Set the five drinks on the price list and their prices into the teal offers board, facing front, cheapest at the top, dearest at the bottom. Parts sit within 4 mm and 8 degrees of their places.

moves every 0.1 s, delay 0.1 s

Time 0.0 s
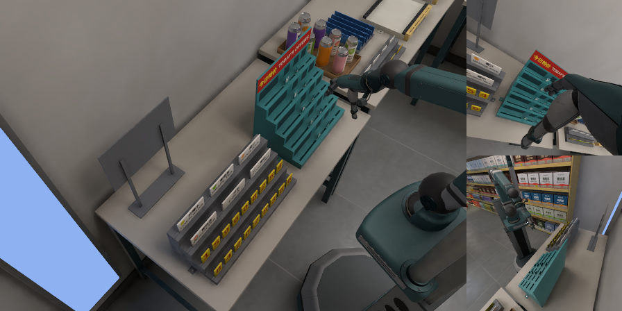C556 R586731456499600499445500584096t515488623i521606624m504606625e652652365

hold
R500498500
R500492500e500492500
R500484500e500483500
R500477500e500479500
R500475500e501480499
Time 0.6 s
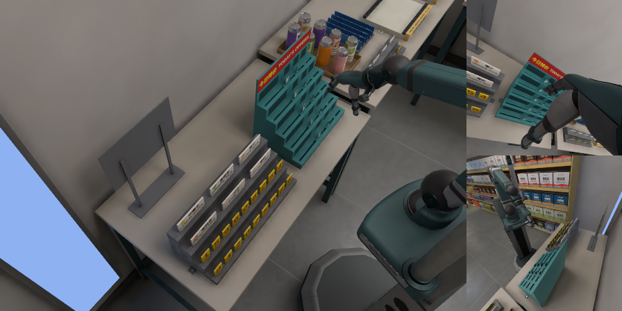C556 R586724456499600499445500584096t515488623i521606624m504606625e653646364

R500476500e501480499
R500479500e500480500
R500481500e500480500
R500481500e500480500
R500481500e500480500
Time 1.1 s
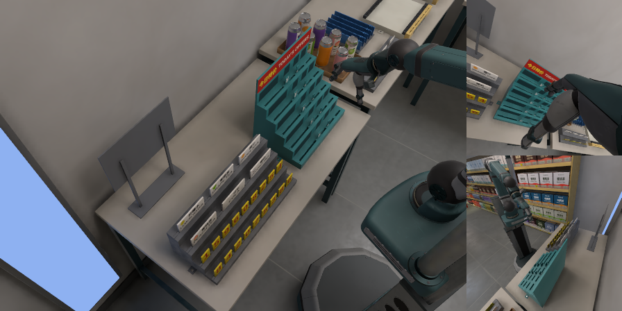C556 R586712456499600499445500584096t515488623i521606624m504606625e653635364

R500481500e500480500
R500485500e499480501
R500492500e499485502
hold
hold
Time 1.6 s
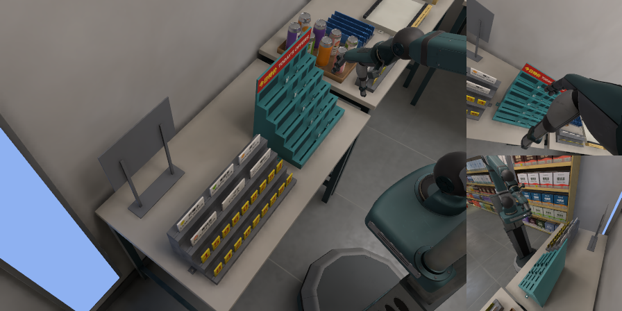C556 R586706456499600499445500584096t515488623i521606624m504606625e652627365

hold
hold
hold
B502500504
B506500513
R500500501 B511500524
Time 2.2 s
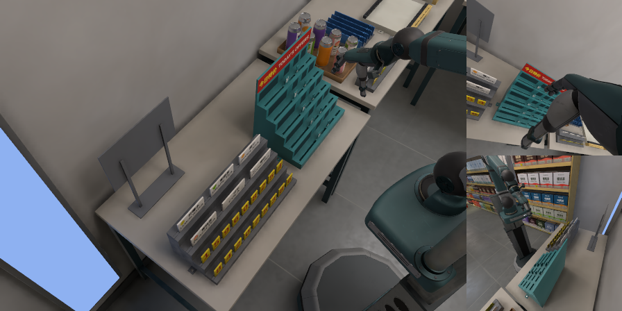C556 R585706456499600499444500583096t515488623i521606624m504606625e652627366

B516500535
B520501546
R499500500 B524501556
B528502562
B531502567
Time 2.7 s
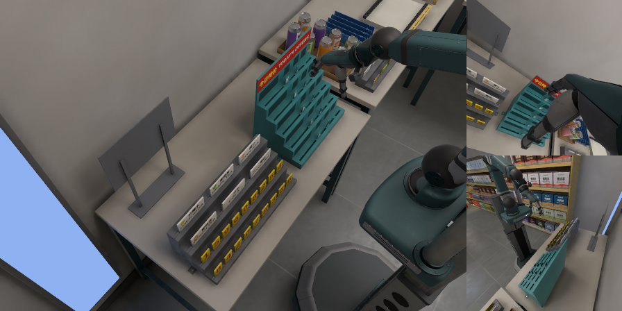C556 R567706453499600499433500574096t515488623i521606624m504606625e647627373

R499500500 B533502571
B534502575
B534503577
B534503577
B533502572
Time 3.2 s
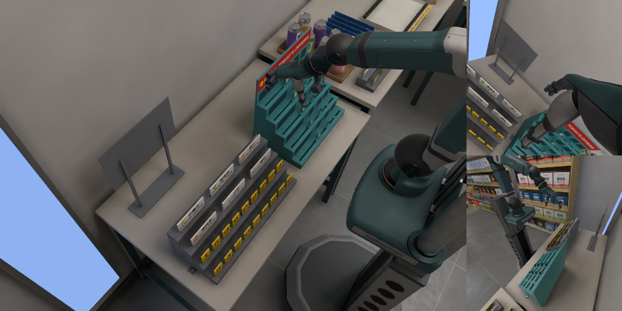C556 R531706438500600499413500550096t515488623i521606624m504606625e630627387

B532502567
B529502564
B526502557
B522502548
B517501538
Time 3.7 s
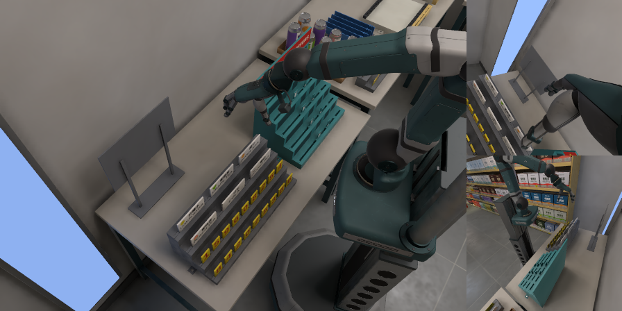C556 R507706419500600499404500528096t515488623i521606624m504606625e616627393

B512501527
R501500500 B508501517
R501500501
hold
hold
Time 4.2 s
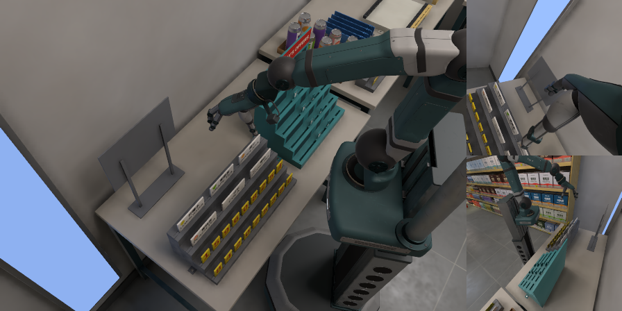C556 R500706413500600499402500521096t515488623i521606624m504606625e612627394

hold
hold
hold
hold
R495503501497503499500t500506501i500494501m500493500 B500500500
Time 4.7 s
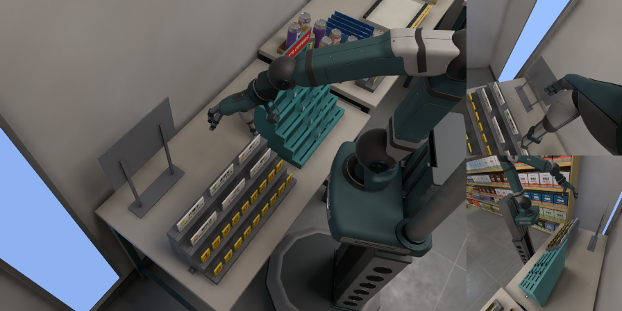C556 R501706413500600499402500521096t515488623i521606624m504606625e612627394

R489507501495507497500t500512501i500488501m500488500
R483510503492510496500t500512501i500486501m500488500
R480512503490513495500t500512500i500489500m500488500
R479512503490515494500t500512500i500489500m500488500
R478512504490515495500t500512500i500489500m500488500
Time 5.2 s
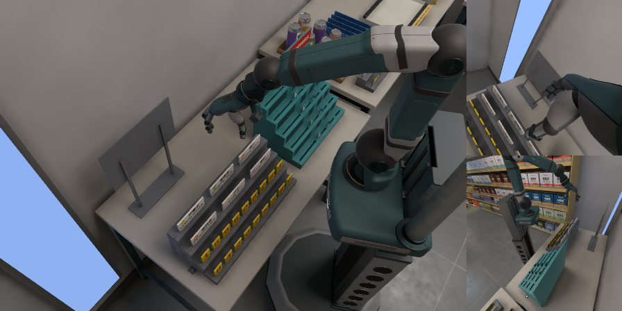C556 R493710413506599485408511537071t515503624i521589626m504590625e597625397

R478512505491515495500t500512500i500489500m500488500
R479511505491515494500t500511500i500488500m500488500
R478511505492515494500t500510500i500488500m500488500
R478511505492515495500t500509500i500487500m500488500
R479510505493516495500t500510500m500488500
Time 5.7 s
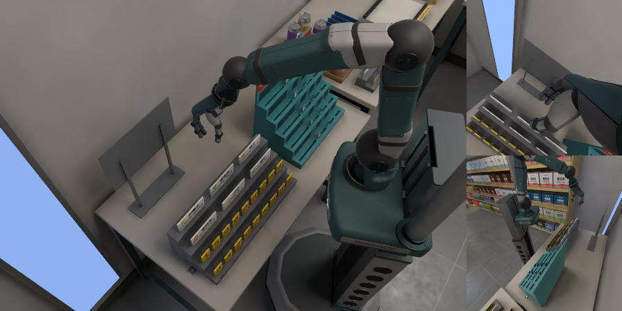C556 R481717415510594466424529559035t515520625i521570626m504571625e579627401

R479510506493516494500t500510500i500493500m500495500
R478510506493516494500t500500499i500497500
R478510506494516494500t501509497i500491497m500496498
R479510507494517494500t500503500i500499500m500498500
R479509507495517494500t501510498i500493498m500497499
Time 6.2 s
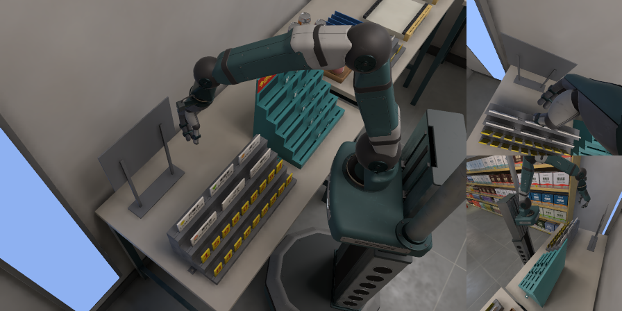C556 R469722417507587452449545574014t516531623i521558624m504562625e562633405

R479509508495516494500t502520493i499487495m500494497
R479509508496516494500t499499501i500503500m500500501
R479509508496517494500
R479509508496517493500m500503502
R480509509497517493500i500503501
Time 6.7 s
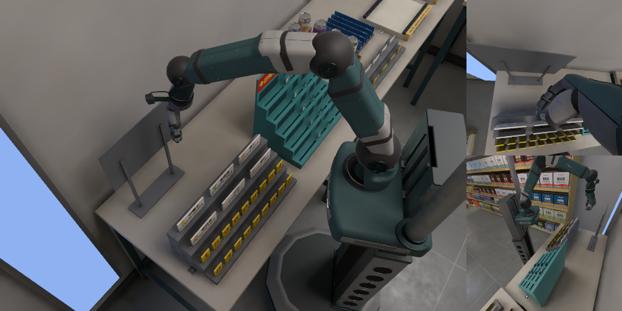C556 R457727421501582443481556580010t515535624i521560624m504561626e546642409

R480509509497517494500
R480508509498517494500
R480508509498517493500
R480508509499517493500
R480508510499517493500
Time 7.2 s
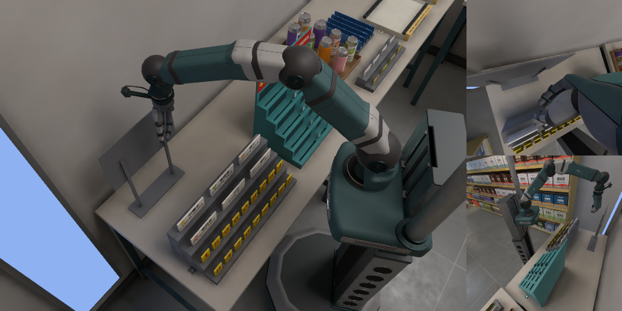C556 R445731426492580440516560578013t515533624i521561625m504561625e532656414

R480507510499516493500
R481507509500515493500
R486505507500512494500
R491503505500508497500
R496501503500504499500
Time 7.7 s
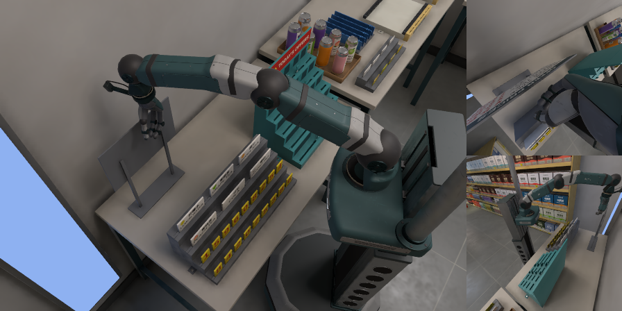C556 R436735431487581442542557570013t515533624i521561625m504561625e521674417

hold
R500500500500500500500
hold
R501499501
R509494507500499502500
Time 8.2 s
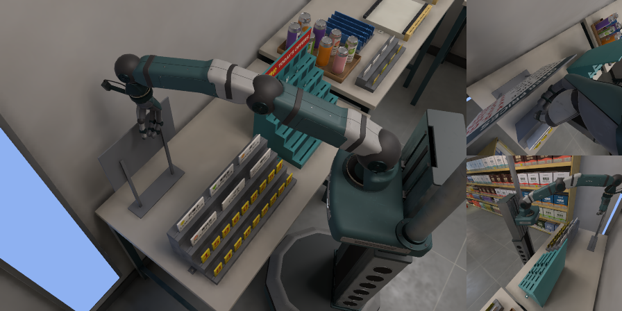C556 R435735432485581443545557569013t515533624i521561625m504561625e520678417

R518488514500498503500
R529481520500496505500
R535478524501495506500
R538476525501494507500
R538476525502494507500
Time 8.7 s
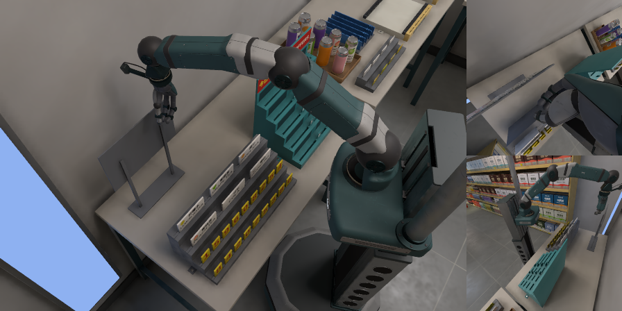C556 R451725443482580443534560573013t515533624i521561625m504561625e537653420

R538477524502494506500
R538477524502494506500
R539478524503494506500
R541479523504494506500
R542481523505493506500
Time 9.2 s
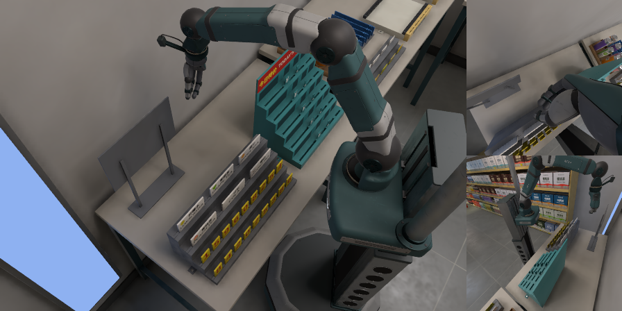C556 R470714455478580445519559578013t515533624i521561625m504561625e554639419

R542483524506493506500
R542486525507493506500
R544490525508492506500
R545495525509492505500
R545500525510492504500
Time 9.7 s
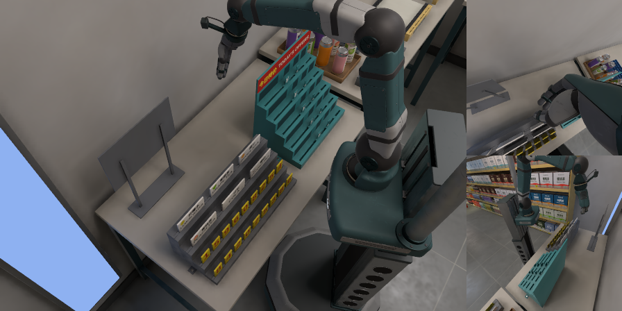C556 R493707468476585453501549587013t515533624i521561625m504561625e575629413

R544507525511492503500
R543512525512493503500
R542518525512493502500
R540523524512493500500
R538527524512494499500
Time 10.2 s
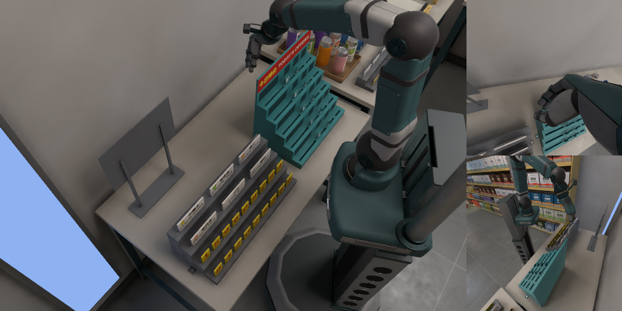C556 R516713481477592469486528595013t515533624i521561625m504561625e588626406

R536530523512495499500
R535532522512495498500
R534533522512496497500
R532535522512496497500
R531536522511496496500
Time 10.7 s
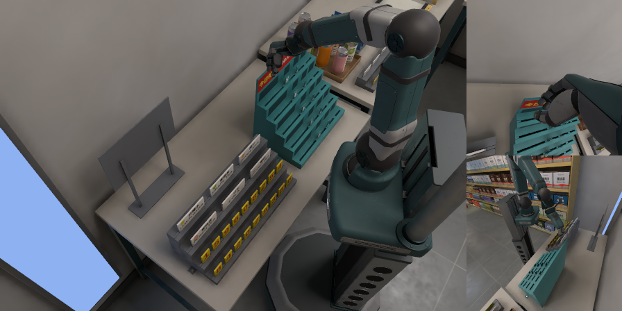C556 R535730493482598489477507597013t515533624i521561625m504561625e590626408

R530536521510497495500
R530536521511497495500
R529536520511498495500
R528534519509498495500
R522526515507499495500
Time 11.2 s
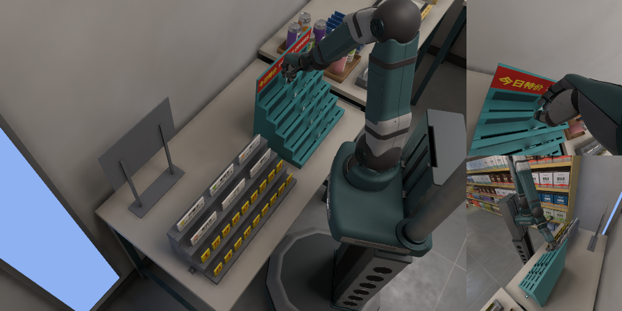C556 R552752506493599509471489595013t515533624i521561625m504561625e585631427

R515517510505499497500
R508508505
R503502501501500499500
R501500500
hold
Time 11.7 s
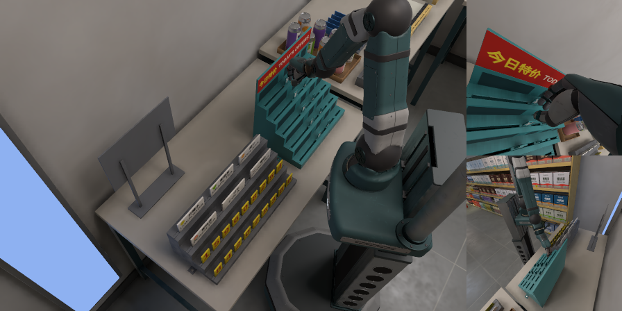C556 R556757508496599513470486594013t515533624i521561625m504561625e585633432

hold
B498500504
B494500512
B489500522
B485500531
B482499540
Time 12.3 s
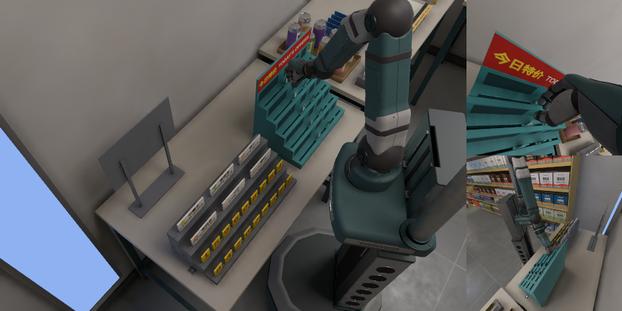C556 R555757505495599513466486593013t515533624i521561625m504561625e587633429

R499500500 B478499548
B475499553
R501500499500500500500 B471498559
B468498567
R500500500 B466498570
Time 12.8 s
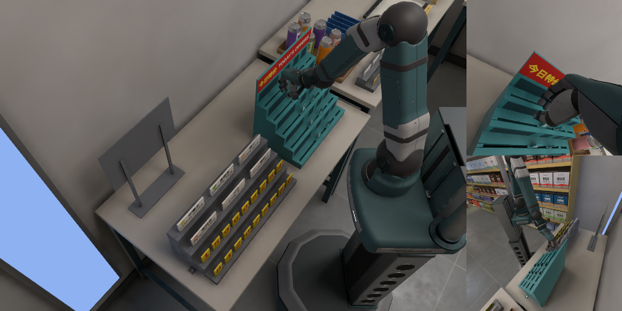C556 R547757492493599512450486585013t515533624i521561625m504561625e592633424

B465497573
R499500500 B463497578
B462497578
B462497579
B461497580
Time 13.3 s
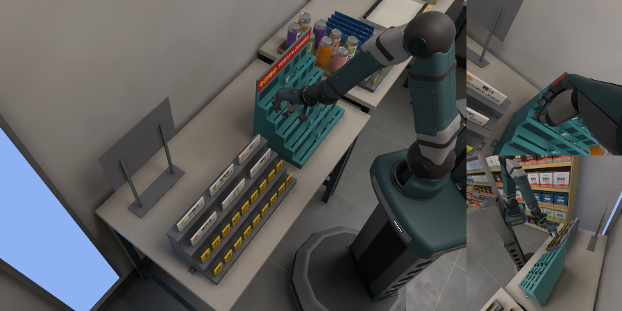C556 R542757466489599509426486565013t515533624i521561625m504561625e607633414

B461497579
B463497577
B465497574
B466497569
B468497564
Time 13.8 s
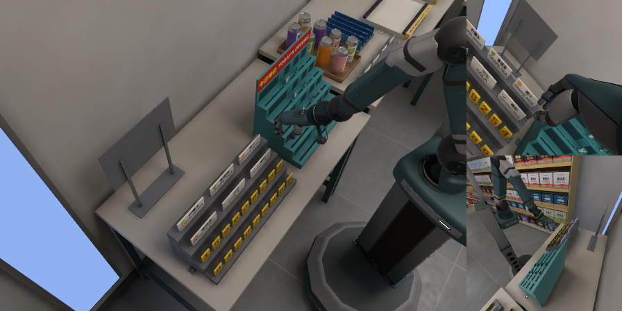C556 R544757441487599506409486540013t515533624i521561625m504561625e622633411

B471498559
B474498552
B477498547
B481498539
R500500500 B485499531
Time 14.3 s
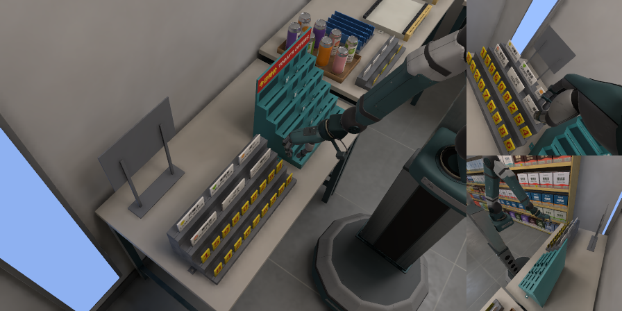C556 R550757425486599503403486522013t515533624i521561625m504561625e631633411

R499500500 B489499523
B493499516
R500500500
R500500500
hold
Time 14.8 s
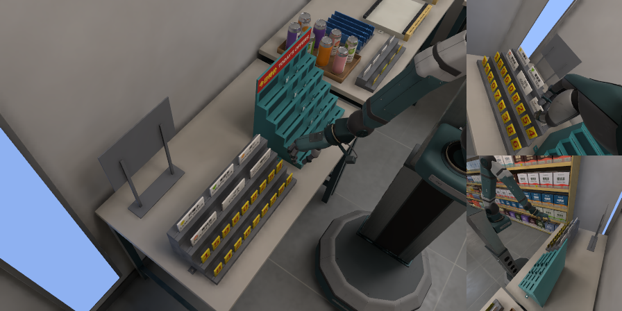C556 R553757421486599502402486514013t515533624i521561625m504561625e635633412

hold
hold
R498504510500502501500 B500500500
R496509522500505502500
R495513533500508502500
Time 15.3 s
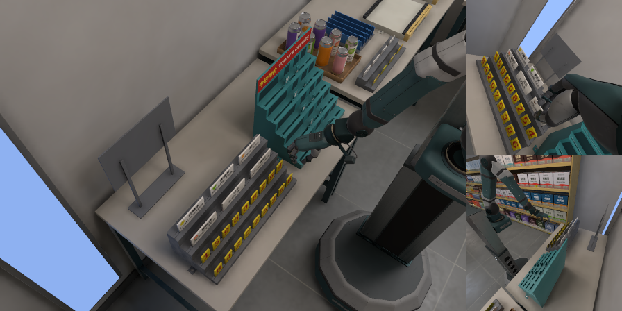C556 R552758423485599503403485517013t515533624i521561625m504561625e632635414

R496516541501509502500
R497517545501510503500
R499516546501510503500
R501516547501510502500
R503517547502510502500
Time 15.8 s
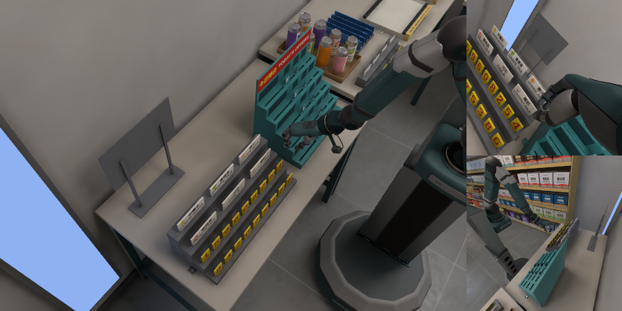C556 R550766446482598506408481534013t515533624i521561625m504561625e623642425

R505517546502509503500
R507516546502510503500
R509515546502510502500
R511516545502509502500
R512515544502509502500
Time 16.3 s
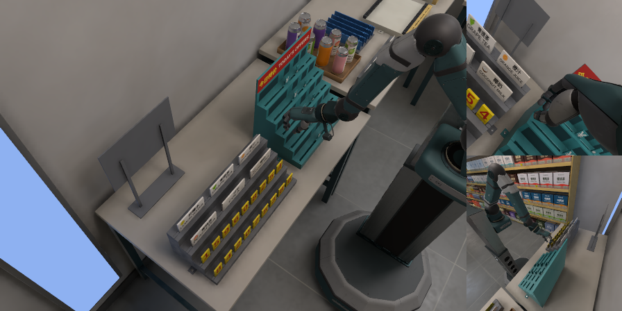C556 R553775468479597511415476548013t515533624i521561625m504561625e619649435

R513514542501509502500
R511511532501507502500
R508507521501504501500
R505503511501502500500
hold
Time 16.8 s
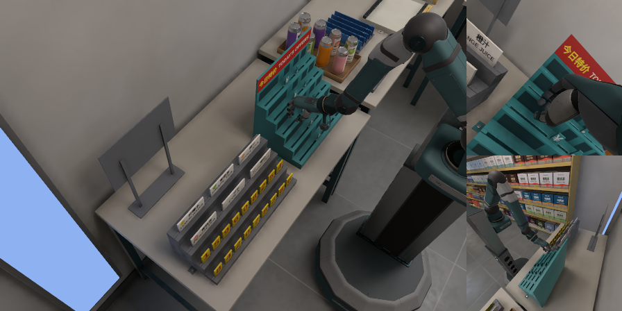C556 R559782487478596516424473559013t515533624i521561625m504561625e618656447

R501500501
hold
B501500500
B507500500
B519500501
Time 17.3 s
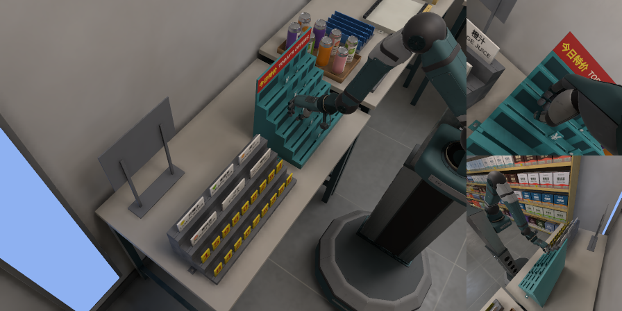C556 R559782488478596517424473559013t515533624i521561625m504561625e618656446

B533500503
B545500505
B553501506
B558501506
B561501503
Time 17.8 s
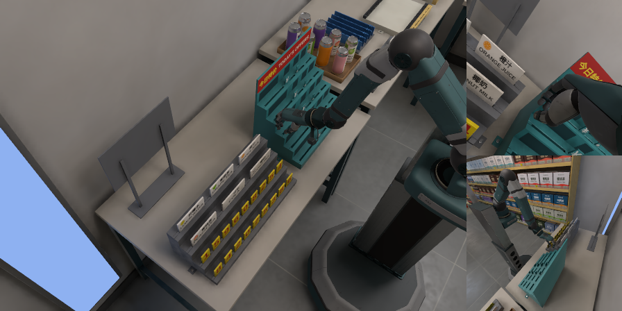C556 R544782469478596517423473558013t515533624i521561625m504561625e606656431

B559501502
B554501502
B546500501
B537500500
B524500500
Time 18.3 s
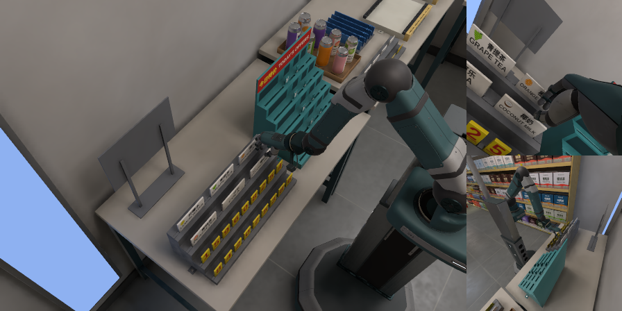C556 R525782444478596517423473558013t515533624i521561625m504561625e585656404

B510500501
hold
hold
hold
hold
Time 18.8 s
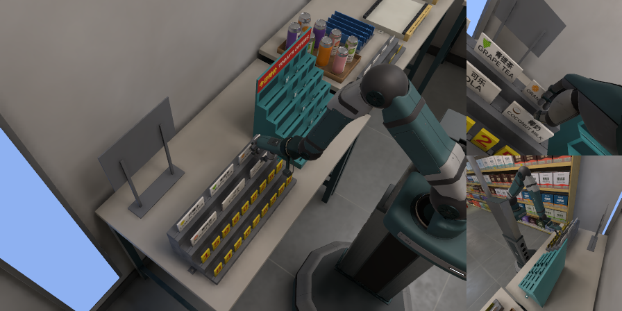C556 R523782442478596516423473557013t515533624i521561625m504561625e583656402

hold
hold
hold
hold
R502512503500501500500
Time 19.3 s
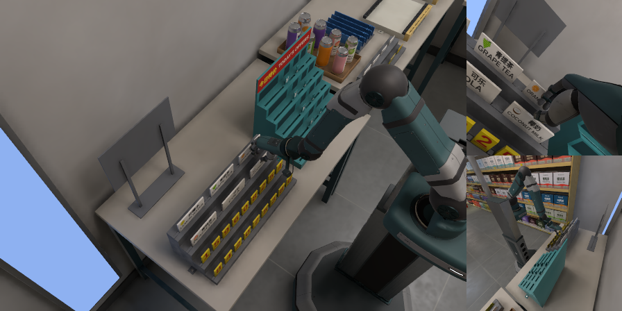C556 R523782442478596516423473558013t515533624i521561625m504561625e583656402

R504523505500502500500
R503524504
R501520502
R501511500
hold
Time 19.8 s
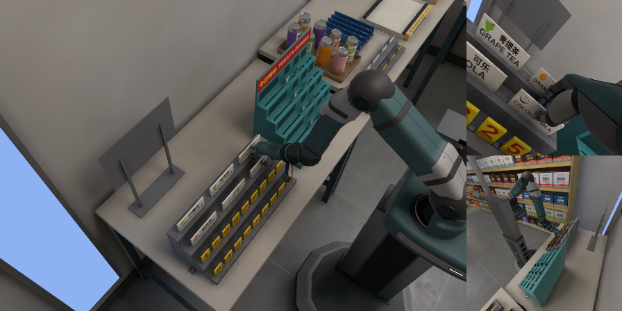C556 R524792443478596517424473559013t515533624i521561625m504561625e579664406

hold
Rt500506500i500496500m500495500
hold
Ri500496500m500495500
Rt500505500i500495500m500494500
Rt501500500m500499500
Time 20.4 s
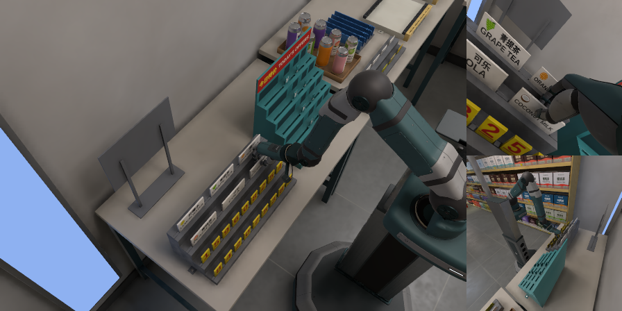C556 R524792443478596517424473559004t515538625i521557625m504556626e579664406

Ri500495500m500500499
Rt501507498i500497499m500496498
Rt501515495i500494497m500494498
R500499500t502519493i499492496m500493498
R500493500i499491496
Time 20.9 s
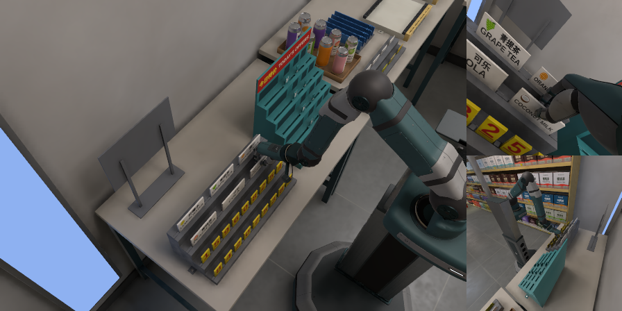C556 R524792443478596517424473559001t515539624i521555625m504555626e579664406

R500484500m501493497
R501474499
R505469496t501516494m501493496
R516478489502499500500
R527491481503498499500
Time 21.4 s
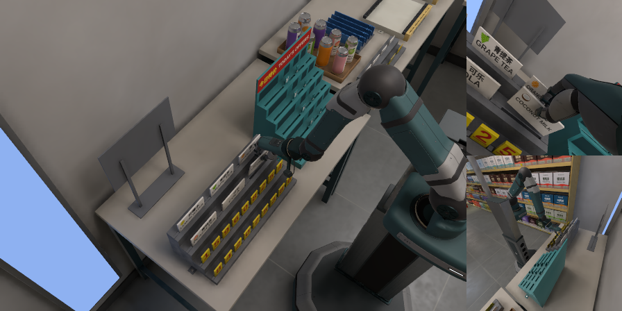C556 R526780442478596517424472558000t515539624i521555625m504554625e585654401

R532501478504497498500
R532508478504497498500
R523523484502498498500
R513535491501499499500
R507535495
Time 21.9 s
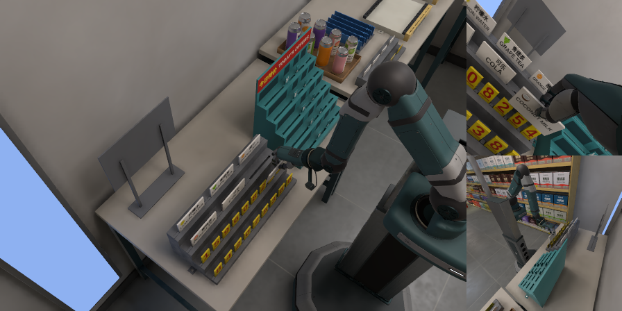C556 R541784432480596522421471553000t515539624i521555625m504554625e585654402

R505528496
R504515497
hold
hold
hold
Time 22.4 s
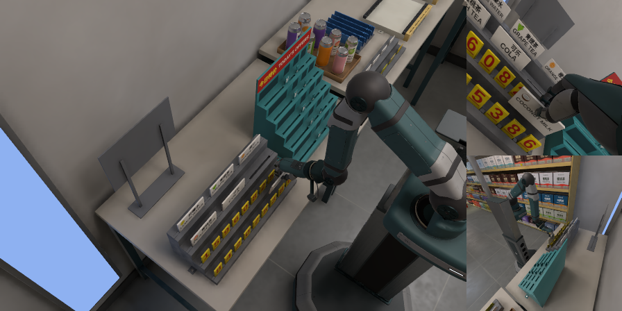C556 R543796430480595522420471553000t515539624i521555625m504554625e578666407

hold
R500500500 B499500500
B493500500
B481500500
B468500500
R502499503500499500500 B456500500
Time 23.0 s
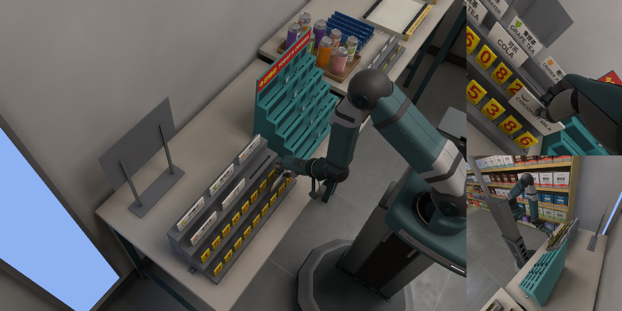C556 R546796434480595522420471553000t515539624i521555625m504554625e580666410

B447500500
R500500500500500500500 B442500500
B440500501
B440500501
B443500501
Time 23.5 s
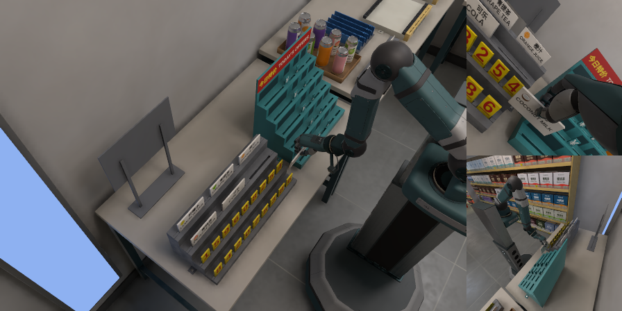C556 R567796461480595522420471552000t515539624i521555625m504554625e602666438

B451500500
B461500500
B473500500
B486500500
hold
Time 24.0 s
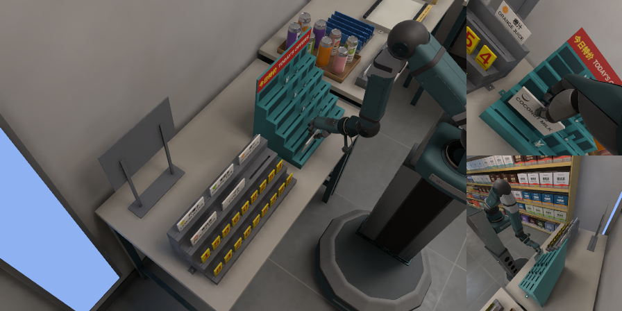C556 R578796476480595522420471552000t515539624i521555625m504554625e613666452

hold
hold
hold
hold
Rt499516494
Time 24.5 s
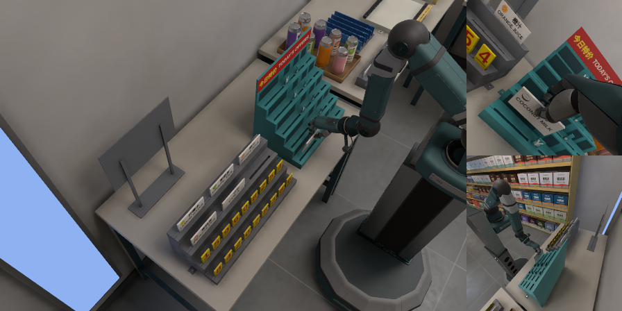C556 R578796476480595522420471552000t515539624i521555625m504554625e613666453

hold
hold
R500502500
R499512498
R498522496499499500500
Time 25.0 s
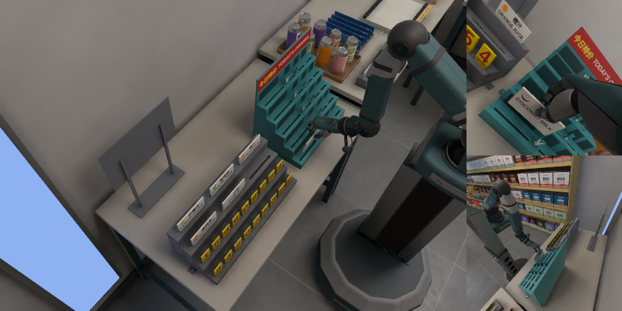C556 R578797476480595522420471552000t515539624i521554625m504554625e613666453

R499523497
R500519499500500500500
R501515500
R500513499
R498509498499500501500
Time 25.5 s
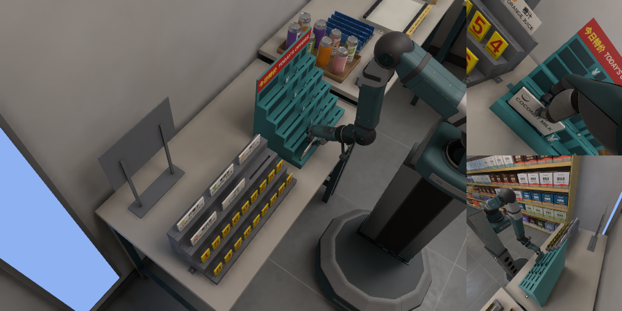C556 R578809475480596522420471552000t515539624i521554625m504554625e608678456

R497504497499500502500
R498504498501500503500
R500506500502500503500
R500507502503500504500
R500507502504500504500
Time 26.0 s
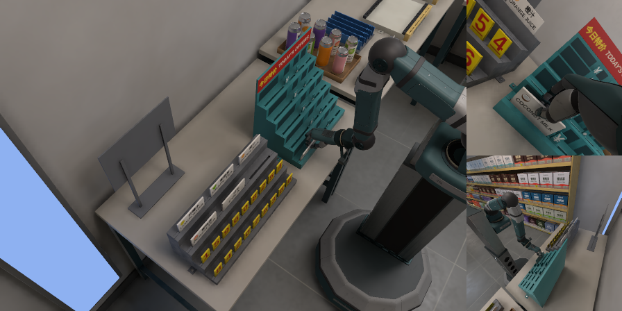C556 R577811475476594523421467552000t515539624i521555625m504554625e606682457

R500506502504500503500
R500505502503500503500
R500504502
hold
hold
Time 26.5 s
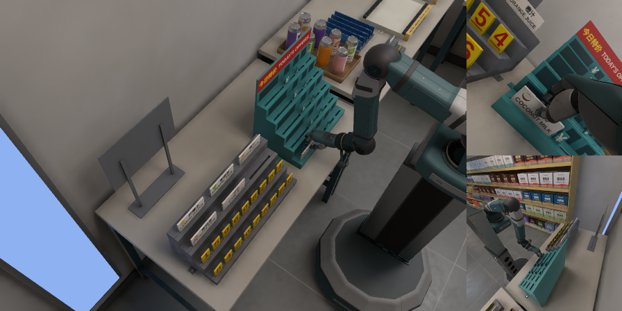C556 R577814476471592528423461550000t515540624i521555625m504554626e605689458

Rt500511496i500493497m500494497
Rt500504499i500497499m500498499
Rt500499500i500501500m500501500
Rt500497500i500503500m500503500
Rt500495500i500505500m500505500
Rt500494500i500506500m500506500
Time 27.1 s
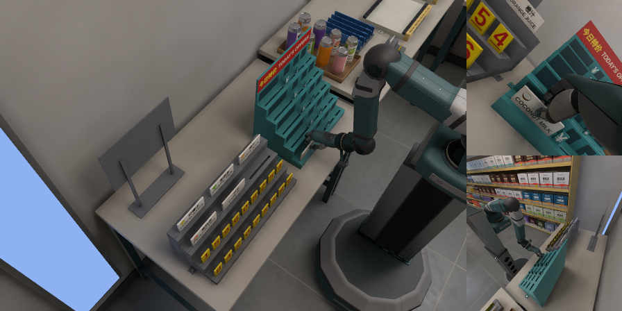C556 R577814476471592528423461550005t515537624i521558625m504557626e605689458

Ri500503500
Rm500502500
R500498500
R500491500m500501500
R500483500499500499500
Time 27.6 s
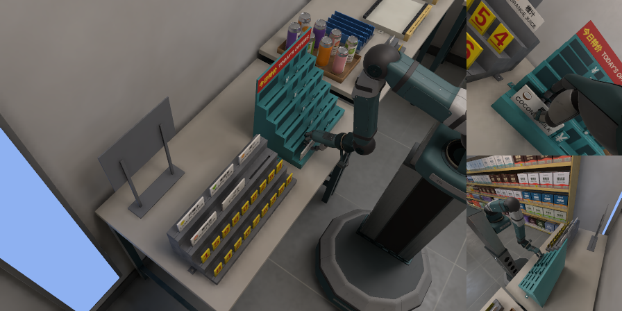C556 R577813476471592528423461550014t515532624i521562625m504561626e605688458

R503479499496501498500
R506480498493503497500
R507486497492504496500
R506493497492503496500
R504498498
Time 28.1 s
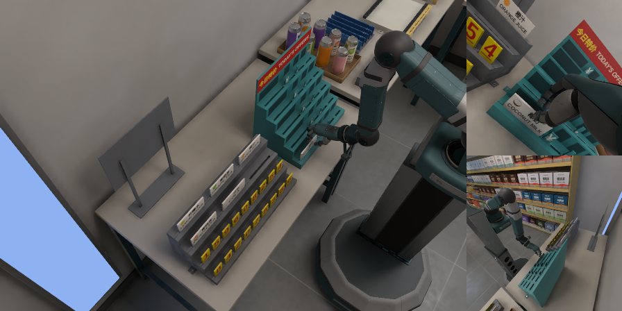C556 R579804474477595519423470557015t515532624i521562625m504562625e610674456

hold
hold
hold
B504500500
B514500500
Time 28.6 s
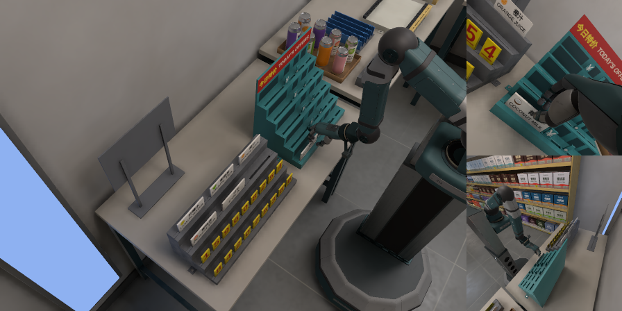C556 R580804474478596517424472558015t515532624i521562625m504562625e610673455

R499500500500500500500 B529500500
B542500501
B552500501
B557500501
B557500500
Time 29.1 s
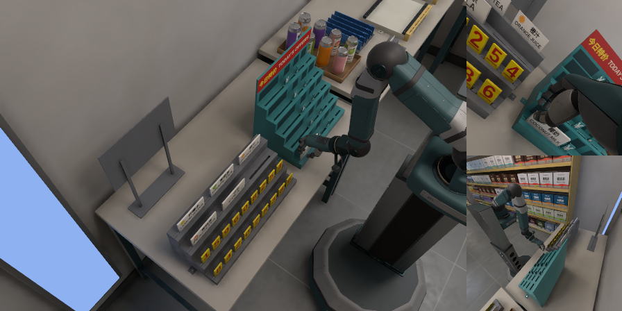C556 R565804455478596517424472558015t515532624i521562625m504562625e595673436

B552500500
B545500501
B534500501
B519500500
hold
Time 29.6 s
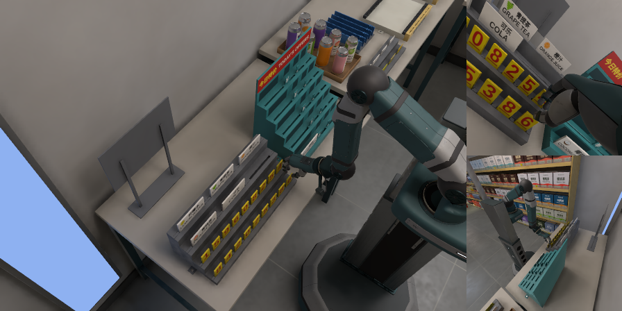C556 R552804437479596518423472558015t515532624i521562625m504562625e582673419

hold
hold
hold
hold
hold
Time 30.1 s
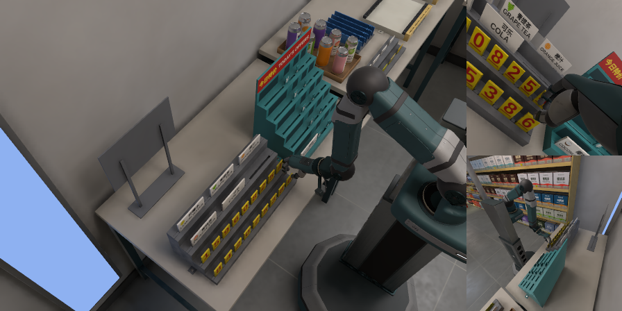C556 R552804438478596517423472558015t515532624i521562625m504562625e583673419

hold
hold
hold
R501512502
R502524504500501500500
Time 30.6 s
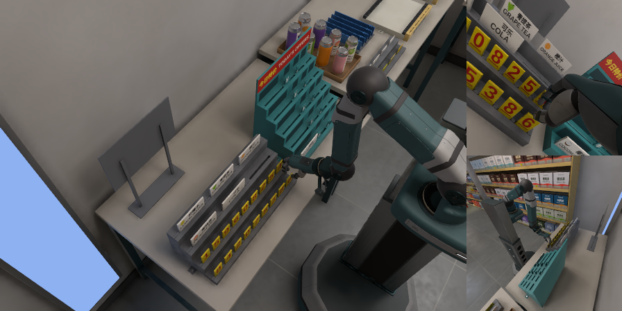C556 R552806438478596517424472558015t515532624i521562625m504562625e582675420

R502525503
R501519501
R501510500
R500503500
hold
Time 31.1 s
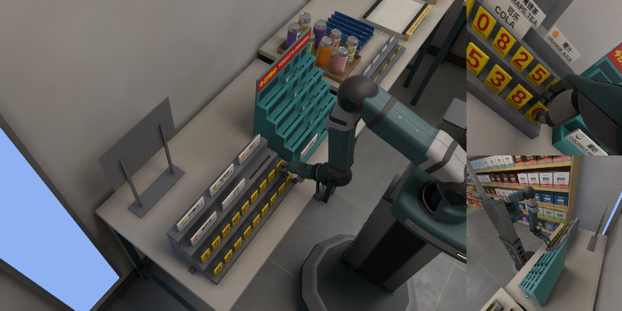C556 R553814439479596517424472559015t515532624i521562625m504562625e580684423

R500500500
Rt500505500i500495500m500495500
hold
Rt500505500i500495500m500494500
Rt500505500i500494500m500494500
Rt500504500i500495500m500494500
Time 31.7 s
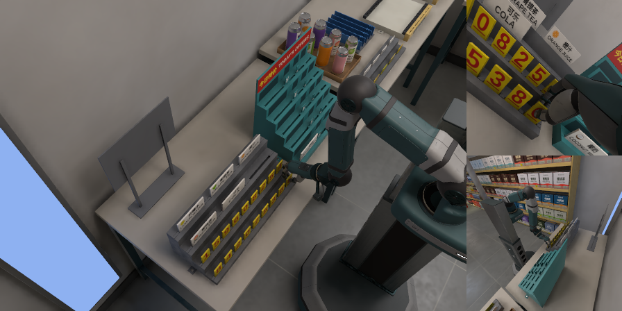C556 R553815439479596517424472559006t515536624i521557626m504557626e580684423

Rt500501500i500495500m500499500
Rt501507497i499496498m500498498
Rt501513495i499493496m500496497
R500499500t502517493i499491495m500495496
R500490500t502516494m501495497
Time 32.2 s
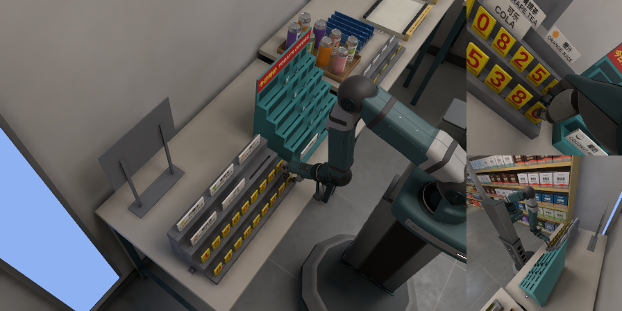C556 R553815439479596517424473559001t515538624i521554625m504554625e580684422

R500479500m501494497
R500467500
R499459500
R494466499501499501500
R488477499501498501500
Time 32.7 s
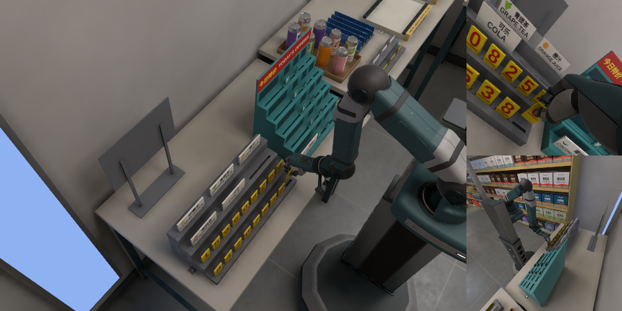C556 R552799439478596518424472559000t515539624i521554625m504554625e585667417

R490489499
hold
hold
hold
B497500500
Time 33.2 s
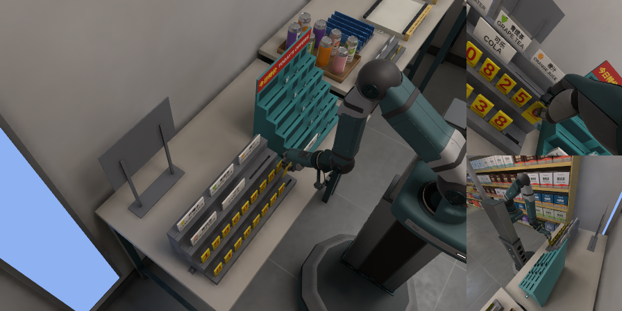C556 R549795439477596518423471557000t515539624i521554625m504554625e586664416

B489500500
B478500500
B466500499
B455500499
B447500499
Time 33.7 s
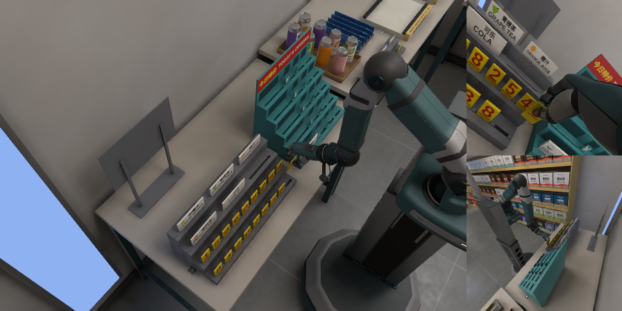C556 R558795450477596518423471557000t515539624i521554625m504554625e595664427

B442500499
B438500499
B436500499
B437500499
B439500499
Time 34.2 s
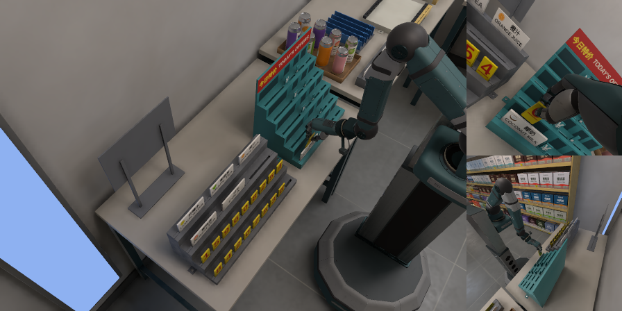C556 R577795475477596518423471557000t515539624i521554625m504554625e611665449

R499500499501500500500 B444500499
B452500499
B461500499
R499500499 B471500500
B482500500
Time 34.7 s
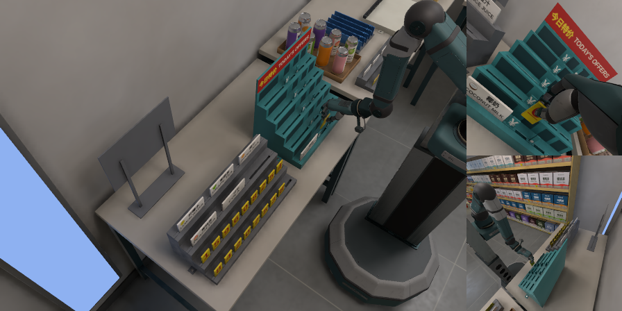C556 R594795498477596518423471557000t515539624i521554625m504554625e630665474

hold
hold
R499501499 B500500500
R502507501
R505514502501500499500
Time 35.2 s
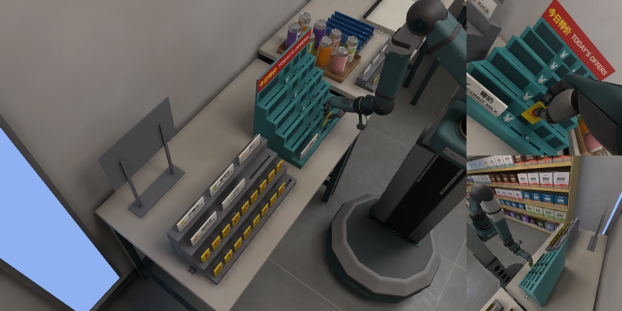C556 R595796499477596519424471557000t515539624i521554625m504554625e631666476

R503517501
R500517499
R500517500
R501516500
R500514500
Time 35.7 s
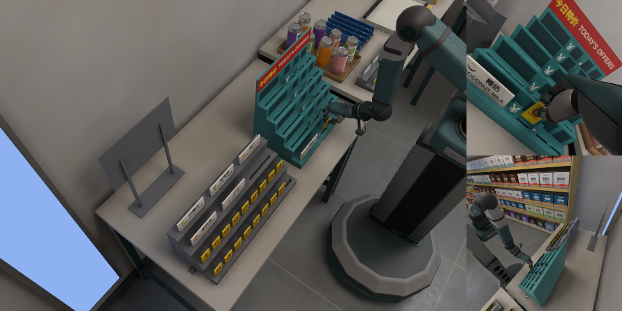C556 R596806499478596519423471557000t515539624i521554625m504554625e627675480

R500514500500500501500
R500514500502500503500
R499513501504500505500
R498512501505500506500
R498510501505500506500
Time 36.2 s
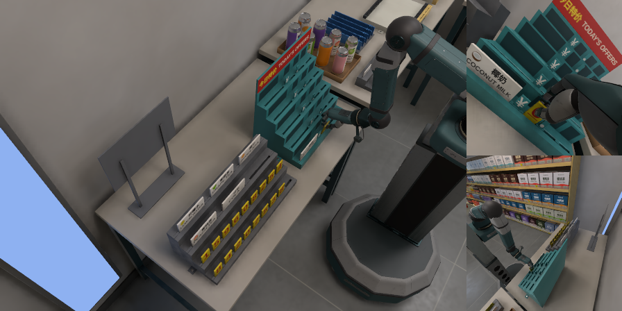C556 R596812500473594523425465556000t515539624i521554625m504554625e625684482

R500505500503500504500
R500501500
hold
R499501500
Rt501511496i499492497m500495498
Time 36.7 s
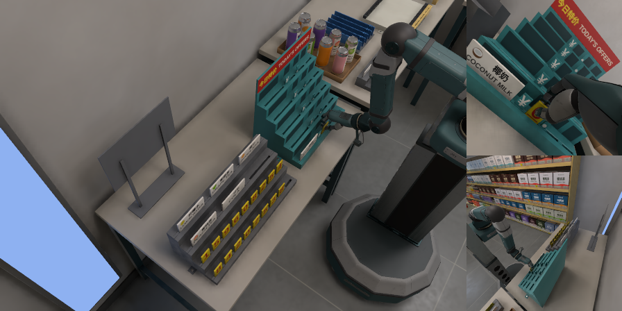C556 R595814500469591526427459554000t515539624i522554625m504555625e623690483

Rt500504499i500497499m500498499
Rt500499500i500501500m500501500
Rt500497500i500503500m500503500
Rt500495500i500505500m500505500
hold
Ri500503500m500503500
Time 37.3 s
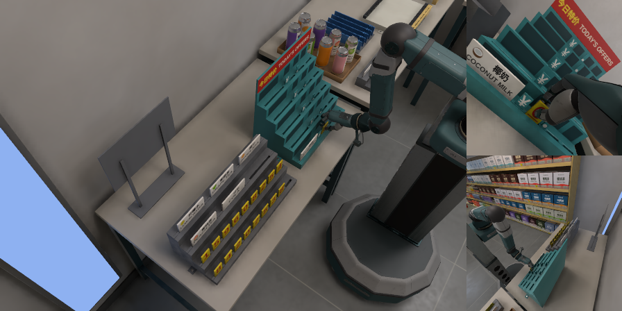C556 R595814500469591526427459554009t515535624i522559625m504559626e623691483

hold
R500498500m500501500
R500488500t500499500
R499476501499500500500
R493467505497500497500
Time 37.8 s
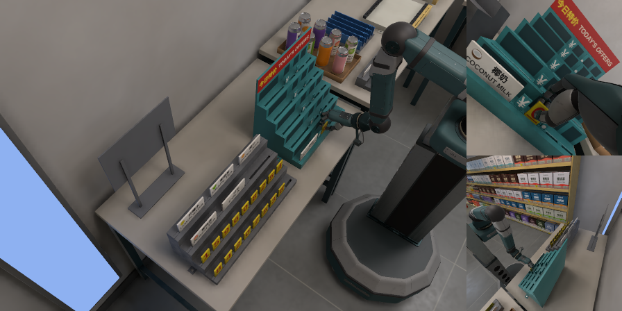C556 R595811500469591526427459554012t515533624i522561625m504561626e625685482

R486462510494501495500
R483464512493501494500
R484470511494501494500
R490483506496500496500
hold
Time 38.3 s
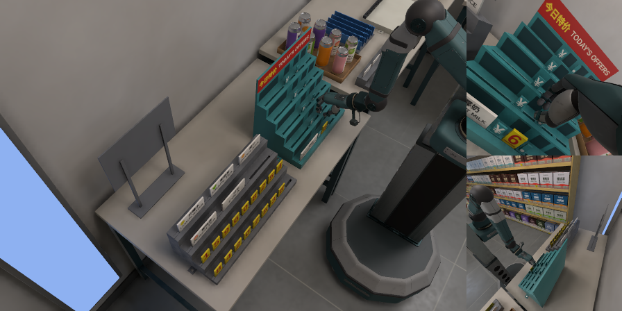C556 R589794505477596518424471559013t515533624i522561625m504561626e632664476

hold
hold
hold
hold
R500500501 B503500500
B511500500
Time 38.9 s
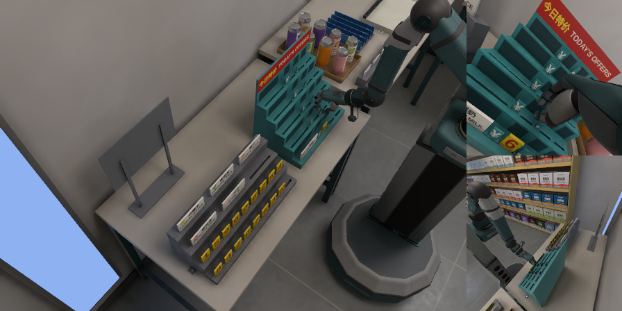C556 R588793505478596516424473559013t515533624i522561625m504561626e633663475

B522500500
R499500498 B534500501
B544500501
B552500501
B558500500
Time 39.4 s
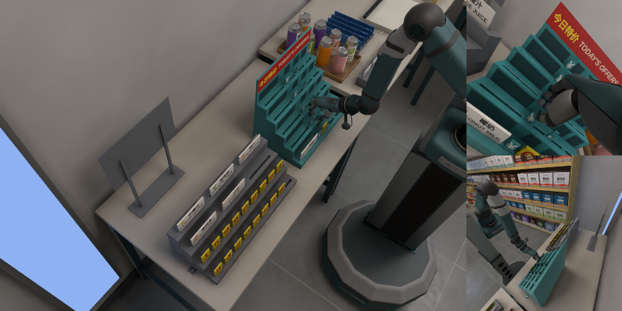C556 R577793491478596516424473559013t515533624i522561625m504561626e621663459

B563500501
B564500501
B563500501
B560500500
B556500500
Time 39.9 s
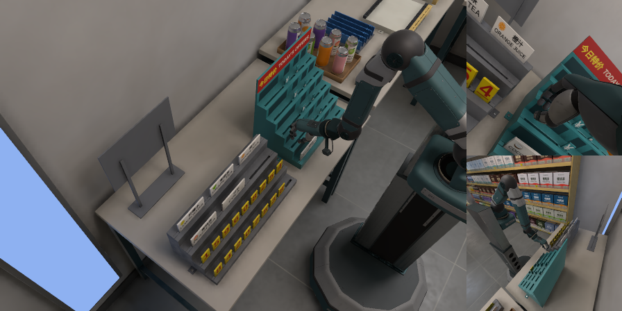C556 R558793466478596517424473559013t515533624i522561625m504561626e604663437

B549500501
B540500501
B529500500
B517500500
hold
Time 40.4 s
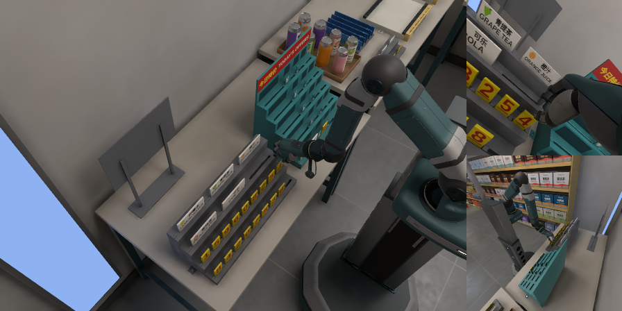C556 R542793446478596517424473559013t515533624i522561625m504561626e588663416

hold
hold
hold
hold
hold
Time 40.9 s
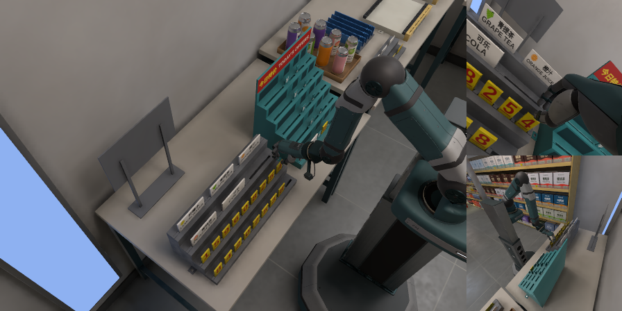C556 R542793446478596516424473559013t515533624i522561625m504561626e588663416

hold
R501512502500500500500
R502524504501500500500
R502525504
R501519501500500500500
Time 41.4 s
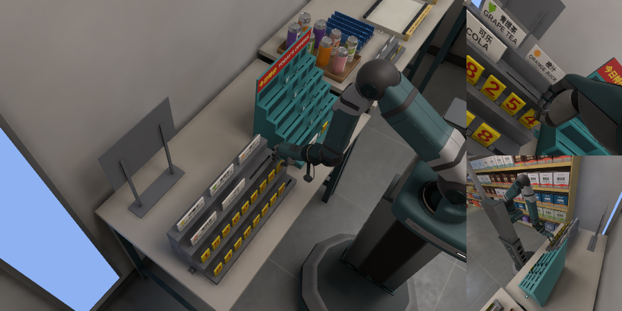C556 R543798446478596517424472559013t515533624i522561625m504561626e585668418

R501510500
hold
R500500500
hold
Rt500504501i499495500m500494500
hold
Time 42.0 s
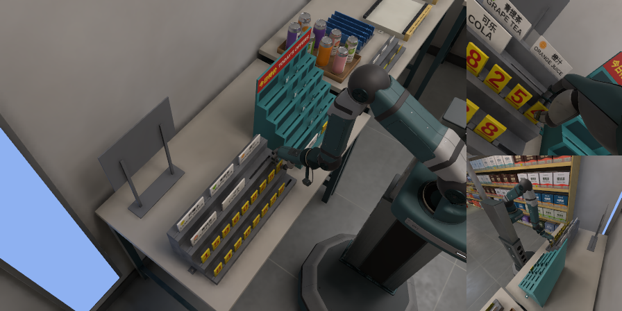C556 R543803447479596517424472559013t515533624i522561625m504561626e583672420

Rt500504500i500494500m500494500
Rt500506500i500494500m500494500
R500499500t500506500i500494500
R500491500t501506498i500497498m500498498
R500482500t502512495i499494496m500497497
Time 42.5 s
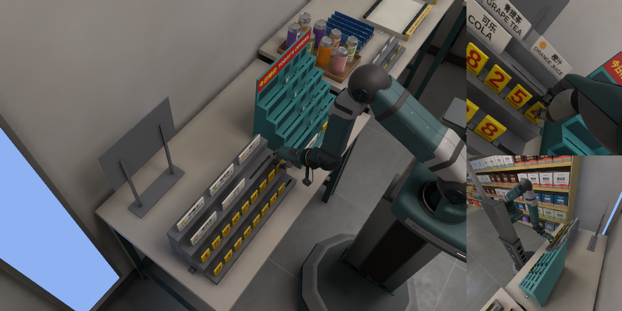C556 R543803447479596517424473559002t515537626i521554627m504554627e584671419

R500470500t502517492i499491495m500495496
R502463498t502516494
R508475491i499490496
R514494484501499501500
R514511483m501495498
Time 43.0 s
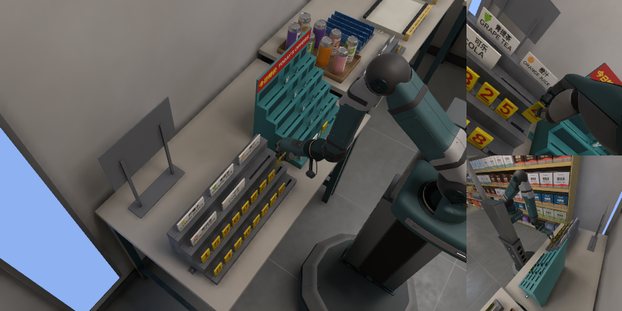C556 R545789444478596517424472558000t515539624i520554625m504553625e590659414

R511520486500499501500
R507515492
hold
hold
R500500500
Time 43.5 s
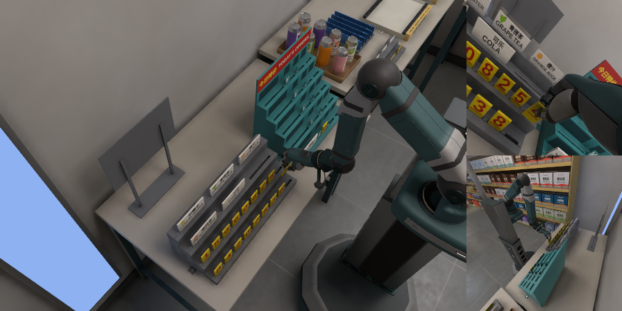C556 R550795439477596518424471557000t515539624i520554625m504553625e586664416

hold
B495500500
B485500500
B474500500
B464500500
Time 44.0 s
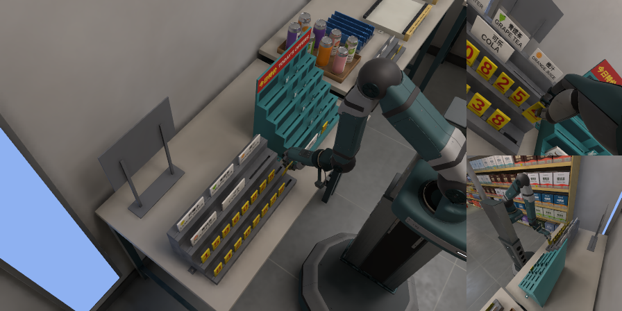C556 R551795441477596518423471557000t515539624i520554625m504553625e588665418

B456500500
B449500500
B443500500
B437500500
B434500500
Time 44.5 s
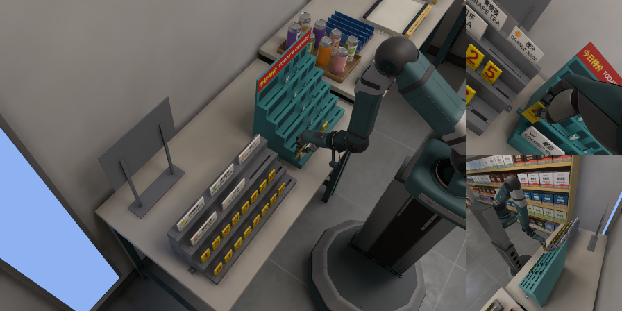C556 R569795464477596518423471557000t515539624i520554625m504553625e608664444

B434500500
B434500500
Rt501515494 B436500500
R500500500 B440500500
B446500500
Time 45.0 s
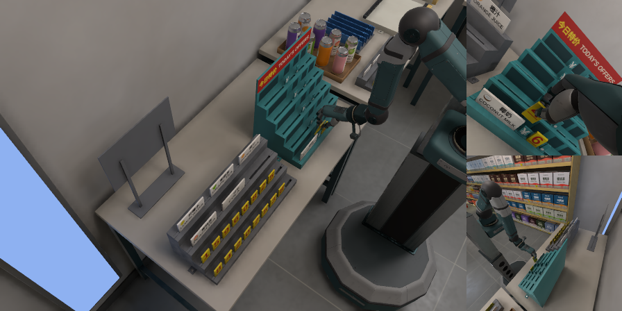C556 R591795493477596518423471557000t515539624i520554625m504554625e629665473

B453500500
B461500500
B470500500
B480500500
B490500500
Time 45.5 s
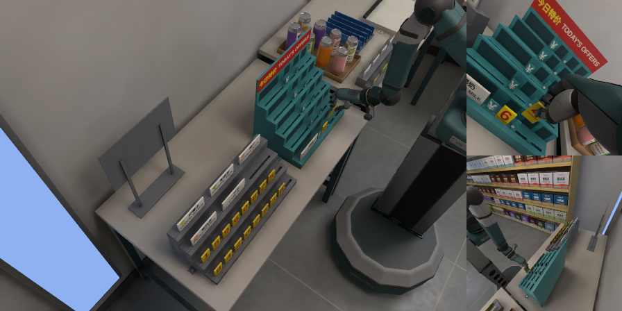C556 R603795510477596517423471557000t515539624i520554625m504554625e640665487

hold
hold
hold
hold
hold
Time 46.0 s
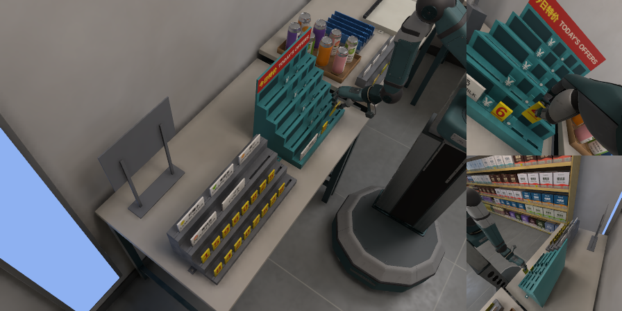C556 R605795512477596518423471557000t515539624i520554625m504554625e642665489

hold
R504504501502499498500
R507509503504498497500
R505517503
R502522501
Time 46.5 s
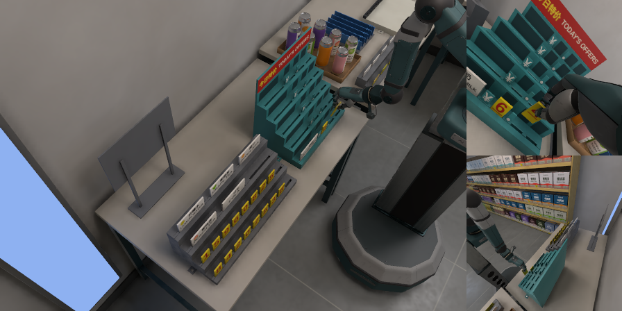C556 R607798512479596520422471555000t515539624i520554625m504554625e640669491

R501522500
R500517500
R500515500
R500514500
R500513500502500502500
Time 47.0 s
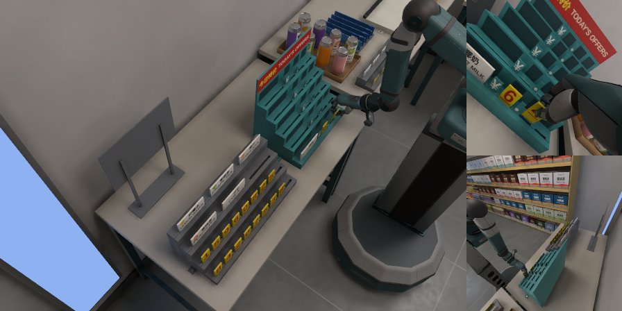C556 R607808513479596521422471555000t515539624i520554625m504554625e636679494

R499512502505500505500
R498511502506500506500
R498510502505500506500
R499507501503500504500
hold
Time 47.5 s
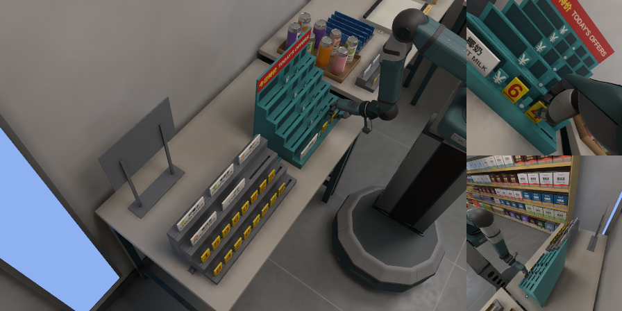C556 R606814514471591528425460552000t515539624i520554625m504554626e634690496

R500501500
Rt500514495i500489496
R500500500
hold
hold
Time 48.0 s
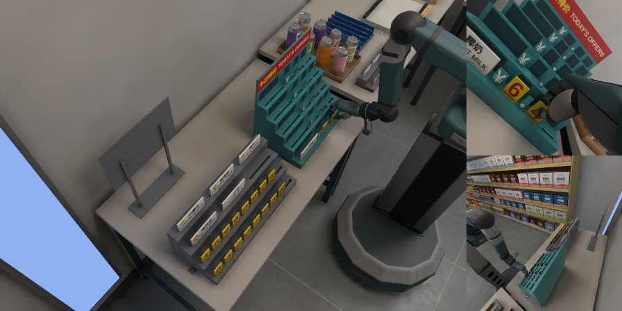C556 R606814514470591528425459552000t514539624i521554625m504554626e634690496

hold
R500500500
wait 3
Rt501513496i500490496
Rt500506498i500495498m500497498
Rt500499500i499500500m500501500
Rt500498500i499502500m500502500
Rt500496500i500504500m500504500
Rt500494500i500506500m500507500
Ri500505500m500505500
Rt500498501
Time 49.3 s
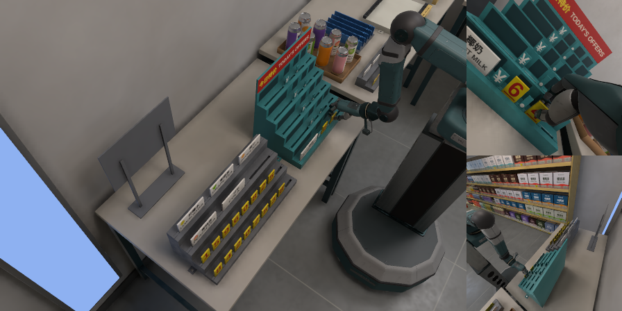C556 R606814514470591528425459552009t514535624i521559626m504559626e634690496

hold
R500494500t501500500
R499486500
R501481499497501499500i500499500
R503479496494502496500
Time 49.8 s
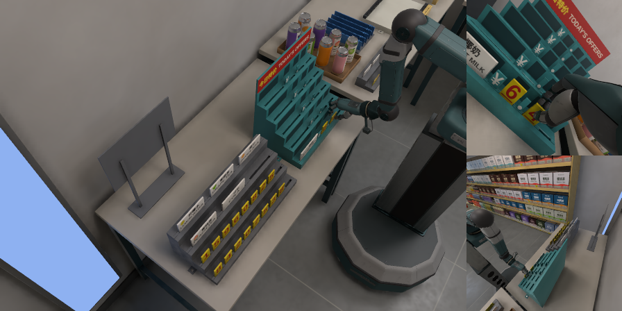C556 R606811514470591528425459552014t515532624i521562626m504562626e634687496

R504483495492502495500
R504490494492502495500
R503496496494501496500
hold
hold
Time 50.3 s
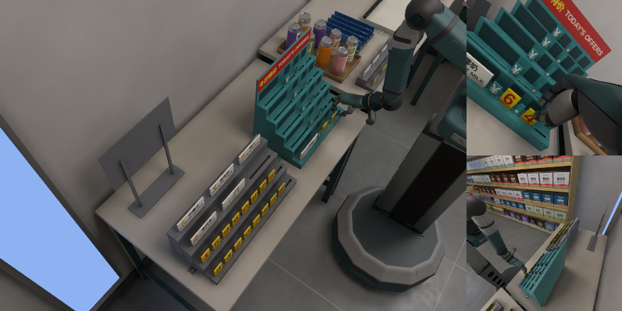C556 R608804511478596517424472559014t515532624i521561626m504562626e638673492

R500500500500500500500
hold
B503500500
B509500500
B518500500
B528500500
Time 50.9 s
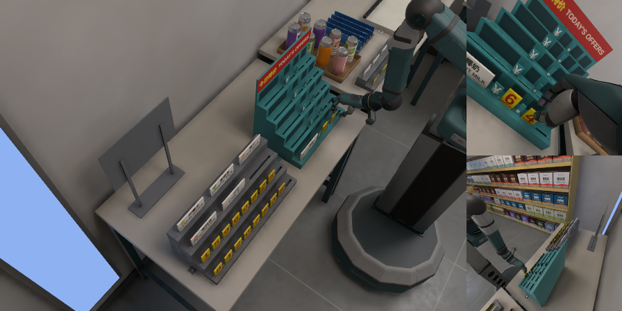C556 R607804510478596517424473559014t515532624i521561626m504562626e637673491

B537500500
B544500500
B551500500
B557500500
B561500500
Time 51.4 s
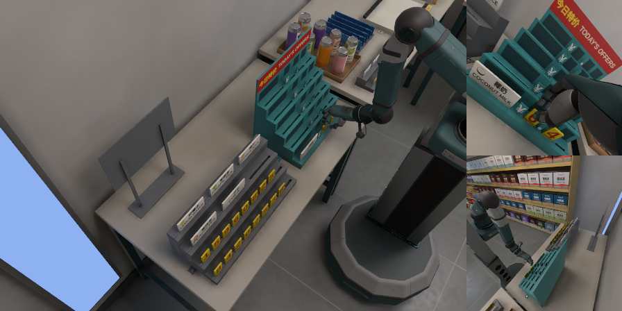C556 R593804490478596517424473559014t515532624i521561626m504562626e620673469

B564500500
B567500500
B569500500
B568500500
B566500500
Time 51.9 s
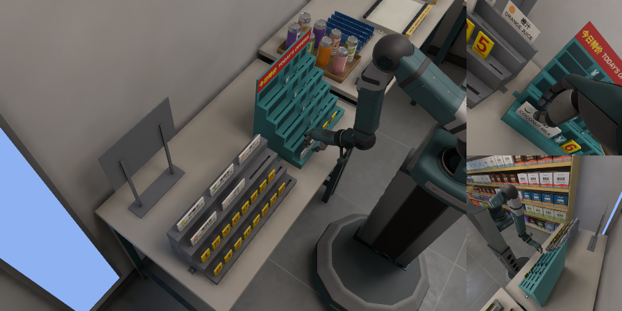C556 R570804461478596517424473559014t515532624i521561626m504562626e598673440

B563500500
B560500500
B554500500
B548500500
B540500500
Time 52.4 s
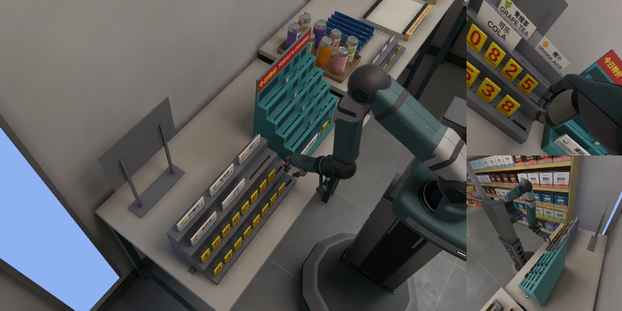C556 R550804435478596517424473559014t515532624i521561626m504562626e579673415

B532500500
B524500500
B515500500
B506500500
hold
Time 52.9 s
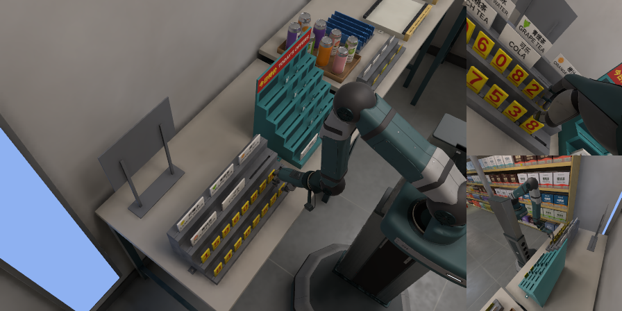C556 R542804424478596517424473559014t515532624i521561626m504562626e572673406

hold
hold
hold
R504511507502500498500
R508522514504500497500
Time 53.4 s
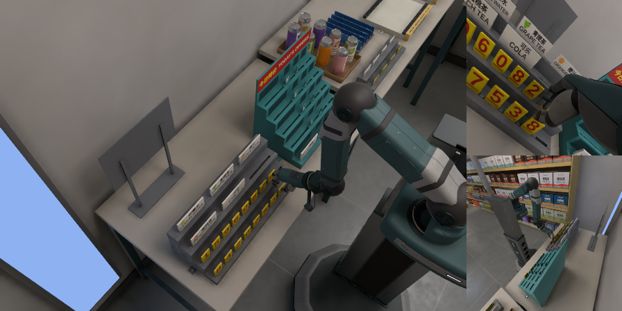C556 R542805424479596517424472559014t515532624i521561626m504562626e572675407

R507524510
R503520504
R501512501
hold
hold
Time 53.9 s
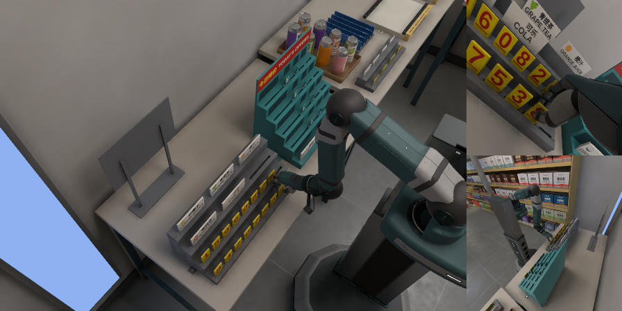C556 R544815428481596520423473558014t515532624i521561626m504562626e570684411

hold
Rt500505500i500494500m500494500
hold
Ri500494499m500494499
Rt500504500i500493499m500494499
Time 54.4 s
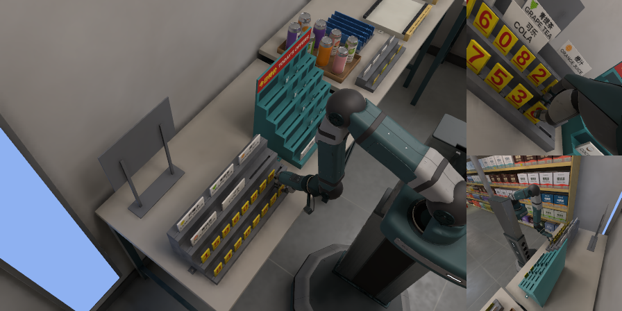C556 R544814428481596520423473558005t515536624i521556626m504557626e570684411

Rt500502500m500494500
Rt500505498i500497499m500499499
Rt501512495i500495497m500499498
Rt502517493i499492496m500498497
R500499500t502515495m500496498
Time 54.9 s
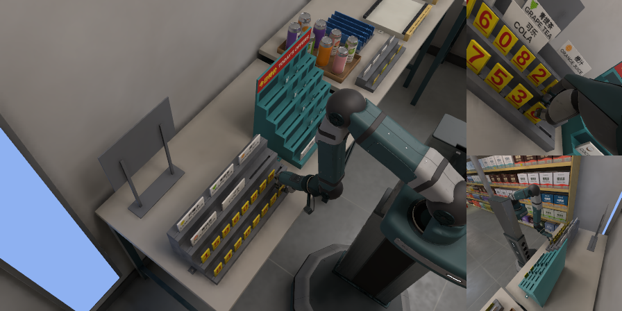C556 R544814428481596520423473558001t515539623i521554625m504555625e570684411

R500493500i499490496m500495498
R500486500
R500477500t501513495
R500469500
R499464499
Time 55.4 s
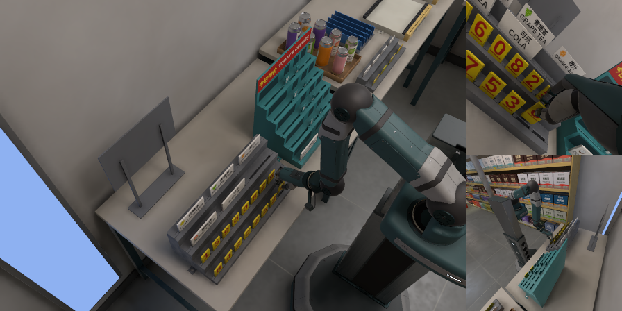C556 R544805428481596520423472558000t515539624i521553625m504554625e574674408

R497465498
R490478495499499502500
R484492492499498503500
R488499494499499502500
R495500498
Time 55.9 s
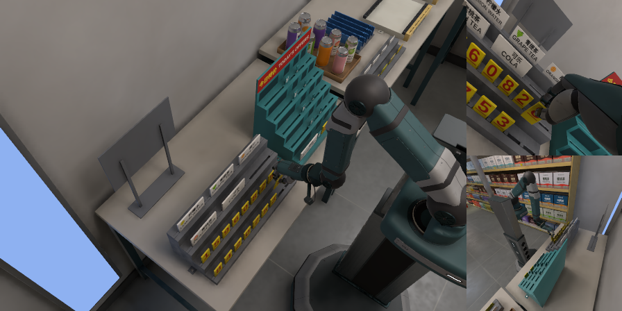C556 R540795426478596519423471557000t515538624i521553625m504554625e576664403

R499500499500500501500
hold
hold
hold
B496500500
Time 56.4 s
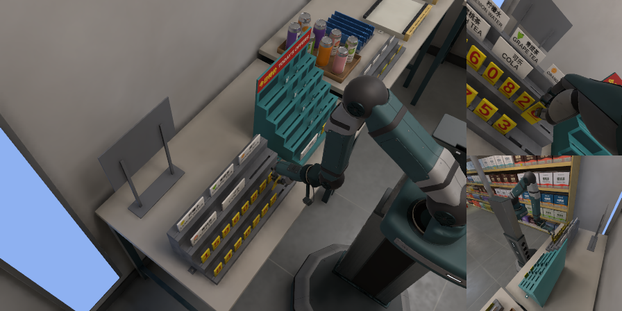C556 R539795425477596519423470557000t515538624i521553625m504554625e575665402

B488500500
B479500500
B471500499
B463500499
B456500499
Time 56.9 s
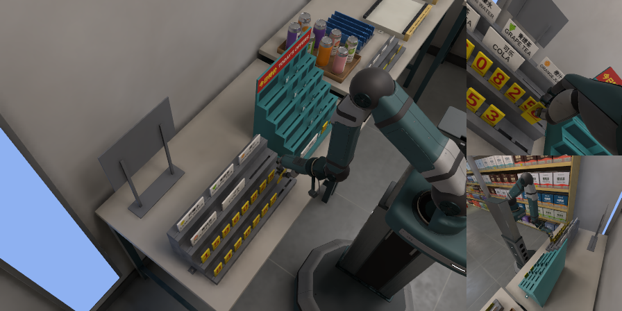C556 R547795436477596519423470557000t515538624i521553625m504554625e583665413

B450500499
B444500499
B439500499
B436500499
B434500499
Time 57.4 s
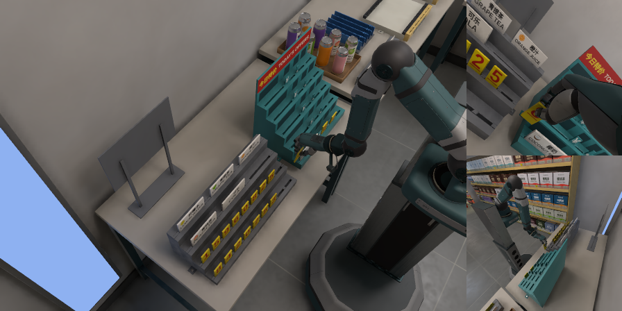C556 R564795458477596519424470557000t515538624i521553625m504554625e598665432

B432500499
B431500499
B432500499
B433500499
R500500500 B436500499
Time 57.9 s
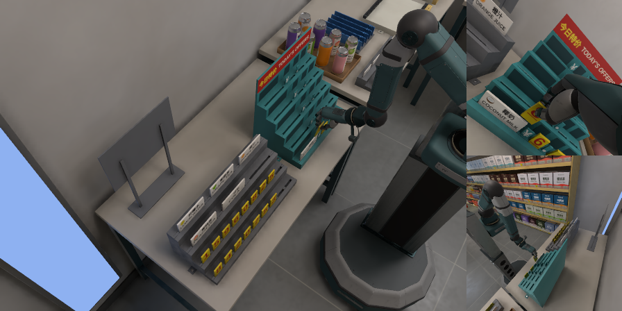C556 R587795488477596519424470558000t515538624i521553625m504554625e621665462

B440500499
B444500499
B450500499
B456500499
B463500500
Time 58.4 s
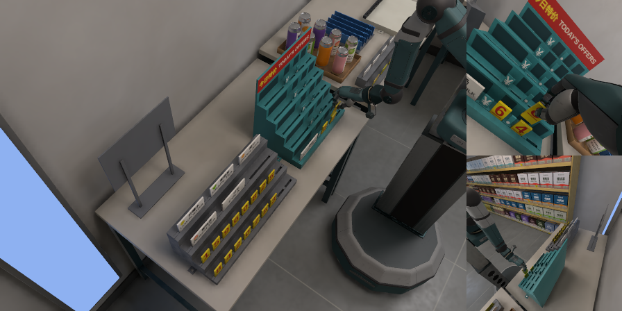C556 R608795515477596519424470558000t515538624i521553625m504554625e644665492

B471500500
B479500500
B487500500
hold
hold
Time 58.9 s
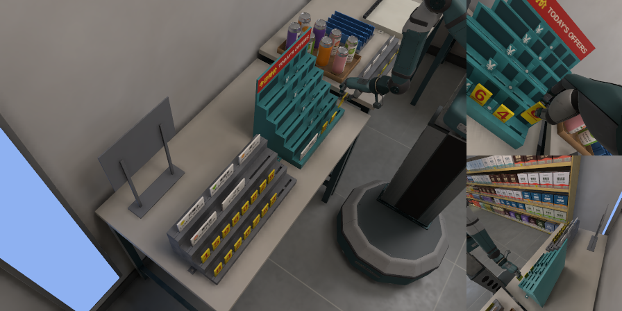C556 R615795523477596519424470558000t515538624i521553625m504554625e651665500

hold
hold
hold
R502505503501500499500
R502512505
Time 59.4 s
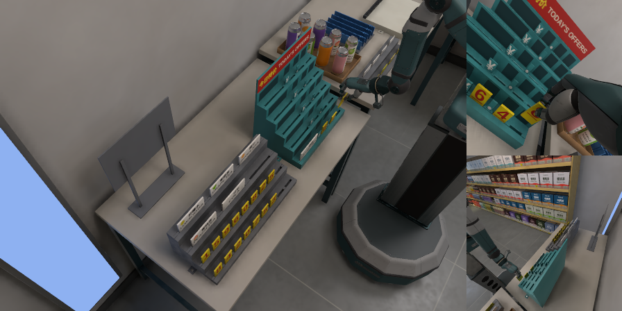C556 R615796524478596519424471558000t515538624i521553625m504554625e650665500

R502517504501500499500
R501520502
R500518500
R500516500
R500515500
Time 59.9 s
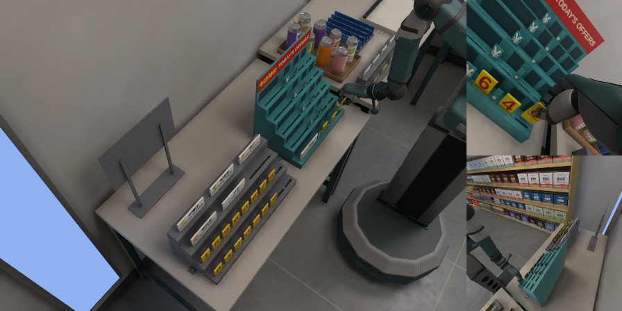C556 R615805525479596520423471557000t515538624i521553625m504554625e647673503

R501514500
R500513500502500503500
R499513500504500506500
R499512500505500506500
R500510500505500506500
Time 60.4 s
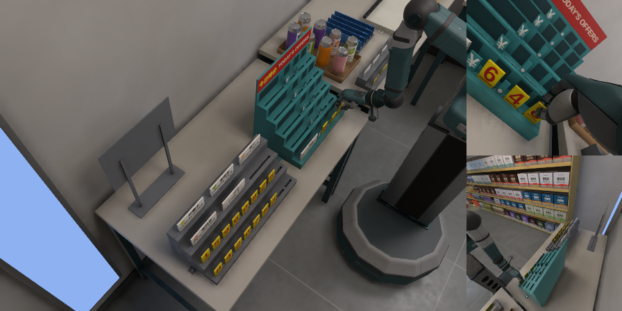C556 R615812525474593524425465556000t515538624i521553625m504554625e644684506

R500506500503500504500
R500502500
hold
hold
Rt501509497i500492497
Rt500503499i500497499m500499499
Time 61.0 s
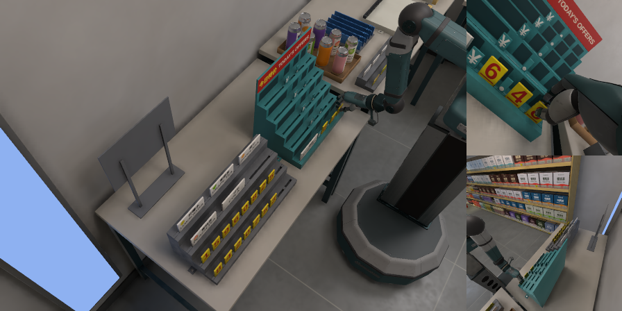C556 R615814525469591527427459555001t515538623i521554625m504555625e642690507

Rt500499500i500501500m500501500
Rt500497500i499503500m500503500
Rt500496500i500504500m500504500
hold
Ri500504500m500504500
Ri500503500
R500498500t500499501
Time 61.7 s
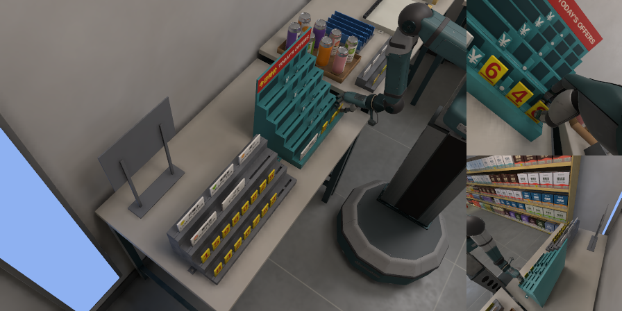C556 R615814525470591527427459555010t515534623i521559625m504560625e642691507

R500489500t500498501
R498478501
R492469505499500499500
R483464511498500499500
R476463516497500498500
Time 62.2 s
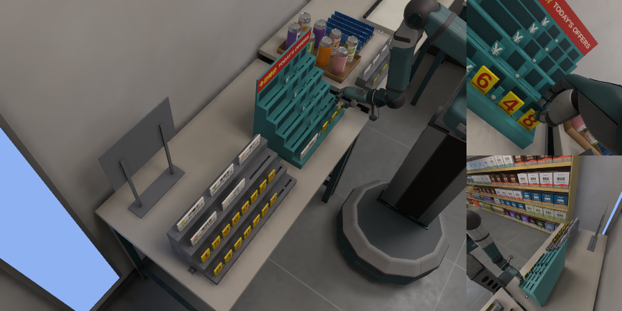C556 R613806526470592527427460555014t515532624i521561625m504561625e645681505

R472463519496500497500
R470462520496500497500
R469461520497500497500
R470462520497500497500
R471464519497500497500
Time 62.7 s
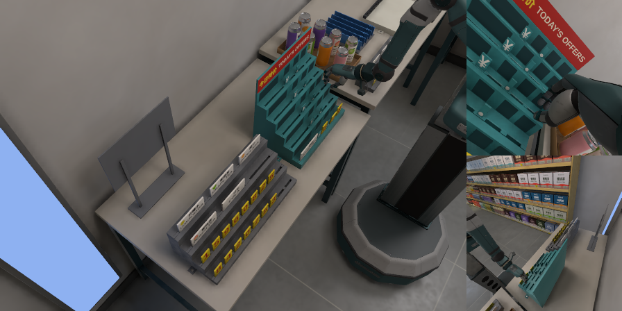C556 R596783537475595520425468558014t515532624i521561625m504561625e655657496

R474468517497500498500
R480475513498500498500
R489487507
R497496502
hold
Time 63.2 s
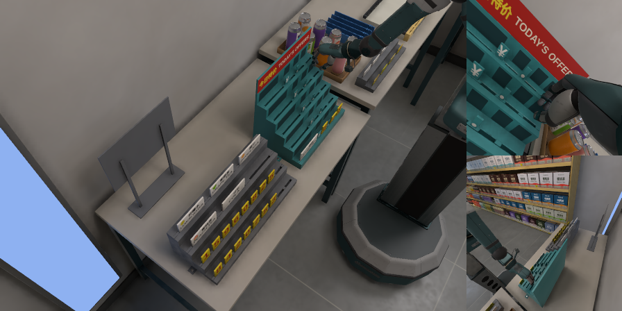C556 R586770544479596517424473559014t515532624i521561625m504561625e658652493

hold
hold
hold
R500500500 B504500500
B512500500
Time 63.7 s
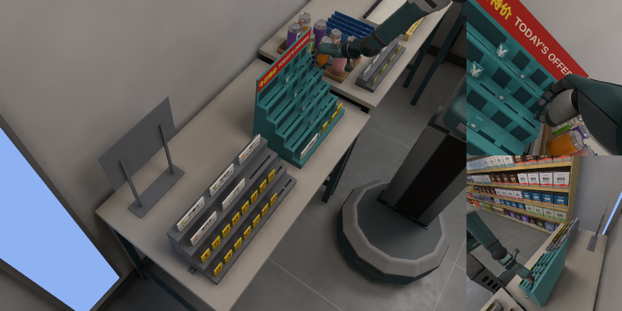C556 R586770544478596517424473559014t515532624i521561625m504561625e658652493

B521500500
B530500500
B538500500
B545500500
B550500500
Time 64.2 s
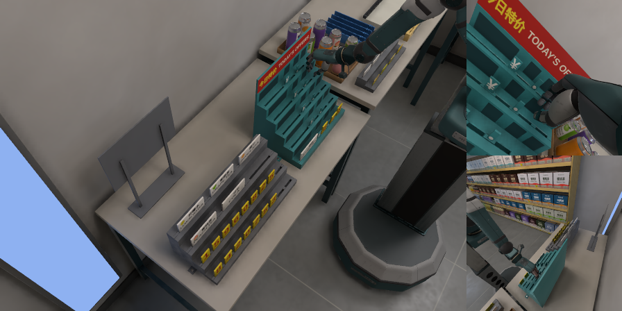C556 R577770532478596517424473559014t515532624i521561625m504561625e647652479

B556500500
B561500500
B564500500
B567500500
B569500500
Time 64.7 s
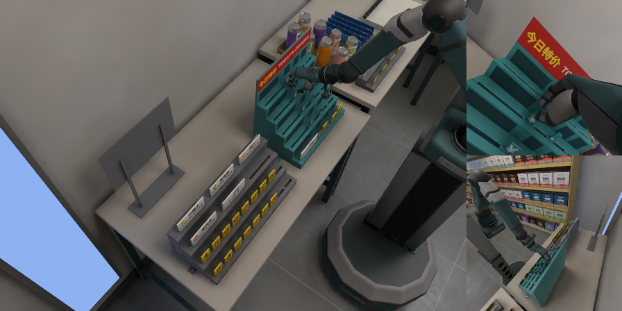C556 R556770506478596517424473559014t515532624i521561625m504561625e626652452

B569500500
B568500500
B566500500
B563500500
B560500500
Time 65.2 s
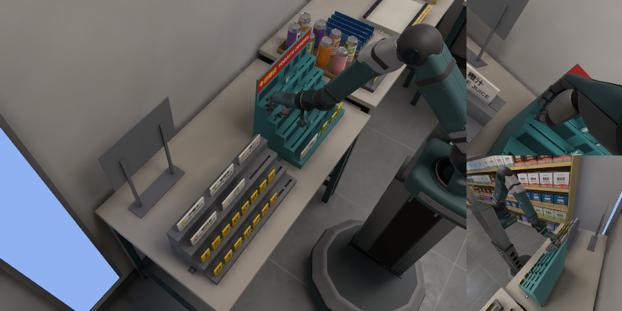C556 R535770479478596517424473559014t515532624i521561625m504561625e607652428

B555500500
B549500500
B542500500
B535500500
B528500500
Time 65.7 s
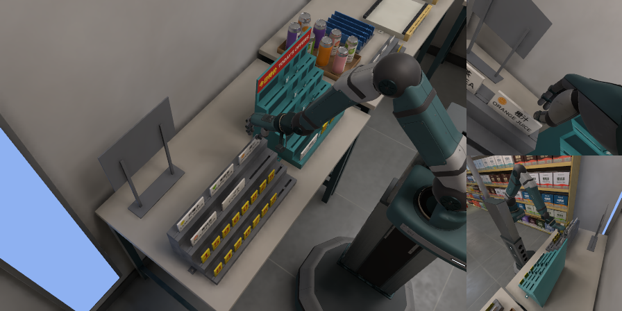C556 R516770454479596517424473559014t515532624i521561625m504561625e587652402

B519500500
B510500500
hold
hold
hold
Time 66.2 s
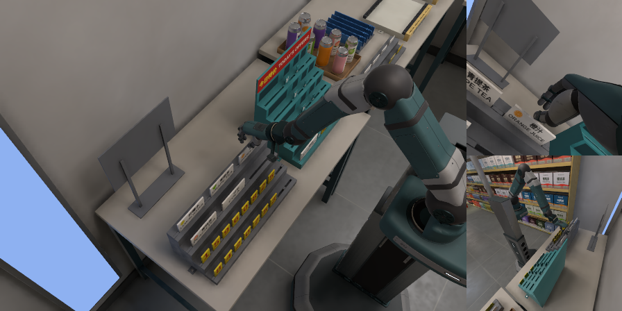C556 R512770449478596517424473559014t515532624i521561625m504561625e584652398

hold
R504512503501500499500
R509523506502500499500
R506524505
R502520502
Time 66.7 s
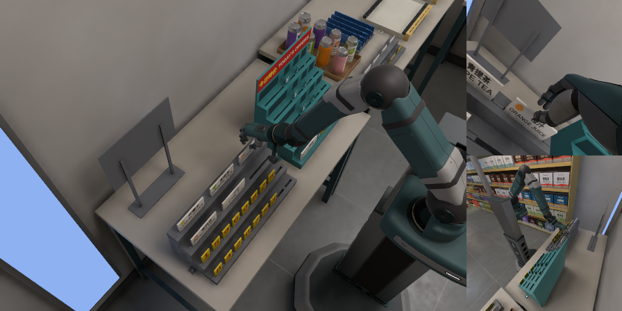C556 R514775450479596518424473558014t515532624i521561625m504561625e582655401

R501512500
hold
hold
hold
Rt500505500i500495500m500495500
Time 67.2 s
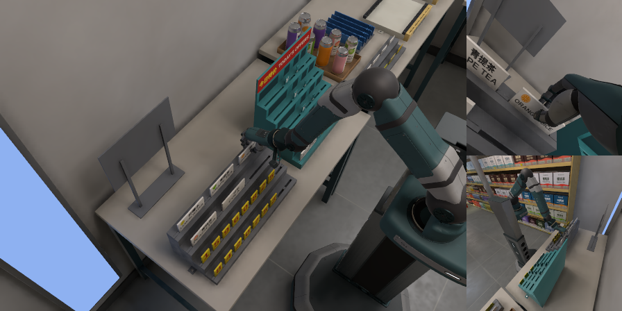C556 R514781451479596519424472558014t515532624i521561625m504561625e580659403

hold
Rt500505500i500494500m500495500
Rt500505500i500494500m500495500
Rt500505500i500494500m500495500
Rt500502499i500498499m500499499
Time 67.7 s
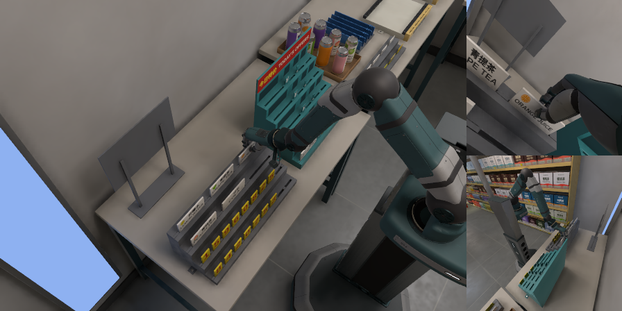C556 R514781451479596519424472558003t515537625i521555626m504555626e580659403

Rt501507497i500495497m501499498
Rt502514495i499492496m501497498
R500498500t502517494i499490496m501495498
R500492500m500495498
R500485500i500489496
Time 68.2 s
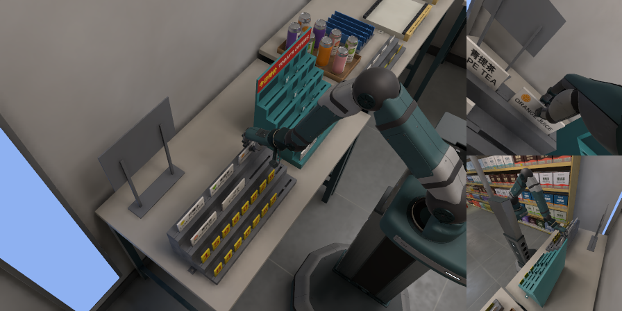C556 R514779451479596519424472558000t515539624i521554626m505555625e580658402

R503478497
R508476492501499500500
R518490484502498499500
R525507477502498499500
R527519476502498499500
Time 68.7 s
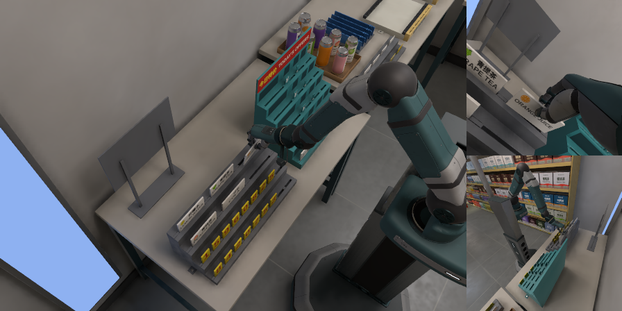C556 R522773444480596520422472556000t515539624i522553625m504555625e585651398

R525524477502498499500
R521522480502498499500
R516518485501498499500
R509510492
hold
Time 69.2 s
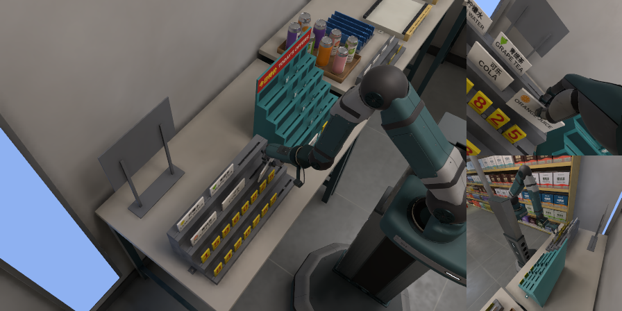C556 R532783435480595522420471553000t515539624i522553625m504555625e582654400

R500500500
hold
B499500500
B492500500
B479500500
B464500500
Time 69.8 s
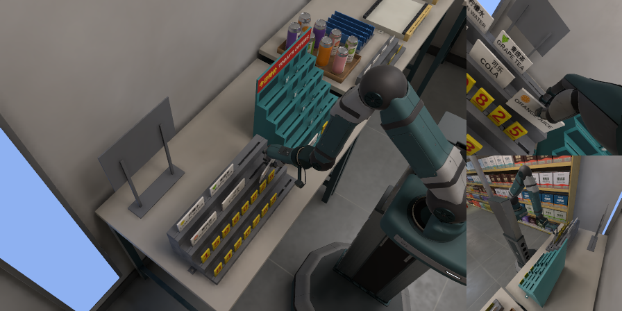C556 R534784438481595523420471553000t515539624i522553625m504555625e584655403

B452500500
B445500500
B443500499
B446500499
B452500500
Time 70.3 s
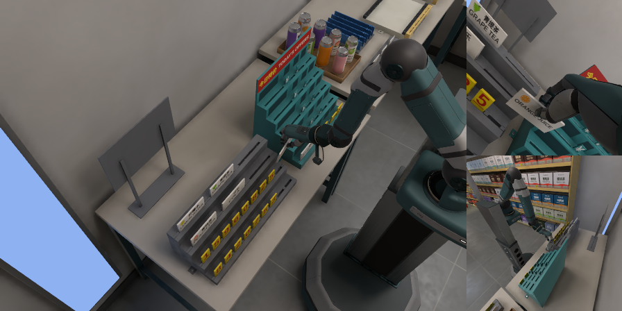C556 R551783459481596522420471553000t515539624i522553625m504555625e599655421

B462500500
B475500500
B490500500
Rt503515494i498490496
hold
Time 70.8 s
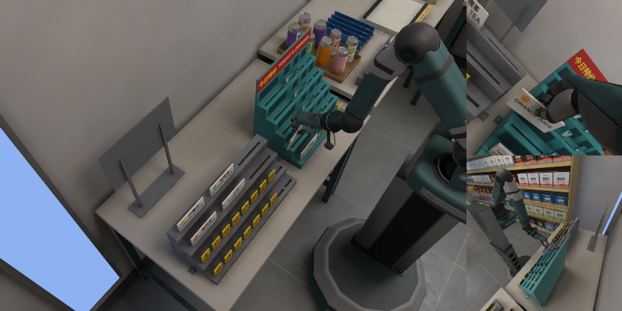C556 R559783470481596522420471553000t515539624i522553625m504555625e609655435

hold
R501500502500500500500
hold
R500500499
hold
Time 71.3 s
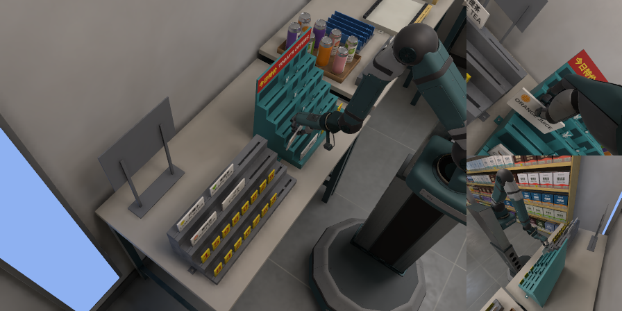C556 R559784470481596522420471553000t515539624i521553625m504555625e609655435

hold
hold
R509501512501502499500
R517502524503505499500
R519502526503505499500
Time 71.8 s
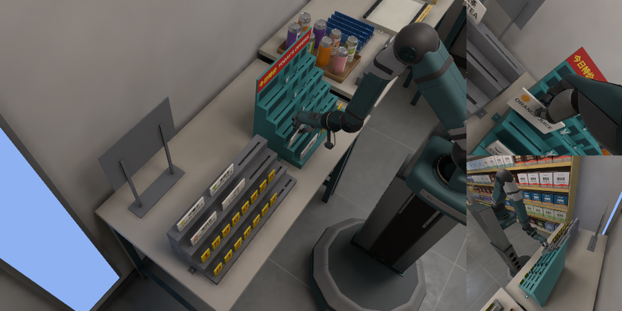C556 R563784475482595525422471555000t515539624i521553625m504554625e611656438

R516504521502504499500
R510512512501503499500
R505520506
R501521502
R500518501
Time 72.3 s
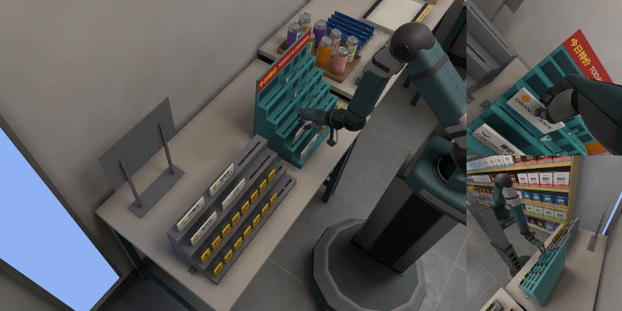C556 R568790482485595527424471558000t515539624i521553625m504554625e611660443

R501515500
R500513499
R499509498
R497504497500500501500
R497504497501500503500
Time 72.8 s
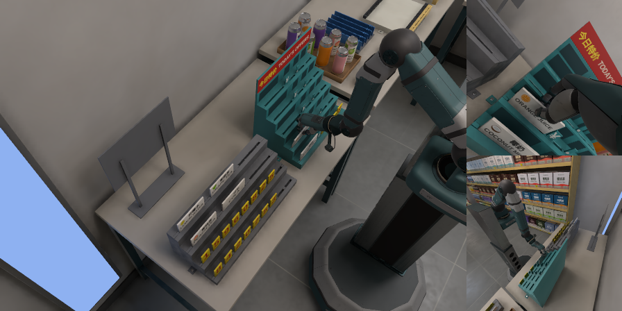C556 R567797481484595527424471558000t515539624i521553625m504554625e607668446

R499506499503500504500
R500507501504500504500
R501507502504500503500
R501507502504500503500
R501506502504500503500
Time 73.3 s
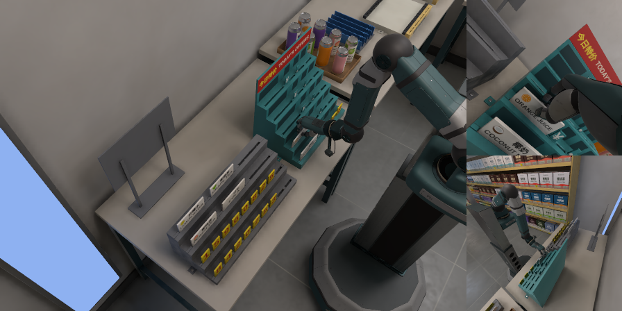C556 R567800482479592533426463556000t515539624i521554626m504555625e605673449

R501504502503500502500
hold
hold
Rt502511497i499492497m500496498
Rt501504499i500497499m500499499
Rt500499500i500501500m500501500
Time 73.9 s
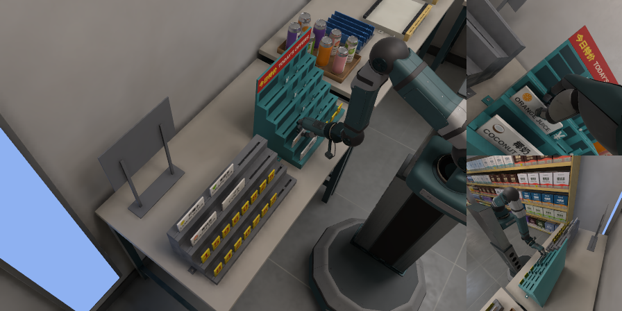C556 R567801482476590536427459554001t515539624i521554626m504556626e604677450

Rt500497500i500503500m500503500
Rt500495500i500505500m500505500
Rt500494500i500507500m500505500
Rt500496500i500505500m500503500
Ri500502500
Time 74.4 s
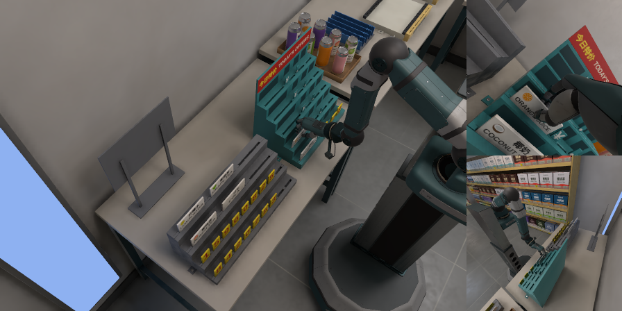C556 R567802482476590536427459554013t515533624i521561626m504561626e604677450

R500499500
R500492500
R500484499
R498478495498499499500
R494478490495499499500
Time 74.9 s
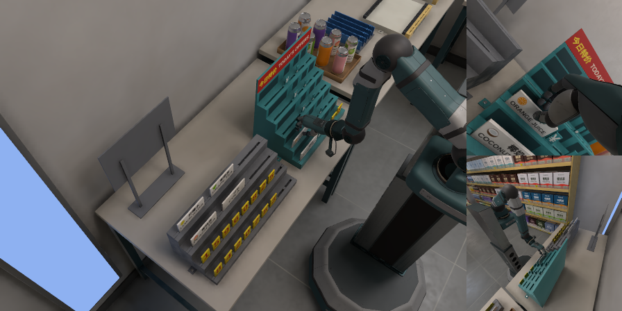C556 R567797482476590535427460554014t515532624i521562626m504561626e605673449

R489486482492499499500
R486496475489498499500
R485501475490498498500
R488501479492499498500
R493500487495500499500
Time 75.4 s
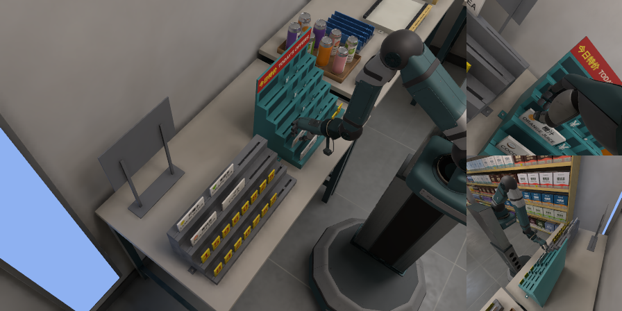C556 R561793471478596520424471558014t515532624i521562626m504561626e605663440

R497500495498500500500
hold
hold
B501500500
B508500500
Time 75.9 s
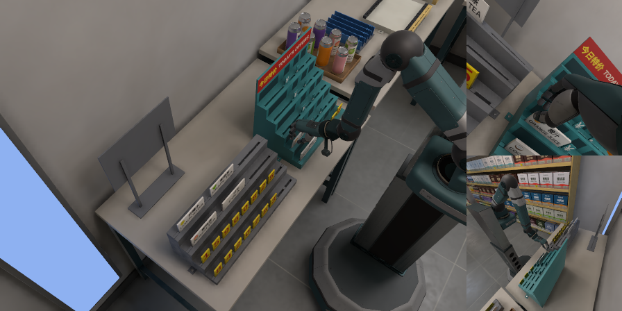C556 R560793468478596517424473559014t515532624i521562626m504561626e604662438

B522500501
B537500501
B548500502
B554500502
B555500502
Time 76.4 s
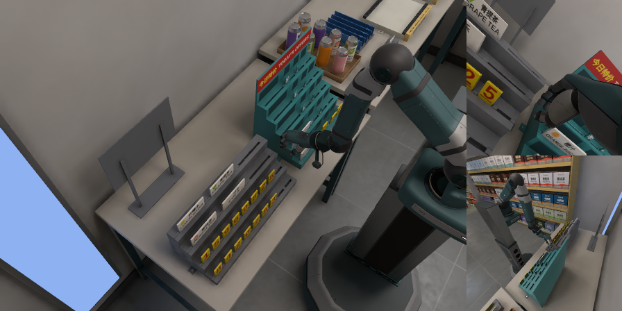C556 R546793451478596517424473558014t515532624i521562626m504561626e592662422

B552500502
B544500502
B531500502
B516500501
R502500502
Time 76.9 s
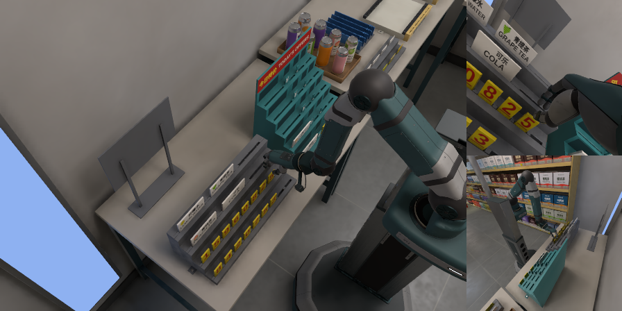C556 R534793435478596517423473558014t515532624i521562626m504561626e580662406

hold
hold
hold
hold
hold
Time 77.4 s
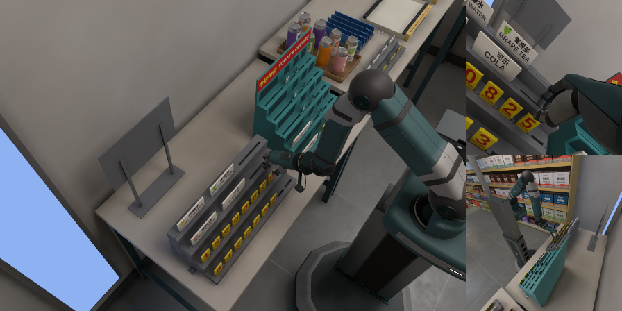C556 R534793435478596517423473558014t515532624i521562626m504561626e579662405

R501502501
R502512502
R502522504500501500500
R502524503
R501520501
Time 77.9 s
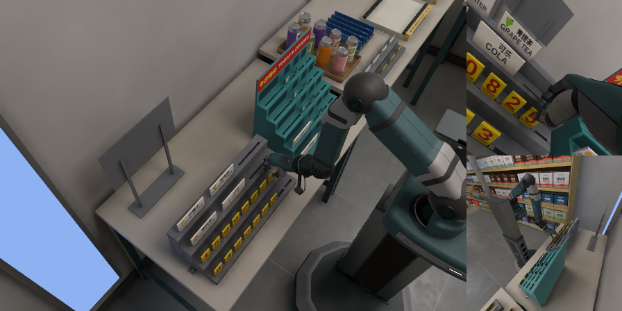C556 R535799436479596517424473559014t515532624i521562626m504561626e577667408

R500511500
R500503500
hold
hold
Rt500505501i500493500m500494500
Rt500505501
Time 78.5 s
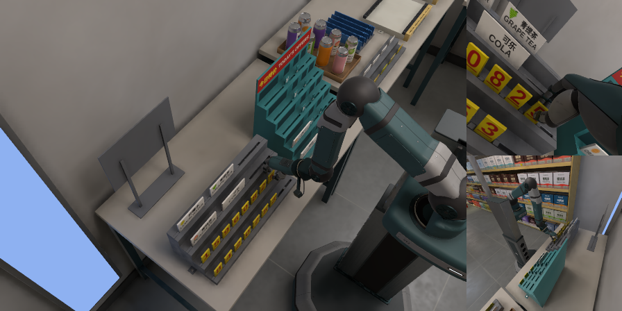C556 R535803436479596517424473559014t515532624i521561626m504561626e575672410

Rt500506500i500493500m500494500
Rt500507499i500493499m500494499
R500498500t500503499i500497499m500499499
R500490500t501508497i499495497m500498498
R500480500t501514495i499492496m501497498
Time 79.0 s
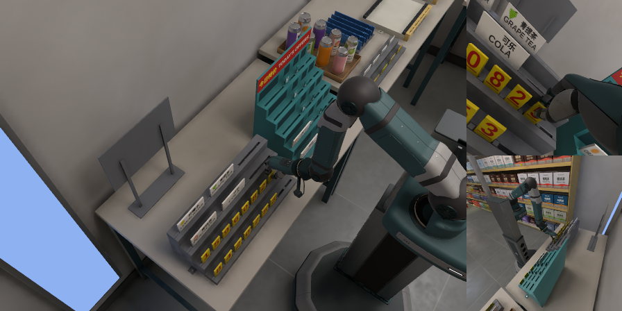C556 R535801436479596517424473559002t515537625i521554626m504555625e575671409

R500466500t502517494i499489496m501495498
R500458500
R498463501501499500500
R496474503502499501500
R496486503502499501500
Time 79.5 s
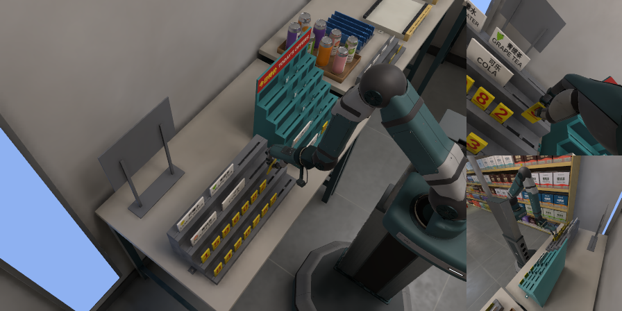C556 R534783437478596518424471558000t515538624i521553626m505554625e584655402

hold
hold
hold
B497500500
B490500500
B480500500
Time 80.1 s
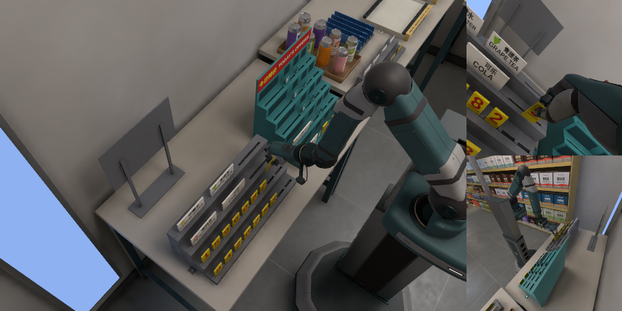C556 R533782437477595519423470557000t515538624i521553626m505554625e585654402

B469500499
B460500498
B451500498
B445500498
B439500498
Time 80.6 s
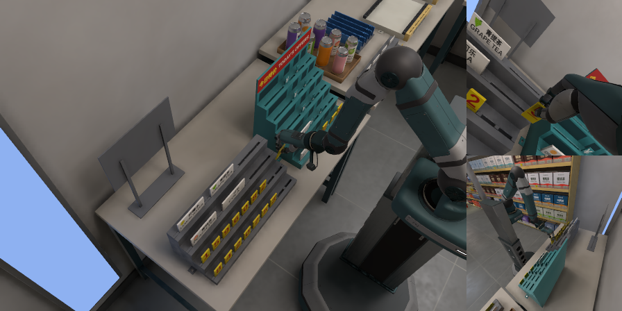C556 R545782452478595519424470557000t515538624i521553626m505554625e596654417

B436500498
B434500498
B434500498
B436500498
B440500498
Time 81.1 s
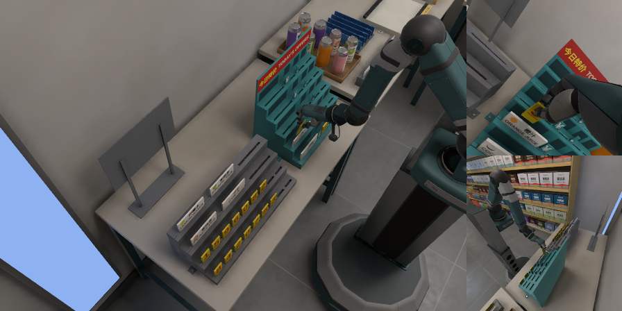C556 R569782484478595519424470558000t515538624i521553626m505554625e622654451

B445500498
B451500498
B459500499
B468500499
B479500500
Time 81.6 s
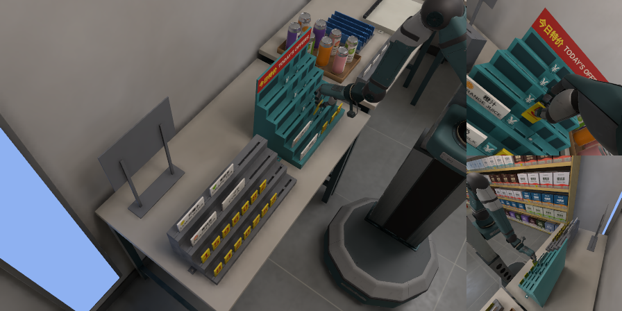C556 R587782506478595519424470558000t515538624i521553626m505554625e638654471

B490500500
hold
hold
hold
hold
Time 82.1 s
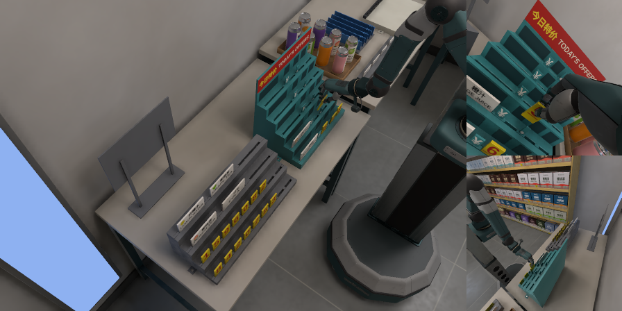C556 R589782509478595520424470558000t515538624i521553626m505554625e639654473

R498504497498501501500
R496509494496502502500
R497516495
R499521499
R500521500
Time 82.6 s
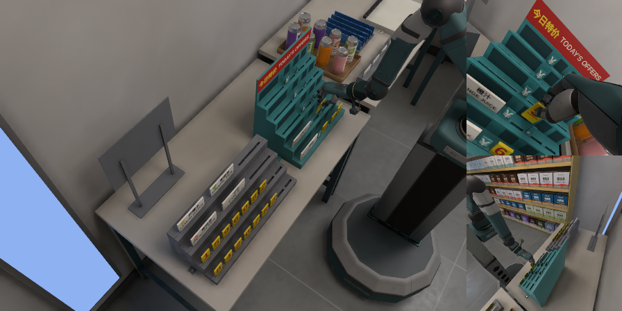C556 R588788507476596517426471561000t515538624i521553626m505554625e635660475

R500517500500500501500
R500514499
R501514500
R500514501502500502500
R498513501504500505500
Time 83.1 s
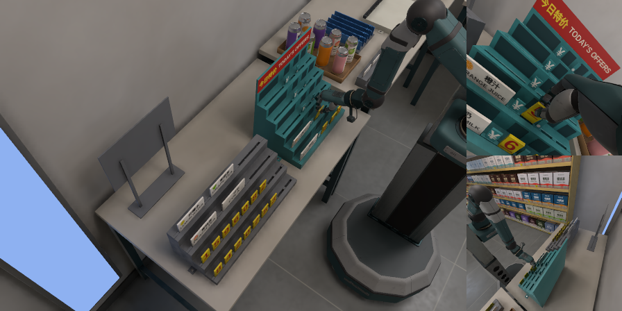C556 R588797507475595517426470561000t515538624i521553626m505554625e631669478

R498512501504500506500
R498510501504500506500
R499506501503500504500
hold
hold
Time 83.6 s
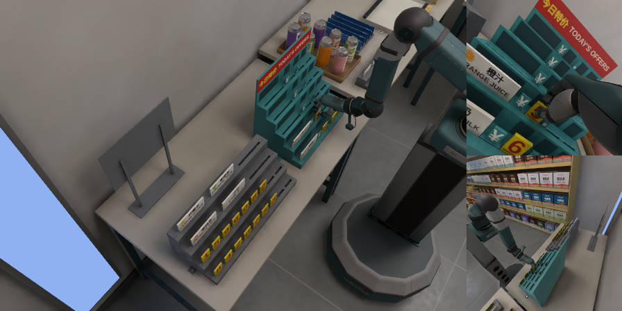C556 R587801508467592523429460558000t515539624i521554626m505555625e628676481

Rt502512496i499492496m500496498
Rt501504499i500497499m500499500
Rt500499500i500501500m500501500
Rt500497500i500503500m500503500
Rt500495500i500504500m500505500
Rt500493499i500508499m500506499
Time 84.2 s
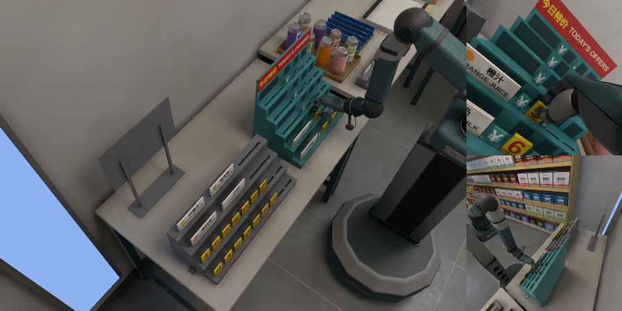C556 R587802508467592523429460558005t515536624i521556626m504557626e628677481

R500500499t500496500i500505500m500503500
hold
R500498500
R500490500t500501500i500499500
R500482500
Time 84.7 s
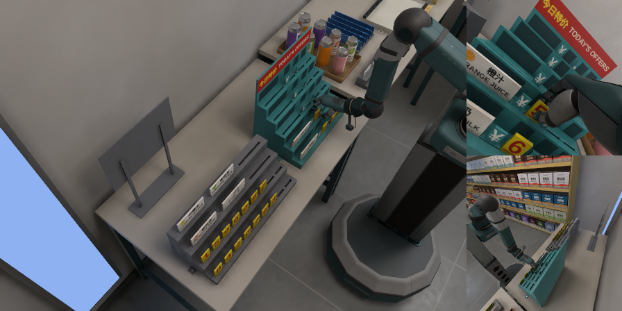C556 R587801508467592523429460558015t515532624i521562626m504561626e628675480

R501479498498499497500
R503481497497499493500
R504488497496499492500
R504497497496499492500
hold
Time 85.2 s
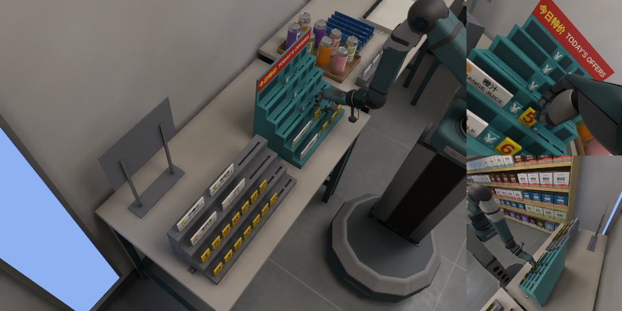C556 R588792506476595518425470559014t515532624i521561626m504561626e633663476

R500500499
hold
hold
hold
B502500499
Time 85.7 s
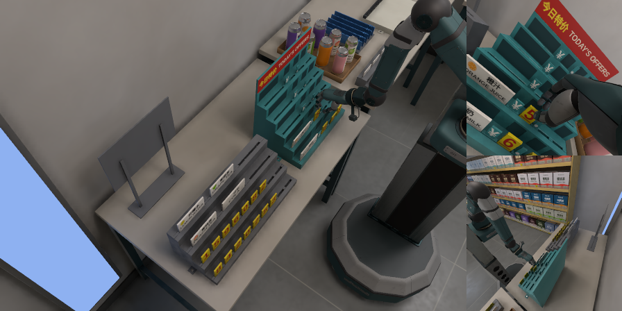C556 R589793506478596517424472559014t515532624i521561626m504561626e634663476

B507500499
B514500500
B523500500
R499500499500500499500 B530500500
B537500500
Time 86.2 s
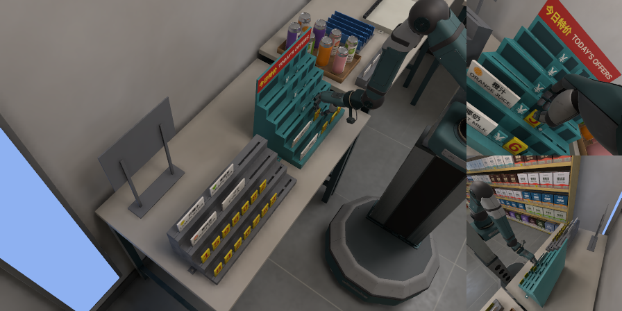C556 R584793500478596517424472559014t515532624i521561626m504561626e628662468

B543500501
B549500500
B554500500
B559500500
B563500500
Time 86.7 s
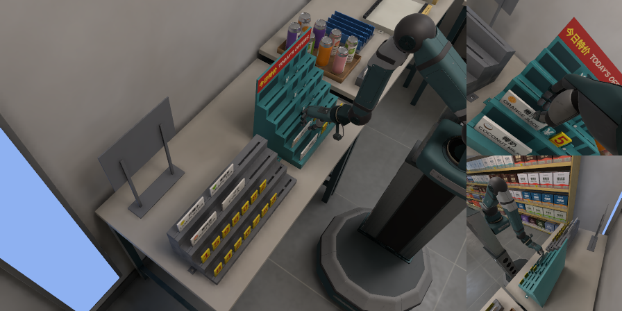C556 R570793482478596517424473559014t515532624i521561626m504561626e615662452

B566500500
B568500500
B570500500
B570500500
B571500500
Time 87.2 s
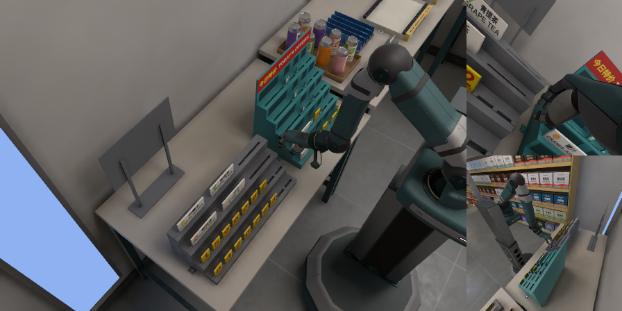C556 R544793450479596517424473559014t515532624i521561626m504561626e587662417

B570500500
B567500500
B563500500
B560500500
B556500499
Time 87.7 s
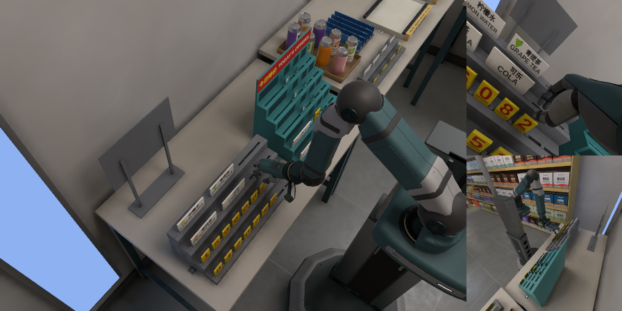C556 R521793421479596517424473559014t515532624i521561626m504561626e564662389

B551500499
B545500500
R501500501 B539500500
B532500500
B525500500
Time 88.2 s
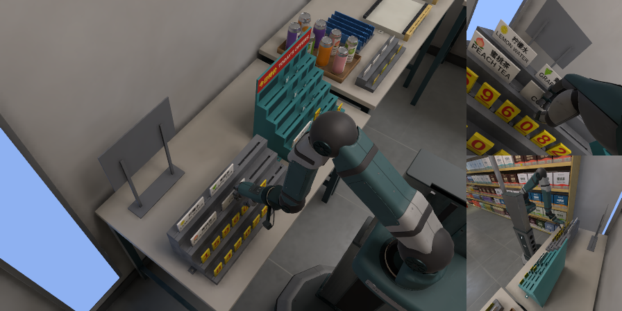C556 R506793403479596517424473559014t515532624i521561626m504561626e551662373

B518500500
B510500500
hold
hold
R502512496499500501500
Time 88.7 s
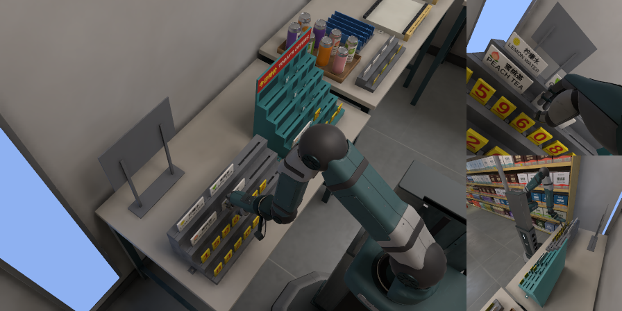C556 R501793396479596517424473559014t515532624i521561626m504561626e546662366

R502523491
R501524493
R500520497
R500511499
hold
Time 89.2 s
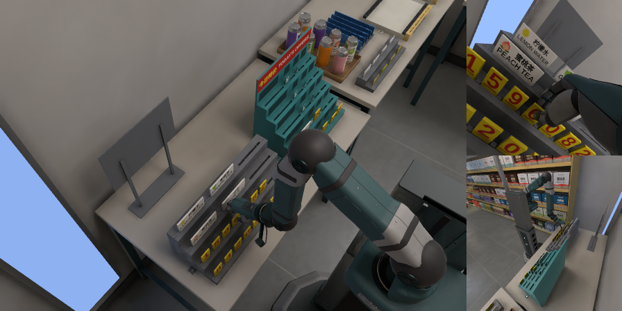C556 R502803394478596516424473559014t515532624i521561626m504561626e541672369

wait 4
R500500499500500500500
hold
hold
Rt500505500i500494500m500494500
hold
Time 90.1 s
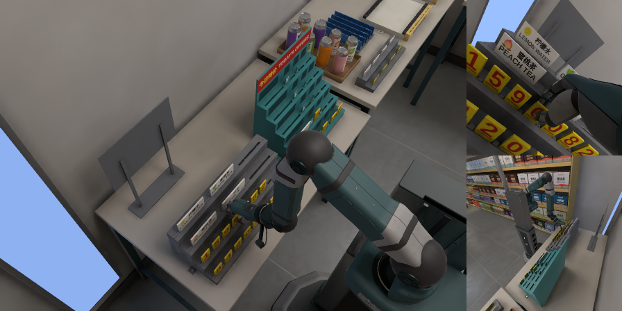C556 R502803394478596516424473559012t515533624i521560626m504560626e541672369

Ri500493499m500494499
Rt500504500i500493499m500494499
Rt500500499i500497500m500499500
Rt501506497i500496498m500499499
Rt501513495i499494497m500498498
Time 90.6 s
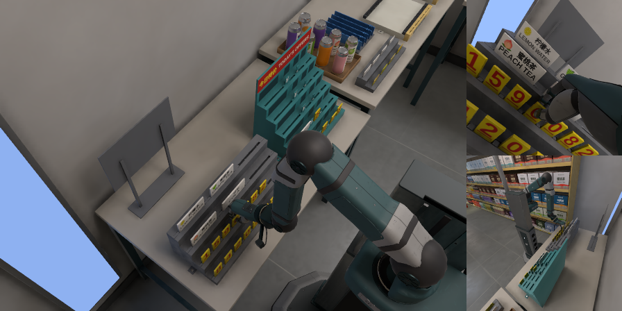C556 R502803394478596516424473559003t515536624i521553626m504554625e541672369

Rt502516495i499492496m500496498
R500498500
R500490500i499491496
R500479500m500495497
R500466500t501513495
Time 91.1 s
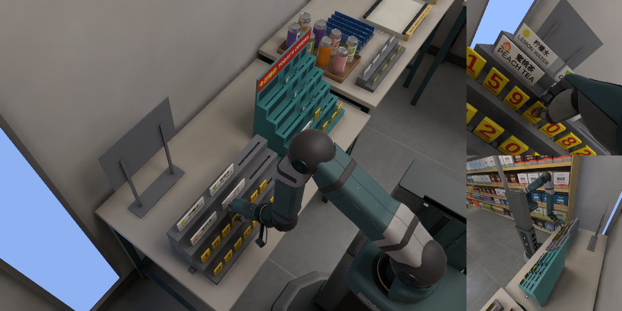C556 R502798394478596516424473559000t515539624i520554625m504554625e543668367

R500458500
R498463503502499500500
R497474506503499500500
R498487505502499500500
hold
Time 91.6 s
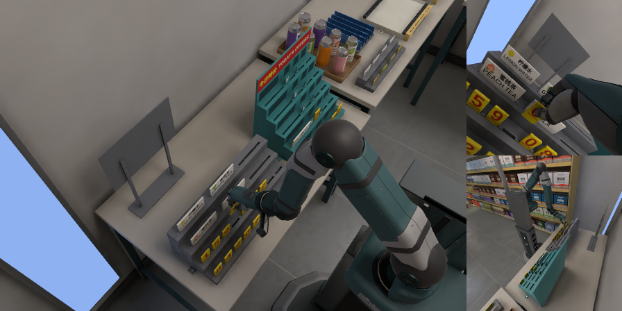C556 R501782395477596518423471557000t515539624i520554625m504554624e551654362

hold
hold
B497500500
B491500500
B483500500
B476500500
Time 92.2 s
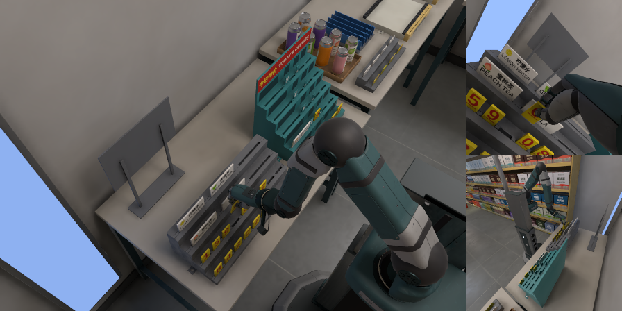C556 R503782398477596519423471557000t515539624i520554625m504554624e554654365

B469500500
B463500499
B457500499
B452500499
B447500499
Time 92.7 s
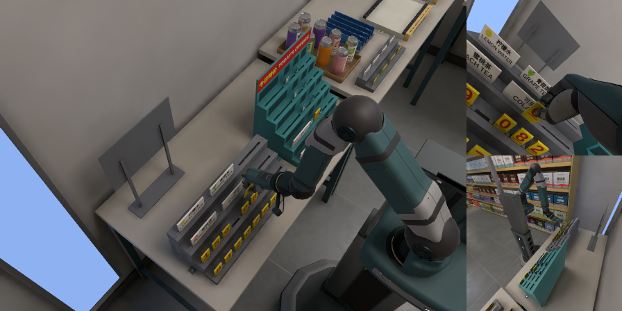C556 R517782415477596518423471557000t515539624i520554625m504554624e567654382

B442500499
B438500499
B435500500
Rt500513495m500497498 B433500500
B431500499
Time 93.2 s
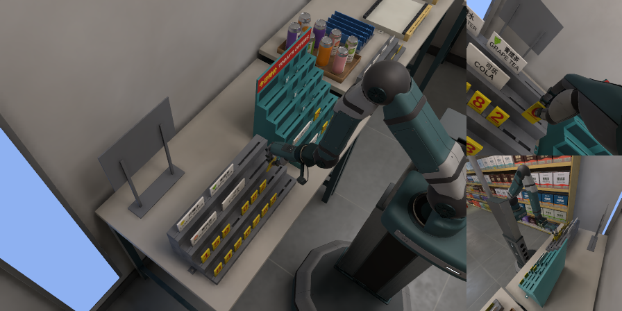C556 R539782442477596518424471558000t515539624i520554625m504554624e589654409

B430500499
B429500499
B429500499
B430500499
B431500499
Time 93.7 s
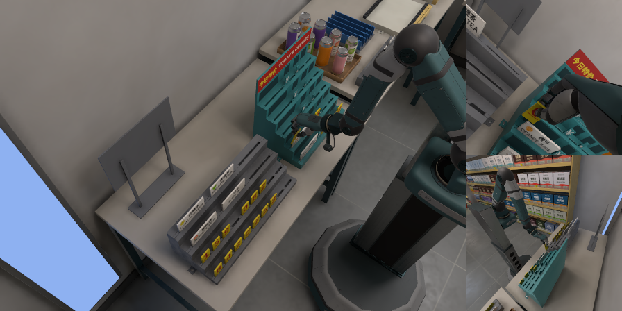C556 R564782473477596519424471558000t514539623i520554625m504555624e613654439

B433500499
B436500499
B440500499
B445500499
B449500500
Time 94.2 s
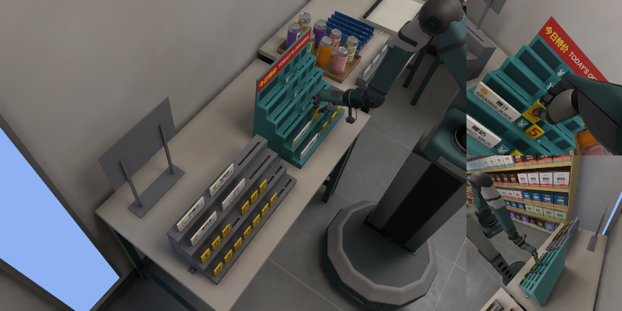C556 R586782500477596519424471558000t514539623i520554625m504555624e635654466

B454500500
B460500500
B466500499
B472500499
B479500500
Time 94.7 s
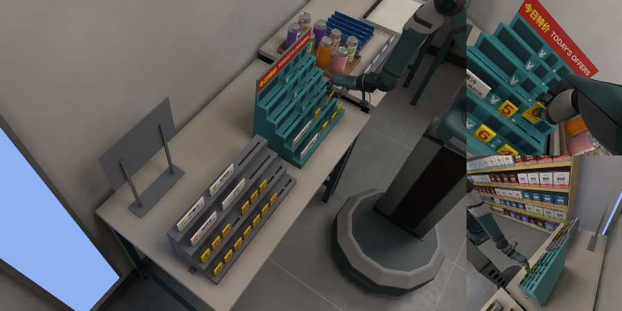C556 R599782517478596519424471558000t514539623i520554625m504555624e649654483

B486500500
B493500500
hold
hold
R493504500499500501500
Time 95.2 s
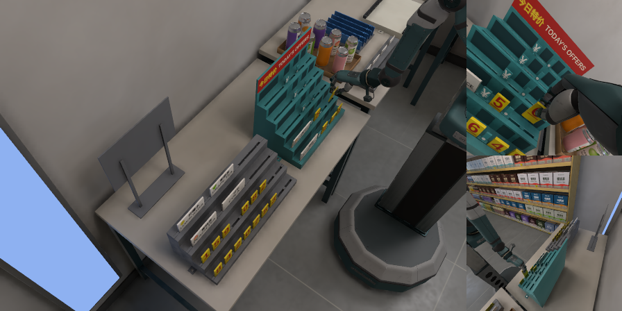C556 R602782520478596519424471558000t514539623i520554625m504555624e651654486

R487509500497501502500
R490517500
R496522500
R500520500
R501517500
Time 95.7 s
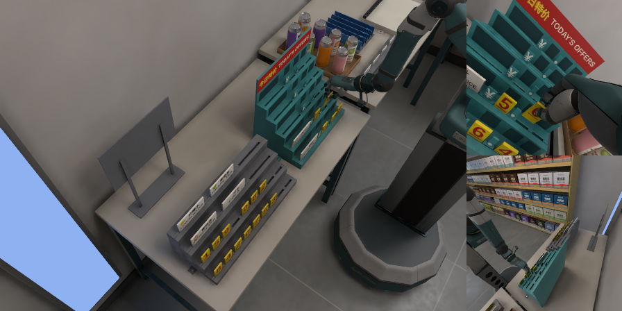C556 R598791520476596516425471560000t514539623i520554625m504555624e645662489

R501515500
R500514500501500501500
R499513501502500503500
R499513501503500505500
R498512501504500506500
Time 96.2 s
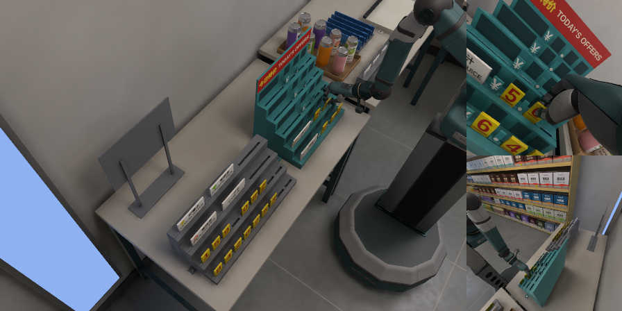C556 R597799520472594519426467559000t514539623i520554625m504555624e641671492

R498510501505500506500
hold
R500502500501500501500
hold
hold
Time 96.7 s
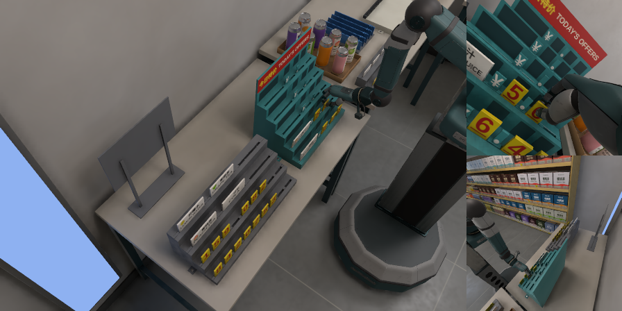C556 R597801521467592523428460557000t514540623i520554625m504555624e639676494

R499501500t501509497i500492497m501496499
Rt500503499i500497499m500499500
Rt500499500i500501500m500501500
Rt500497500i500503500m500503499
Rt500496500i500503500m500504499
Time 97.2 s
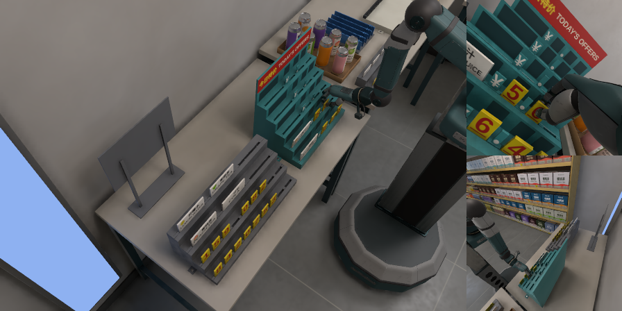C556 R597802521467592523428460557004t514538623i520557625m504557625e639677494

hold
Ri500503500
Rt501498501m500501501
R500498500t501498501
R500490500t501498501i501501500m500501501
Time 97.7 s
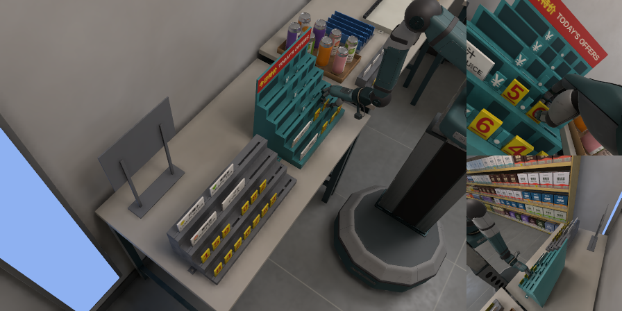C556 R597801521467592523428460557012t514534624i520560625m504561625e639676493

R501482500
R502479500498500497500
R504481500497500494500i500501500
R505489499496500492500
R505497499496500492500
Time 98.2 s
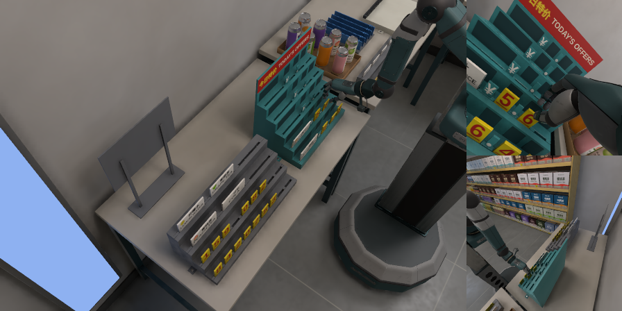C556 R598793520474595519425468558014t515533624i521561625m504561625e644664490

R503500500497500495500
R501500500
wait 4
R500500501
R501500501
R501500501
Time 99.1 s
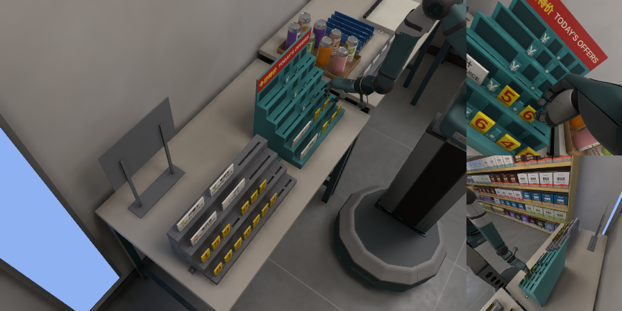C556 R600793520478596517424473559014t515533624i521562625m504561625e645663490

hold
hold
hold
B503500500
B509500500
B517500500
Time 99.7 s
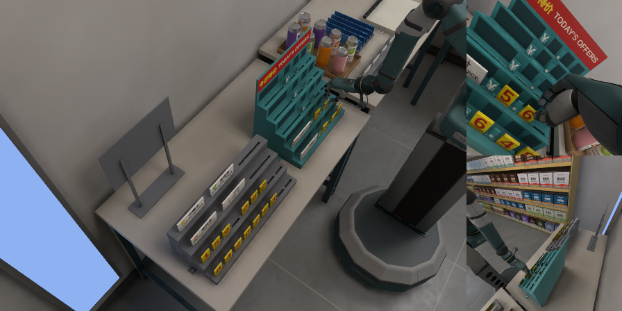C556 R600793520478596517424473559014t515533624i521562625m504561625e645663489

B525500500
B532500500
B539500501
B544500501
B550500501
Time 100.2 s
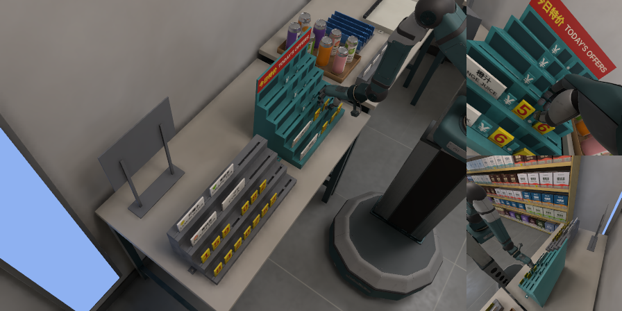C556 R588793507478596517424473559014t515533624i521562625m504561625e633663474

B555500501
B560500501
B563500501
B567500501
B569500501
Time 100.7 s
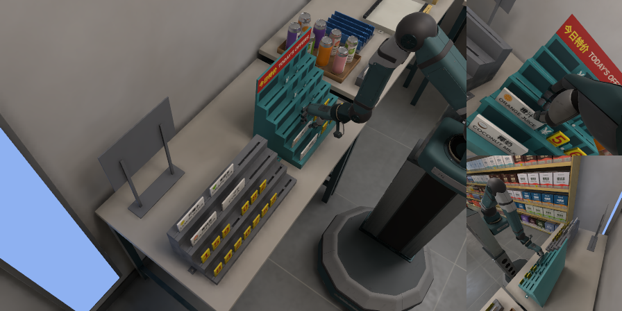C556 R568793481478596517424473559014t515533624i521562625m504561625e611663448

B570500501
B570500501
B570500501
B569500501
B568500501
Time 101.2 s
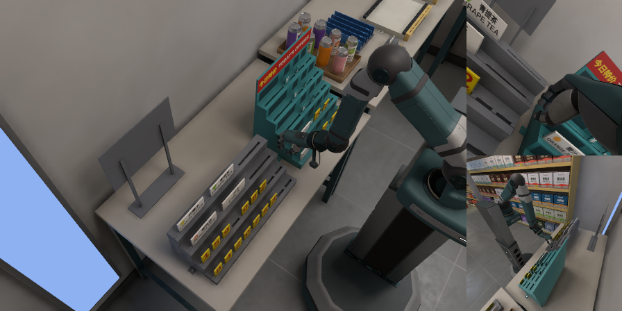C556 R546793454478596517424473559014t515533624i521562625m504561625e592663423

B565500501
B562500501
B557500501
B552500501
B548500501
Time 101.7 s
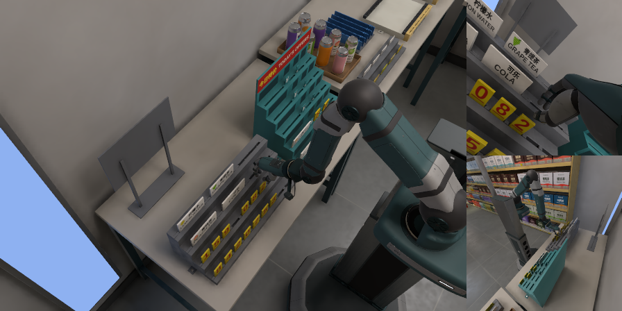C556 R521793424478596517424473558014t515533624i521562625m504561625e566663391

B542500501
B535500501
B528500500
B522500500
B514500500
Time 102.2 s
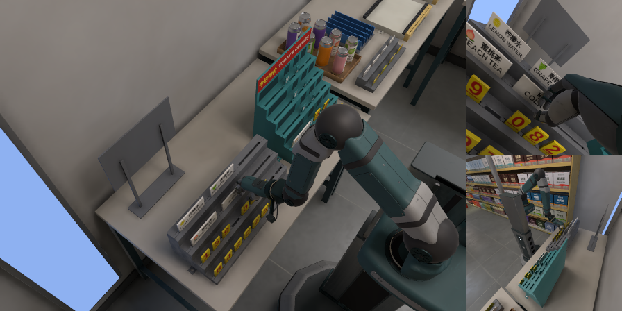C556 R509793408478596517423473558014t515533624i521562625m504561625e556663378

B507500500
hold
hold
hold
hold
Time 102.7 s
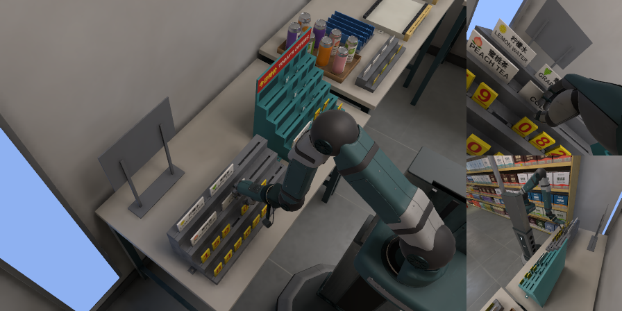C556 R507793406478596516423473558014t515533624i521562625m504561625e553663375

R506511497
R511523495500501500500
R507524496
R502520499
R501512500
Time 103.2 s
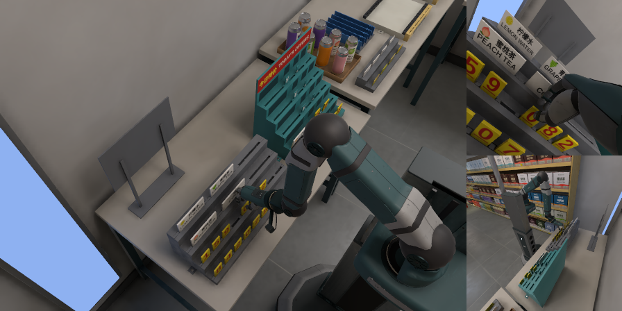C556 R510800404478596516424473559014t515533624i521562625m504561625e550669378

hold
hold
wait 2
R499500499
hold
R500499499500500500500
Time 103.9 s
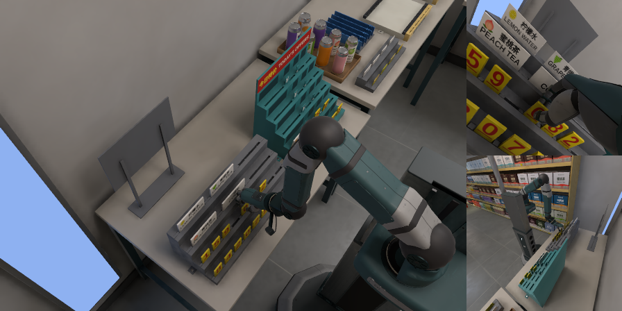C556 R510803404478596516424473559014t515533624i521562625m504561625e549672379

hold
hold
hold
Rt500505500i500495500m500495500
hold
Rt500505500i500495500m501494500
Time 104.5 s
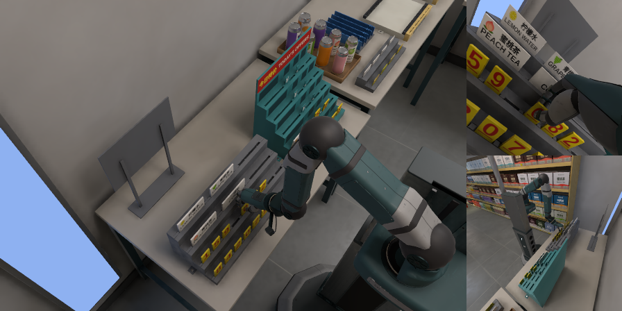C556 R510803404478596516424473559009t515535624i521559626m504559626e549672379

Rt500505500i500495500m501494500
Rt500505500i500495500m500494500
Rt500501500i500497500m500499500
Rt501507497i500496498m500498498
Rt501513495i499493497m500496497
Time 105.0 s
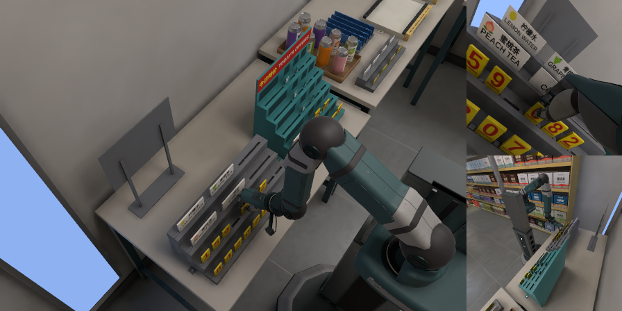C556 R510803404478596516424473559002t515537625i521555626m504554626e549672379

Rt502517493i499491495m500494496
R499500500i499491496
R500495500t502516494i499490496m501494497
R500485500
R500473500
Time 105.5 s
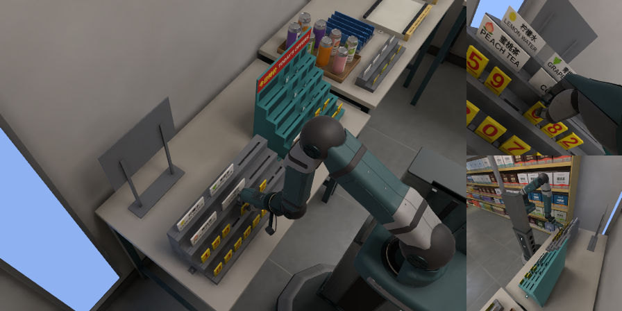C556 R510800404478596516424473559000t515539624i521554625m504554625e550669378

R500461500
R499460500
R495468501501499501500
R494480502502499501500
R497492501
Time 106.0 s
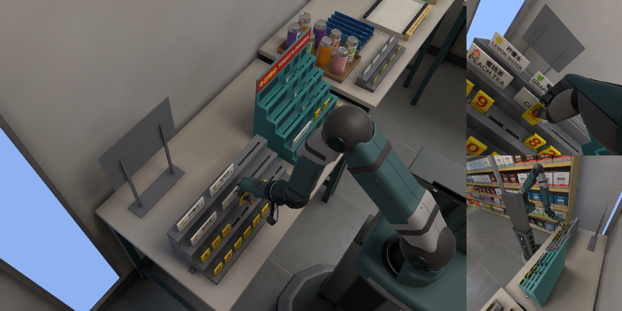C556 R508783404477596518424471558000t515539624i521554625m504554625e558654371

R499498500
hold
hold
B498500500
B494500500
B487500500
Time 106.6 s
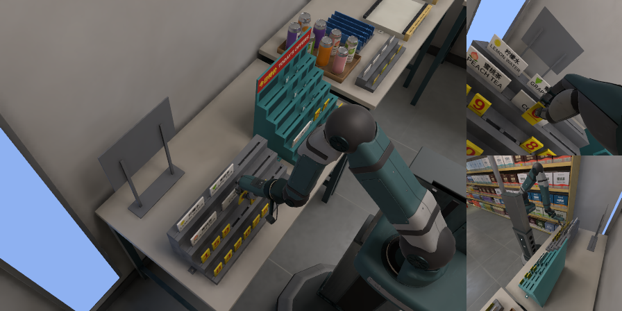C556 R508782405477596518423471557000t515539624i521554625m504554625e559654371

B480500500
B474500500
B468500500
B461500499
B455500499
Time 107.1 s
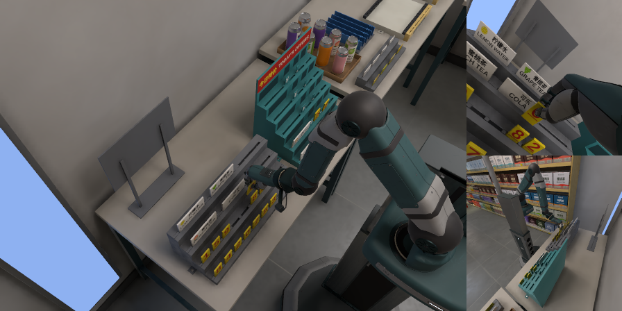C556 R518782417477596518423471557000t515539624i521554625m504554625e569654384

B451500499
B446500500
R500500500 B442500500
B438500499
B435500499
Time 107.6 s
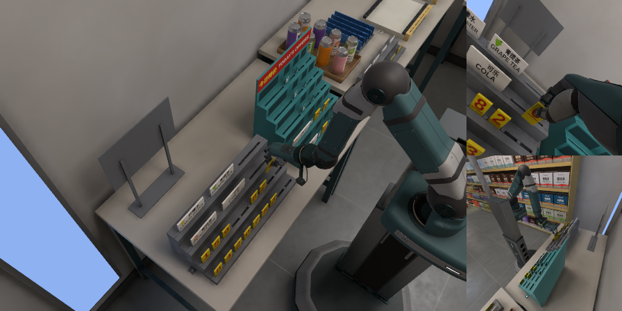C556 R538782441477596518424471558000t515539624i521554625m504554625e588654408

B432500499
B430500500
B429500500
B429500499
B429500499
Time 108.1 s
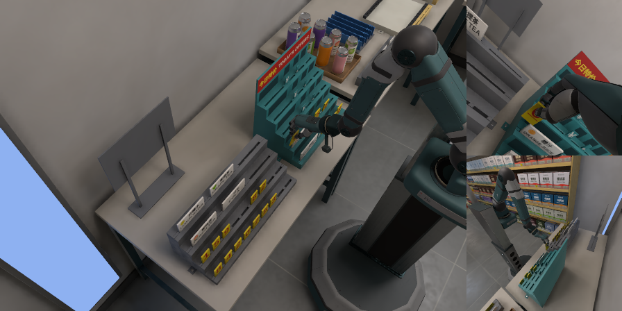C556 R562782472477596518424471558000t515539624i521554625m504554625e612654438

B429500499
B431500499
B433500499
B436500500
B439500500
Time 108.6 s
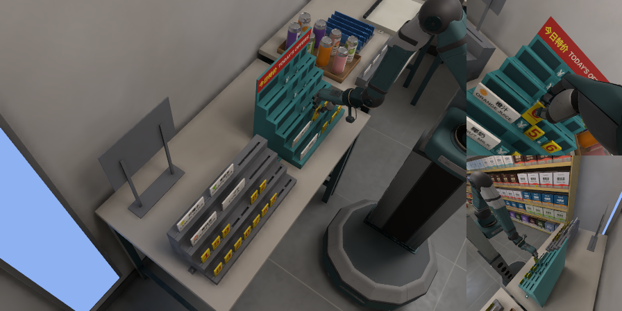C556 R584782499477596518424471558000t515539624i521554625m504554625e632654462

B443500500
Rt501515495 B447500499
B452500499
B457500500
B463500500
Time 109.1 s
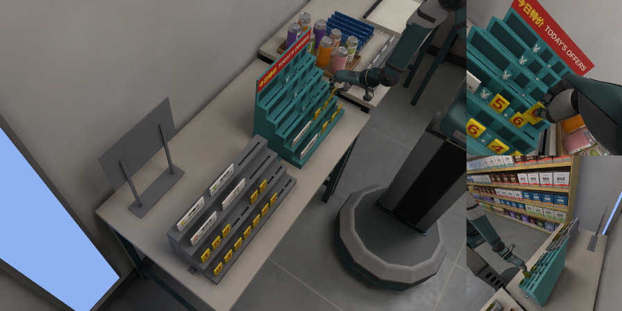C556 R604782524477596518424471558000t515539624i521554625m504554625e654654490

B469500500
B475500500
B482500500
B489500500
hold
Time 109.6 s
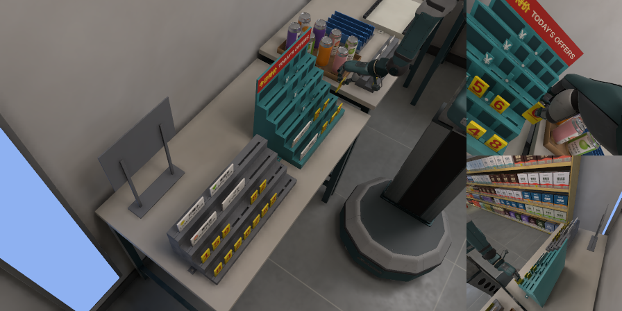C556 R612782534477596518424471558000t515539624i521554625m504554625e662654500

hold
hold
hold
hold
R491502495500498500500
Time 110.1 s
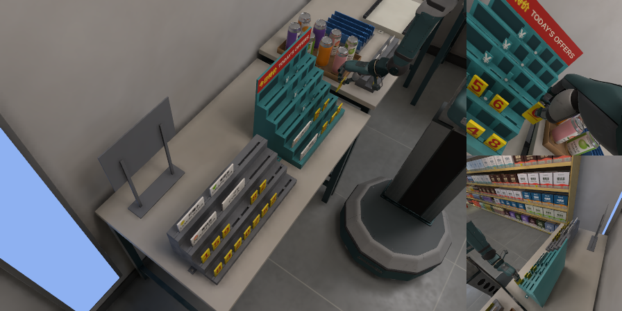C556 R612782533477596518424471558000t515539624i521554625m504554625e662654500

R482506491499497501500
R486516493
R495523498500499500500
R499522500
R500517500
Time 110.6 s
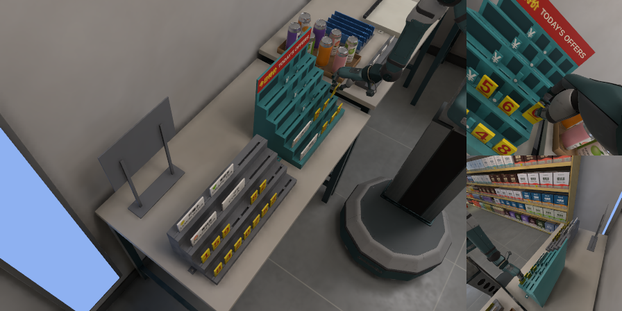C556 R606791531476596516422471556000t515539624i521554625m504554625e655662501

R500515499
R500514499
R499513501502500503500
R499513501503500505500
R498512501504500505500
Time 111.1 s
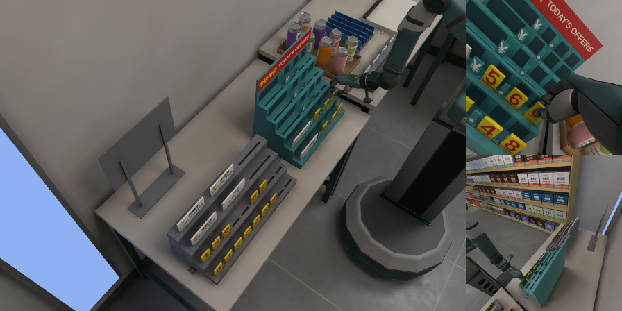C556 R606799531472594519423467555000t515539624i521554625m504554625e651671504

R498509502504500505500
R499506501502500504500
hold
hold
R500501500500500500500t501512496i500492497m500496498
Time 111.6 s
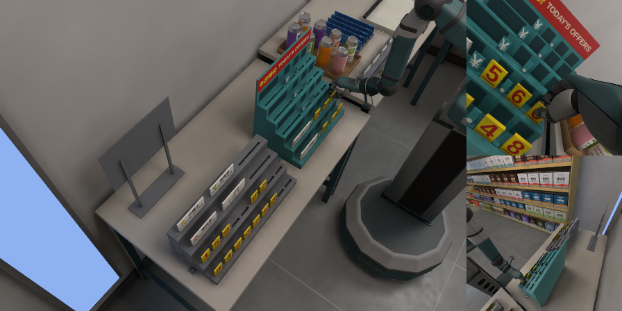C556 R605801532468592522425461554001t515539624i521555625m504555626e649676506

Rt500504499i500497499m500498499
Rt500499500i500501500m500501500
Rt500497500i499503500m500503500
Rt500495500i500505500m500505500
Rt500494500i500506500m500506500
Ri500504500m500504500
Rt500498500i500501500
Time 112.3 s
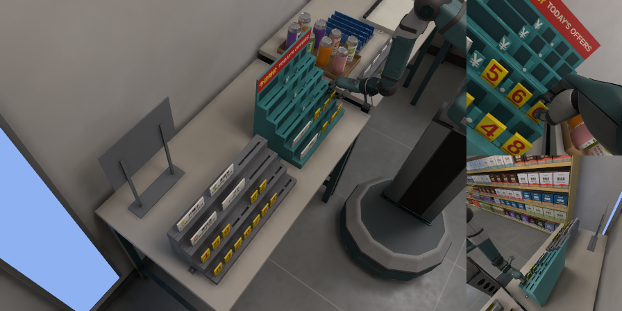C556 R605801532468592522425461554013t515533624i521561626m504561626e649676506

R500498500
R500488500
R499476502500500499500
R495468511498501496500
R491465520496502494500
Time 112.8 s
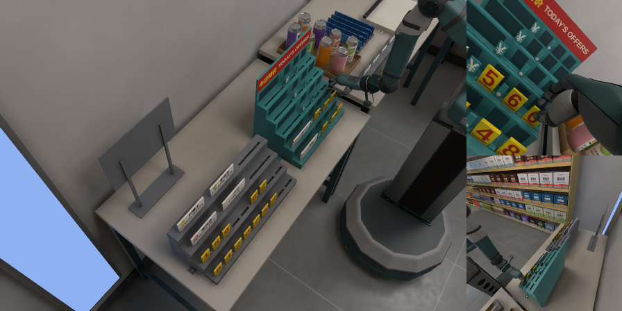C556 R605796532468592522425461554014t515532624i521561626m504562626e651671504

R489468524496502493500
R490474522496502494500
R495485513
hold
R500500501500500500500
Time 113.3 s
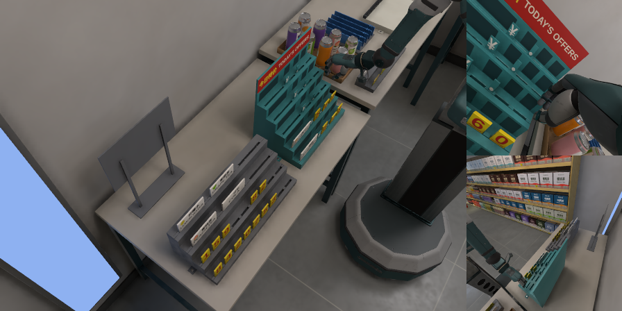C556 R601781542478596517424472559014t515532624i521561626m504562626e661656501

hold
hold
B504500500
B511500500
R499500499 B518500500
B526500500
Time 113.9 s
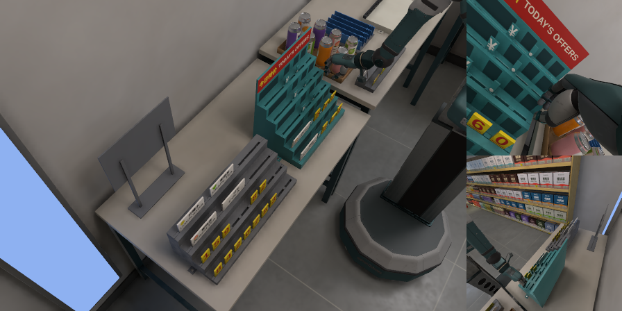C556 R600781541478596517424472559014t515532624i521561626m504562626e659656499

B533500500
B539500500
B545500500
B551500501
B556500501
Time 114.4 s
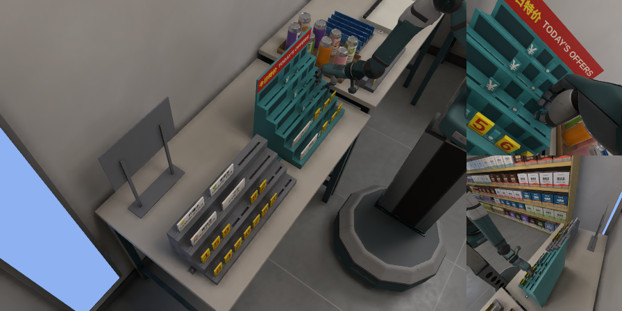C556 R586781524478596517424472559014t515532624i521561626m504562626e643656480

B560500500
B564500500
B567500500
B569500501
B570500501
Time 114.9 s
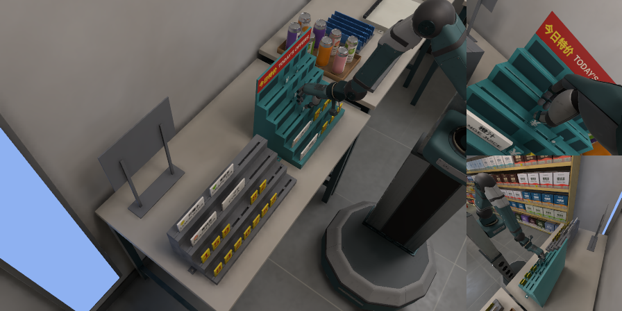C556 R566781499478596517424472559014t515532624i521561626m504562626e626656458

B570500500
B570500500
B569500500
B567500500
B564500500
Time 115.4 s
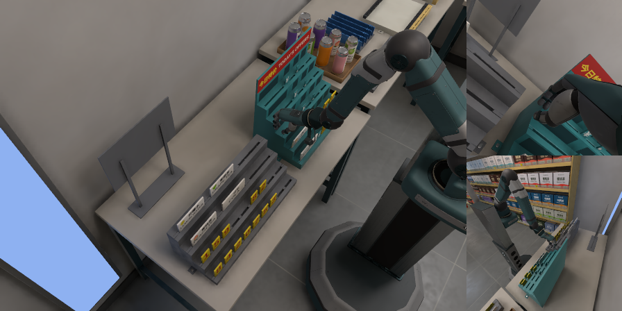C556 R539781466478596517424472559014t515532624i521561626m504562626e597656422

B560500501
B556500501
B552500500
B546500500
B539500500
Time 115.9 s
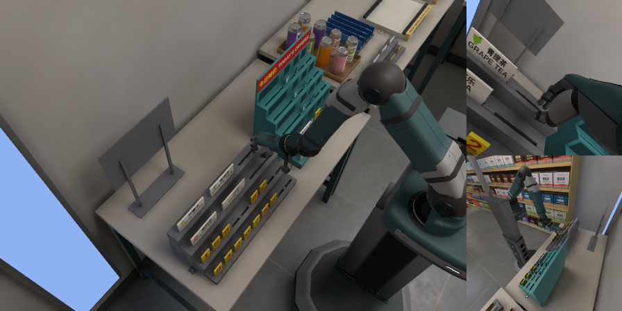C556 R521781443478596517424472558014t515532624i521561626m504562626e581656402

B533500500
B526500500
B519500500
B511500500
hold
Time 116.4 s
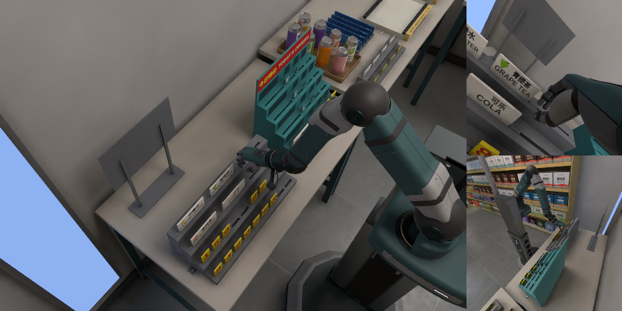C556 R510781430478596517424472558014t515532624i521561626m504562626e570656389

B501500500
B501500500
B503500500
B504500500
B505500500
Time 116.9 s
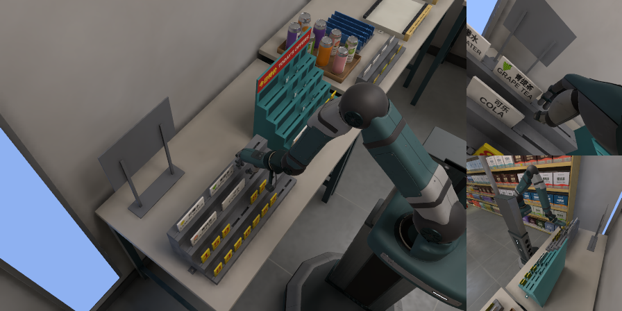C556 R509781429478596517424472558014t515532624i521561626m504562626e569656388

B505500500
B506500500
B507500500
B508500500
B509500500
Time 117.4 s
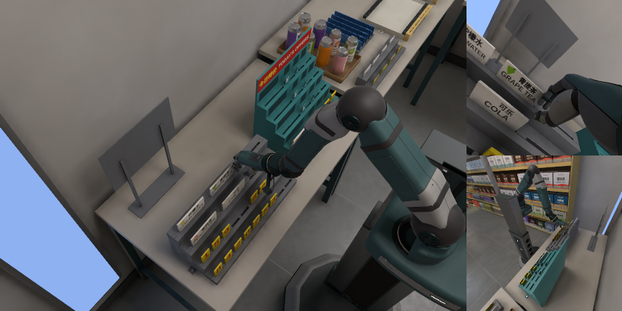C556 R507781426478596517424472558014t515532624i521561626m504562626e567656385

B509500500
B510500500
B510500500
B510500500
B510500500
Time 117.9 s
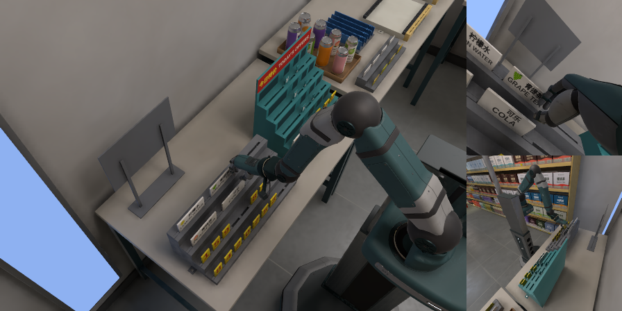C556 R504781422478596517424472558014t515532624i521561626m504562626e563656380

B511500500
B511500500
B510500500
B510500500
B510500500
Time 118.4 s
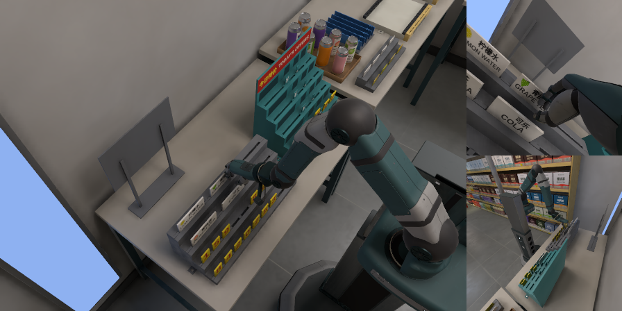C556 R500781417478596517424472558014t515532624i521561626m504562626e560656376

B510500500
B509500500
B508500500
B507500500
B507500500
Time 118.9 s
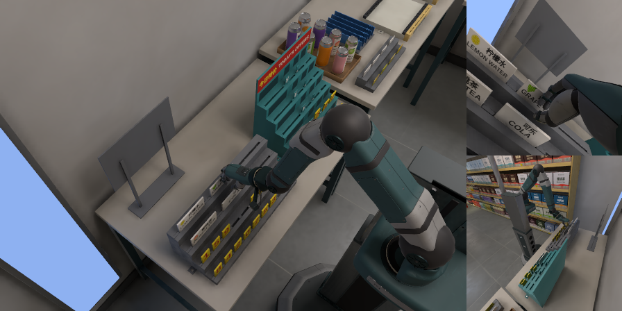C556 R497781414478596517424472558014t515532624i521561626m504562626e557656372

B506500500
B505500500
B505500500
B504500500
hold
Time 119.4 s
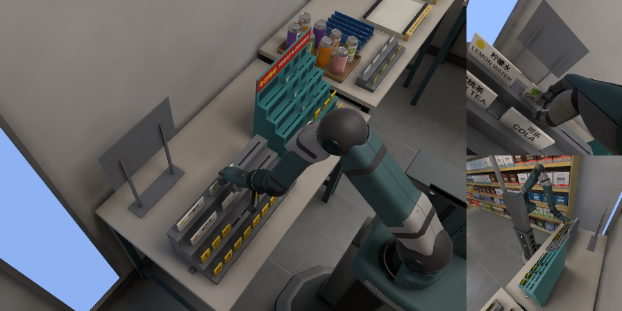C556 R495781411478596517424472558014t515532624i521561626m504562626e555656370

B501500500
hold
hold
hold
B501500500
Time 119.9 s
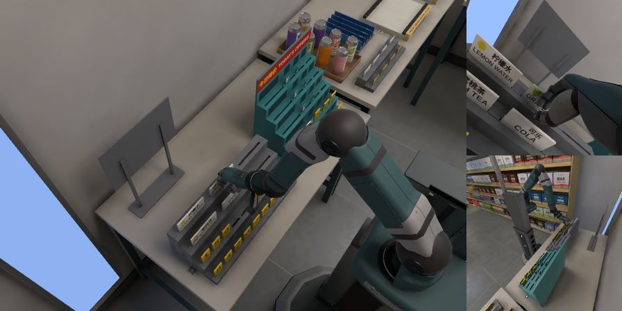C556 R495781411478596517424472558014t515532624i521561626m504562626e555656370

B502500500
hold
B502500500
B503500500
B503500500
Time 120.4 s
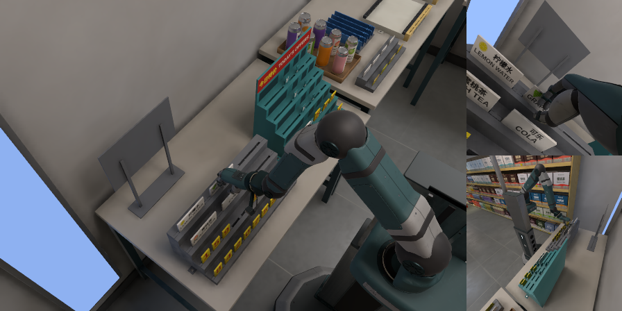C556 R494781410478596517424472558014t515532624i521561626m504562626e554656369

B503500500
B503500500
B504500500
B504500500
B504500501
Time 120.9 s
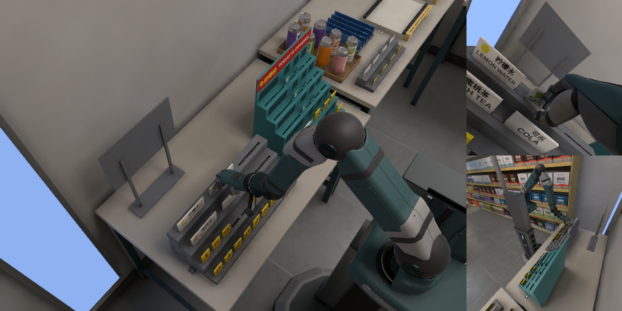C556 R493781409478596517424472558014t515532624i521561626m504562626e553656367

B504500501
B504500500
B505500500
B505500500
B505500500
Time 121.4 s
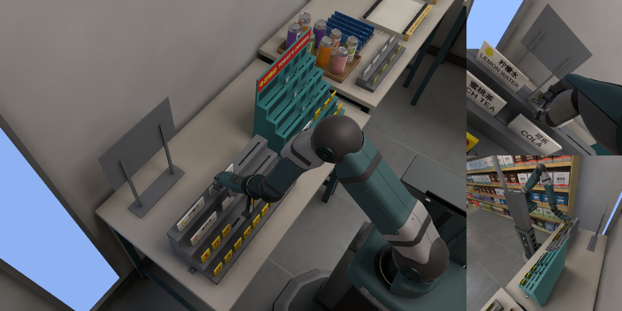C556 R491781407478596517424472558014t515532624i521561626m504562626e551656365

B505500500
B505500500
B505500500
B506500500
B506500500
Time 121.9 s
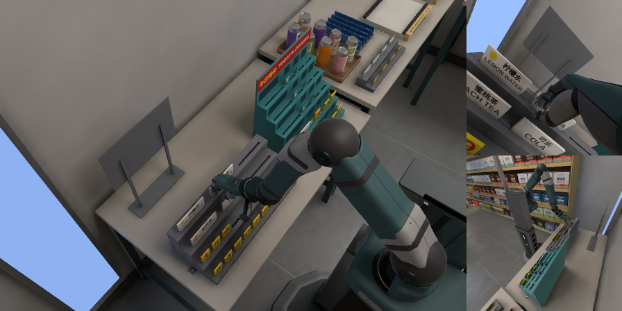C556 R490781404478596517424472558014t515532624i521561626m504562626e549656363

B505500500
B505500500
B505500500
B505500500
B505500500
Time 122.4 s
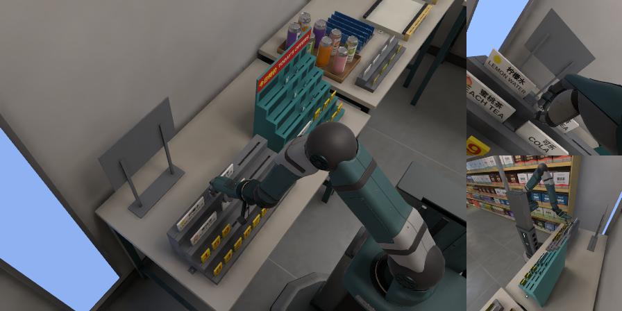C556 R488781402478596517424472558014t515532624i521561626m504562626e548656361

B505500500
B505500500
B505500500
B505500500
B504500500
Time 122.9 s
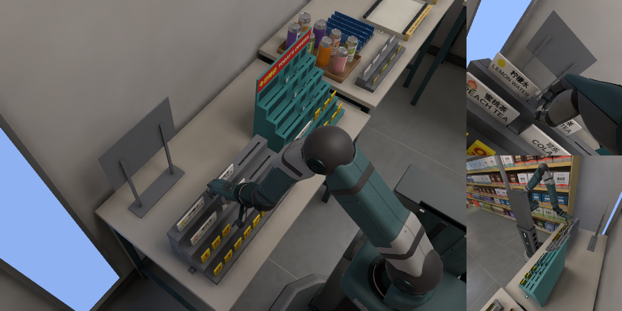C556 R486781400478596517424472558014t515532624i521561626m504562626e546656359

B504500500
B504500500
B504500500
B503500500
B503500500
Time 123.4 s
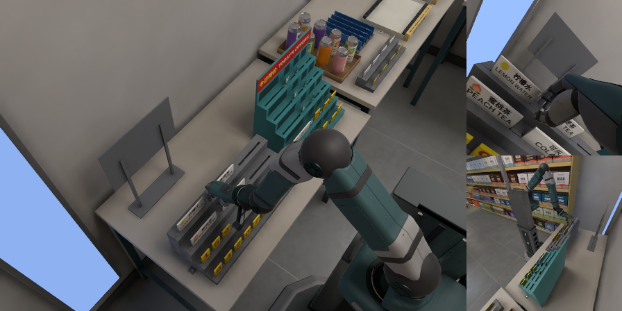C556 R485781398478596517424472558014t515532624i521561626m504562626e544656357

hold
B502500500
hold
B502500500
hold
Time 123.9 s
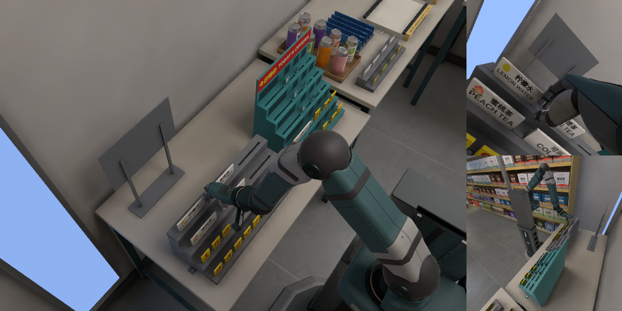C556 R484781397478596517424472558014t515532624i521561626m504562626e544656356

hold
hold
hold
B501500500
hold
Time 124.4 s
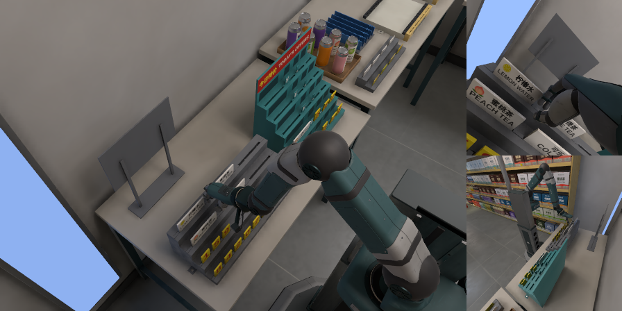C556 R484781397478596517424472558014t515532624i521561626m504562626e544656356

B501500500
B501500500
B502500500
B503500500
B503500500
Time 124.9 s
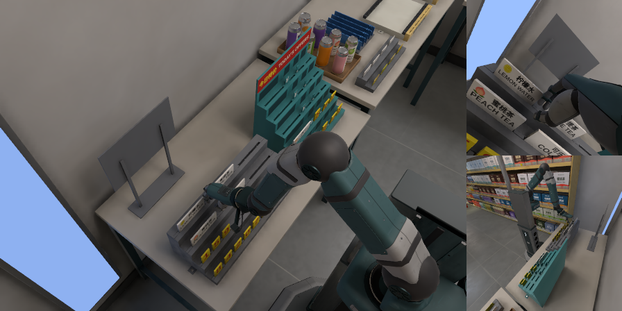C556 R484781397478596517424472558014t515532624i521561626m504562626e543656356

B503500500
B503500500
B503500500
B503500500
B504500500
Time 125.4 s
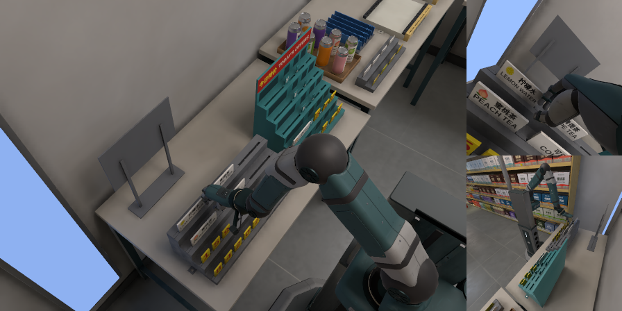C556 R482781395478596517424472558014t515532624i521561626m504562626e542656354

B505500500
B505500500
B504500500
B504500500
B505500500
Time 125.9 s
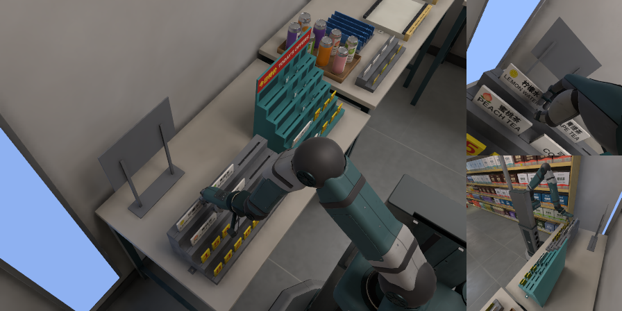C556 R481781393478596517424472558014t515532624i521561626m504562626e540656352

B506500500
B505500500
B505500500
B505500500
B506500500
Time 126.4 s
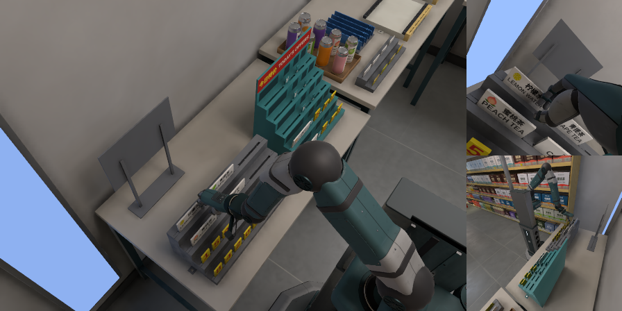C556 R479781391478596517424472558014t515532624i521561626m504562626e539656350

B506500500
B505500500
B505500500
B505500500
B505500500
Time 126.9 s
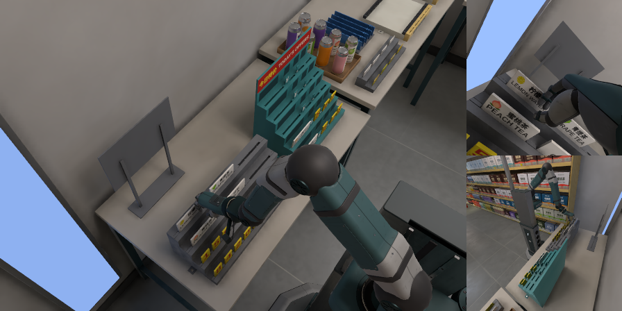C556 R477781389478596517424472558014t515532624i521561626m504562626e537656348

B505500500
B505500500
B505500500
B504500500
B504500500
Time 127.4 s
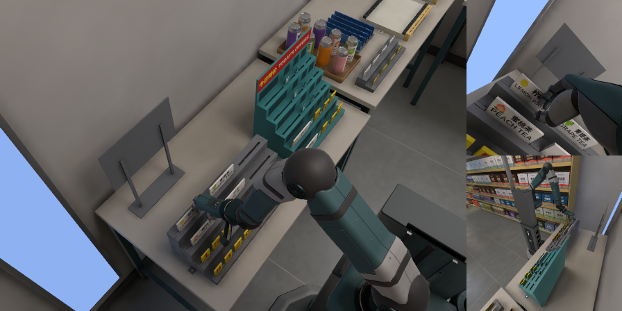C556 R476781387478596517424472558014t515532624i521561626m504562626e535656346

B504500500
B504500500
B503500500
B503500500
B503500500
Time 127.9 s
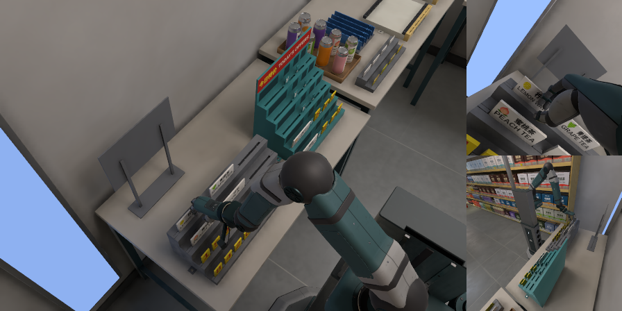C556 R474781385478596517424472558014t515532624i521561626m504562626e534656344

hold
B502500500
hold
B501500500
hold
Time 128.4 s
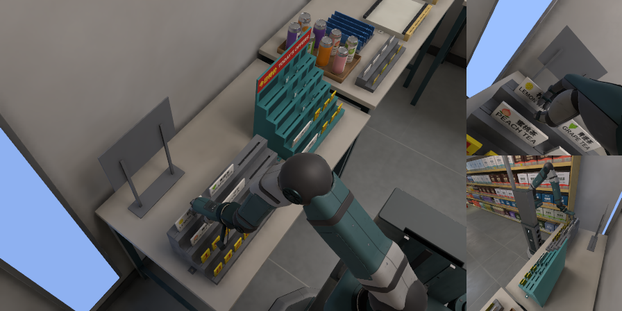C556 R473781384478596517424472558014t515532624i521561626m504562626e533656343

B501500500
hold
B504500500
B506500500
hold
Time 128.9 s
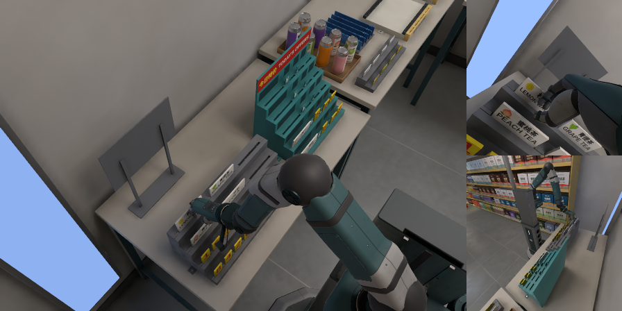C556 R473781384478596517424472558014t515532624i521561626m504562626e533656343

hold
hold
hold
hold
R505511494
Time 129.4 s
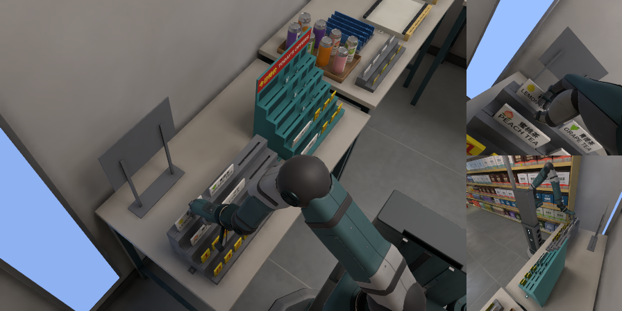C556 R472781383478596517424472558014t515532624i521561626m504562626e532656342

R511522490499501501500
R508525492
R503521497
R501512499
hold
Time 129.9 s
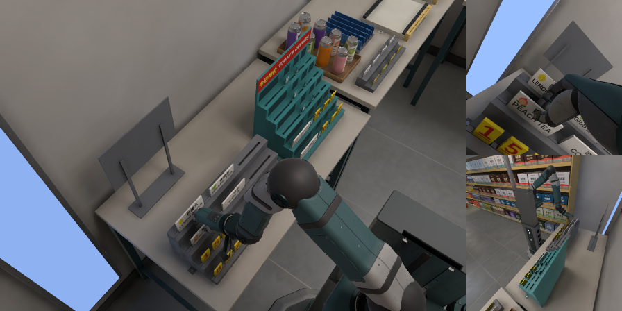C556 R475792380477596516424472559014t515532624i521561626m504562626e528663345

R500500500
hold
Rt501506500i500494500m500494500
hold
Rt500506500i500494500m500494500
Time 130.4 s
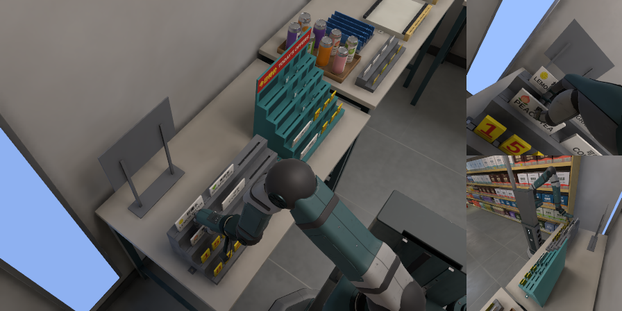C556 R475792380477596516424472559009t515535625i521558626m504559626e528664345

Rt500505500i500494500m500494500
Rt500501500m500496500
Rt501506497i500495497m500498498
Rt501513495i500492496m500497497
Rt502518493i499491495m500496497
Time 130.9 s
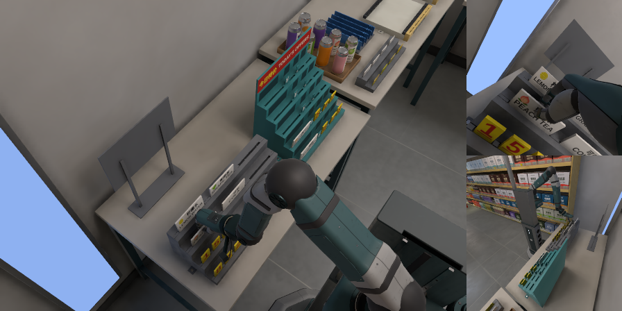C556 R475792380477596516424472559001t515538624i521553625m504554625e528664345

R500498500t502516494
R500491500
R500481500501499499500
R501470501503498498500i500490496
R502462504504497498500
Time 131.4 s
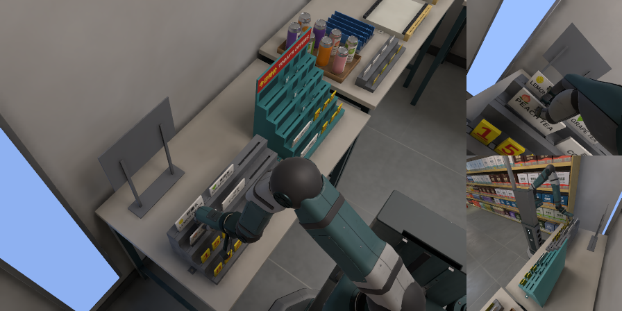C556 R475784380478596518423472557000t515539624i521554625m504554625e532657342

R503462506505497497500
R503469507505497497500
R502483505
R500495502
hold
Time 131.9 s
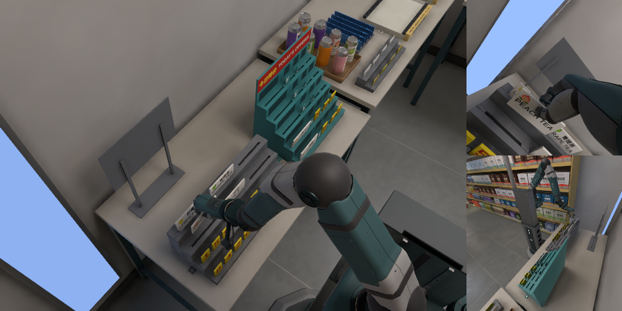C556 R477771383481596523420472553000t515539624i521554625m504554625e539648337

hold
hold
B496500500
B488500500
B479500500
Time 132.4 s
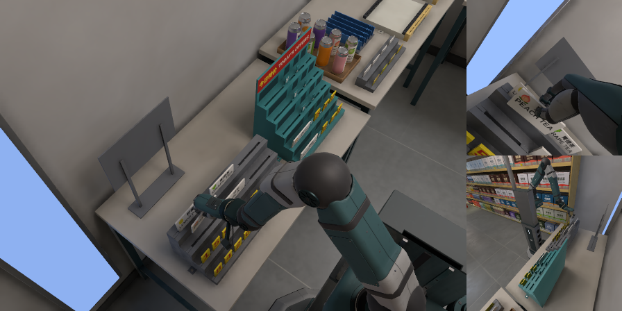C556 R478771384481596523420472553000t515539624i521554625m504554625e540648339

R502499502 B471500499
B464500499
B457500499
B450500500
B445500500
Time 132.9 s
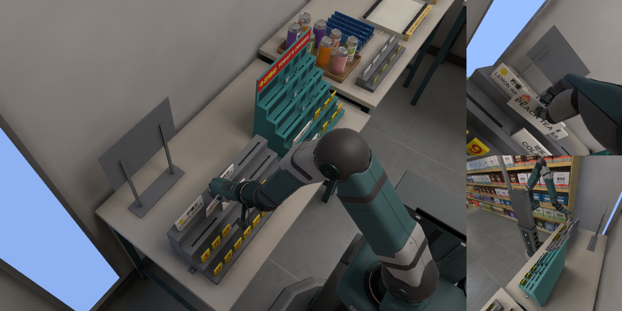C556 R489771399481596523420472553000t515539624i521554625m504554625e550648351

B440500499
B436500499
B433500499
B432500499
B431500499
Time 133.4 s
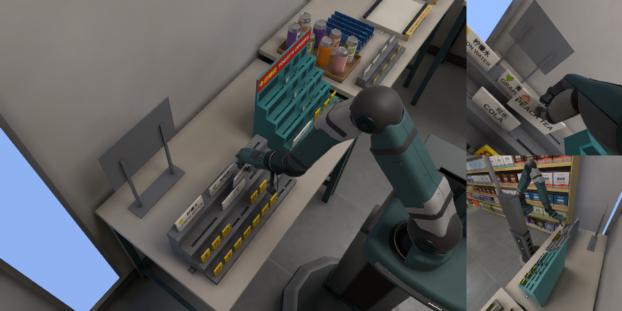C556 R512771426481596523420472553000t515539624i521554625m504554625e572648378

B431500499
B432500499
B435500499
B438500499
B443500499
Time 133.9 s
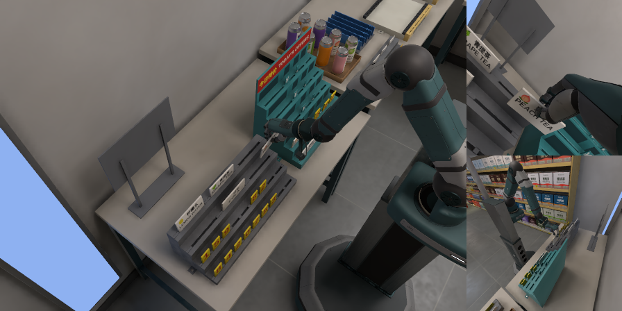C556 R538771458481596523420472553000t515539624i521554625m504554625e600648412

B448500499
B454500499
B460500500
B467500500
B476500500
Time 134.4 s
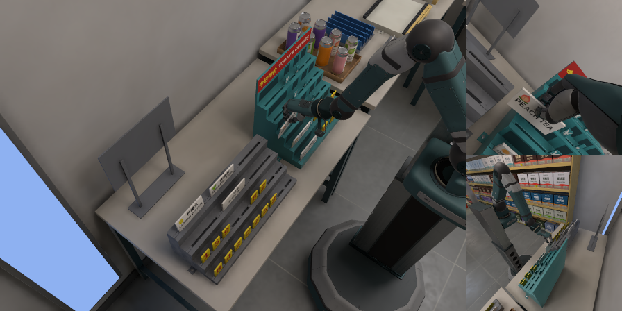C556 R553771477481596523421472554000t515539624i521554625m504554625e615648431

B484500500
B492500500
hold
hold
hold
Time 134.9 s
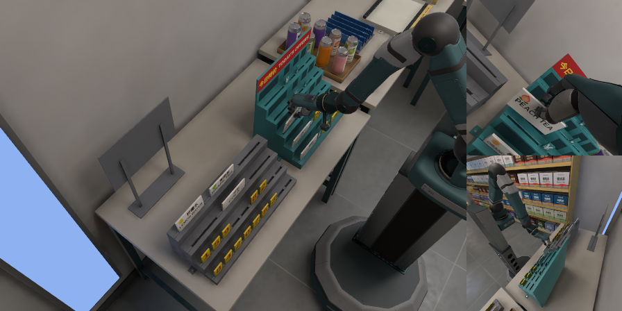C556 R556771481481596523421472554000t515539624i521554625m504554625e618648435

hold
R504501510501502500500
R506502519501503500500
R506504519501503499500
R505506514501502499500
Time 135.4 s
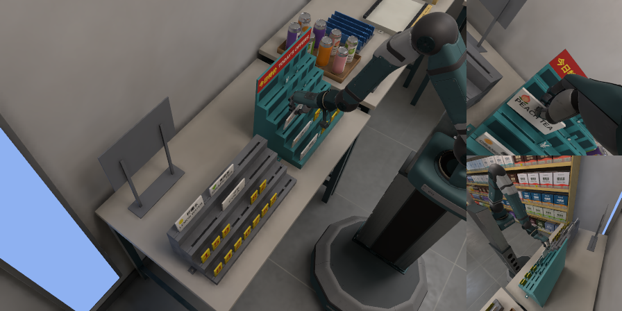C556 R558772487482595524422471556000t515539624i521554625m504554625e618649438

R503512507501501500500
R502518502
R501519501
R500517501
R500515500
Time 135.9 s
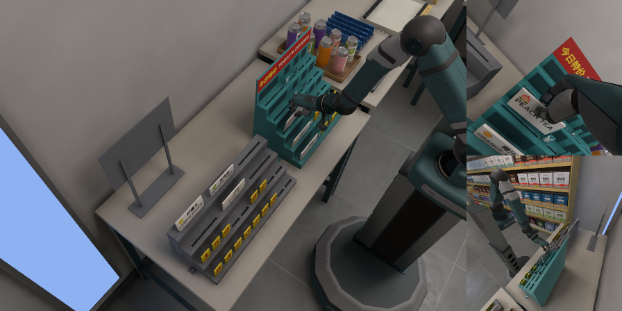C556 R559781489483595525423471556000t515539624i521554625m504554625e614656442

R500513499
R499509498
R498505497500500501500
R498504497501500503500
R499505499502500504500
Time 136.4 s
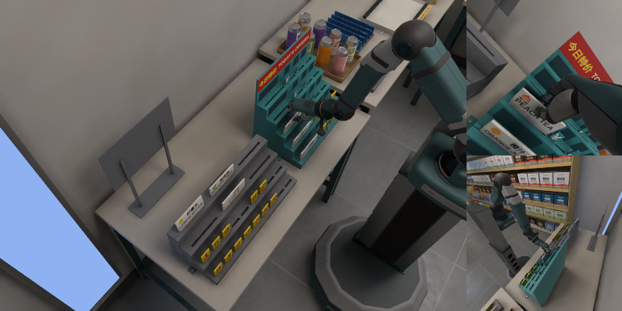C556 R558785488481595526423470556000t515539624i521554625m504554625e612659444

R500507501503500504500
R501508502504500504500
R501507502504500503500
R501506502504500502500
R501504502i499489495m501494497
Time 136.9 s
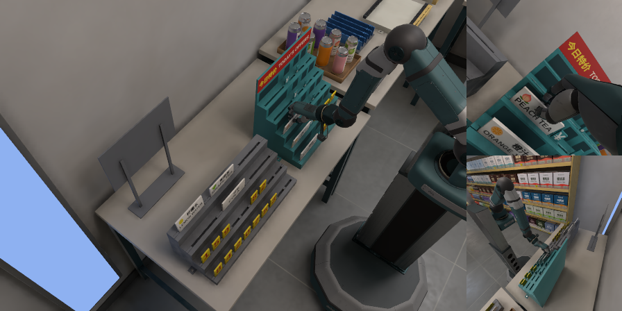C556 R558789489475591532425461554000t516539624i521554625m504555625e609665447

R501502501501500501500
hold
R500500500
Rt501510497i499491497m500495498
Rt500503499i499497499m500498499
Rt500499500i500501500m500501500
Rt500497500i500503500m500503500
Rt500495500i500505500m500505500
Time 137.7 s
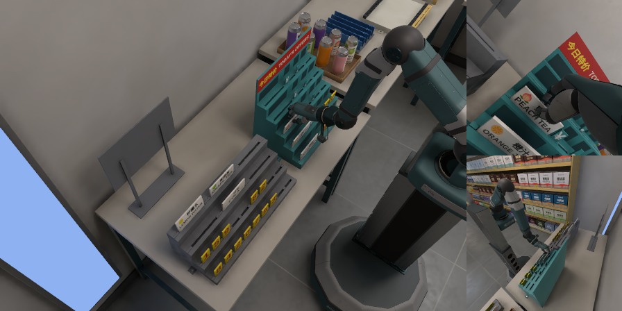C556 R558789489474591533426460554003t516538624i522556626m505556626e609666447

hold
Rt500498500m500503500
Rt500499501i500502500
R500499500
R500491500t500499500
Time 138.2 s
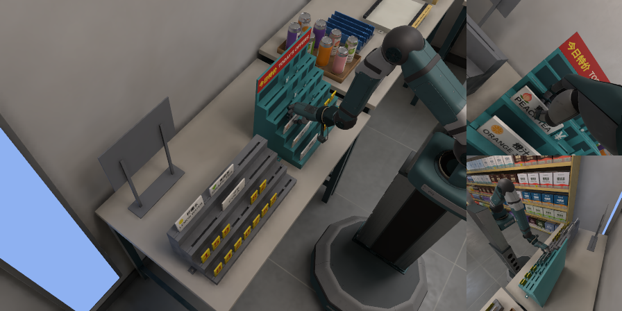C556 R558789489474591533426460554013t515533625i522561625m505561626e609666447

R500482499m499500500
R503478495499500499500
R507481489498500499500
R511499481496500499500
R514518474495500499500
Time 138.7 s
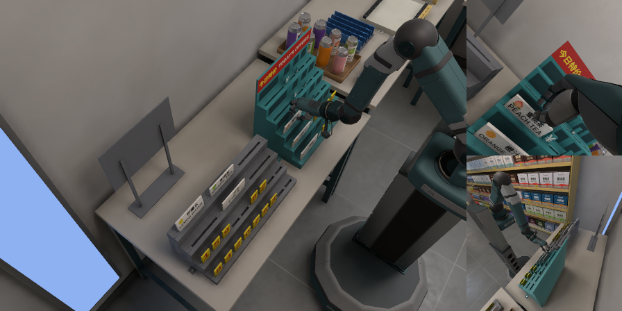C556 R561781484475592530425462555013t515533624i522561625m504561626e612658443

R515529472494500499500
R515532473494500498500
R515532473495499498500
R514530474495499499500
R512526477495500499500
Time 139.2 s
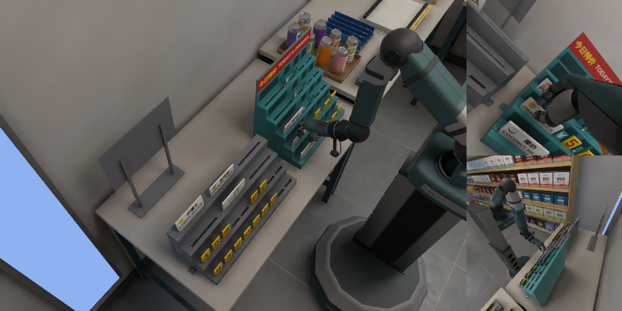C556 R569798469478595521424470558013t515533624i522561625m504561626e605668445

R510520482496500499500
R506512490
hold
hold
hold
hold
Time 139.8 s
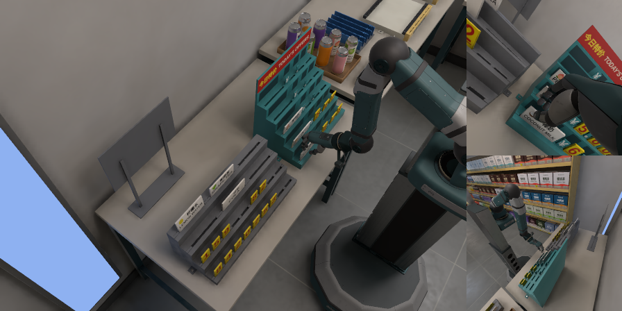C556 R572804464478596517424472559013t515533624i522561625m504561626e602673446

B504500500
B512500500
B521500500
B529500501
B536500501
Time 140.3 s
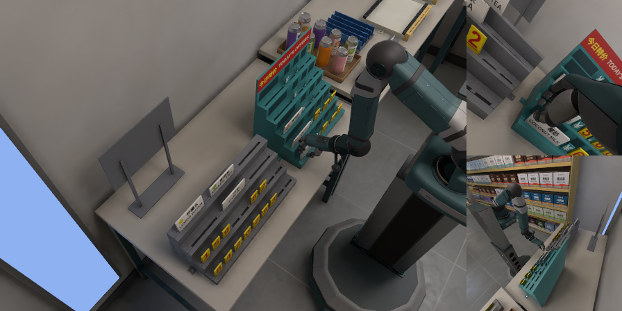C556 R567804458478596517424472559013t515533624i522561625m504561626e597673439

B543500502
B549500502
B555500502
B559500502
B563500502
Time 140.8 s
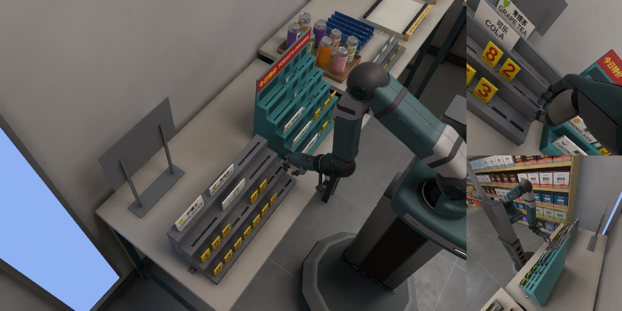C556 R551804438478596517424472558013t515533624i522561625m504561626e583673422

B566500502
B568500502
B569500502
B569500502
B568500502
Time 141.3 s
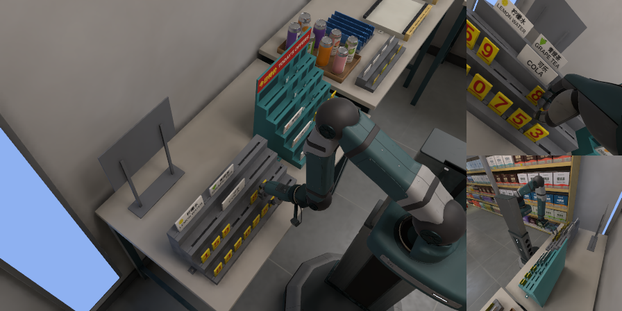C556 R525804405478596517423472558013t515533624i522561625m504561626e555673387

B566500502
B562500502
B558500502
B553500502
B547500502
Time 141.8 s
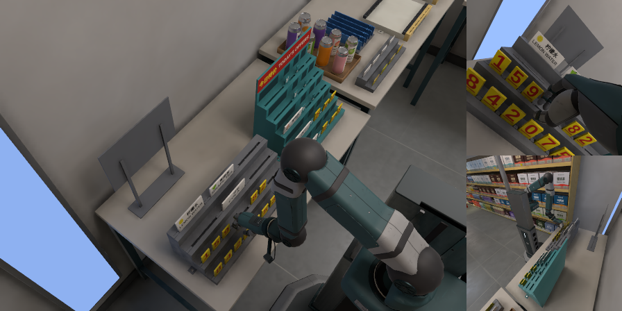C556 R504804378478596517423472557013t515533624i522561625m504561626e534673360

B540500502
B534500501
B526500501
B517500500
B509500500
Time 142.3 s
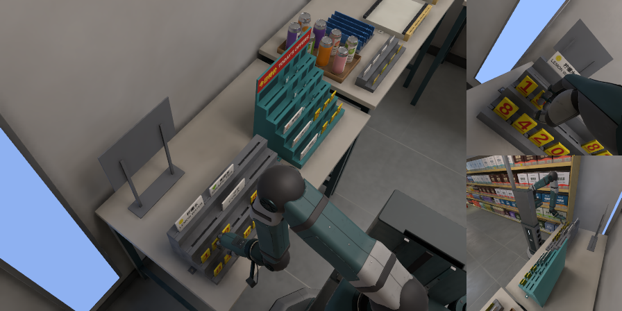C556 R493804365478596517422472557013t515533624i522561625m504561626e524673348

hold
hold
hold
hold
R505512500500501500500
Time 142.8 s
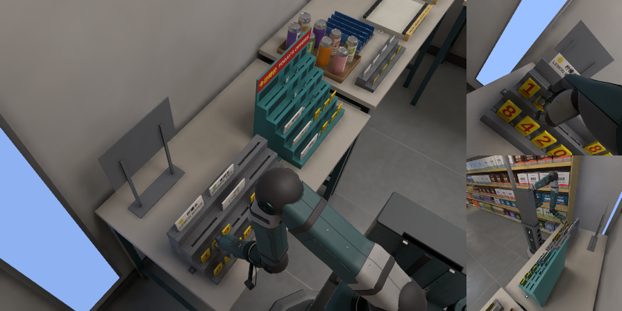C556 R492804364478596517422472557013t515533624i522561625m504561626e523673346

R509523501499503501500
R506525502
R503520501
R501511500
hold
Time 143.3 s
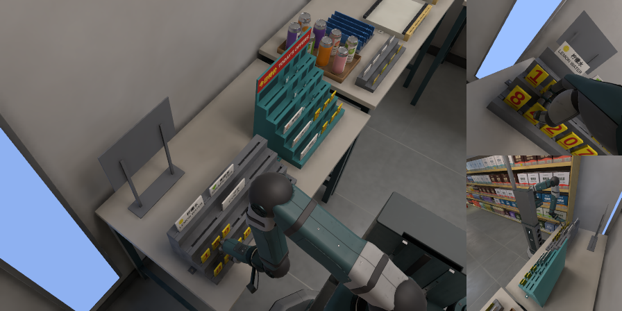C556 R495814364478596516424472559013t515533624i522561625m504561626e520684350

hold
hold
Rt500504500i499495500m500494499
R500500499
Rt500504500i500494500m500494500
Rt500504500i500494500m500495500
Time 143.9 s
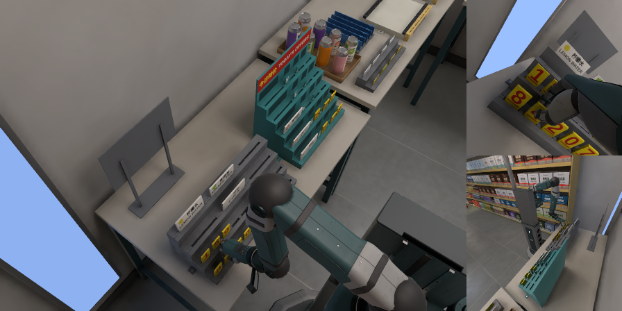C556 R495814364477596516424472559005t516536624i521557626m504555625e520685350

Ri500494500m500495500
Rt500503499i500497499m500499499
Rt501509497i499495497m501498498
Rt501515494i499492495m501497497
R500495500t501515494m501496497
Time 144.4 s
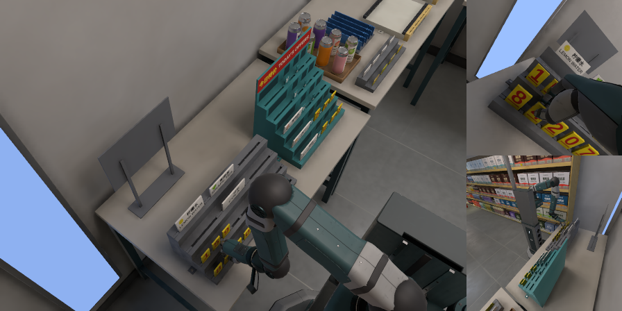C556 R495814364478596516424472559001t516538624i521554625m504554625e520685350

R500486500i500490497m500494498
R499475501i500490496
R498465502
R495458504m500494497
R490455507
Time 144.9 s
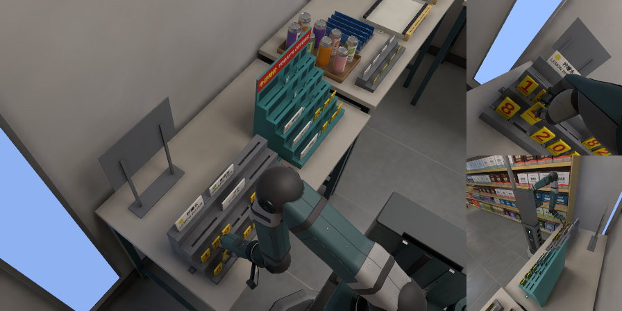C556 R494802365477596516424472559000t515538624i522553625m504553625e523674347

R485454511
R481456513501499500500
R476460516
R470466520501499500500
R470473521
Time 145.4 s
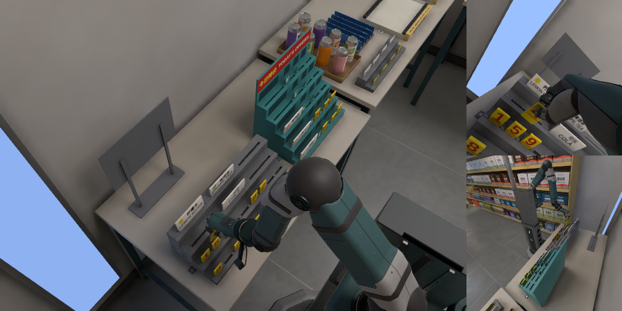C556 R482777373477596517423471558000t515538624i522553625m504553625e537649336

R473478519501499500500
R482484513
R492493505
hold
R500500500
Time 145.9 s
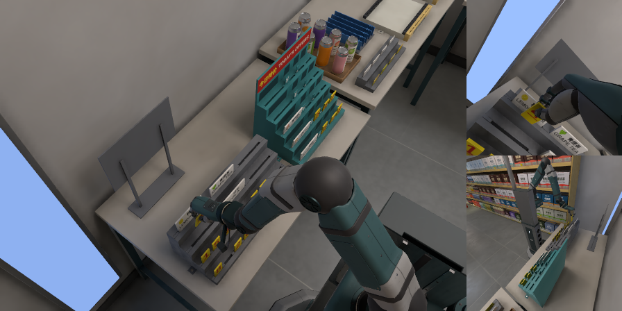C556 R474770379477596518423471557000t515538624i522553625m504553625e539647335

hold
B498500501
Rt502515495i498492497 B494500501
B487500500
B480500500
B473500500
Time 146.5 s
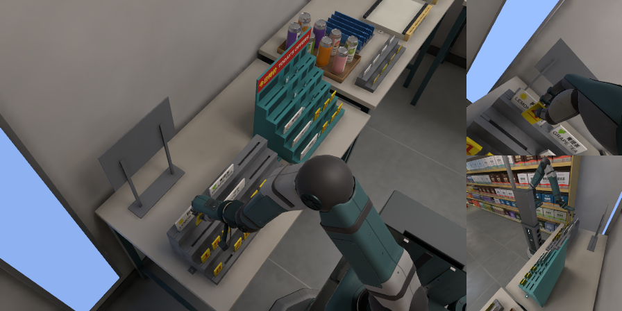C556 R475770381477596518423471557000t516538624i521554625m504553625e541647337

B467500500
B461500500
B455500500
R501500501 B450500500
B446500500
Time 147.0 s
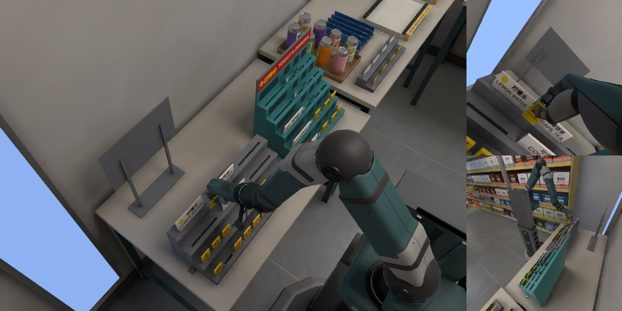C556 R487770396477596518423471557000t516539624i520554625m504553625e552647352

B441500500
B438500500
B435500500
B432500500
B430500501
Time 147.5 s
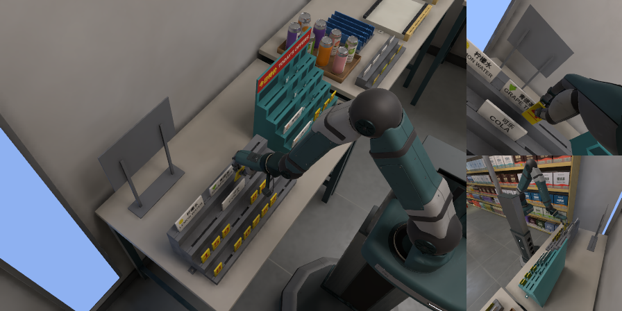C556 R508770422477596518423471557000t516539624i520554625m504553625e573647378

B429500501
B429500500
B429500500
B429500500
B431500501
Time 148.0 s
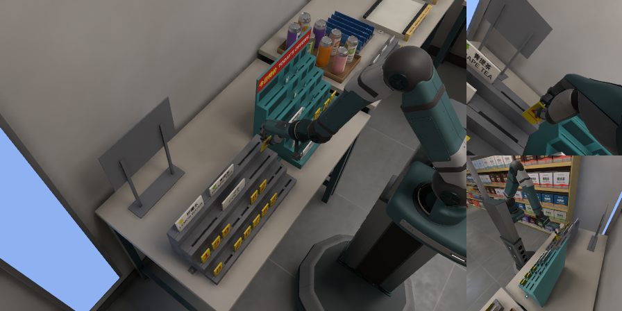C556 R531770453477596518423471557000t516539624i520554625m504553625e597647409

B434500501
Rt500514495i500490496 B436500500
B440500500
B444500500
B448500501
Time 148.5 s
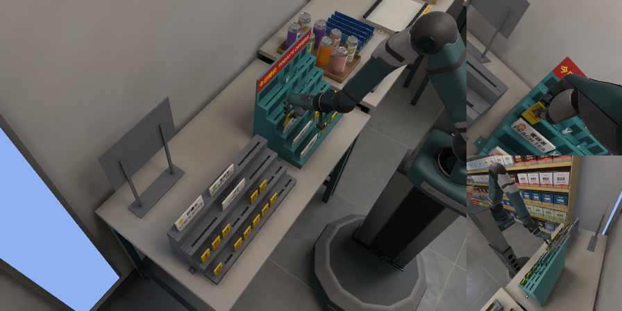C556 R554770482477596518423471556000t516538624i521554625m504553625e619647438

B453500500
B458500500
B464500500
B471500500
B477500500
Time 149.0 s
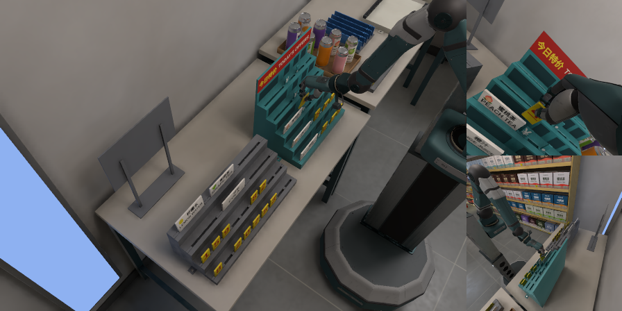C556 R570770503477596518423471556000t516538624i521554625m504553625e636647460

B484500500
B491500500
hold
hold
hold
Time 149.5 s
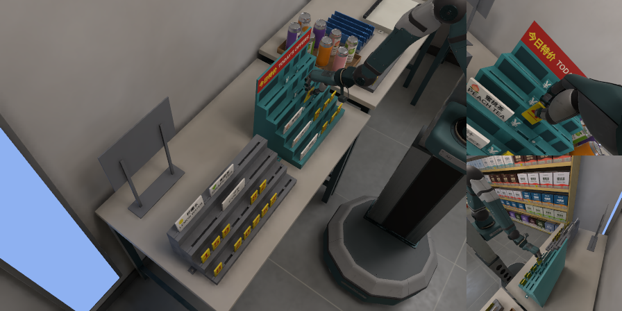C556 R573770507477596518423471556000t516538624i521554625m504553625e639647464

hold
R506501507503499498500
R510502512505498496500
R509505512505498496500
R507508509504499497500
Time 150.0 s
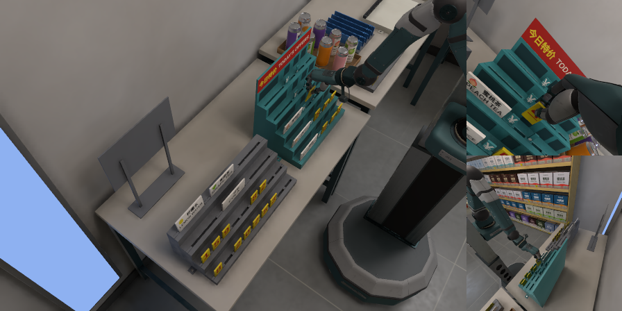C556 R576771511480596522421471554000t516538624i521554625m504553625e639648465

R504515505
R501520501
R500520500
R500517500
R501515500
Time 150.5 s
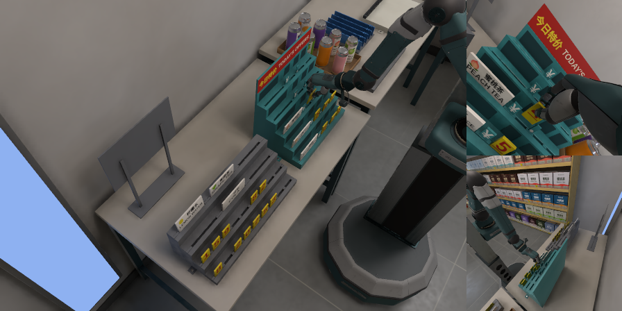C556 R577779513482595524420471552000t516538624i521554625m504553625e635653469

R500513500
R500513501502500502500
R500513503504500505500
R500512503505500506500
R500509503505500505500
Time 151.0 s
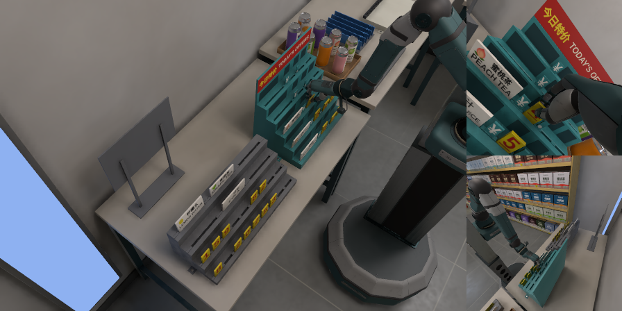C556 R577787514478593528421466551000t515538624i521554625m504553625e630662474

R500506502503500503500
hold
hold
Rt500511497i500493498m501496498
Rt500504499i500498499m500498499
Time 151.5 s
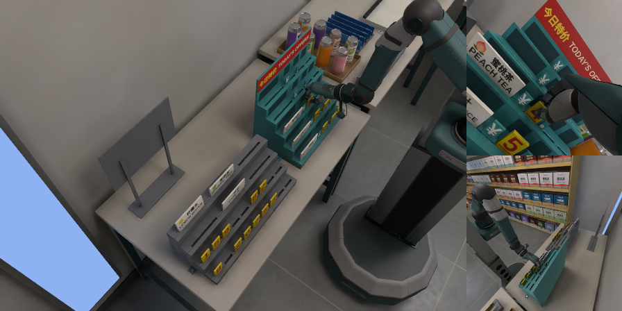C556 R577789514474591531423461550000t515539624i521554625m504554625e629665475

Rt500499500i500501500m500501500
Rt500496500i499503500m500503500
Rt500495500i500504500m500505500
Rt500494500i500506499m500507499
Rt500497500i500504499m500505499
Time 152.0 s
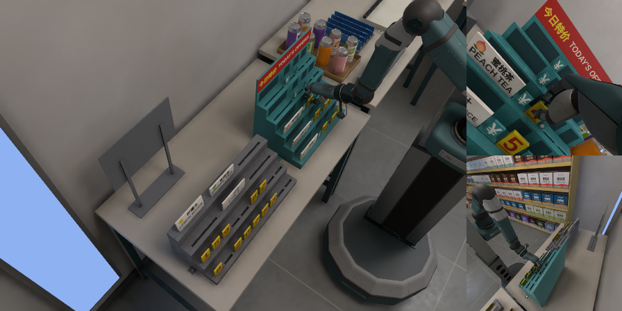C556 R577789514474591531423461550009t515534624i521558626m504558626e629665475

Ri500502500m500502500
R500498500
R500489500
R501481498
R505479492497500499500
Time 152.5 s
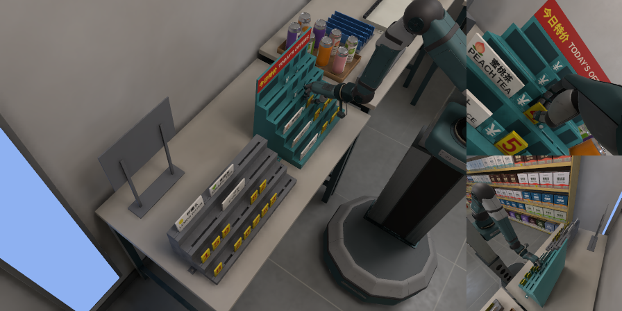C556 R577787514474591531423461550014t515532624i521561625m504561625e630663475

R510485485494501499500
R513503480492502499500
R515521477491502498500
R513528481492502498500
R509526486494502499500
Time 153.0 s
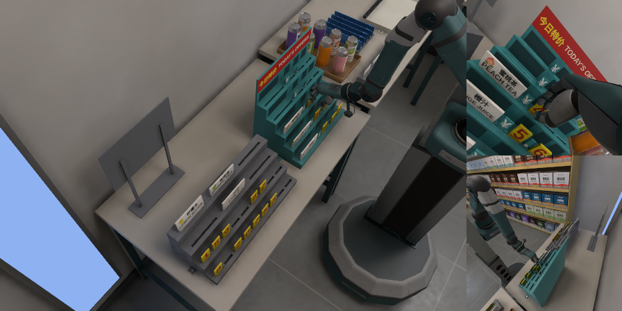C556 R583785505477595522423469556014t515532624i521561625m504561625e632658471

R504515493
R501505498
hold
hold
hold
B505500500
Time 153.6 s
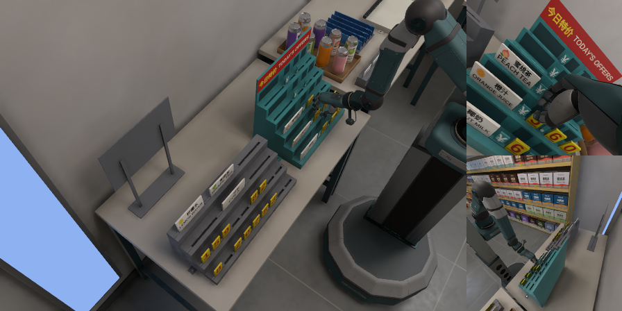C556 R585793502478596517424472559014t515532624i521561625m504561625e629662473

B514500500
B525500500
B534500501
B542500501
B549500501
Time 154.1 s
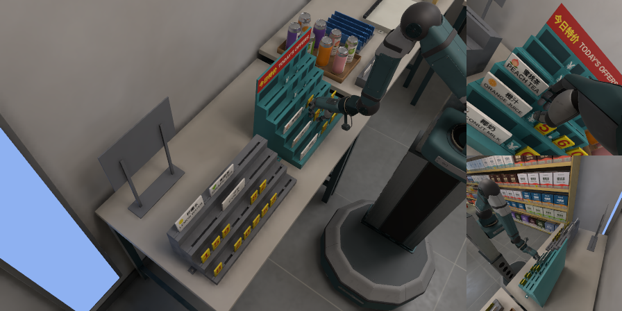C556 R579793494478596517424472559014t515532624i521561625m504561625e623662465

B556500501
B561500501
B565500501
B567500501
B567500501
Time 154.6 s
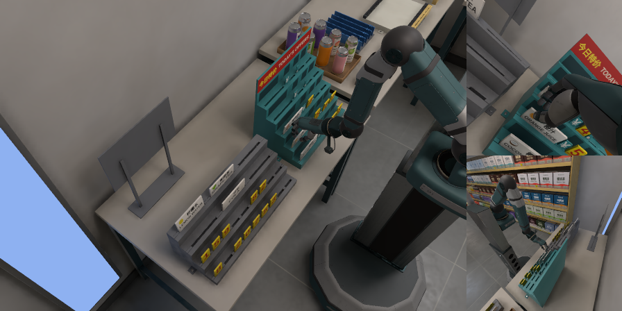C556 R558793465478596517424472558014t515532624i521561625m504561625e599662434

B566500501
B563500501
B558500501
B553500501
B546500501
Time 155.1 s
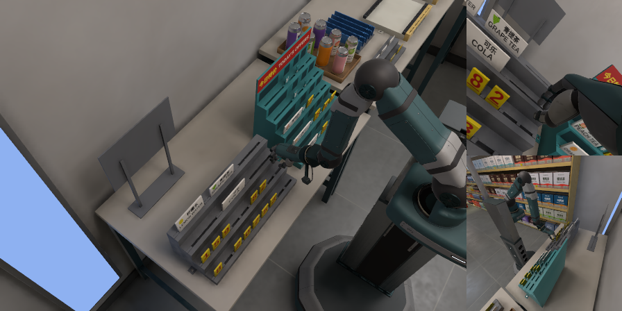C556 R536793437478596517424472558014t515532624i521561625m504561625e578662407

B538500501
B529500501
B520500501
B510500500
hold
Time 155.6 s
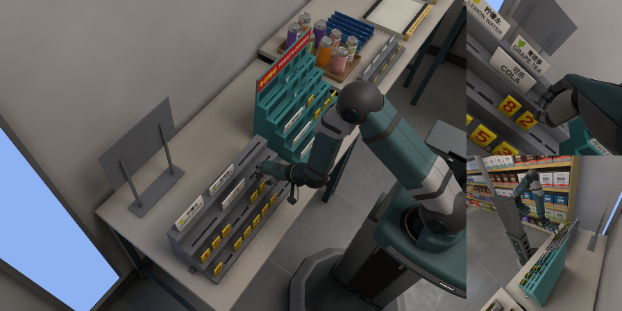C556 R526793423478596517423472558014t515532624i521561625m504561625e570662395

hold
R502512505500501500500 B500500500
R501523507
R500524505
R501520503500500500500
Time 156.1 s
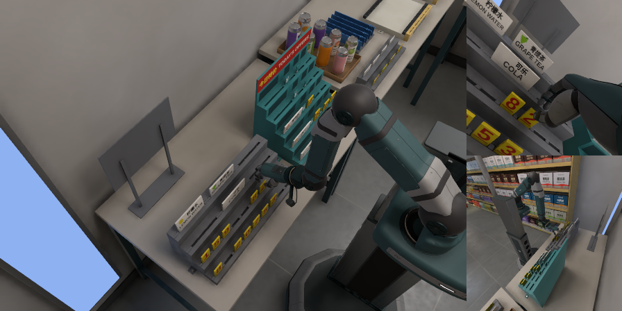C556 R526799425478596517424472559014t515532624i521561625m504561625e567669399

R501511501
R501503500500500500500
hold
R500500500
Rt500504500i500495500m500495500
hold
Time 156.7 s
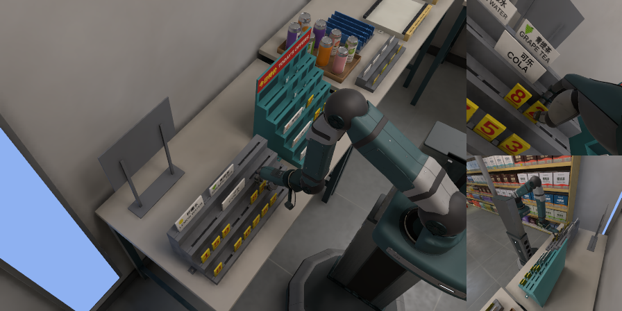C556 R527803426479596517424472559014t515532624i521561625m504561625e566672400

Rt500504500i500495500m500494500
Rt500504500i500495500m500494500
Ri500495500m500494500
Rt499500500i500498500m501499500
Rt500506498i500496498m501499498
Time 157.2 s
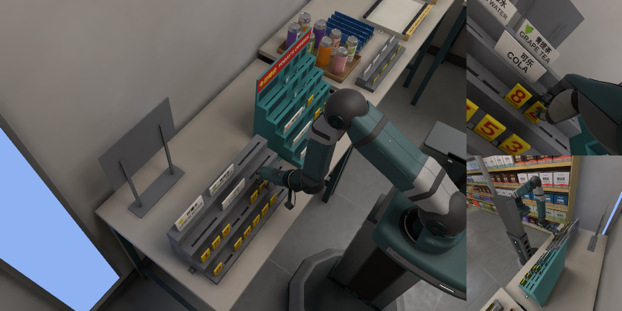C556 R527803426479596517424472559003t515536624i521554626m503554626e566672400

Rt501512495i499493496m501497497
R500499500t502516494i499492496m500495497
R500492500t502514495
R500483500i499491497
R499474501
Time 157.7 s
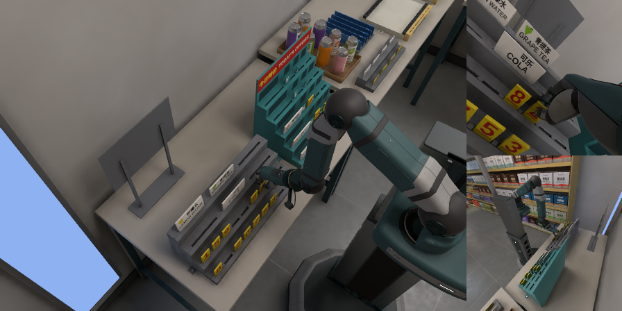C556 R527801426479596517424473559000t515538623i521553625m504554625e567669398

R496467502
R492462504
R488459506500499500500
R486459507
R484461507501499501500
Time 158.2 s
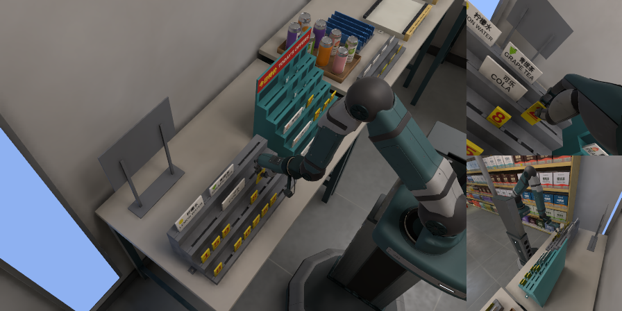C556 R522781428479596517424472558000t515538624i520553625m504553625e577652390

R482471508
R481482509500499501500
R487491506
hold
hold
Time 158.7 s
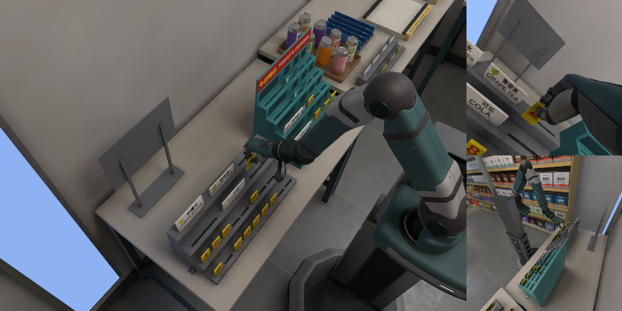C556 R514770432477596518423471557000t515538624i520553625m504553625e580647387

hold
hold
B496500500
B488500500
B479500499
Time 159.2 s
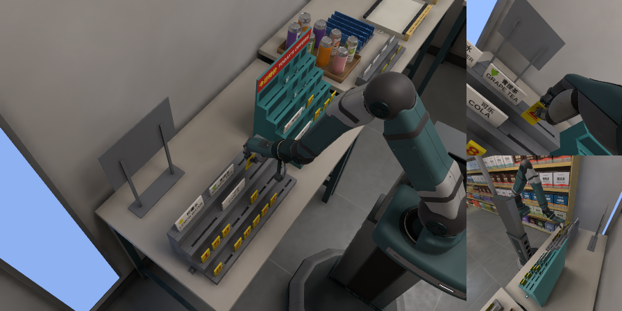C556 R515770432477596518423471557000t515538624i520553625m504553625e581647389

B471500499
B464500499
B457500499
B450500498
B444500498
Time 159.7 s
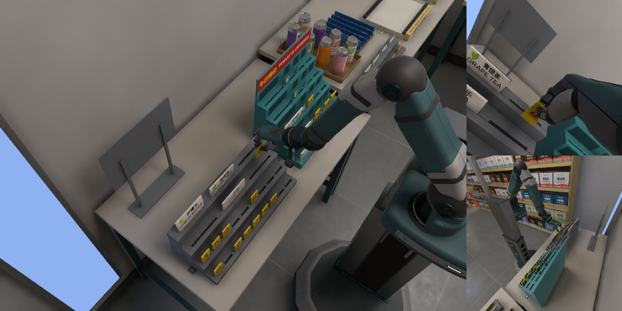C556 R527770448477596518423471557000t515538624i520553625m504553625e594647406

B440500498
B437500498
B433500498
B431500498
B430500498
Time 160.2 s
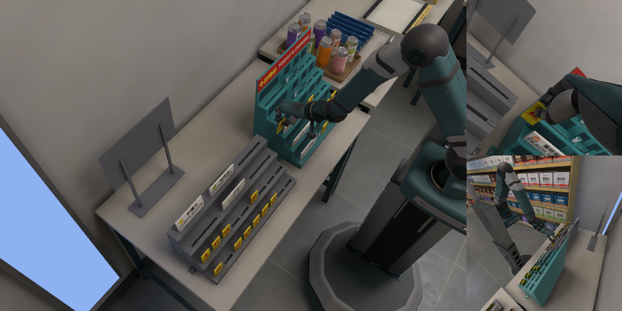C556 R546770473477596518424471558000t515538624i520553625m504553625e611647428

B431500498
B433500498
B435500498
B438500498
B443500498
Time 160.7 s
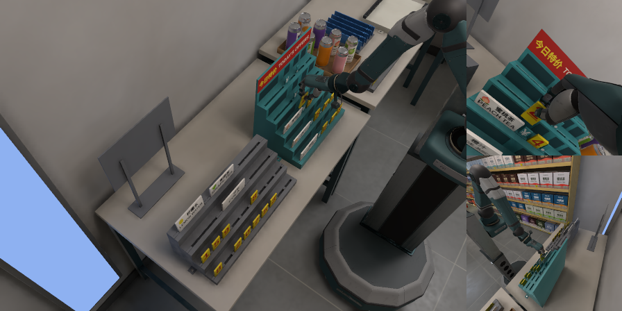C556 R572770507477596518424471558000t515538624i520553625m504553625e639647464

B448500498
B454500499
B461500499
B469500499
B477500499
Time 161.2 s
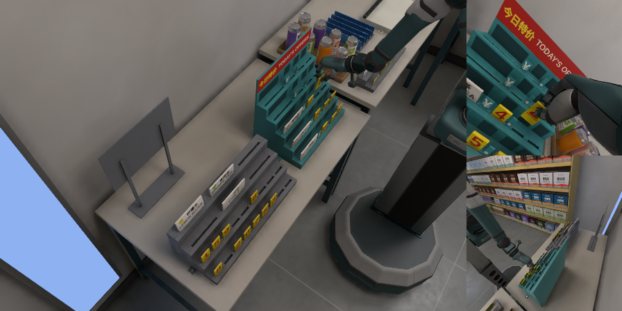C556 R587770527477596518425471559000t515538624i520553625m504553625e652647480

B485500500
B493500500
hold
Rt501514495i500491496m500497499
hold
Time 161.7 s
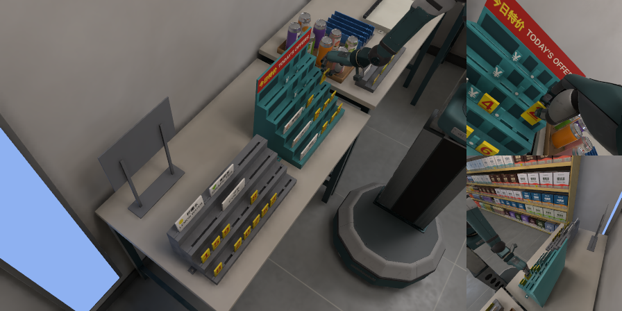C556 R592770532477596518425471559000t515538624i520553625m504553625e656647486

R500500501500500500500
hold
R500500500
hold
hold
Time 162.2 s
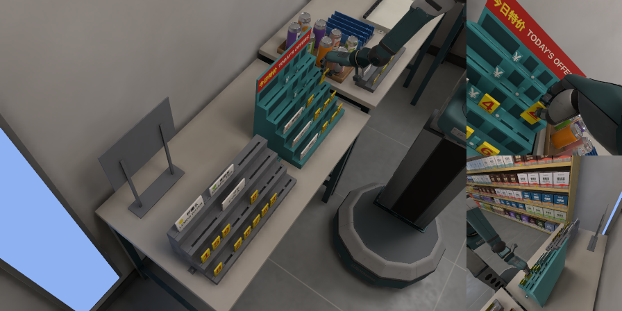C556 R592770532478596518425471559000t515538624i521553625m504554625e656647486

R495503492499499501500
R491507486498499502500
R493516489
R497523496
R499522499500500500500
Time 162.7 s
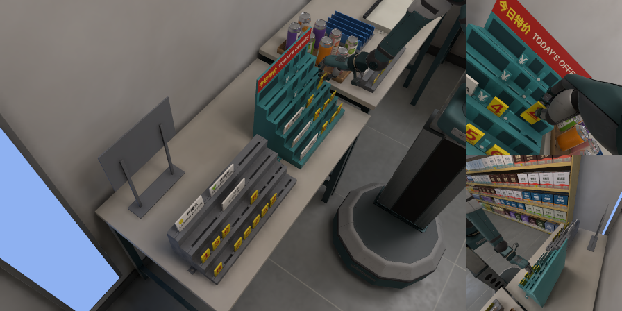C556 R589773528476596516424471559000t515538624i521553625m504554625e653650486

R500518499
R500515499
R500513500501500501500
R500513500502500503500
R499513500503500505500
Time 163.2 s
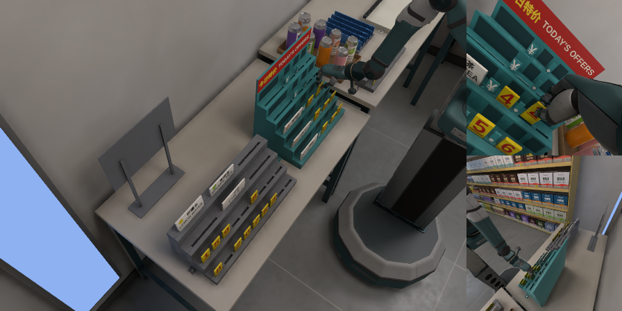C556 R589784528474595517425469558000t515538624i521553625m504554625e646659491

R499513499504500506500
R499511499504500506500
R500506499503500504500
hold
Rm501495497
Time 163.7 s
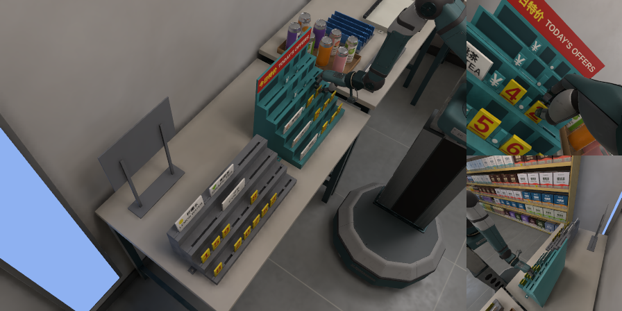C556 R588789528466591522428459556000t515539623i521554625m504554626e642666494

hold
Rt501509497i499493497m500496498
Rt500503499i500498499m500499500
Rt500499500i500501500m500501500
Rt500497500i500503500m500503500
Rt500495500i500504500m500504500
hold
Rt500498500i500503500m500505500
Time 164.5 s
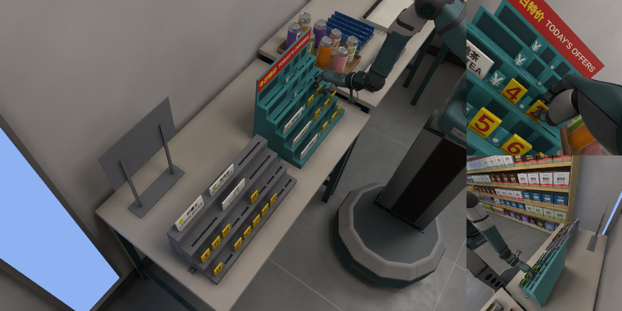C556 R588789528466591522428460556008t515535623i521558625m504558626e642666494

Ri500502500m500503500
R500498500t500499501i500502500
R500490500
R501481500
R507479497499500498500
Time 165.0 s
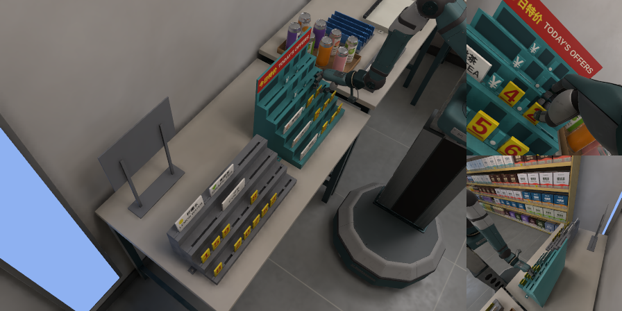C556 R588785528466591523428459556014t515533624i521561625m504561626e644662492

R515485494497500495500
R522503491496501494500
R526520490496501493500
R522528492497500494500
R515526494498500496500
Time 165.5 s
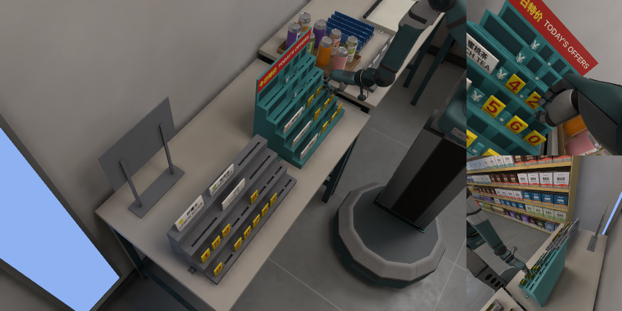C556 R600789524476596517425471559014t515533624i521561625m504562626e647660492

R508515497
R502504499500500499500
hold
R500500500
hold
B504500500
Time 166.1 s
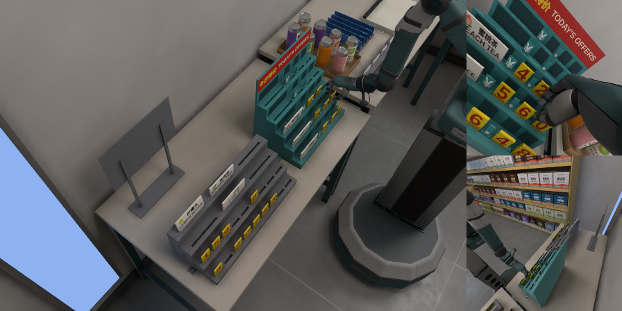C556 R602793523478596517424473559014t515533624i521561625m504562626e645662494

B511500500
B520500500
B528500501
B535500501
B541500501
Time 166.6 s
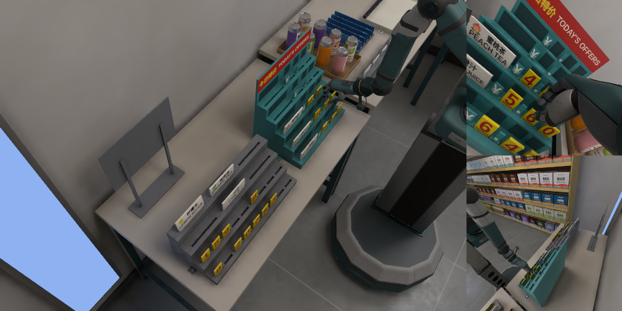C556 R595793515478596517424473559014t515533624i521561625m504562626e638662484

B547500501
B553500502
B558500502
B562500502
B565500502
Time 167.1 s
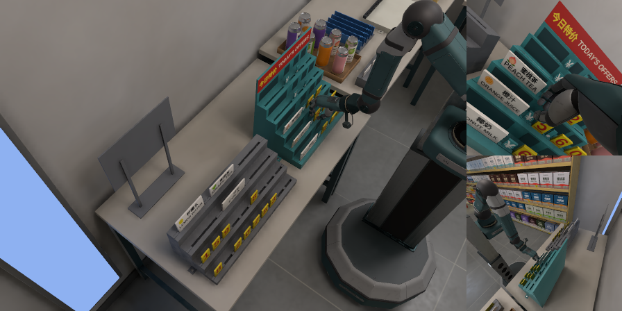C556 R577793492478596517424473559014t515533624i521561625m504562626e619662460

B568500502
B569500502
B570500502
B570500502
B568500501
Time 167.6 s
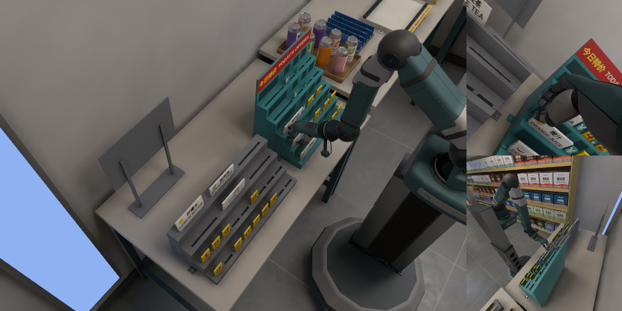C556 R556793464478596516423473558014t515533624i521561625m504562626e600662436

B565500501
B562500501
B559500502
B554500502
B548500501
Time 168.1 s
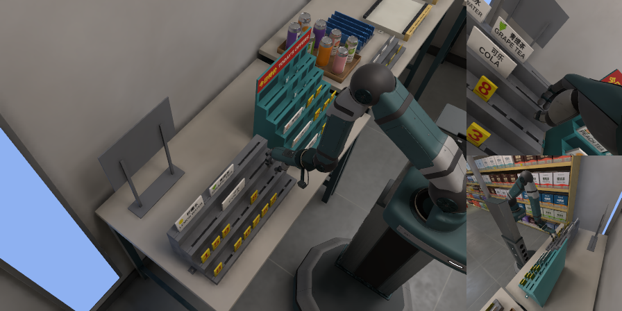C556 R532793433478596516423473558014t515533624i521561625m504562626e575662402

B541500501
B534500501
B528500501
B520500500
B512500500
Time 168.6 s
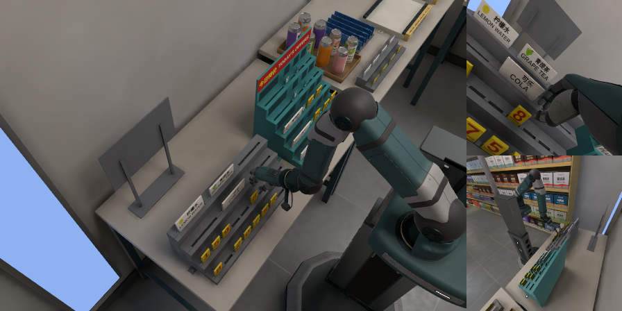C556 R521793418478596516423473557014t515533624i521561625m504562626e565662390

hold
hold
hold
hold
R499502499
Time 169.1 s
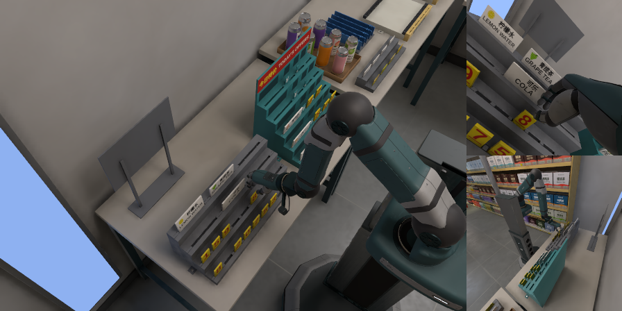C556 R519793415478596516423473557014t515533624i521561625m504562626e563662387

R499512499499501501500
R498523498497502502500
R498525499
R499520499
R500510500500500501500
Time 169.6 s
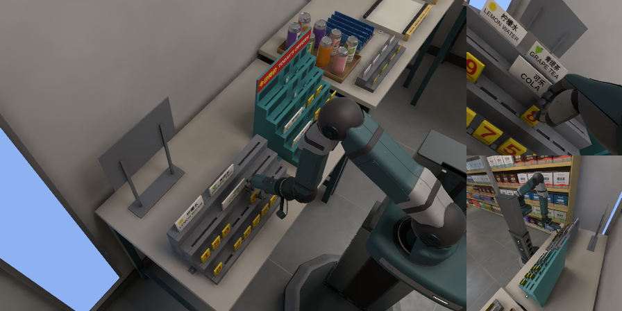C556 R518802415477596514424473560014t515533624i521561625m504562626e559672390

hold
R500500500
hold
Rt500505500i500495500m500494500
hold
Rt500505500i500495500m500494499
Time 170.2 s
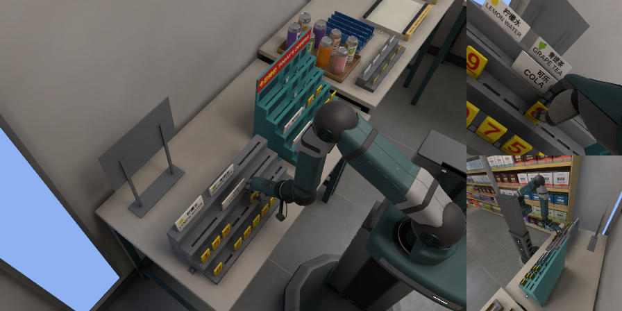C556 R518803415476596514425472560009t515535624i521559626m504559626e558673391

Rt500505500i500495500m500494499
Rt500501500i500495500m500494500
Rt500502499i500498499m500499499
Rt501508497i499496498m501499498
Rt501515495i499494497m501498498
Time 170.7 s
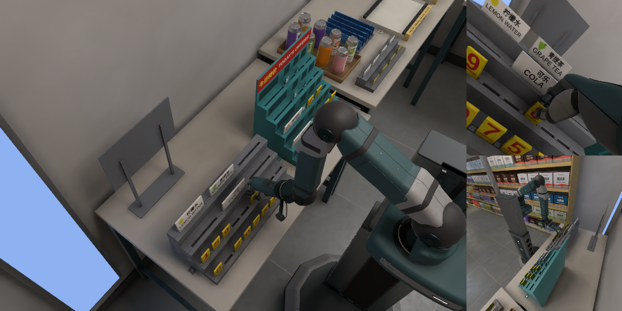C556 R518803415476596514425472560002t515537625i521554625m504554625e558673390

R500499500t502517494i499491497m500495498
R500492500i499491496m500494497
R500483500i499490496
R500473501
R498466503
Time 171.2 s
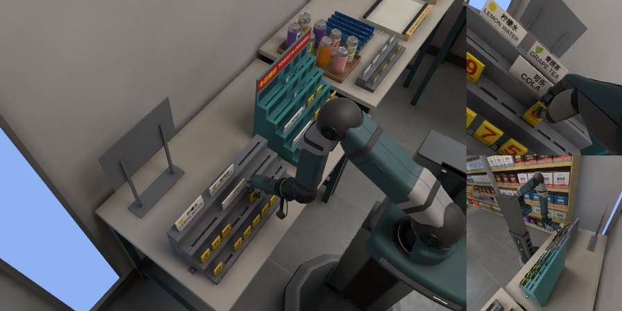C556 R518796415476596514425472560000t515539624i521554625m504554625e561666388

R495461505
R491459509501499499500
R489458511502499499500
R488460512
R486471514502499500500
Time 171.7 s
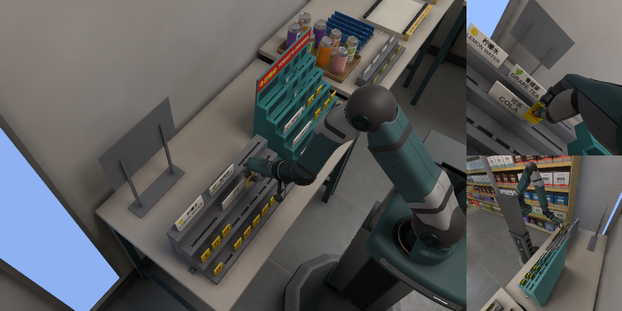C556 R513774420477596516424472558000t515539624i521554625m504554625e573648380

R484484516503499499500
R488494511
R496499504
hold
hold
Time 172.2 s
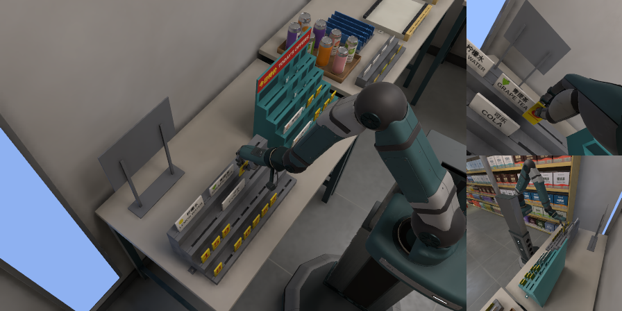C556 R509770424477596518423471557000t515539624i521554625m504554625e574647380

hold
B496500500
B490500500
B483500500
B476500500
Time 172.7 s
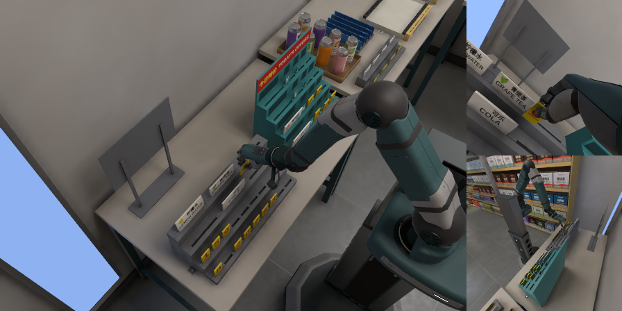C556 R510770426477596518423471557000t515539624i521554625m504554625e575647381

B469500500
B462500499
B457500499
B452500499
B447500499
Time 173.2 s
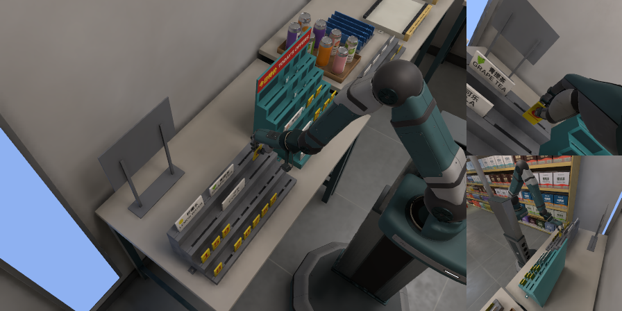C556 R524770445477596518423471557000t515539624i521554625m504554625e589647400

R500499500500500500500 B441500499
B437500498
R501500501 B435500498
B432500499
B431500499
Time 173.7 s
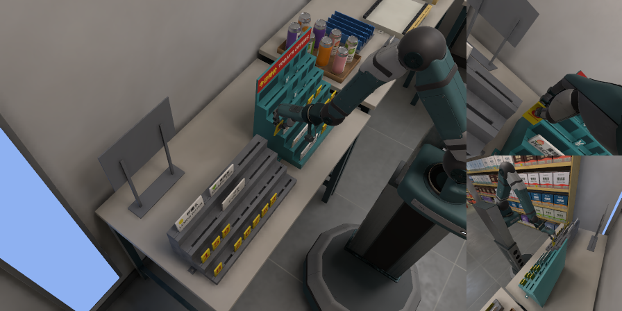C556 R544770470477596518423471557000t515539624i521554625m504554625e606647422

B429500499
B429500499
B429500499
B430500498
B432500498
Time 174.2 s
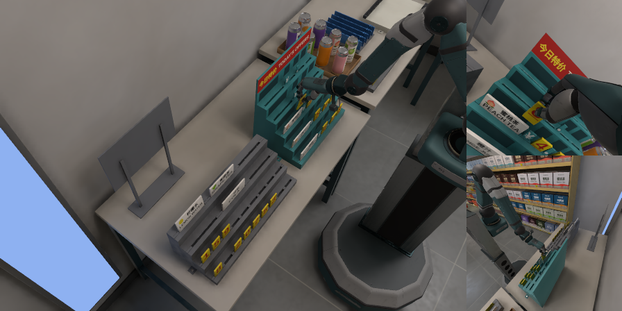C556 R570770505477596518424471558000t515539624i521554625m504554625e635647460

B435500499
B438500499
Rt501515494m500495498 B441500499
B446500499
B450500499
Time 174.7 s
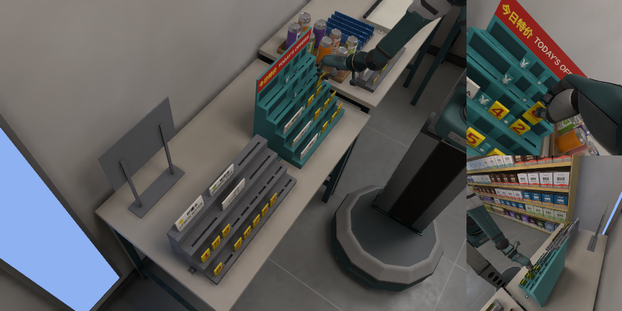C556 R591770532477596518424471558000t515539624i521554625m504554625e656647486

B456500499
B462500499
B468500500
B475500500
B482500500
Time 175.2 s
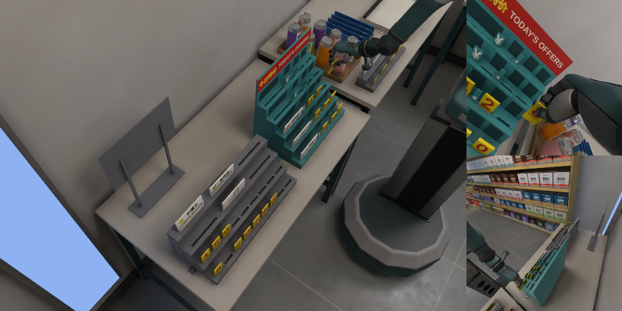C556 R604770548477596518424471558000t515539624i521554625m504554625e668647502

B488500500
hold
hold
hold
hold
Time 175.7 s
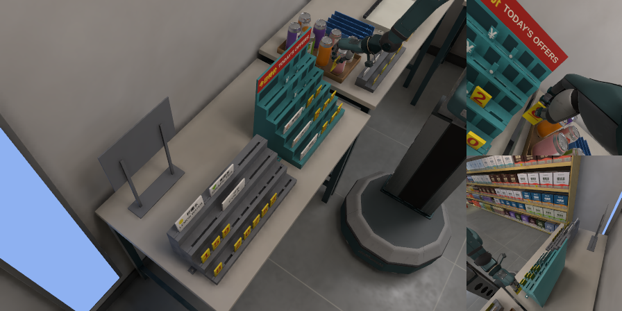C556 R605770550478596518424471558000t515539624i521554625m504554625e670647505

hold
R492501487498498501500
R483502474497497502500
R482503473497497503500
R485505478497497503500
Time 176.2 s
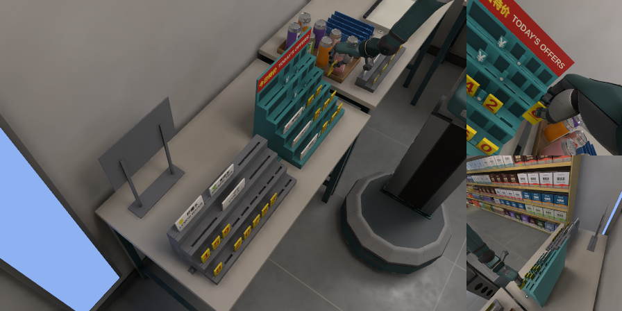C556 R600771542474596514423471556000t515539624i521554625m504554625e667648502

R492514487
R497522495
R498522499
R499518500
R501514499
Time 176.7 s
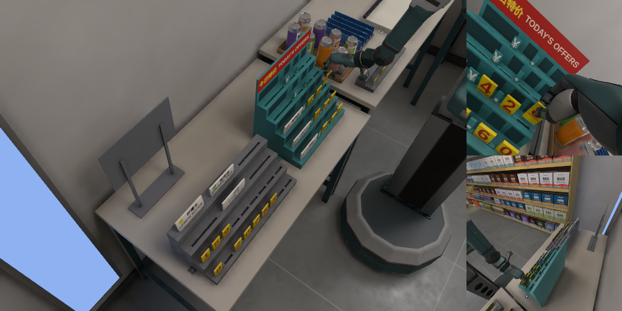C556 R597779539473595512422471556000t515539624i521554625m504554625e661654503

R501513500
R499514500501500503500
R498513501503500505500
R498512501504500506500
R499510501504500506500
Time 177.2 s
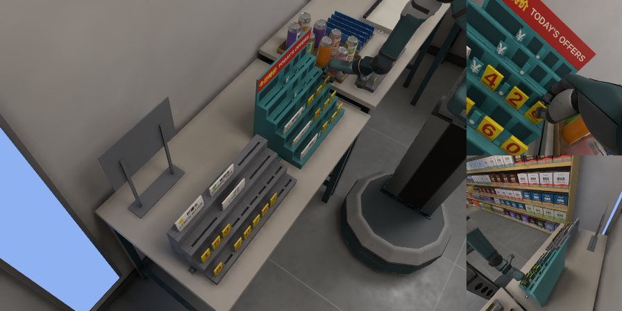C556 R597787539467593516424464554000t515539624i521554625m504554625e655663507

R500506500502500504500
Rt500514495
hold
hold
Rt500511496i500492497m501496498
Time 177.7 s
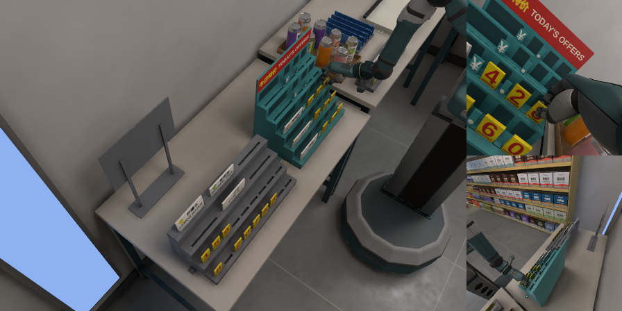C556 R597789539464592517426460554000t515539624i521555625m504554625e654666508

Rt500504499i500497499m500499499
Rt500499500i500501500m500501500
Rt500497500i499503500m500503500
Rt500495500i500505500m500505500
Rt500494500i500505500m500506500
Rt500496500m500504500
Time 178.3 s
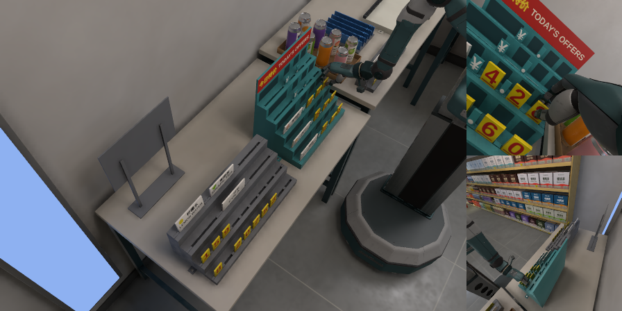C556 R596789539464592517426461554009t515535624i521559626m504559625e654666508

hold
R499498500
R499491500
R500482501
R500475507500501498500
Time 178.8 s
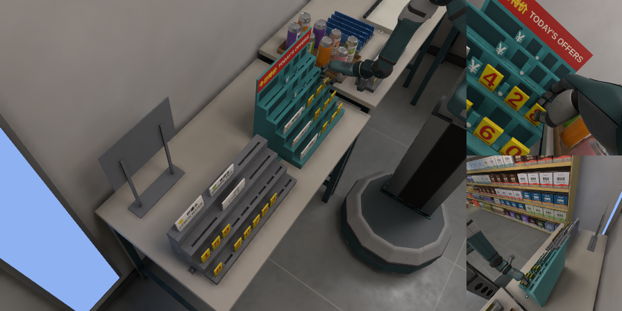C556 R596786539464592517426460554014t515532624i521562626m504561625e654664508

R499472516500501496500
R499474526499502493500
R498477533499503492500
R499482532499503493500
R500486526499502494500
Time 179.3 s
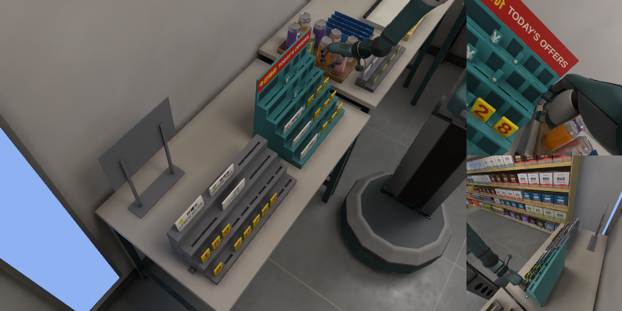C556 R596773551474595518424469557014t515532624i521562626m504562625e664653506

R500492515
R500497506500501499500
hold
hold
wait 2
B501500500
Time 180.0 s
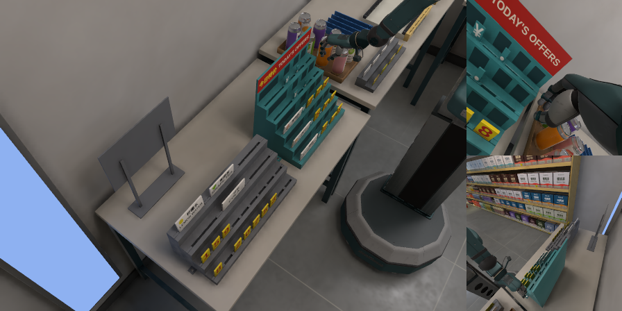C556 R596770557478596517424473559014t515532624i521562626m504562625e667651507

R500500499500500500500 B505500500
B511500500
B516500500
B522500500
B527500501
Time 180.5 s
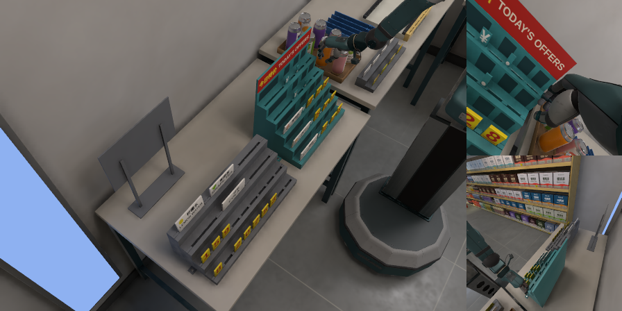C556 R593770552478596517424473559014t515532624i521562626m504562625e664651503

B532500501
B537500501
B542500501
B546500501
B550500502
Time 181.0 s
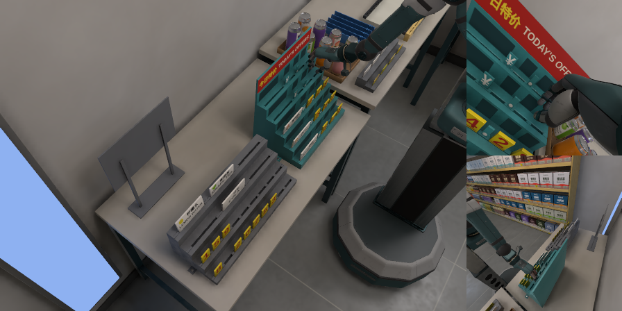C556 R580770536478596517424473558014t515532624i521562626m504562625e652651489

B554500502
B558500501
B560500501
B563500502
B567500502
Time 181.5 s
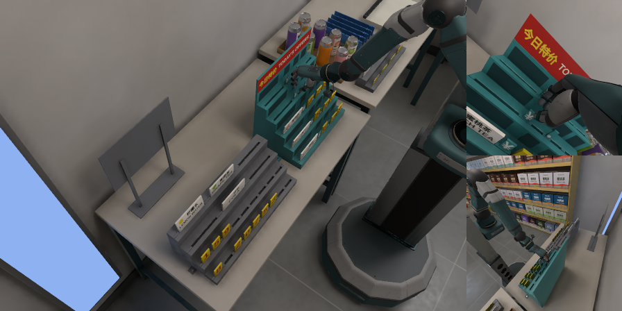C556 R561770511478596517423473558014t515532624i521562626m504562625e634651464

B569500501
B570500501
B571500502
B572500502
B573500502
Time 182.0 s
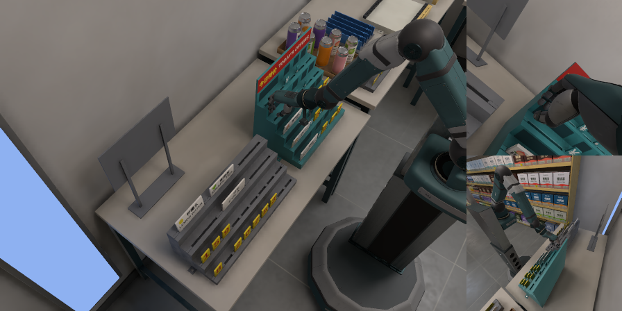C556 R534770476478596517423473558014t515532624i521562626m504562625e605651427

B573500502
B573500502
B572500502
B571500501
B569500501
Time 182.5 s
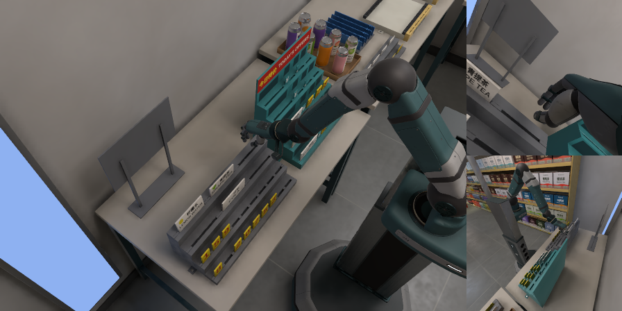C556 R510770443478596517423473557014t515532624i521562626m504562625e581651395

B567500502
B564500502
B561500501
B558500501
B555500501
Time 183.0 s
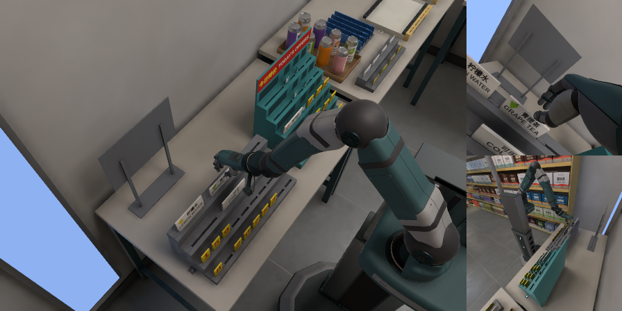C556 R488770415478596516422473557014t515532624i521562626m504562625e560651367

B552500501
B547500501
B542500501
B538500501
B533500501
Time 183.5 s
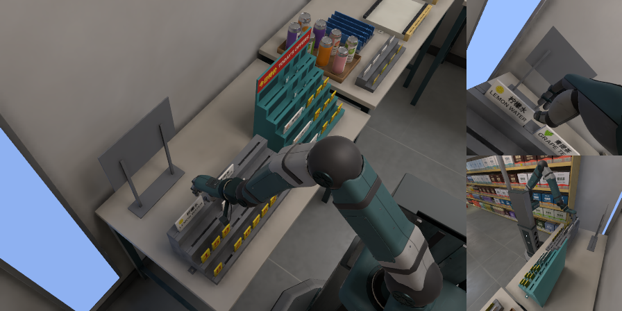C556 R473770394478596516422473556014t515532624i521562626m504562625e545651346

B528500501
B523500501
B518500500
B512500500
B506500500
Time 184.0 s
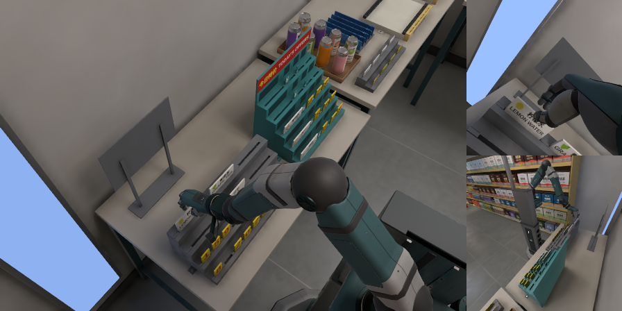C556 R466770384478596516422473556014t515532624i521562626m504562625e538651336

hold
hold
hold
hold
R498511509499502501500
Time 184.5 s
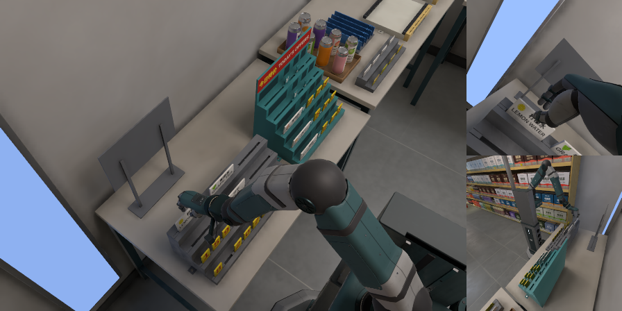C556 R466770384478596516422473556014t515532624i521562626m504562625e537651336

R496521517499503501500
R496524513
R499521504500501500500
R501512500
R501504500
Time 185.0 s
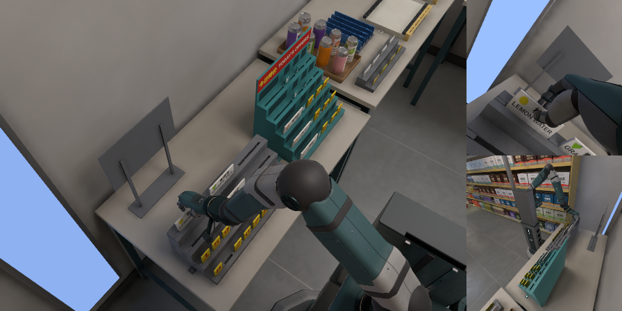C556 R464780388478596516424473559014t515532624i521562626m504562625e533659341

hold
hold
Rt500504500i500494500m500495500
hold
Rt500504500i500493499m500495500
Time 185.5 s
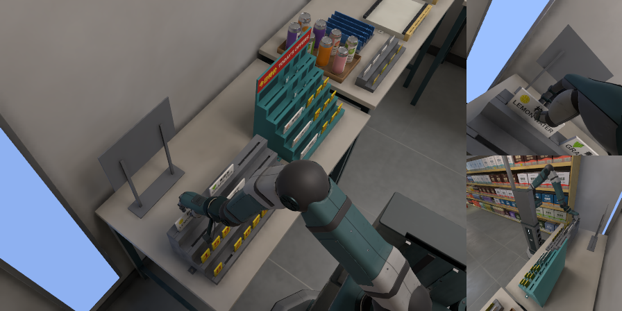C556 R464781389478596516424473559008t515535624i521558626m504558625e532660342

Rt500504500i500493499m500495500
Rm500495500
Rt501500500i500499500m500497500
Rt501506498i500497498m501499499
Rt501512496i499493497m501498498
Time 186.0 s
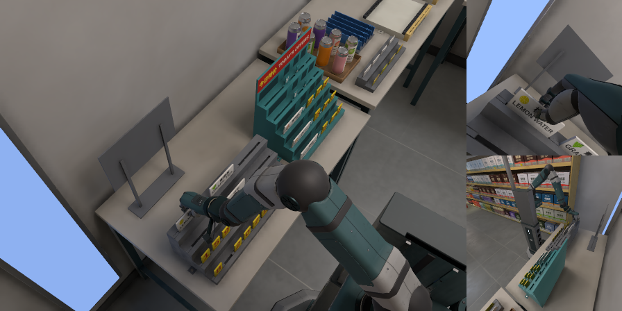C556 R464780389478596516424473559003t515536624i521554625m504554626e533659342

R500499500t502516494i499490496m501496497
R500491500
R500482500m500495498
R500470500
R500461500t501514495
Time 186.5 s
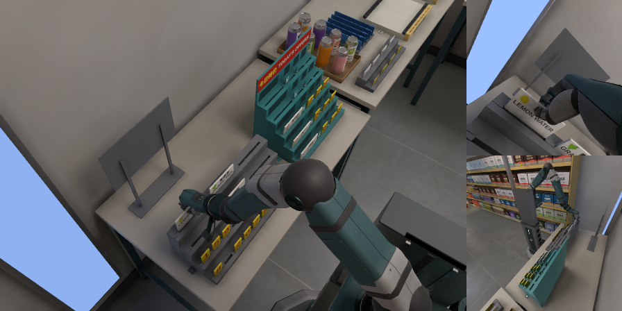C556 R464773389478596516424472559000t515538624i521553625m504554625e536654339

R503459501501499499500
R506464502503498498500
R508479504506497498500
R510494505507496497500
R507501504
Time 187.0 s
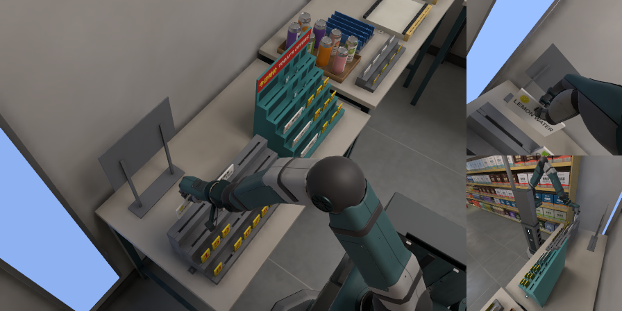C556 R468758390480595523421471553000t515538624i521553625m504554625e544645334

R502501502501499499500
hold
hold
hold
B496500500
B489500500
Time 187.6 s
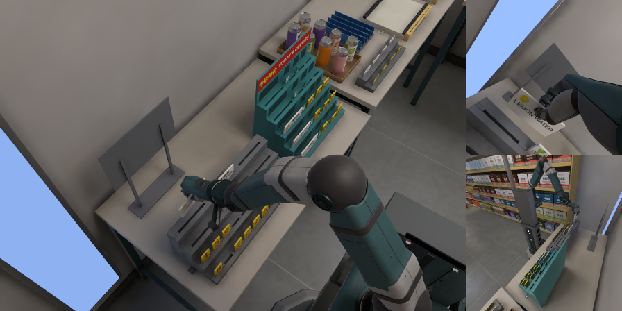C556 R469759391481595523420471553000t515538624i521553625m504554625e545645335

B480500500
B473500499
B465500499
B459500498
B452500498
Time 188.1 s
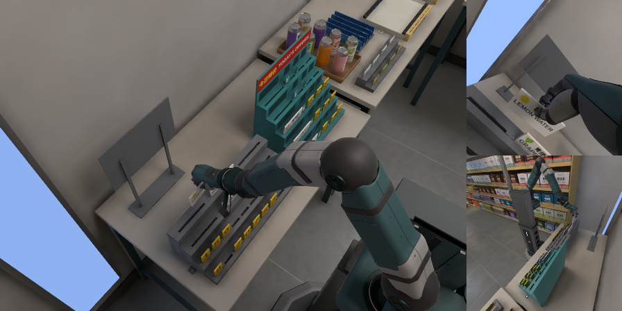C556 R478759404481595524420471553000t515538624i521553625m504554625e554645348

B447500498
B442500498
B438500498
B435500498
B432500498
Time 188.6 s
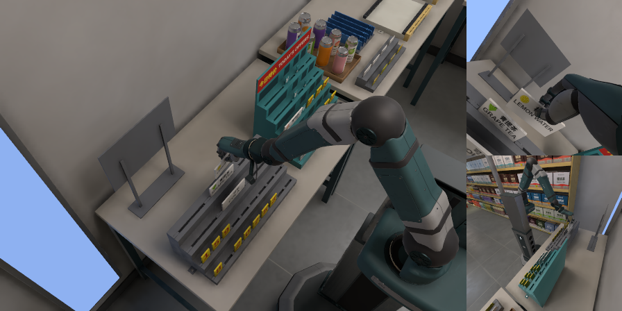C556 R498759432481595524421471553000t515538624i521553625m504554625e574645374

B430500498
B430500498
B431500498
B432500498
B433500498
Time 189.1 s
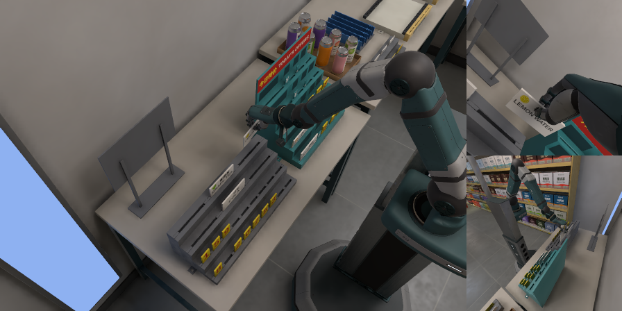C556 R522759463481595524421471554000t515538624i521553625m504554625e597645405

B436500498
B441500498
B446500498
B451500498
B457500499
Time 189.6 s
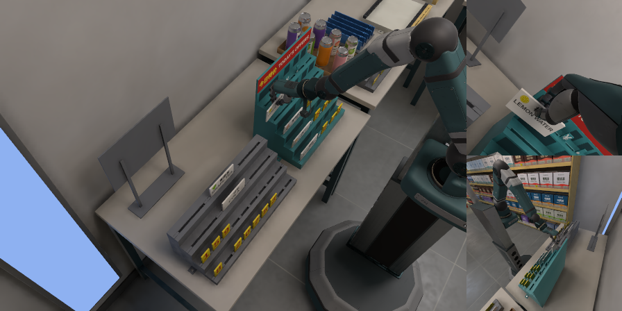C556 R540759487481595524421471554000t515538624i521553625m504554625e613645427

B464500499
B471500499
B478500499
B486500500
hold
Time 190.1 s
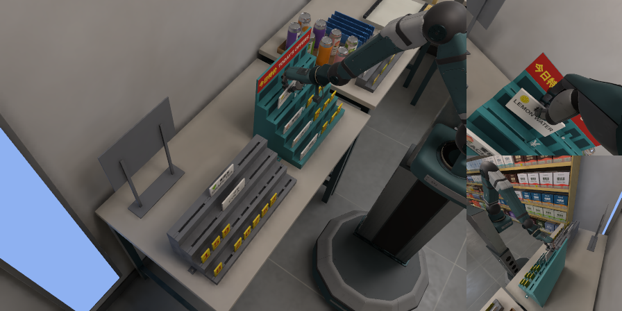C556 R551759501481595524421471555000t515538624i521553625m504554625e625645442

hold
hold
R500500500500500500500
hold
hold
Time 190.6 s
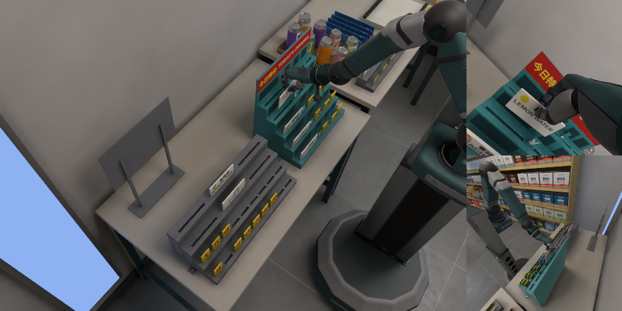C556 R551759501481595524421471555000t515538624i521553625m504554625e626645443

hold
R497502492498501502500
R494505487496501503500
R495512489497501502500
R498518495498501501500
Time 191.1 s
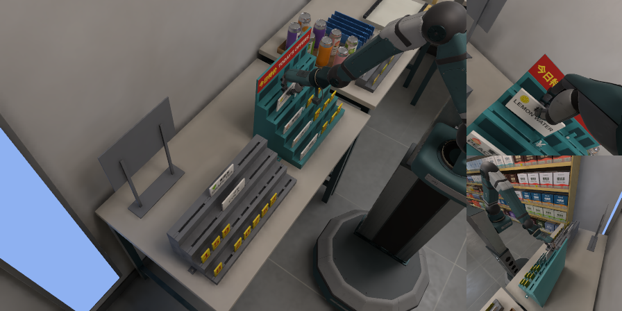C556 R549761497479596520423471557000t515538624i521553625m504554625e624646443

R499519499
R500517500
R500515499
R500513499
R499509498500500501500
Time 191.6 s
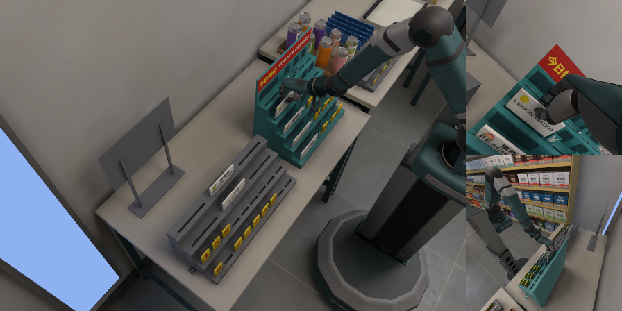C556 R549771497479596519423471557000t515538624i521553625m504554625e619652446

R497505497
R499505497501500502500
R500505499502500503500
R501506500503500504500
R502507500503500504500
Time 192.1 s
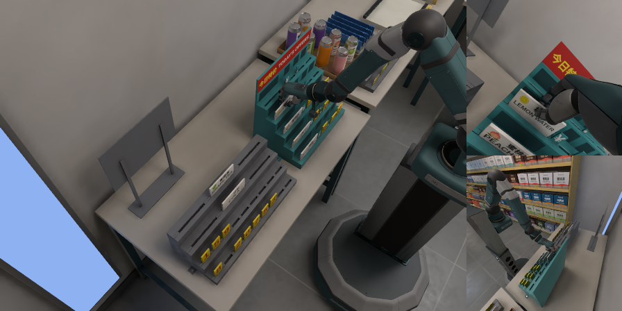C556 R548773496475594521424467557000t515538624i521553625m504554625e617654447

R502507500503500503500
R502506501503500503500
hold
R500502500
hold
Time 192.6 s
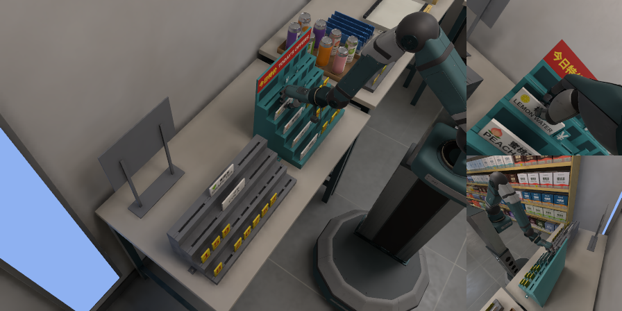C556 R549776497470592526426461555000t515538624i521553625m504554625e615657449

hold
Rt501510497i500492497m500497498
Rt500504499i500497499m500499499
Rt500499500i500501500m500501500
Rt500497500i499503500m500503500
Rt500495500i499505500m500505500
Ri500504500
Rt500498500i500504500m500504500
hold
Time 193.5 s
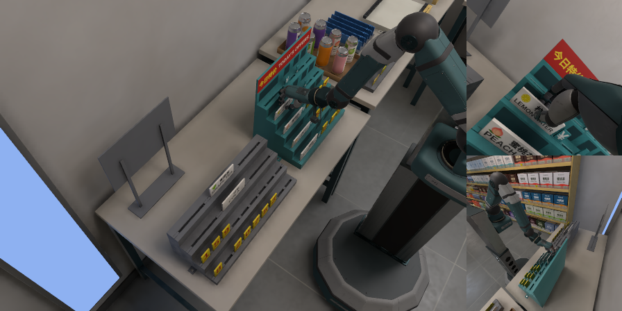C556 R549776497470592525426461555011t515533624i520559626m504560625e615658449

R500498500i501502500
R500489500t500499501
R501481499
R507481494499500499500
R514488488
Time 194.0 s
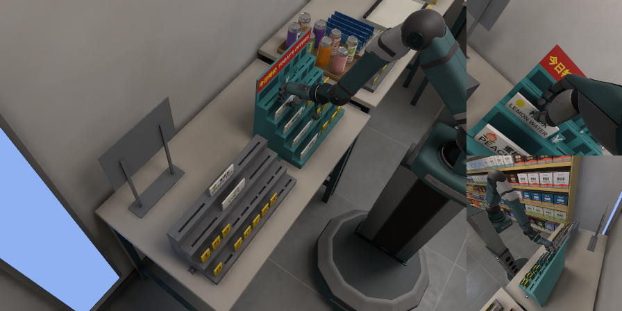C556 R550770495471592525426462555014t515532625i521561626m504561625e618652446

R521505483498500498500
R525522480498500498500
R526532478498500498500
R525534479497500498500
R525535479497500498500
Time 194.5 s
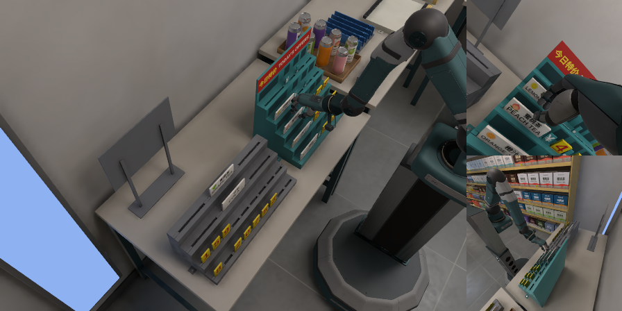C556 R563781485474594522425466557014t515532625i521561626m504561625e616655448

R525537480497500498500
R524538481498500498500
R523536481498500498500
R520531483498500498500
R516524487498500498500
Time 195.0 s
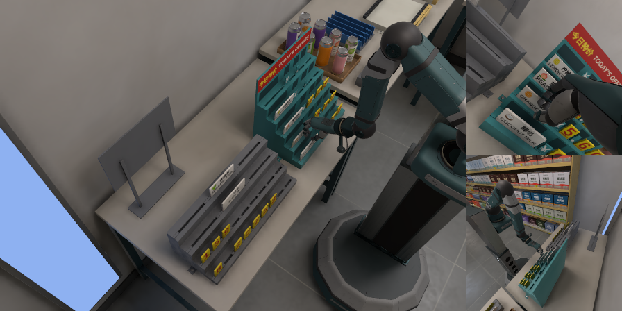C556 R576800474477596518424471558014t515532625i521561626m504561625e608670454

R509514493
hold
hold
hold
B501500500
B506500500
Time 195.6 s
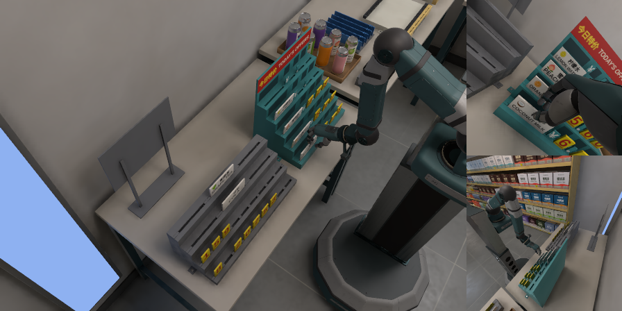C556 R579804472478596517424473559014t515532625i521561626m504561625e607673455

B517500500
B530500501
B541500502
B550500502
B557500502
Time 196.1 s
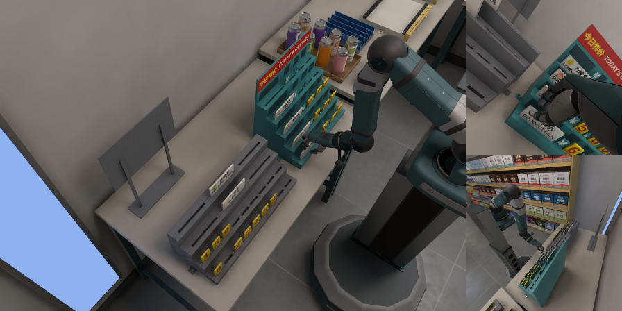C556 R569804460478596517424473559014t515532625i521561626m504561625e596673441

B561500502
B563500502
B563500502
B559500502
B552500502
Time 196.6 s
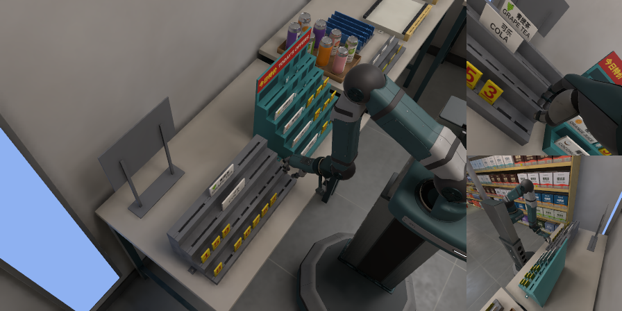C556 R548804432478596517423473558014t515532625i521561626m504561625e575673413

B545500502
B535500502
B524500501
B511500500
hold
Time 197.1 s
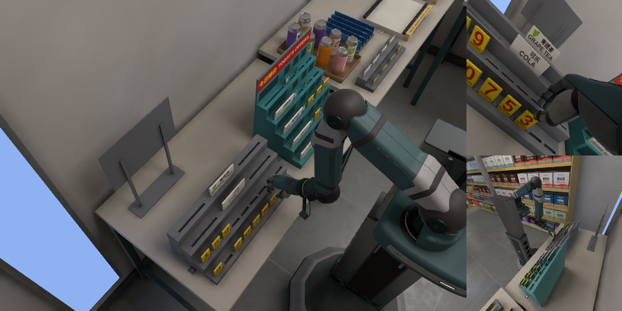C556 R536804416478596517423473558014t515532625i521561626m504561625e565673399

hold
hold
hold
hold
hold
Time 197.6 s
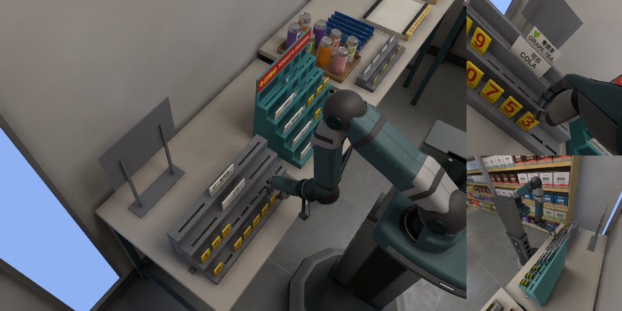C556 R536804416478596517423473558014t515532625i521561626m504561625e565673400

R500512503500501500500
R500524505
R500525503500501500500
R500520501
R501511500
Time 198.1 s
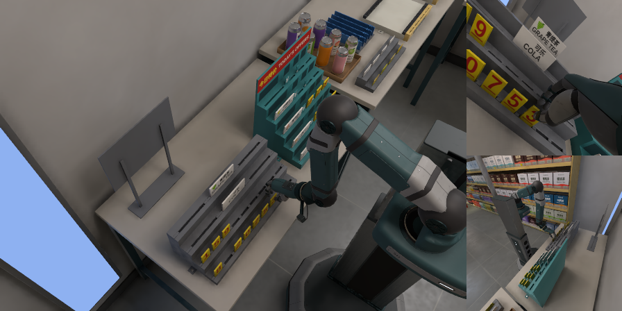C556 R536812418478596517424473559014t515532625i521561626m504561625e563681402

hold
hold
R500500500
Rt500507500i500494500m500495500
hold
Rt500507500i500494500m500495500
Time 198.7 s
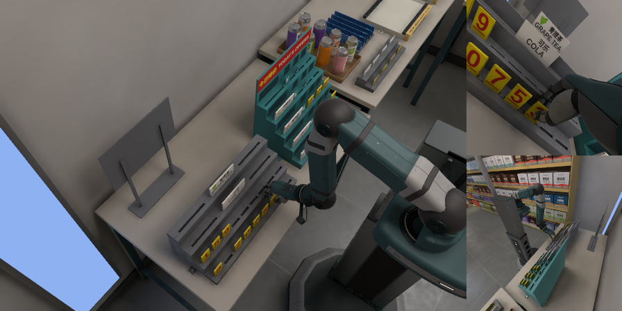C556 R536815418478596517424473559012t515533625i521560626m504560625e562684403

Rt500506500i500494500m500495500
Rt500501500i500499500m500497500
Rt501508497i499495498m500498499
Rt502515494i499492496m500497497
Rt502519492i499489495m500496497
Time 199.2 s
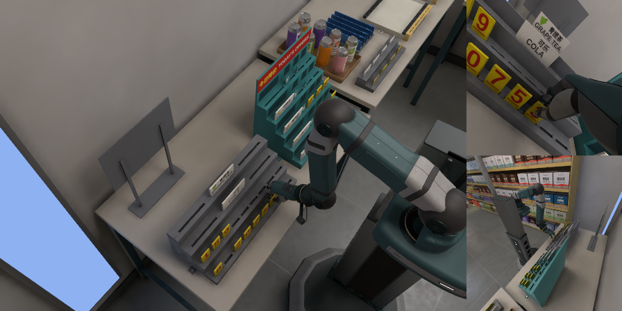C556 R536815418478596517424473559002t515539625i521555626m504556626e562684403

R500498500t502517493m500495497
R500491500t502516494
R499483500
R498473501
R496466503
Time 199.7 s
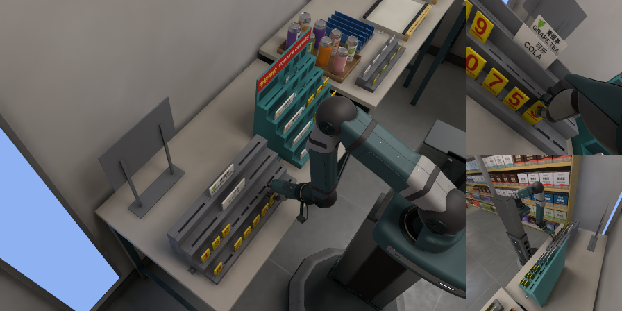C556 R536809418478596517424473559000t515540624i521555625m504556625e564677401

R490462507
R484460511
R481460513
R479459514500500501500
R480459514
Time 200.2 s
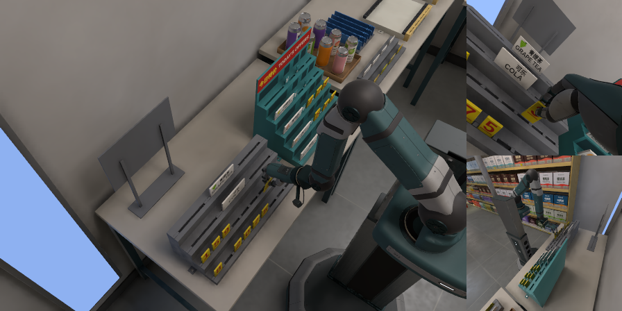C556 R530790423478596517424473559000t515540624i521555625m504556625e572659395

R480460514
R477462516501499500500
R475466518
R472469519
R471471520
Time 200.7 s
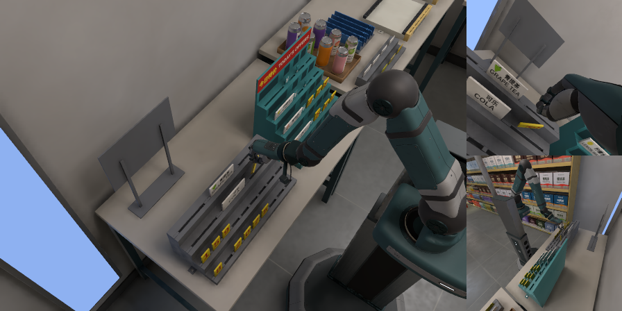C556 R516767432478596517423472558000t514545623i521552625m504552623e583645386

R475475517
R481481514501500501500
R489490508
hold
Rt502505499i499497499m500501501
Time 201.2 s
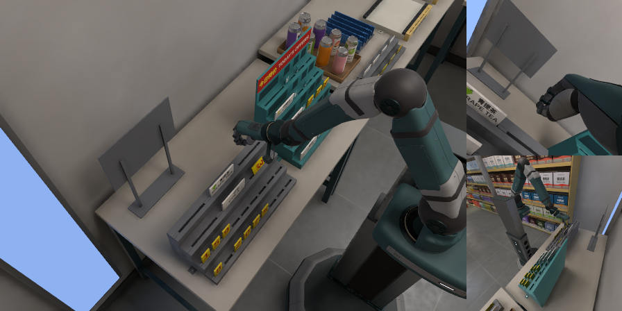C556 R506757440477596518423471557000t514545623i521552625m504552623e584644386

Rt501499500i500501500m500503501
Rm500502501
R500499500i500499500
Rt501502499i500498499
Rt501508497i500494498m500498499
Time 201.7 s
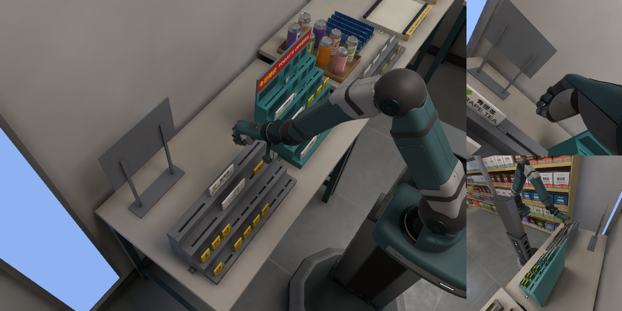C556 R506757439477596518424471557000t515543623i521554625m504555625e584644386

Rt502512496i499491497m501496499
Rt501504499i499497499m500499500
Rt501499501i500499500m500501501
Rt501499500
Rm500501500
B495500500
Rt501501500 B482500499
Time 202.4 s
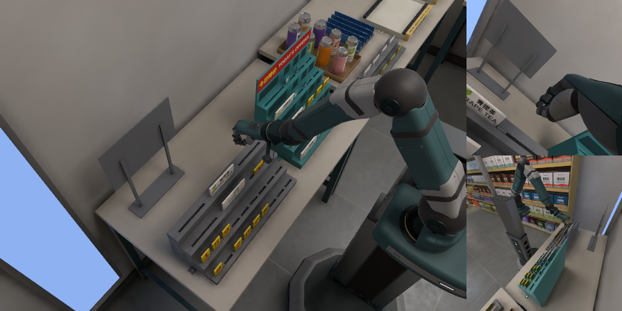C556 R506757439477596518424471557000t514543623i522553625m504554625e584644386

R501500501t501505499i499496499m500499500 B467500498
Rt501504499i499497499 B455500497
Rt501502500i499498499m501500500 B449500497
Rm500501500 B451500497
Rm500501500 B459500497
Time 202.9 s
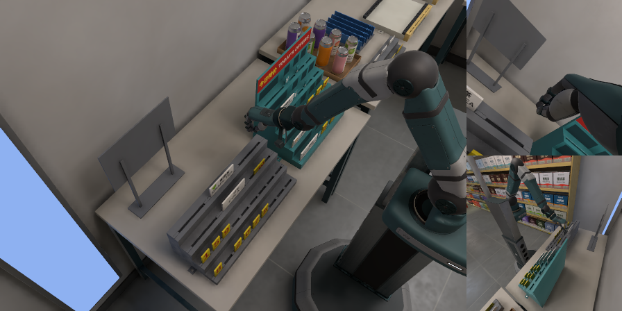C556 R520757458477596518424471558000t514543624i521553625m504554625e598644405

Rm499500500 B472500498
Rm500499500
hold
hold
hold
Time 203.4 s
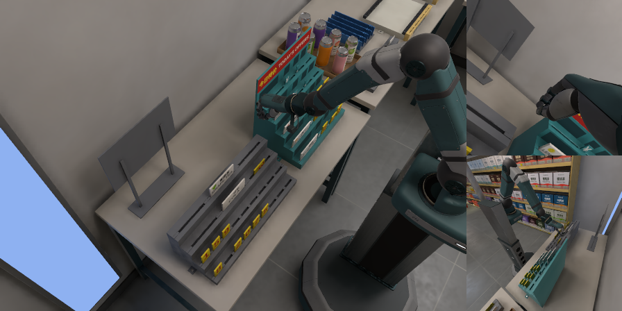C556 R525757465477596518424471558000t514544624i521553625m504554625e603644411

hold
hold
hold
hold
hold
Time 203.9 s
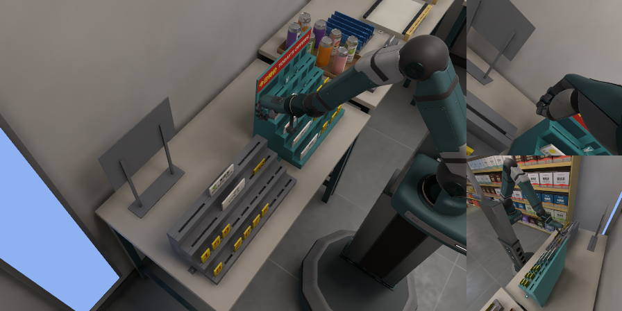C556 R525757465477596518424471558000t514544624i521553625m504554625e603644411

R503510491499501502500
R505521481498501505500t501499500i500500499m500502500
R506529475497502507500t501493500i500504500m500505500
R508533472496502508500t501490500i500507500m500506500
R508534471496501508500t501491501
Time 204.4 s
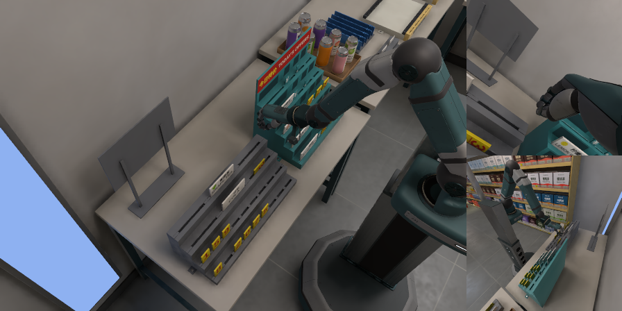C556 R527765459471594516427467560000t514542624i521555625m504556625e599647412

R506533474497501507500
R503533481498500505500
R499533487499499503500t500499500
R497529493
R497524497
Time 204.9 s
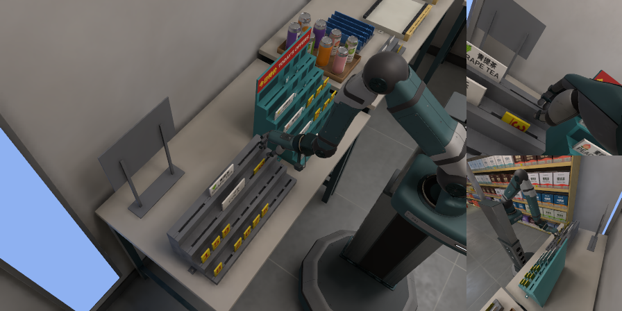C556 R529785446460591511432462562012t515533625i521561625m504560625e585663417

R498514499
hold
hold
hold
R498508499500500500500
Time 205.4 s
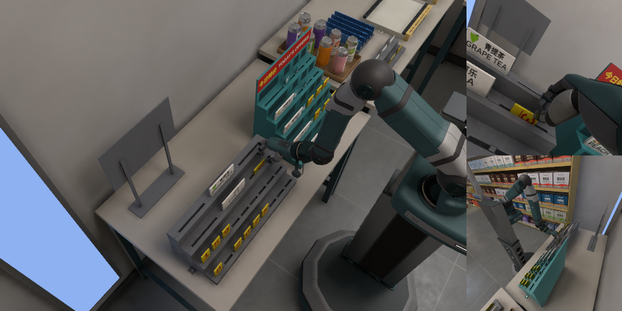C556 R528790446460591511431462562013t515533625i521561625m504560625e583666417

R496517499
R496520499
R498517499500500500500
R500510499
Rm500502501
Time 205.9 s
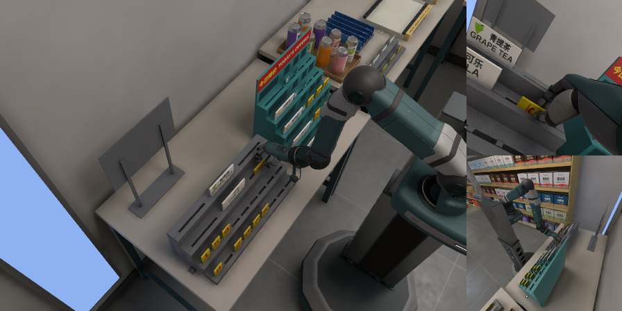C556 R527798445460591511431462562012t515533624i521561625m504560625e579674419

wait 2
Rt500504500i500496500m500495500
hold
Rt500504500i500496500m500495500
Rt500504500i500496500m500495500
Rt500499500i500496500m500499500
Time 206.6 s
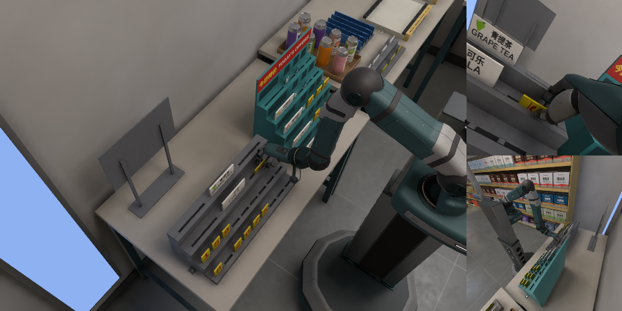C556 R527798445460591511431462562004t515537624i521557625m504556626e579674419

Ri500495500
Rt500505498i500498499m500497498
Rt501513496i500495497m500495498
Rt502520493i499492496m500493497
Ri499491496
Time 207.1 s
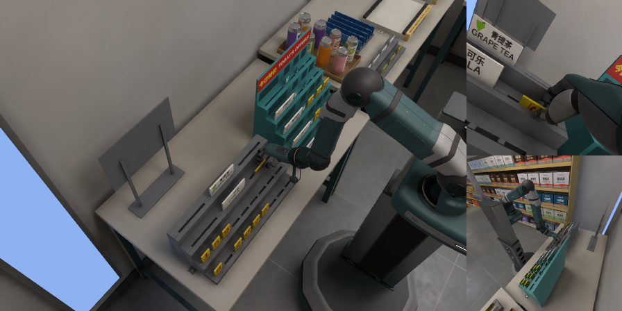C556 R527798445460591511431462562001t515538624i521554625m504555625e579674419

Ri499490496
hold
R499496501
R499490501m501493497
R500485500
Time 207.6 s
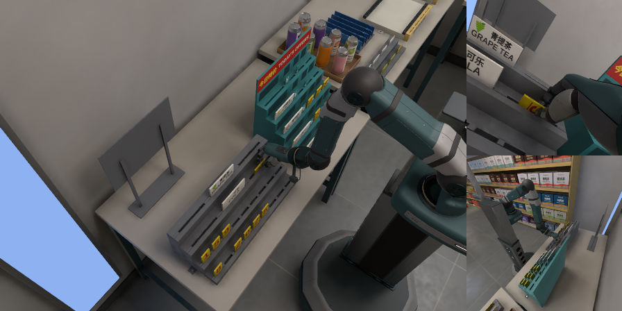C556 R527796446460591511431463562000t515539624i521554625m504555626e580672419

R500481500
R500477500
R501474499500500500500
R501468498
R501461496
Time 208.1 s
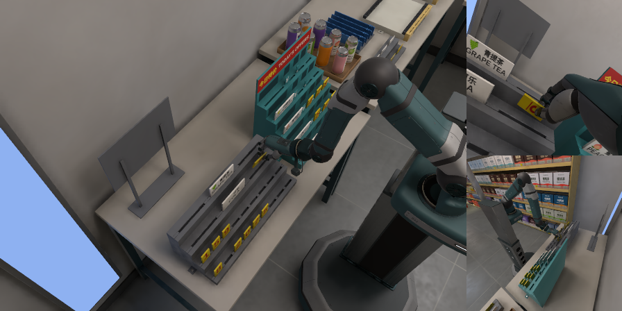C556 R527785445460591511431462562000t516539624i521554625m504554625e584663416

R501460496500499500500
R501464496
R500475498
R500489499
hold
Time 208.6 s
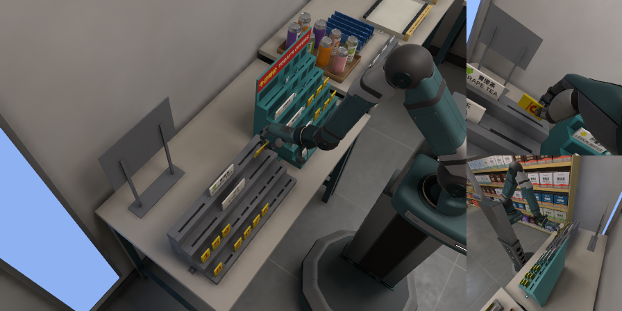C556 R528767444460591510431462561000t516539624i521554625m504554625e595648409

R499500500
hold
B503500501
B511500506
B523500512
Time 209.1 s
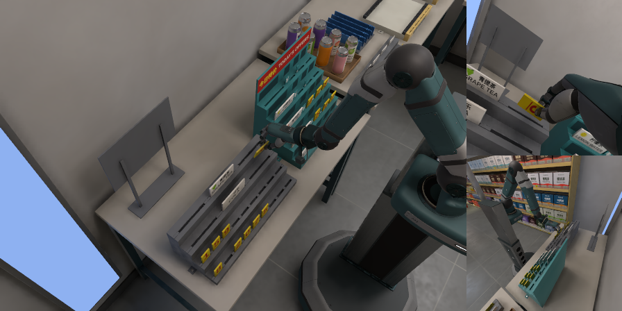C556 R526767442460591510430462561000t516539624i521554625m504554625e594648406

B536501519
B546501525
B553501528
B559502530
R500499499 B563502533
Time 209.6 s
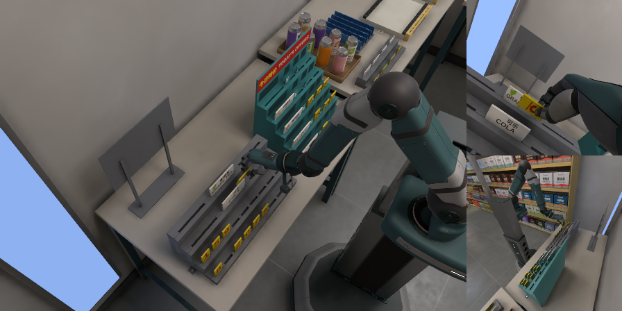C556 R507767408459591506425462554000t516539624i521554625m504554625e578648380

B564502532
R500500499 B562502531
B557502529
B551501525
B542501520
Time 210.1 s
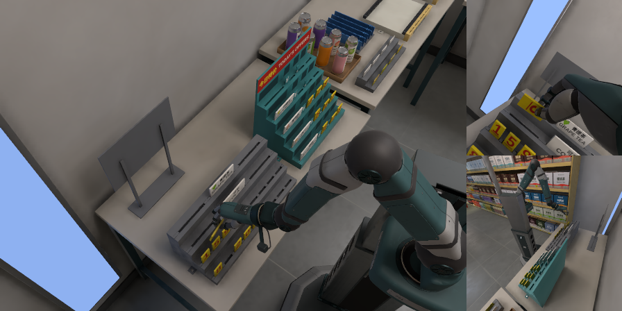C556 R487767364459591501419462545000t516539624i521554625m504554625e562647344

Rt501516494 B532501516
R501499502 B520501510
B508500502
B505500493
B511500482
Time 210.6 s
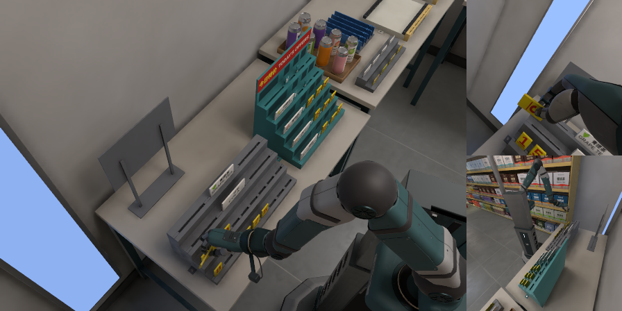C556 R483767351458591500418462543000t516539624i521554625m504554625e558647333

B521500470
R498501497 B530499458
R499501500 B537499446
B543498438
B548497432
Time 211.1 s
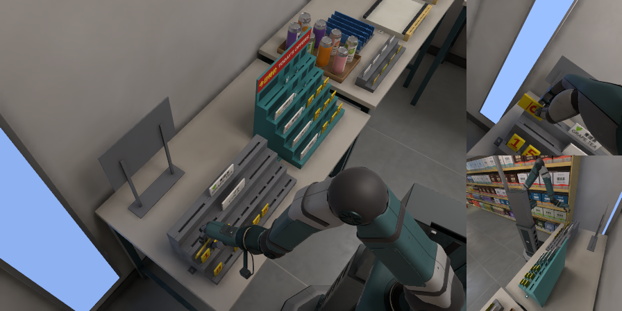C556 R480767358459591506425462554000t516539624i521554625m504554625e553648330

R500500499 B551497427
R500500500 B552497425
B553496424
Rt500516494m500493496 B553496424
R499500500500500500500 B550496430
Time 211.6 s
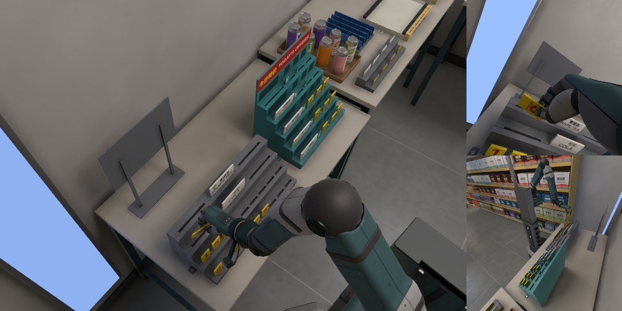C556 R479767372463591519445462575000t515539624i521554625m504554625e538648323

B545497437
B540497445
R501500501 B533498453
B526498464
R500500500 B518499476
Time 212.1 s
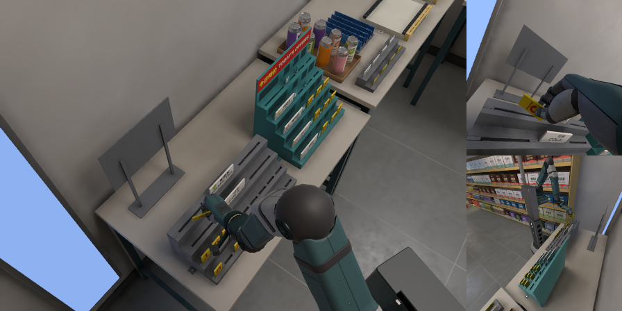C556 R480767382468591526462462584000t515539624i521554625m503553625e528648321

R501500500 B509499489
R500499499
R501499500
hold
hold
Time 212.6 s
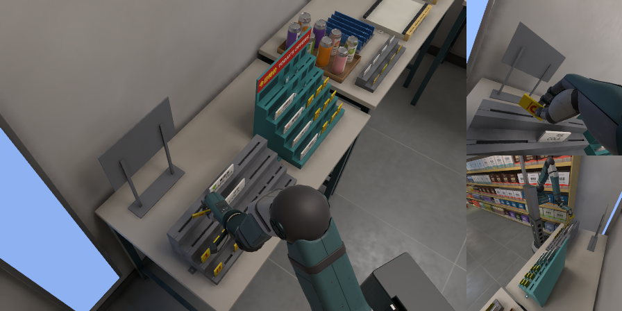C556 R480767382468591526463462585000t515539624i521554625m503553625e527647321

hold
hold
R501498508503499497500 B500500500
R501495517506497494500
R503493525509496491500
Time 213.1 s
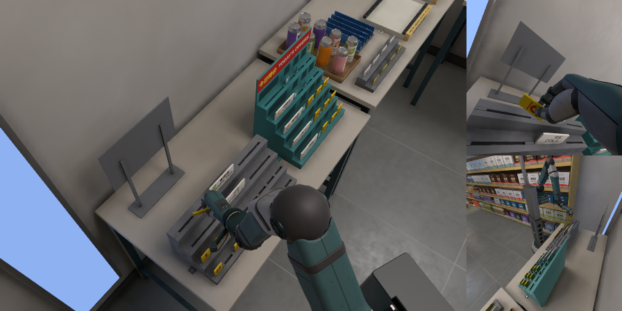C556 R481766386471591530460460582000t515539624i521554625m503553625e528648322

R504492531511496489500
R505491534511496489500
R507492534512496488500
R508493533512496487500
R509493533512496487500
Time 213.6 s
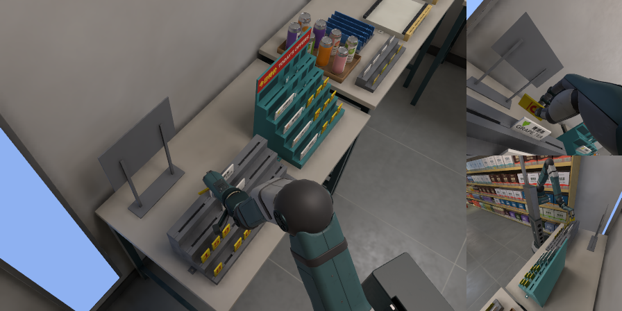C556 R484762405488587547443455569000t515539624i521554625m503553625e530650326

R510494533511496487500
R512496532511497487500
R513498531511497487500
R513500531511497487500
R514501530511497487500
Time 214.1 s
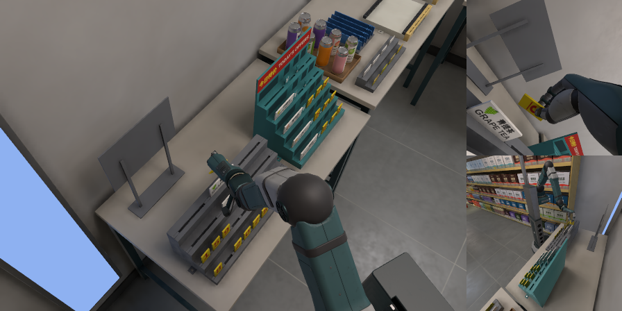C556 R491760423505577564428459556000t515539624i521554625m503553625e532655332

R515502529511497486500
R516504528510498486500
R517505527510498486500
R518506526510498486500
R518508525510498486500
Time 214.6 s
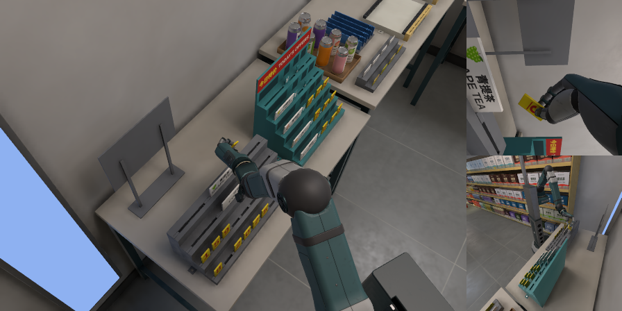C556 R501761439521559578416470545000t515539624i521554625m503553625e534663340

R519510524509499486500t499517494
R519511523509499485500
R520511521509499485500
R521512519509499485500
R521512517509500485500
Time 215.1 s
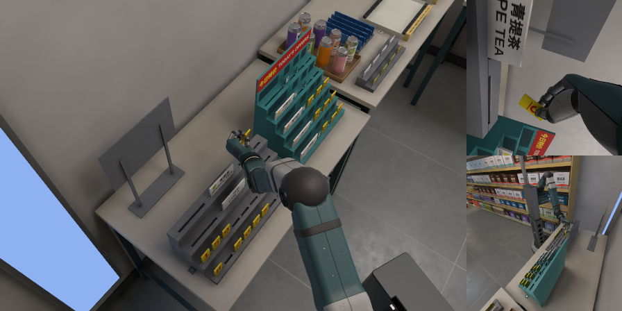C556 R511766450532540586409486540000t515539624i521554625m503553625e536672346

R521512515508500486500
R516509511506500489500
R511506506504500493500
R506502502502500496500
hold
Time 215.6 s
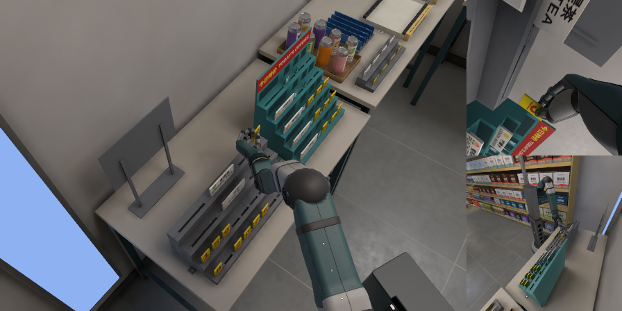C556 R519770457538522590408501539000t515539624i521554625m503553625e539681351

R500500500
Rt499517493m501494498
R500501500499500501500
R500505500495500501500
R500509500492501500500
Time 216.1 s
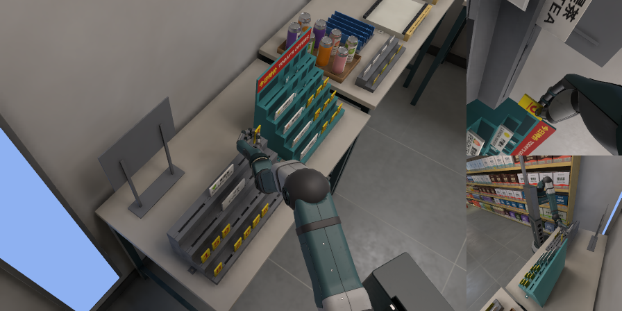C556 R520771457539524589408501539000t515539624i521554625m504554625e539682351

R501512501492501502500
R501513502493502503500
R501513501
R500511500
R499508500
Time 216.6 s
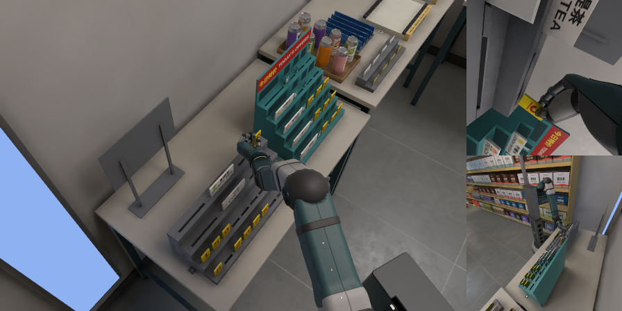C556 R520779457539534585409503541000t515539624i521554625m504554625e539684352

R499507500
R499506499502499499500
R499506498503499498500
R499508497504499497500
R498508497506498497500
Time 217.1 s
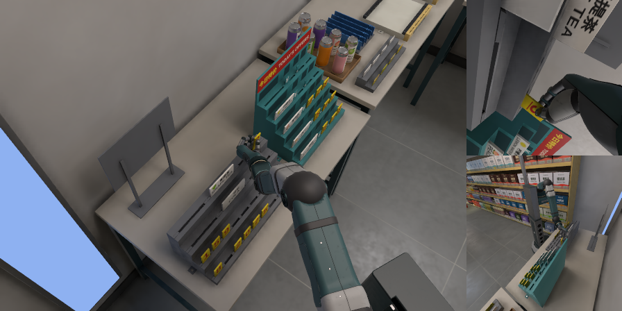C556 R520782457539530587408504540000t515540624i521555625m504553625e538688353

R498506497506498497500
R499506497505499497500
hold
R500502499
hold
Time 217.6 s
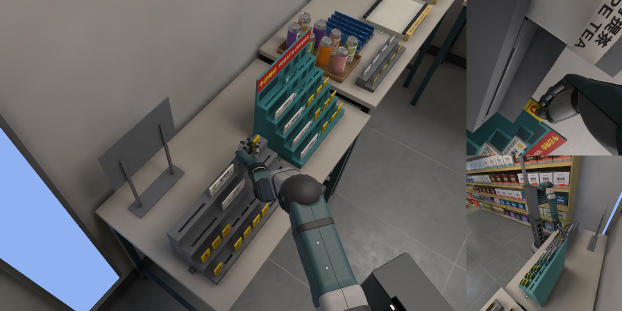C556 R519784456538522590408504538000t515540624i521555625m504553626e538692354

hold
Rt500508497i500494498m500497498
Rt500499500i500499500m500499500
Rt500498500i500502500m500502500
Rt500496500i500504500m500504500
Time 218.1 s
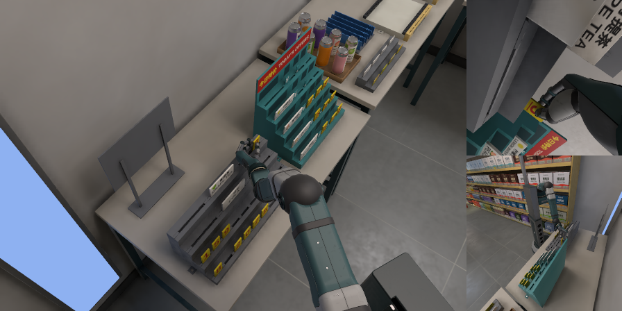C556 R519784456538522590408505538003t515537624i521556626m504554626e538692354

Rt500495500i500506500m500508500
Rt500495500i500506500
Rt500497500i500502500
Rm500501500
R498498499
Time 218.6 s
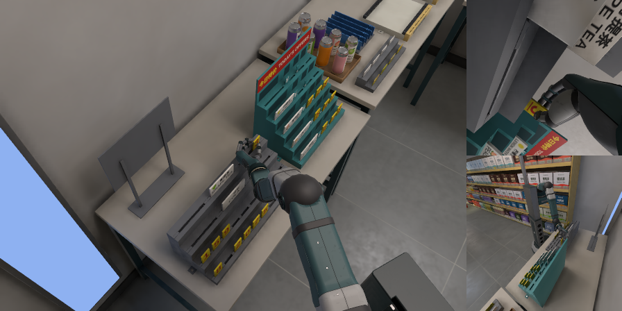C556 R519784456538522590408505538014t515532624i521562625m504562626e538692354

R496495495500499500500
R495492492
R495489492499499500500
R494486491498499499500
R492483488497498499500
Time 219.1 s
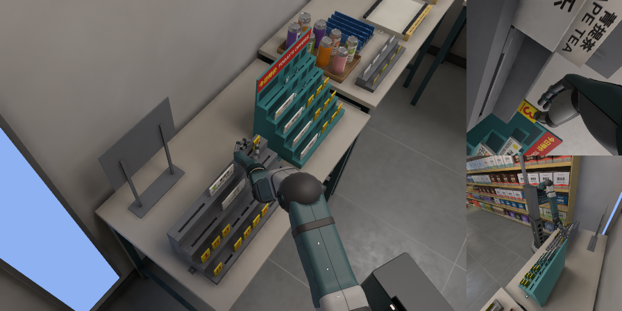C556 R517780453537523590407505537014t515532624i521561625m504562626e537688352

R492484488495499501500
R493489491495500504500
R491493492494501508500
R489494491492502512500
R487492489491503514500
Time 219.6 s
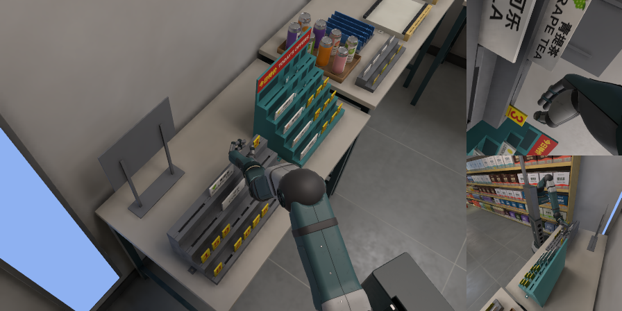C556 R512774447534535587407501536014t515532624i521561625m504562626e535678348

R487492487490503514500
R486491487490504514500
R486492487490504514500
R487493487490504514500
R487494486490504514500
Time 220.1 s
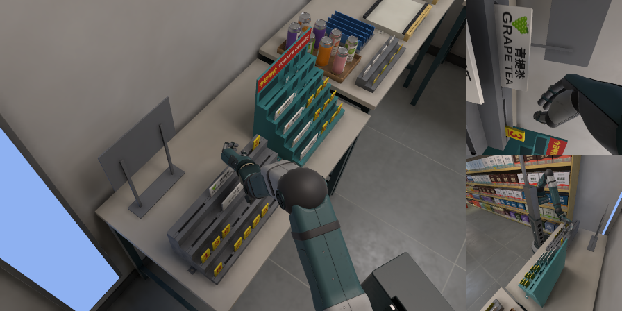C556 R504771440527558577412484544014t515532624i521561625m504562626e534669343

R486494486490505513500
R487495486490505513500
R487495486490505513500
R487496485489505513500
R487497484489506512500
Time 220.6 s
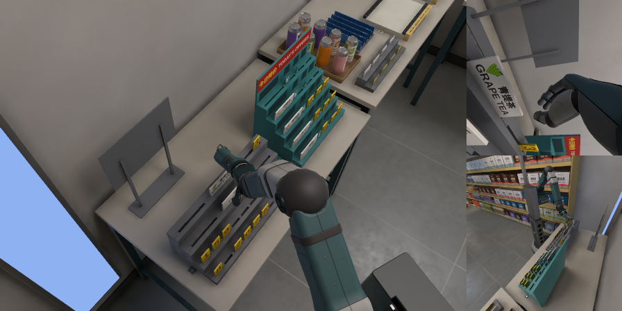C556 R497769431516577562422471556014t515532624i521561625m504562626e532663339

R487497485490506512500
R487499485490506512500
R487500485489507512500
R488500485489507512500
R489500484489507511500
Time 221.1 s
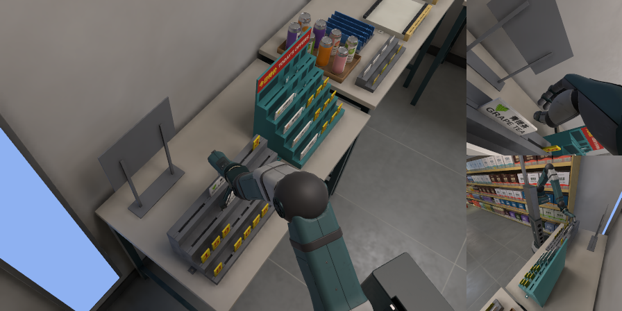C556 R488769421501591541439468572014t515532624i521561625m504562626e530658334

R488500484489507511500
R488500485490507511500
R491501487491507509500
R494501491493505506500
R496500494496503504500
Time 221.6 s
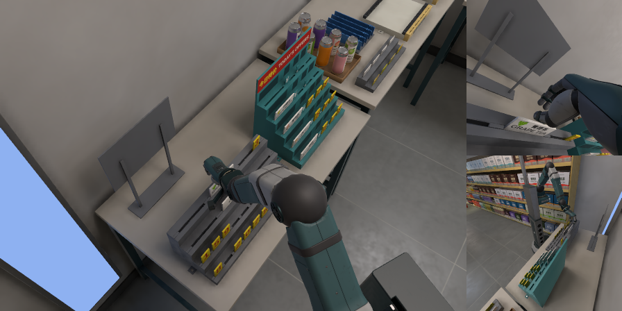C556 R483769413489596525454472585014t515532624i521561625m504562626e529655331

hold
hold
hold
B499500501
B494500509
B485500523
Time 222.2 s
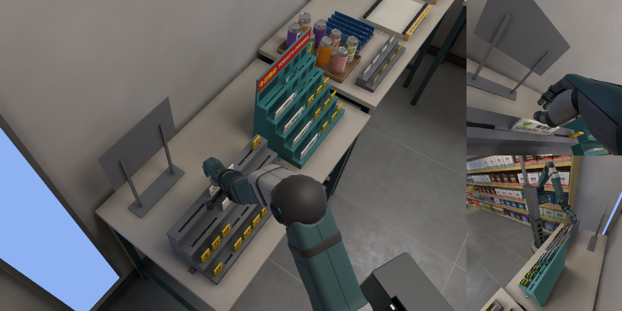C556 R482769413487596524456472585014t515532624i521561625m504562626e529655331

R501500500 B474499539
R501500500 B465498552
B458498560
B455497565
B454497568
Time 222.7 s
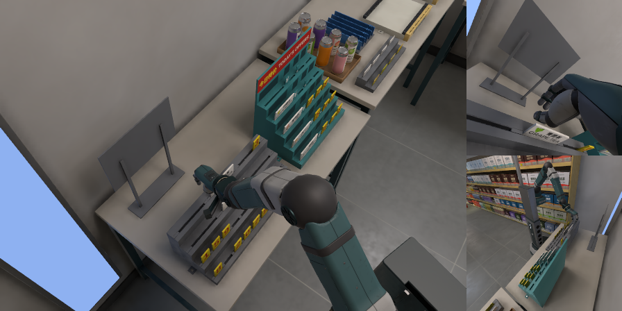C556 R474769403483596522441472576014t515532624i521561625m504562626e536655332

R499500500 B456497565
B460498557
B467498548
R500500500 B476499535
B487499519
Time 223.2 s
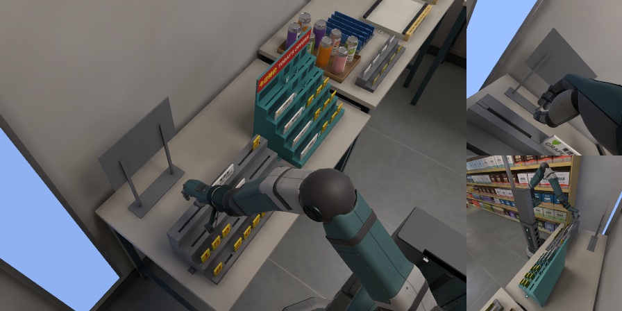C556 R467769391478596517425472561014t515532624i521561625m504562626e543655334

B494500505
R499500500 B492500500
B482500500
R502500502 B470500500
B460500499
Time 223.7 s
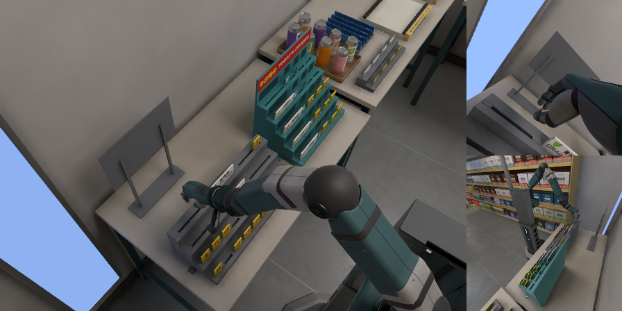C556 R470769394478596517424472559014t515532624i521561625m504562626e548655341

B452500499
B445500499
B440500498
B437500498
B434500499
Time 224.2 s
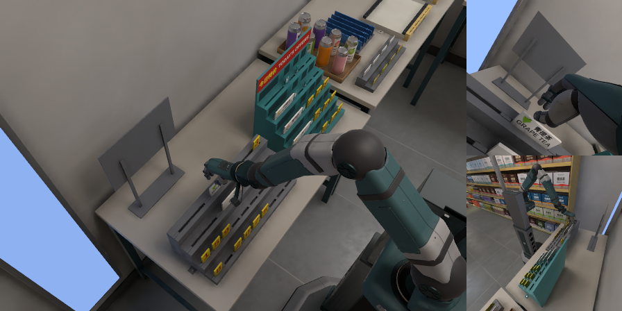C556 R489769417478596517425472559014t515532624i521561625m504562626e567655365

B434500499
B437500499
B440500499
B445500499
B452500499
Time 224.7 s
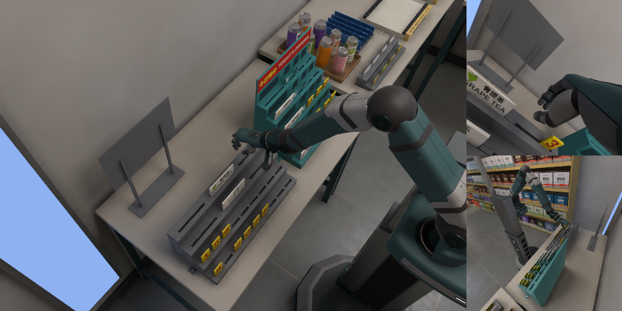C556 R509769443478596517425472560014t515532624i521561625m504562626e585655387

B460500499
B470500500
B480500500
B490500500
hold
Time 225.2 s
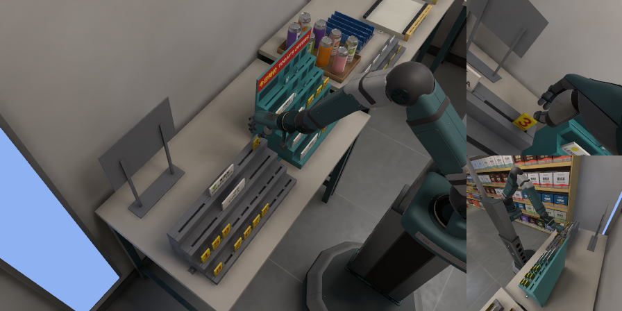C556 R522769459478596517425472560014t515532624i521561625m504562626e598655404

hold
hold
hold
R499513498500499500500 B500500500
R497526496
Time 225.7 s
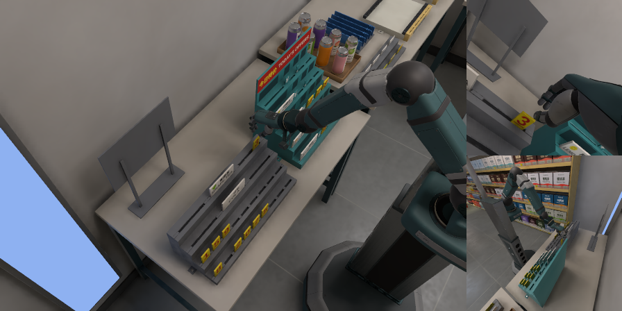C556 R522770459478596517425472560014t515532624i521561625m504562626e597657404

R497528497501499499500
R499521499
R501512499500500500500
hold
hold
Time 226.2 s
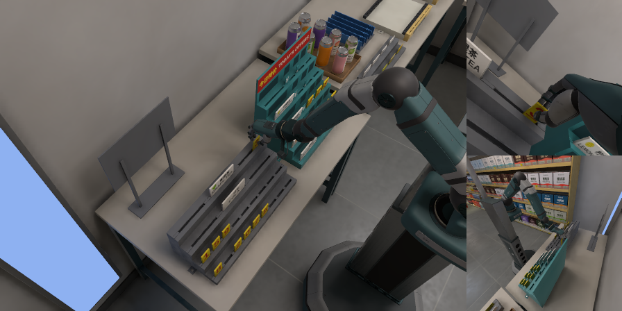C556 R521781458479596517424473559014t515532624i521561625m504562626e593663407

hold
Rt500504500i500495500m501494500
hold
Rt500504500i500495500m500494499
Rt500504500i500494500m500494499
Rt500504500i500494500m500495500
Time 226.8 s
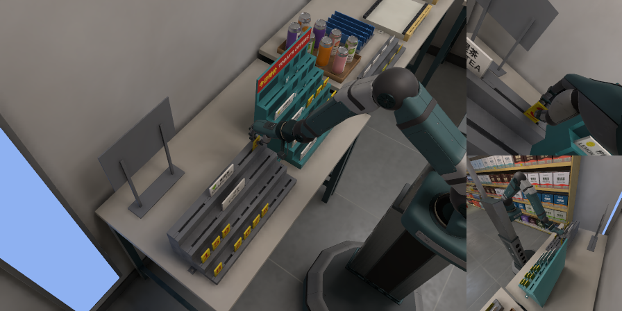C556 R521781458479596517424473559005t515536624i521556626m504555625e593663407

Rt501500500i500498500m500500499
Rt501506498i500497498m500499499
Rt501513495i500493496m500498498
R500498500t502516494i500491496m500496498
R500490500m500495498
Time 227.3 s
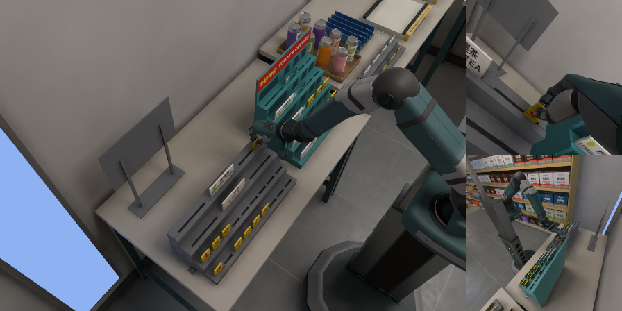C556 R521781458479596517424473559001t515538624i521554625m504554625e593663407

R500479500t501514495i499490496m500494497
R498465499501499501500
R497457497
R496459495500499501500m501495498
R495466494500499501500
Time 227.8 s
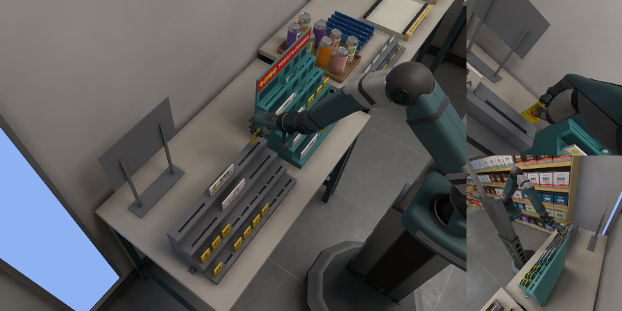C556 R520764457478596518424471558000t515538624i522553625m504554625e600652401

R496480496
hold
hold
hold
hold
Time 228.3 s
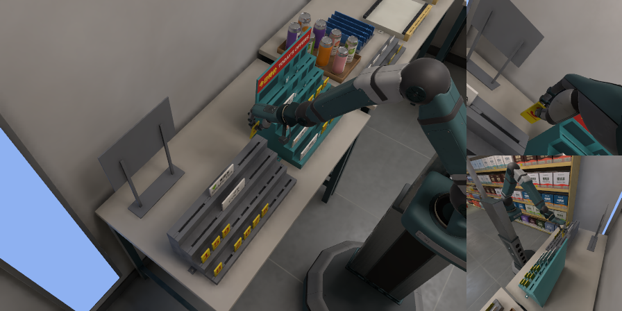C556 R519757456477596518423471557000t515538624i522553625m504554625e602649398

hold
B494500500
B483500500
B471500501
B461500501
B452500501
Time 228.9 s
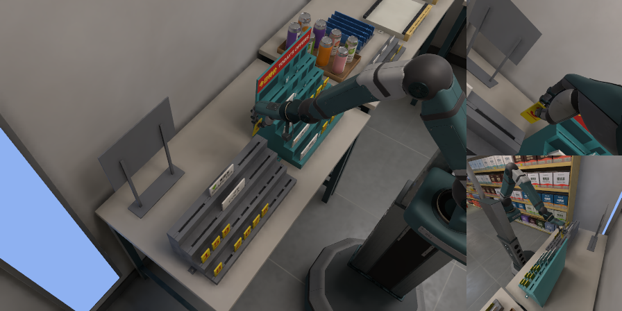C556 R523757461477596518423471557000t515538624i522553625m504554625e606649404

B445500501
B440500502
B437500502
B436500502
B437500502
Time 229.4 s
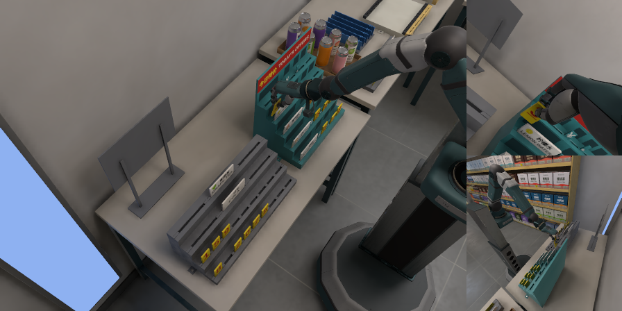C556 R542757484477596518423471557000t515538624i522553625m504554625e625649427

B441500502
B447500502
B455500501
B465500501
B476500501
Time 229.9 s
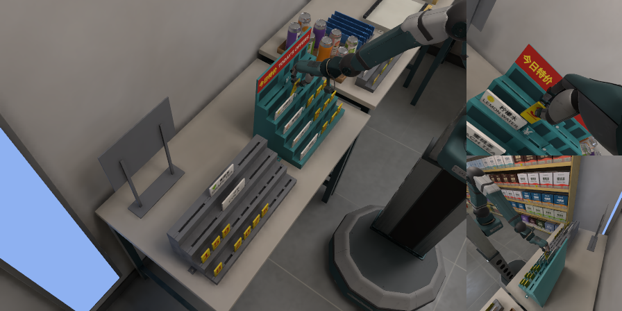C556 R560757508477596517423471556000t515538624i522553625m504554625e644649451

B487500501
hold
hold
hold
hold
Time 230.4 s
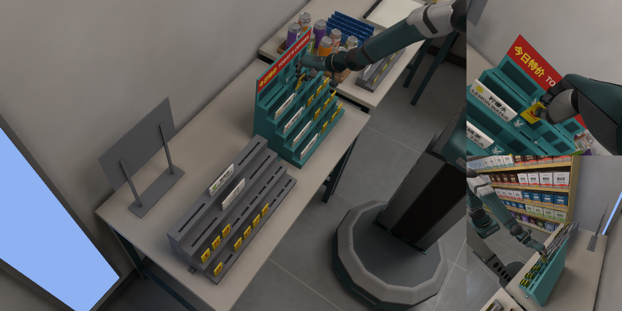C556 R564757513477596517422471556000t515538624i522553625m504554625e648649457

hold
R506501510501501499500
R512502519502503499500
R513504520502503499500
R510506516
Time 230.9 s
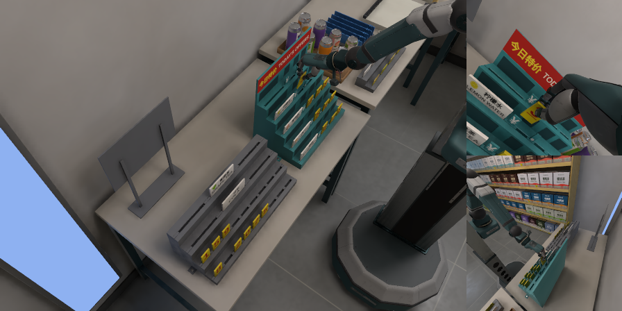C556 R567758518478596520424471557000t515538624i522553625m504554625e649650459

R505513509501501499500t502514495m500494497
R502521503
R501521501
R501518500
R500515499
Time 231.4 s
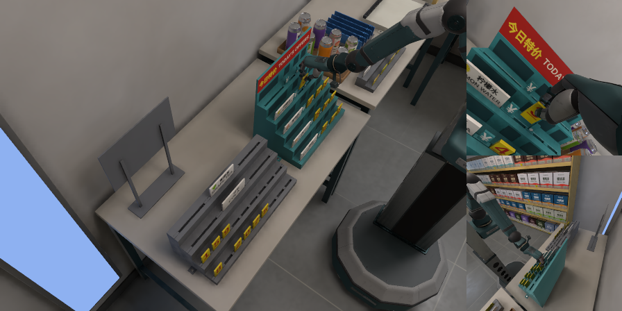C556 R569767521479596521424471558000t515538624i522553625m504554625e645655463

R500514499
R499513500502500503500
R499513501504500505500
R499512501504500505500
R499510501504500505500
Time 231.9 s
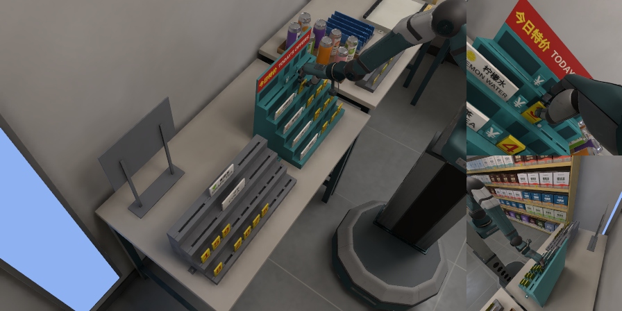C556 R569774522475594524425465557000t515538624i522553625m504554625e642661466

R500506500
R500502500501500501500
hold
hold
Rt501507497i499495498m500497498
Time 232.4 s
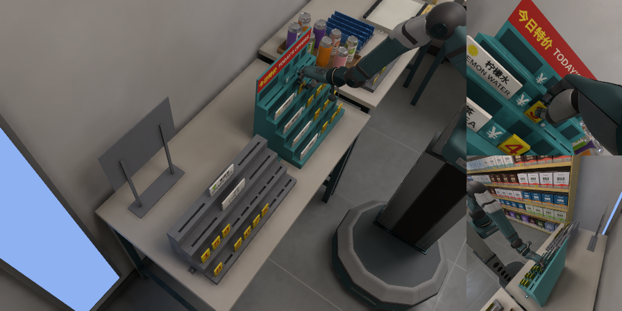C556 R569776522472592527427461556002t515538624i521554625m504554625e641662467

Rt500499500i500499500m500499500
Rt500498500i500502500m500502500
Rt500496500i500504500m500504500
Rt500496500i500505500m500505500
hold
Ri500504500m500503500
hold
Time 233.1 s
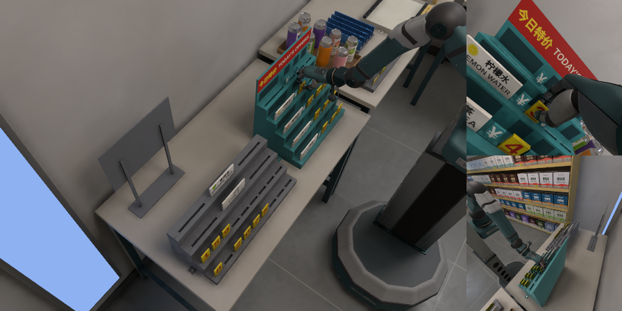C556 R569776522471592527427461556012t515533624i522560626m504560625e641663467

R500494500
R500484500t500499501
R504479496
R510481490499500500500
R516495484498500499500
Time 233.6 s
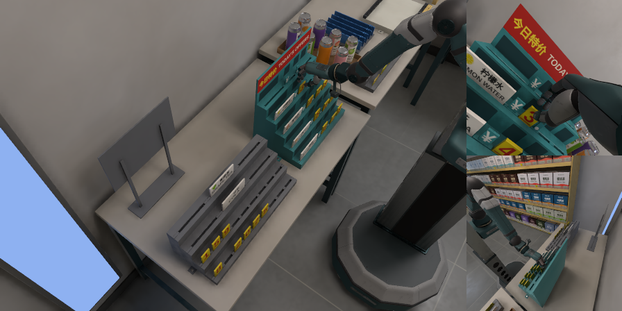C556 R571769520471592527427461556014t515532625i522561625m504561625e644656464

R521515479497500498500
R523528476497500498500
R524533476497500498500
R524535476497500498500
R522536477497500498500
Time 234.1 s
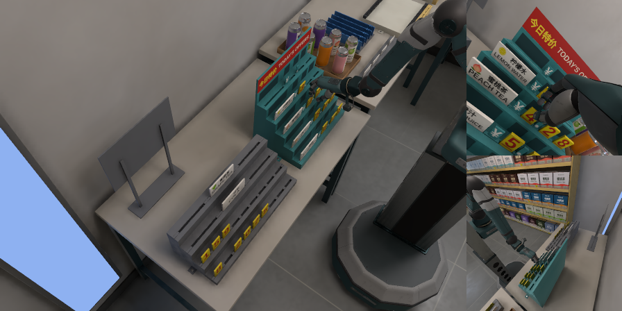C556 R583783507475594522426467558014t515532625i522561625m504561625e642659464

R521537478497500498500
R521537478498500498500
R520534479498500498500
R517529483498500499500
R511519489499500499500
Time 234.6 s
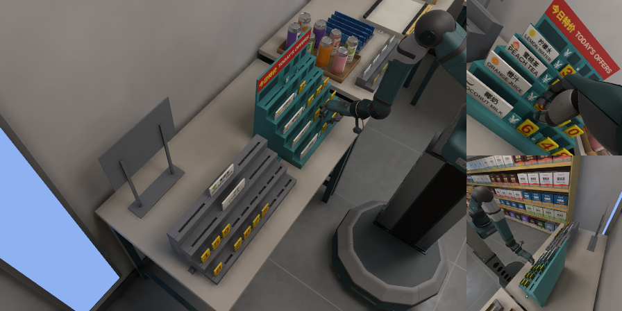C556 R593800496477596518424471559014t515532625i522561625m504561625e636669468

R504508495
hold
hold
hold
R500500500 B502500500
B509500500
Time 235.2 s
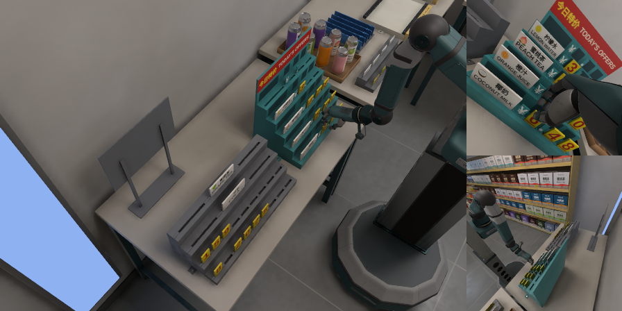C556 R595804494478596517424472559014t515532625i522561625m504561625e634673469

B518500500
B527500500
B536500501
B544500501
B550500501
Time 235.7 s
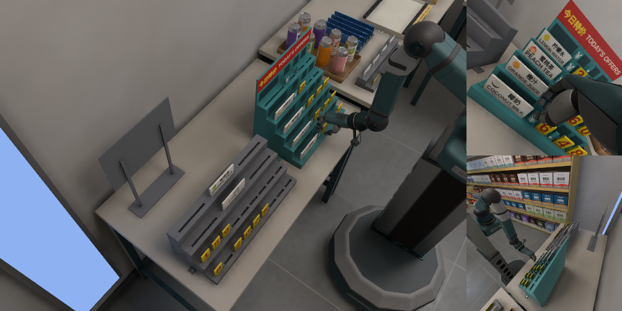C556 R588804485478596517424472559014t515532625i522561625m504561625e627673460

B556500501
B561500501
B565500501
B567500501
B568500501
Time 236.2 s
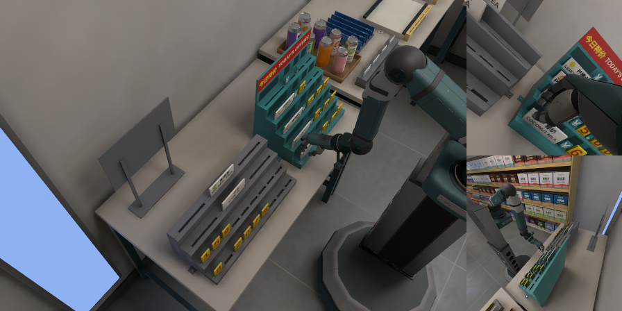C556 R569804460478596517424472559014t515532625i522561625m504561625e608673434

B567500501
B565500501
B563500501
B560500501
B554500501
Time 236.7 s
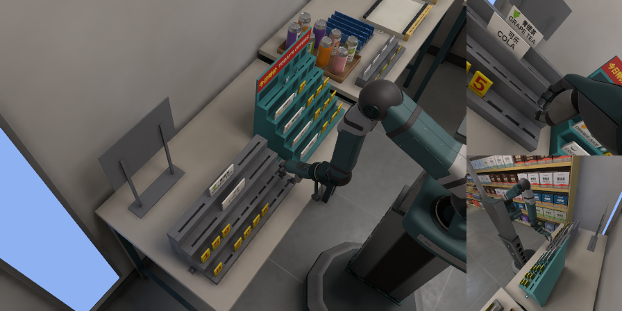C556 R546804430478596517424472558014t515532625i522561625m504561625e586673405

B547500501
B540500500
B532500500
B523500500
B514500500
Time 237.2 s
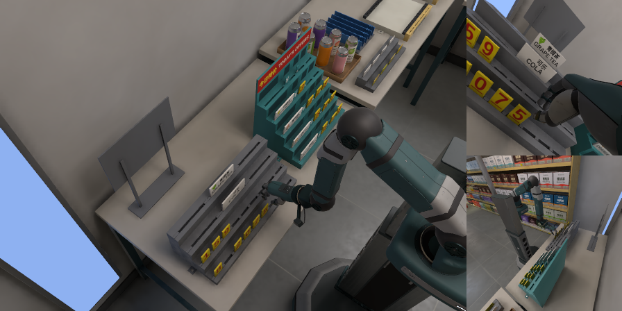C556 R530804409478596517424472558014t515532625i522561625m504561625e569673383

hold
hold
R500502501 B500500500
R498512500499500500500
R497522499499501500500
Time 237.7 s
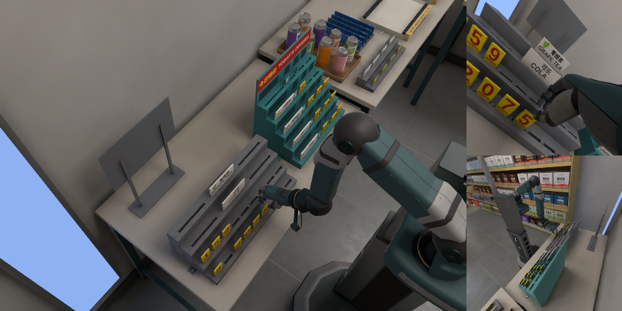C556 R529804408478596517424472558014t515532625i522561625m504561625e568674382

R499524500
R500519501
R500511500
hold
hold
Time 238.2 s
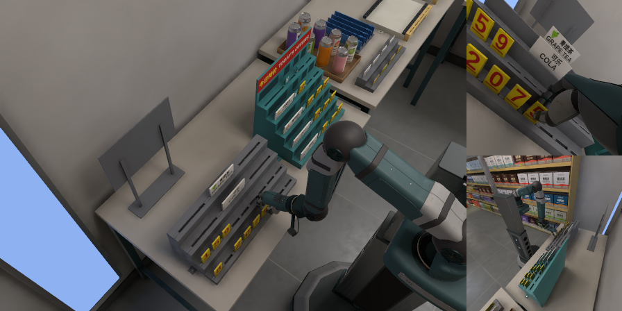C556 R528814407478596516424473559014t515532625i522561625m504561625e565684385

hold
Rt500506500i500495500m500495500
hold
Rt500506500i500494500m500495500
Rt500506500i500494500m500495500
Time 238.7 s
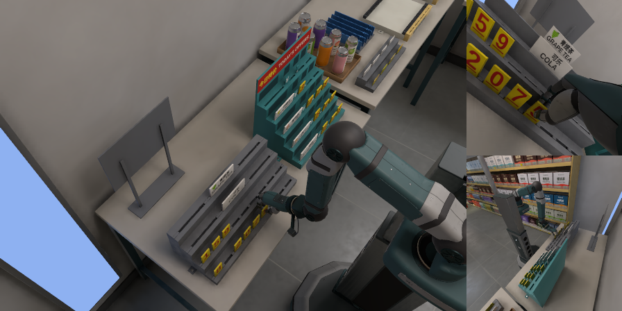C556 R528815407477596516424472559005t515537625i522557626m504557625e565684385

Rt500502500i499494500m500495500
Rt500504498i499497498m500499499
Rt501511496i499494497m501498498
Rt502517494i499492496m501497498
R500495500t502517493i499491496m501495497
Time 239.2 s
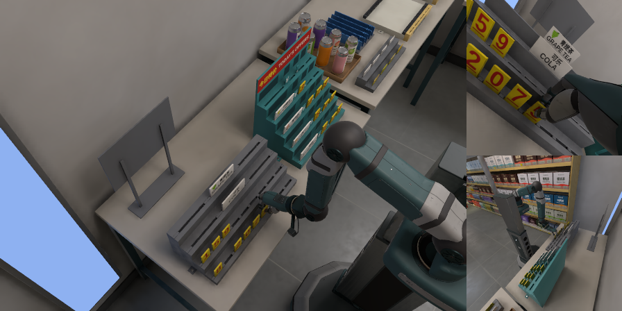C556 R528814407478596516424473559002t515538625i521554625m504555625e565684385

R500487500i499490496m500494497
R499478501t501516494
R498469502
R493463505
R487461509500500500500
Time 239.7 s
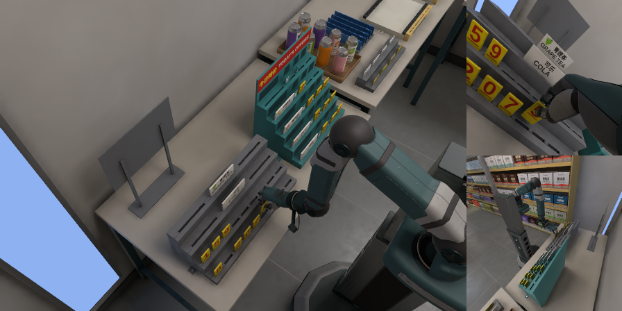C556 R528805408477596516424472559000t515540624i520555625m504555625e568675382

R482461512
R480460515
R480459515501500500500
R481458515
R479461515
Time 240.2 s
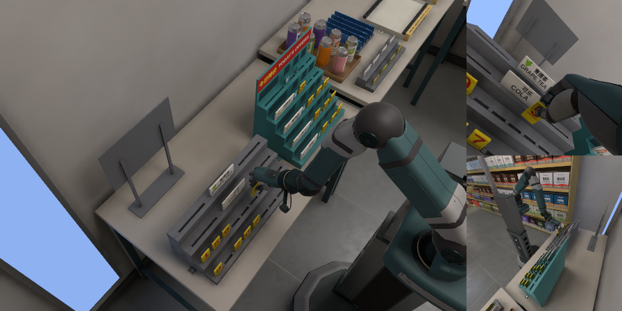C556 R519783415477596516424472559000t515540624i520555625m504555625e576657376

R477464517501500500500
R474468519
R472470521501500500500
R474473520
R478478517501500501500
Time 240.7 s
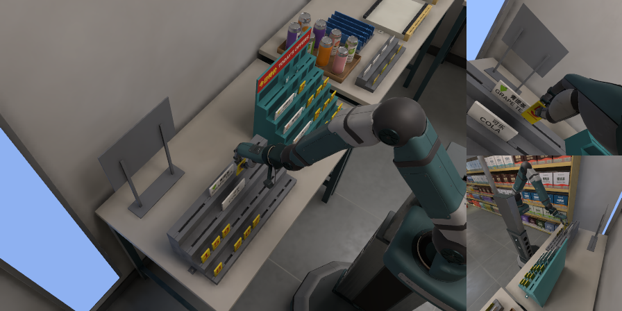C556 R505764425477596517424472558000t515540624i520555625m504555625e582650372

R485485511
R493493505
hold
hold
hold
hold
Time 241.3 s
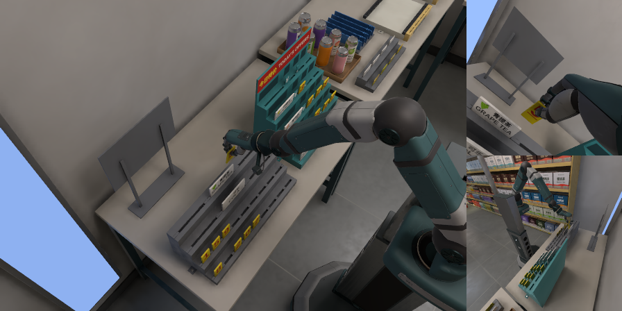C556 R498757430476596518424470558000t515540624i520555625m504555625e582650372

R501501499
hold
hold
hold
B498500500
B493500500
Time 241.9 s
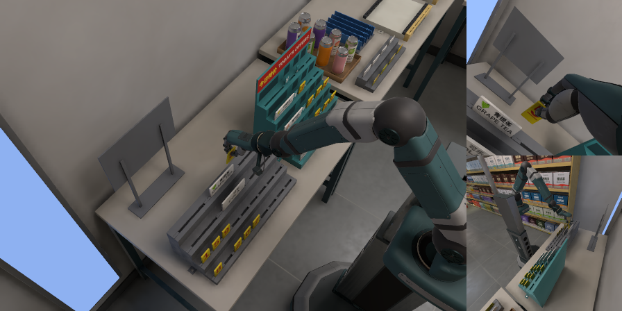C556 R499758430476596518424470558000t515540624i520555625m504555625e582650372

B485500500
B476500500
B468500500
B461500499
B455500499
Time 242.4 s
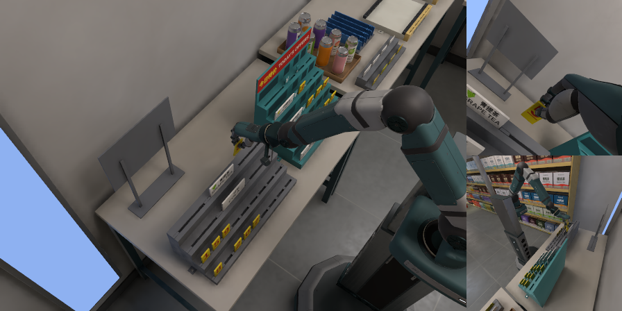C556 R506757439476596518424470558000t515540624i520555625m504555625e588650380

B449500499
B444500500
B439500500
B435500499
B433500499
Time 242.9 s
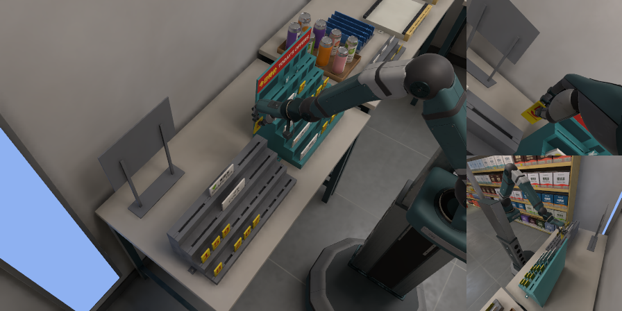C556 R525757464477596518424470558000t515540624i520555625m504555625e606650403

B431500499
B430500499
B431500499
B432500500
B433500500
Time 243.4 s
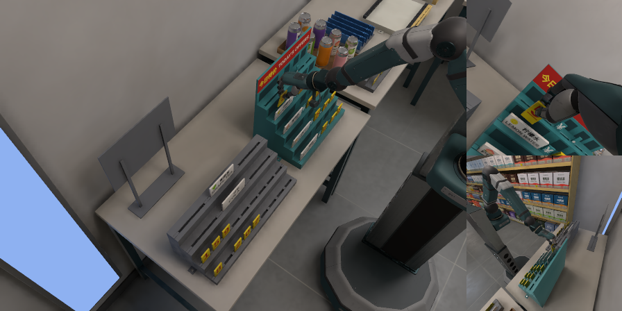C556 R548757495476596518424470558000t515540624i520555625m504555625e629650433

B436500499
B441500499
Rt501515495 B445500499
B450500500
B456500500
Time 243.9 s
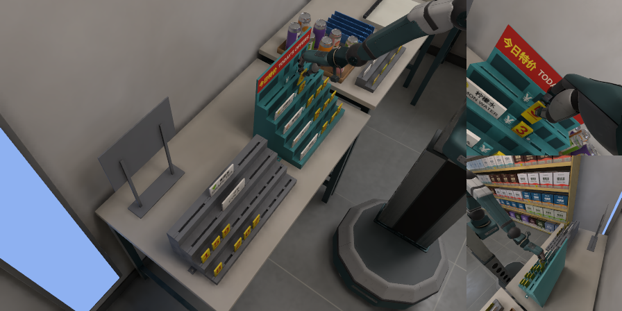C556 R568757522477596518424470558000t515539624i520554625m504555625e650650461

B464500500
B471500499
B478500500
B486500500
hold
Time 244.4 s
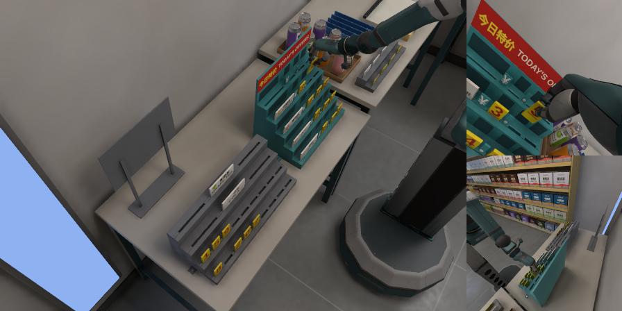C556 R579757536476596518424470558000t515539624i520554625m504554625e662650477

hold
R499500499
hold
hold
hold
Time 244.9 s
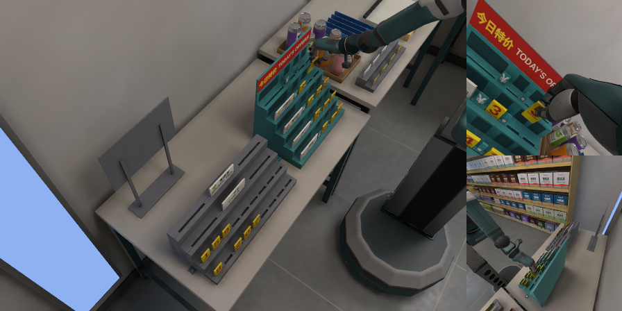C556 R579757536477596518424470558000t515539624i520554625m504554625e662650477

hold
R501504496501498499500
R502509494502497498500
R501516495
R500521498
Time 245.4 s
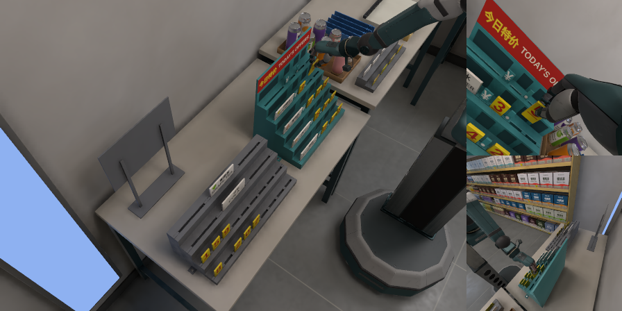C556 R580760534478596519422471556000t515539624i520554625m504554625e661650477

R500520500
R500517501
R500514500
R501514500
R500514501502500502500
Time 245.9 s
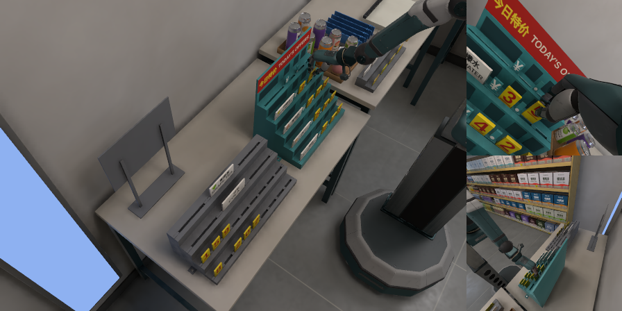C556 R580771534478596519422471556000t515539624i520554625m504554625e656657480

R499513502504500505500
R498512502505500506500
R499510501505500506500
R499506501
hold
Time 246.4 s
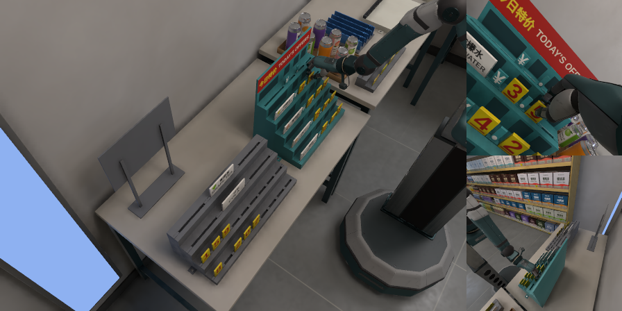C556 R579776535470592526425460553000t515539624i520555625m504555625e653663483

hold
Rt500511496i500492497m500496498
Rt500504499i500497499m500499499
Rt500499500i500501500m500501500
Rt500497500i500503500m500503500
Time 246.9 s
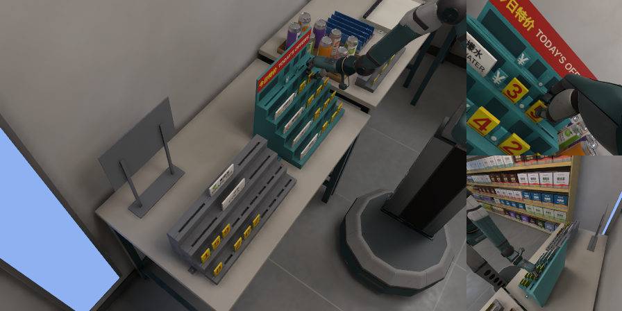C556 R579776535470592526425460553002t515539625i521556626m504556626e653663483

Rt500495500i500505500m500504500
Rt500493500i500506500m500506500
Rt500495500i500503500m500503500
hold
R500498500t501500500
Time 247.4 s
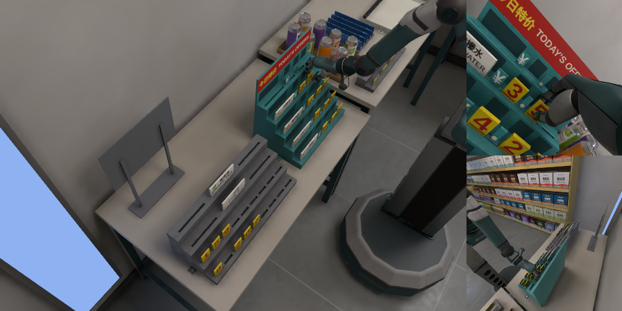C556 R579777535470592526425460553014t514532625i521562626m504560625e653663483

R500489500m501502500
R501480499
R508479495m500501500
R515486489499500499500m500499500
R521505485497501498500m500499500
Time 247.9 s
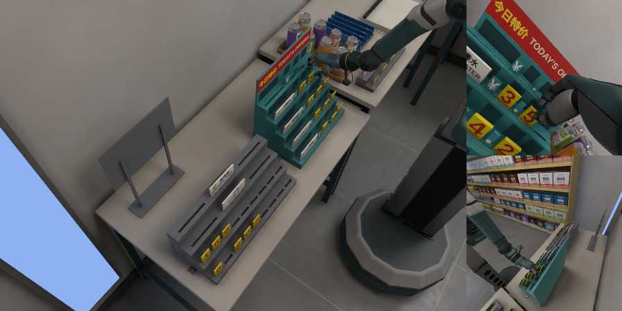C556 R582769533470592525425461553015t515532625i521561626m504562625e657656480

R526523481497501498500
R528532480497501498500
R527534481497501497500
R526536481497501497500
R525537482498501498500
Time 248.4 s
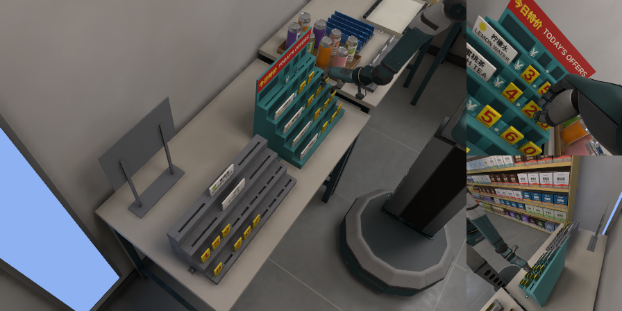C556 R597785522474594520424467557014t515532625i521561626m504561625e655660482

R525537482498501498500
R524536483498501498500
R521532485498500498500
R517525488498500498500
R509513493
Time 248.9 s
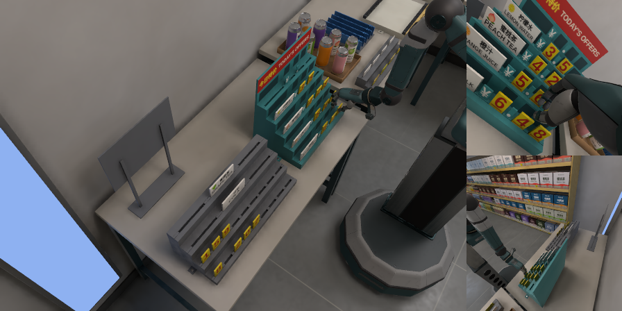C556 R609803513478596517424472559014t515532625i521561626m504561625e649672487

R503504498
hold
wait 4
R499499500
hold
hold
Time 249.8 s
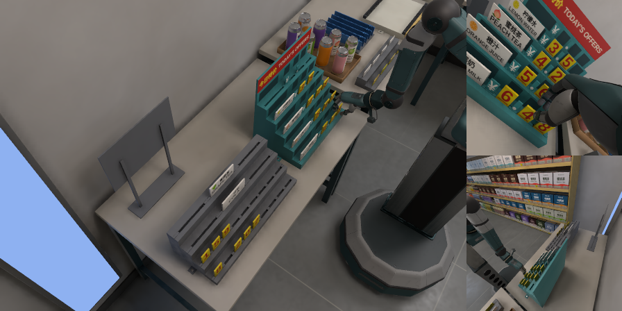C556 R610804513478596517424472559014t515532625i521561626m504561625e649673487

hold
B502500500
B506500500
R500500500 B513500500
B520500500
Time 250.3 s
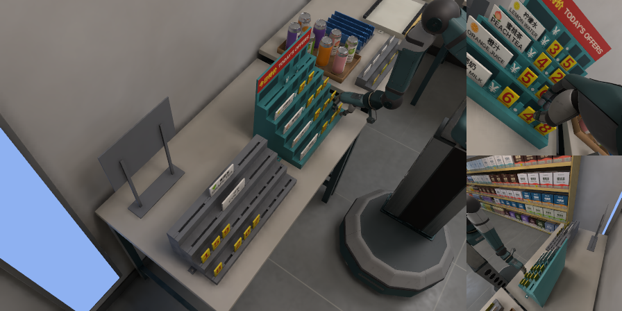C556 R608804511478596517424472559014t515532625i521561626m504561625e647673485

B527500500
B533500501
B540500501
B545500501
B550500500
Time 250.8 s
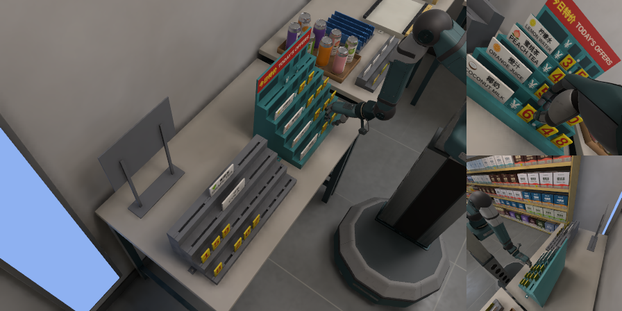C556 R596804495478596517424472559014t515532625i521561626m504561625e635673469

B555500500
B559500501
B563500501
B566500501
B568500501
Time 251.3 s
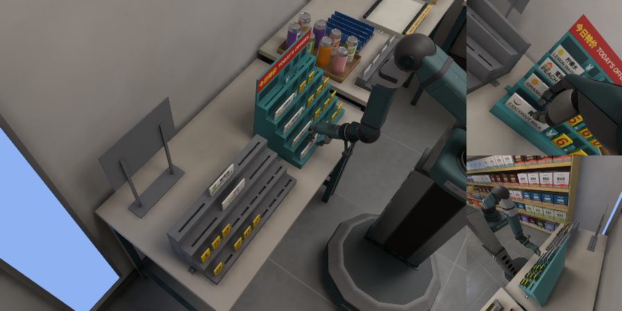C556 R575804468478596517424472558014t515532625i521561626m504561625e615673443

B569500501
B571500501
B572500500
B570500500
B569500501
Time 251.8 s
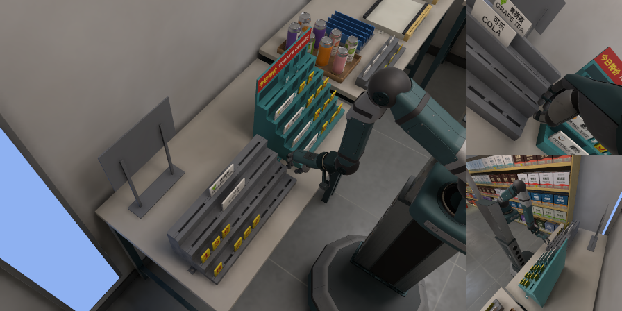C556 R551804437478596517424472558014t515532625i521561626m504561625e591673412

B568500501
B566500501
B562500501
B559500501
B555500500
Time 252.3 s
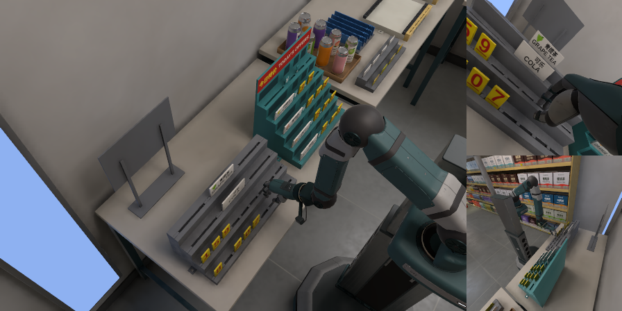C556 R530804408478596517423472558014t515532625i521561626m504561625e569673383

B550500500
B545500501
B539500501
B533500500
B526500500
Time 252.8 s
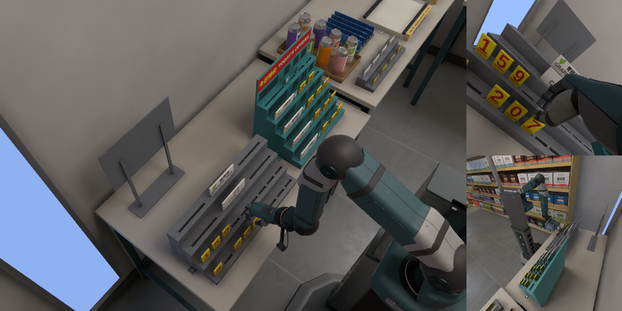C556 R515804389478596517423472558014t515532625i521561626m504561625e555673364

B520500500
B513500500
B506500500
hold
hold
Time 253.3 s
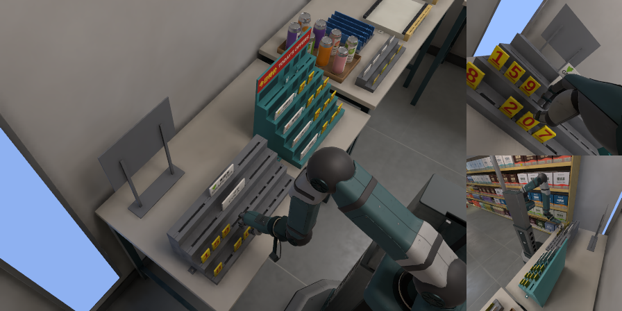C556 R512804384478596517423472558014t515532625i521561626m504561625e551673359

hold
hold
R499512503500501500500
R499524505
R500525503
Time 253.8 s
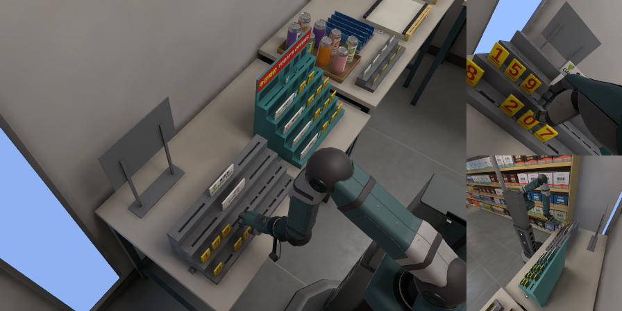C556 R512807385478596517424472558014t515532625i521561626m504561625e550675360

R500519501
R500511500
hold
hold
hold
Rt500506500i500494500m500495500
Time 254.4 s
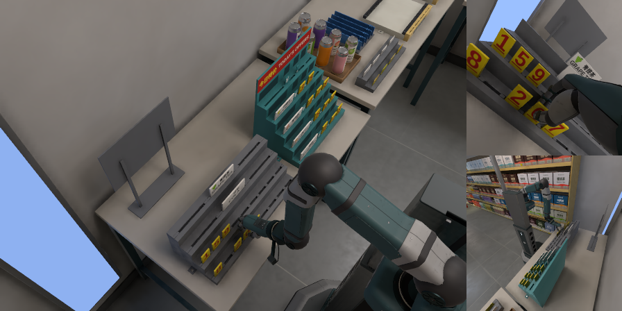C556 R511814386478596517424472559014t515532625i521561626m504561625e548684362

hold
Rt500506500i500493500m500495500
Rt500505500i500493500m500495500
Rt500500499i500497500m500495500
Rt500504498i500496498m500499499
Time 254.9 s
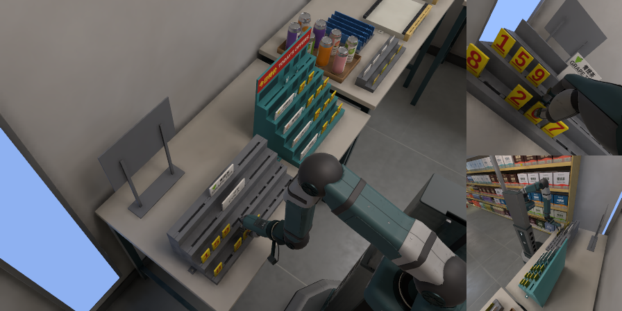C556 R511814386478596517424472559003t515537625i521554627m504555626e548683362

Rt501511496i500493497m500499498
Rt501517494i499490496m500498498
R500495500t502518494i499489496m500496498
R500487500t502516494
R499478501
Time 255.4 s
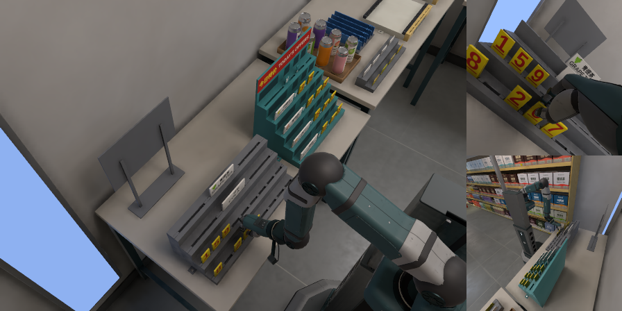C556 R511812386478596517424472559000t515539624i521554626m504555625e549681362

R498469502i499488495
R494462504
R490458507
R486457509
R484458511
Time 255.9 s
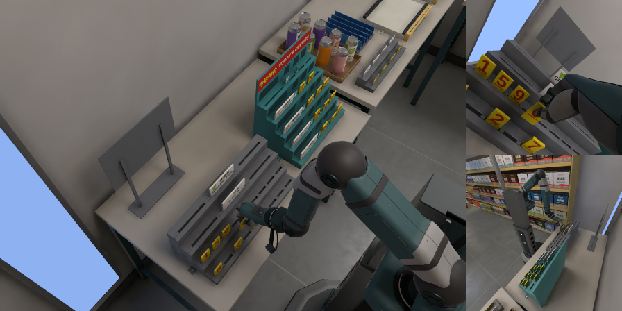C556 R507791389478596517424472558000t515539624i521553626m504555625e557662356

R481461513
R476463517
R473466519501499500500
R471468519
R471469519
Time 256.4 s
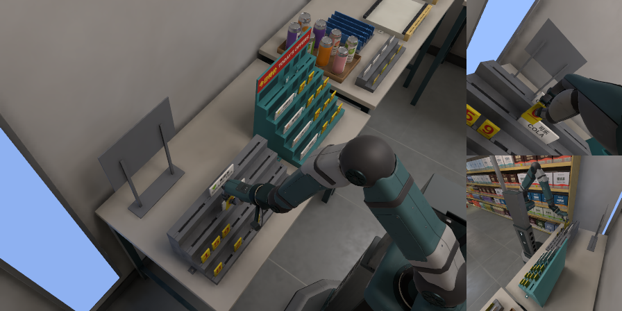C556 R494771398478596517423472558000t515539624i521553626m504555625e563651350

R472469520501500501500
R474471519
R478477515
R485484510
R494493504
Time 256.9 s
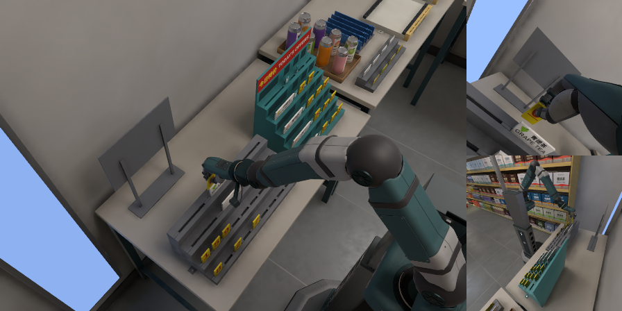C556 R481758407477596518423471557000t515539624i521553626m504555625e564650349

hold
hold
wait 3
R500501499
hold
hold
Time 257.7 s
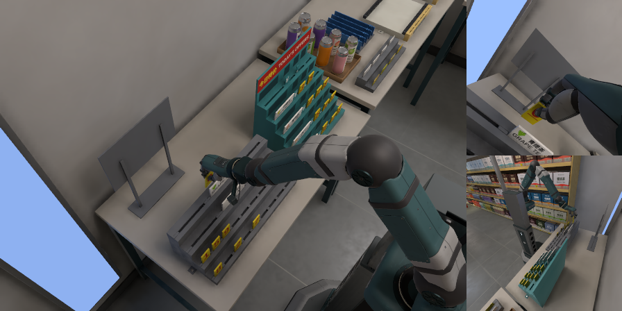C556 R481757407477596518423471557000t515539624i521553626m504555625e564650349

hold
B498500500
B494500500
R501500501500500500500 B488500500
B481500500
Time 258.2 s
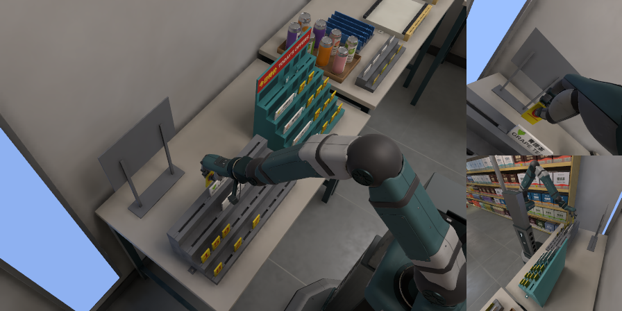C556 R482758409477596518423471557000t515539624i521553626m504555625e566650351

B474500500
B467500500
R500499500 B461500500
B456500500
B451500500
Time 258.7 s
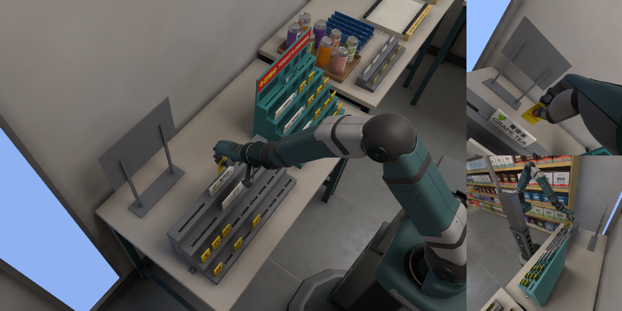C556 R494758424477596518423471557000t515539624i521553626m504555625e577650366

B447500500
B443500500
B438500499
B435500499
B433500500
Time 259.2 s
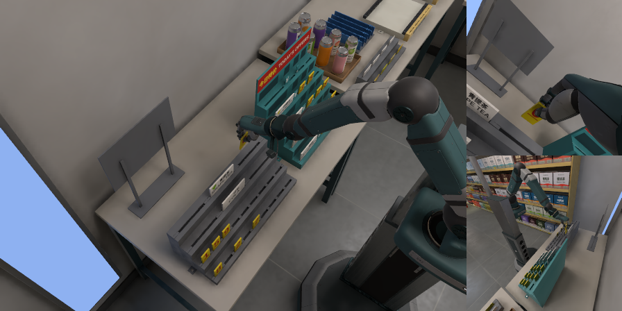C556 R514757450477596518423471557000t515539624i521553626m504555625e597650392

B431500500
B429500500
B428500500
B428500500
B429500500
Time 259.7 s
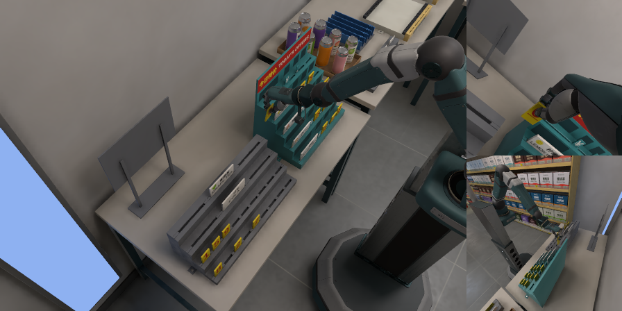C556 R537757482477596518423471557000t515539624i521553626m504555625e621650424

B431500499
B432500499
B434500500
B437500500
B440500500
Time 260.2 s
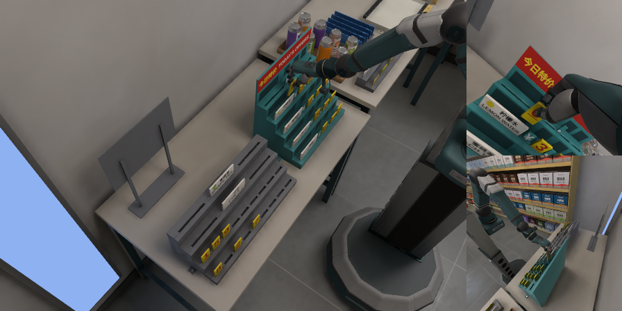C556 R560757512477596518423471557000t515539624i521553626m504555625e643650453

B445500500
B449500500
B454500500
Rt503515495m500495497 B460500500
B466500500
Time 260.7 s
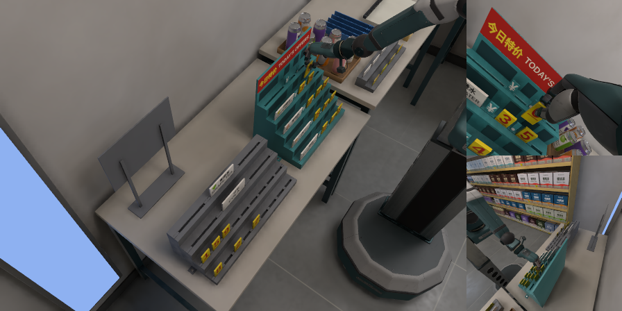C556 R575757532477596518423471557000t515539624i521553626m504555625e657650471

B472500500
B478500500
B485500500
B491500500
hold
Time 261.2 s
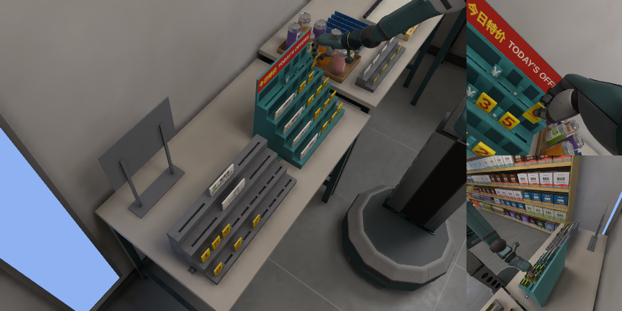C556 R583757542477596518423471557000t515539624i521553626m504554624e666650483

hold
R500500500
hold
hold
R508501504500501500500
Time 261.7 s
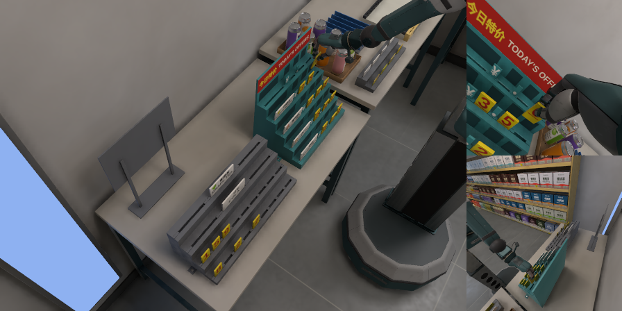C556 R583758542477596518423471557000t515539624i521553626m504554624e666650484

R515502507500503500500
R513505507
R508509505
R504515502
R502519501500500500500t502516494m501496499
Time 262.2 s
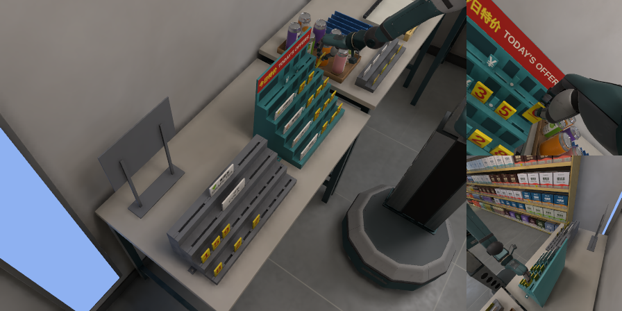C556 R588761544478596519425471559000t515539624i521553626m504554624e667650485

R501519501
R500517500
R500515500
R500513500
R499512501502500502500
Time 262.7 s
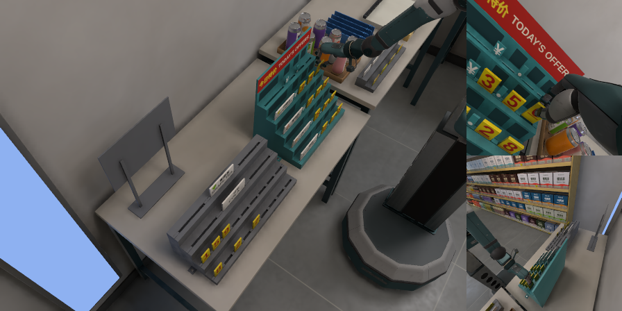C556 R588771545478596519425471560000t515539624i521553626m505555625e663656489

R499513502504500505500
R498512502505500506500
R498510502504500505500
R499506501503500503500
hold
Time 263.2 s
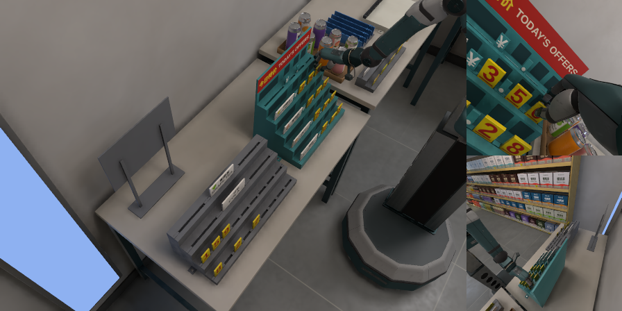C556 R587776546470592526428461557000t515539624i521554626m505555625e659662492

hold
hold
Rt502511496i499491496m500496498
Rt500504499i500497499m500499499
Rt500499500i500501500m500501500
Rt500497500i500503500m500503500
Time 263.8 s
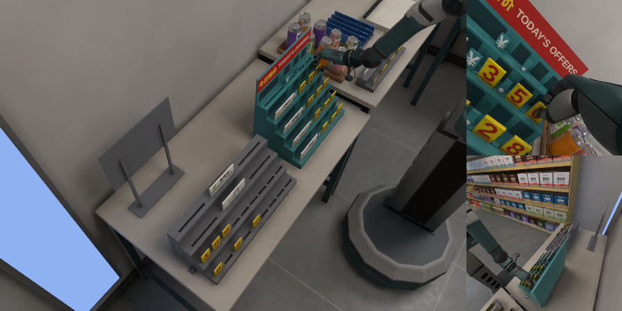C556 R587776546470592526428460557002t515539624i521555626m505556625e659662492

Rt500495500i500504500m500505500
Rt500494500i500507499m500506500
Rt500496500i500505499m500503500
Ri500503500
R500499500
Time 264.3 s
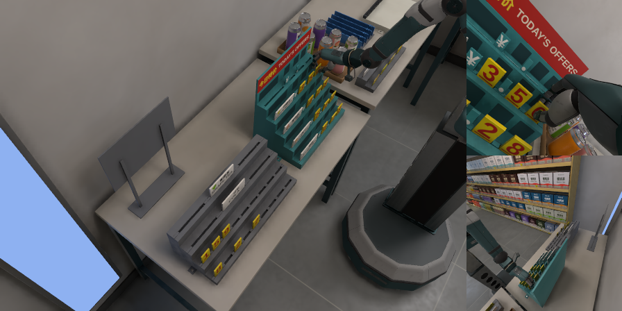C556 R587776546470592526428460557014t515532624i521562625m505561625e659662492

R500492500m499501500
R500484499499500500500i500499500
R498482496497500498500
R496486493495499495500
R494493493494499494500
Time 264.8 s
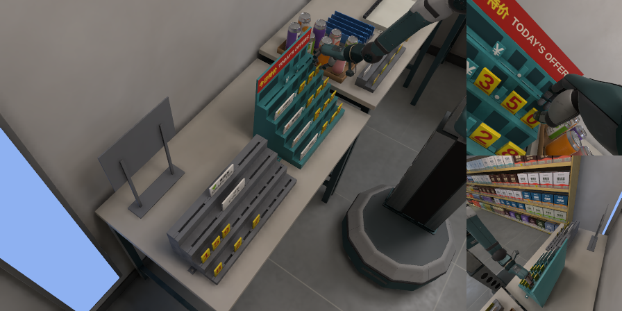C556 R586770544473594522426465558015t515532624i521561626m504562625e662657489

R495500493495499494500
R497502496497499496500
hold
hold
hold
B504500500
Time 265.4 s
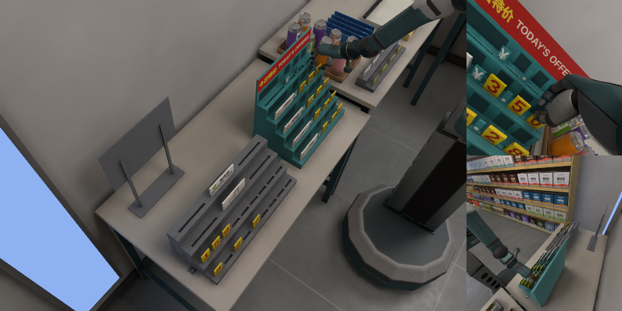C556 R585770542478596517424472559014t515532624i521561626m504562625e662656488

B510500500
B517500500
B524500500
B531500500
B538500499
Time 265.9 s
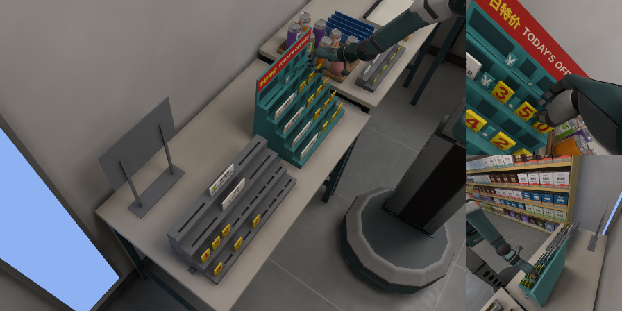C556 R580770535478596517424472559014t515532624i521561626m504562625e655656479

B544500499
B549500499
B554500500
B558500500
B562500499
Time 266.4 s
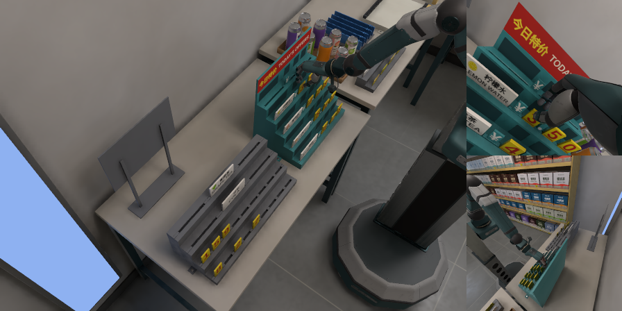C556 R564770515478596517424472559014t515532624i521561626m504562625e639656457

B565500499
B568500499
B570500499
B571500499
B571500500
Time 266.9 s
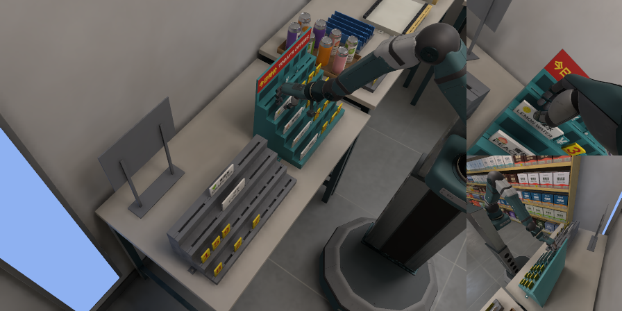C556 R544770489478596517424472559014t515532624i521561626m504562625e621656433

B570500500
B570500499
B568500499
B565500499
B562500499
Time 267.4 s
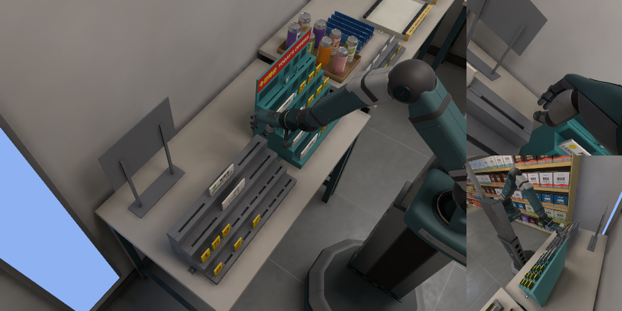C556 R518770455478596517424472559014t515532624i521561626m504562625e593656397

B558500499
B554500500
B549500500
B544500500
B538500499
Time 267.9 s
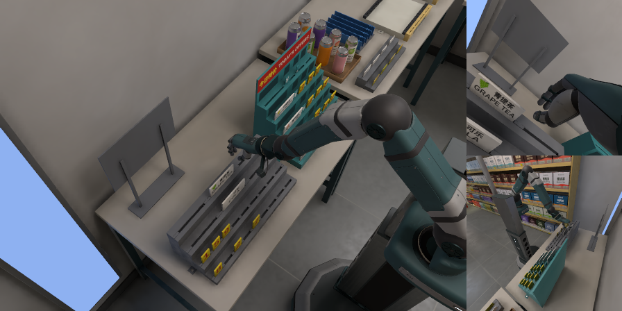C556 R500770431478596517425472560014t515532624i521561626m504562625e575656374

B531500499
B524500500
B517500500
B511500500
hold
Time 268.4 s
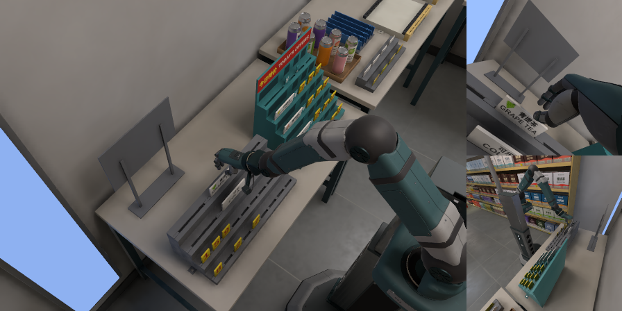C556 R492770421478596517425472560014t515532624i521561626m504562625e568656366

hold
hold
hold
hold
R497512498
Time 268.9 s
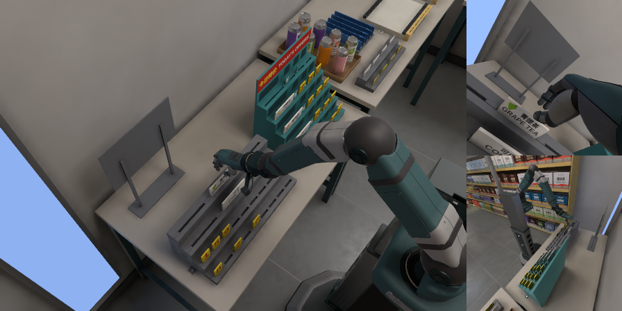C556 R491770420478596517425472560014t515532624i521561626m504562625e568656365

R495524496500499500500
R496525497
R498520499
R501511499
hold
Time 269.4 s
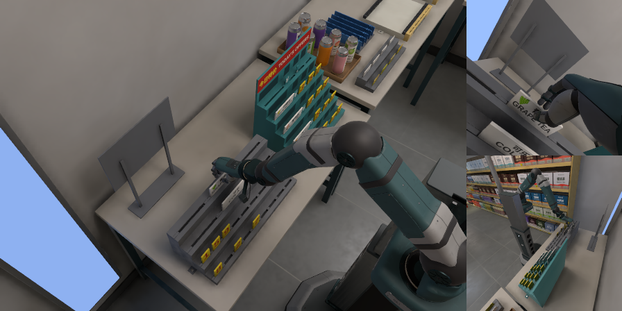C556 R490780419478596517424473559014t515532624i521561626m504562625e563663367

R500500500
hold
hold
hold
R500499500
hold
R500499500
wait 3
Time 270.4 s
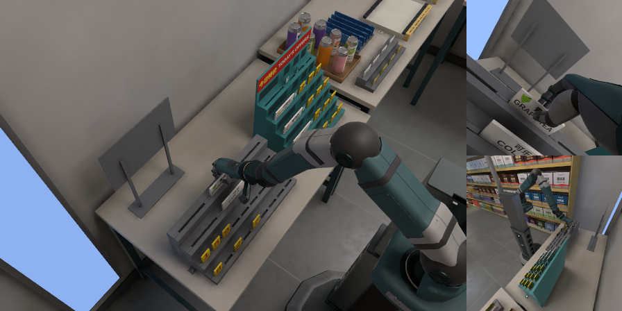C556 R490780419478596517424472559014t515532624i521561626m504562625e563663367

Rt500505500i500494500m500495500
hold
Ri500494500m500495500
Rt500504500i500493500m500495500
Rt500504500m500495500
Rt500499500i500498499m501495500
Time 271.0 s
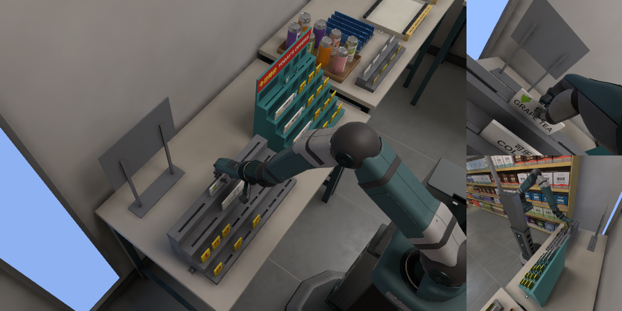C556 R490780419478596517424472559003t515537625i521554627m504555626e563663367

Rt500505498i500494498m501499499
Rt501512496i499492497m500499499
Rt502519493i499491496m500497497
Rt502520493i499491496m500497498
R500496500t502519494i500492497
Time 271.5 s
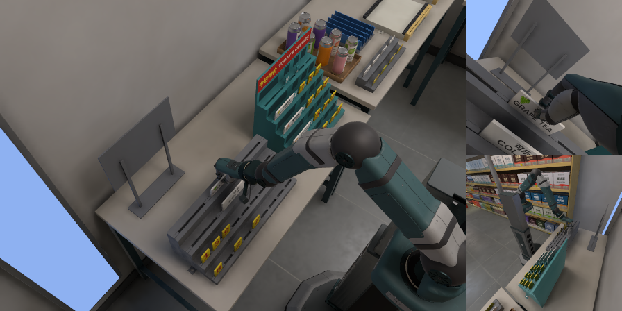C556 R490780419478596517424473559000t515535625i521550625m504552624e563663367

R499488500t502518494
R499478501
R498470502501500500500
R496464506502499501500
R494460510504499501500
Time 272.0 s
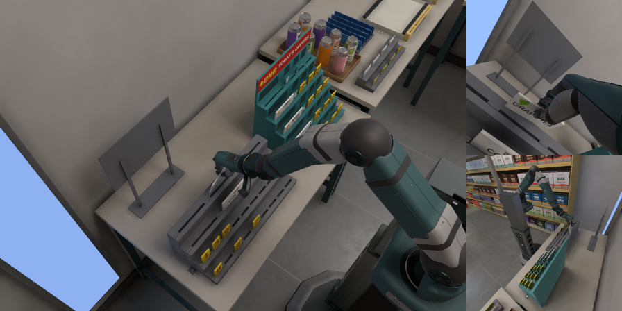C556 R489767421478596518424471558000t515536625i522549625m504553624e568656364

R492458513505498501500
R492458513506498502500
R493461512505499502500
R494468511504499501500
R496478508503499501500
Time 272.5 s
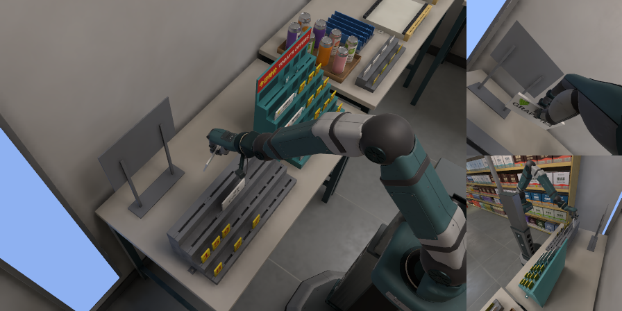C556 R485747427475593526423464554000t515536625i522549625m504553624e573649361

R498491503
hold
R500500500t504519493i499494497
hold
B497500500
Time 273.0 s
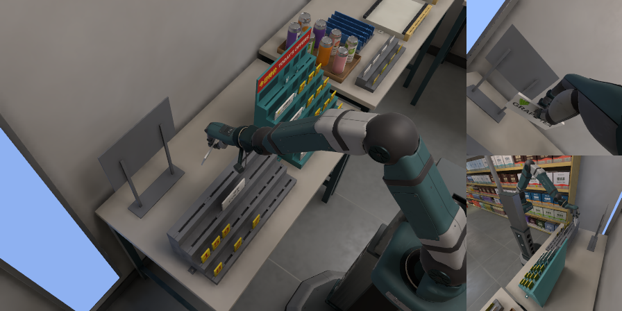C556 R484744428474593528423463553000t515536625i522549625m504553624e574648360

B488500500
R501500501500500500500 B476500500
B464500500
B454500500
B446500501
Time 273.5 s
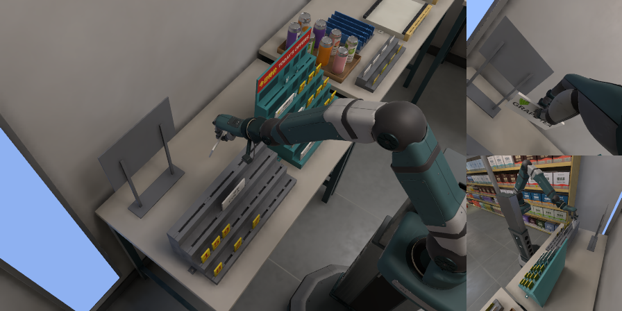C556 R494744440474593528423463553000t515536625i522549625m504553624e584648372

B441500501
B438500501
B438500500
B441500500
B445500500
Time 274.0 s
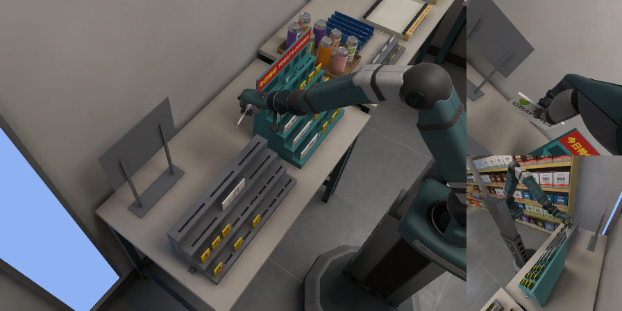C556 R514744467474593528423463552000t515536625i522549625m504553624e604648398

B453500501
B462500501
B474500500
B486500500
hold
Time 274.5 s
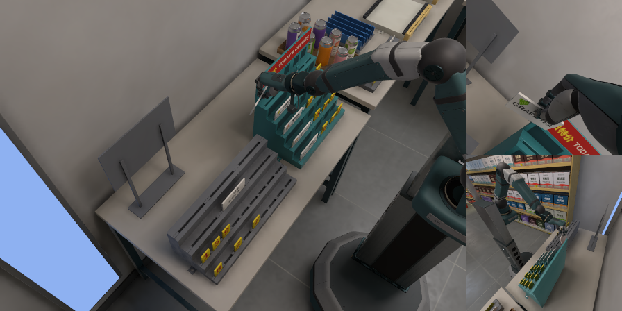C556 R525744481474593527423463552000t515536625i522549625m504553624e614648412

hold
hold
hold
hold
hold
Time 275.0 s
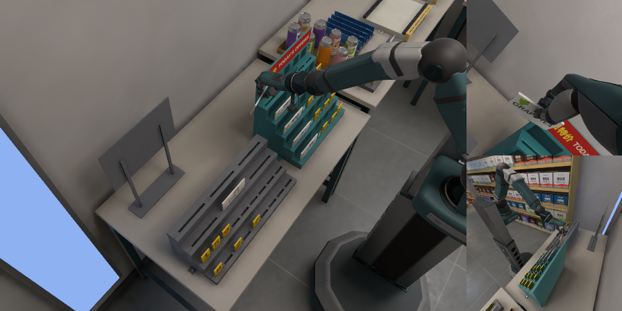C556 R525744481474593528423463552000t515536625i522549625m504553624e615648413

Rt505519493i499495498
hold
hold
R508500510499502499500
R516500522498505498500
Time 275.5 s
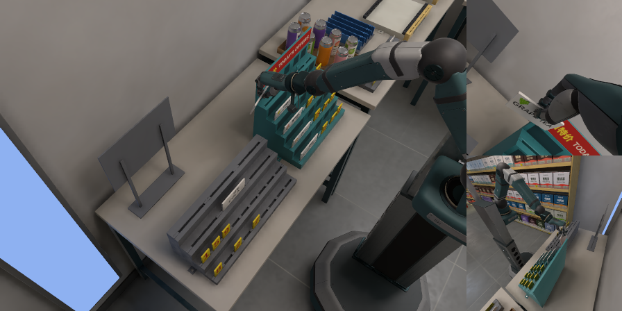C556 R525744481475593527423463553000t515536625i522550625m504553624e615648413

R522500530498506498500
R525501534497507498500
R524501532497507498500
R521501529498506498500
R516504521498505498500
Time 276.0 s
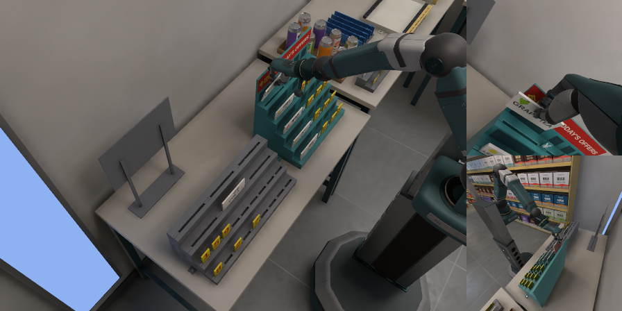C556 R539744499482595525430470564000t515536625i522550625m504553624e619649419

R511508514
R505515507
R502522502500501500500
R501522500
R501518500
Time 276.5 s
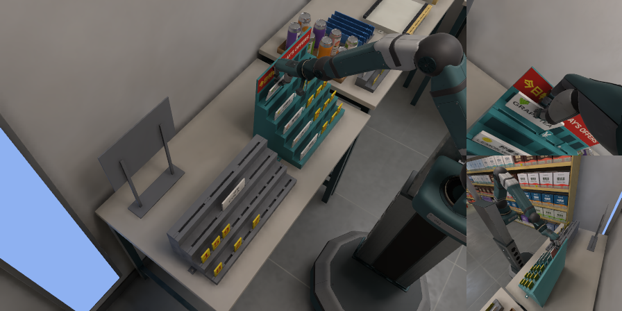C556 R541752502484596524431471567000t515536625i522550625m504553624e618652423

R500515500
R500513499
R498508498
R497505496500500501500
R498505497503500504500
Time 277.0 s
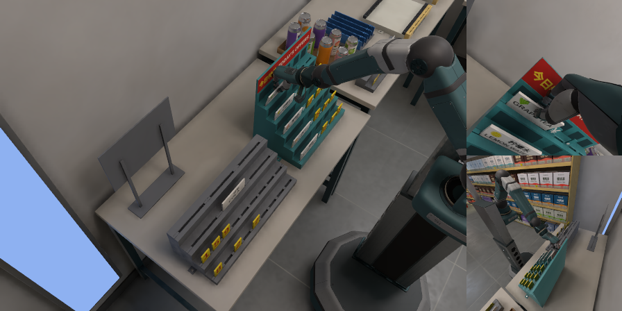C556 R541759502483595525432471567000t515536625i522550625m504553624e615656425

R499506499506500506500
R499508501507500506500
R499510502508500506500t506519493m500495498
R499510502508500506500
R500509502507500505500
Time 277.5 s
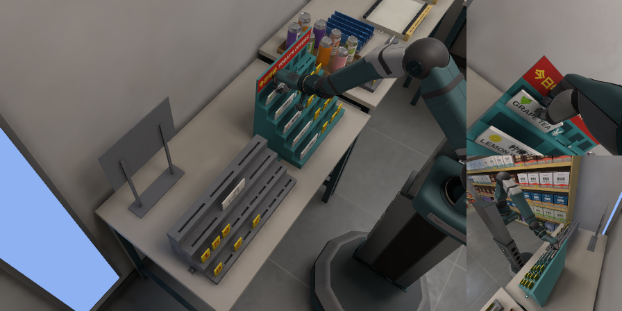C556 R540762503472589537436454562001t515537624i522551626m504554625e614660427

R500507502i498492497m501494497
R500504501502500501500
Ri499490496
hold
R500500500500500500500
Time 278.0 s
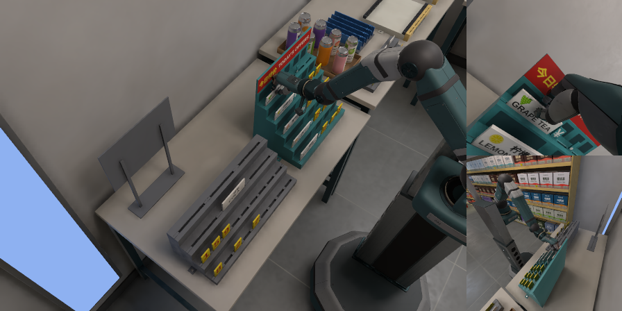C556 R540763504470587540437451560002t515537624i522553626m504554625e613661428

hold
hold
hold
R500500500500500500500
hold
hold
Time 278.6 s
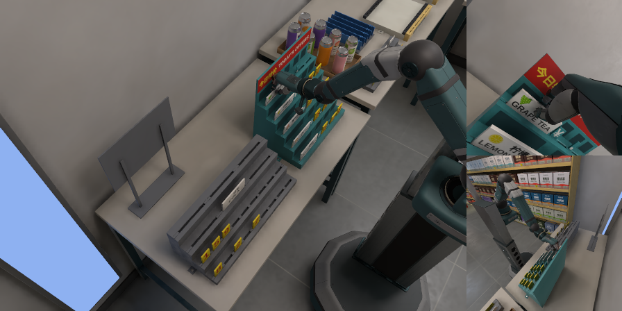C556 R540763504471587539436452560002t516537624i522553626m505554625e613661428

hold
Ri498491497m500493496
Rt502509497i499495498m500497498
Rt500499500i500501500m500501500
Rt500498500i501503501m500502500
Rt500496500i501507501m500504500
Rt500494500i500507499m500507500
Ri500510498
Rt500499500i499508499m500503500
Rt500502500i499503499
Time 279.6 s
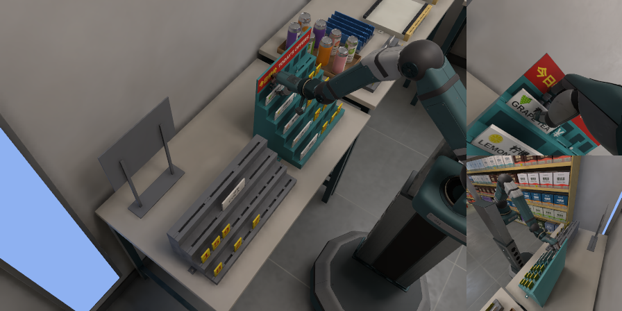C556 R540763504471587539437451560017t515530624i522562626m504562626e613661428

R500494500i499498500m500499500
R501485499501500500500
R504483492500499500500
R507488482499499499500
R510502474498498498500
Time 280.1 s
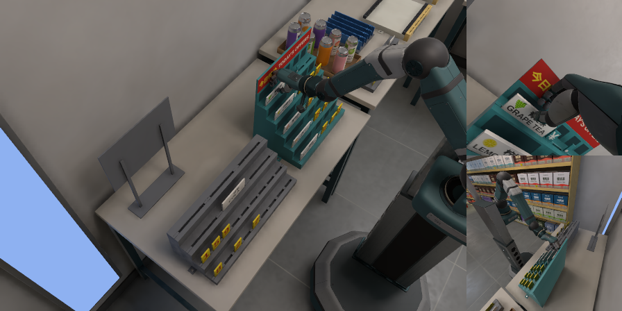C556 R541758502470587540436451560014t515532624i521562626m504561626e615658426

R511517468497498497500
R512527466496498497500
R512530466496498497500
R512531466496498497500
R512532467496498498500
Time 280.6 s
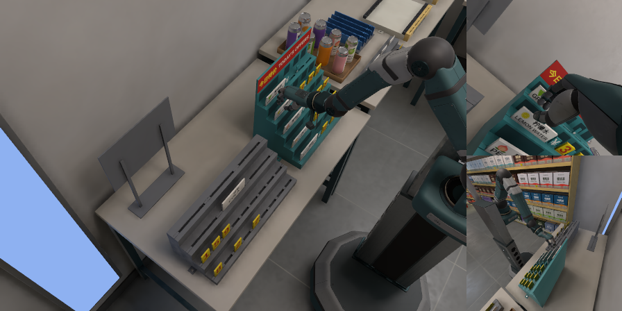C556 R547767485473590534432457560014t515532624i521561626m504561626e614655423

R512533467496498498500
R512534467496498497500
R511534467496497497500
R511533468496498498500
R512534468496498498500
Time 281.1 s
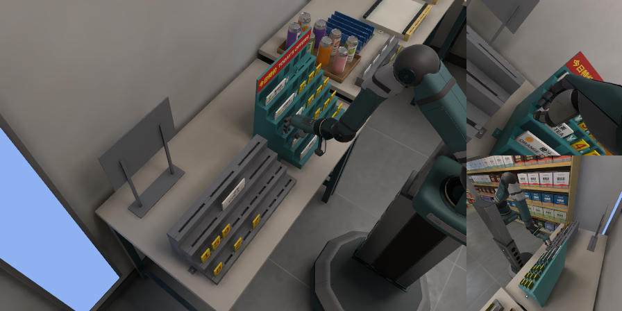C556 R554786467476594526427465559014t515532624i521561626m504561626e608661423

R512534468496498498500
R510530471496498498500
R508524475496498499500
R506516484497499499500
R502507493
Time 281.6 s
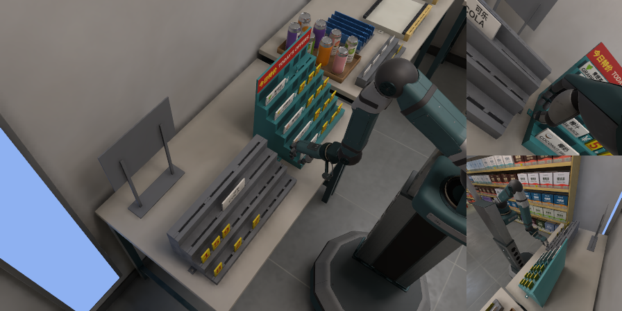C556 R560803450478596518424472559014t515532624i521561626m504561626e599673424

hold
hold
hold
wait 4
B501500500
B506500500
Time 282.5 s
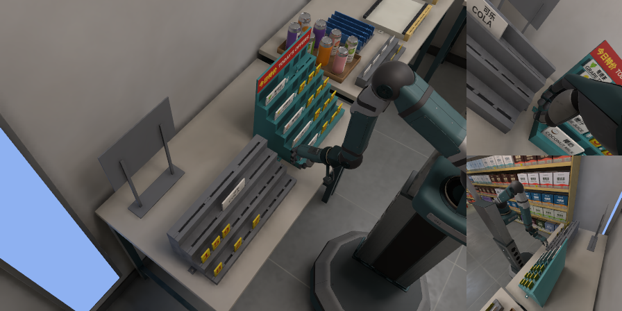C556 R560804449478596517424473559014t515532624i521561626m504561626e599673424

B515500500
B526500500
B535500500
R499500499 B544500499
B551500499
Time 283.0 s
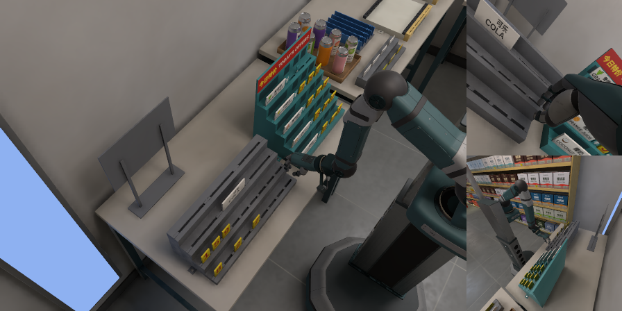C556 R553804439478596517424473559014t515532624i521561626m504561626e593673415

B557500499
B561500499
B565500499
B567500499
B567500499
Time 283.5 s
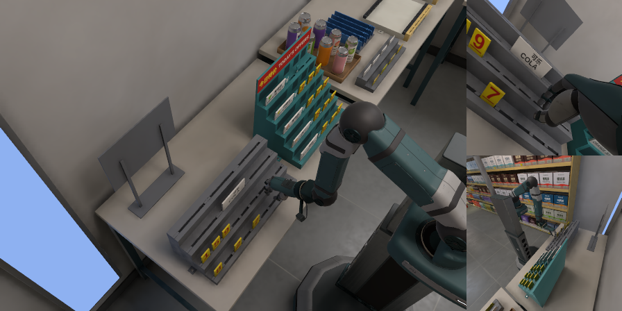C556 R530804410478596517424473559014t515532624i521561626m504561626e569673384

B564500499
B561500500
B556500500
B550500500
B543500499
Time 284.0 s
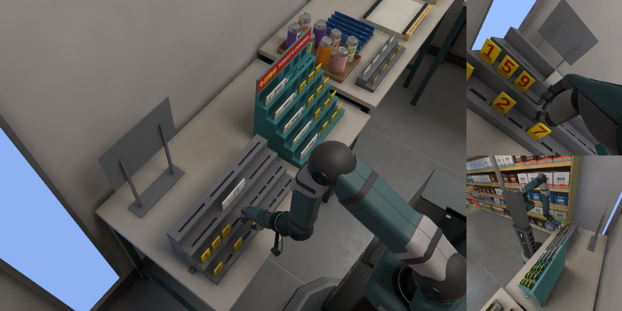C556 R512804386478596517424473559014t515532624i521561626m504561626e552673363

B534500499
B524500500
B514500500
hold
hold
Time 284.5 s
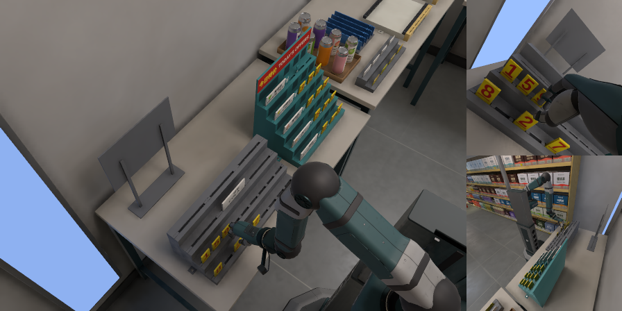C556 R503804375478596517424473559014t515532624i521561626m504561626e542673350

R501512500 B500500500
R500523499501499500500
R499524499
R500519500
R501510500
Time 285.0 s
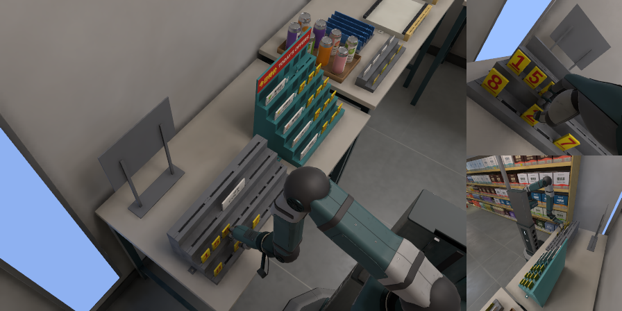C556 R503813375479596518424472559014t515532624i521561626m504561626e539681352

hold
hold
hold
hold
hold
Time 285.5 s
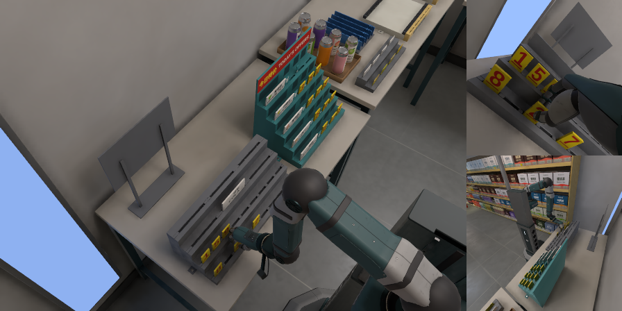C556 R503814375478596518424472559014t515532624i521561626m504561626e538684352

Rt500505500i500494500m500495500
hold
Rt500505500i500493500m500494500
Rt500505500i500493500m500494500
Rt500505500m500494500
Rt500504499i500496498m500499499
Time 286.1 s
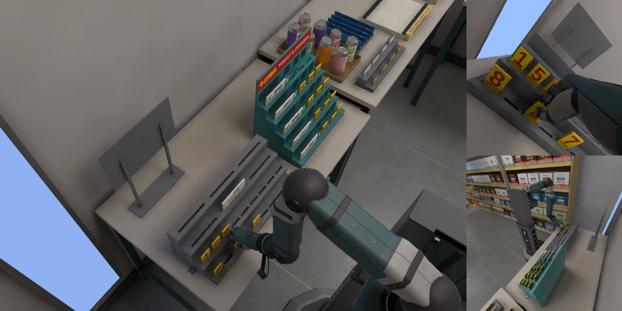C556 R503814375478596518424472559003t515537625i521554627m504555626e538683352

Rt501510496i499493497m500498498
Rt502516493i499490495m500496496
R500495500t502516493
R500486500t502516494i499488495m500494497
R499475501
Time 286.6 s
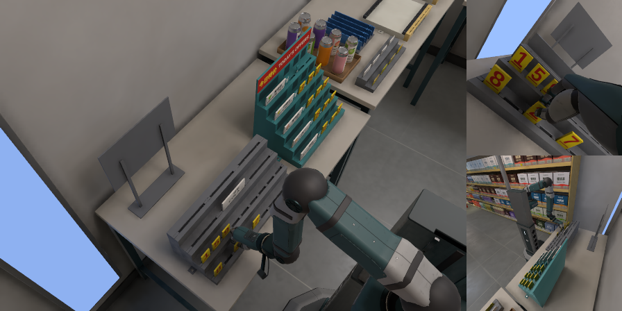C556 R503813375478596518424472559000t515539624i521553626m504554625e539681352

R497465502
R494459504m501495498
R490455507
R486454510501500501500
R482456512
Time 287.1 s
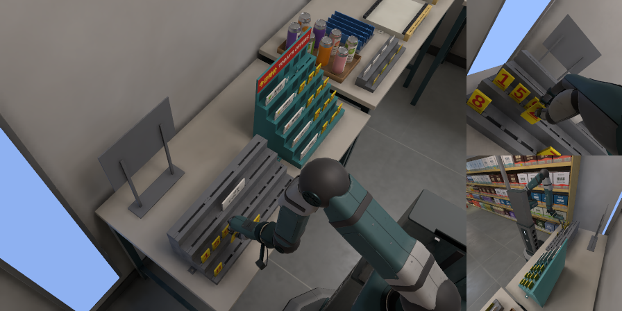C556 R501794377478596518424472559000t515538624i521553625m504554625e546664347

R478459514501499501500
R473461518
R470464520501500502500
R470464520501500503500
R470464520502500502500
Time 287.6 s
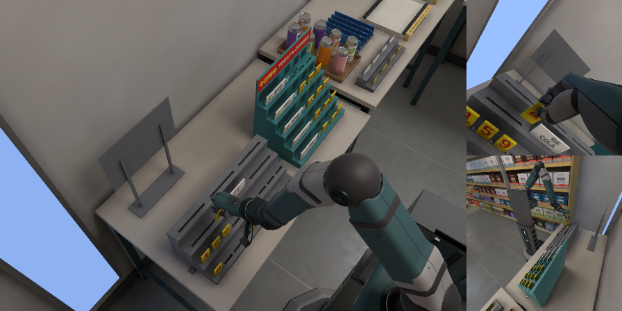C556 R488772386476595519424469557000t515538624i521553625m505554625e554651339

R470464521502499502500
R470464520
R470464520501500502500
R472467519502500502500
R477472515502500502500
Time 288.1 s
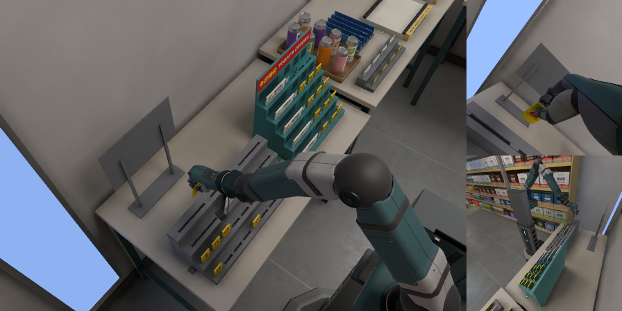C556 R469750398472594522425465556000t515538624i521553625m505554625e556648337

R485481510
R494492504
hold
R500500500
hold
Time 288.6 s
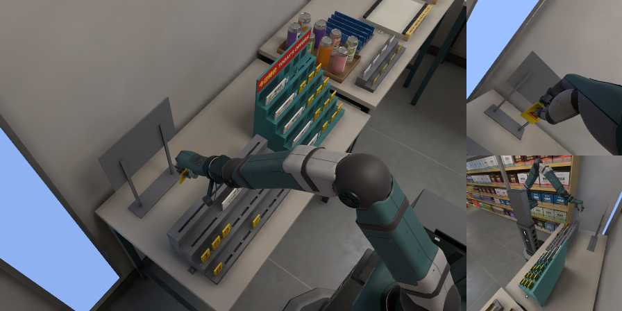C556 R464743402471593523425463555000t515538624i521553625m505554625e556648337

B498500500
B494500500
R500500500500500500500 B487500500
B479500500
B472500500
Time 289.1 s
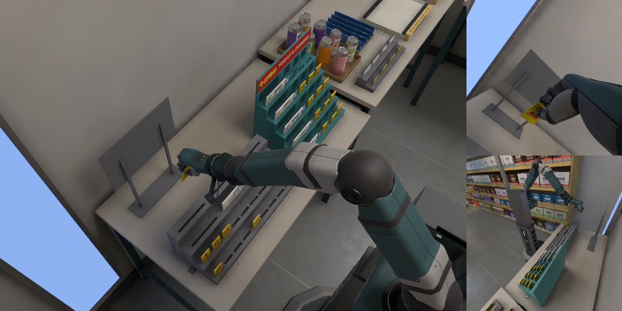C556 R467744406471593523425463555000t515538624i521553625m505554625e559648341

B465500501
B459500501
B454500501
B449500500
B444500500
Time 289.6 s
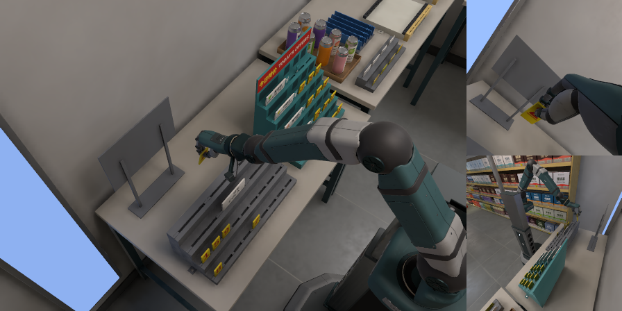C556 R481744424471593523425463555000t515538624i521553625m505554625e574648360

B440500501
B436500501
B434500501
B432500501
B430500501
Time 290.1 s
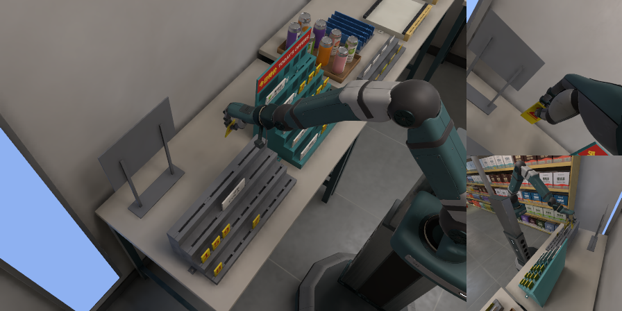C556 R503744452471593523425463555000t515538624i521553625m505554625e596648388

B429500500
B429500500
B430500501
B431500501
B434500501
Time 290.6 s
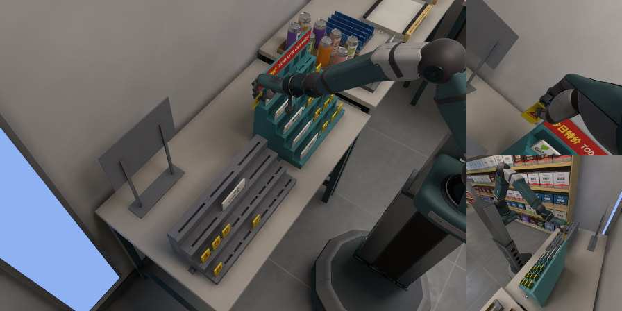C556 R526744483471593522425463555000t515538624i521553625m505554625e619648418

B437500500
B441500500
B445500501
B449500501
B455500501
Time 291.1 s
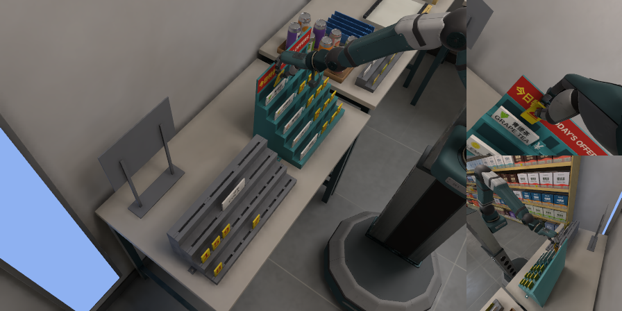C556 R544744506471593522425463555000t515538624i521553625m505554625e636648439

B461500500
B466500500
B473500500
B480500500
R500500499 B487500500
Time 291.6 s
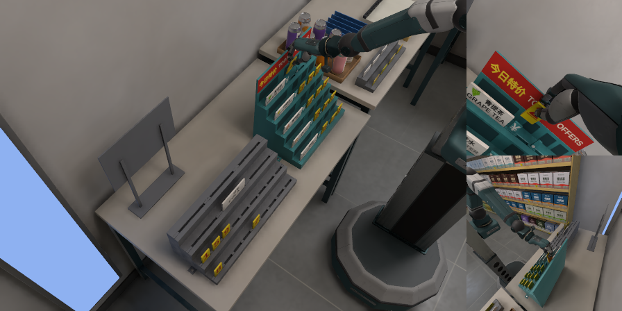C556 R556744522470593522425463555000t515538624i521553625m505554625e649648457

hold
hold
hold
hold
hold
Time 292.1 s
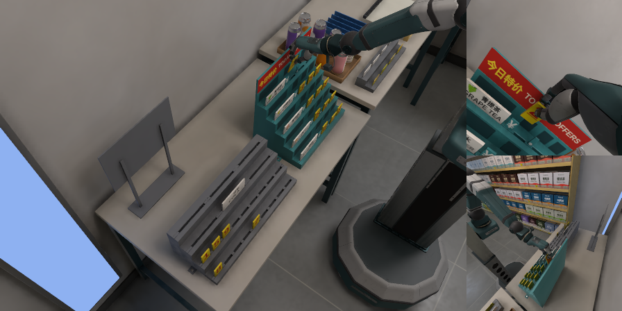C556 R557744522471593522425463555000t515538624i521553625m505554625e650648458

R506501508500502500500
R511503514500503501500
R510507513500503501500
R506512508500502500500
R503518504
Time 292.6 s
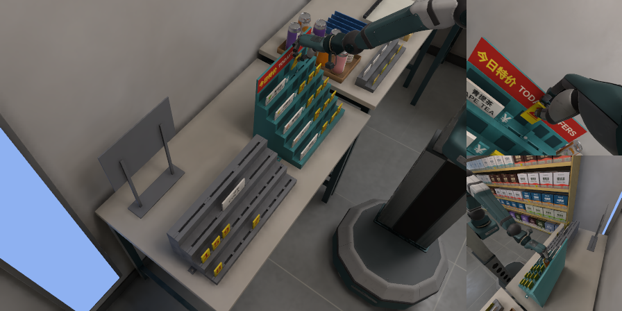C556 R561747527471593523427462558000t515538624i521553625m505554625e650649461

R501522501
R500521500
R500518500
R500515500
R500513500
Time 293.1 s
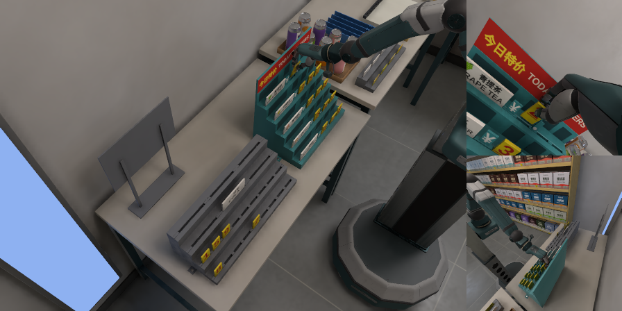C556 R561757528471593524427462558000t515538624i521553625m505554625e646654464

R499514501502500503500
R498513502505500506500
R498512502505500507500
R498510501505500507500
R499507501
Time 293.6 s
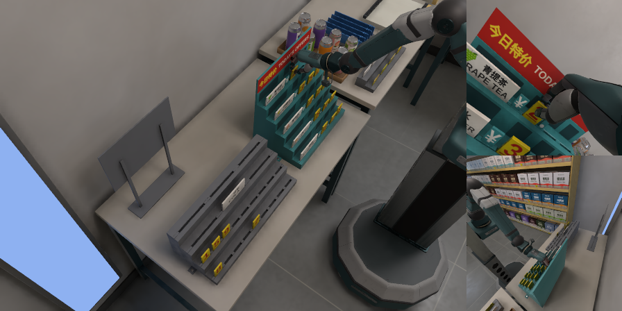C556 R560763529463588529431453555000t515539624i521553626m505554625e643659467

hold
hold
R500500500
hold
hold
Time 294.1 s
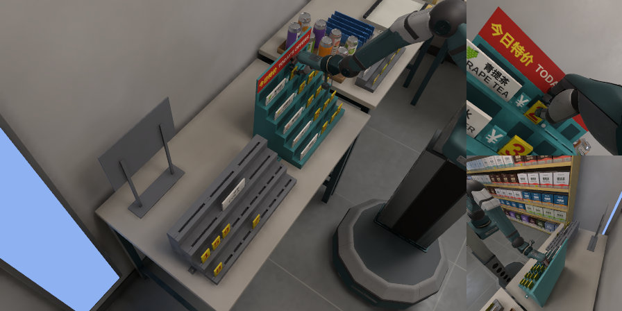C556 R560764529462587531432451554001t515539624i521554626m505555626e642661467

hold
Rt502513496i499489496m500495498
Rt501506498i500496498m500498499
Rt500499500i500501500m500501500
Rt500497500i500502500m500503500
Rt500495500i500504500m500504500
Rt500494500i500507499m500506499
Rm500504499
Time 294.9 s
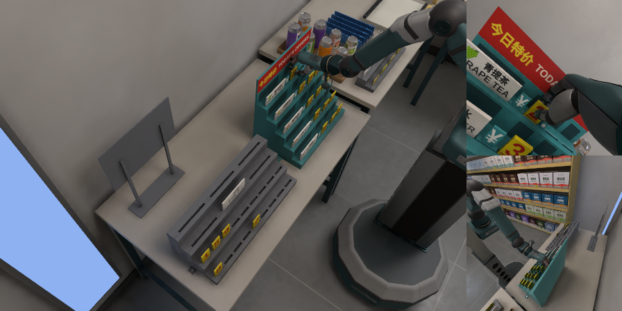C556 R560764529462587531432451554010t515534624i521559626m505560626e642661468

Rt500499501i500503500
R500499500
R500491500t500501500
R500481500
R507481494
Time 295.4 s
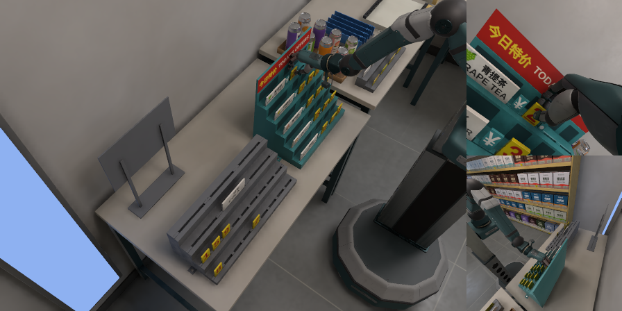C556 R560761529462587531432451554014t515533625i521562626m505562625e643660467

R515489487499500498500
R521506481498500497500
R525524478497500496500
R527534477497500496500
R526536477497500496500
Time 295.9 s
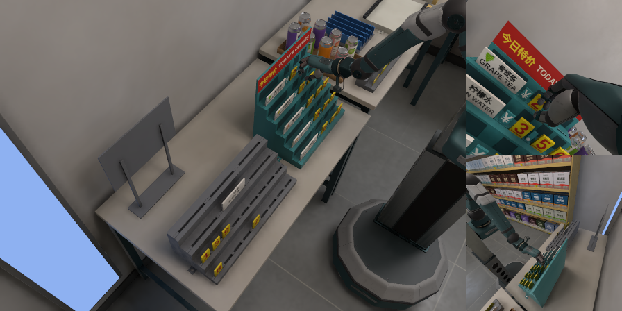C556 R572766519466590527429456556014t515533624i521562626m505562625e646654464

R526538477497500496500
R526539478497500496500
R526540478497500495500
R525539478497500496500
R525539478497500496500
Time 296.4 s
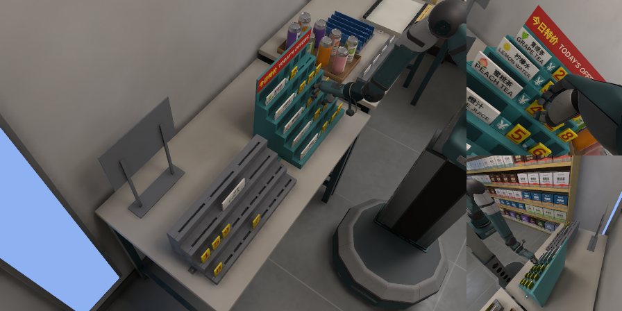C556 R586788506473594522426465558014t515533624i521562626m505562625e641663468

R524538478497500496500
R522534481497500496500
R518528484498500497500
R511517490499500498500
R504506497
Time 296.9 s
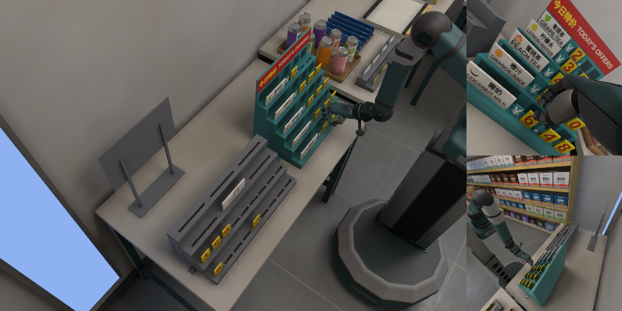C556 R597804497478596517424472559014t515533624i521562626m505562625e636673471

hold
hold
hold
B502500500
B508500500
R499500499500500500500 B514500500
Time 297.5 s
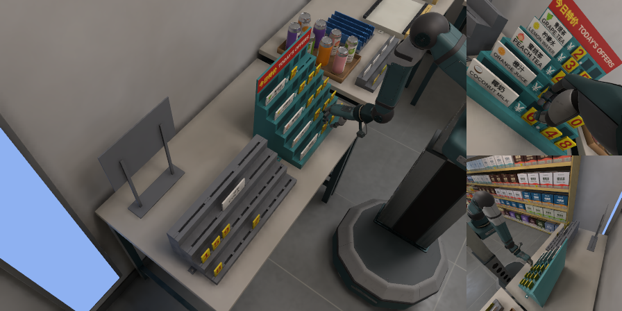C556 R597804496478596517424472559014t515533624i521562626m505562625e635674470

B520500500
B527500500
B533500499
B538500499
B543500499
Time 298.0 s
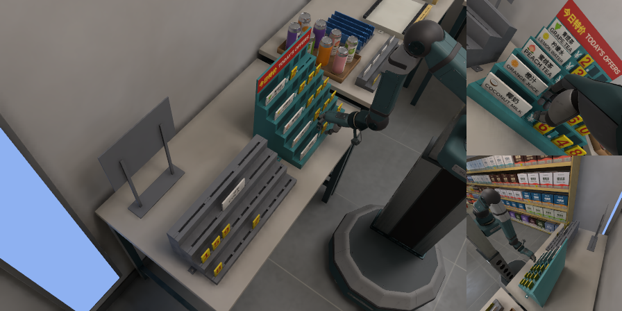C556 R588804485478596517424472559014t515533624i521562626m505562625e625674458

B548500499
B552500499
B557500500
B561500500
B564500499
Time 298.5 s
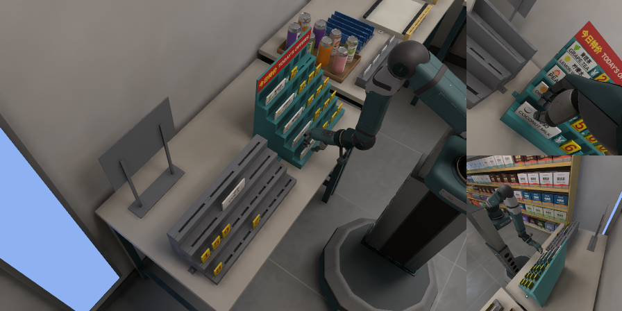C556 R571804462478596517424472559014t515533624i521562626m505562625e607674434

B566500499
B569500499
B571500499
B572500499
B572500499
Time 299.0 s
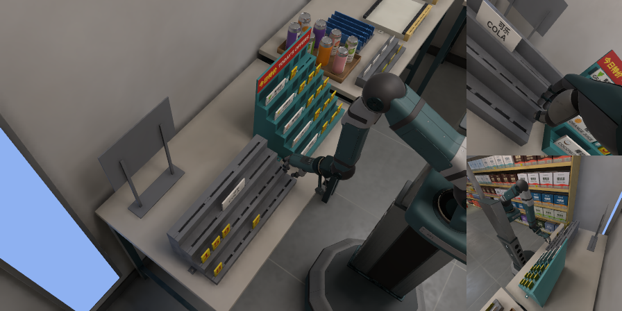C556 R550804436478596517424472559014t515533624i521562626m505562625e589674410

B572500499
B571500499
B570500499
B569500499
B566500499
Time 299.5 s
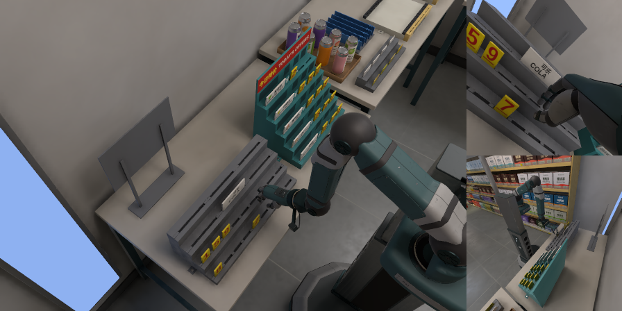C556 R526804405478596517425472559014t515533624i521562626m505562625e565674379

B564500499
B560500499
B557500500
B552500500
B548500499
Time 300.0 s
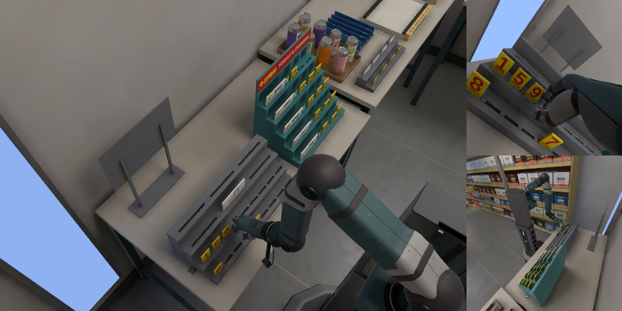C556 R503804376478596518425472560014t515533624i521562626m505562625e540674348

B543500499
B538500500
B532500500
B526500500
B520500500
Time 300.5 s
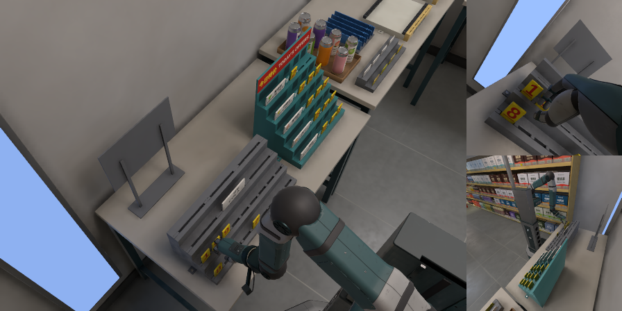C556 R490804359478596518425472560014t515533624i521562626m505562625e528674332

B513500500
B507500500
hold
hold
hold
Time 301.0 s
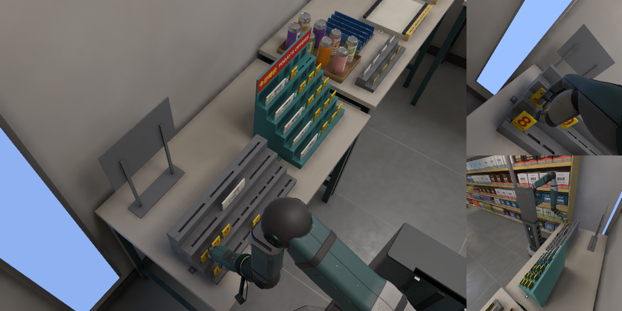C556 R487804355478596518425472560014t515533624i521562626m505562625e525674329

hold
R499512496500499500500
R499523494
R500524496500499499500
R500519498
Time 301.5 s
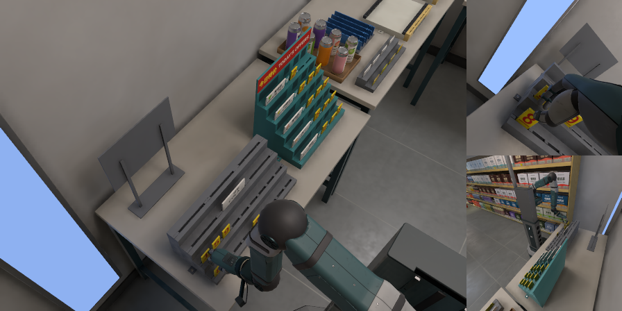C556 R487811354478596517424472559014t515533624i521562626m505562625e522681331

R500510499500500500500
R500503500
hold
hold
Rt500505500i500494500m500496500
hold
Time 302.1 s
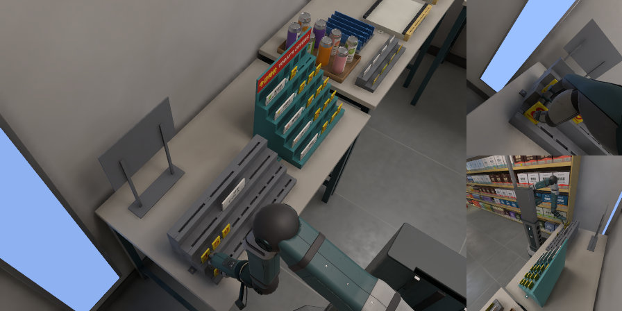C556 R487814353478596517424472559014t515533624i521562626m505562625e522683331

Ri500493499m500496500
Rt500504500i500493499m500496500
Rt500504500m500496500
Rt500499500i499500500m500496500
Rt500502499i499498499m499500500
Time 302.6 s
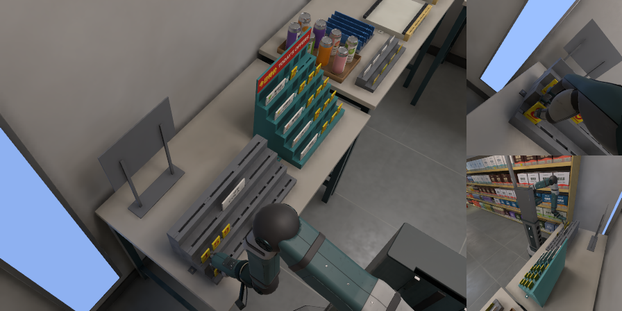C556 R487814353478596517424472559003t515537625i522554626m505556625e522683331

Rt501509497i499494498m500499499
Rt501515495i499490496m500498498
Rt502517494i499489496m500496498
R500498500
R500490500
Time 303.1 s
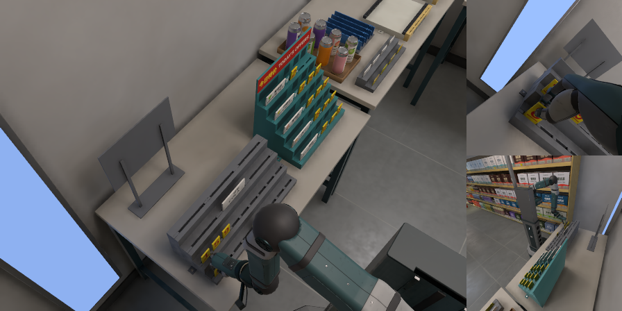C556 R487814353478596517424473559001t515538624i521553625m504555625e522683331

R500481500i500488495
R498470501
R496462503
R492456506500500501500i498490496
R488454509501500501500
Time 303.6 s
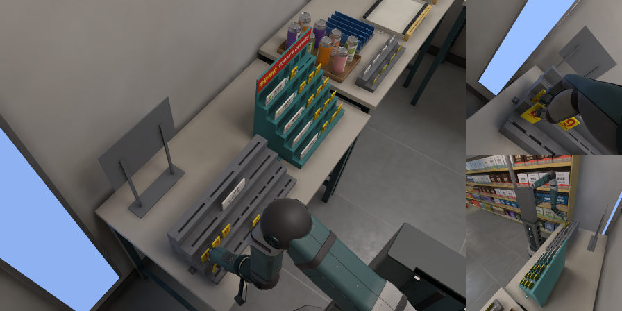C556 R485799355478596517424472559000t515538624i522552625m504555625e528667326

R484455511
R481457513501500501500
R476461517501500502500
R472463520501500502500
R471464521502500502500
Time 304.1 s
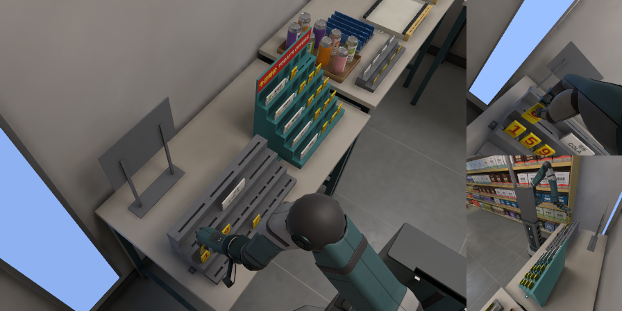C556 R475776362476595519425469558000t515539624i521553625m504555625e537651319

R471463521502499502500
R471463521502500502500
R470463521502500502500
R470464521502500502500
R471465520
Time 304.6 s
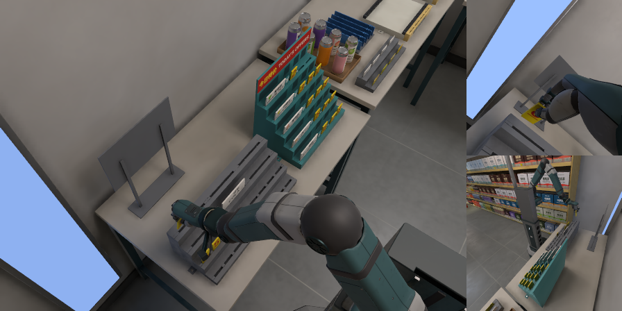C556 R458756374472594522425465556000t515539624i521553625m504555625e540647316

R476470517501500502500
R482476513
R490487508501500501500
R496496503
hold
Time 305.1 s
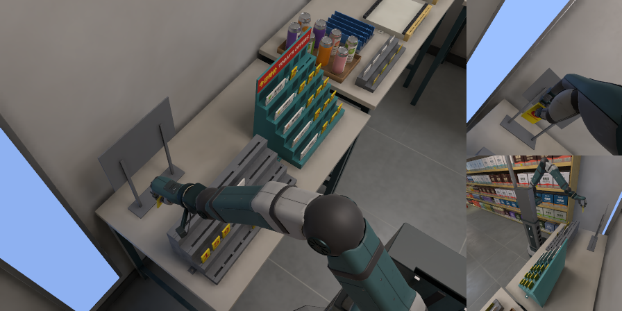C556 R448743381471593523426463556000t515539624i521553625m504555625e540647316

hold
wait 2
R501500500
Rt501515495m501495498
R501500500
hold
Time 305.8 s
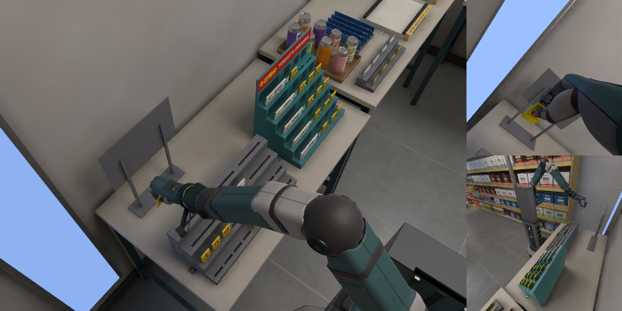C556 R448743381470593523426462556000t514538624i521553625m504555625e540647316

hold
hold
B497500500
B492500500
B485500500
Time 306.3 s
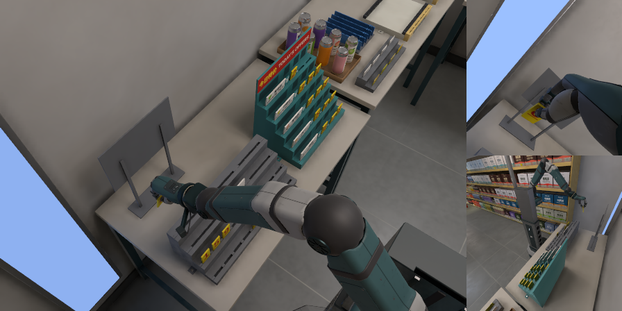C556 R449743382470593523426462556000t514538624i521553625m505555625e540647316

B479500500
B474500500
B469500500
B463500500
B458500500
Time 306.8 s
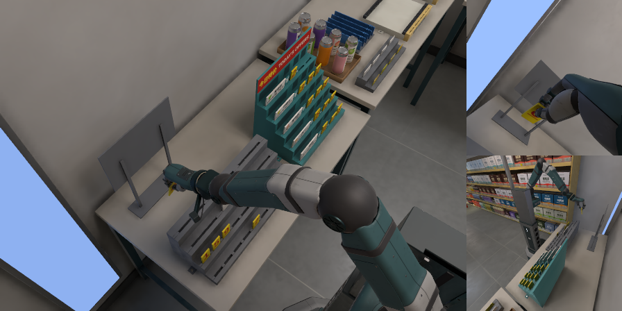C556 R457743393470593523426462556000t514538624i521553625m505555625e548647326

B453500500
B449500500
B444500500
B441500500
B438500500
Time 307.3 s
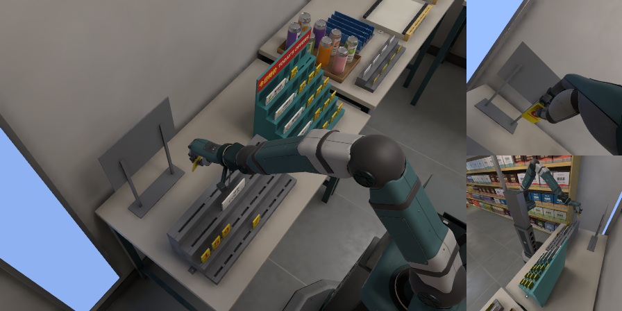C556 R477743418470593523426462556000t514538624i521553625m505555625e569647352

B435500500
B432500500
B430500500
B429500500
B429500501
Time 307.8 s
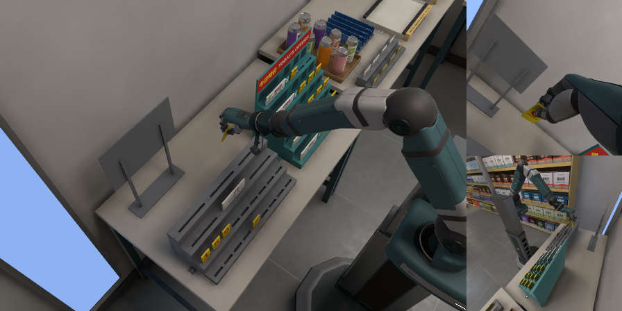C556 R498743444470593523426462556000t514538624i521553625m505555625e587647376

B428500501
B428500500
B428500500
B429500500
B430500500
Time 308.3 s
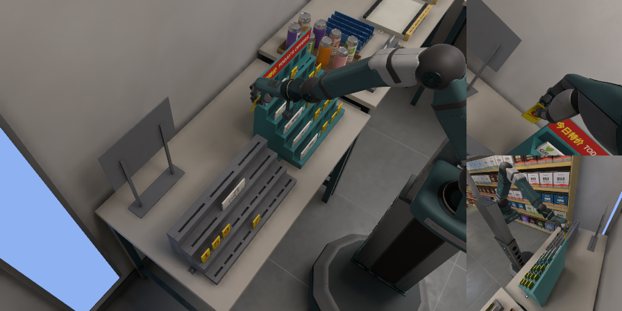C556 R525743479470593523426462556000t514538624i521553625m505555625e617647413

B432500500
B435500500
B438500500
B441500500
B445500500
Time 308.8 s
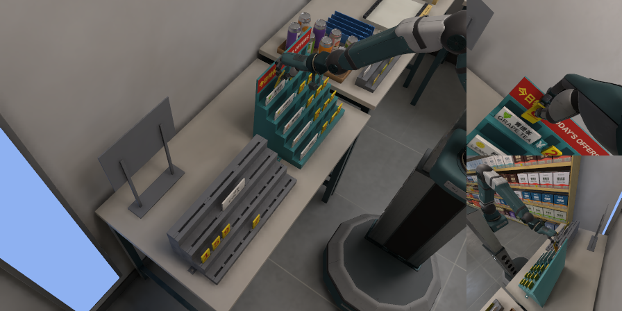C556 R545743504470593523426462556000t514538624i521553625m505555625e635647436

B450500500
B454500500
B458500500
Rt502516494m500495497 B463500500
B469500500
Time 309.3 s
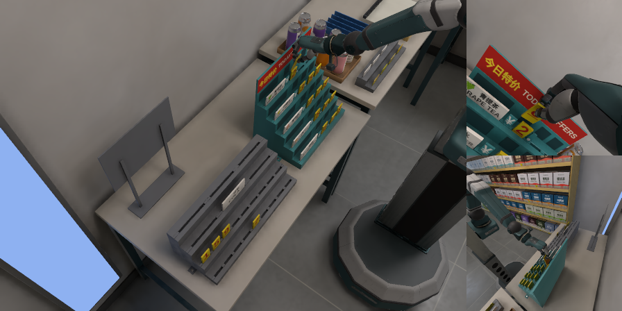C556 R561743525470593523426462556000t514538624i521553625m505555625e651647458

B474500500
B480500500
B486500500
B492500500
hold
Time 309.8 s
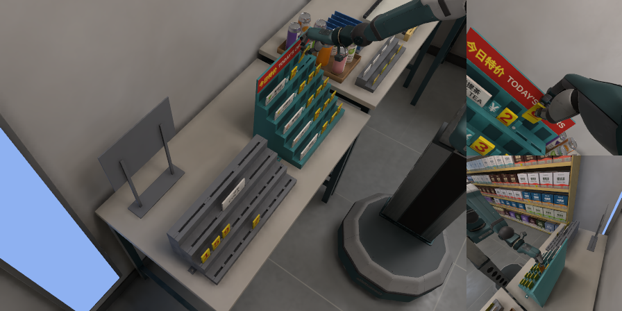C556 R568743534470593523426462556000t515539624i521553625m504555624e660647468

hold
hold
hold
R505501510498503501500
R508503518496506502500
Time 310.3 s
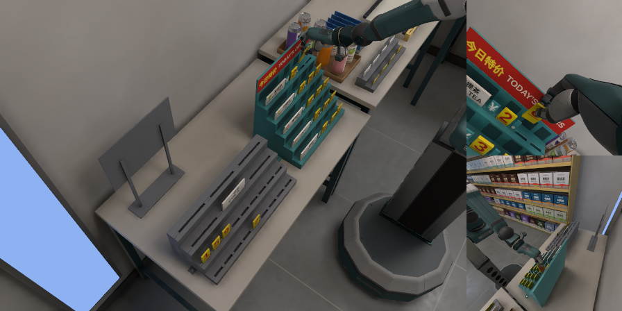C556 R569744535470593523427463557000t515539624i521553625m504555624e660647469

R508507517496506501500
R506511511497504501500
R503517506
R501523502
R500522501
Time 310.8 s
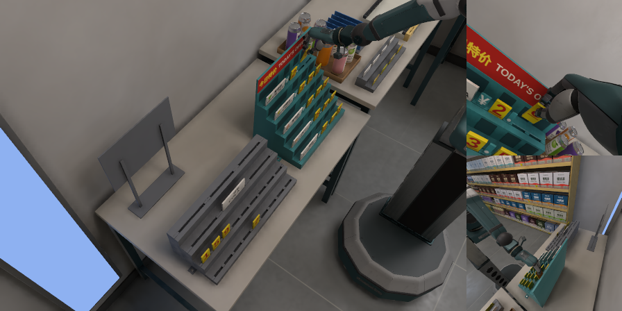C556 R572751541470593520432464564000t515539624i521553625m504555624e658652474

R500518500
R500515499
R500513499
R499513501503500503500
R498513502505500506500
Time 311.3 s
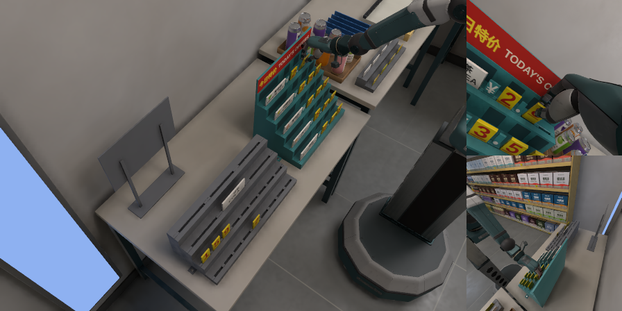C556 R571760541468592522432462563000t515539624i521553625m504555624e655657477

R497512502506500507500
R497510502505500507500
R498508501503500504500
hold
Rt503514495i499488495
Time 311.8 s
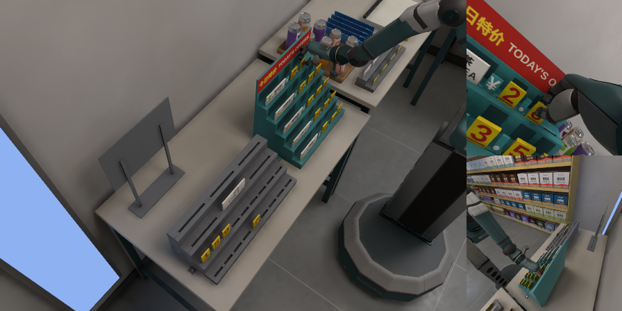C556 R570764542460587528436452560001t514539624i521554626m504556625e652661479

hold
Rt502511496i499491496m500496498
Rt501504499i500497499m500498499
Rt500499500i500501500m500501500
Rt500497500i500503500m500503500
Rt500495500i500504500m500505500
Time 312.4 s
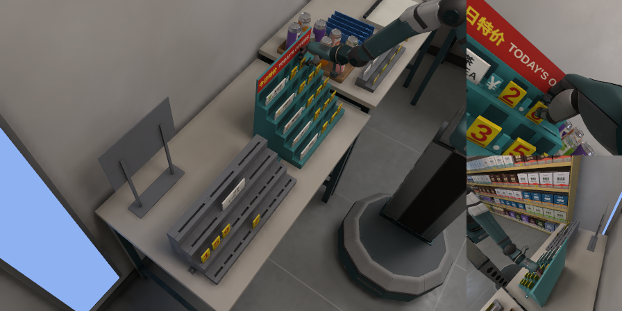C556 R570764542460587528436452560004t514538624i521556626m504558625e652661479

Rt500494500i500507499m500506500
Ri500505499m500502500
Rt501498500i500502500
R500498500
R500489500
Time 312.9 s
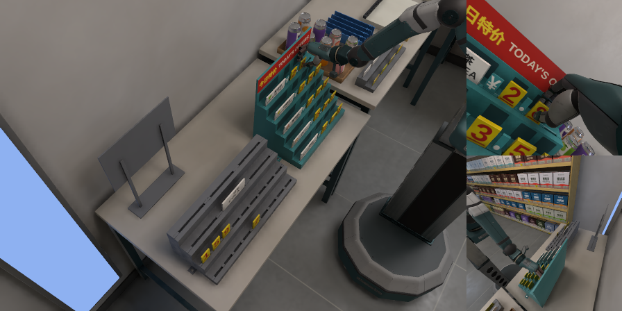C556 R570764542460587528436452560015t515532624i521562626m504562625e652661479

R501480499
R507481493499500499500
R513489487499499497500
R518506481498498495500
R522523476498498494500
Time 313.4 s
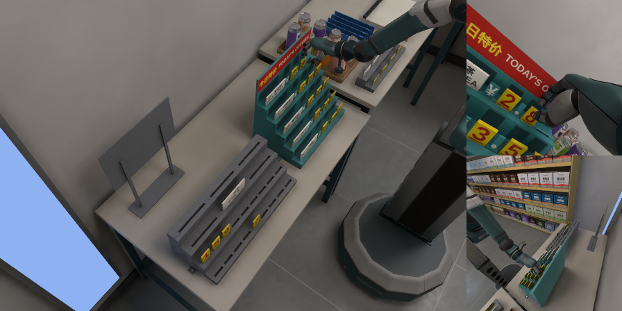C556 R575758537464589527433455560014t515532624i521561626m504562625e656654475

R523532474497498494500
R522533475497498494500
R523534476497498494500
R522536476497498495500
R520537478497499495500
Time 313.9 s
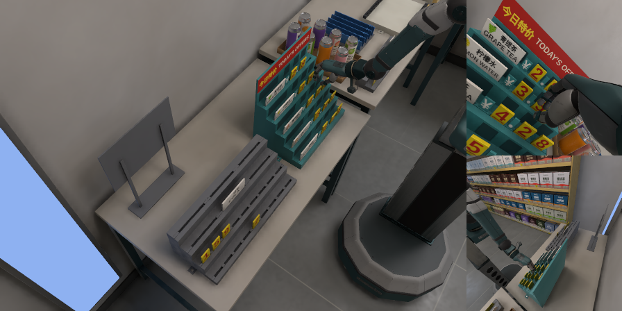C556 R588777523472594521427465559014t515532624i521561626m504562625e654657475

R518538481498499496500
R514533485498499497500
R511527488498499497500
R506515493
R501504498
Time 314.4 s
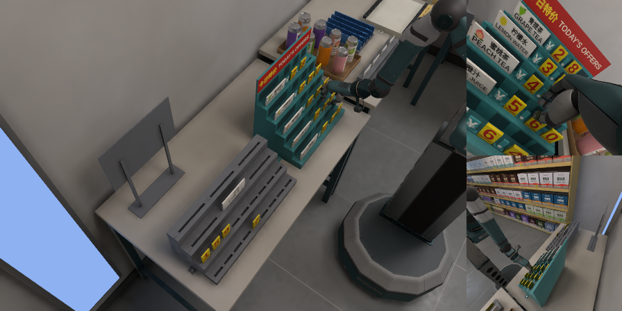C556 R595793515477596517424472559014t515532624i521561626m504562625e648665478

hold
R500500500
hold
B503500500
B509500500
B515500500
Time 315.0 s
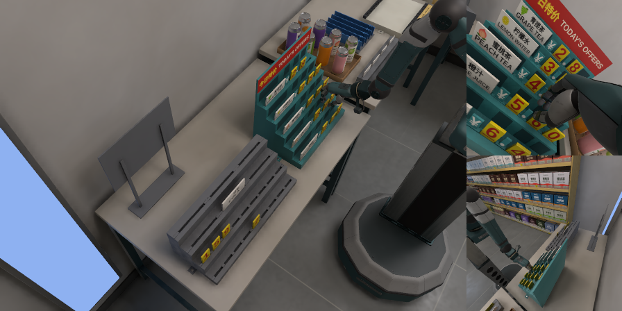C556 R594793514477596517424472559014t515532624i521561626m504562625e647665477

B521500500
B527500500
B533500499
B539500499
B544500499
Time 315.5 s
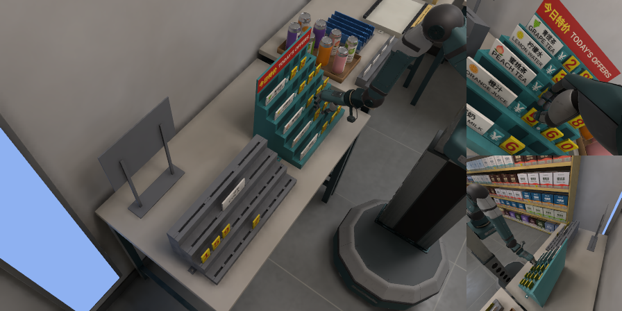C556 R584793501477596517424472559014t515532624i521561626m504562625e637665465

B549500499
B553500499
B557500499
B561500499
B564500499
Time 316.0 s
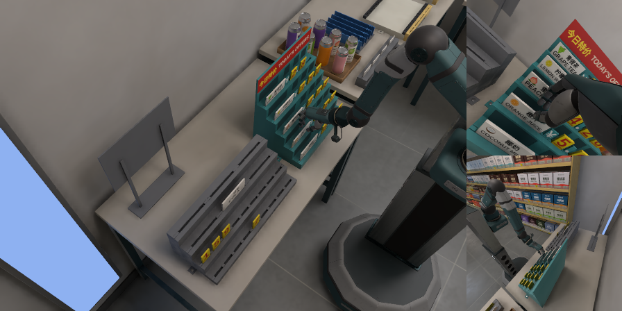C556 R568793481478596517425472559014t515532624i521561626m504562625e623665446

B566500500
B568500500
B570500499
B572500499
B573500499
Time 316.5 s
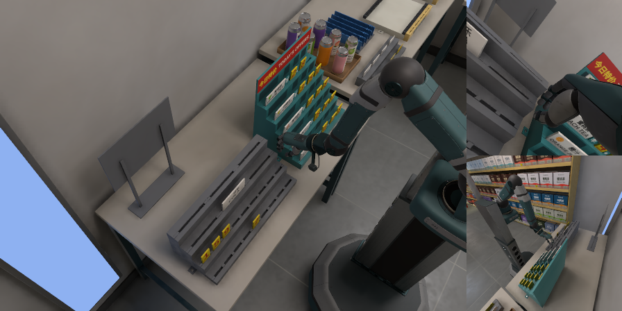C556 R542793448478596517425472559014t515532624i521561626m504562625e595665411

B573500499
B571500499
B570500499
B569500499
B567500499
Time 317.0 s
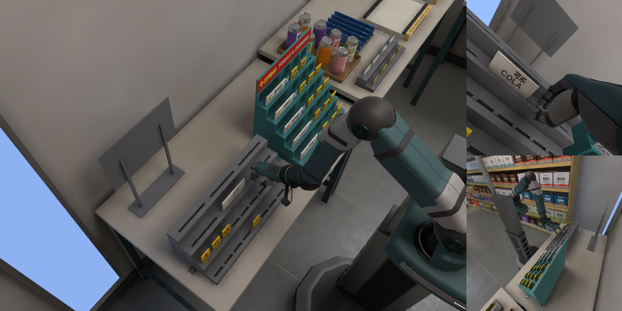C556 R520793421478596517425472560014t515532624i521561626m504562625e576665387

B565500499
B562500499
B558500499
B553500499
B549500499
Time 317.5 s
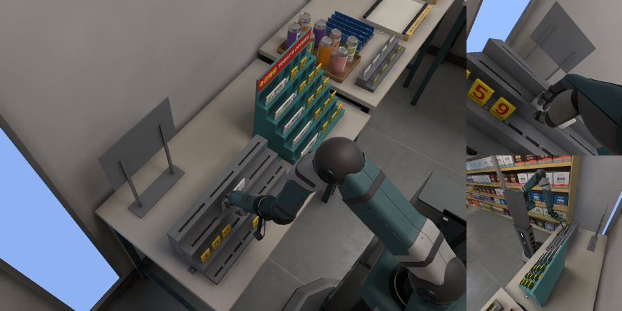C556 R497793392478596518425472560014t515532624i521561626m504562625e550665355

B544500499
B539500500
B533500500
B528500500
B522500499
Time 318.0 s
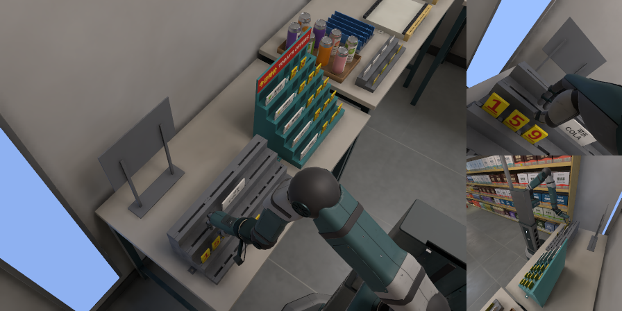C556 R484793376478596518425472560014t515532624i521561626m504562625e537665339

B516500500
B510500500
hold
hold
hold
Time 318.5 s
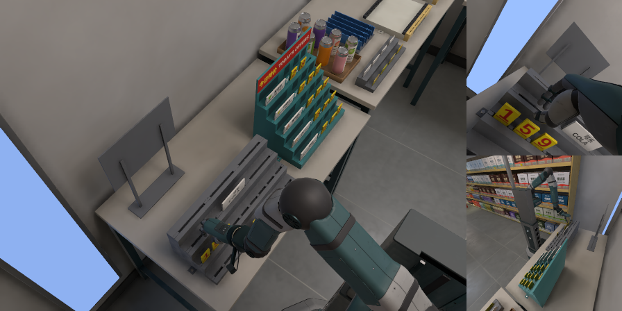C556 R481793373478596518425472560014t515532624i521561626m504562625e534665335

R507511499501499498500
R513522497503498497500
R510523498
R504520499
R501512499
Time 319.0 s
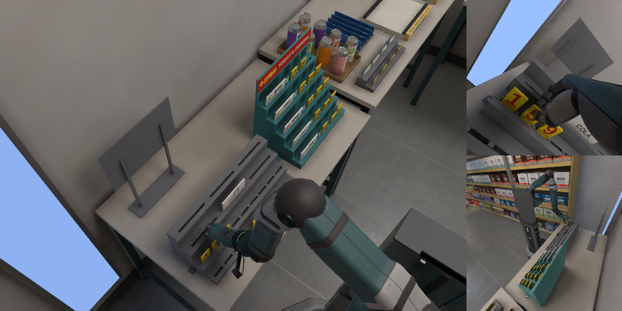C556 R485801372480596520424472558014t515532624i521561626m504562625e532671338

hold
R500500500
hold
Rt500504500i500494500m500495500
hold
Rt500504500i500493499m500495500
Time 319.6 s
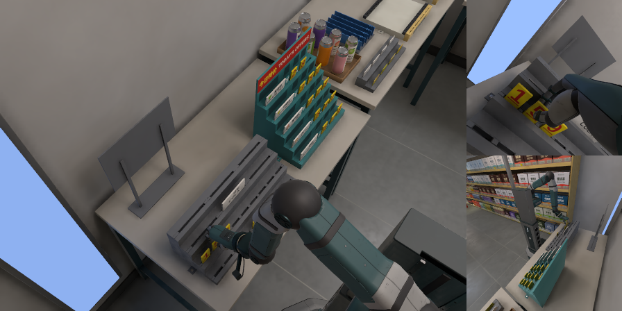C556 R485803372480596520424472558013t515533624i521560626m504561625e531674339

Rt500504500i500493499m500495500
Rt500504500m500495500
Rt500499500i500500499m500495500
R500500500t500504499i500497499m500499499
Rt501511496i499494497m500499498
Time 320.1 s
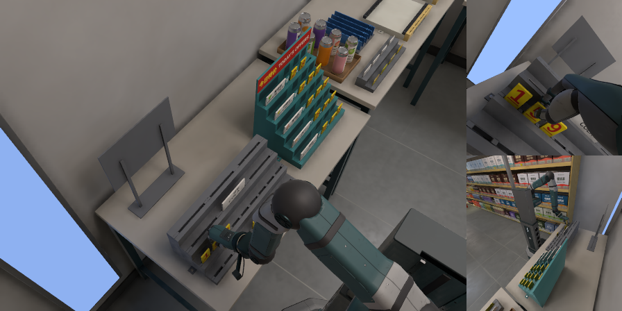C556 R485803372480596520424472558003t515535625i521553625m504553626e531673339

Rt501517494i499490497m500498498
Ri499490496m500496498
R500498500m500495498
R500491500i499489496
R500483500t502515495i499490496
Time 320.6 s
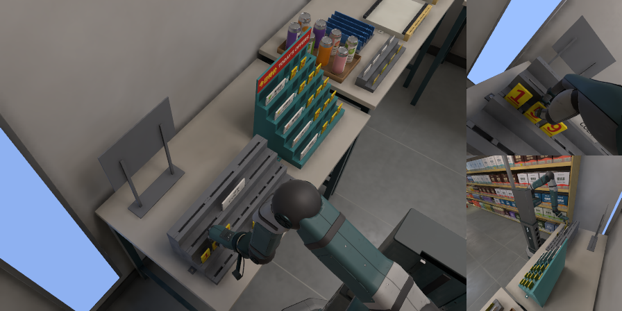C556 R485803372480596520424472558000t515538624i521553625m504554625e531673339

R499473501
R495465503
R489463506
R482463509501499501500
R477462511501499502500
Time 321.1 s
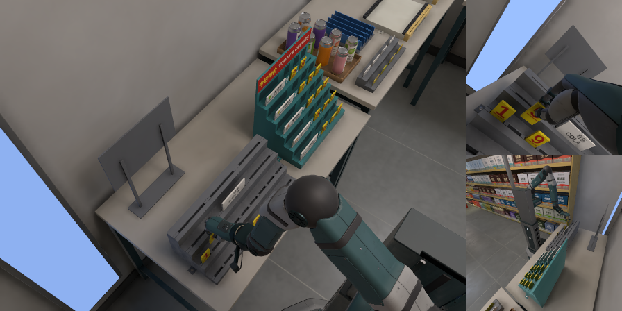C556 R483788374480596520424472558000t515538624i520552625m504553625e537661334

R475462513501500503500
R475462513501500503500
R475462513501499502500
R474462513501499502500
R474462513501500503500
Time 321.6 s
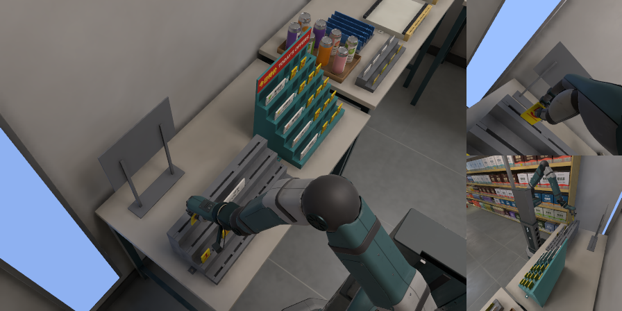C556 R468765381475594521424467556000t515538624i520552625m504553625e543650327

R475462513501500503500
R476463513501499502500
R479469511501499502500
R483476508501500502500
R491486504
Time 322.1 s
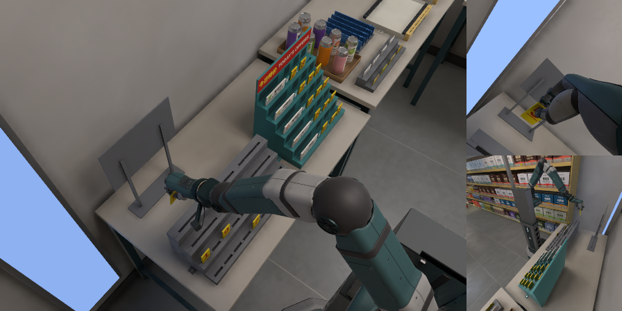C556 R456747388472593523425464555000t515538624i520552625m504553625e545647325

hold
R500500500
hold
hold
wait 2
B496500500
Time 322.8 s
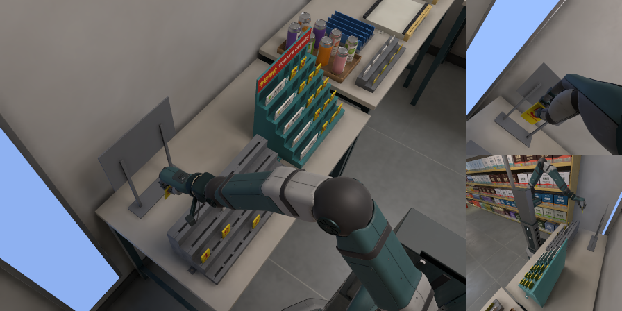C556 R453743389471593523425463555000t515538624i520552625m504553625e545647324

B489500500
B483500500
B478500500
R500500500500500500500 B472500500
B467500500
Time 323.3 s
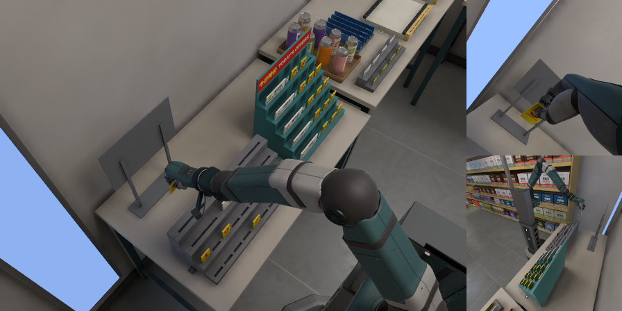C556 R459743395471593523425463555000t515538624i520552625m504553625e552647332

B462500500
B457500501
B453500501
B449500500
B445500500
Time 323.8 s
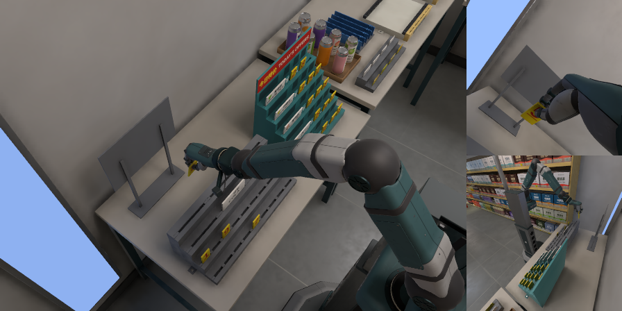C556 R473743413471593523425463555000t515538624i520552625m504553625e567647351

B441500501
B438500501
B435500500
B433500500
B431500500
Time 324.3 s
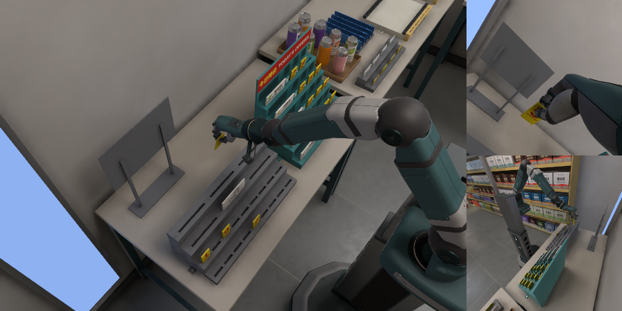C556 R492743436471593523425463555000t515538624i520552625m504553625e584647372

B429500501
B428500501
B427500501
B428500500
B428500500
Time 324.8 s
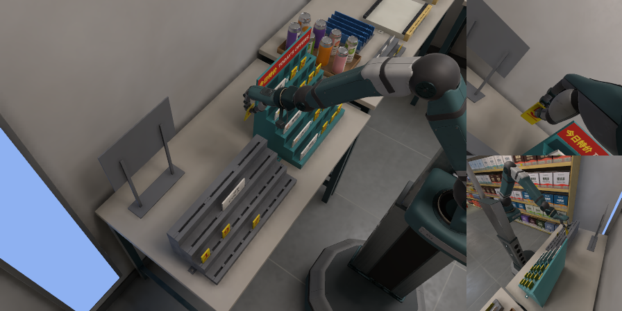C556 R519743470470593523425463555000t515538624i520552625m504553625e614647409

B428500501
B429500501
B431500500
B432500500
B435500501
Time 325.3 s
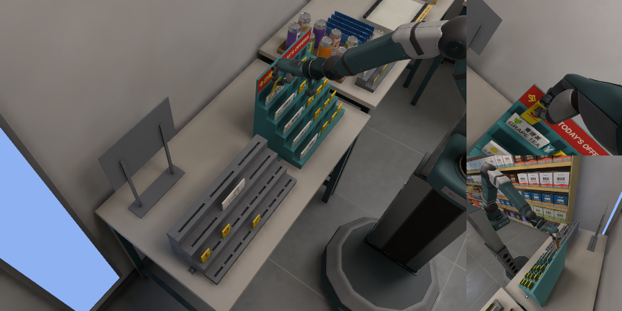C556 R544743501470593523425463555000t515538624i520552625m504553625e638647439

B438500501
B441500500
B444500500
B448500500
B452500500
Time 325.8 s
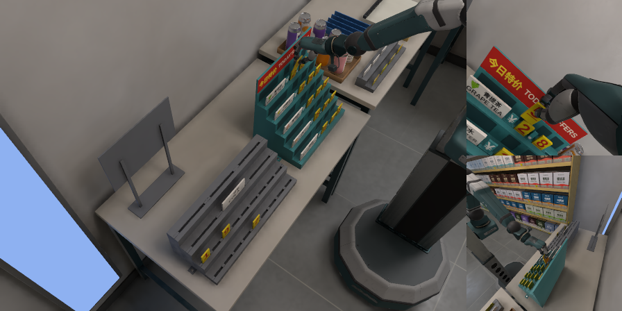C556 R564743526470593523425463555000t515538624i520552625m504553625e658647464

B457500500
B462500501
B467500501
B471500500
B477500500
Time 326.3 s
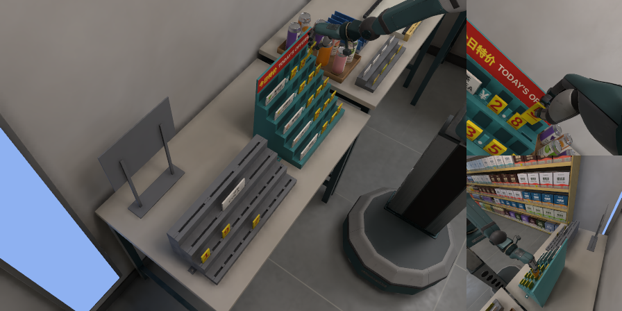C556 R578743543470593523425463554000t515538624i520552625m504553625e671647480

B483500500
B488500500
B494500500
Rt501515494m500497498
hold
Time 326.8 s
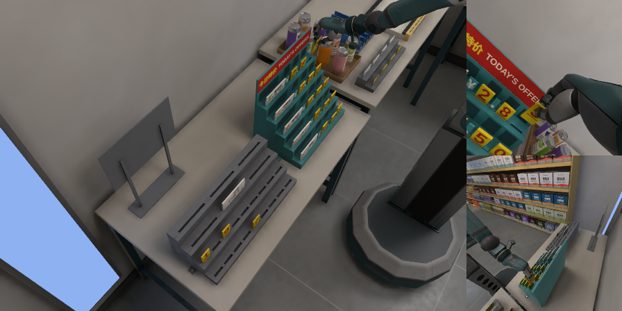C556 R582743548470593523425463554000t515538624i520552625m504554625e674647485

hold
hold
hold
hold
hold
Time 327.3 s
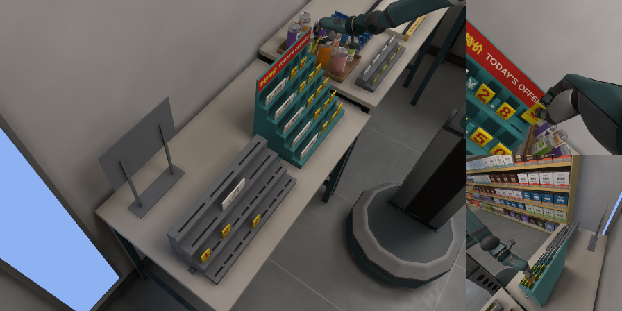C556 R582743548470593523425463554000t514538624i520552625m504554625e674647484

R497501506498502501500
R495503512497504503500
R495508511497504503500
R497513506
R499517503499501501500
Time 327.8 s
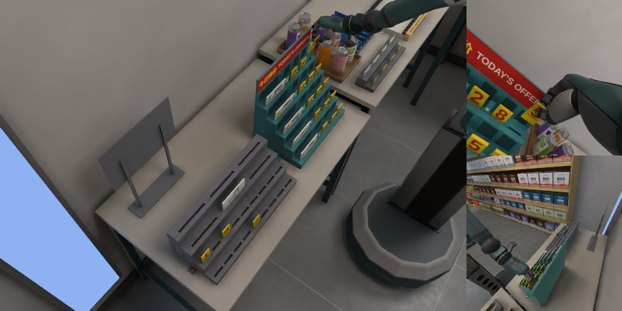C556 R580746552468593520429463559000t514538624i520552625m504554625e672650487

R500521501
R500520500
R500517500
R500514500
R500514500
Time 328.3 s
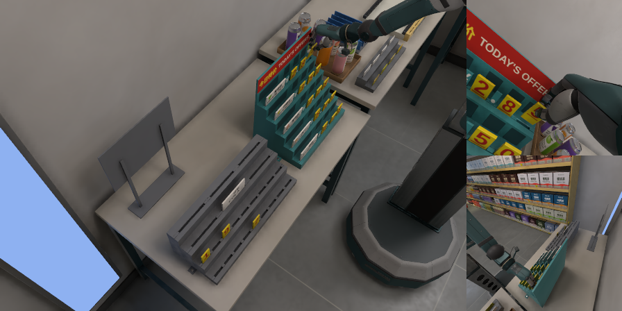C556 R580756552468593520429463560000t514538624i520552625m504554625e668656490

R499513501502500503500
R498513501504500506500
R497512501505500507500
R498510500505500506500
R499506500503500504500
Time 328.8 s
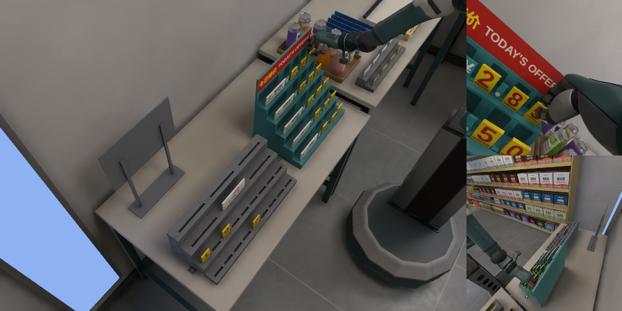C556 R579762553462589524432455558000t514538624i520553626m503554625e665660493

Rt502513495i500488495m501495498
hold
R499501500
Rt501510497i499491497m500496499
Rt500504499i499497499m500499500
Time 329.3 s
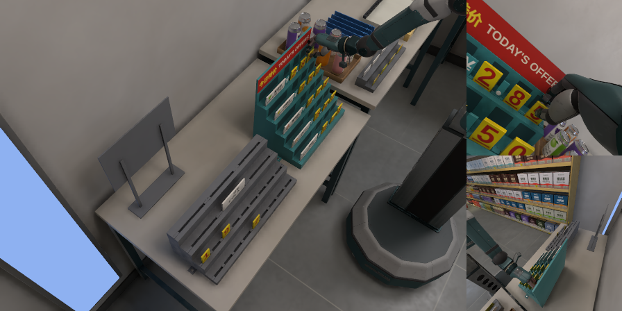C556 R578764553459587527434451557001t515538623i522553626m504555625e664662493

Rt500499500i499501500m500501500
Rt500497500i500503500m500503500
Rt500495500i500504500m500505500
hold
Rt500498500i500505500m500503500
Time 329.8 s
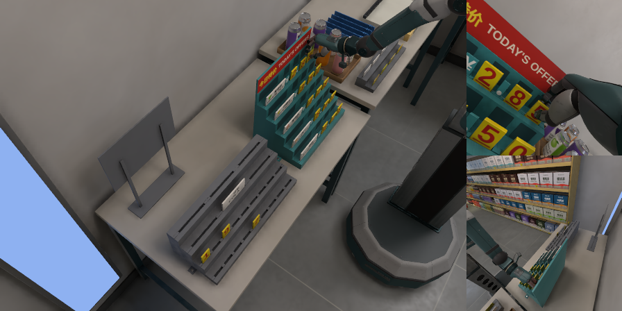C556 R578764553459587527434451557010t515533624i522558626m504559626e664662493

hold
R500498500
R500490500t500500501m500501500
R502481499
R510477492
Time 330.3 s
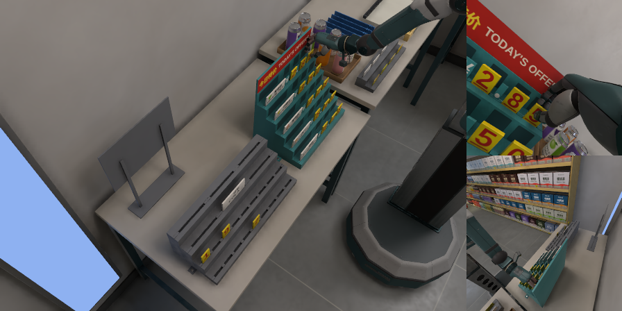C556 R578761553459587527434451557014t515533624i522561626m504561626e665661493

R520477485
R528481478t500499500
R534485474
R535487473
R534488473
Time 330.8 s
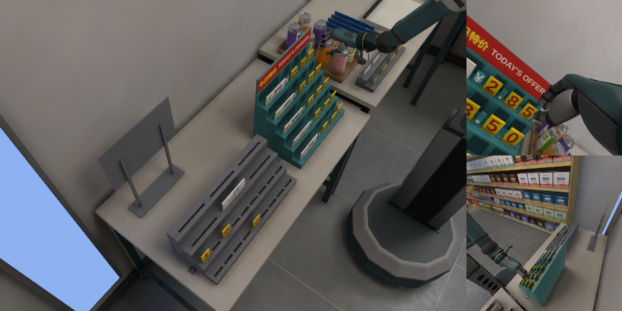C556 R594750541458587527434451557014t515532625i522561626m504561626e676645484

R530490477
R523493482
R512496490
R504499497
hold
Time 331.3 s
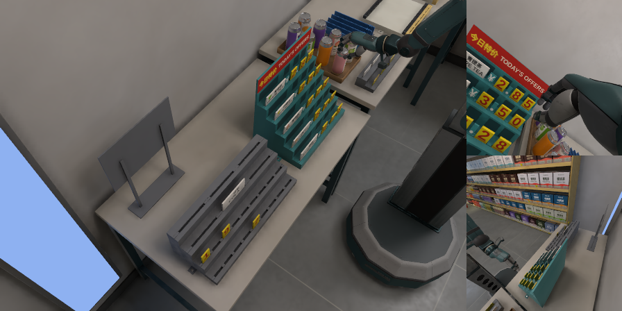C556 R604746533458587527434451557015t515532625i522561626m504561626e683639479

hold
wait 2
R499500500
hold
hold
R500500499
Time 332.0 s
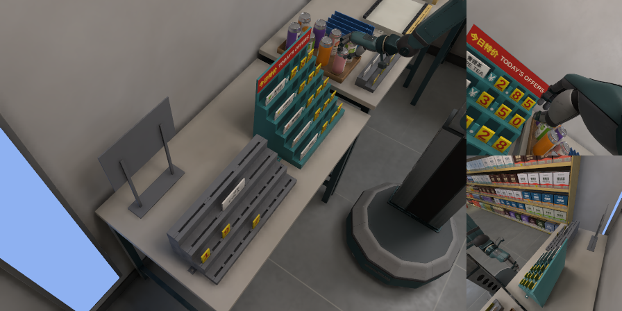C556 R604746533458587527434451557015t515532625i522561626m504561626e683639479

hold
R500500500500500500500
hold
hold
hold
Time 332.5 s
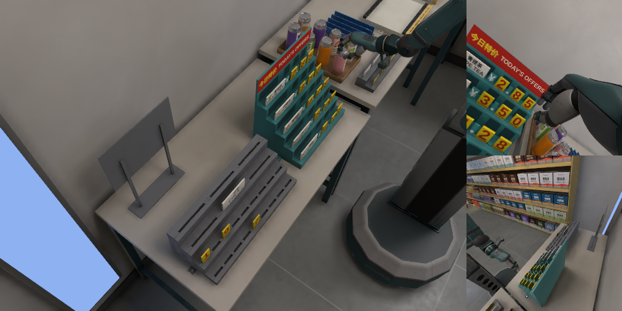C556 R604746533458587526434451557015t515532625i522561626m504561626e683639479

hold
hold
hold
hold
hold
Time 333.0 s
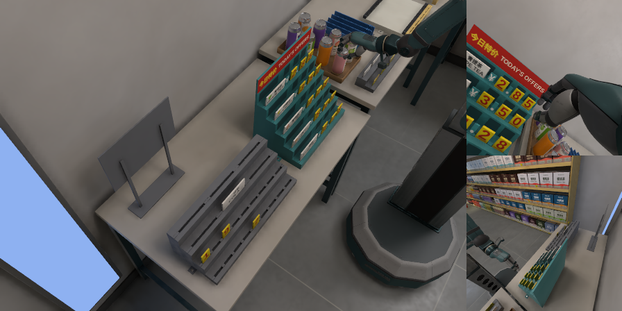C556 R604746533458587526434451557015t515532625i522561626m504561626e683639479

done
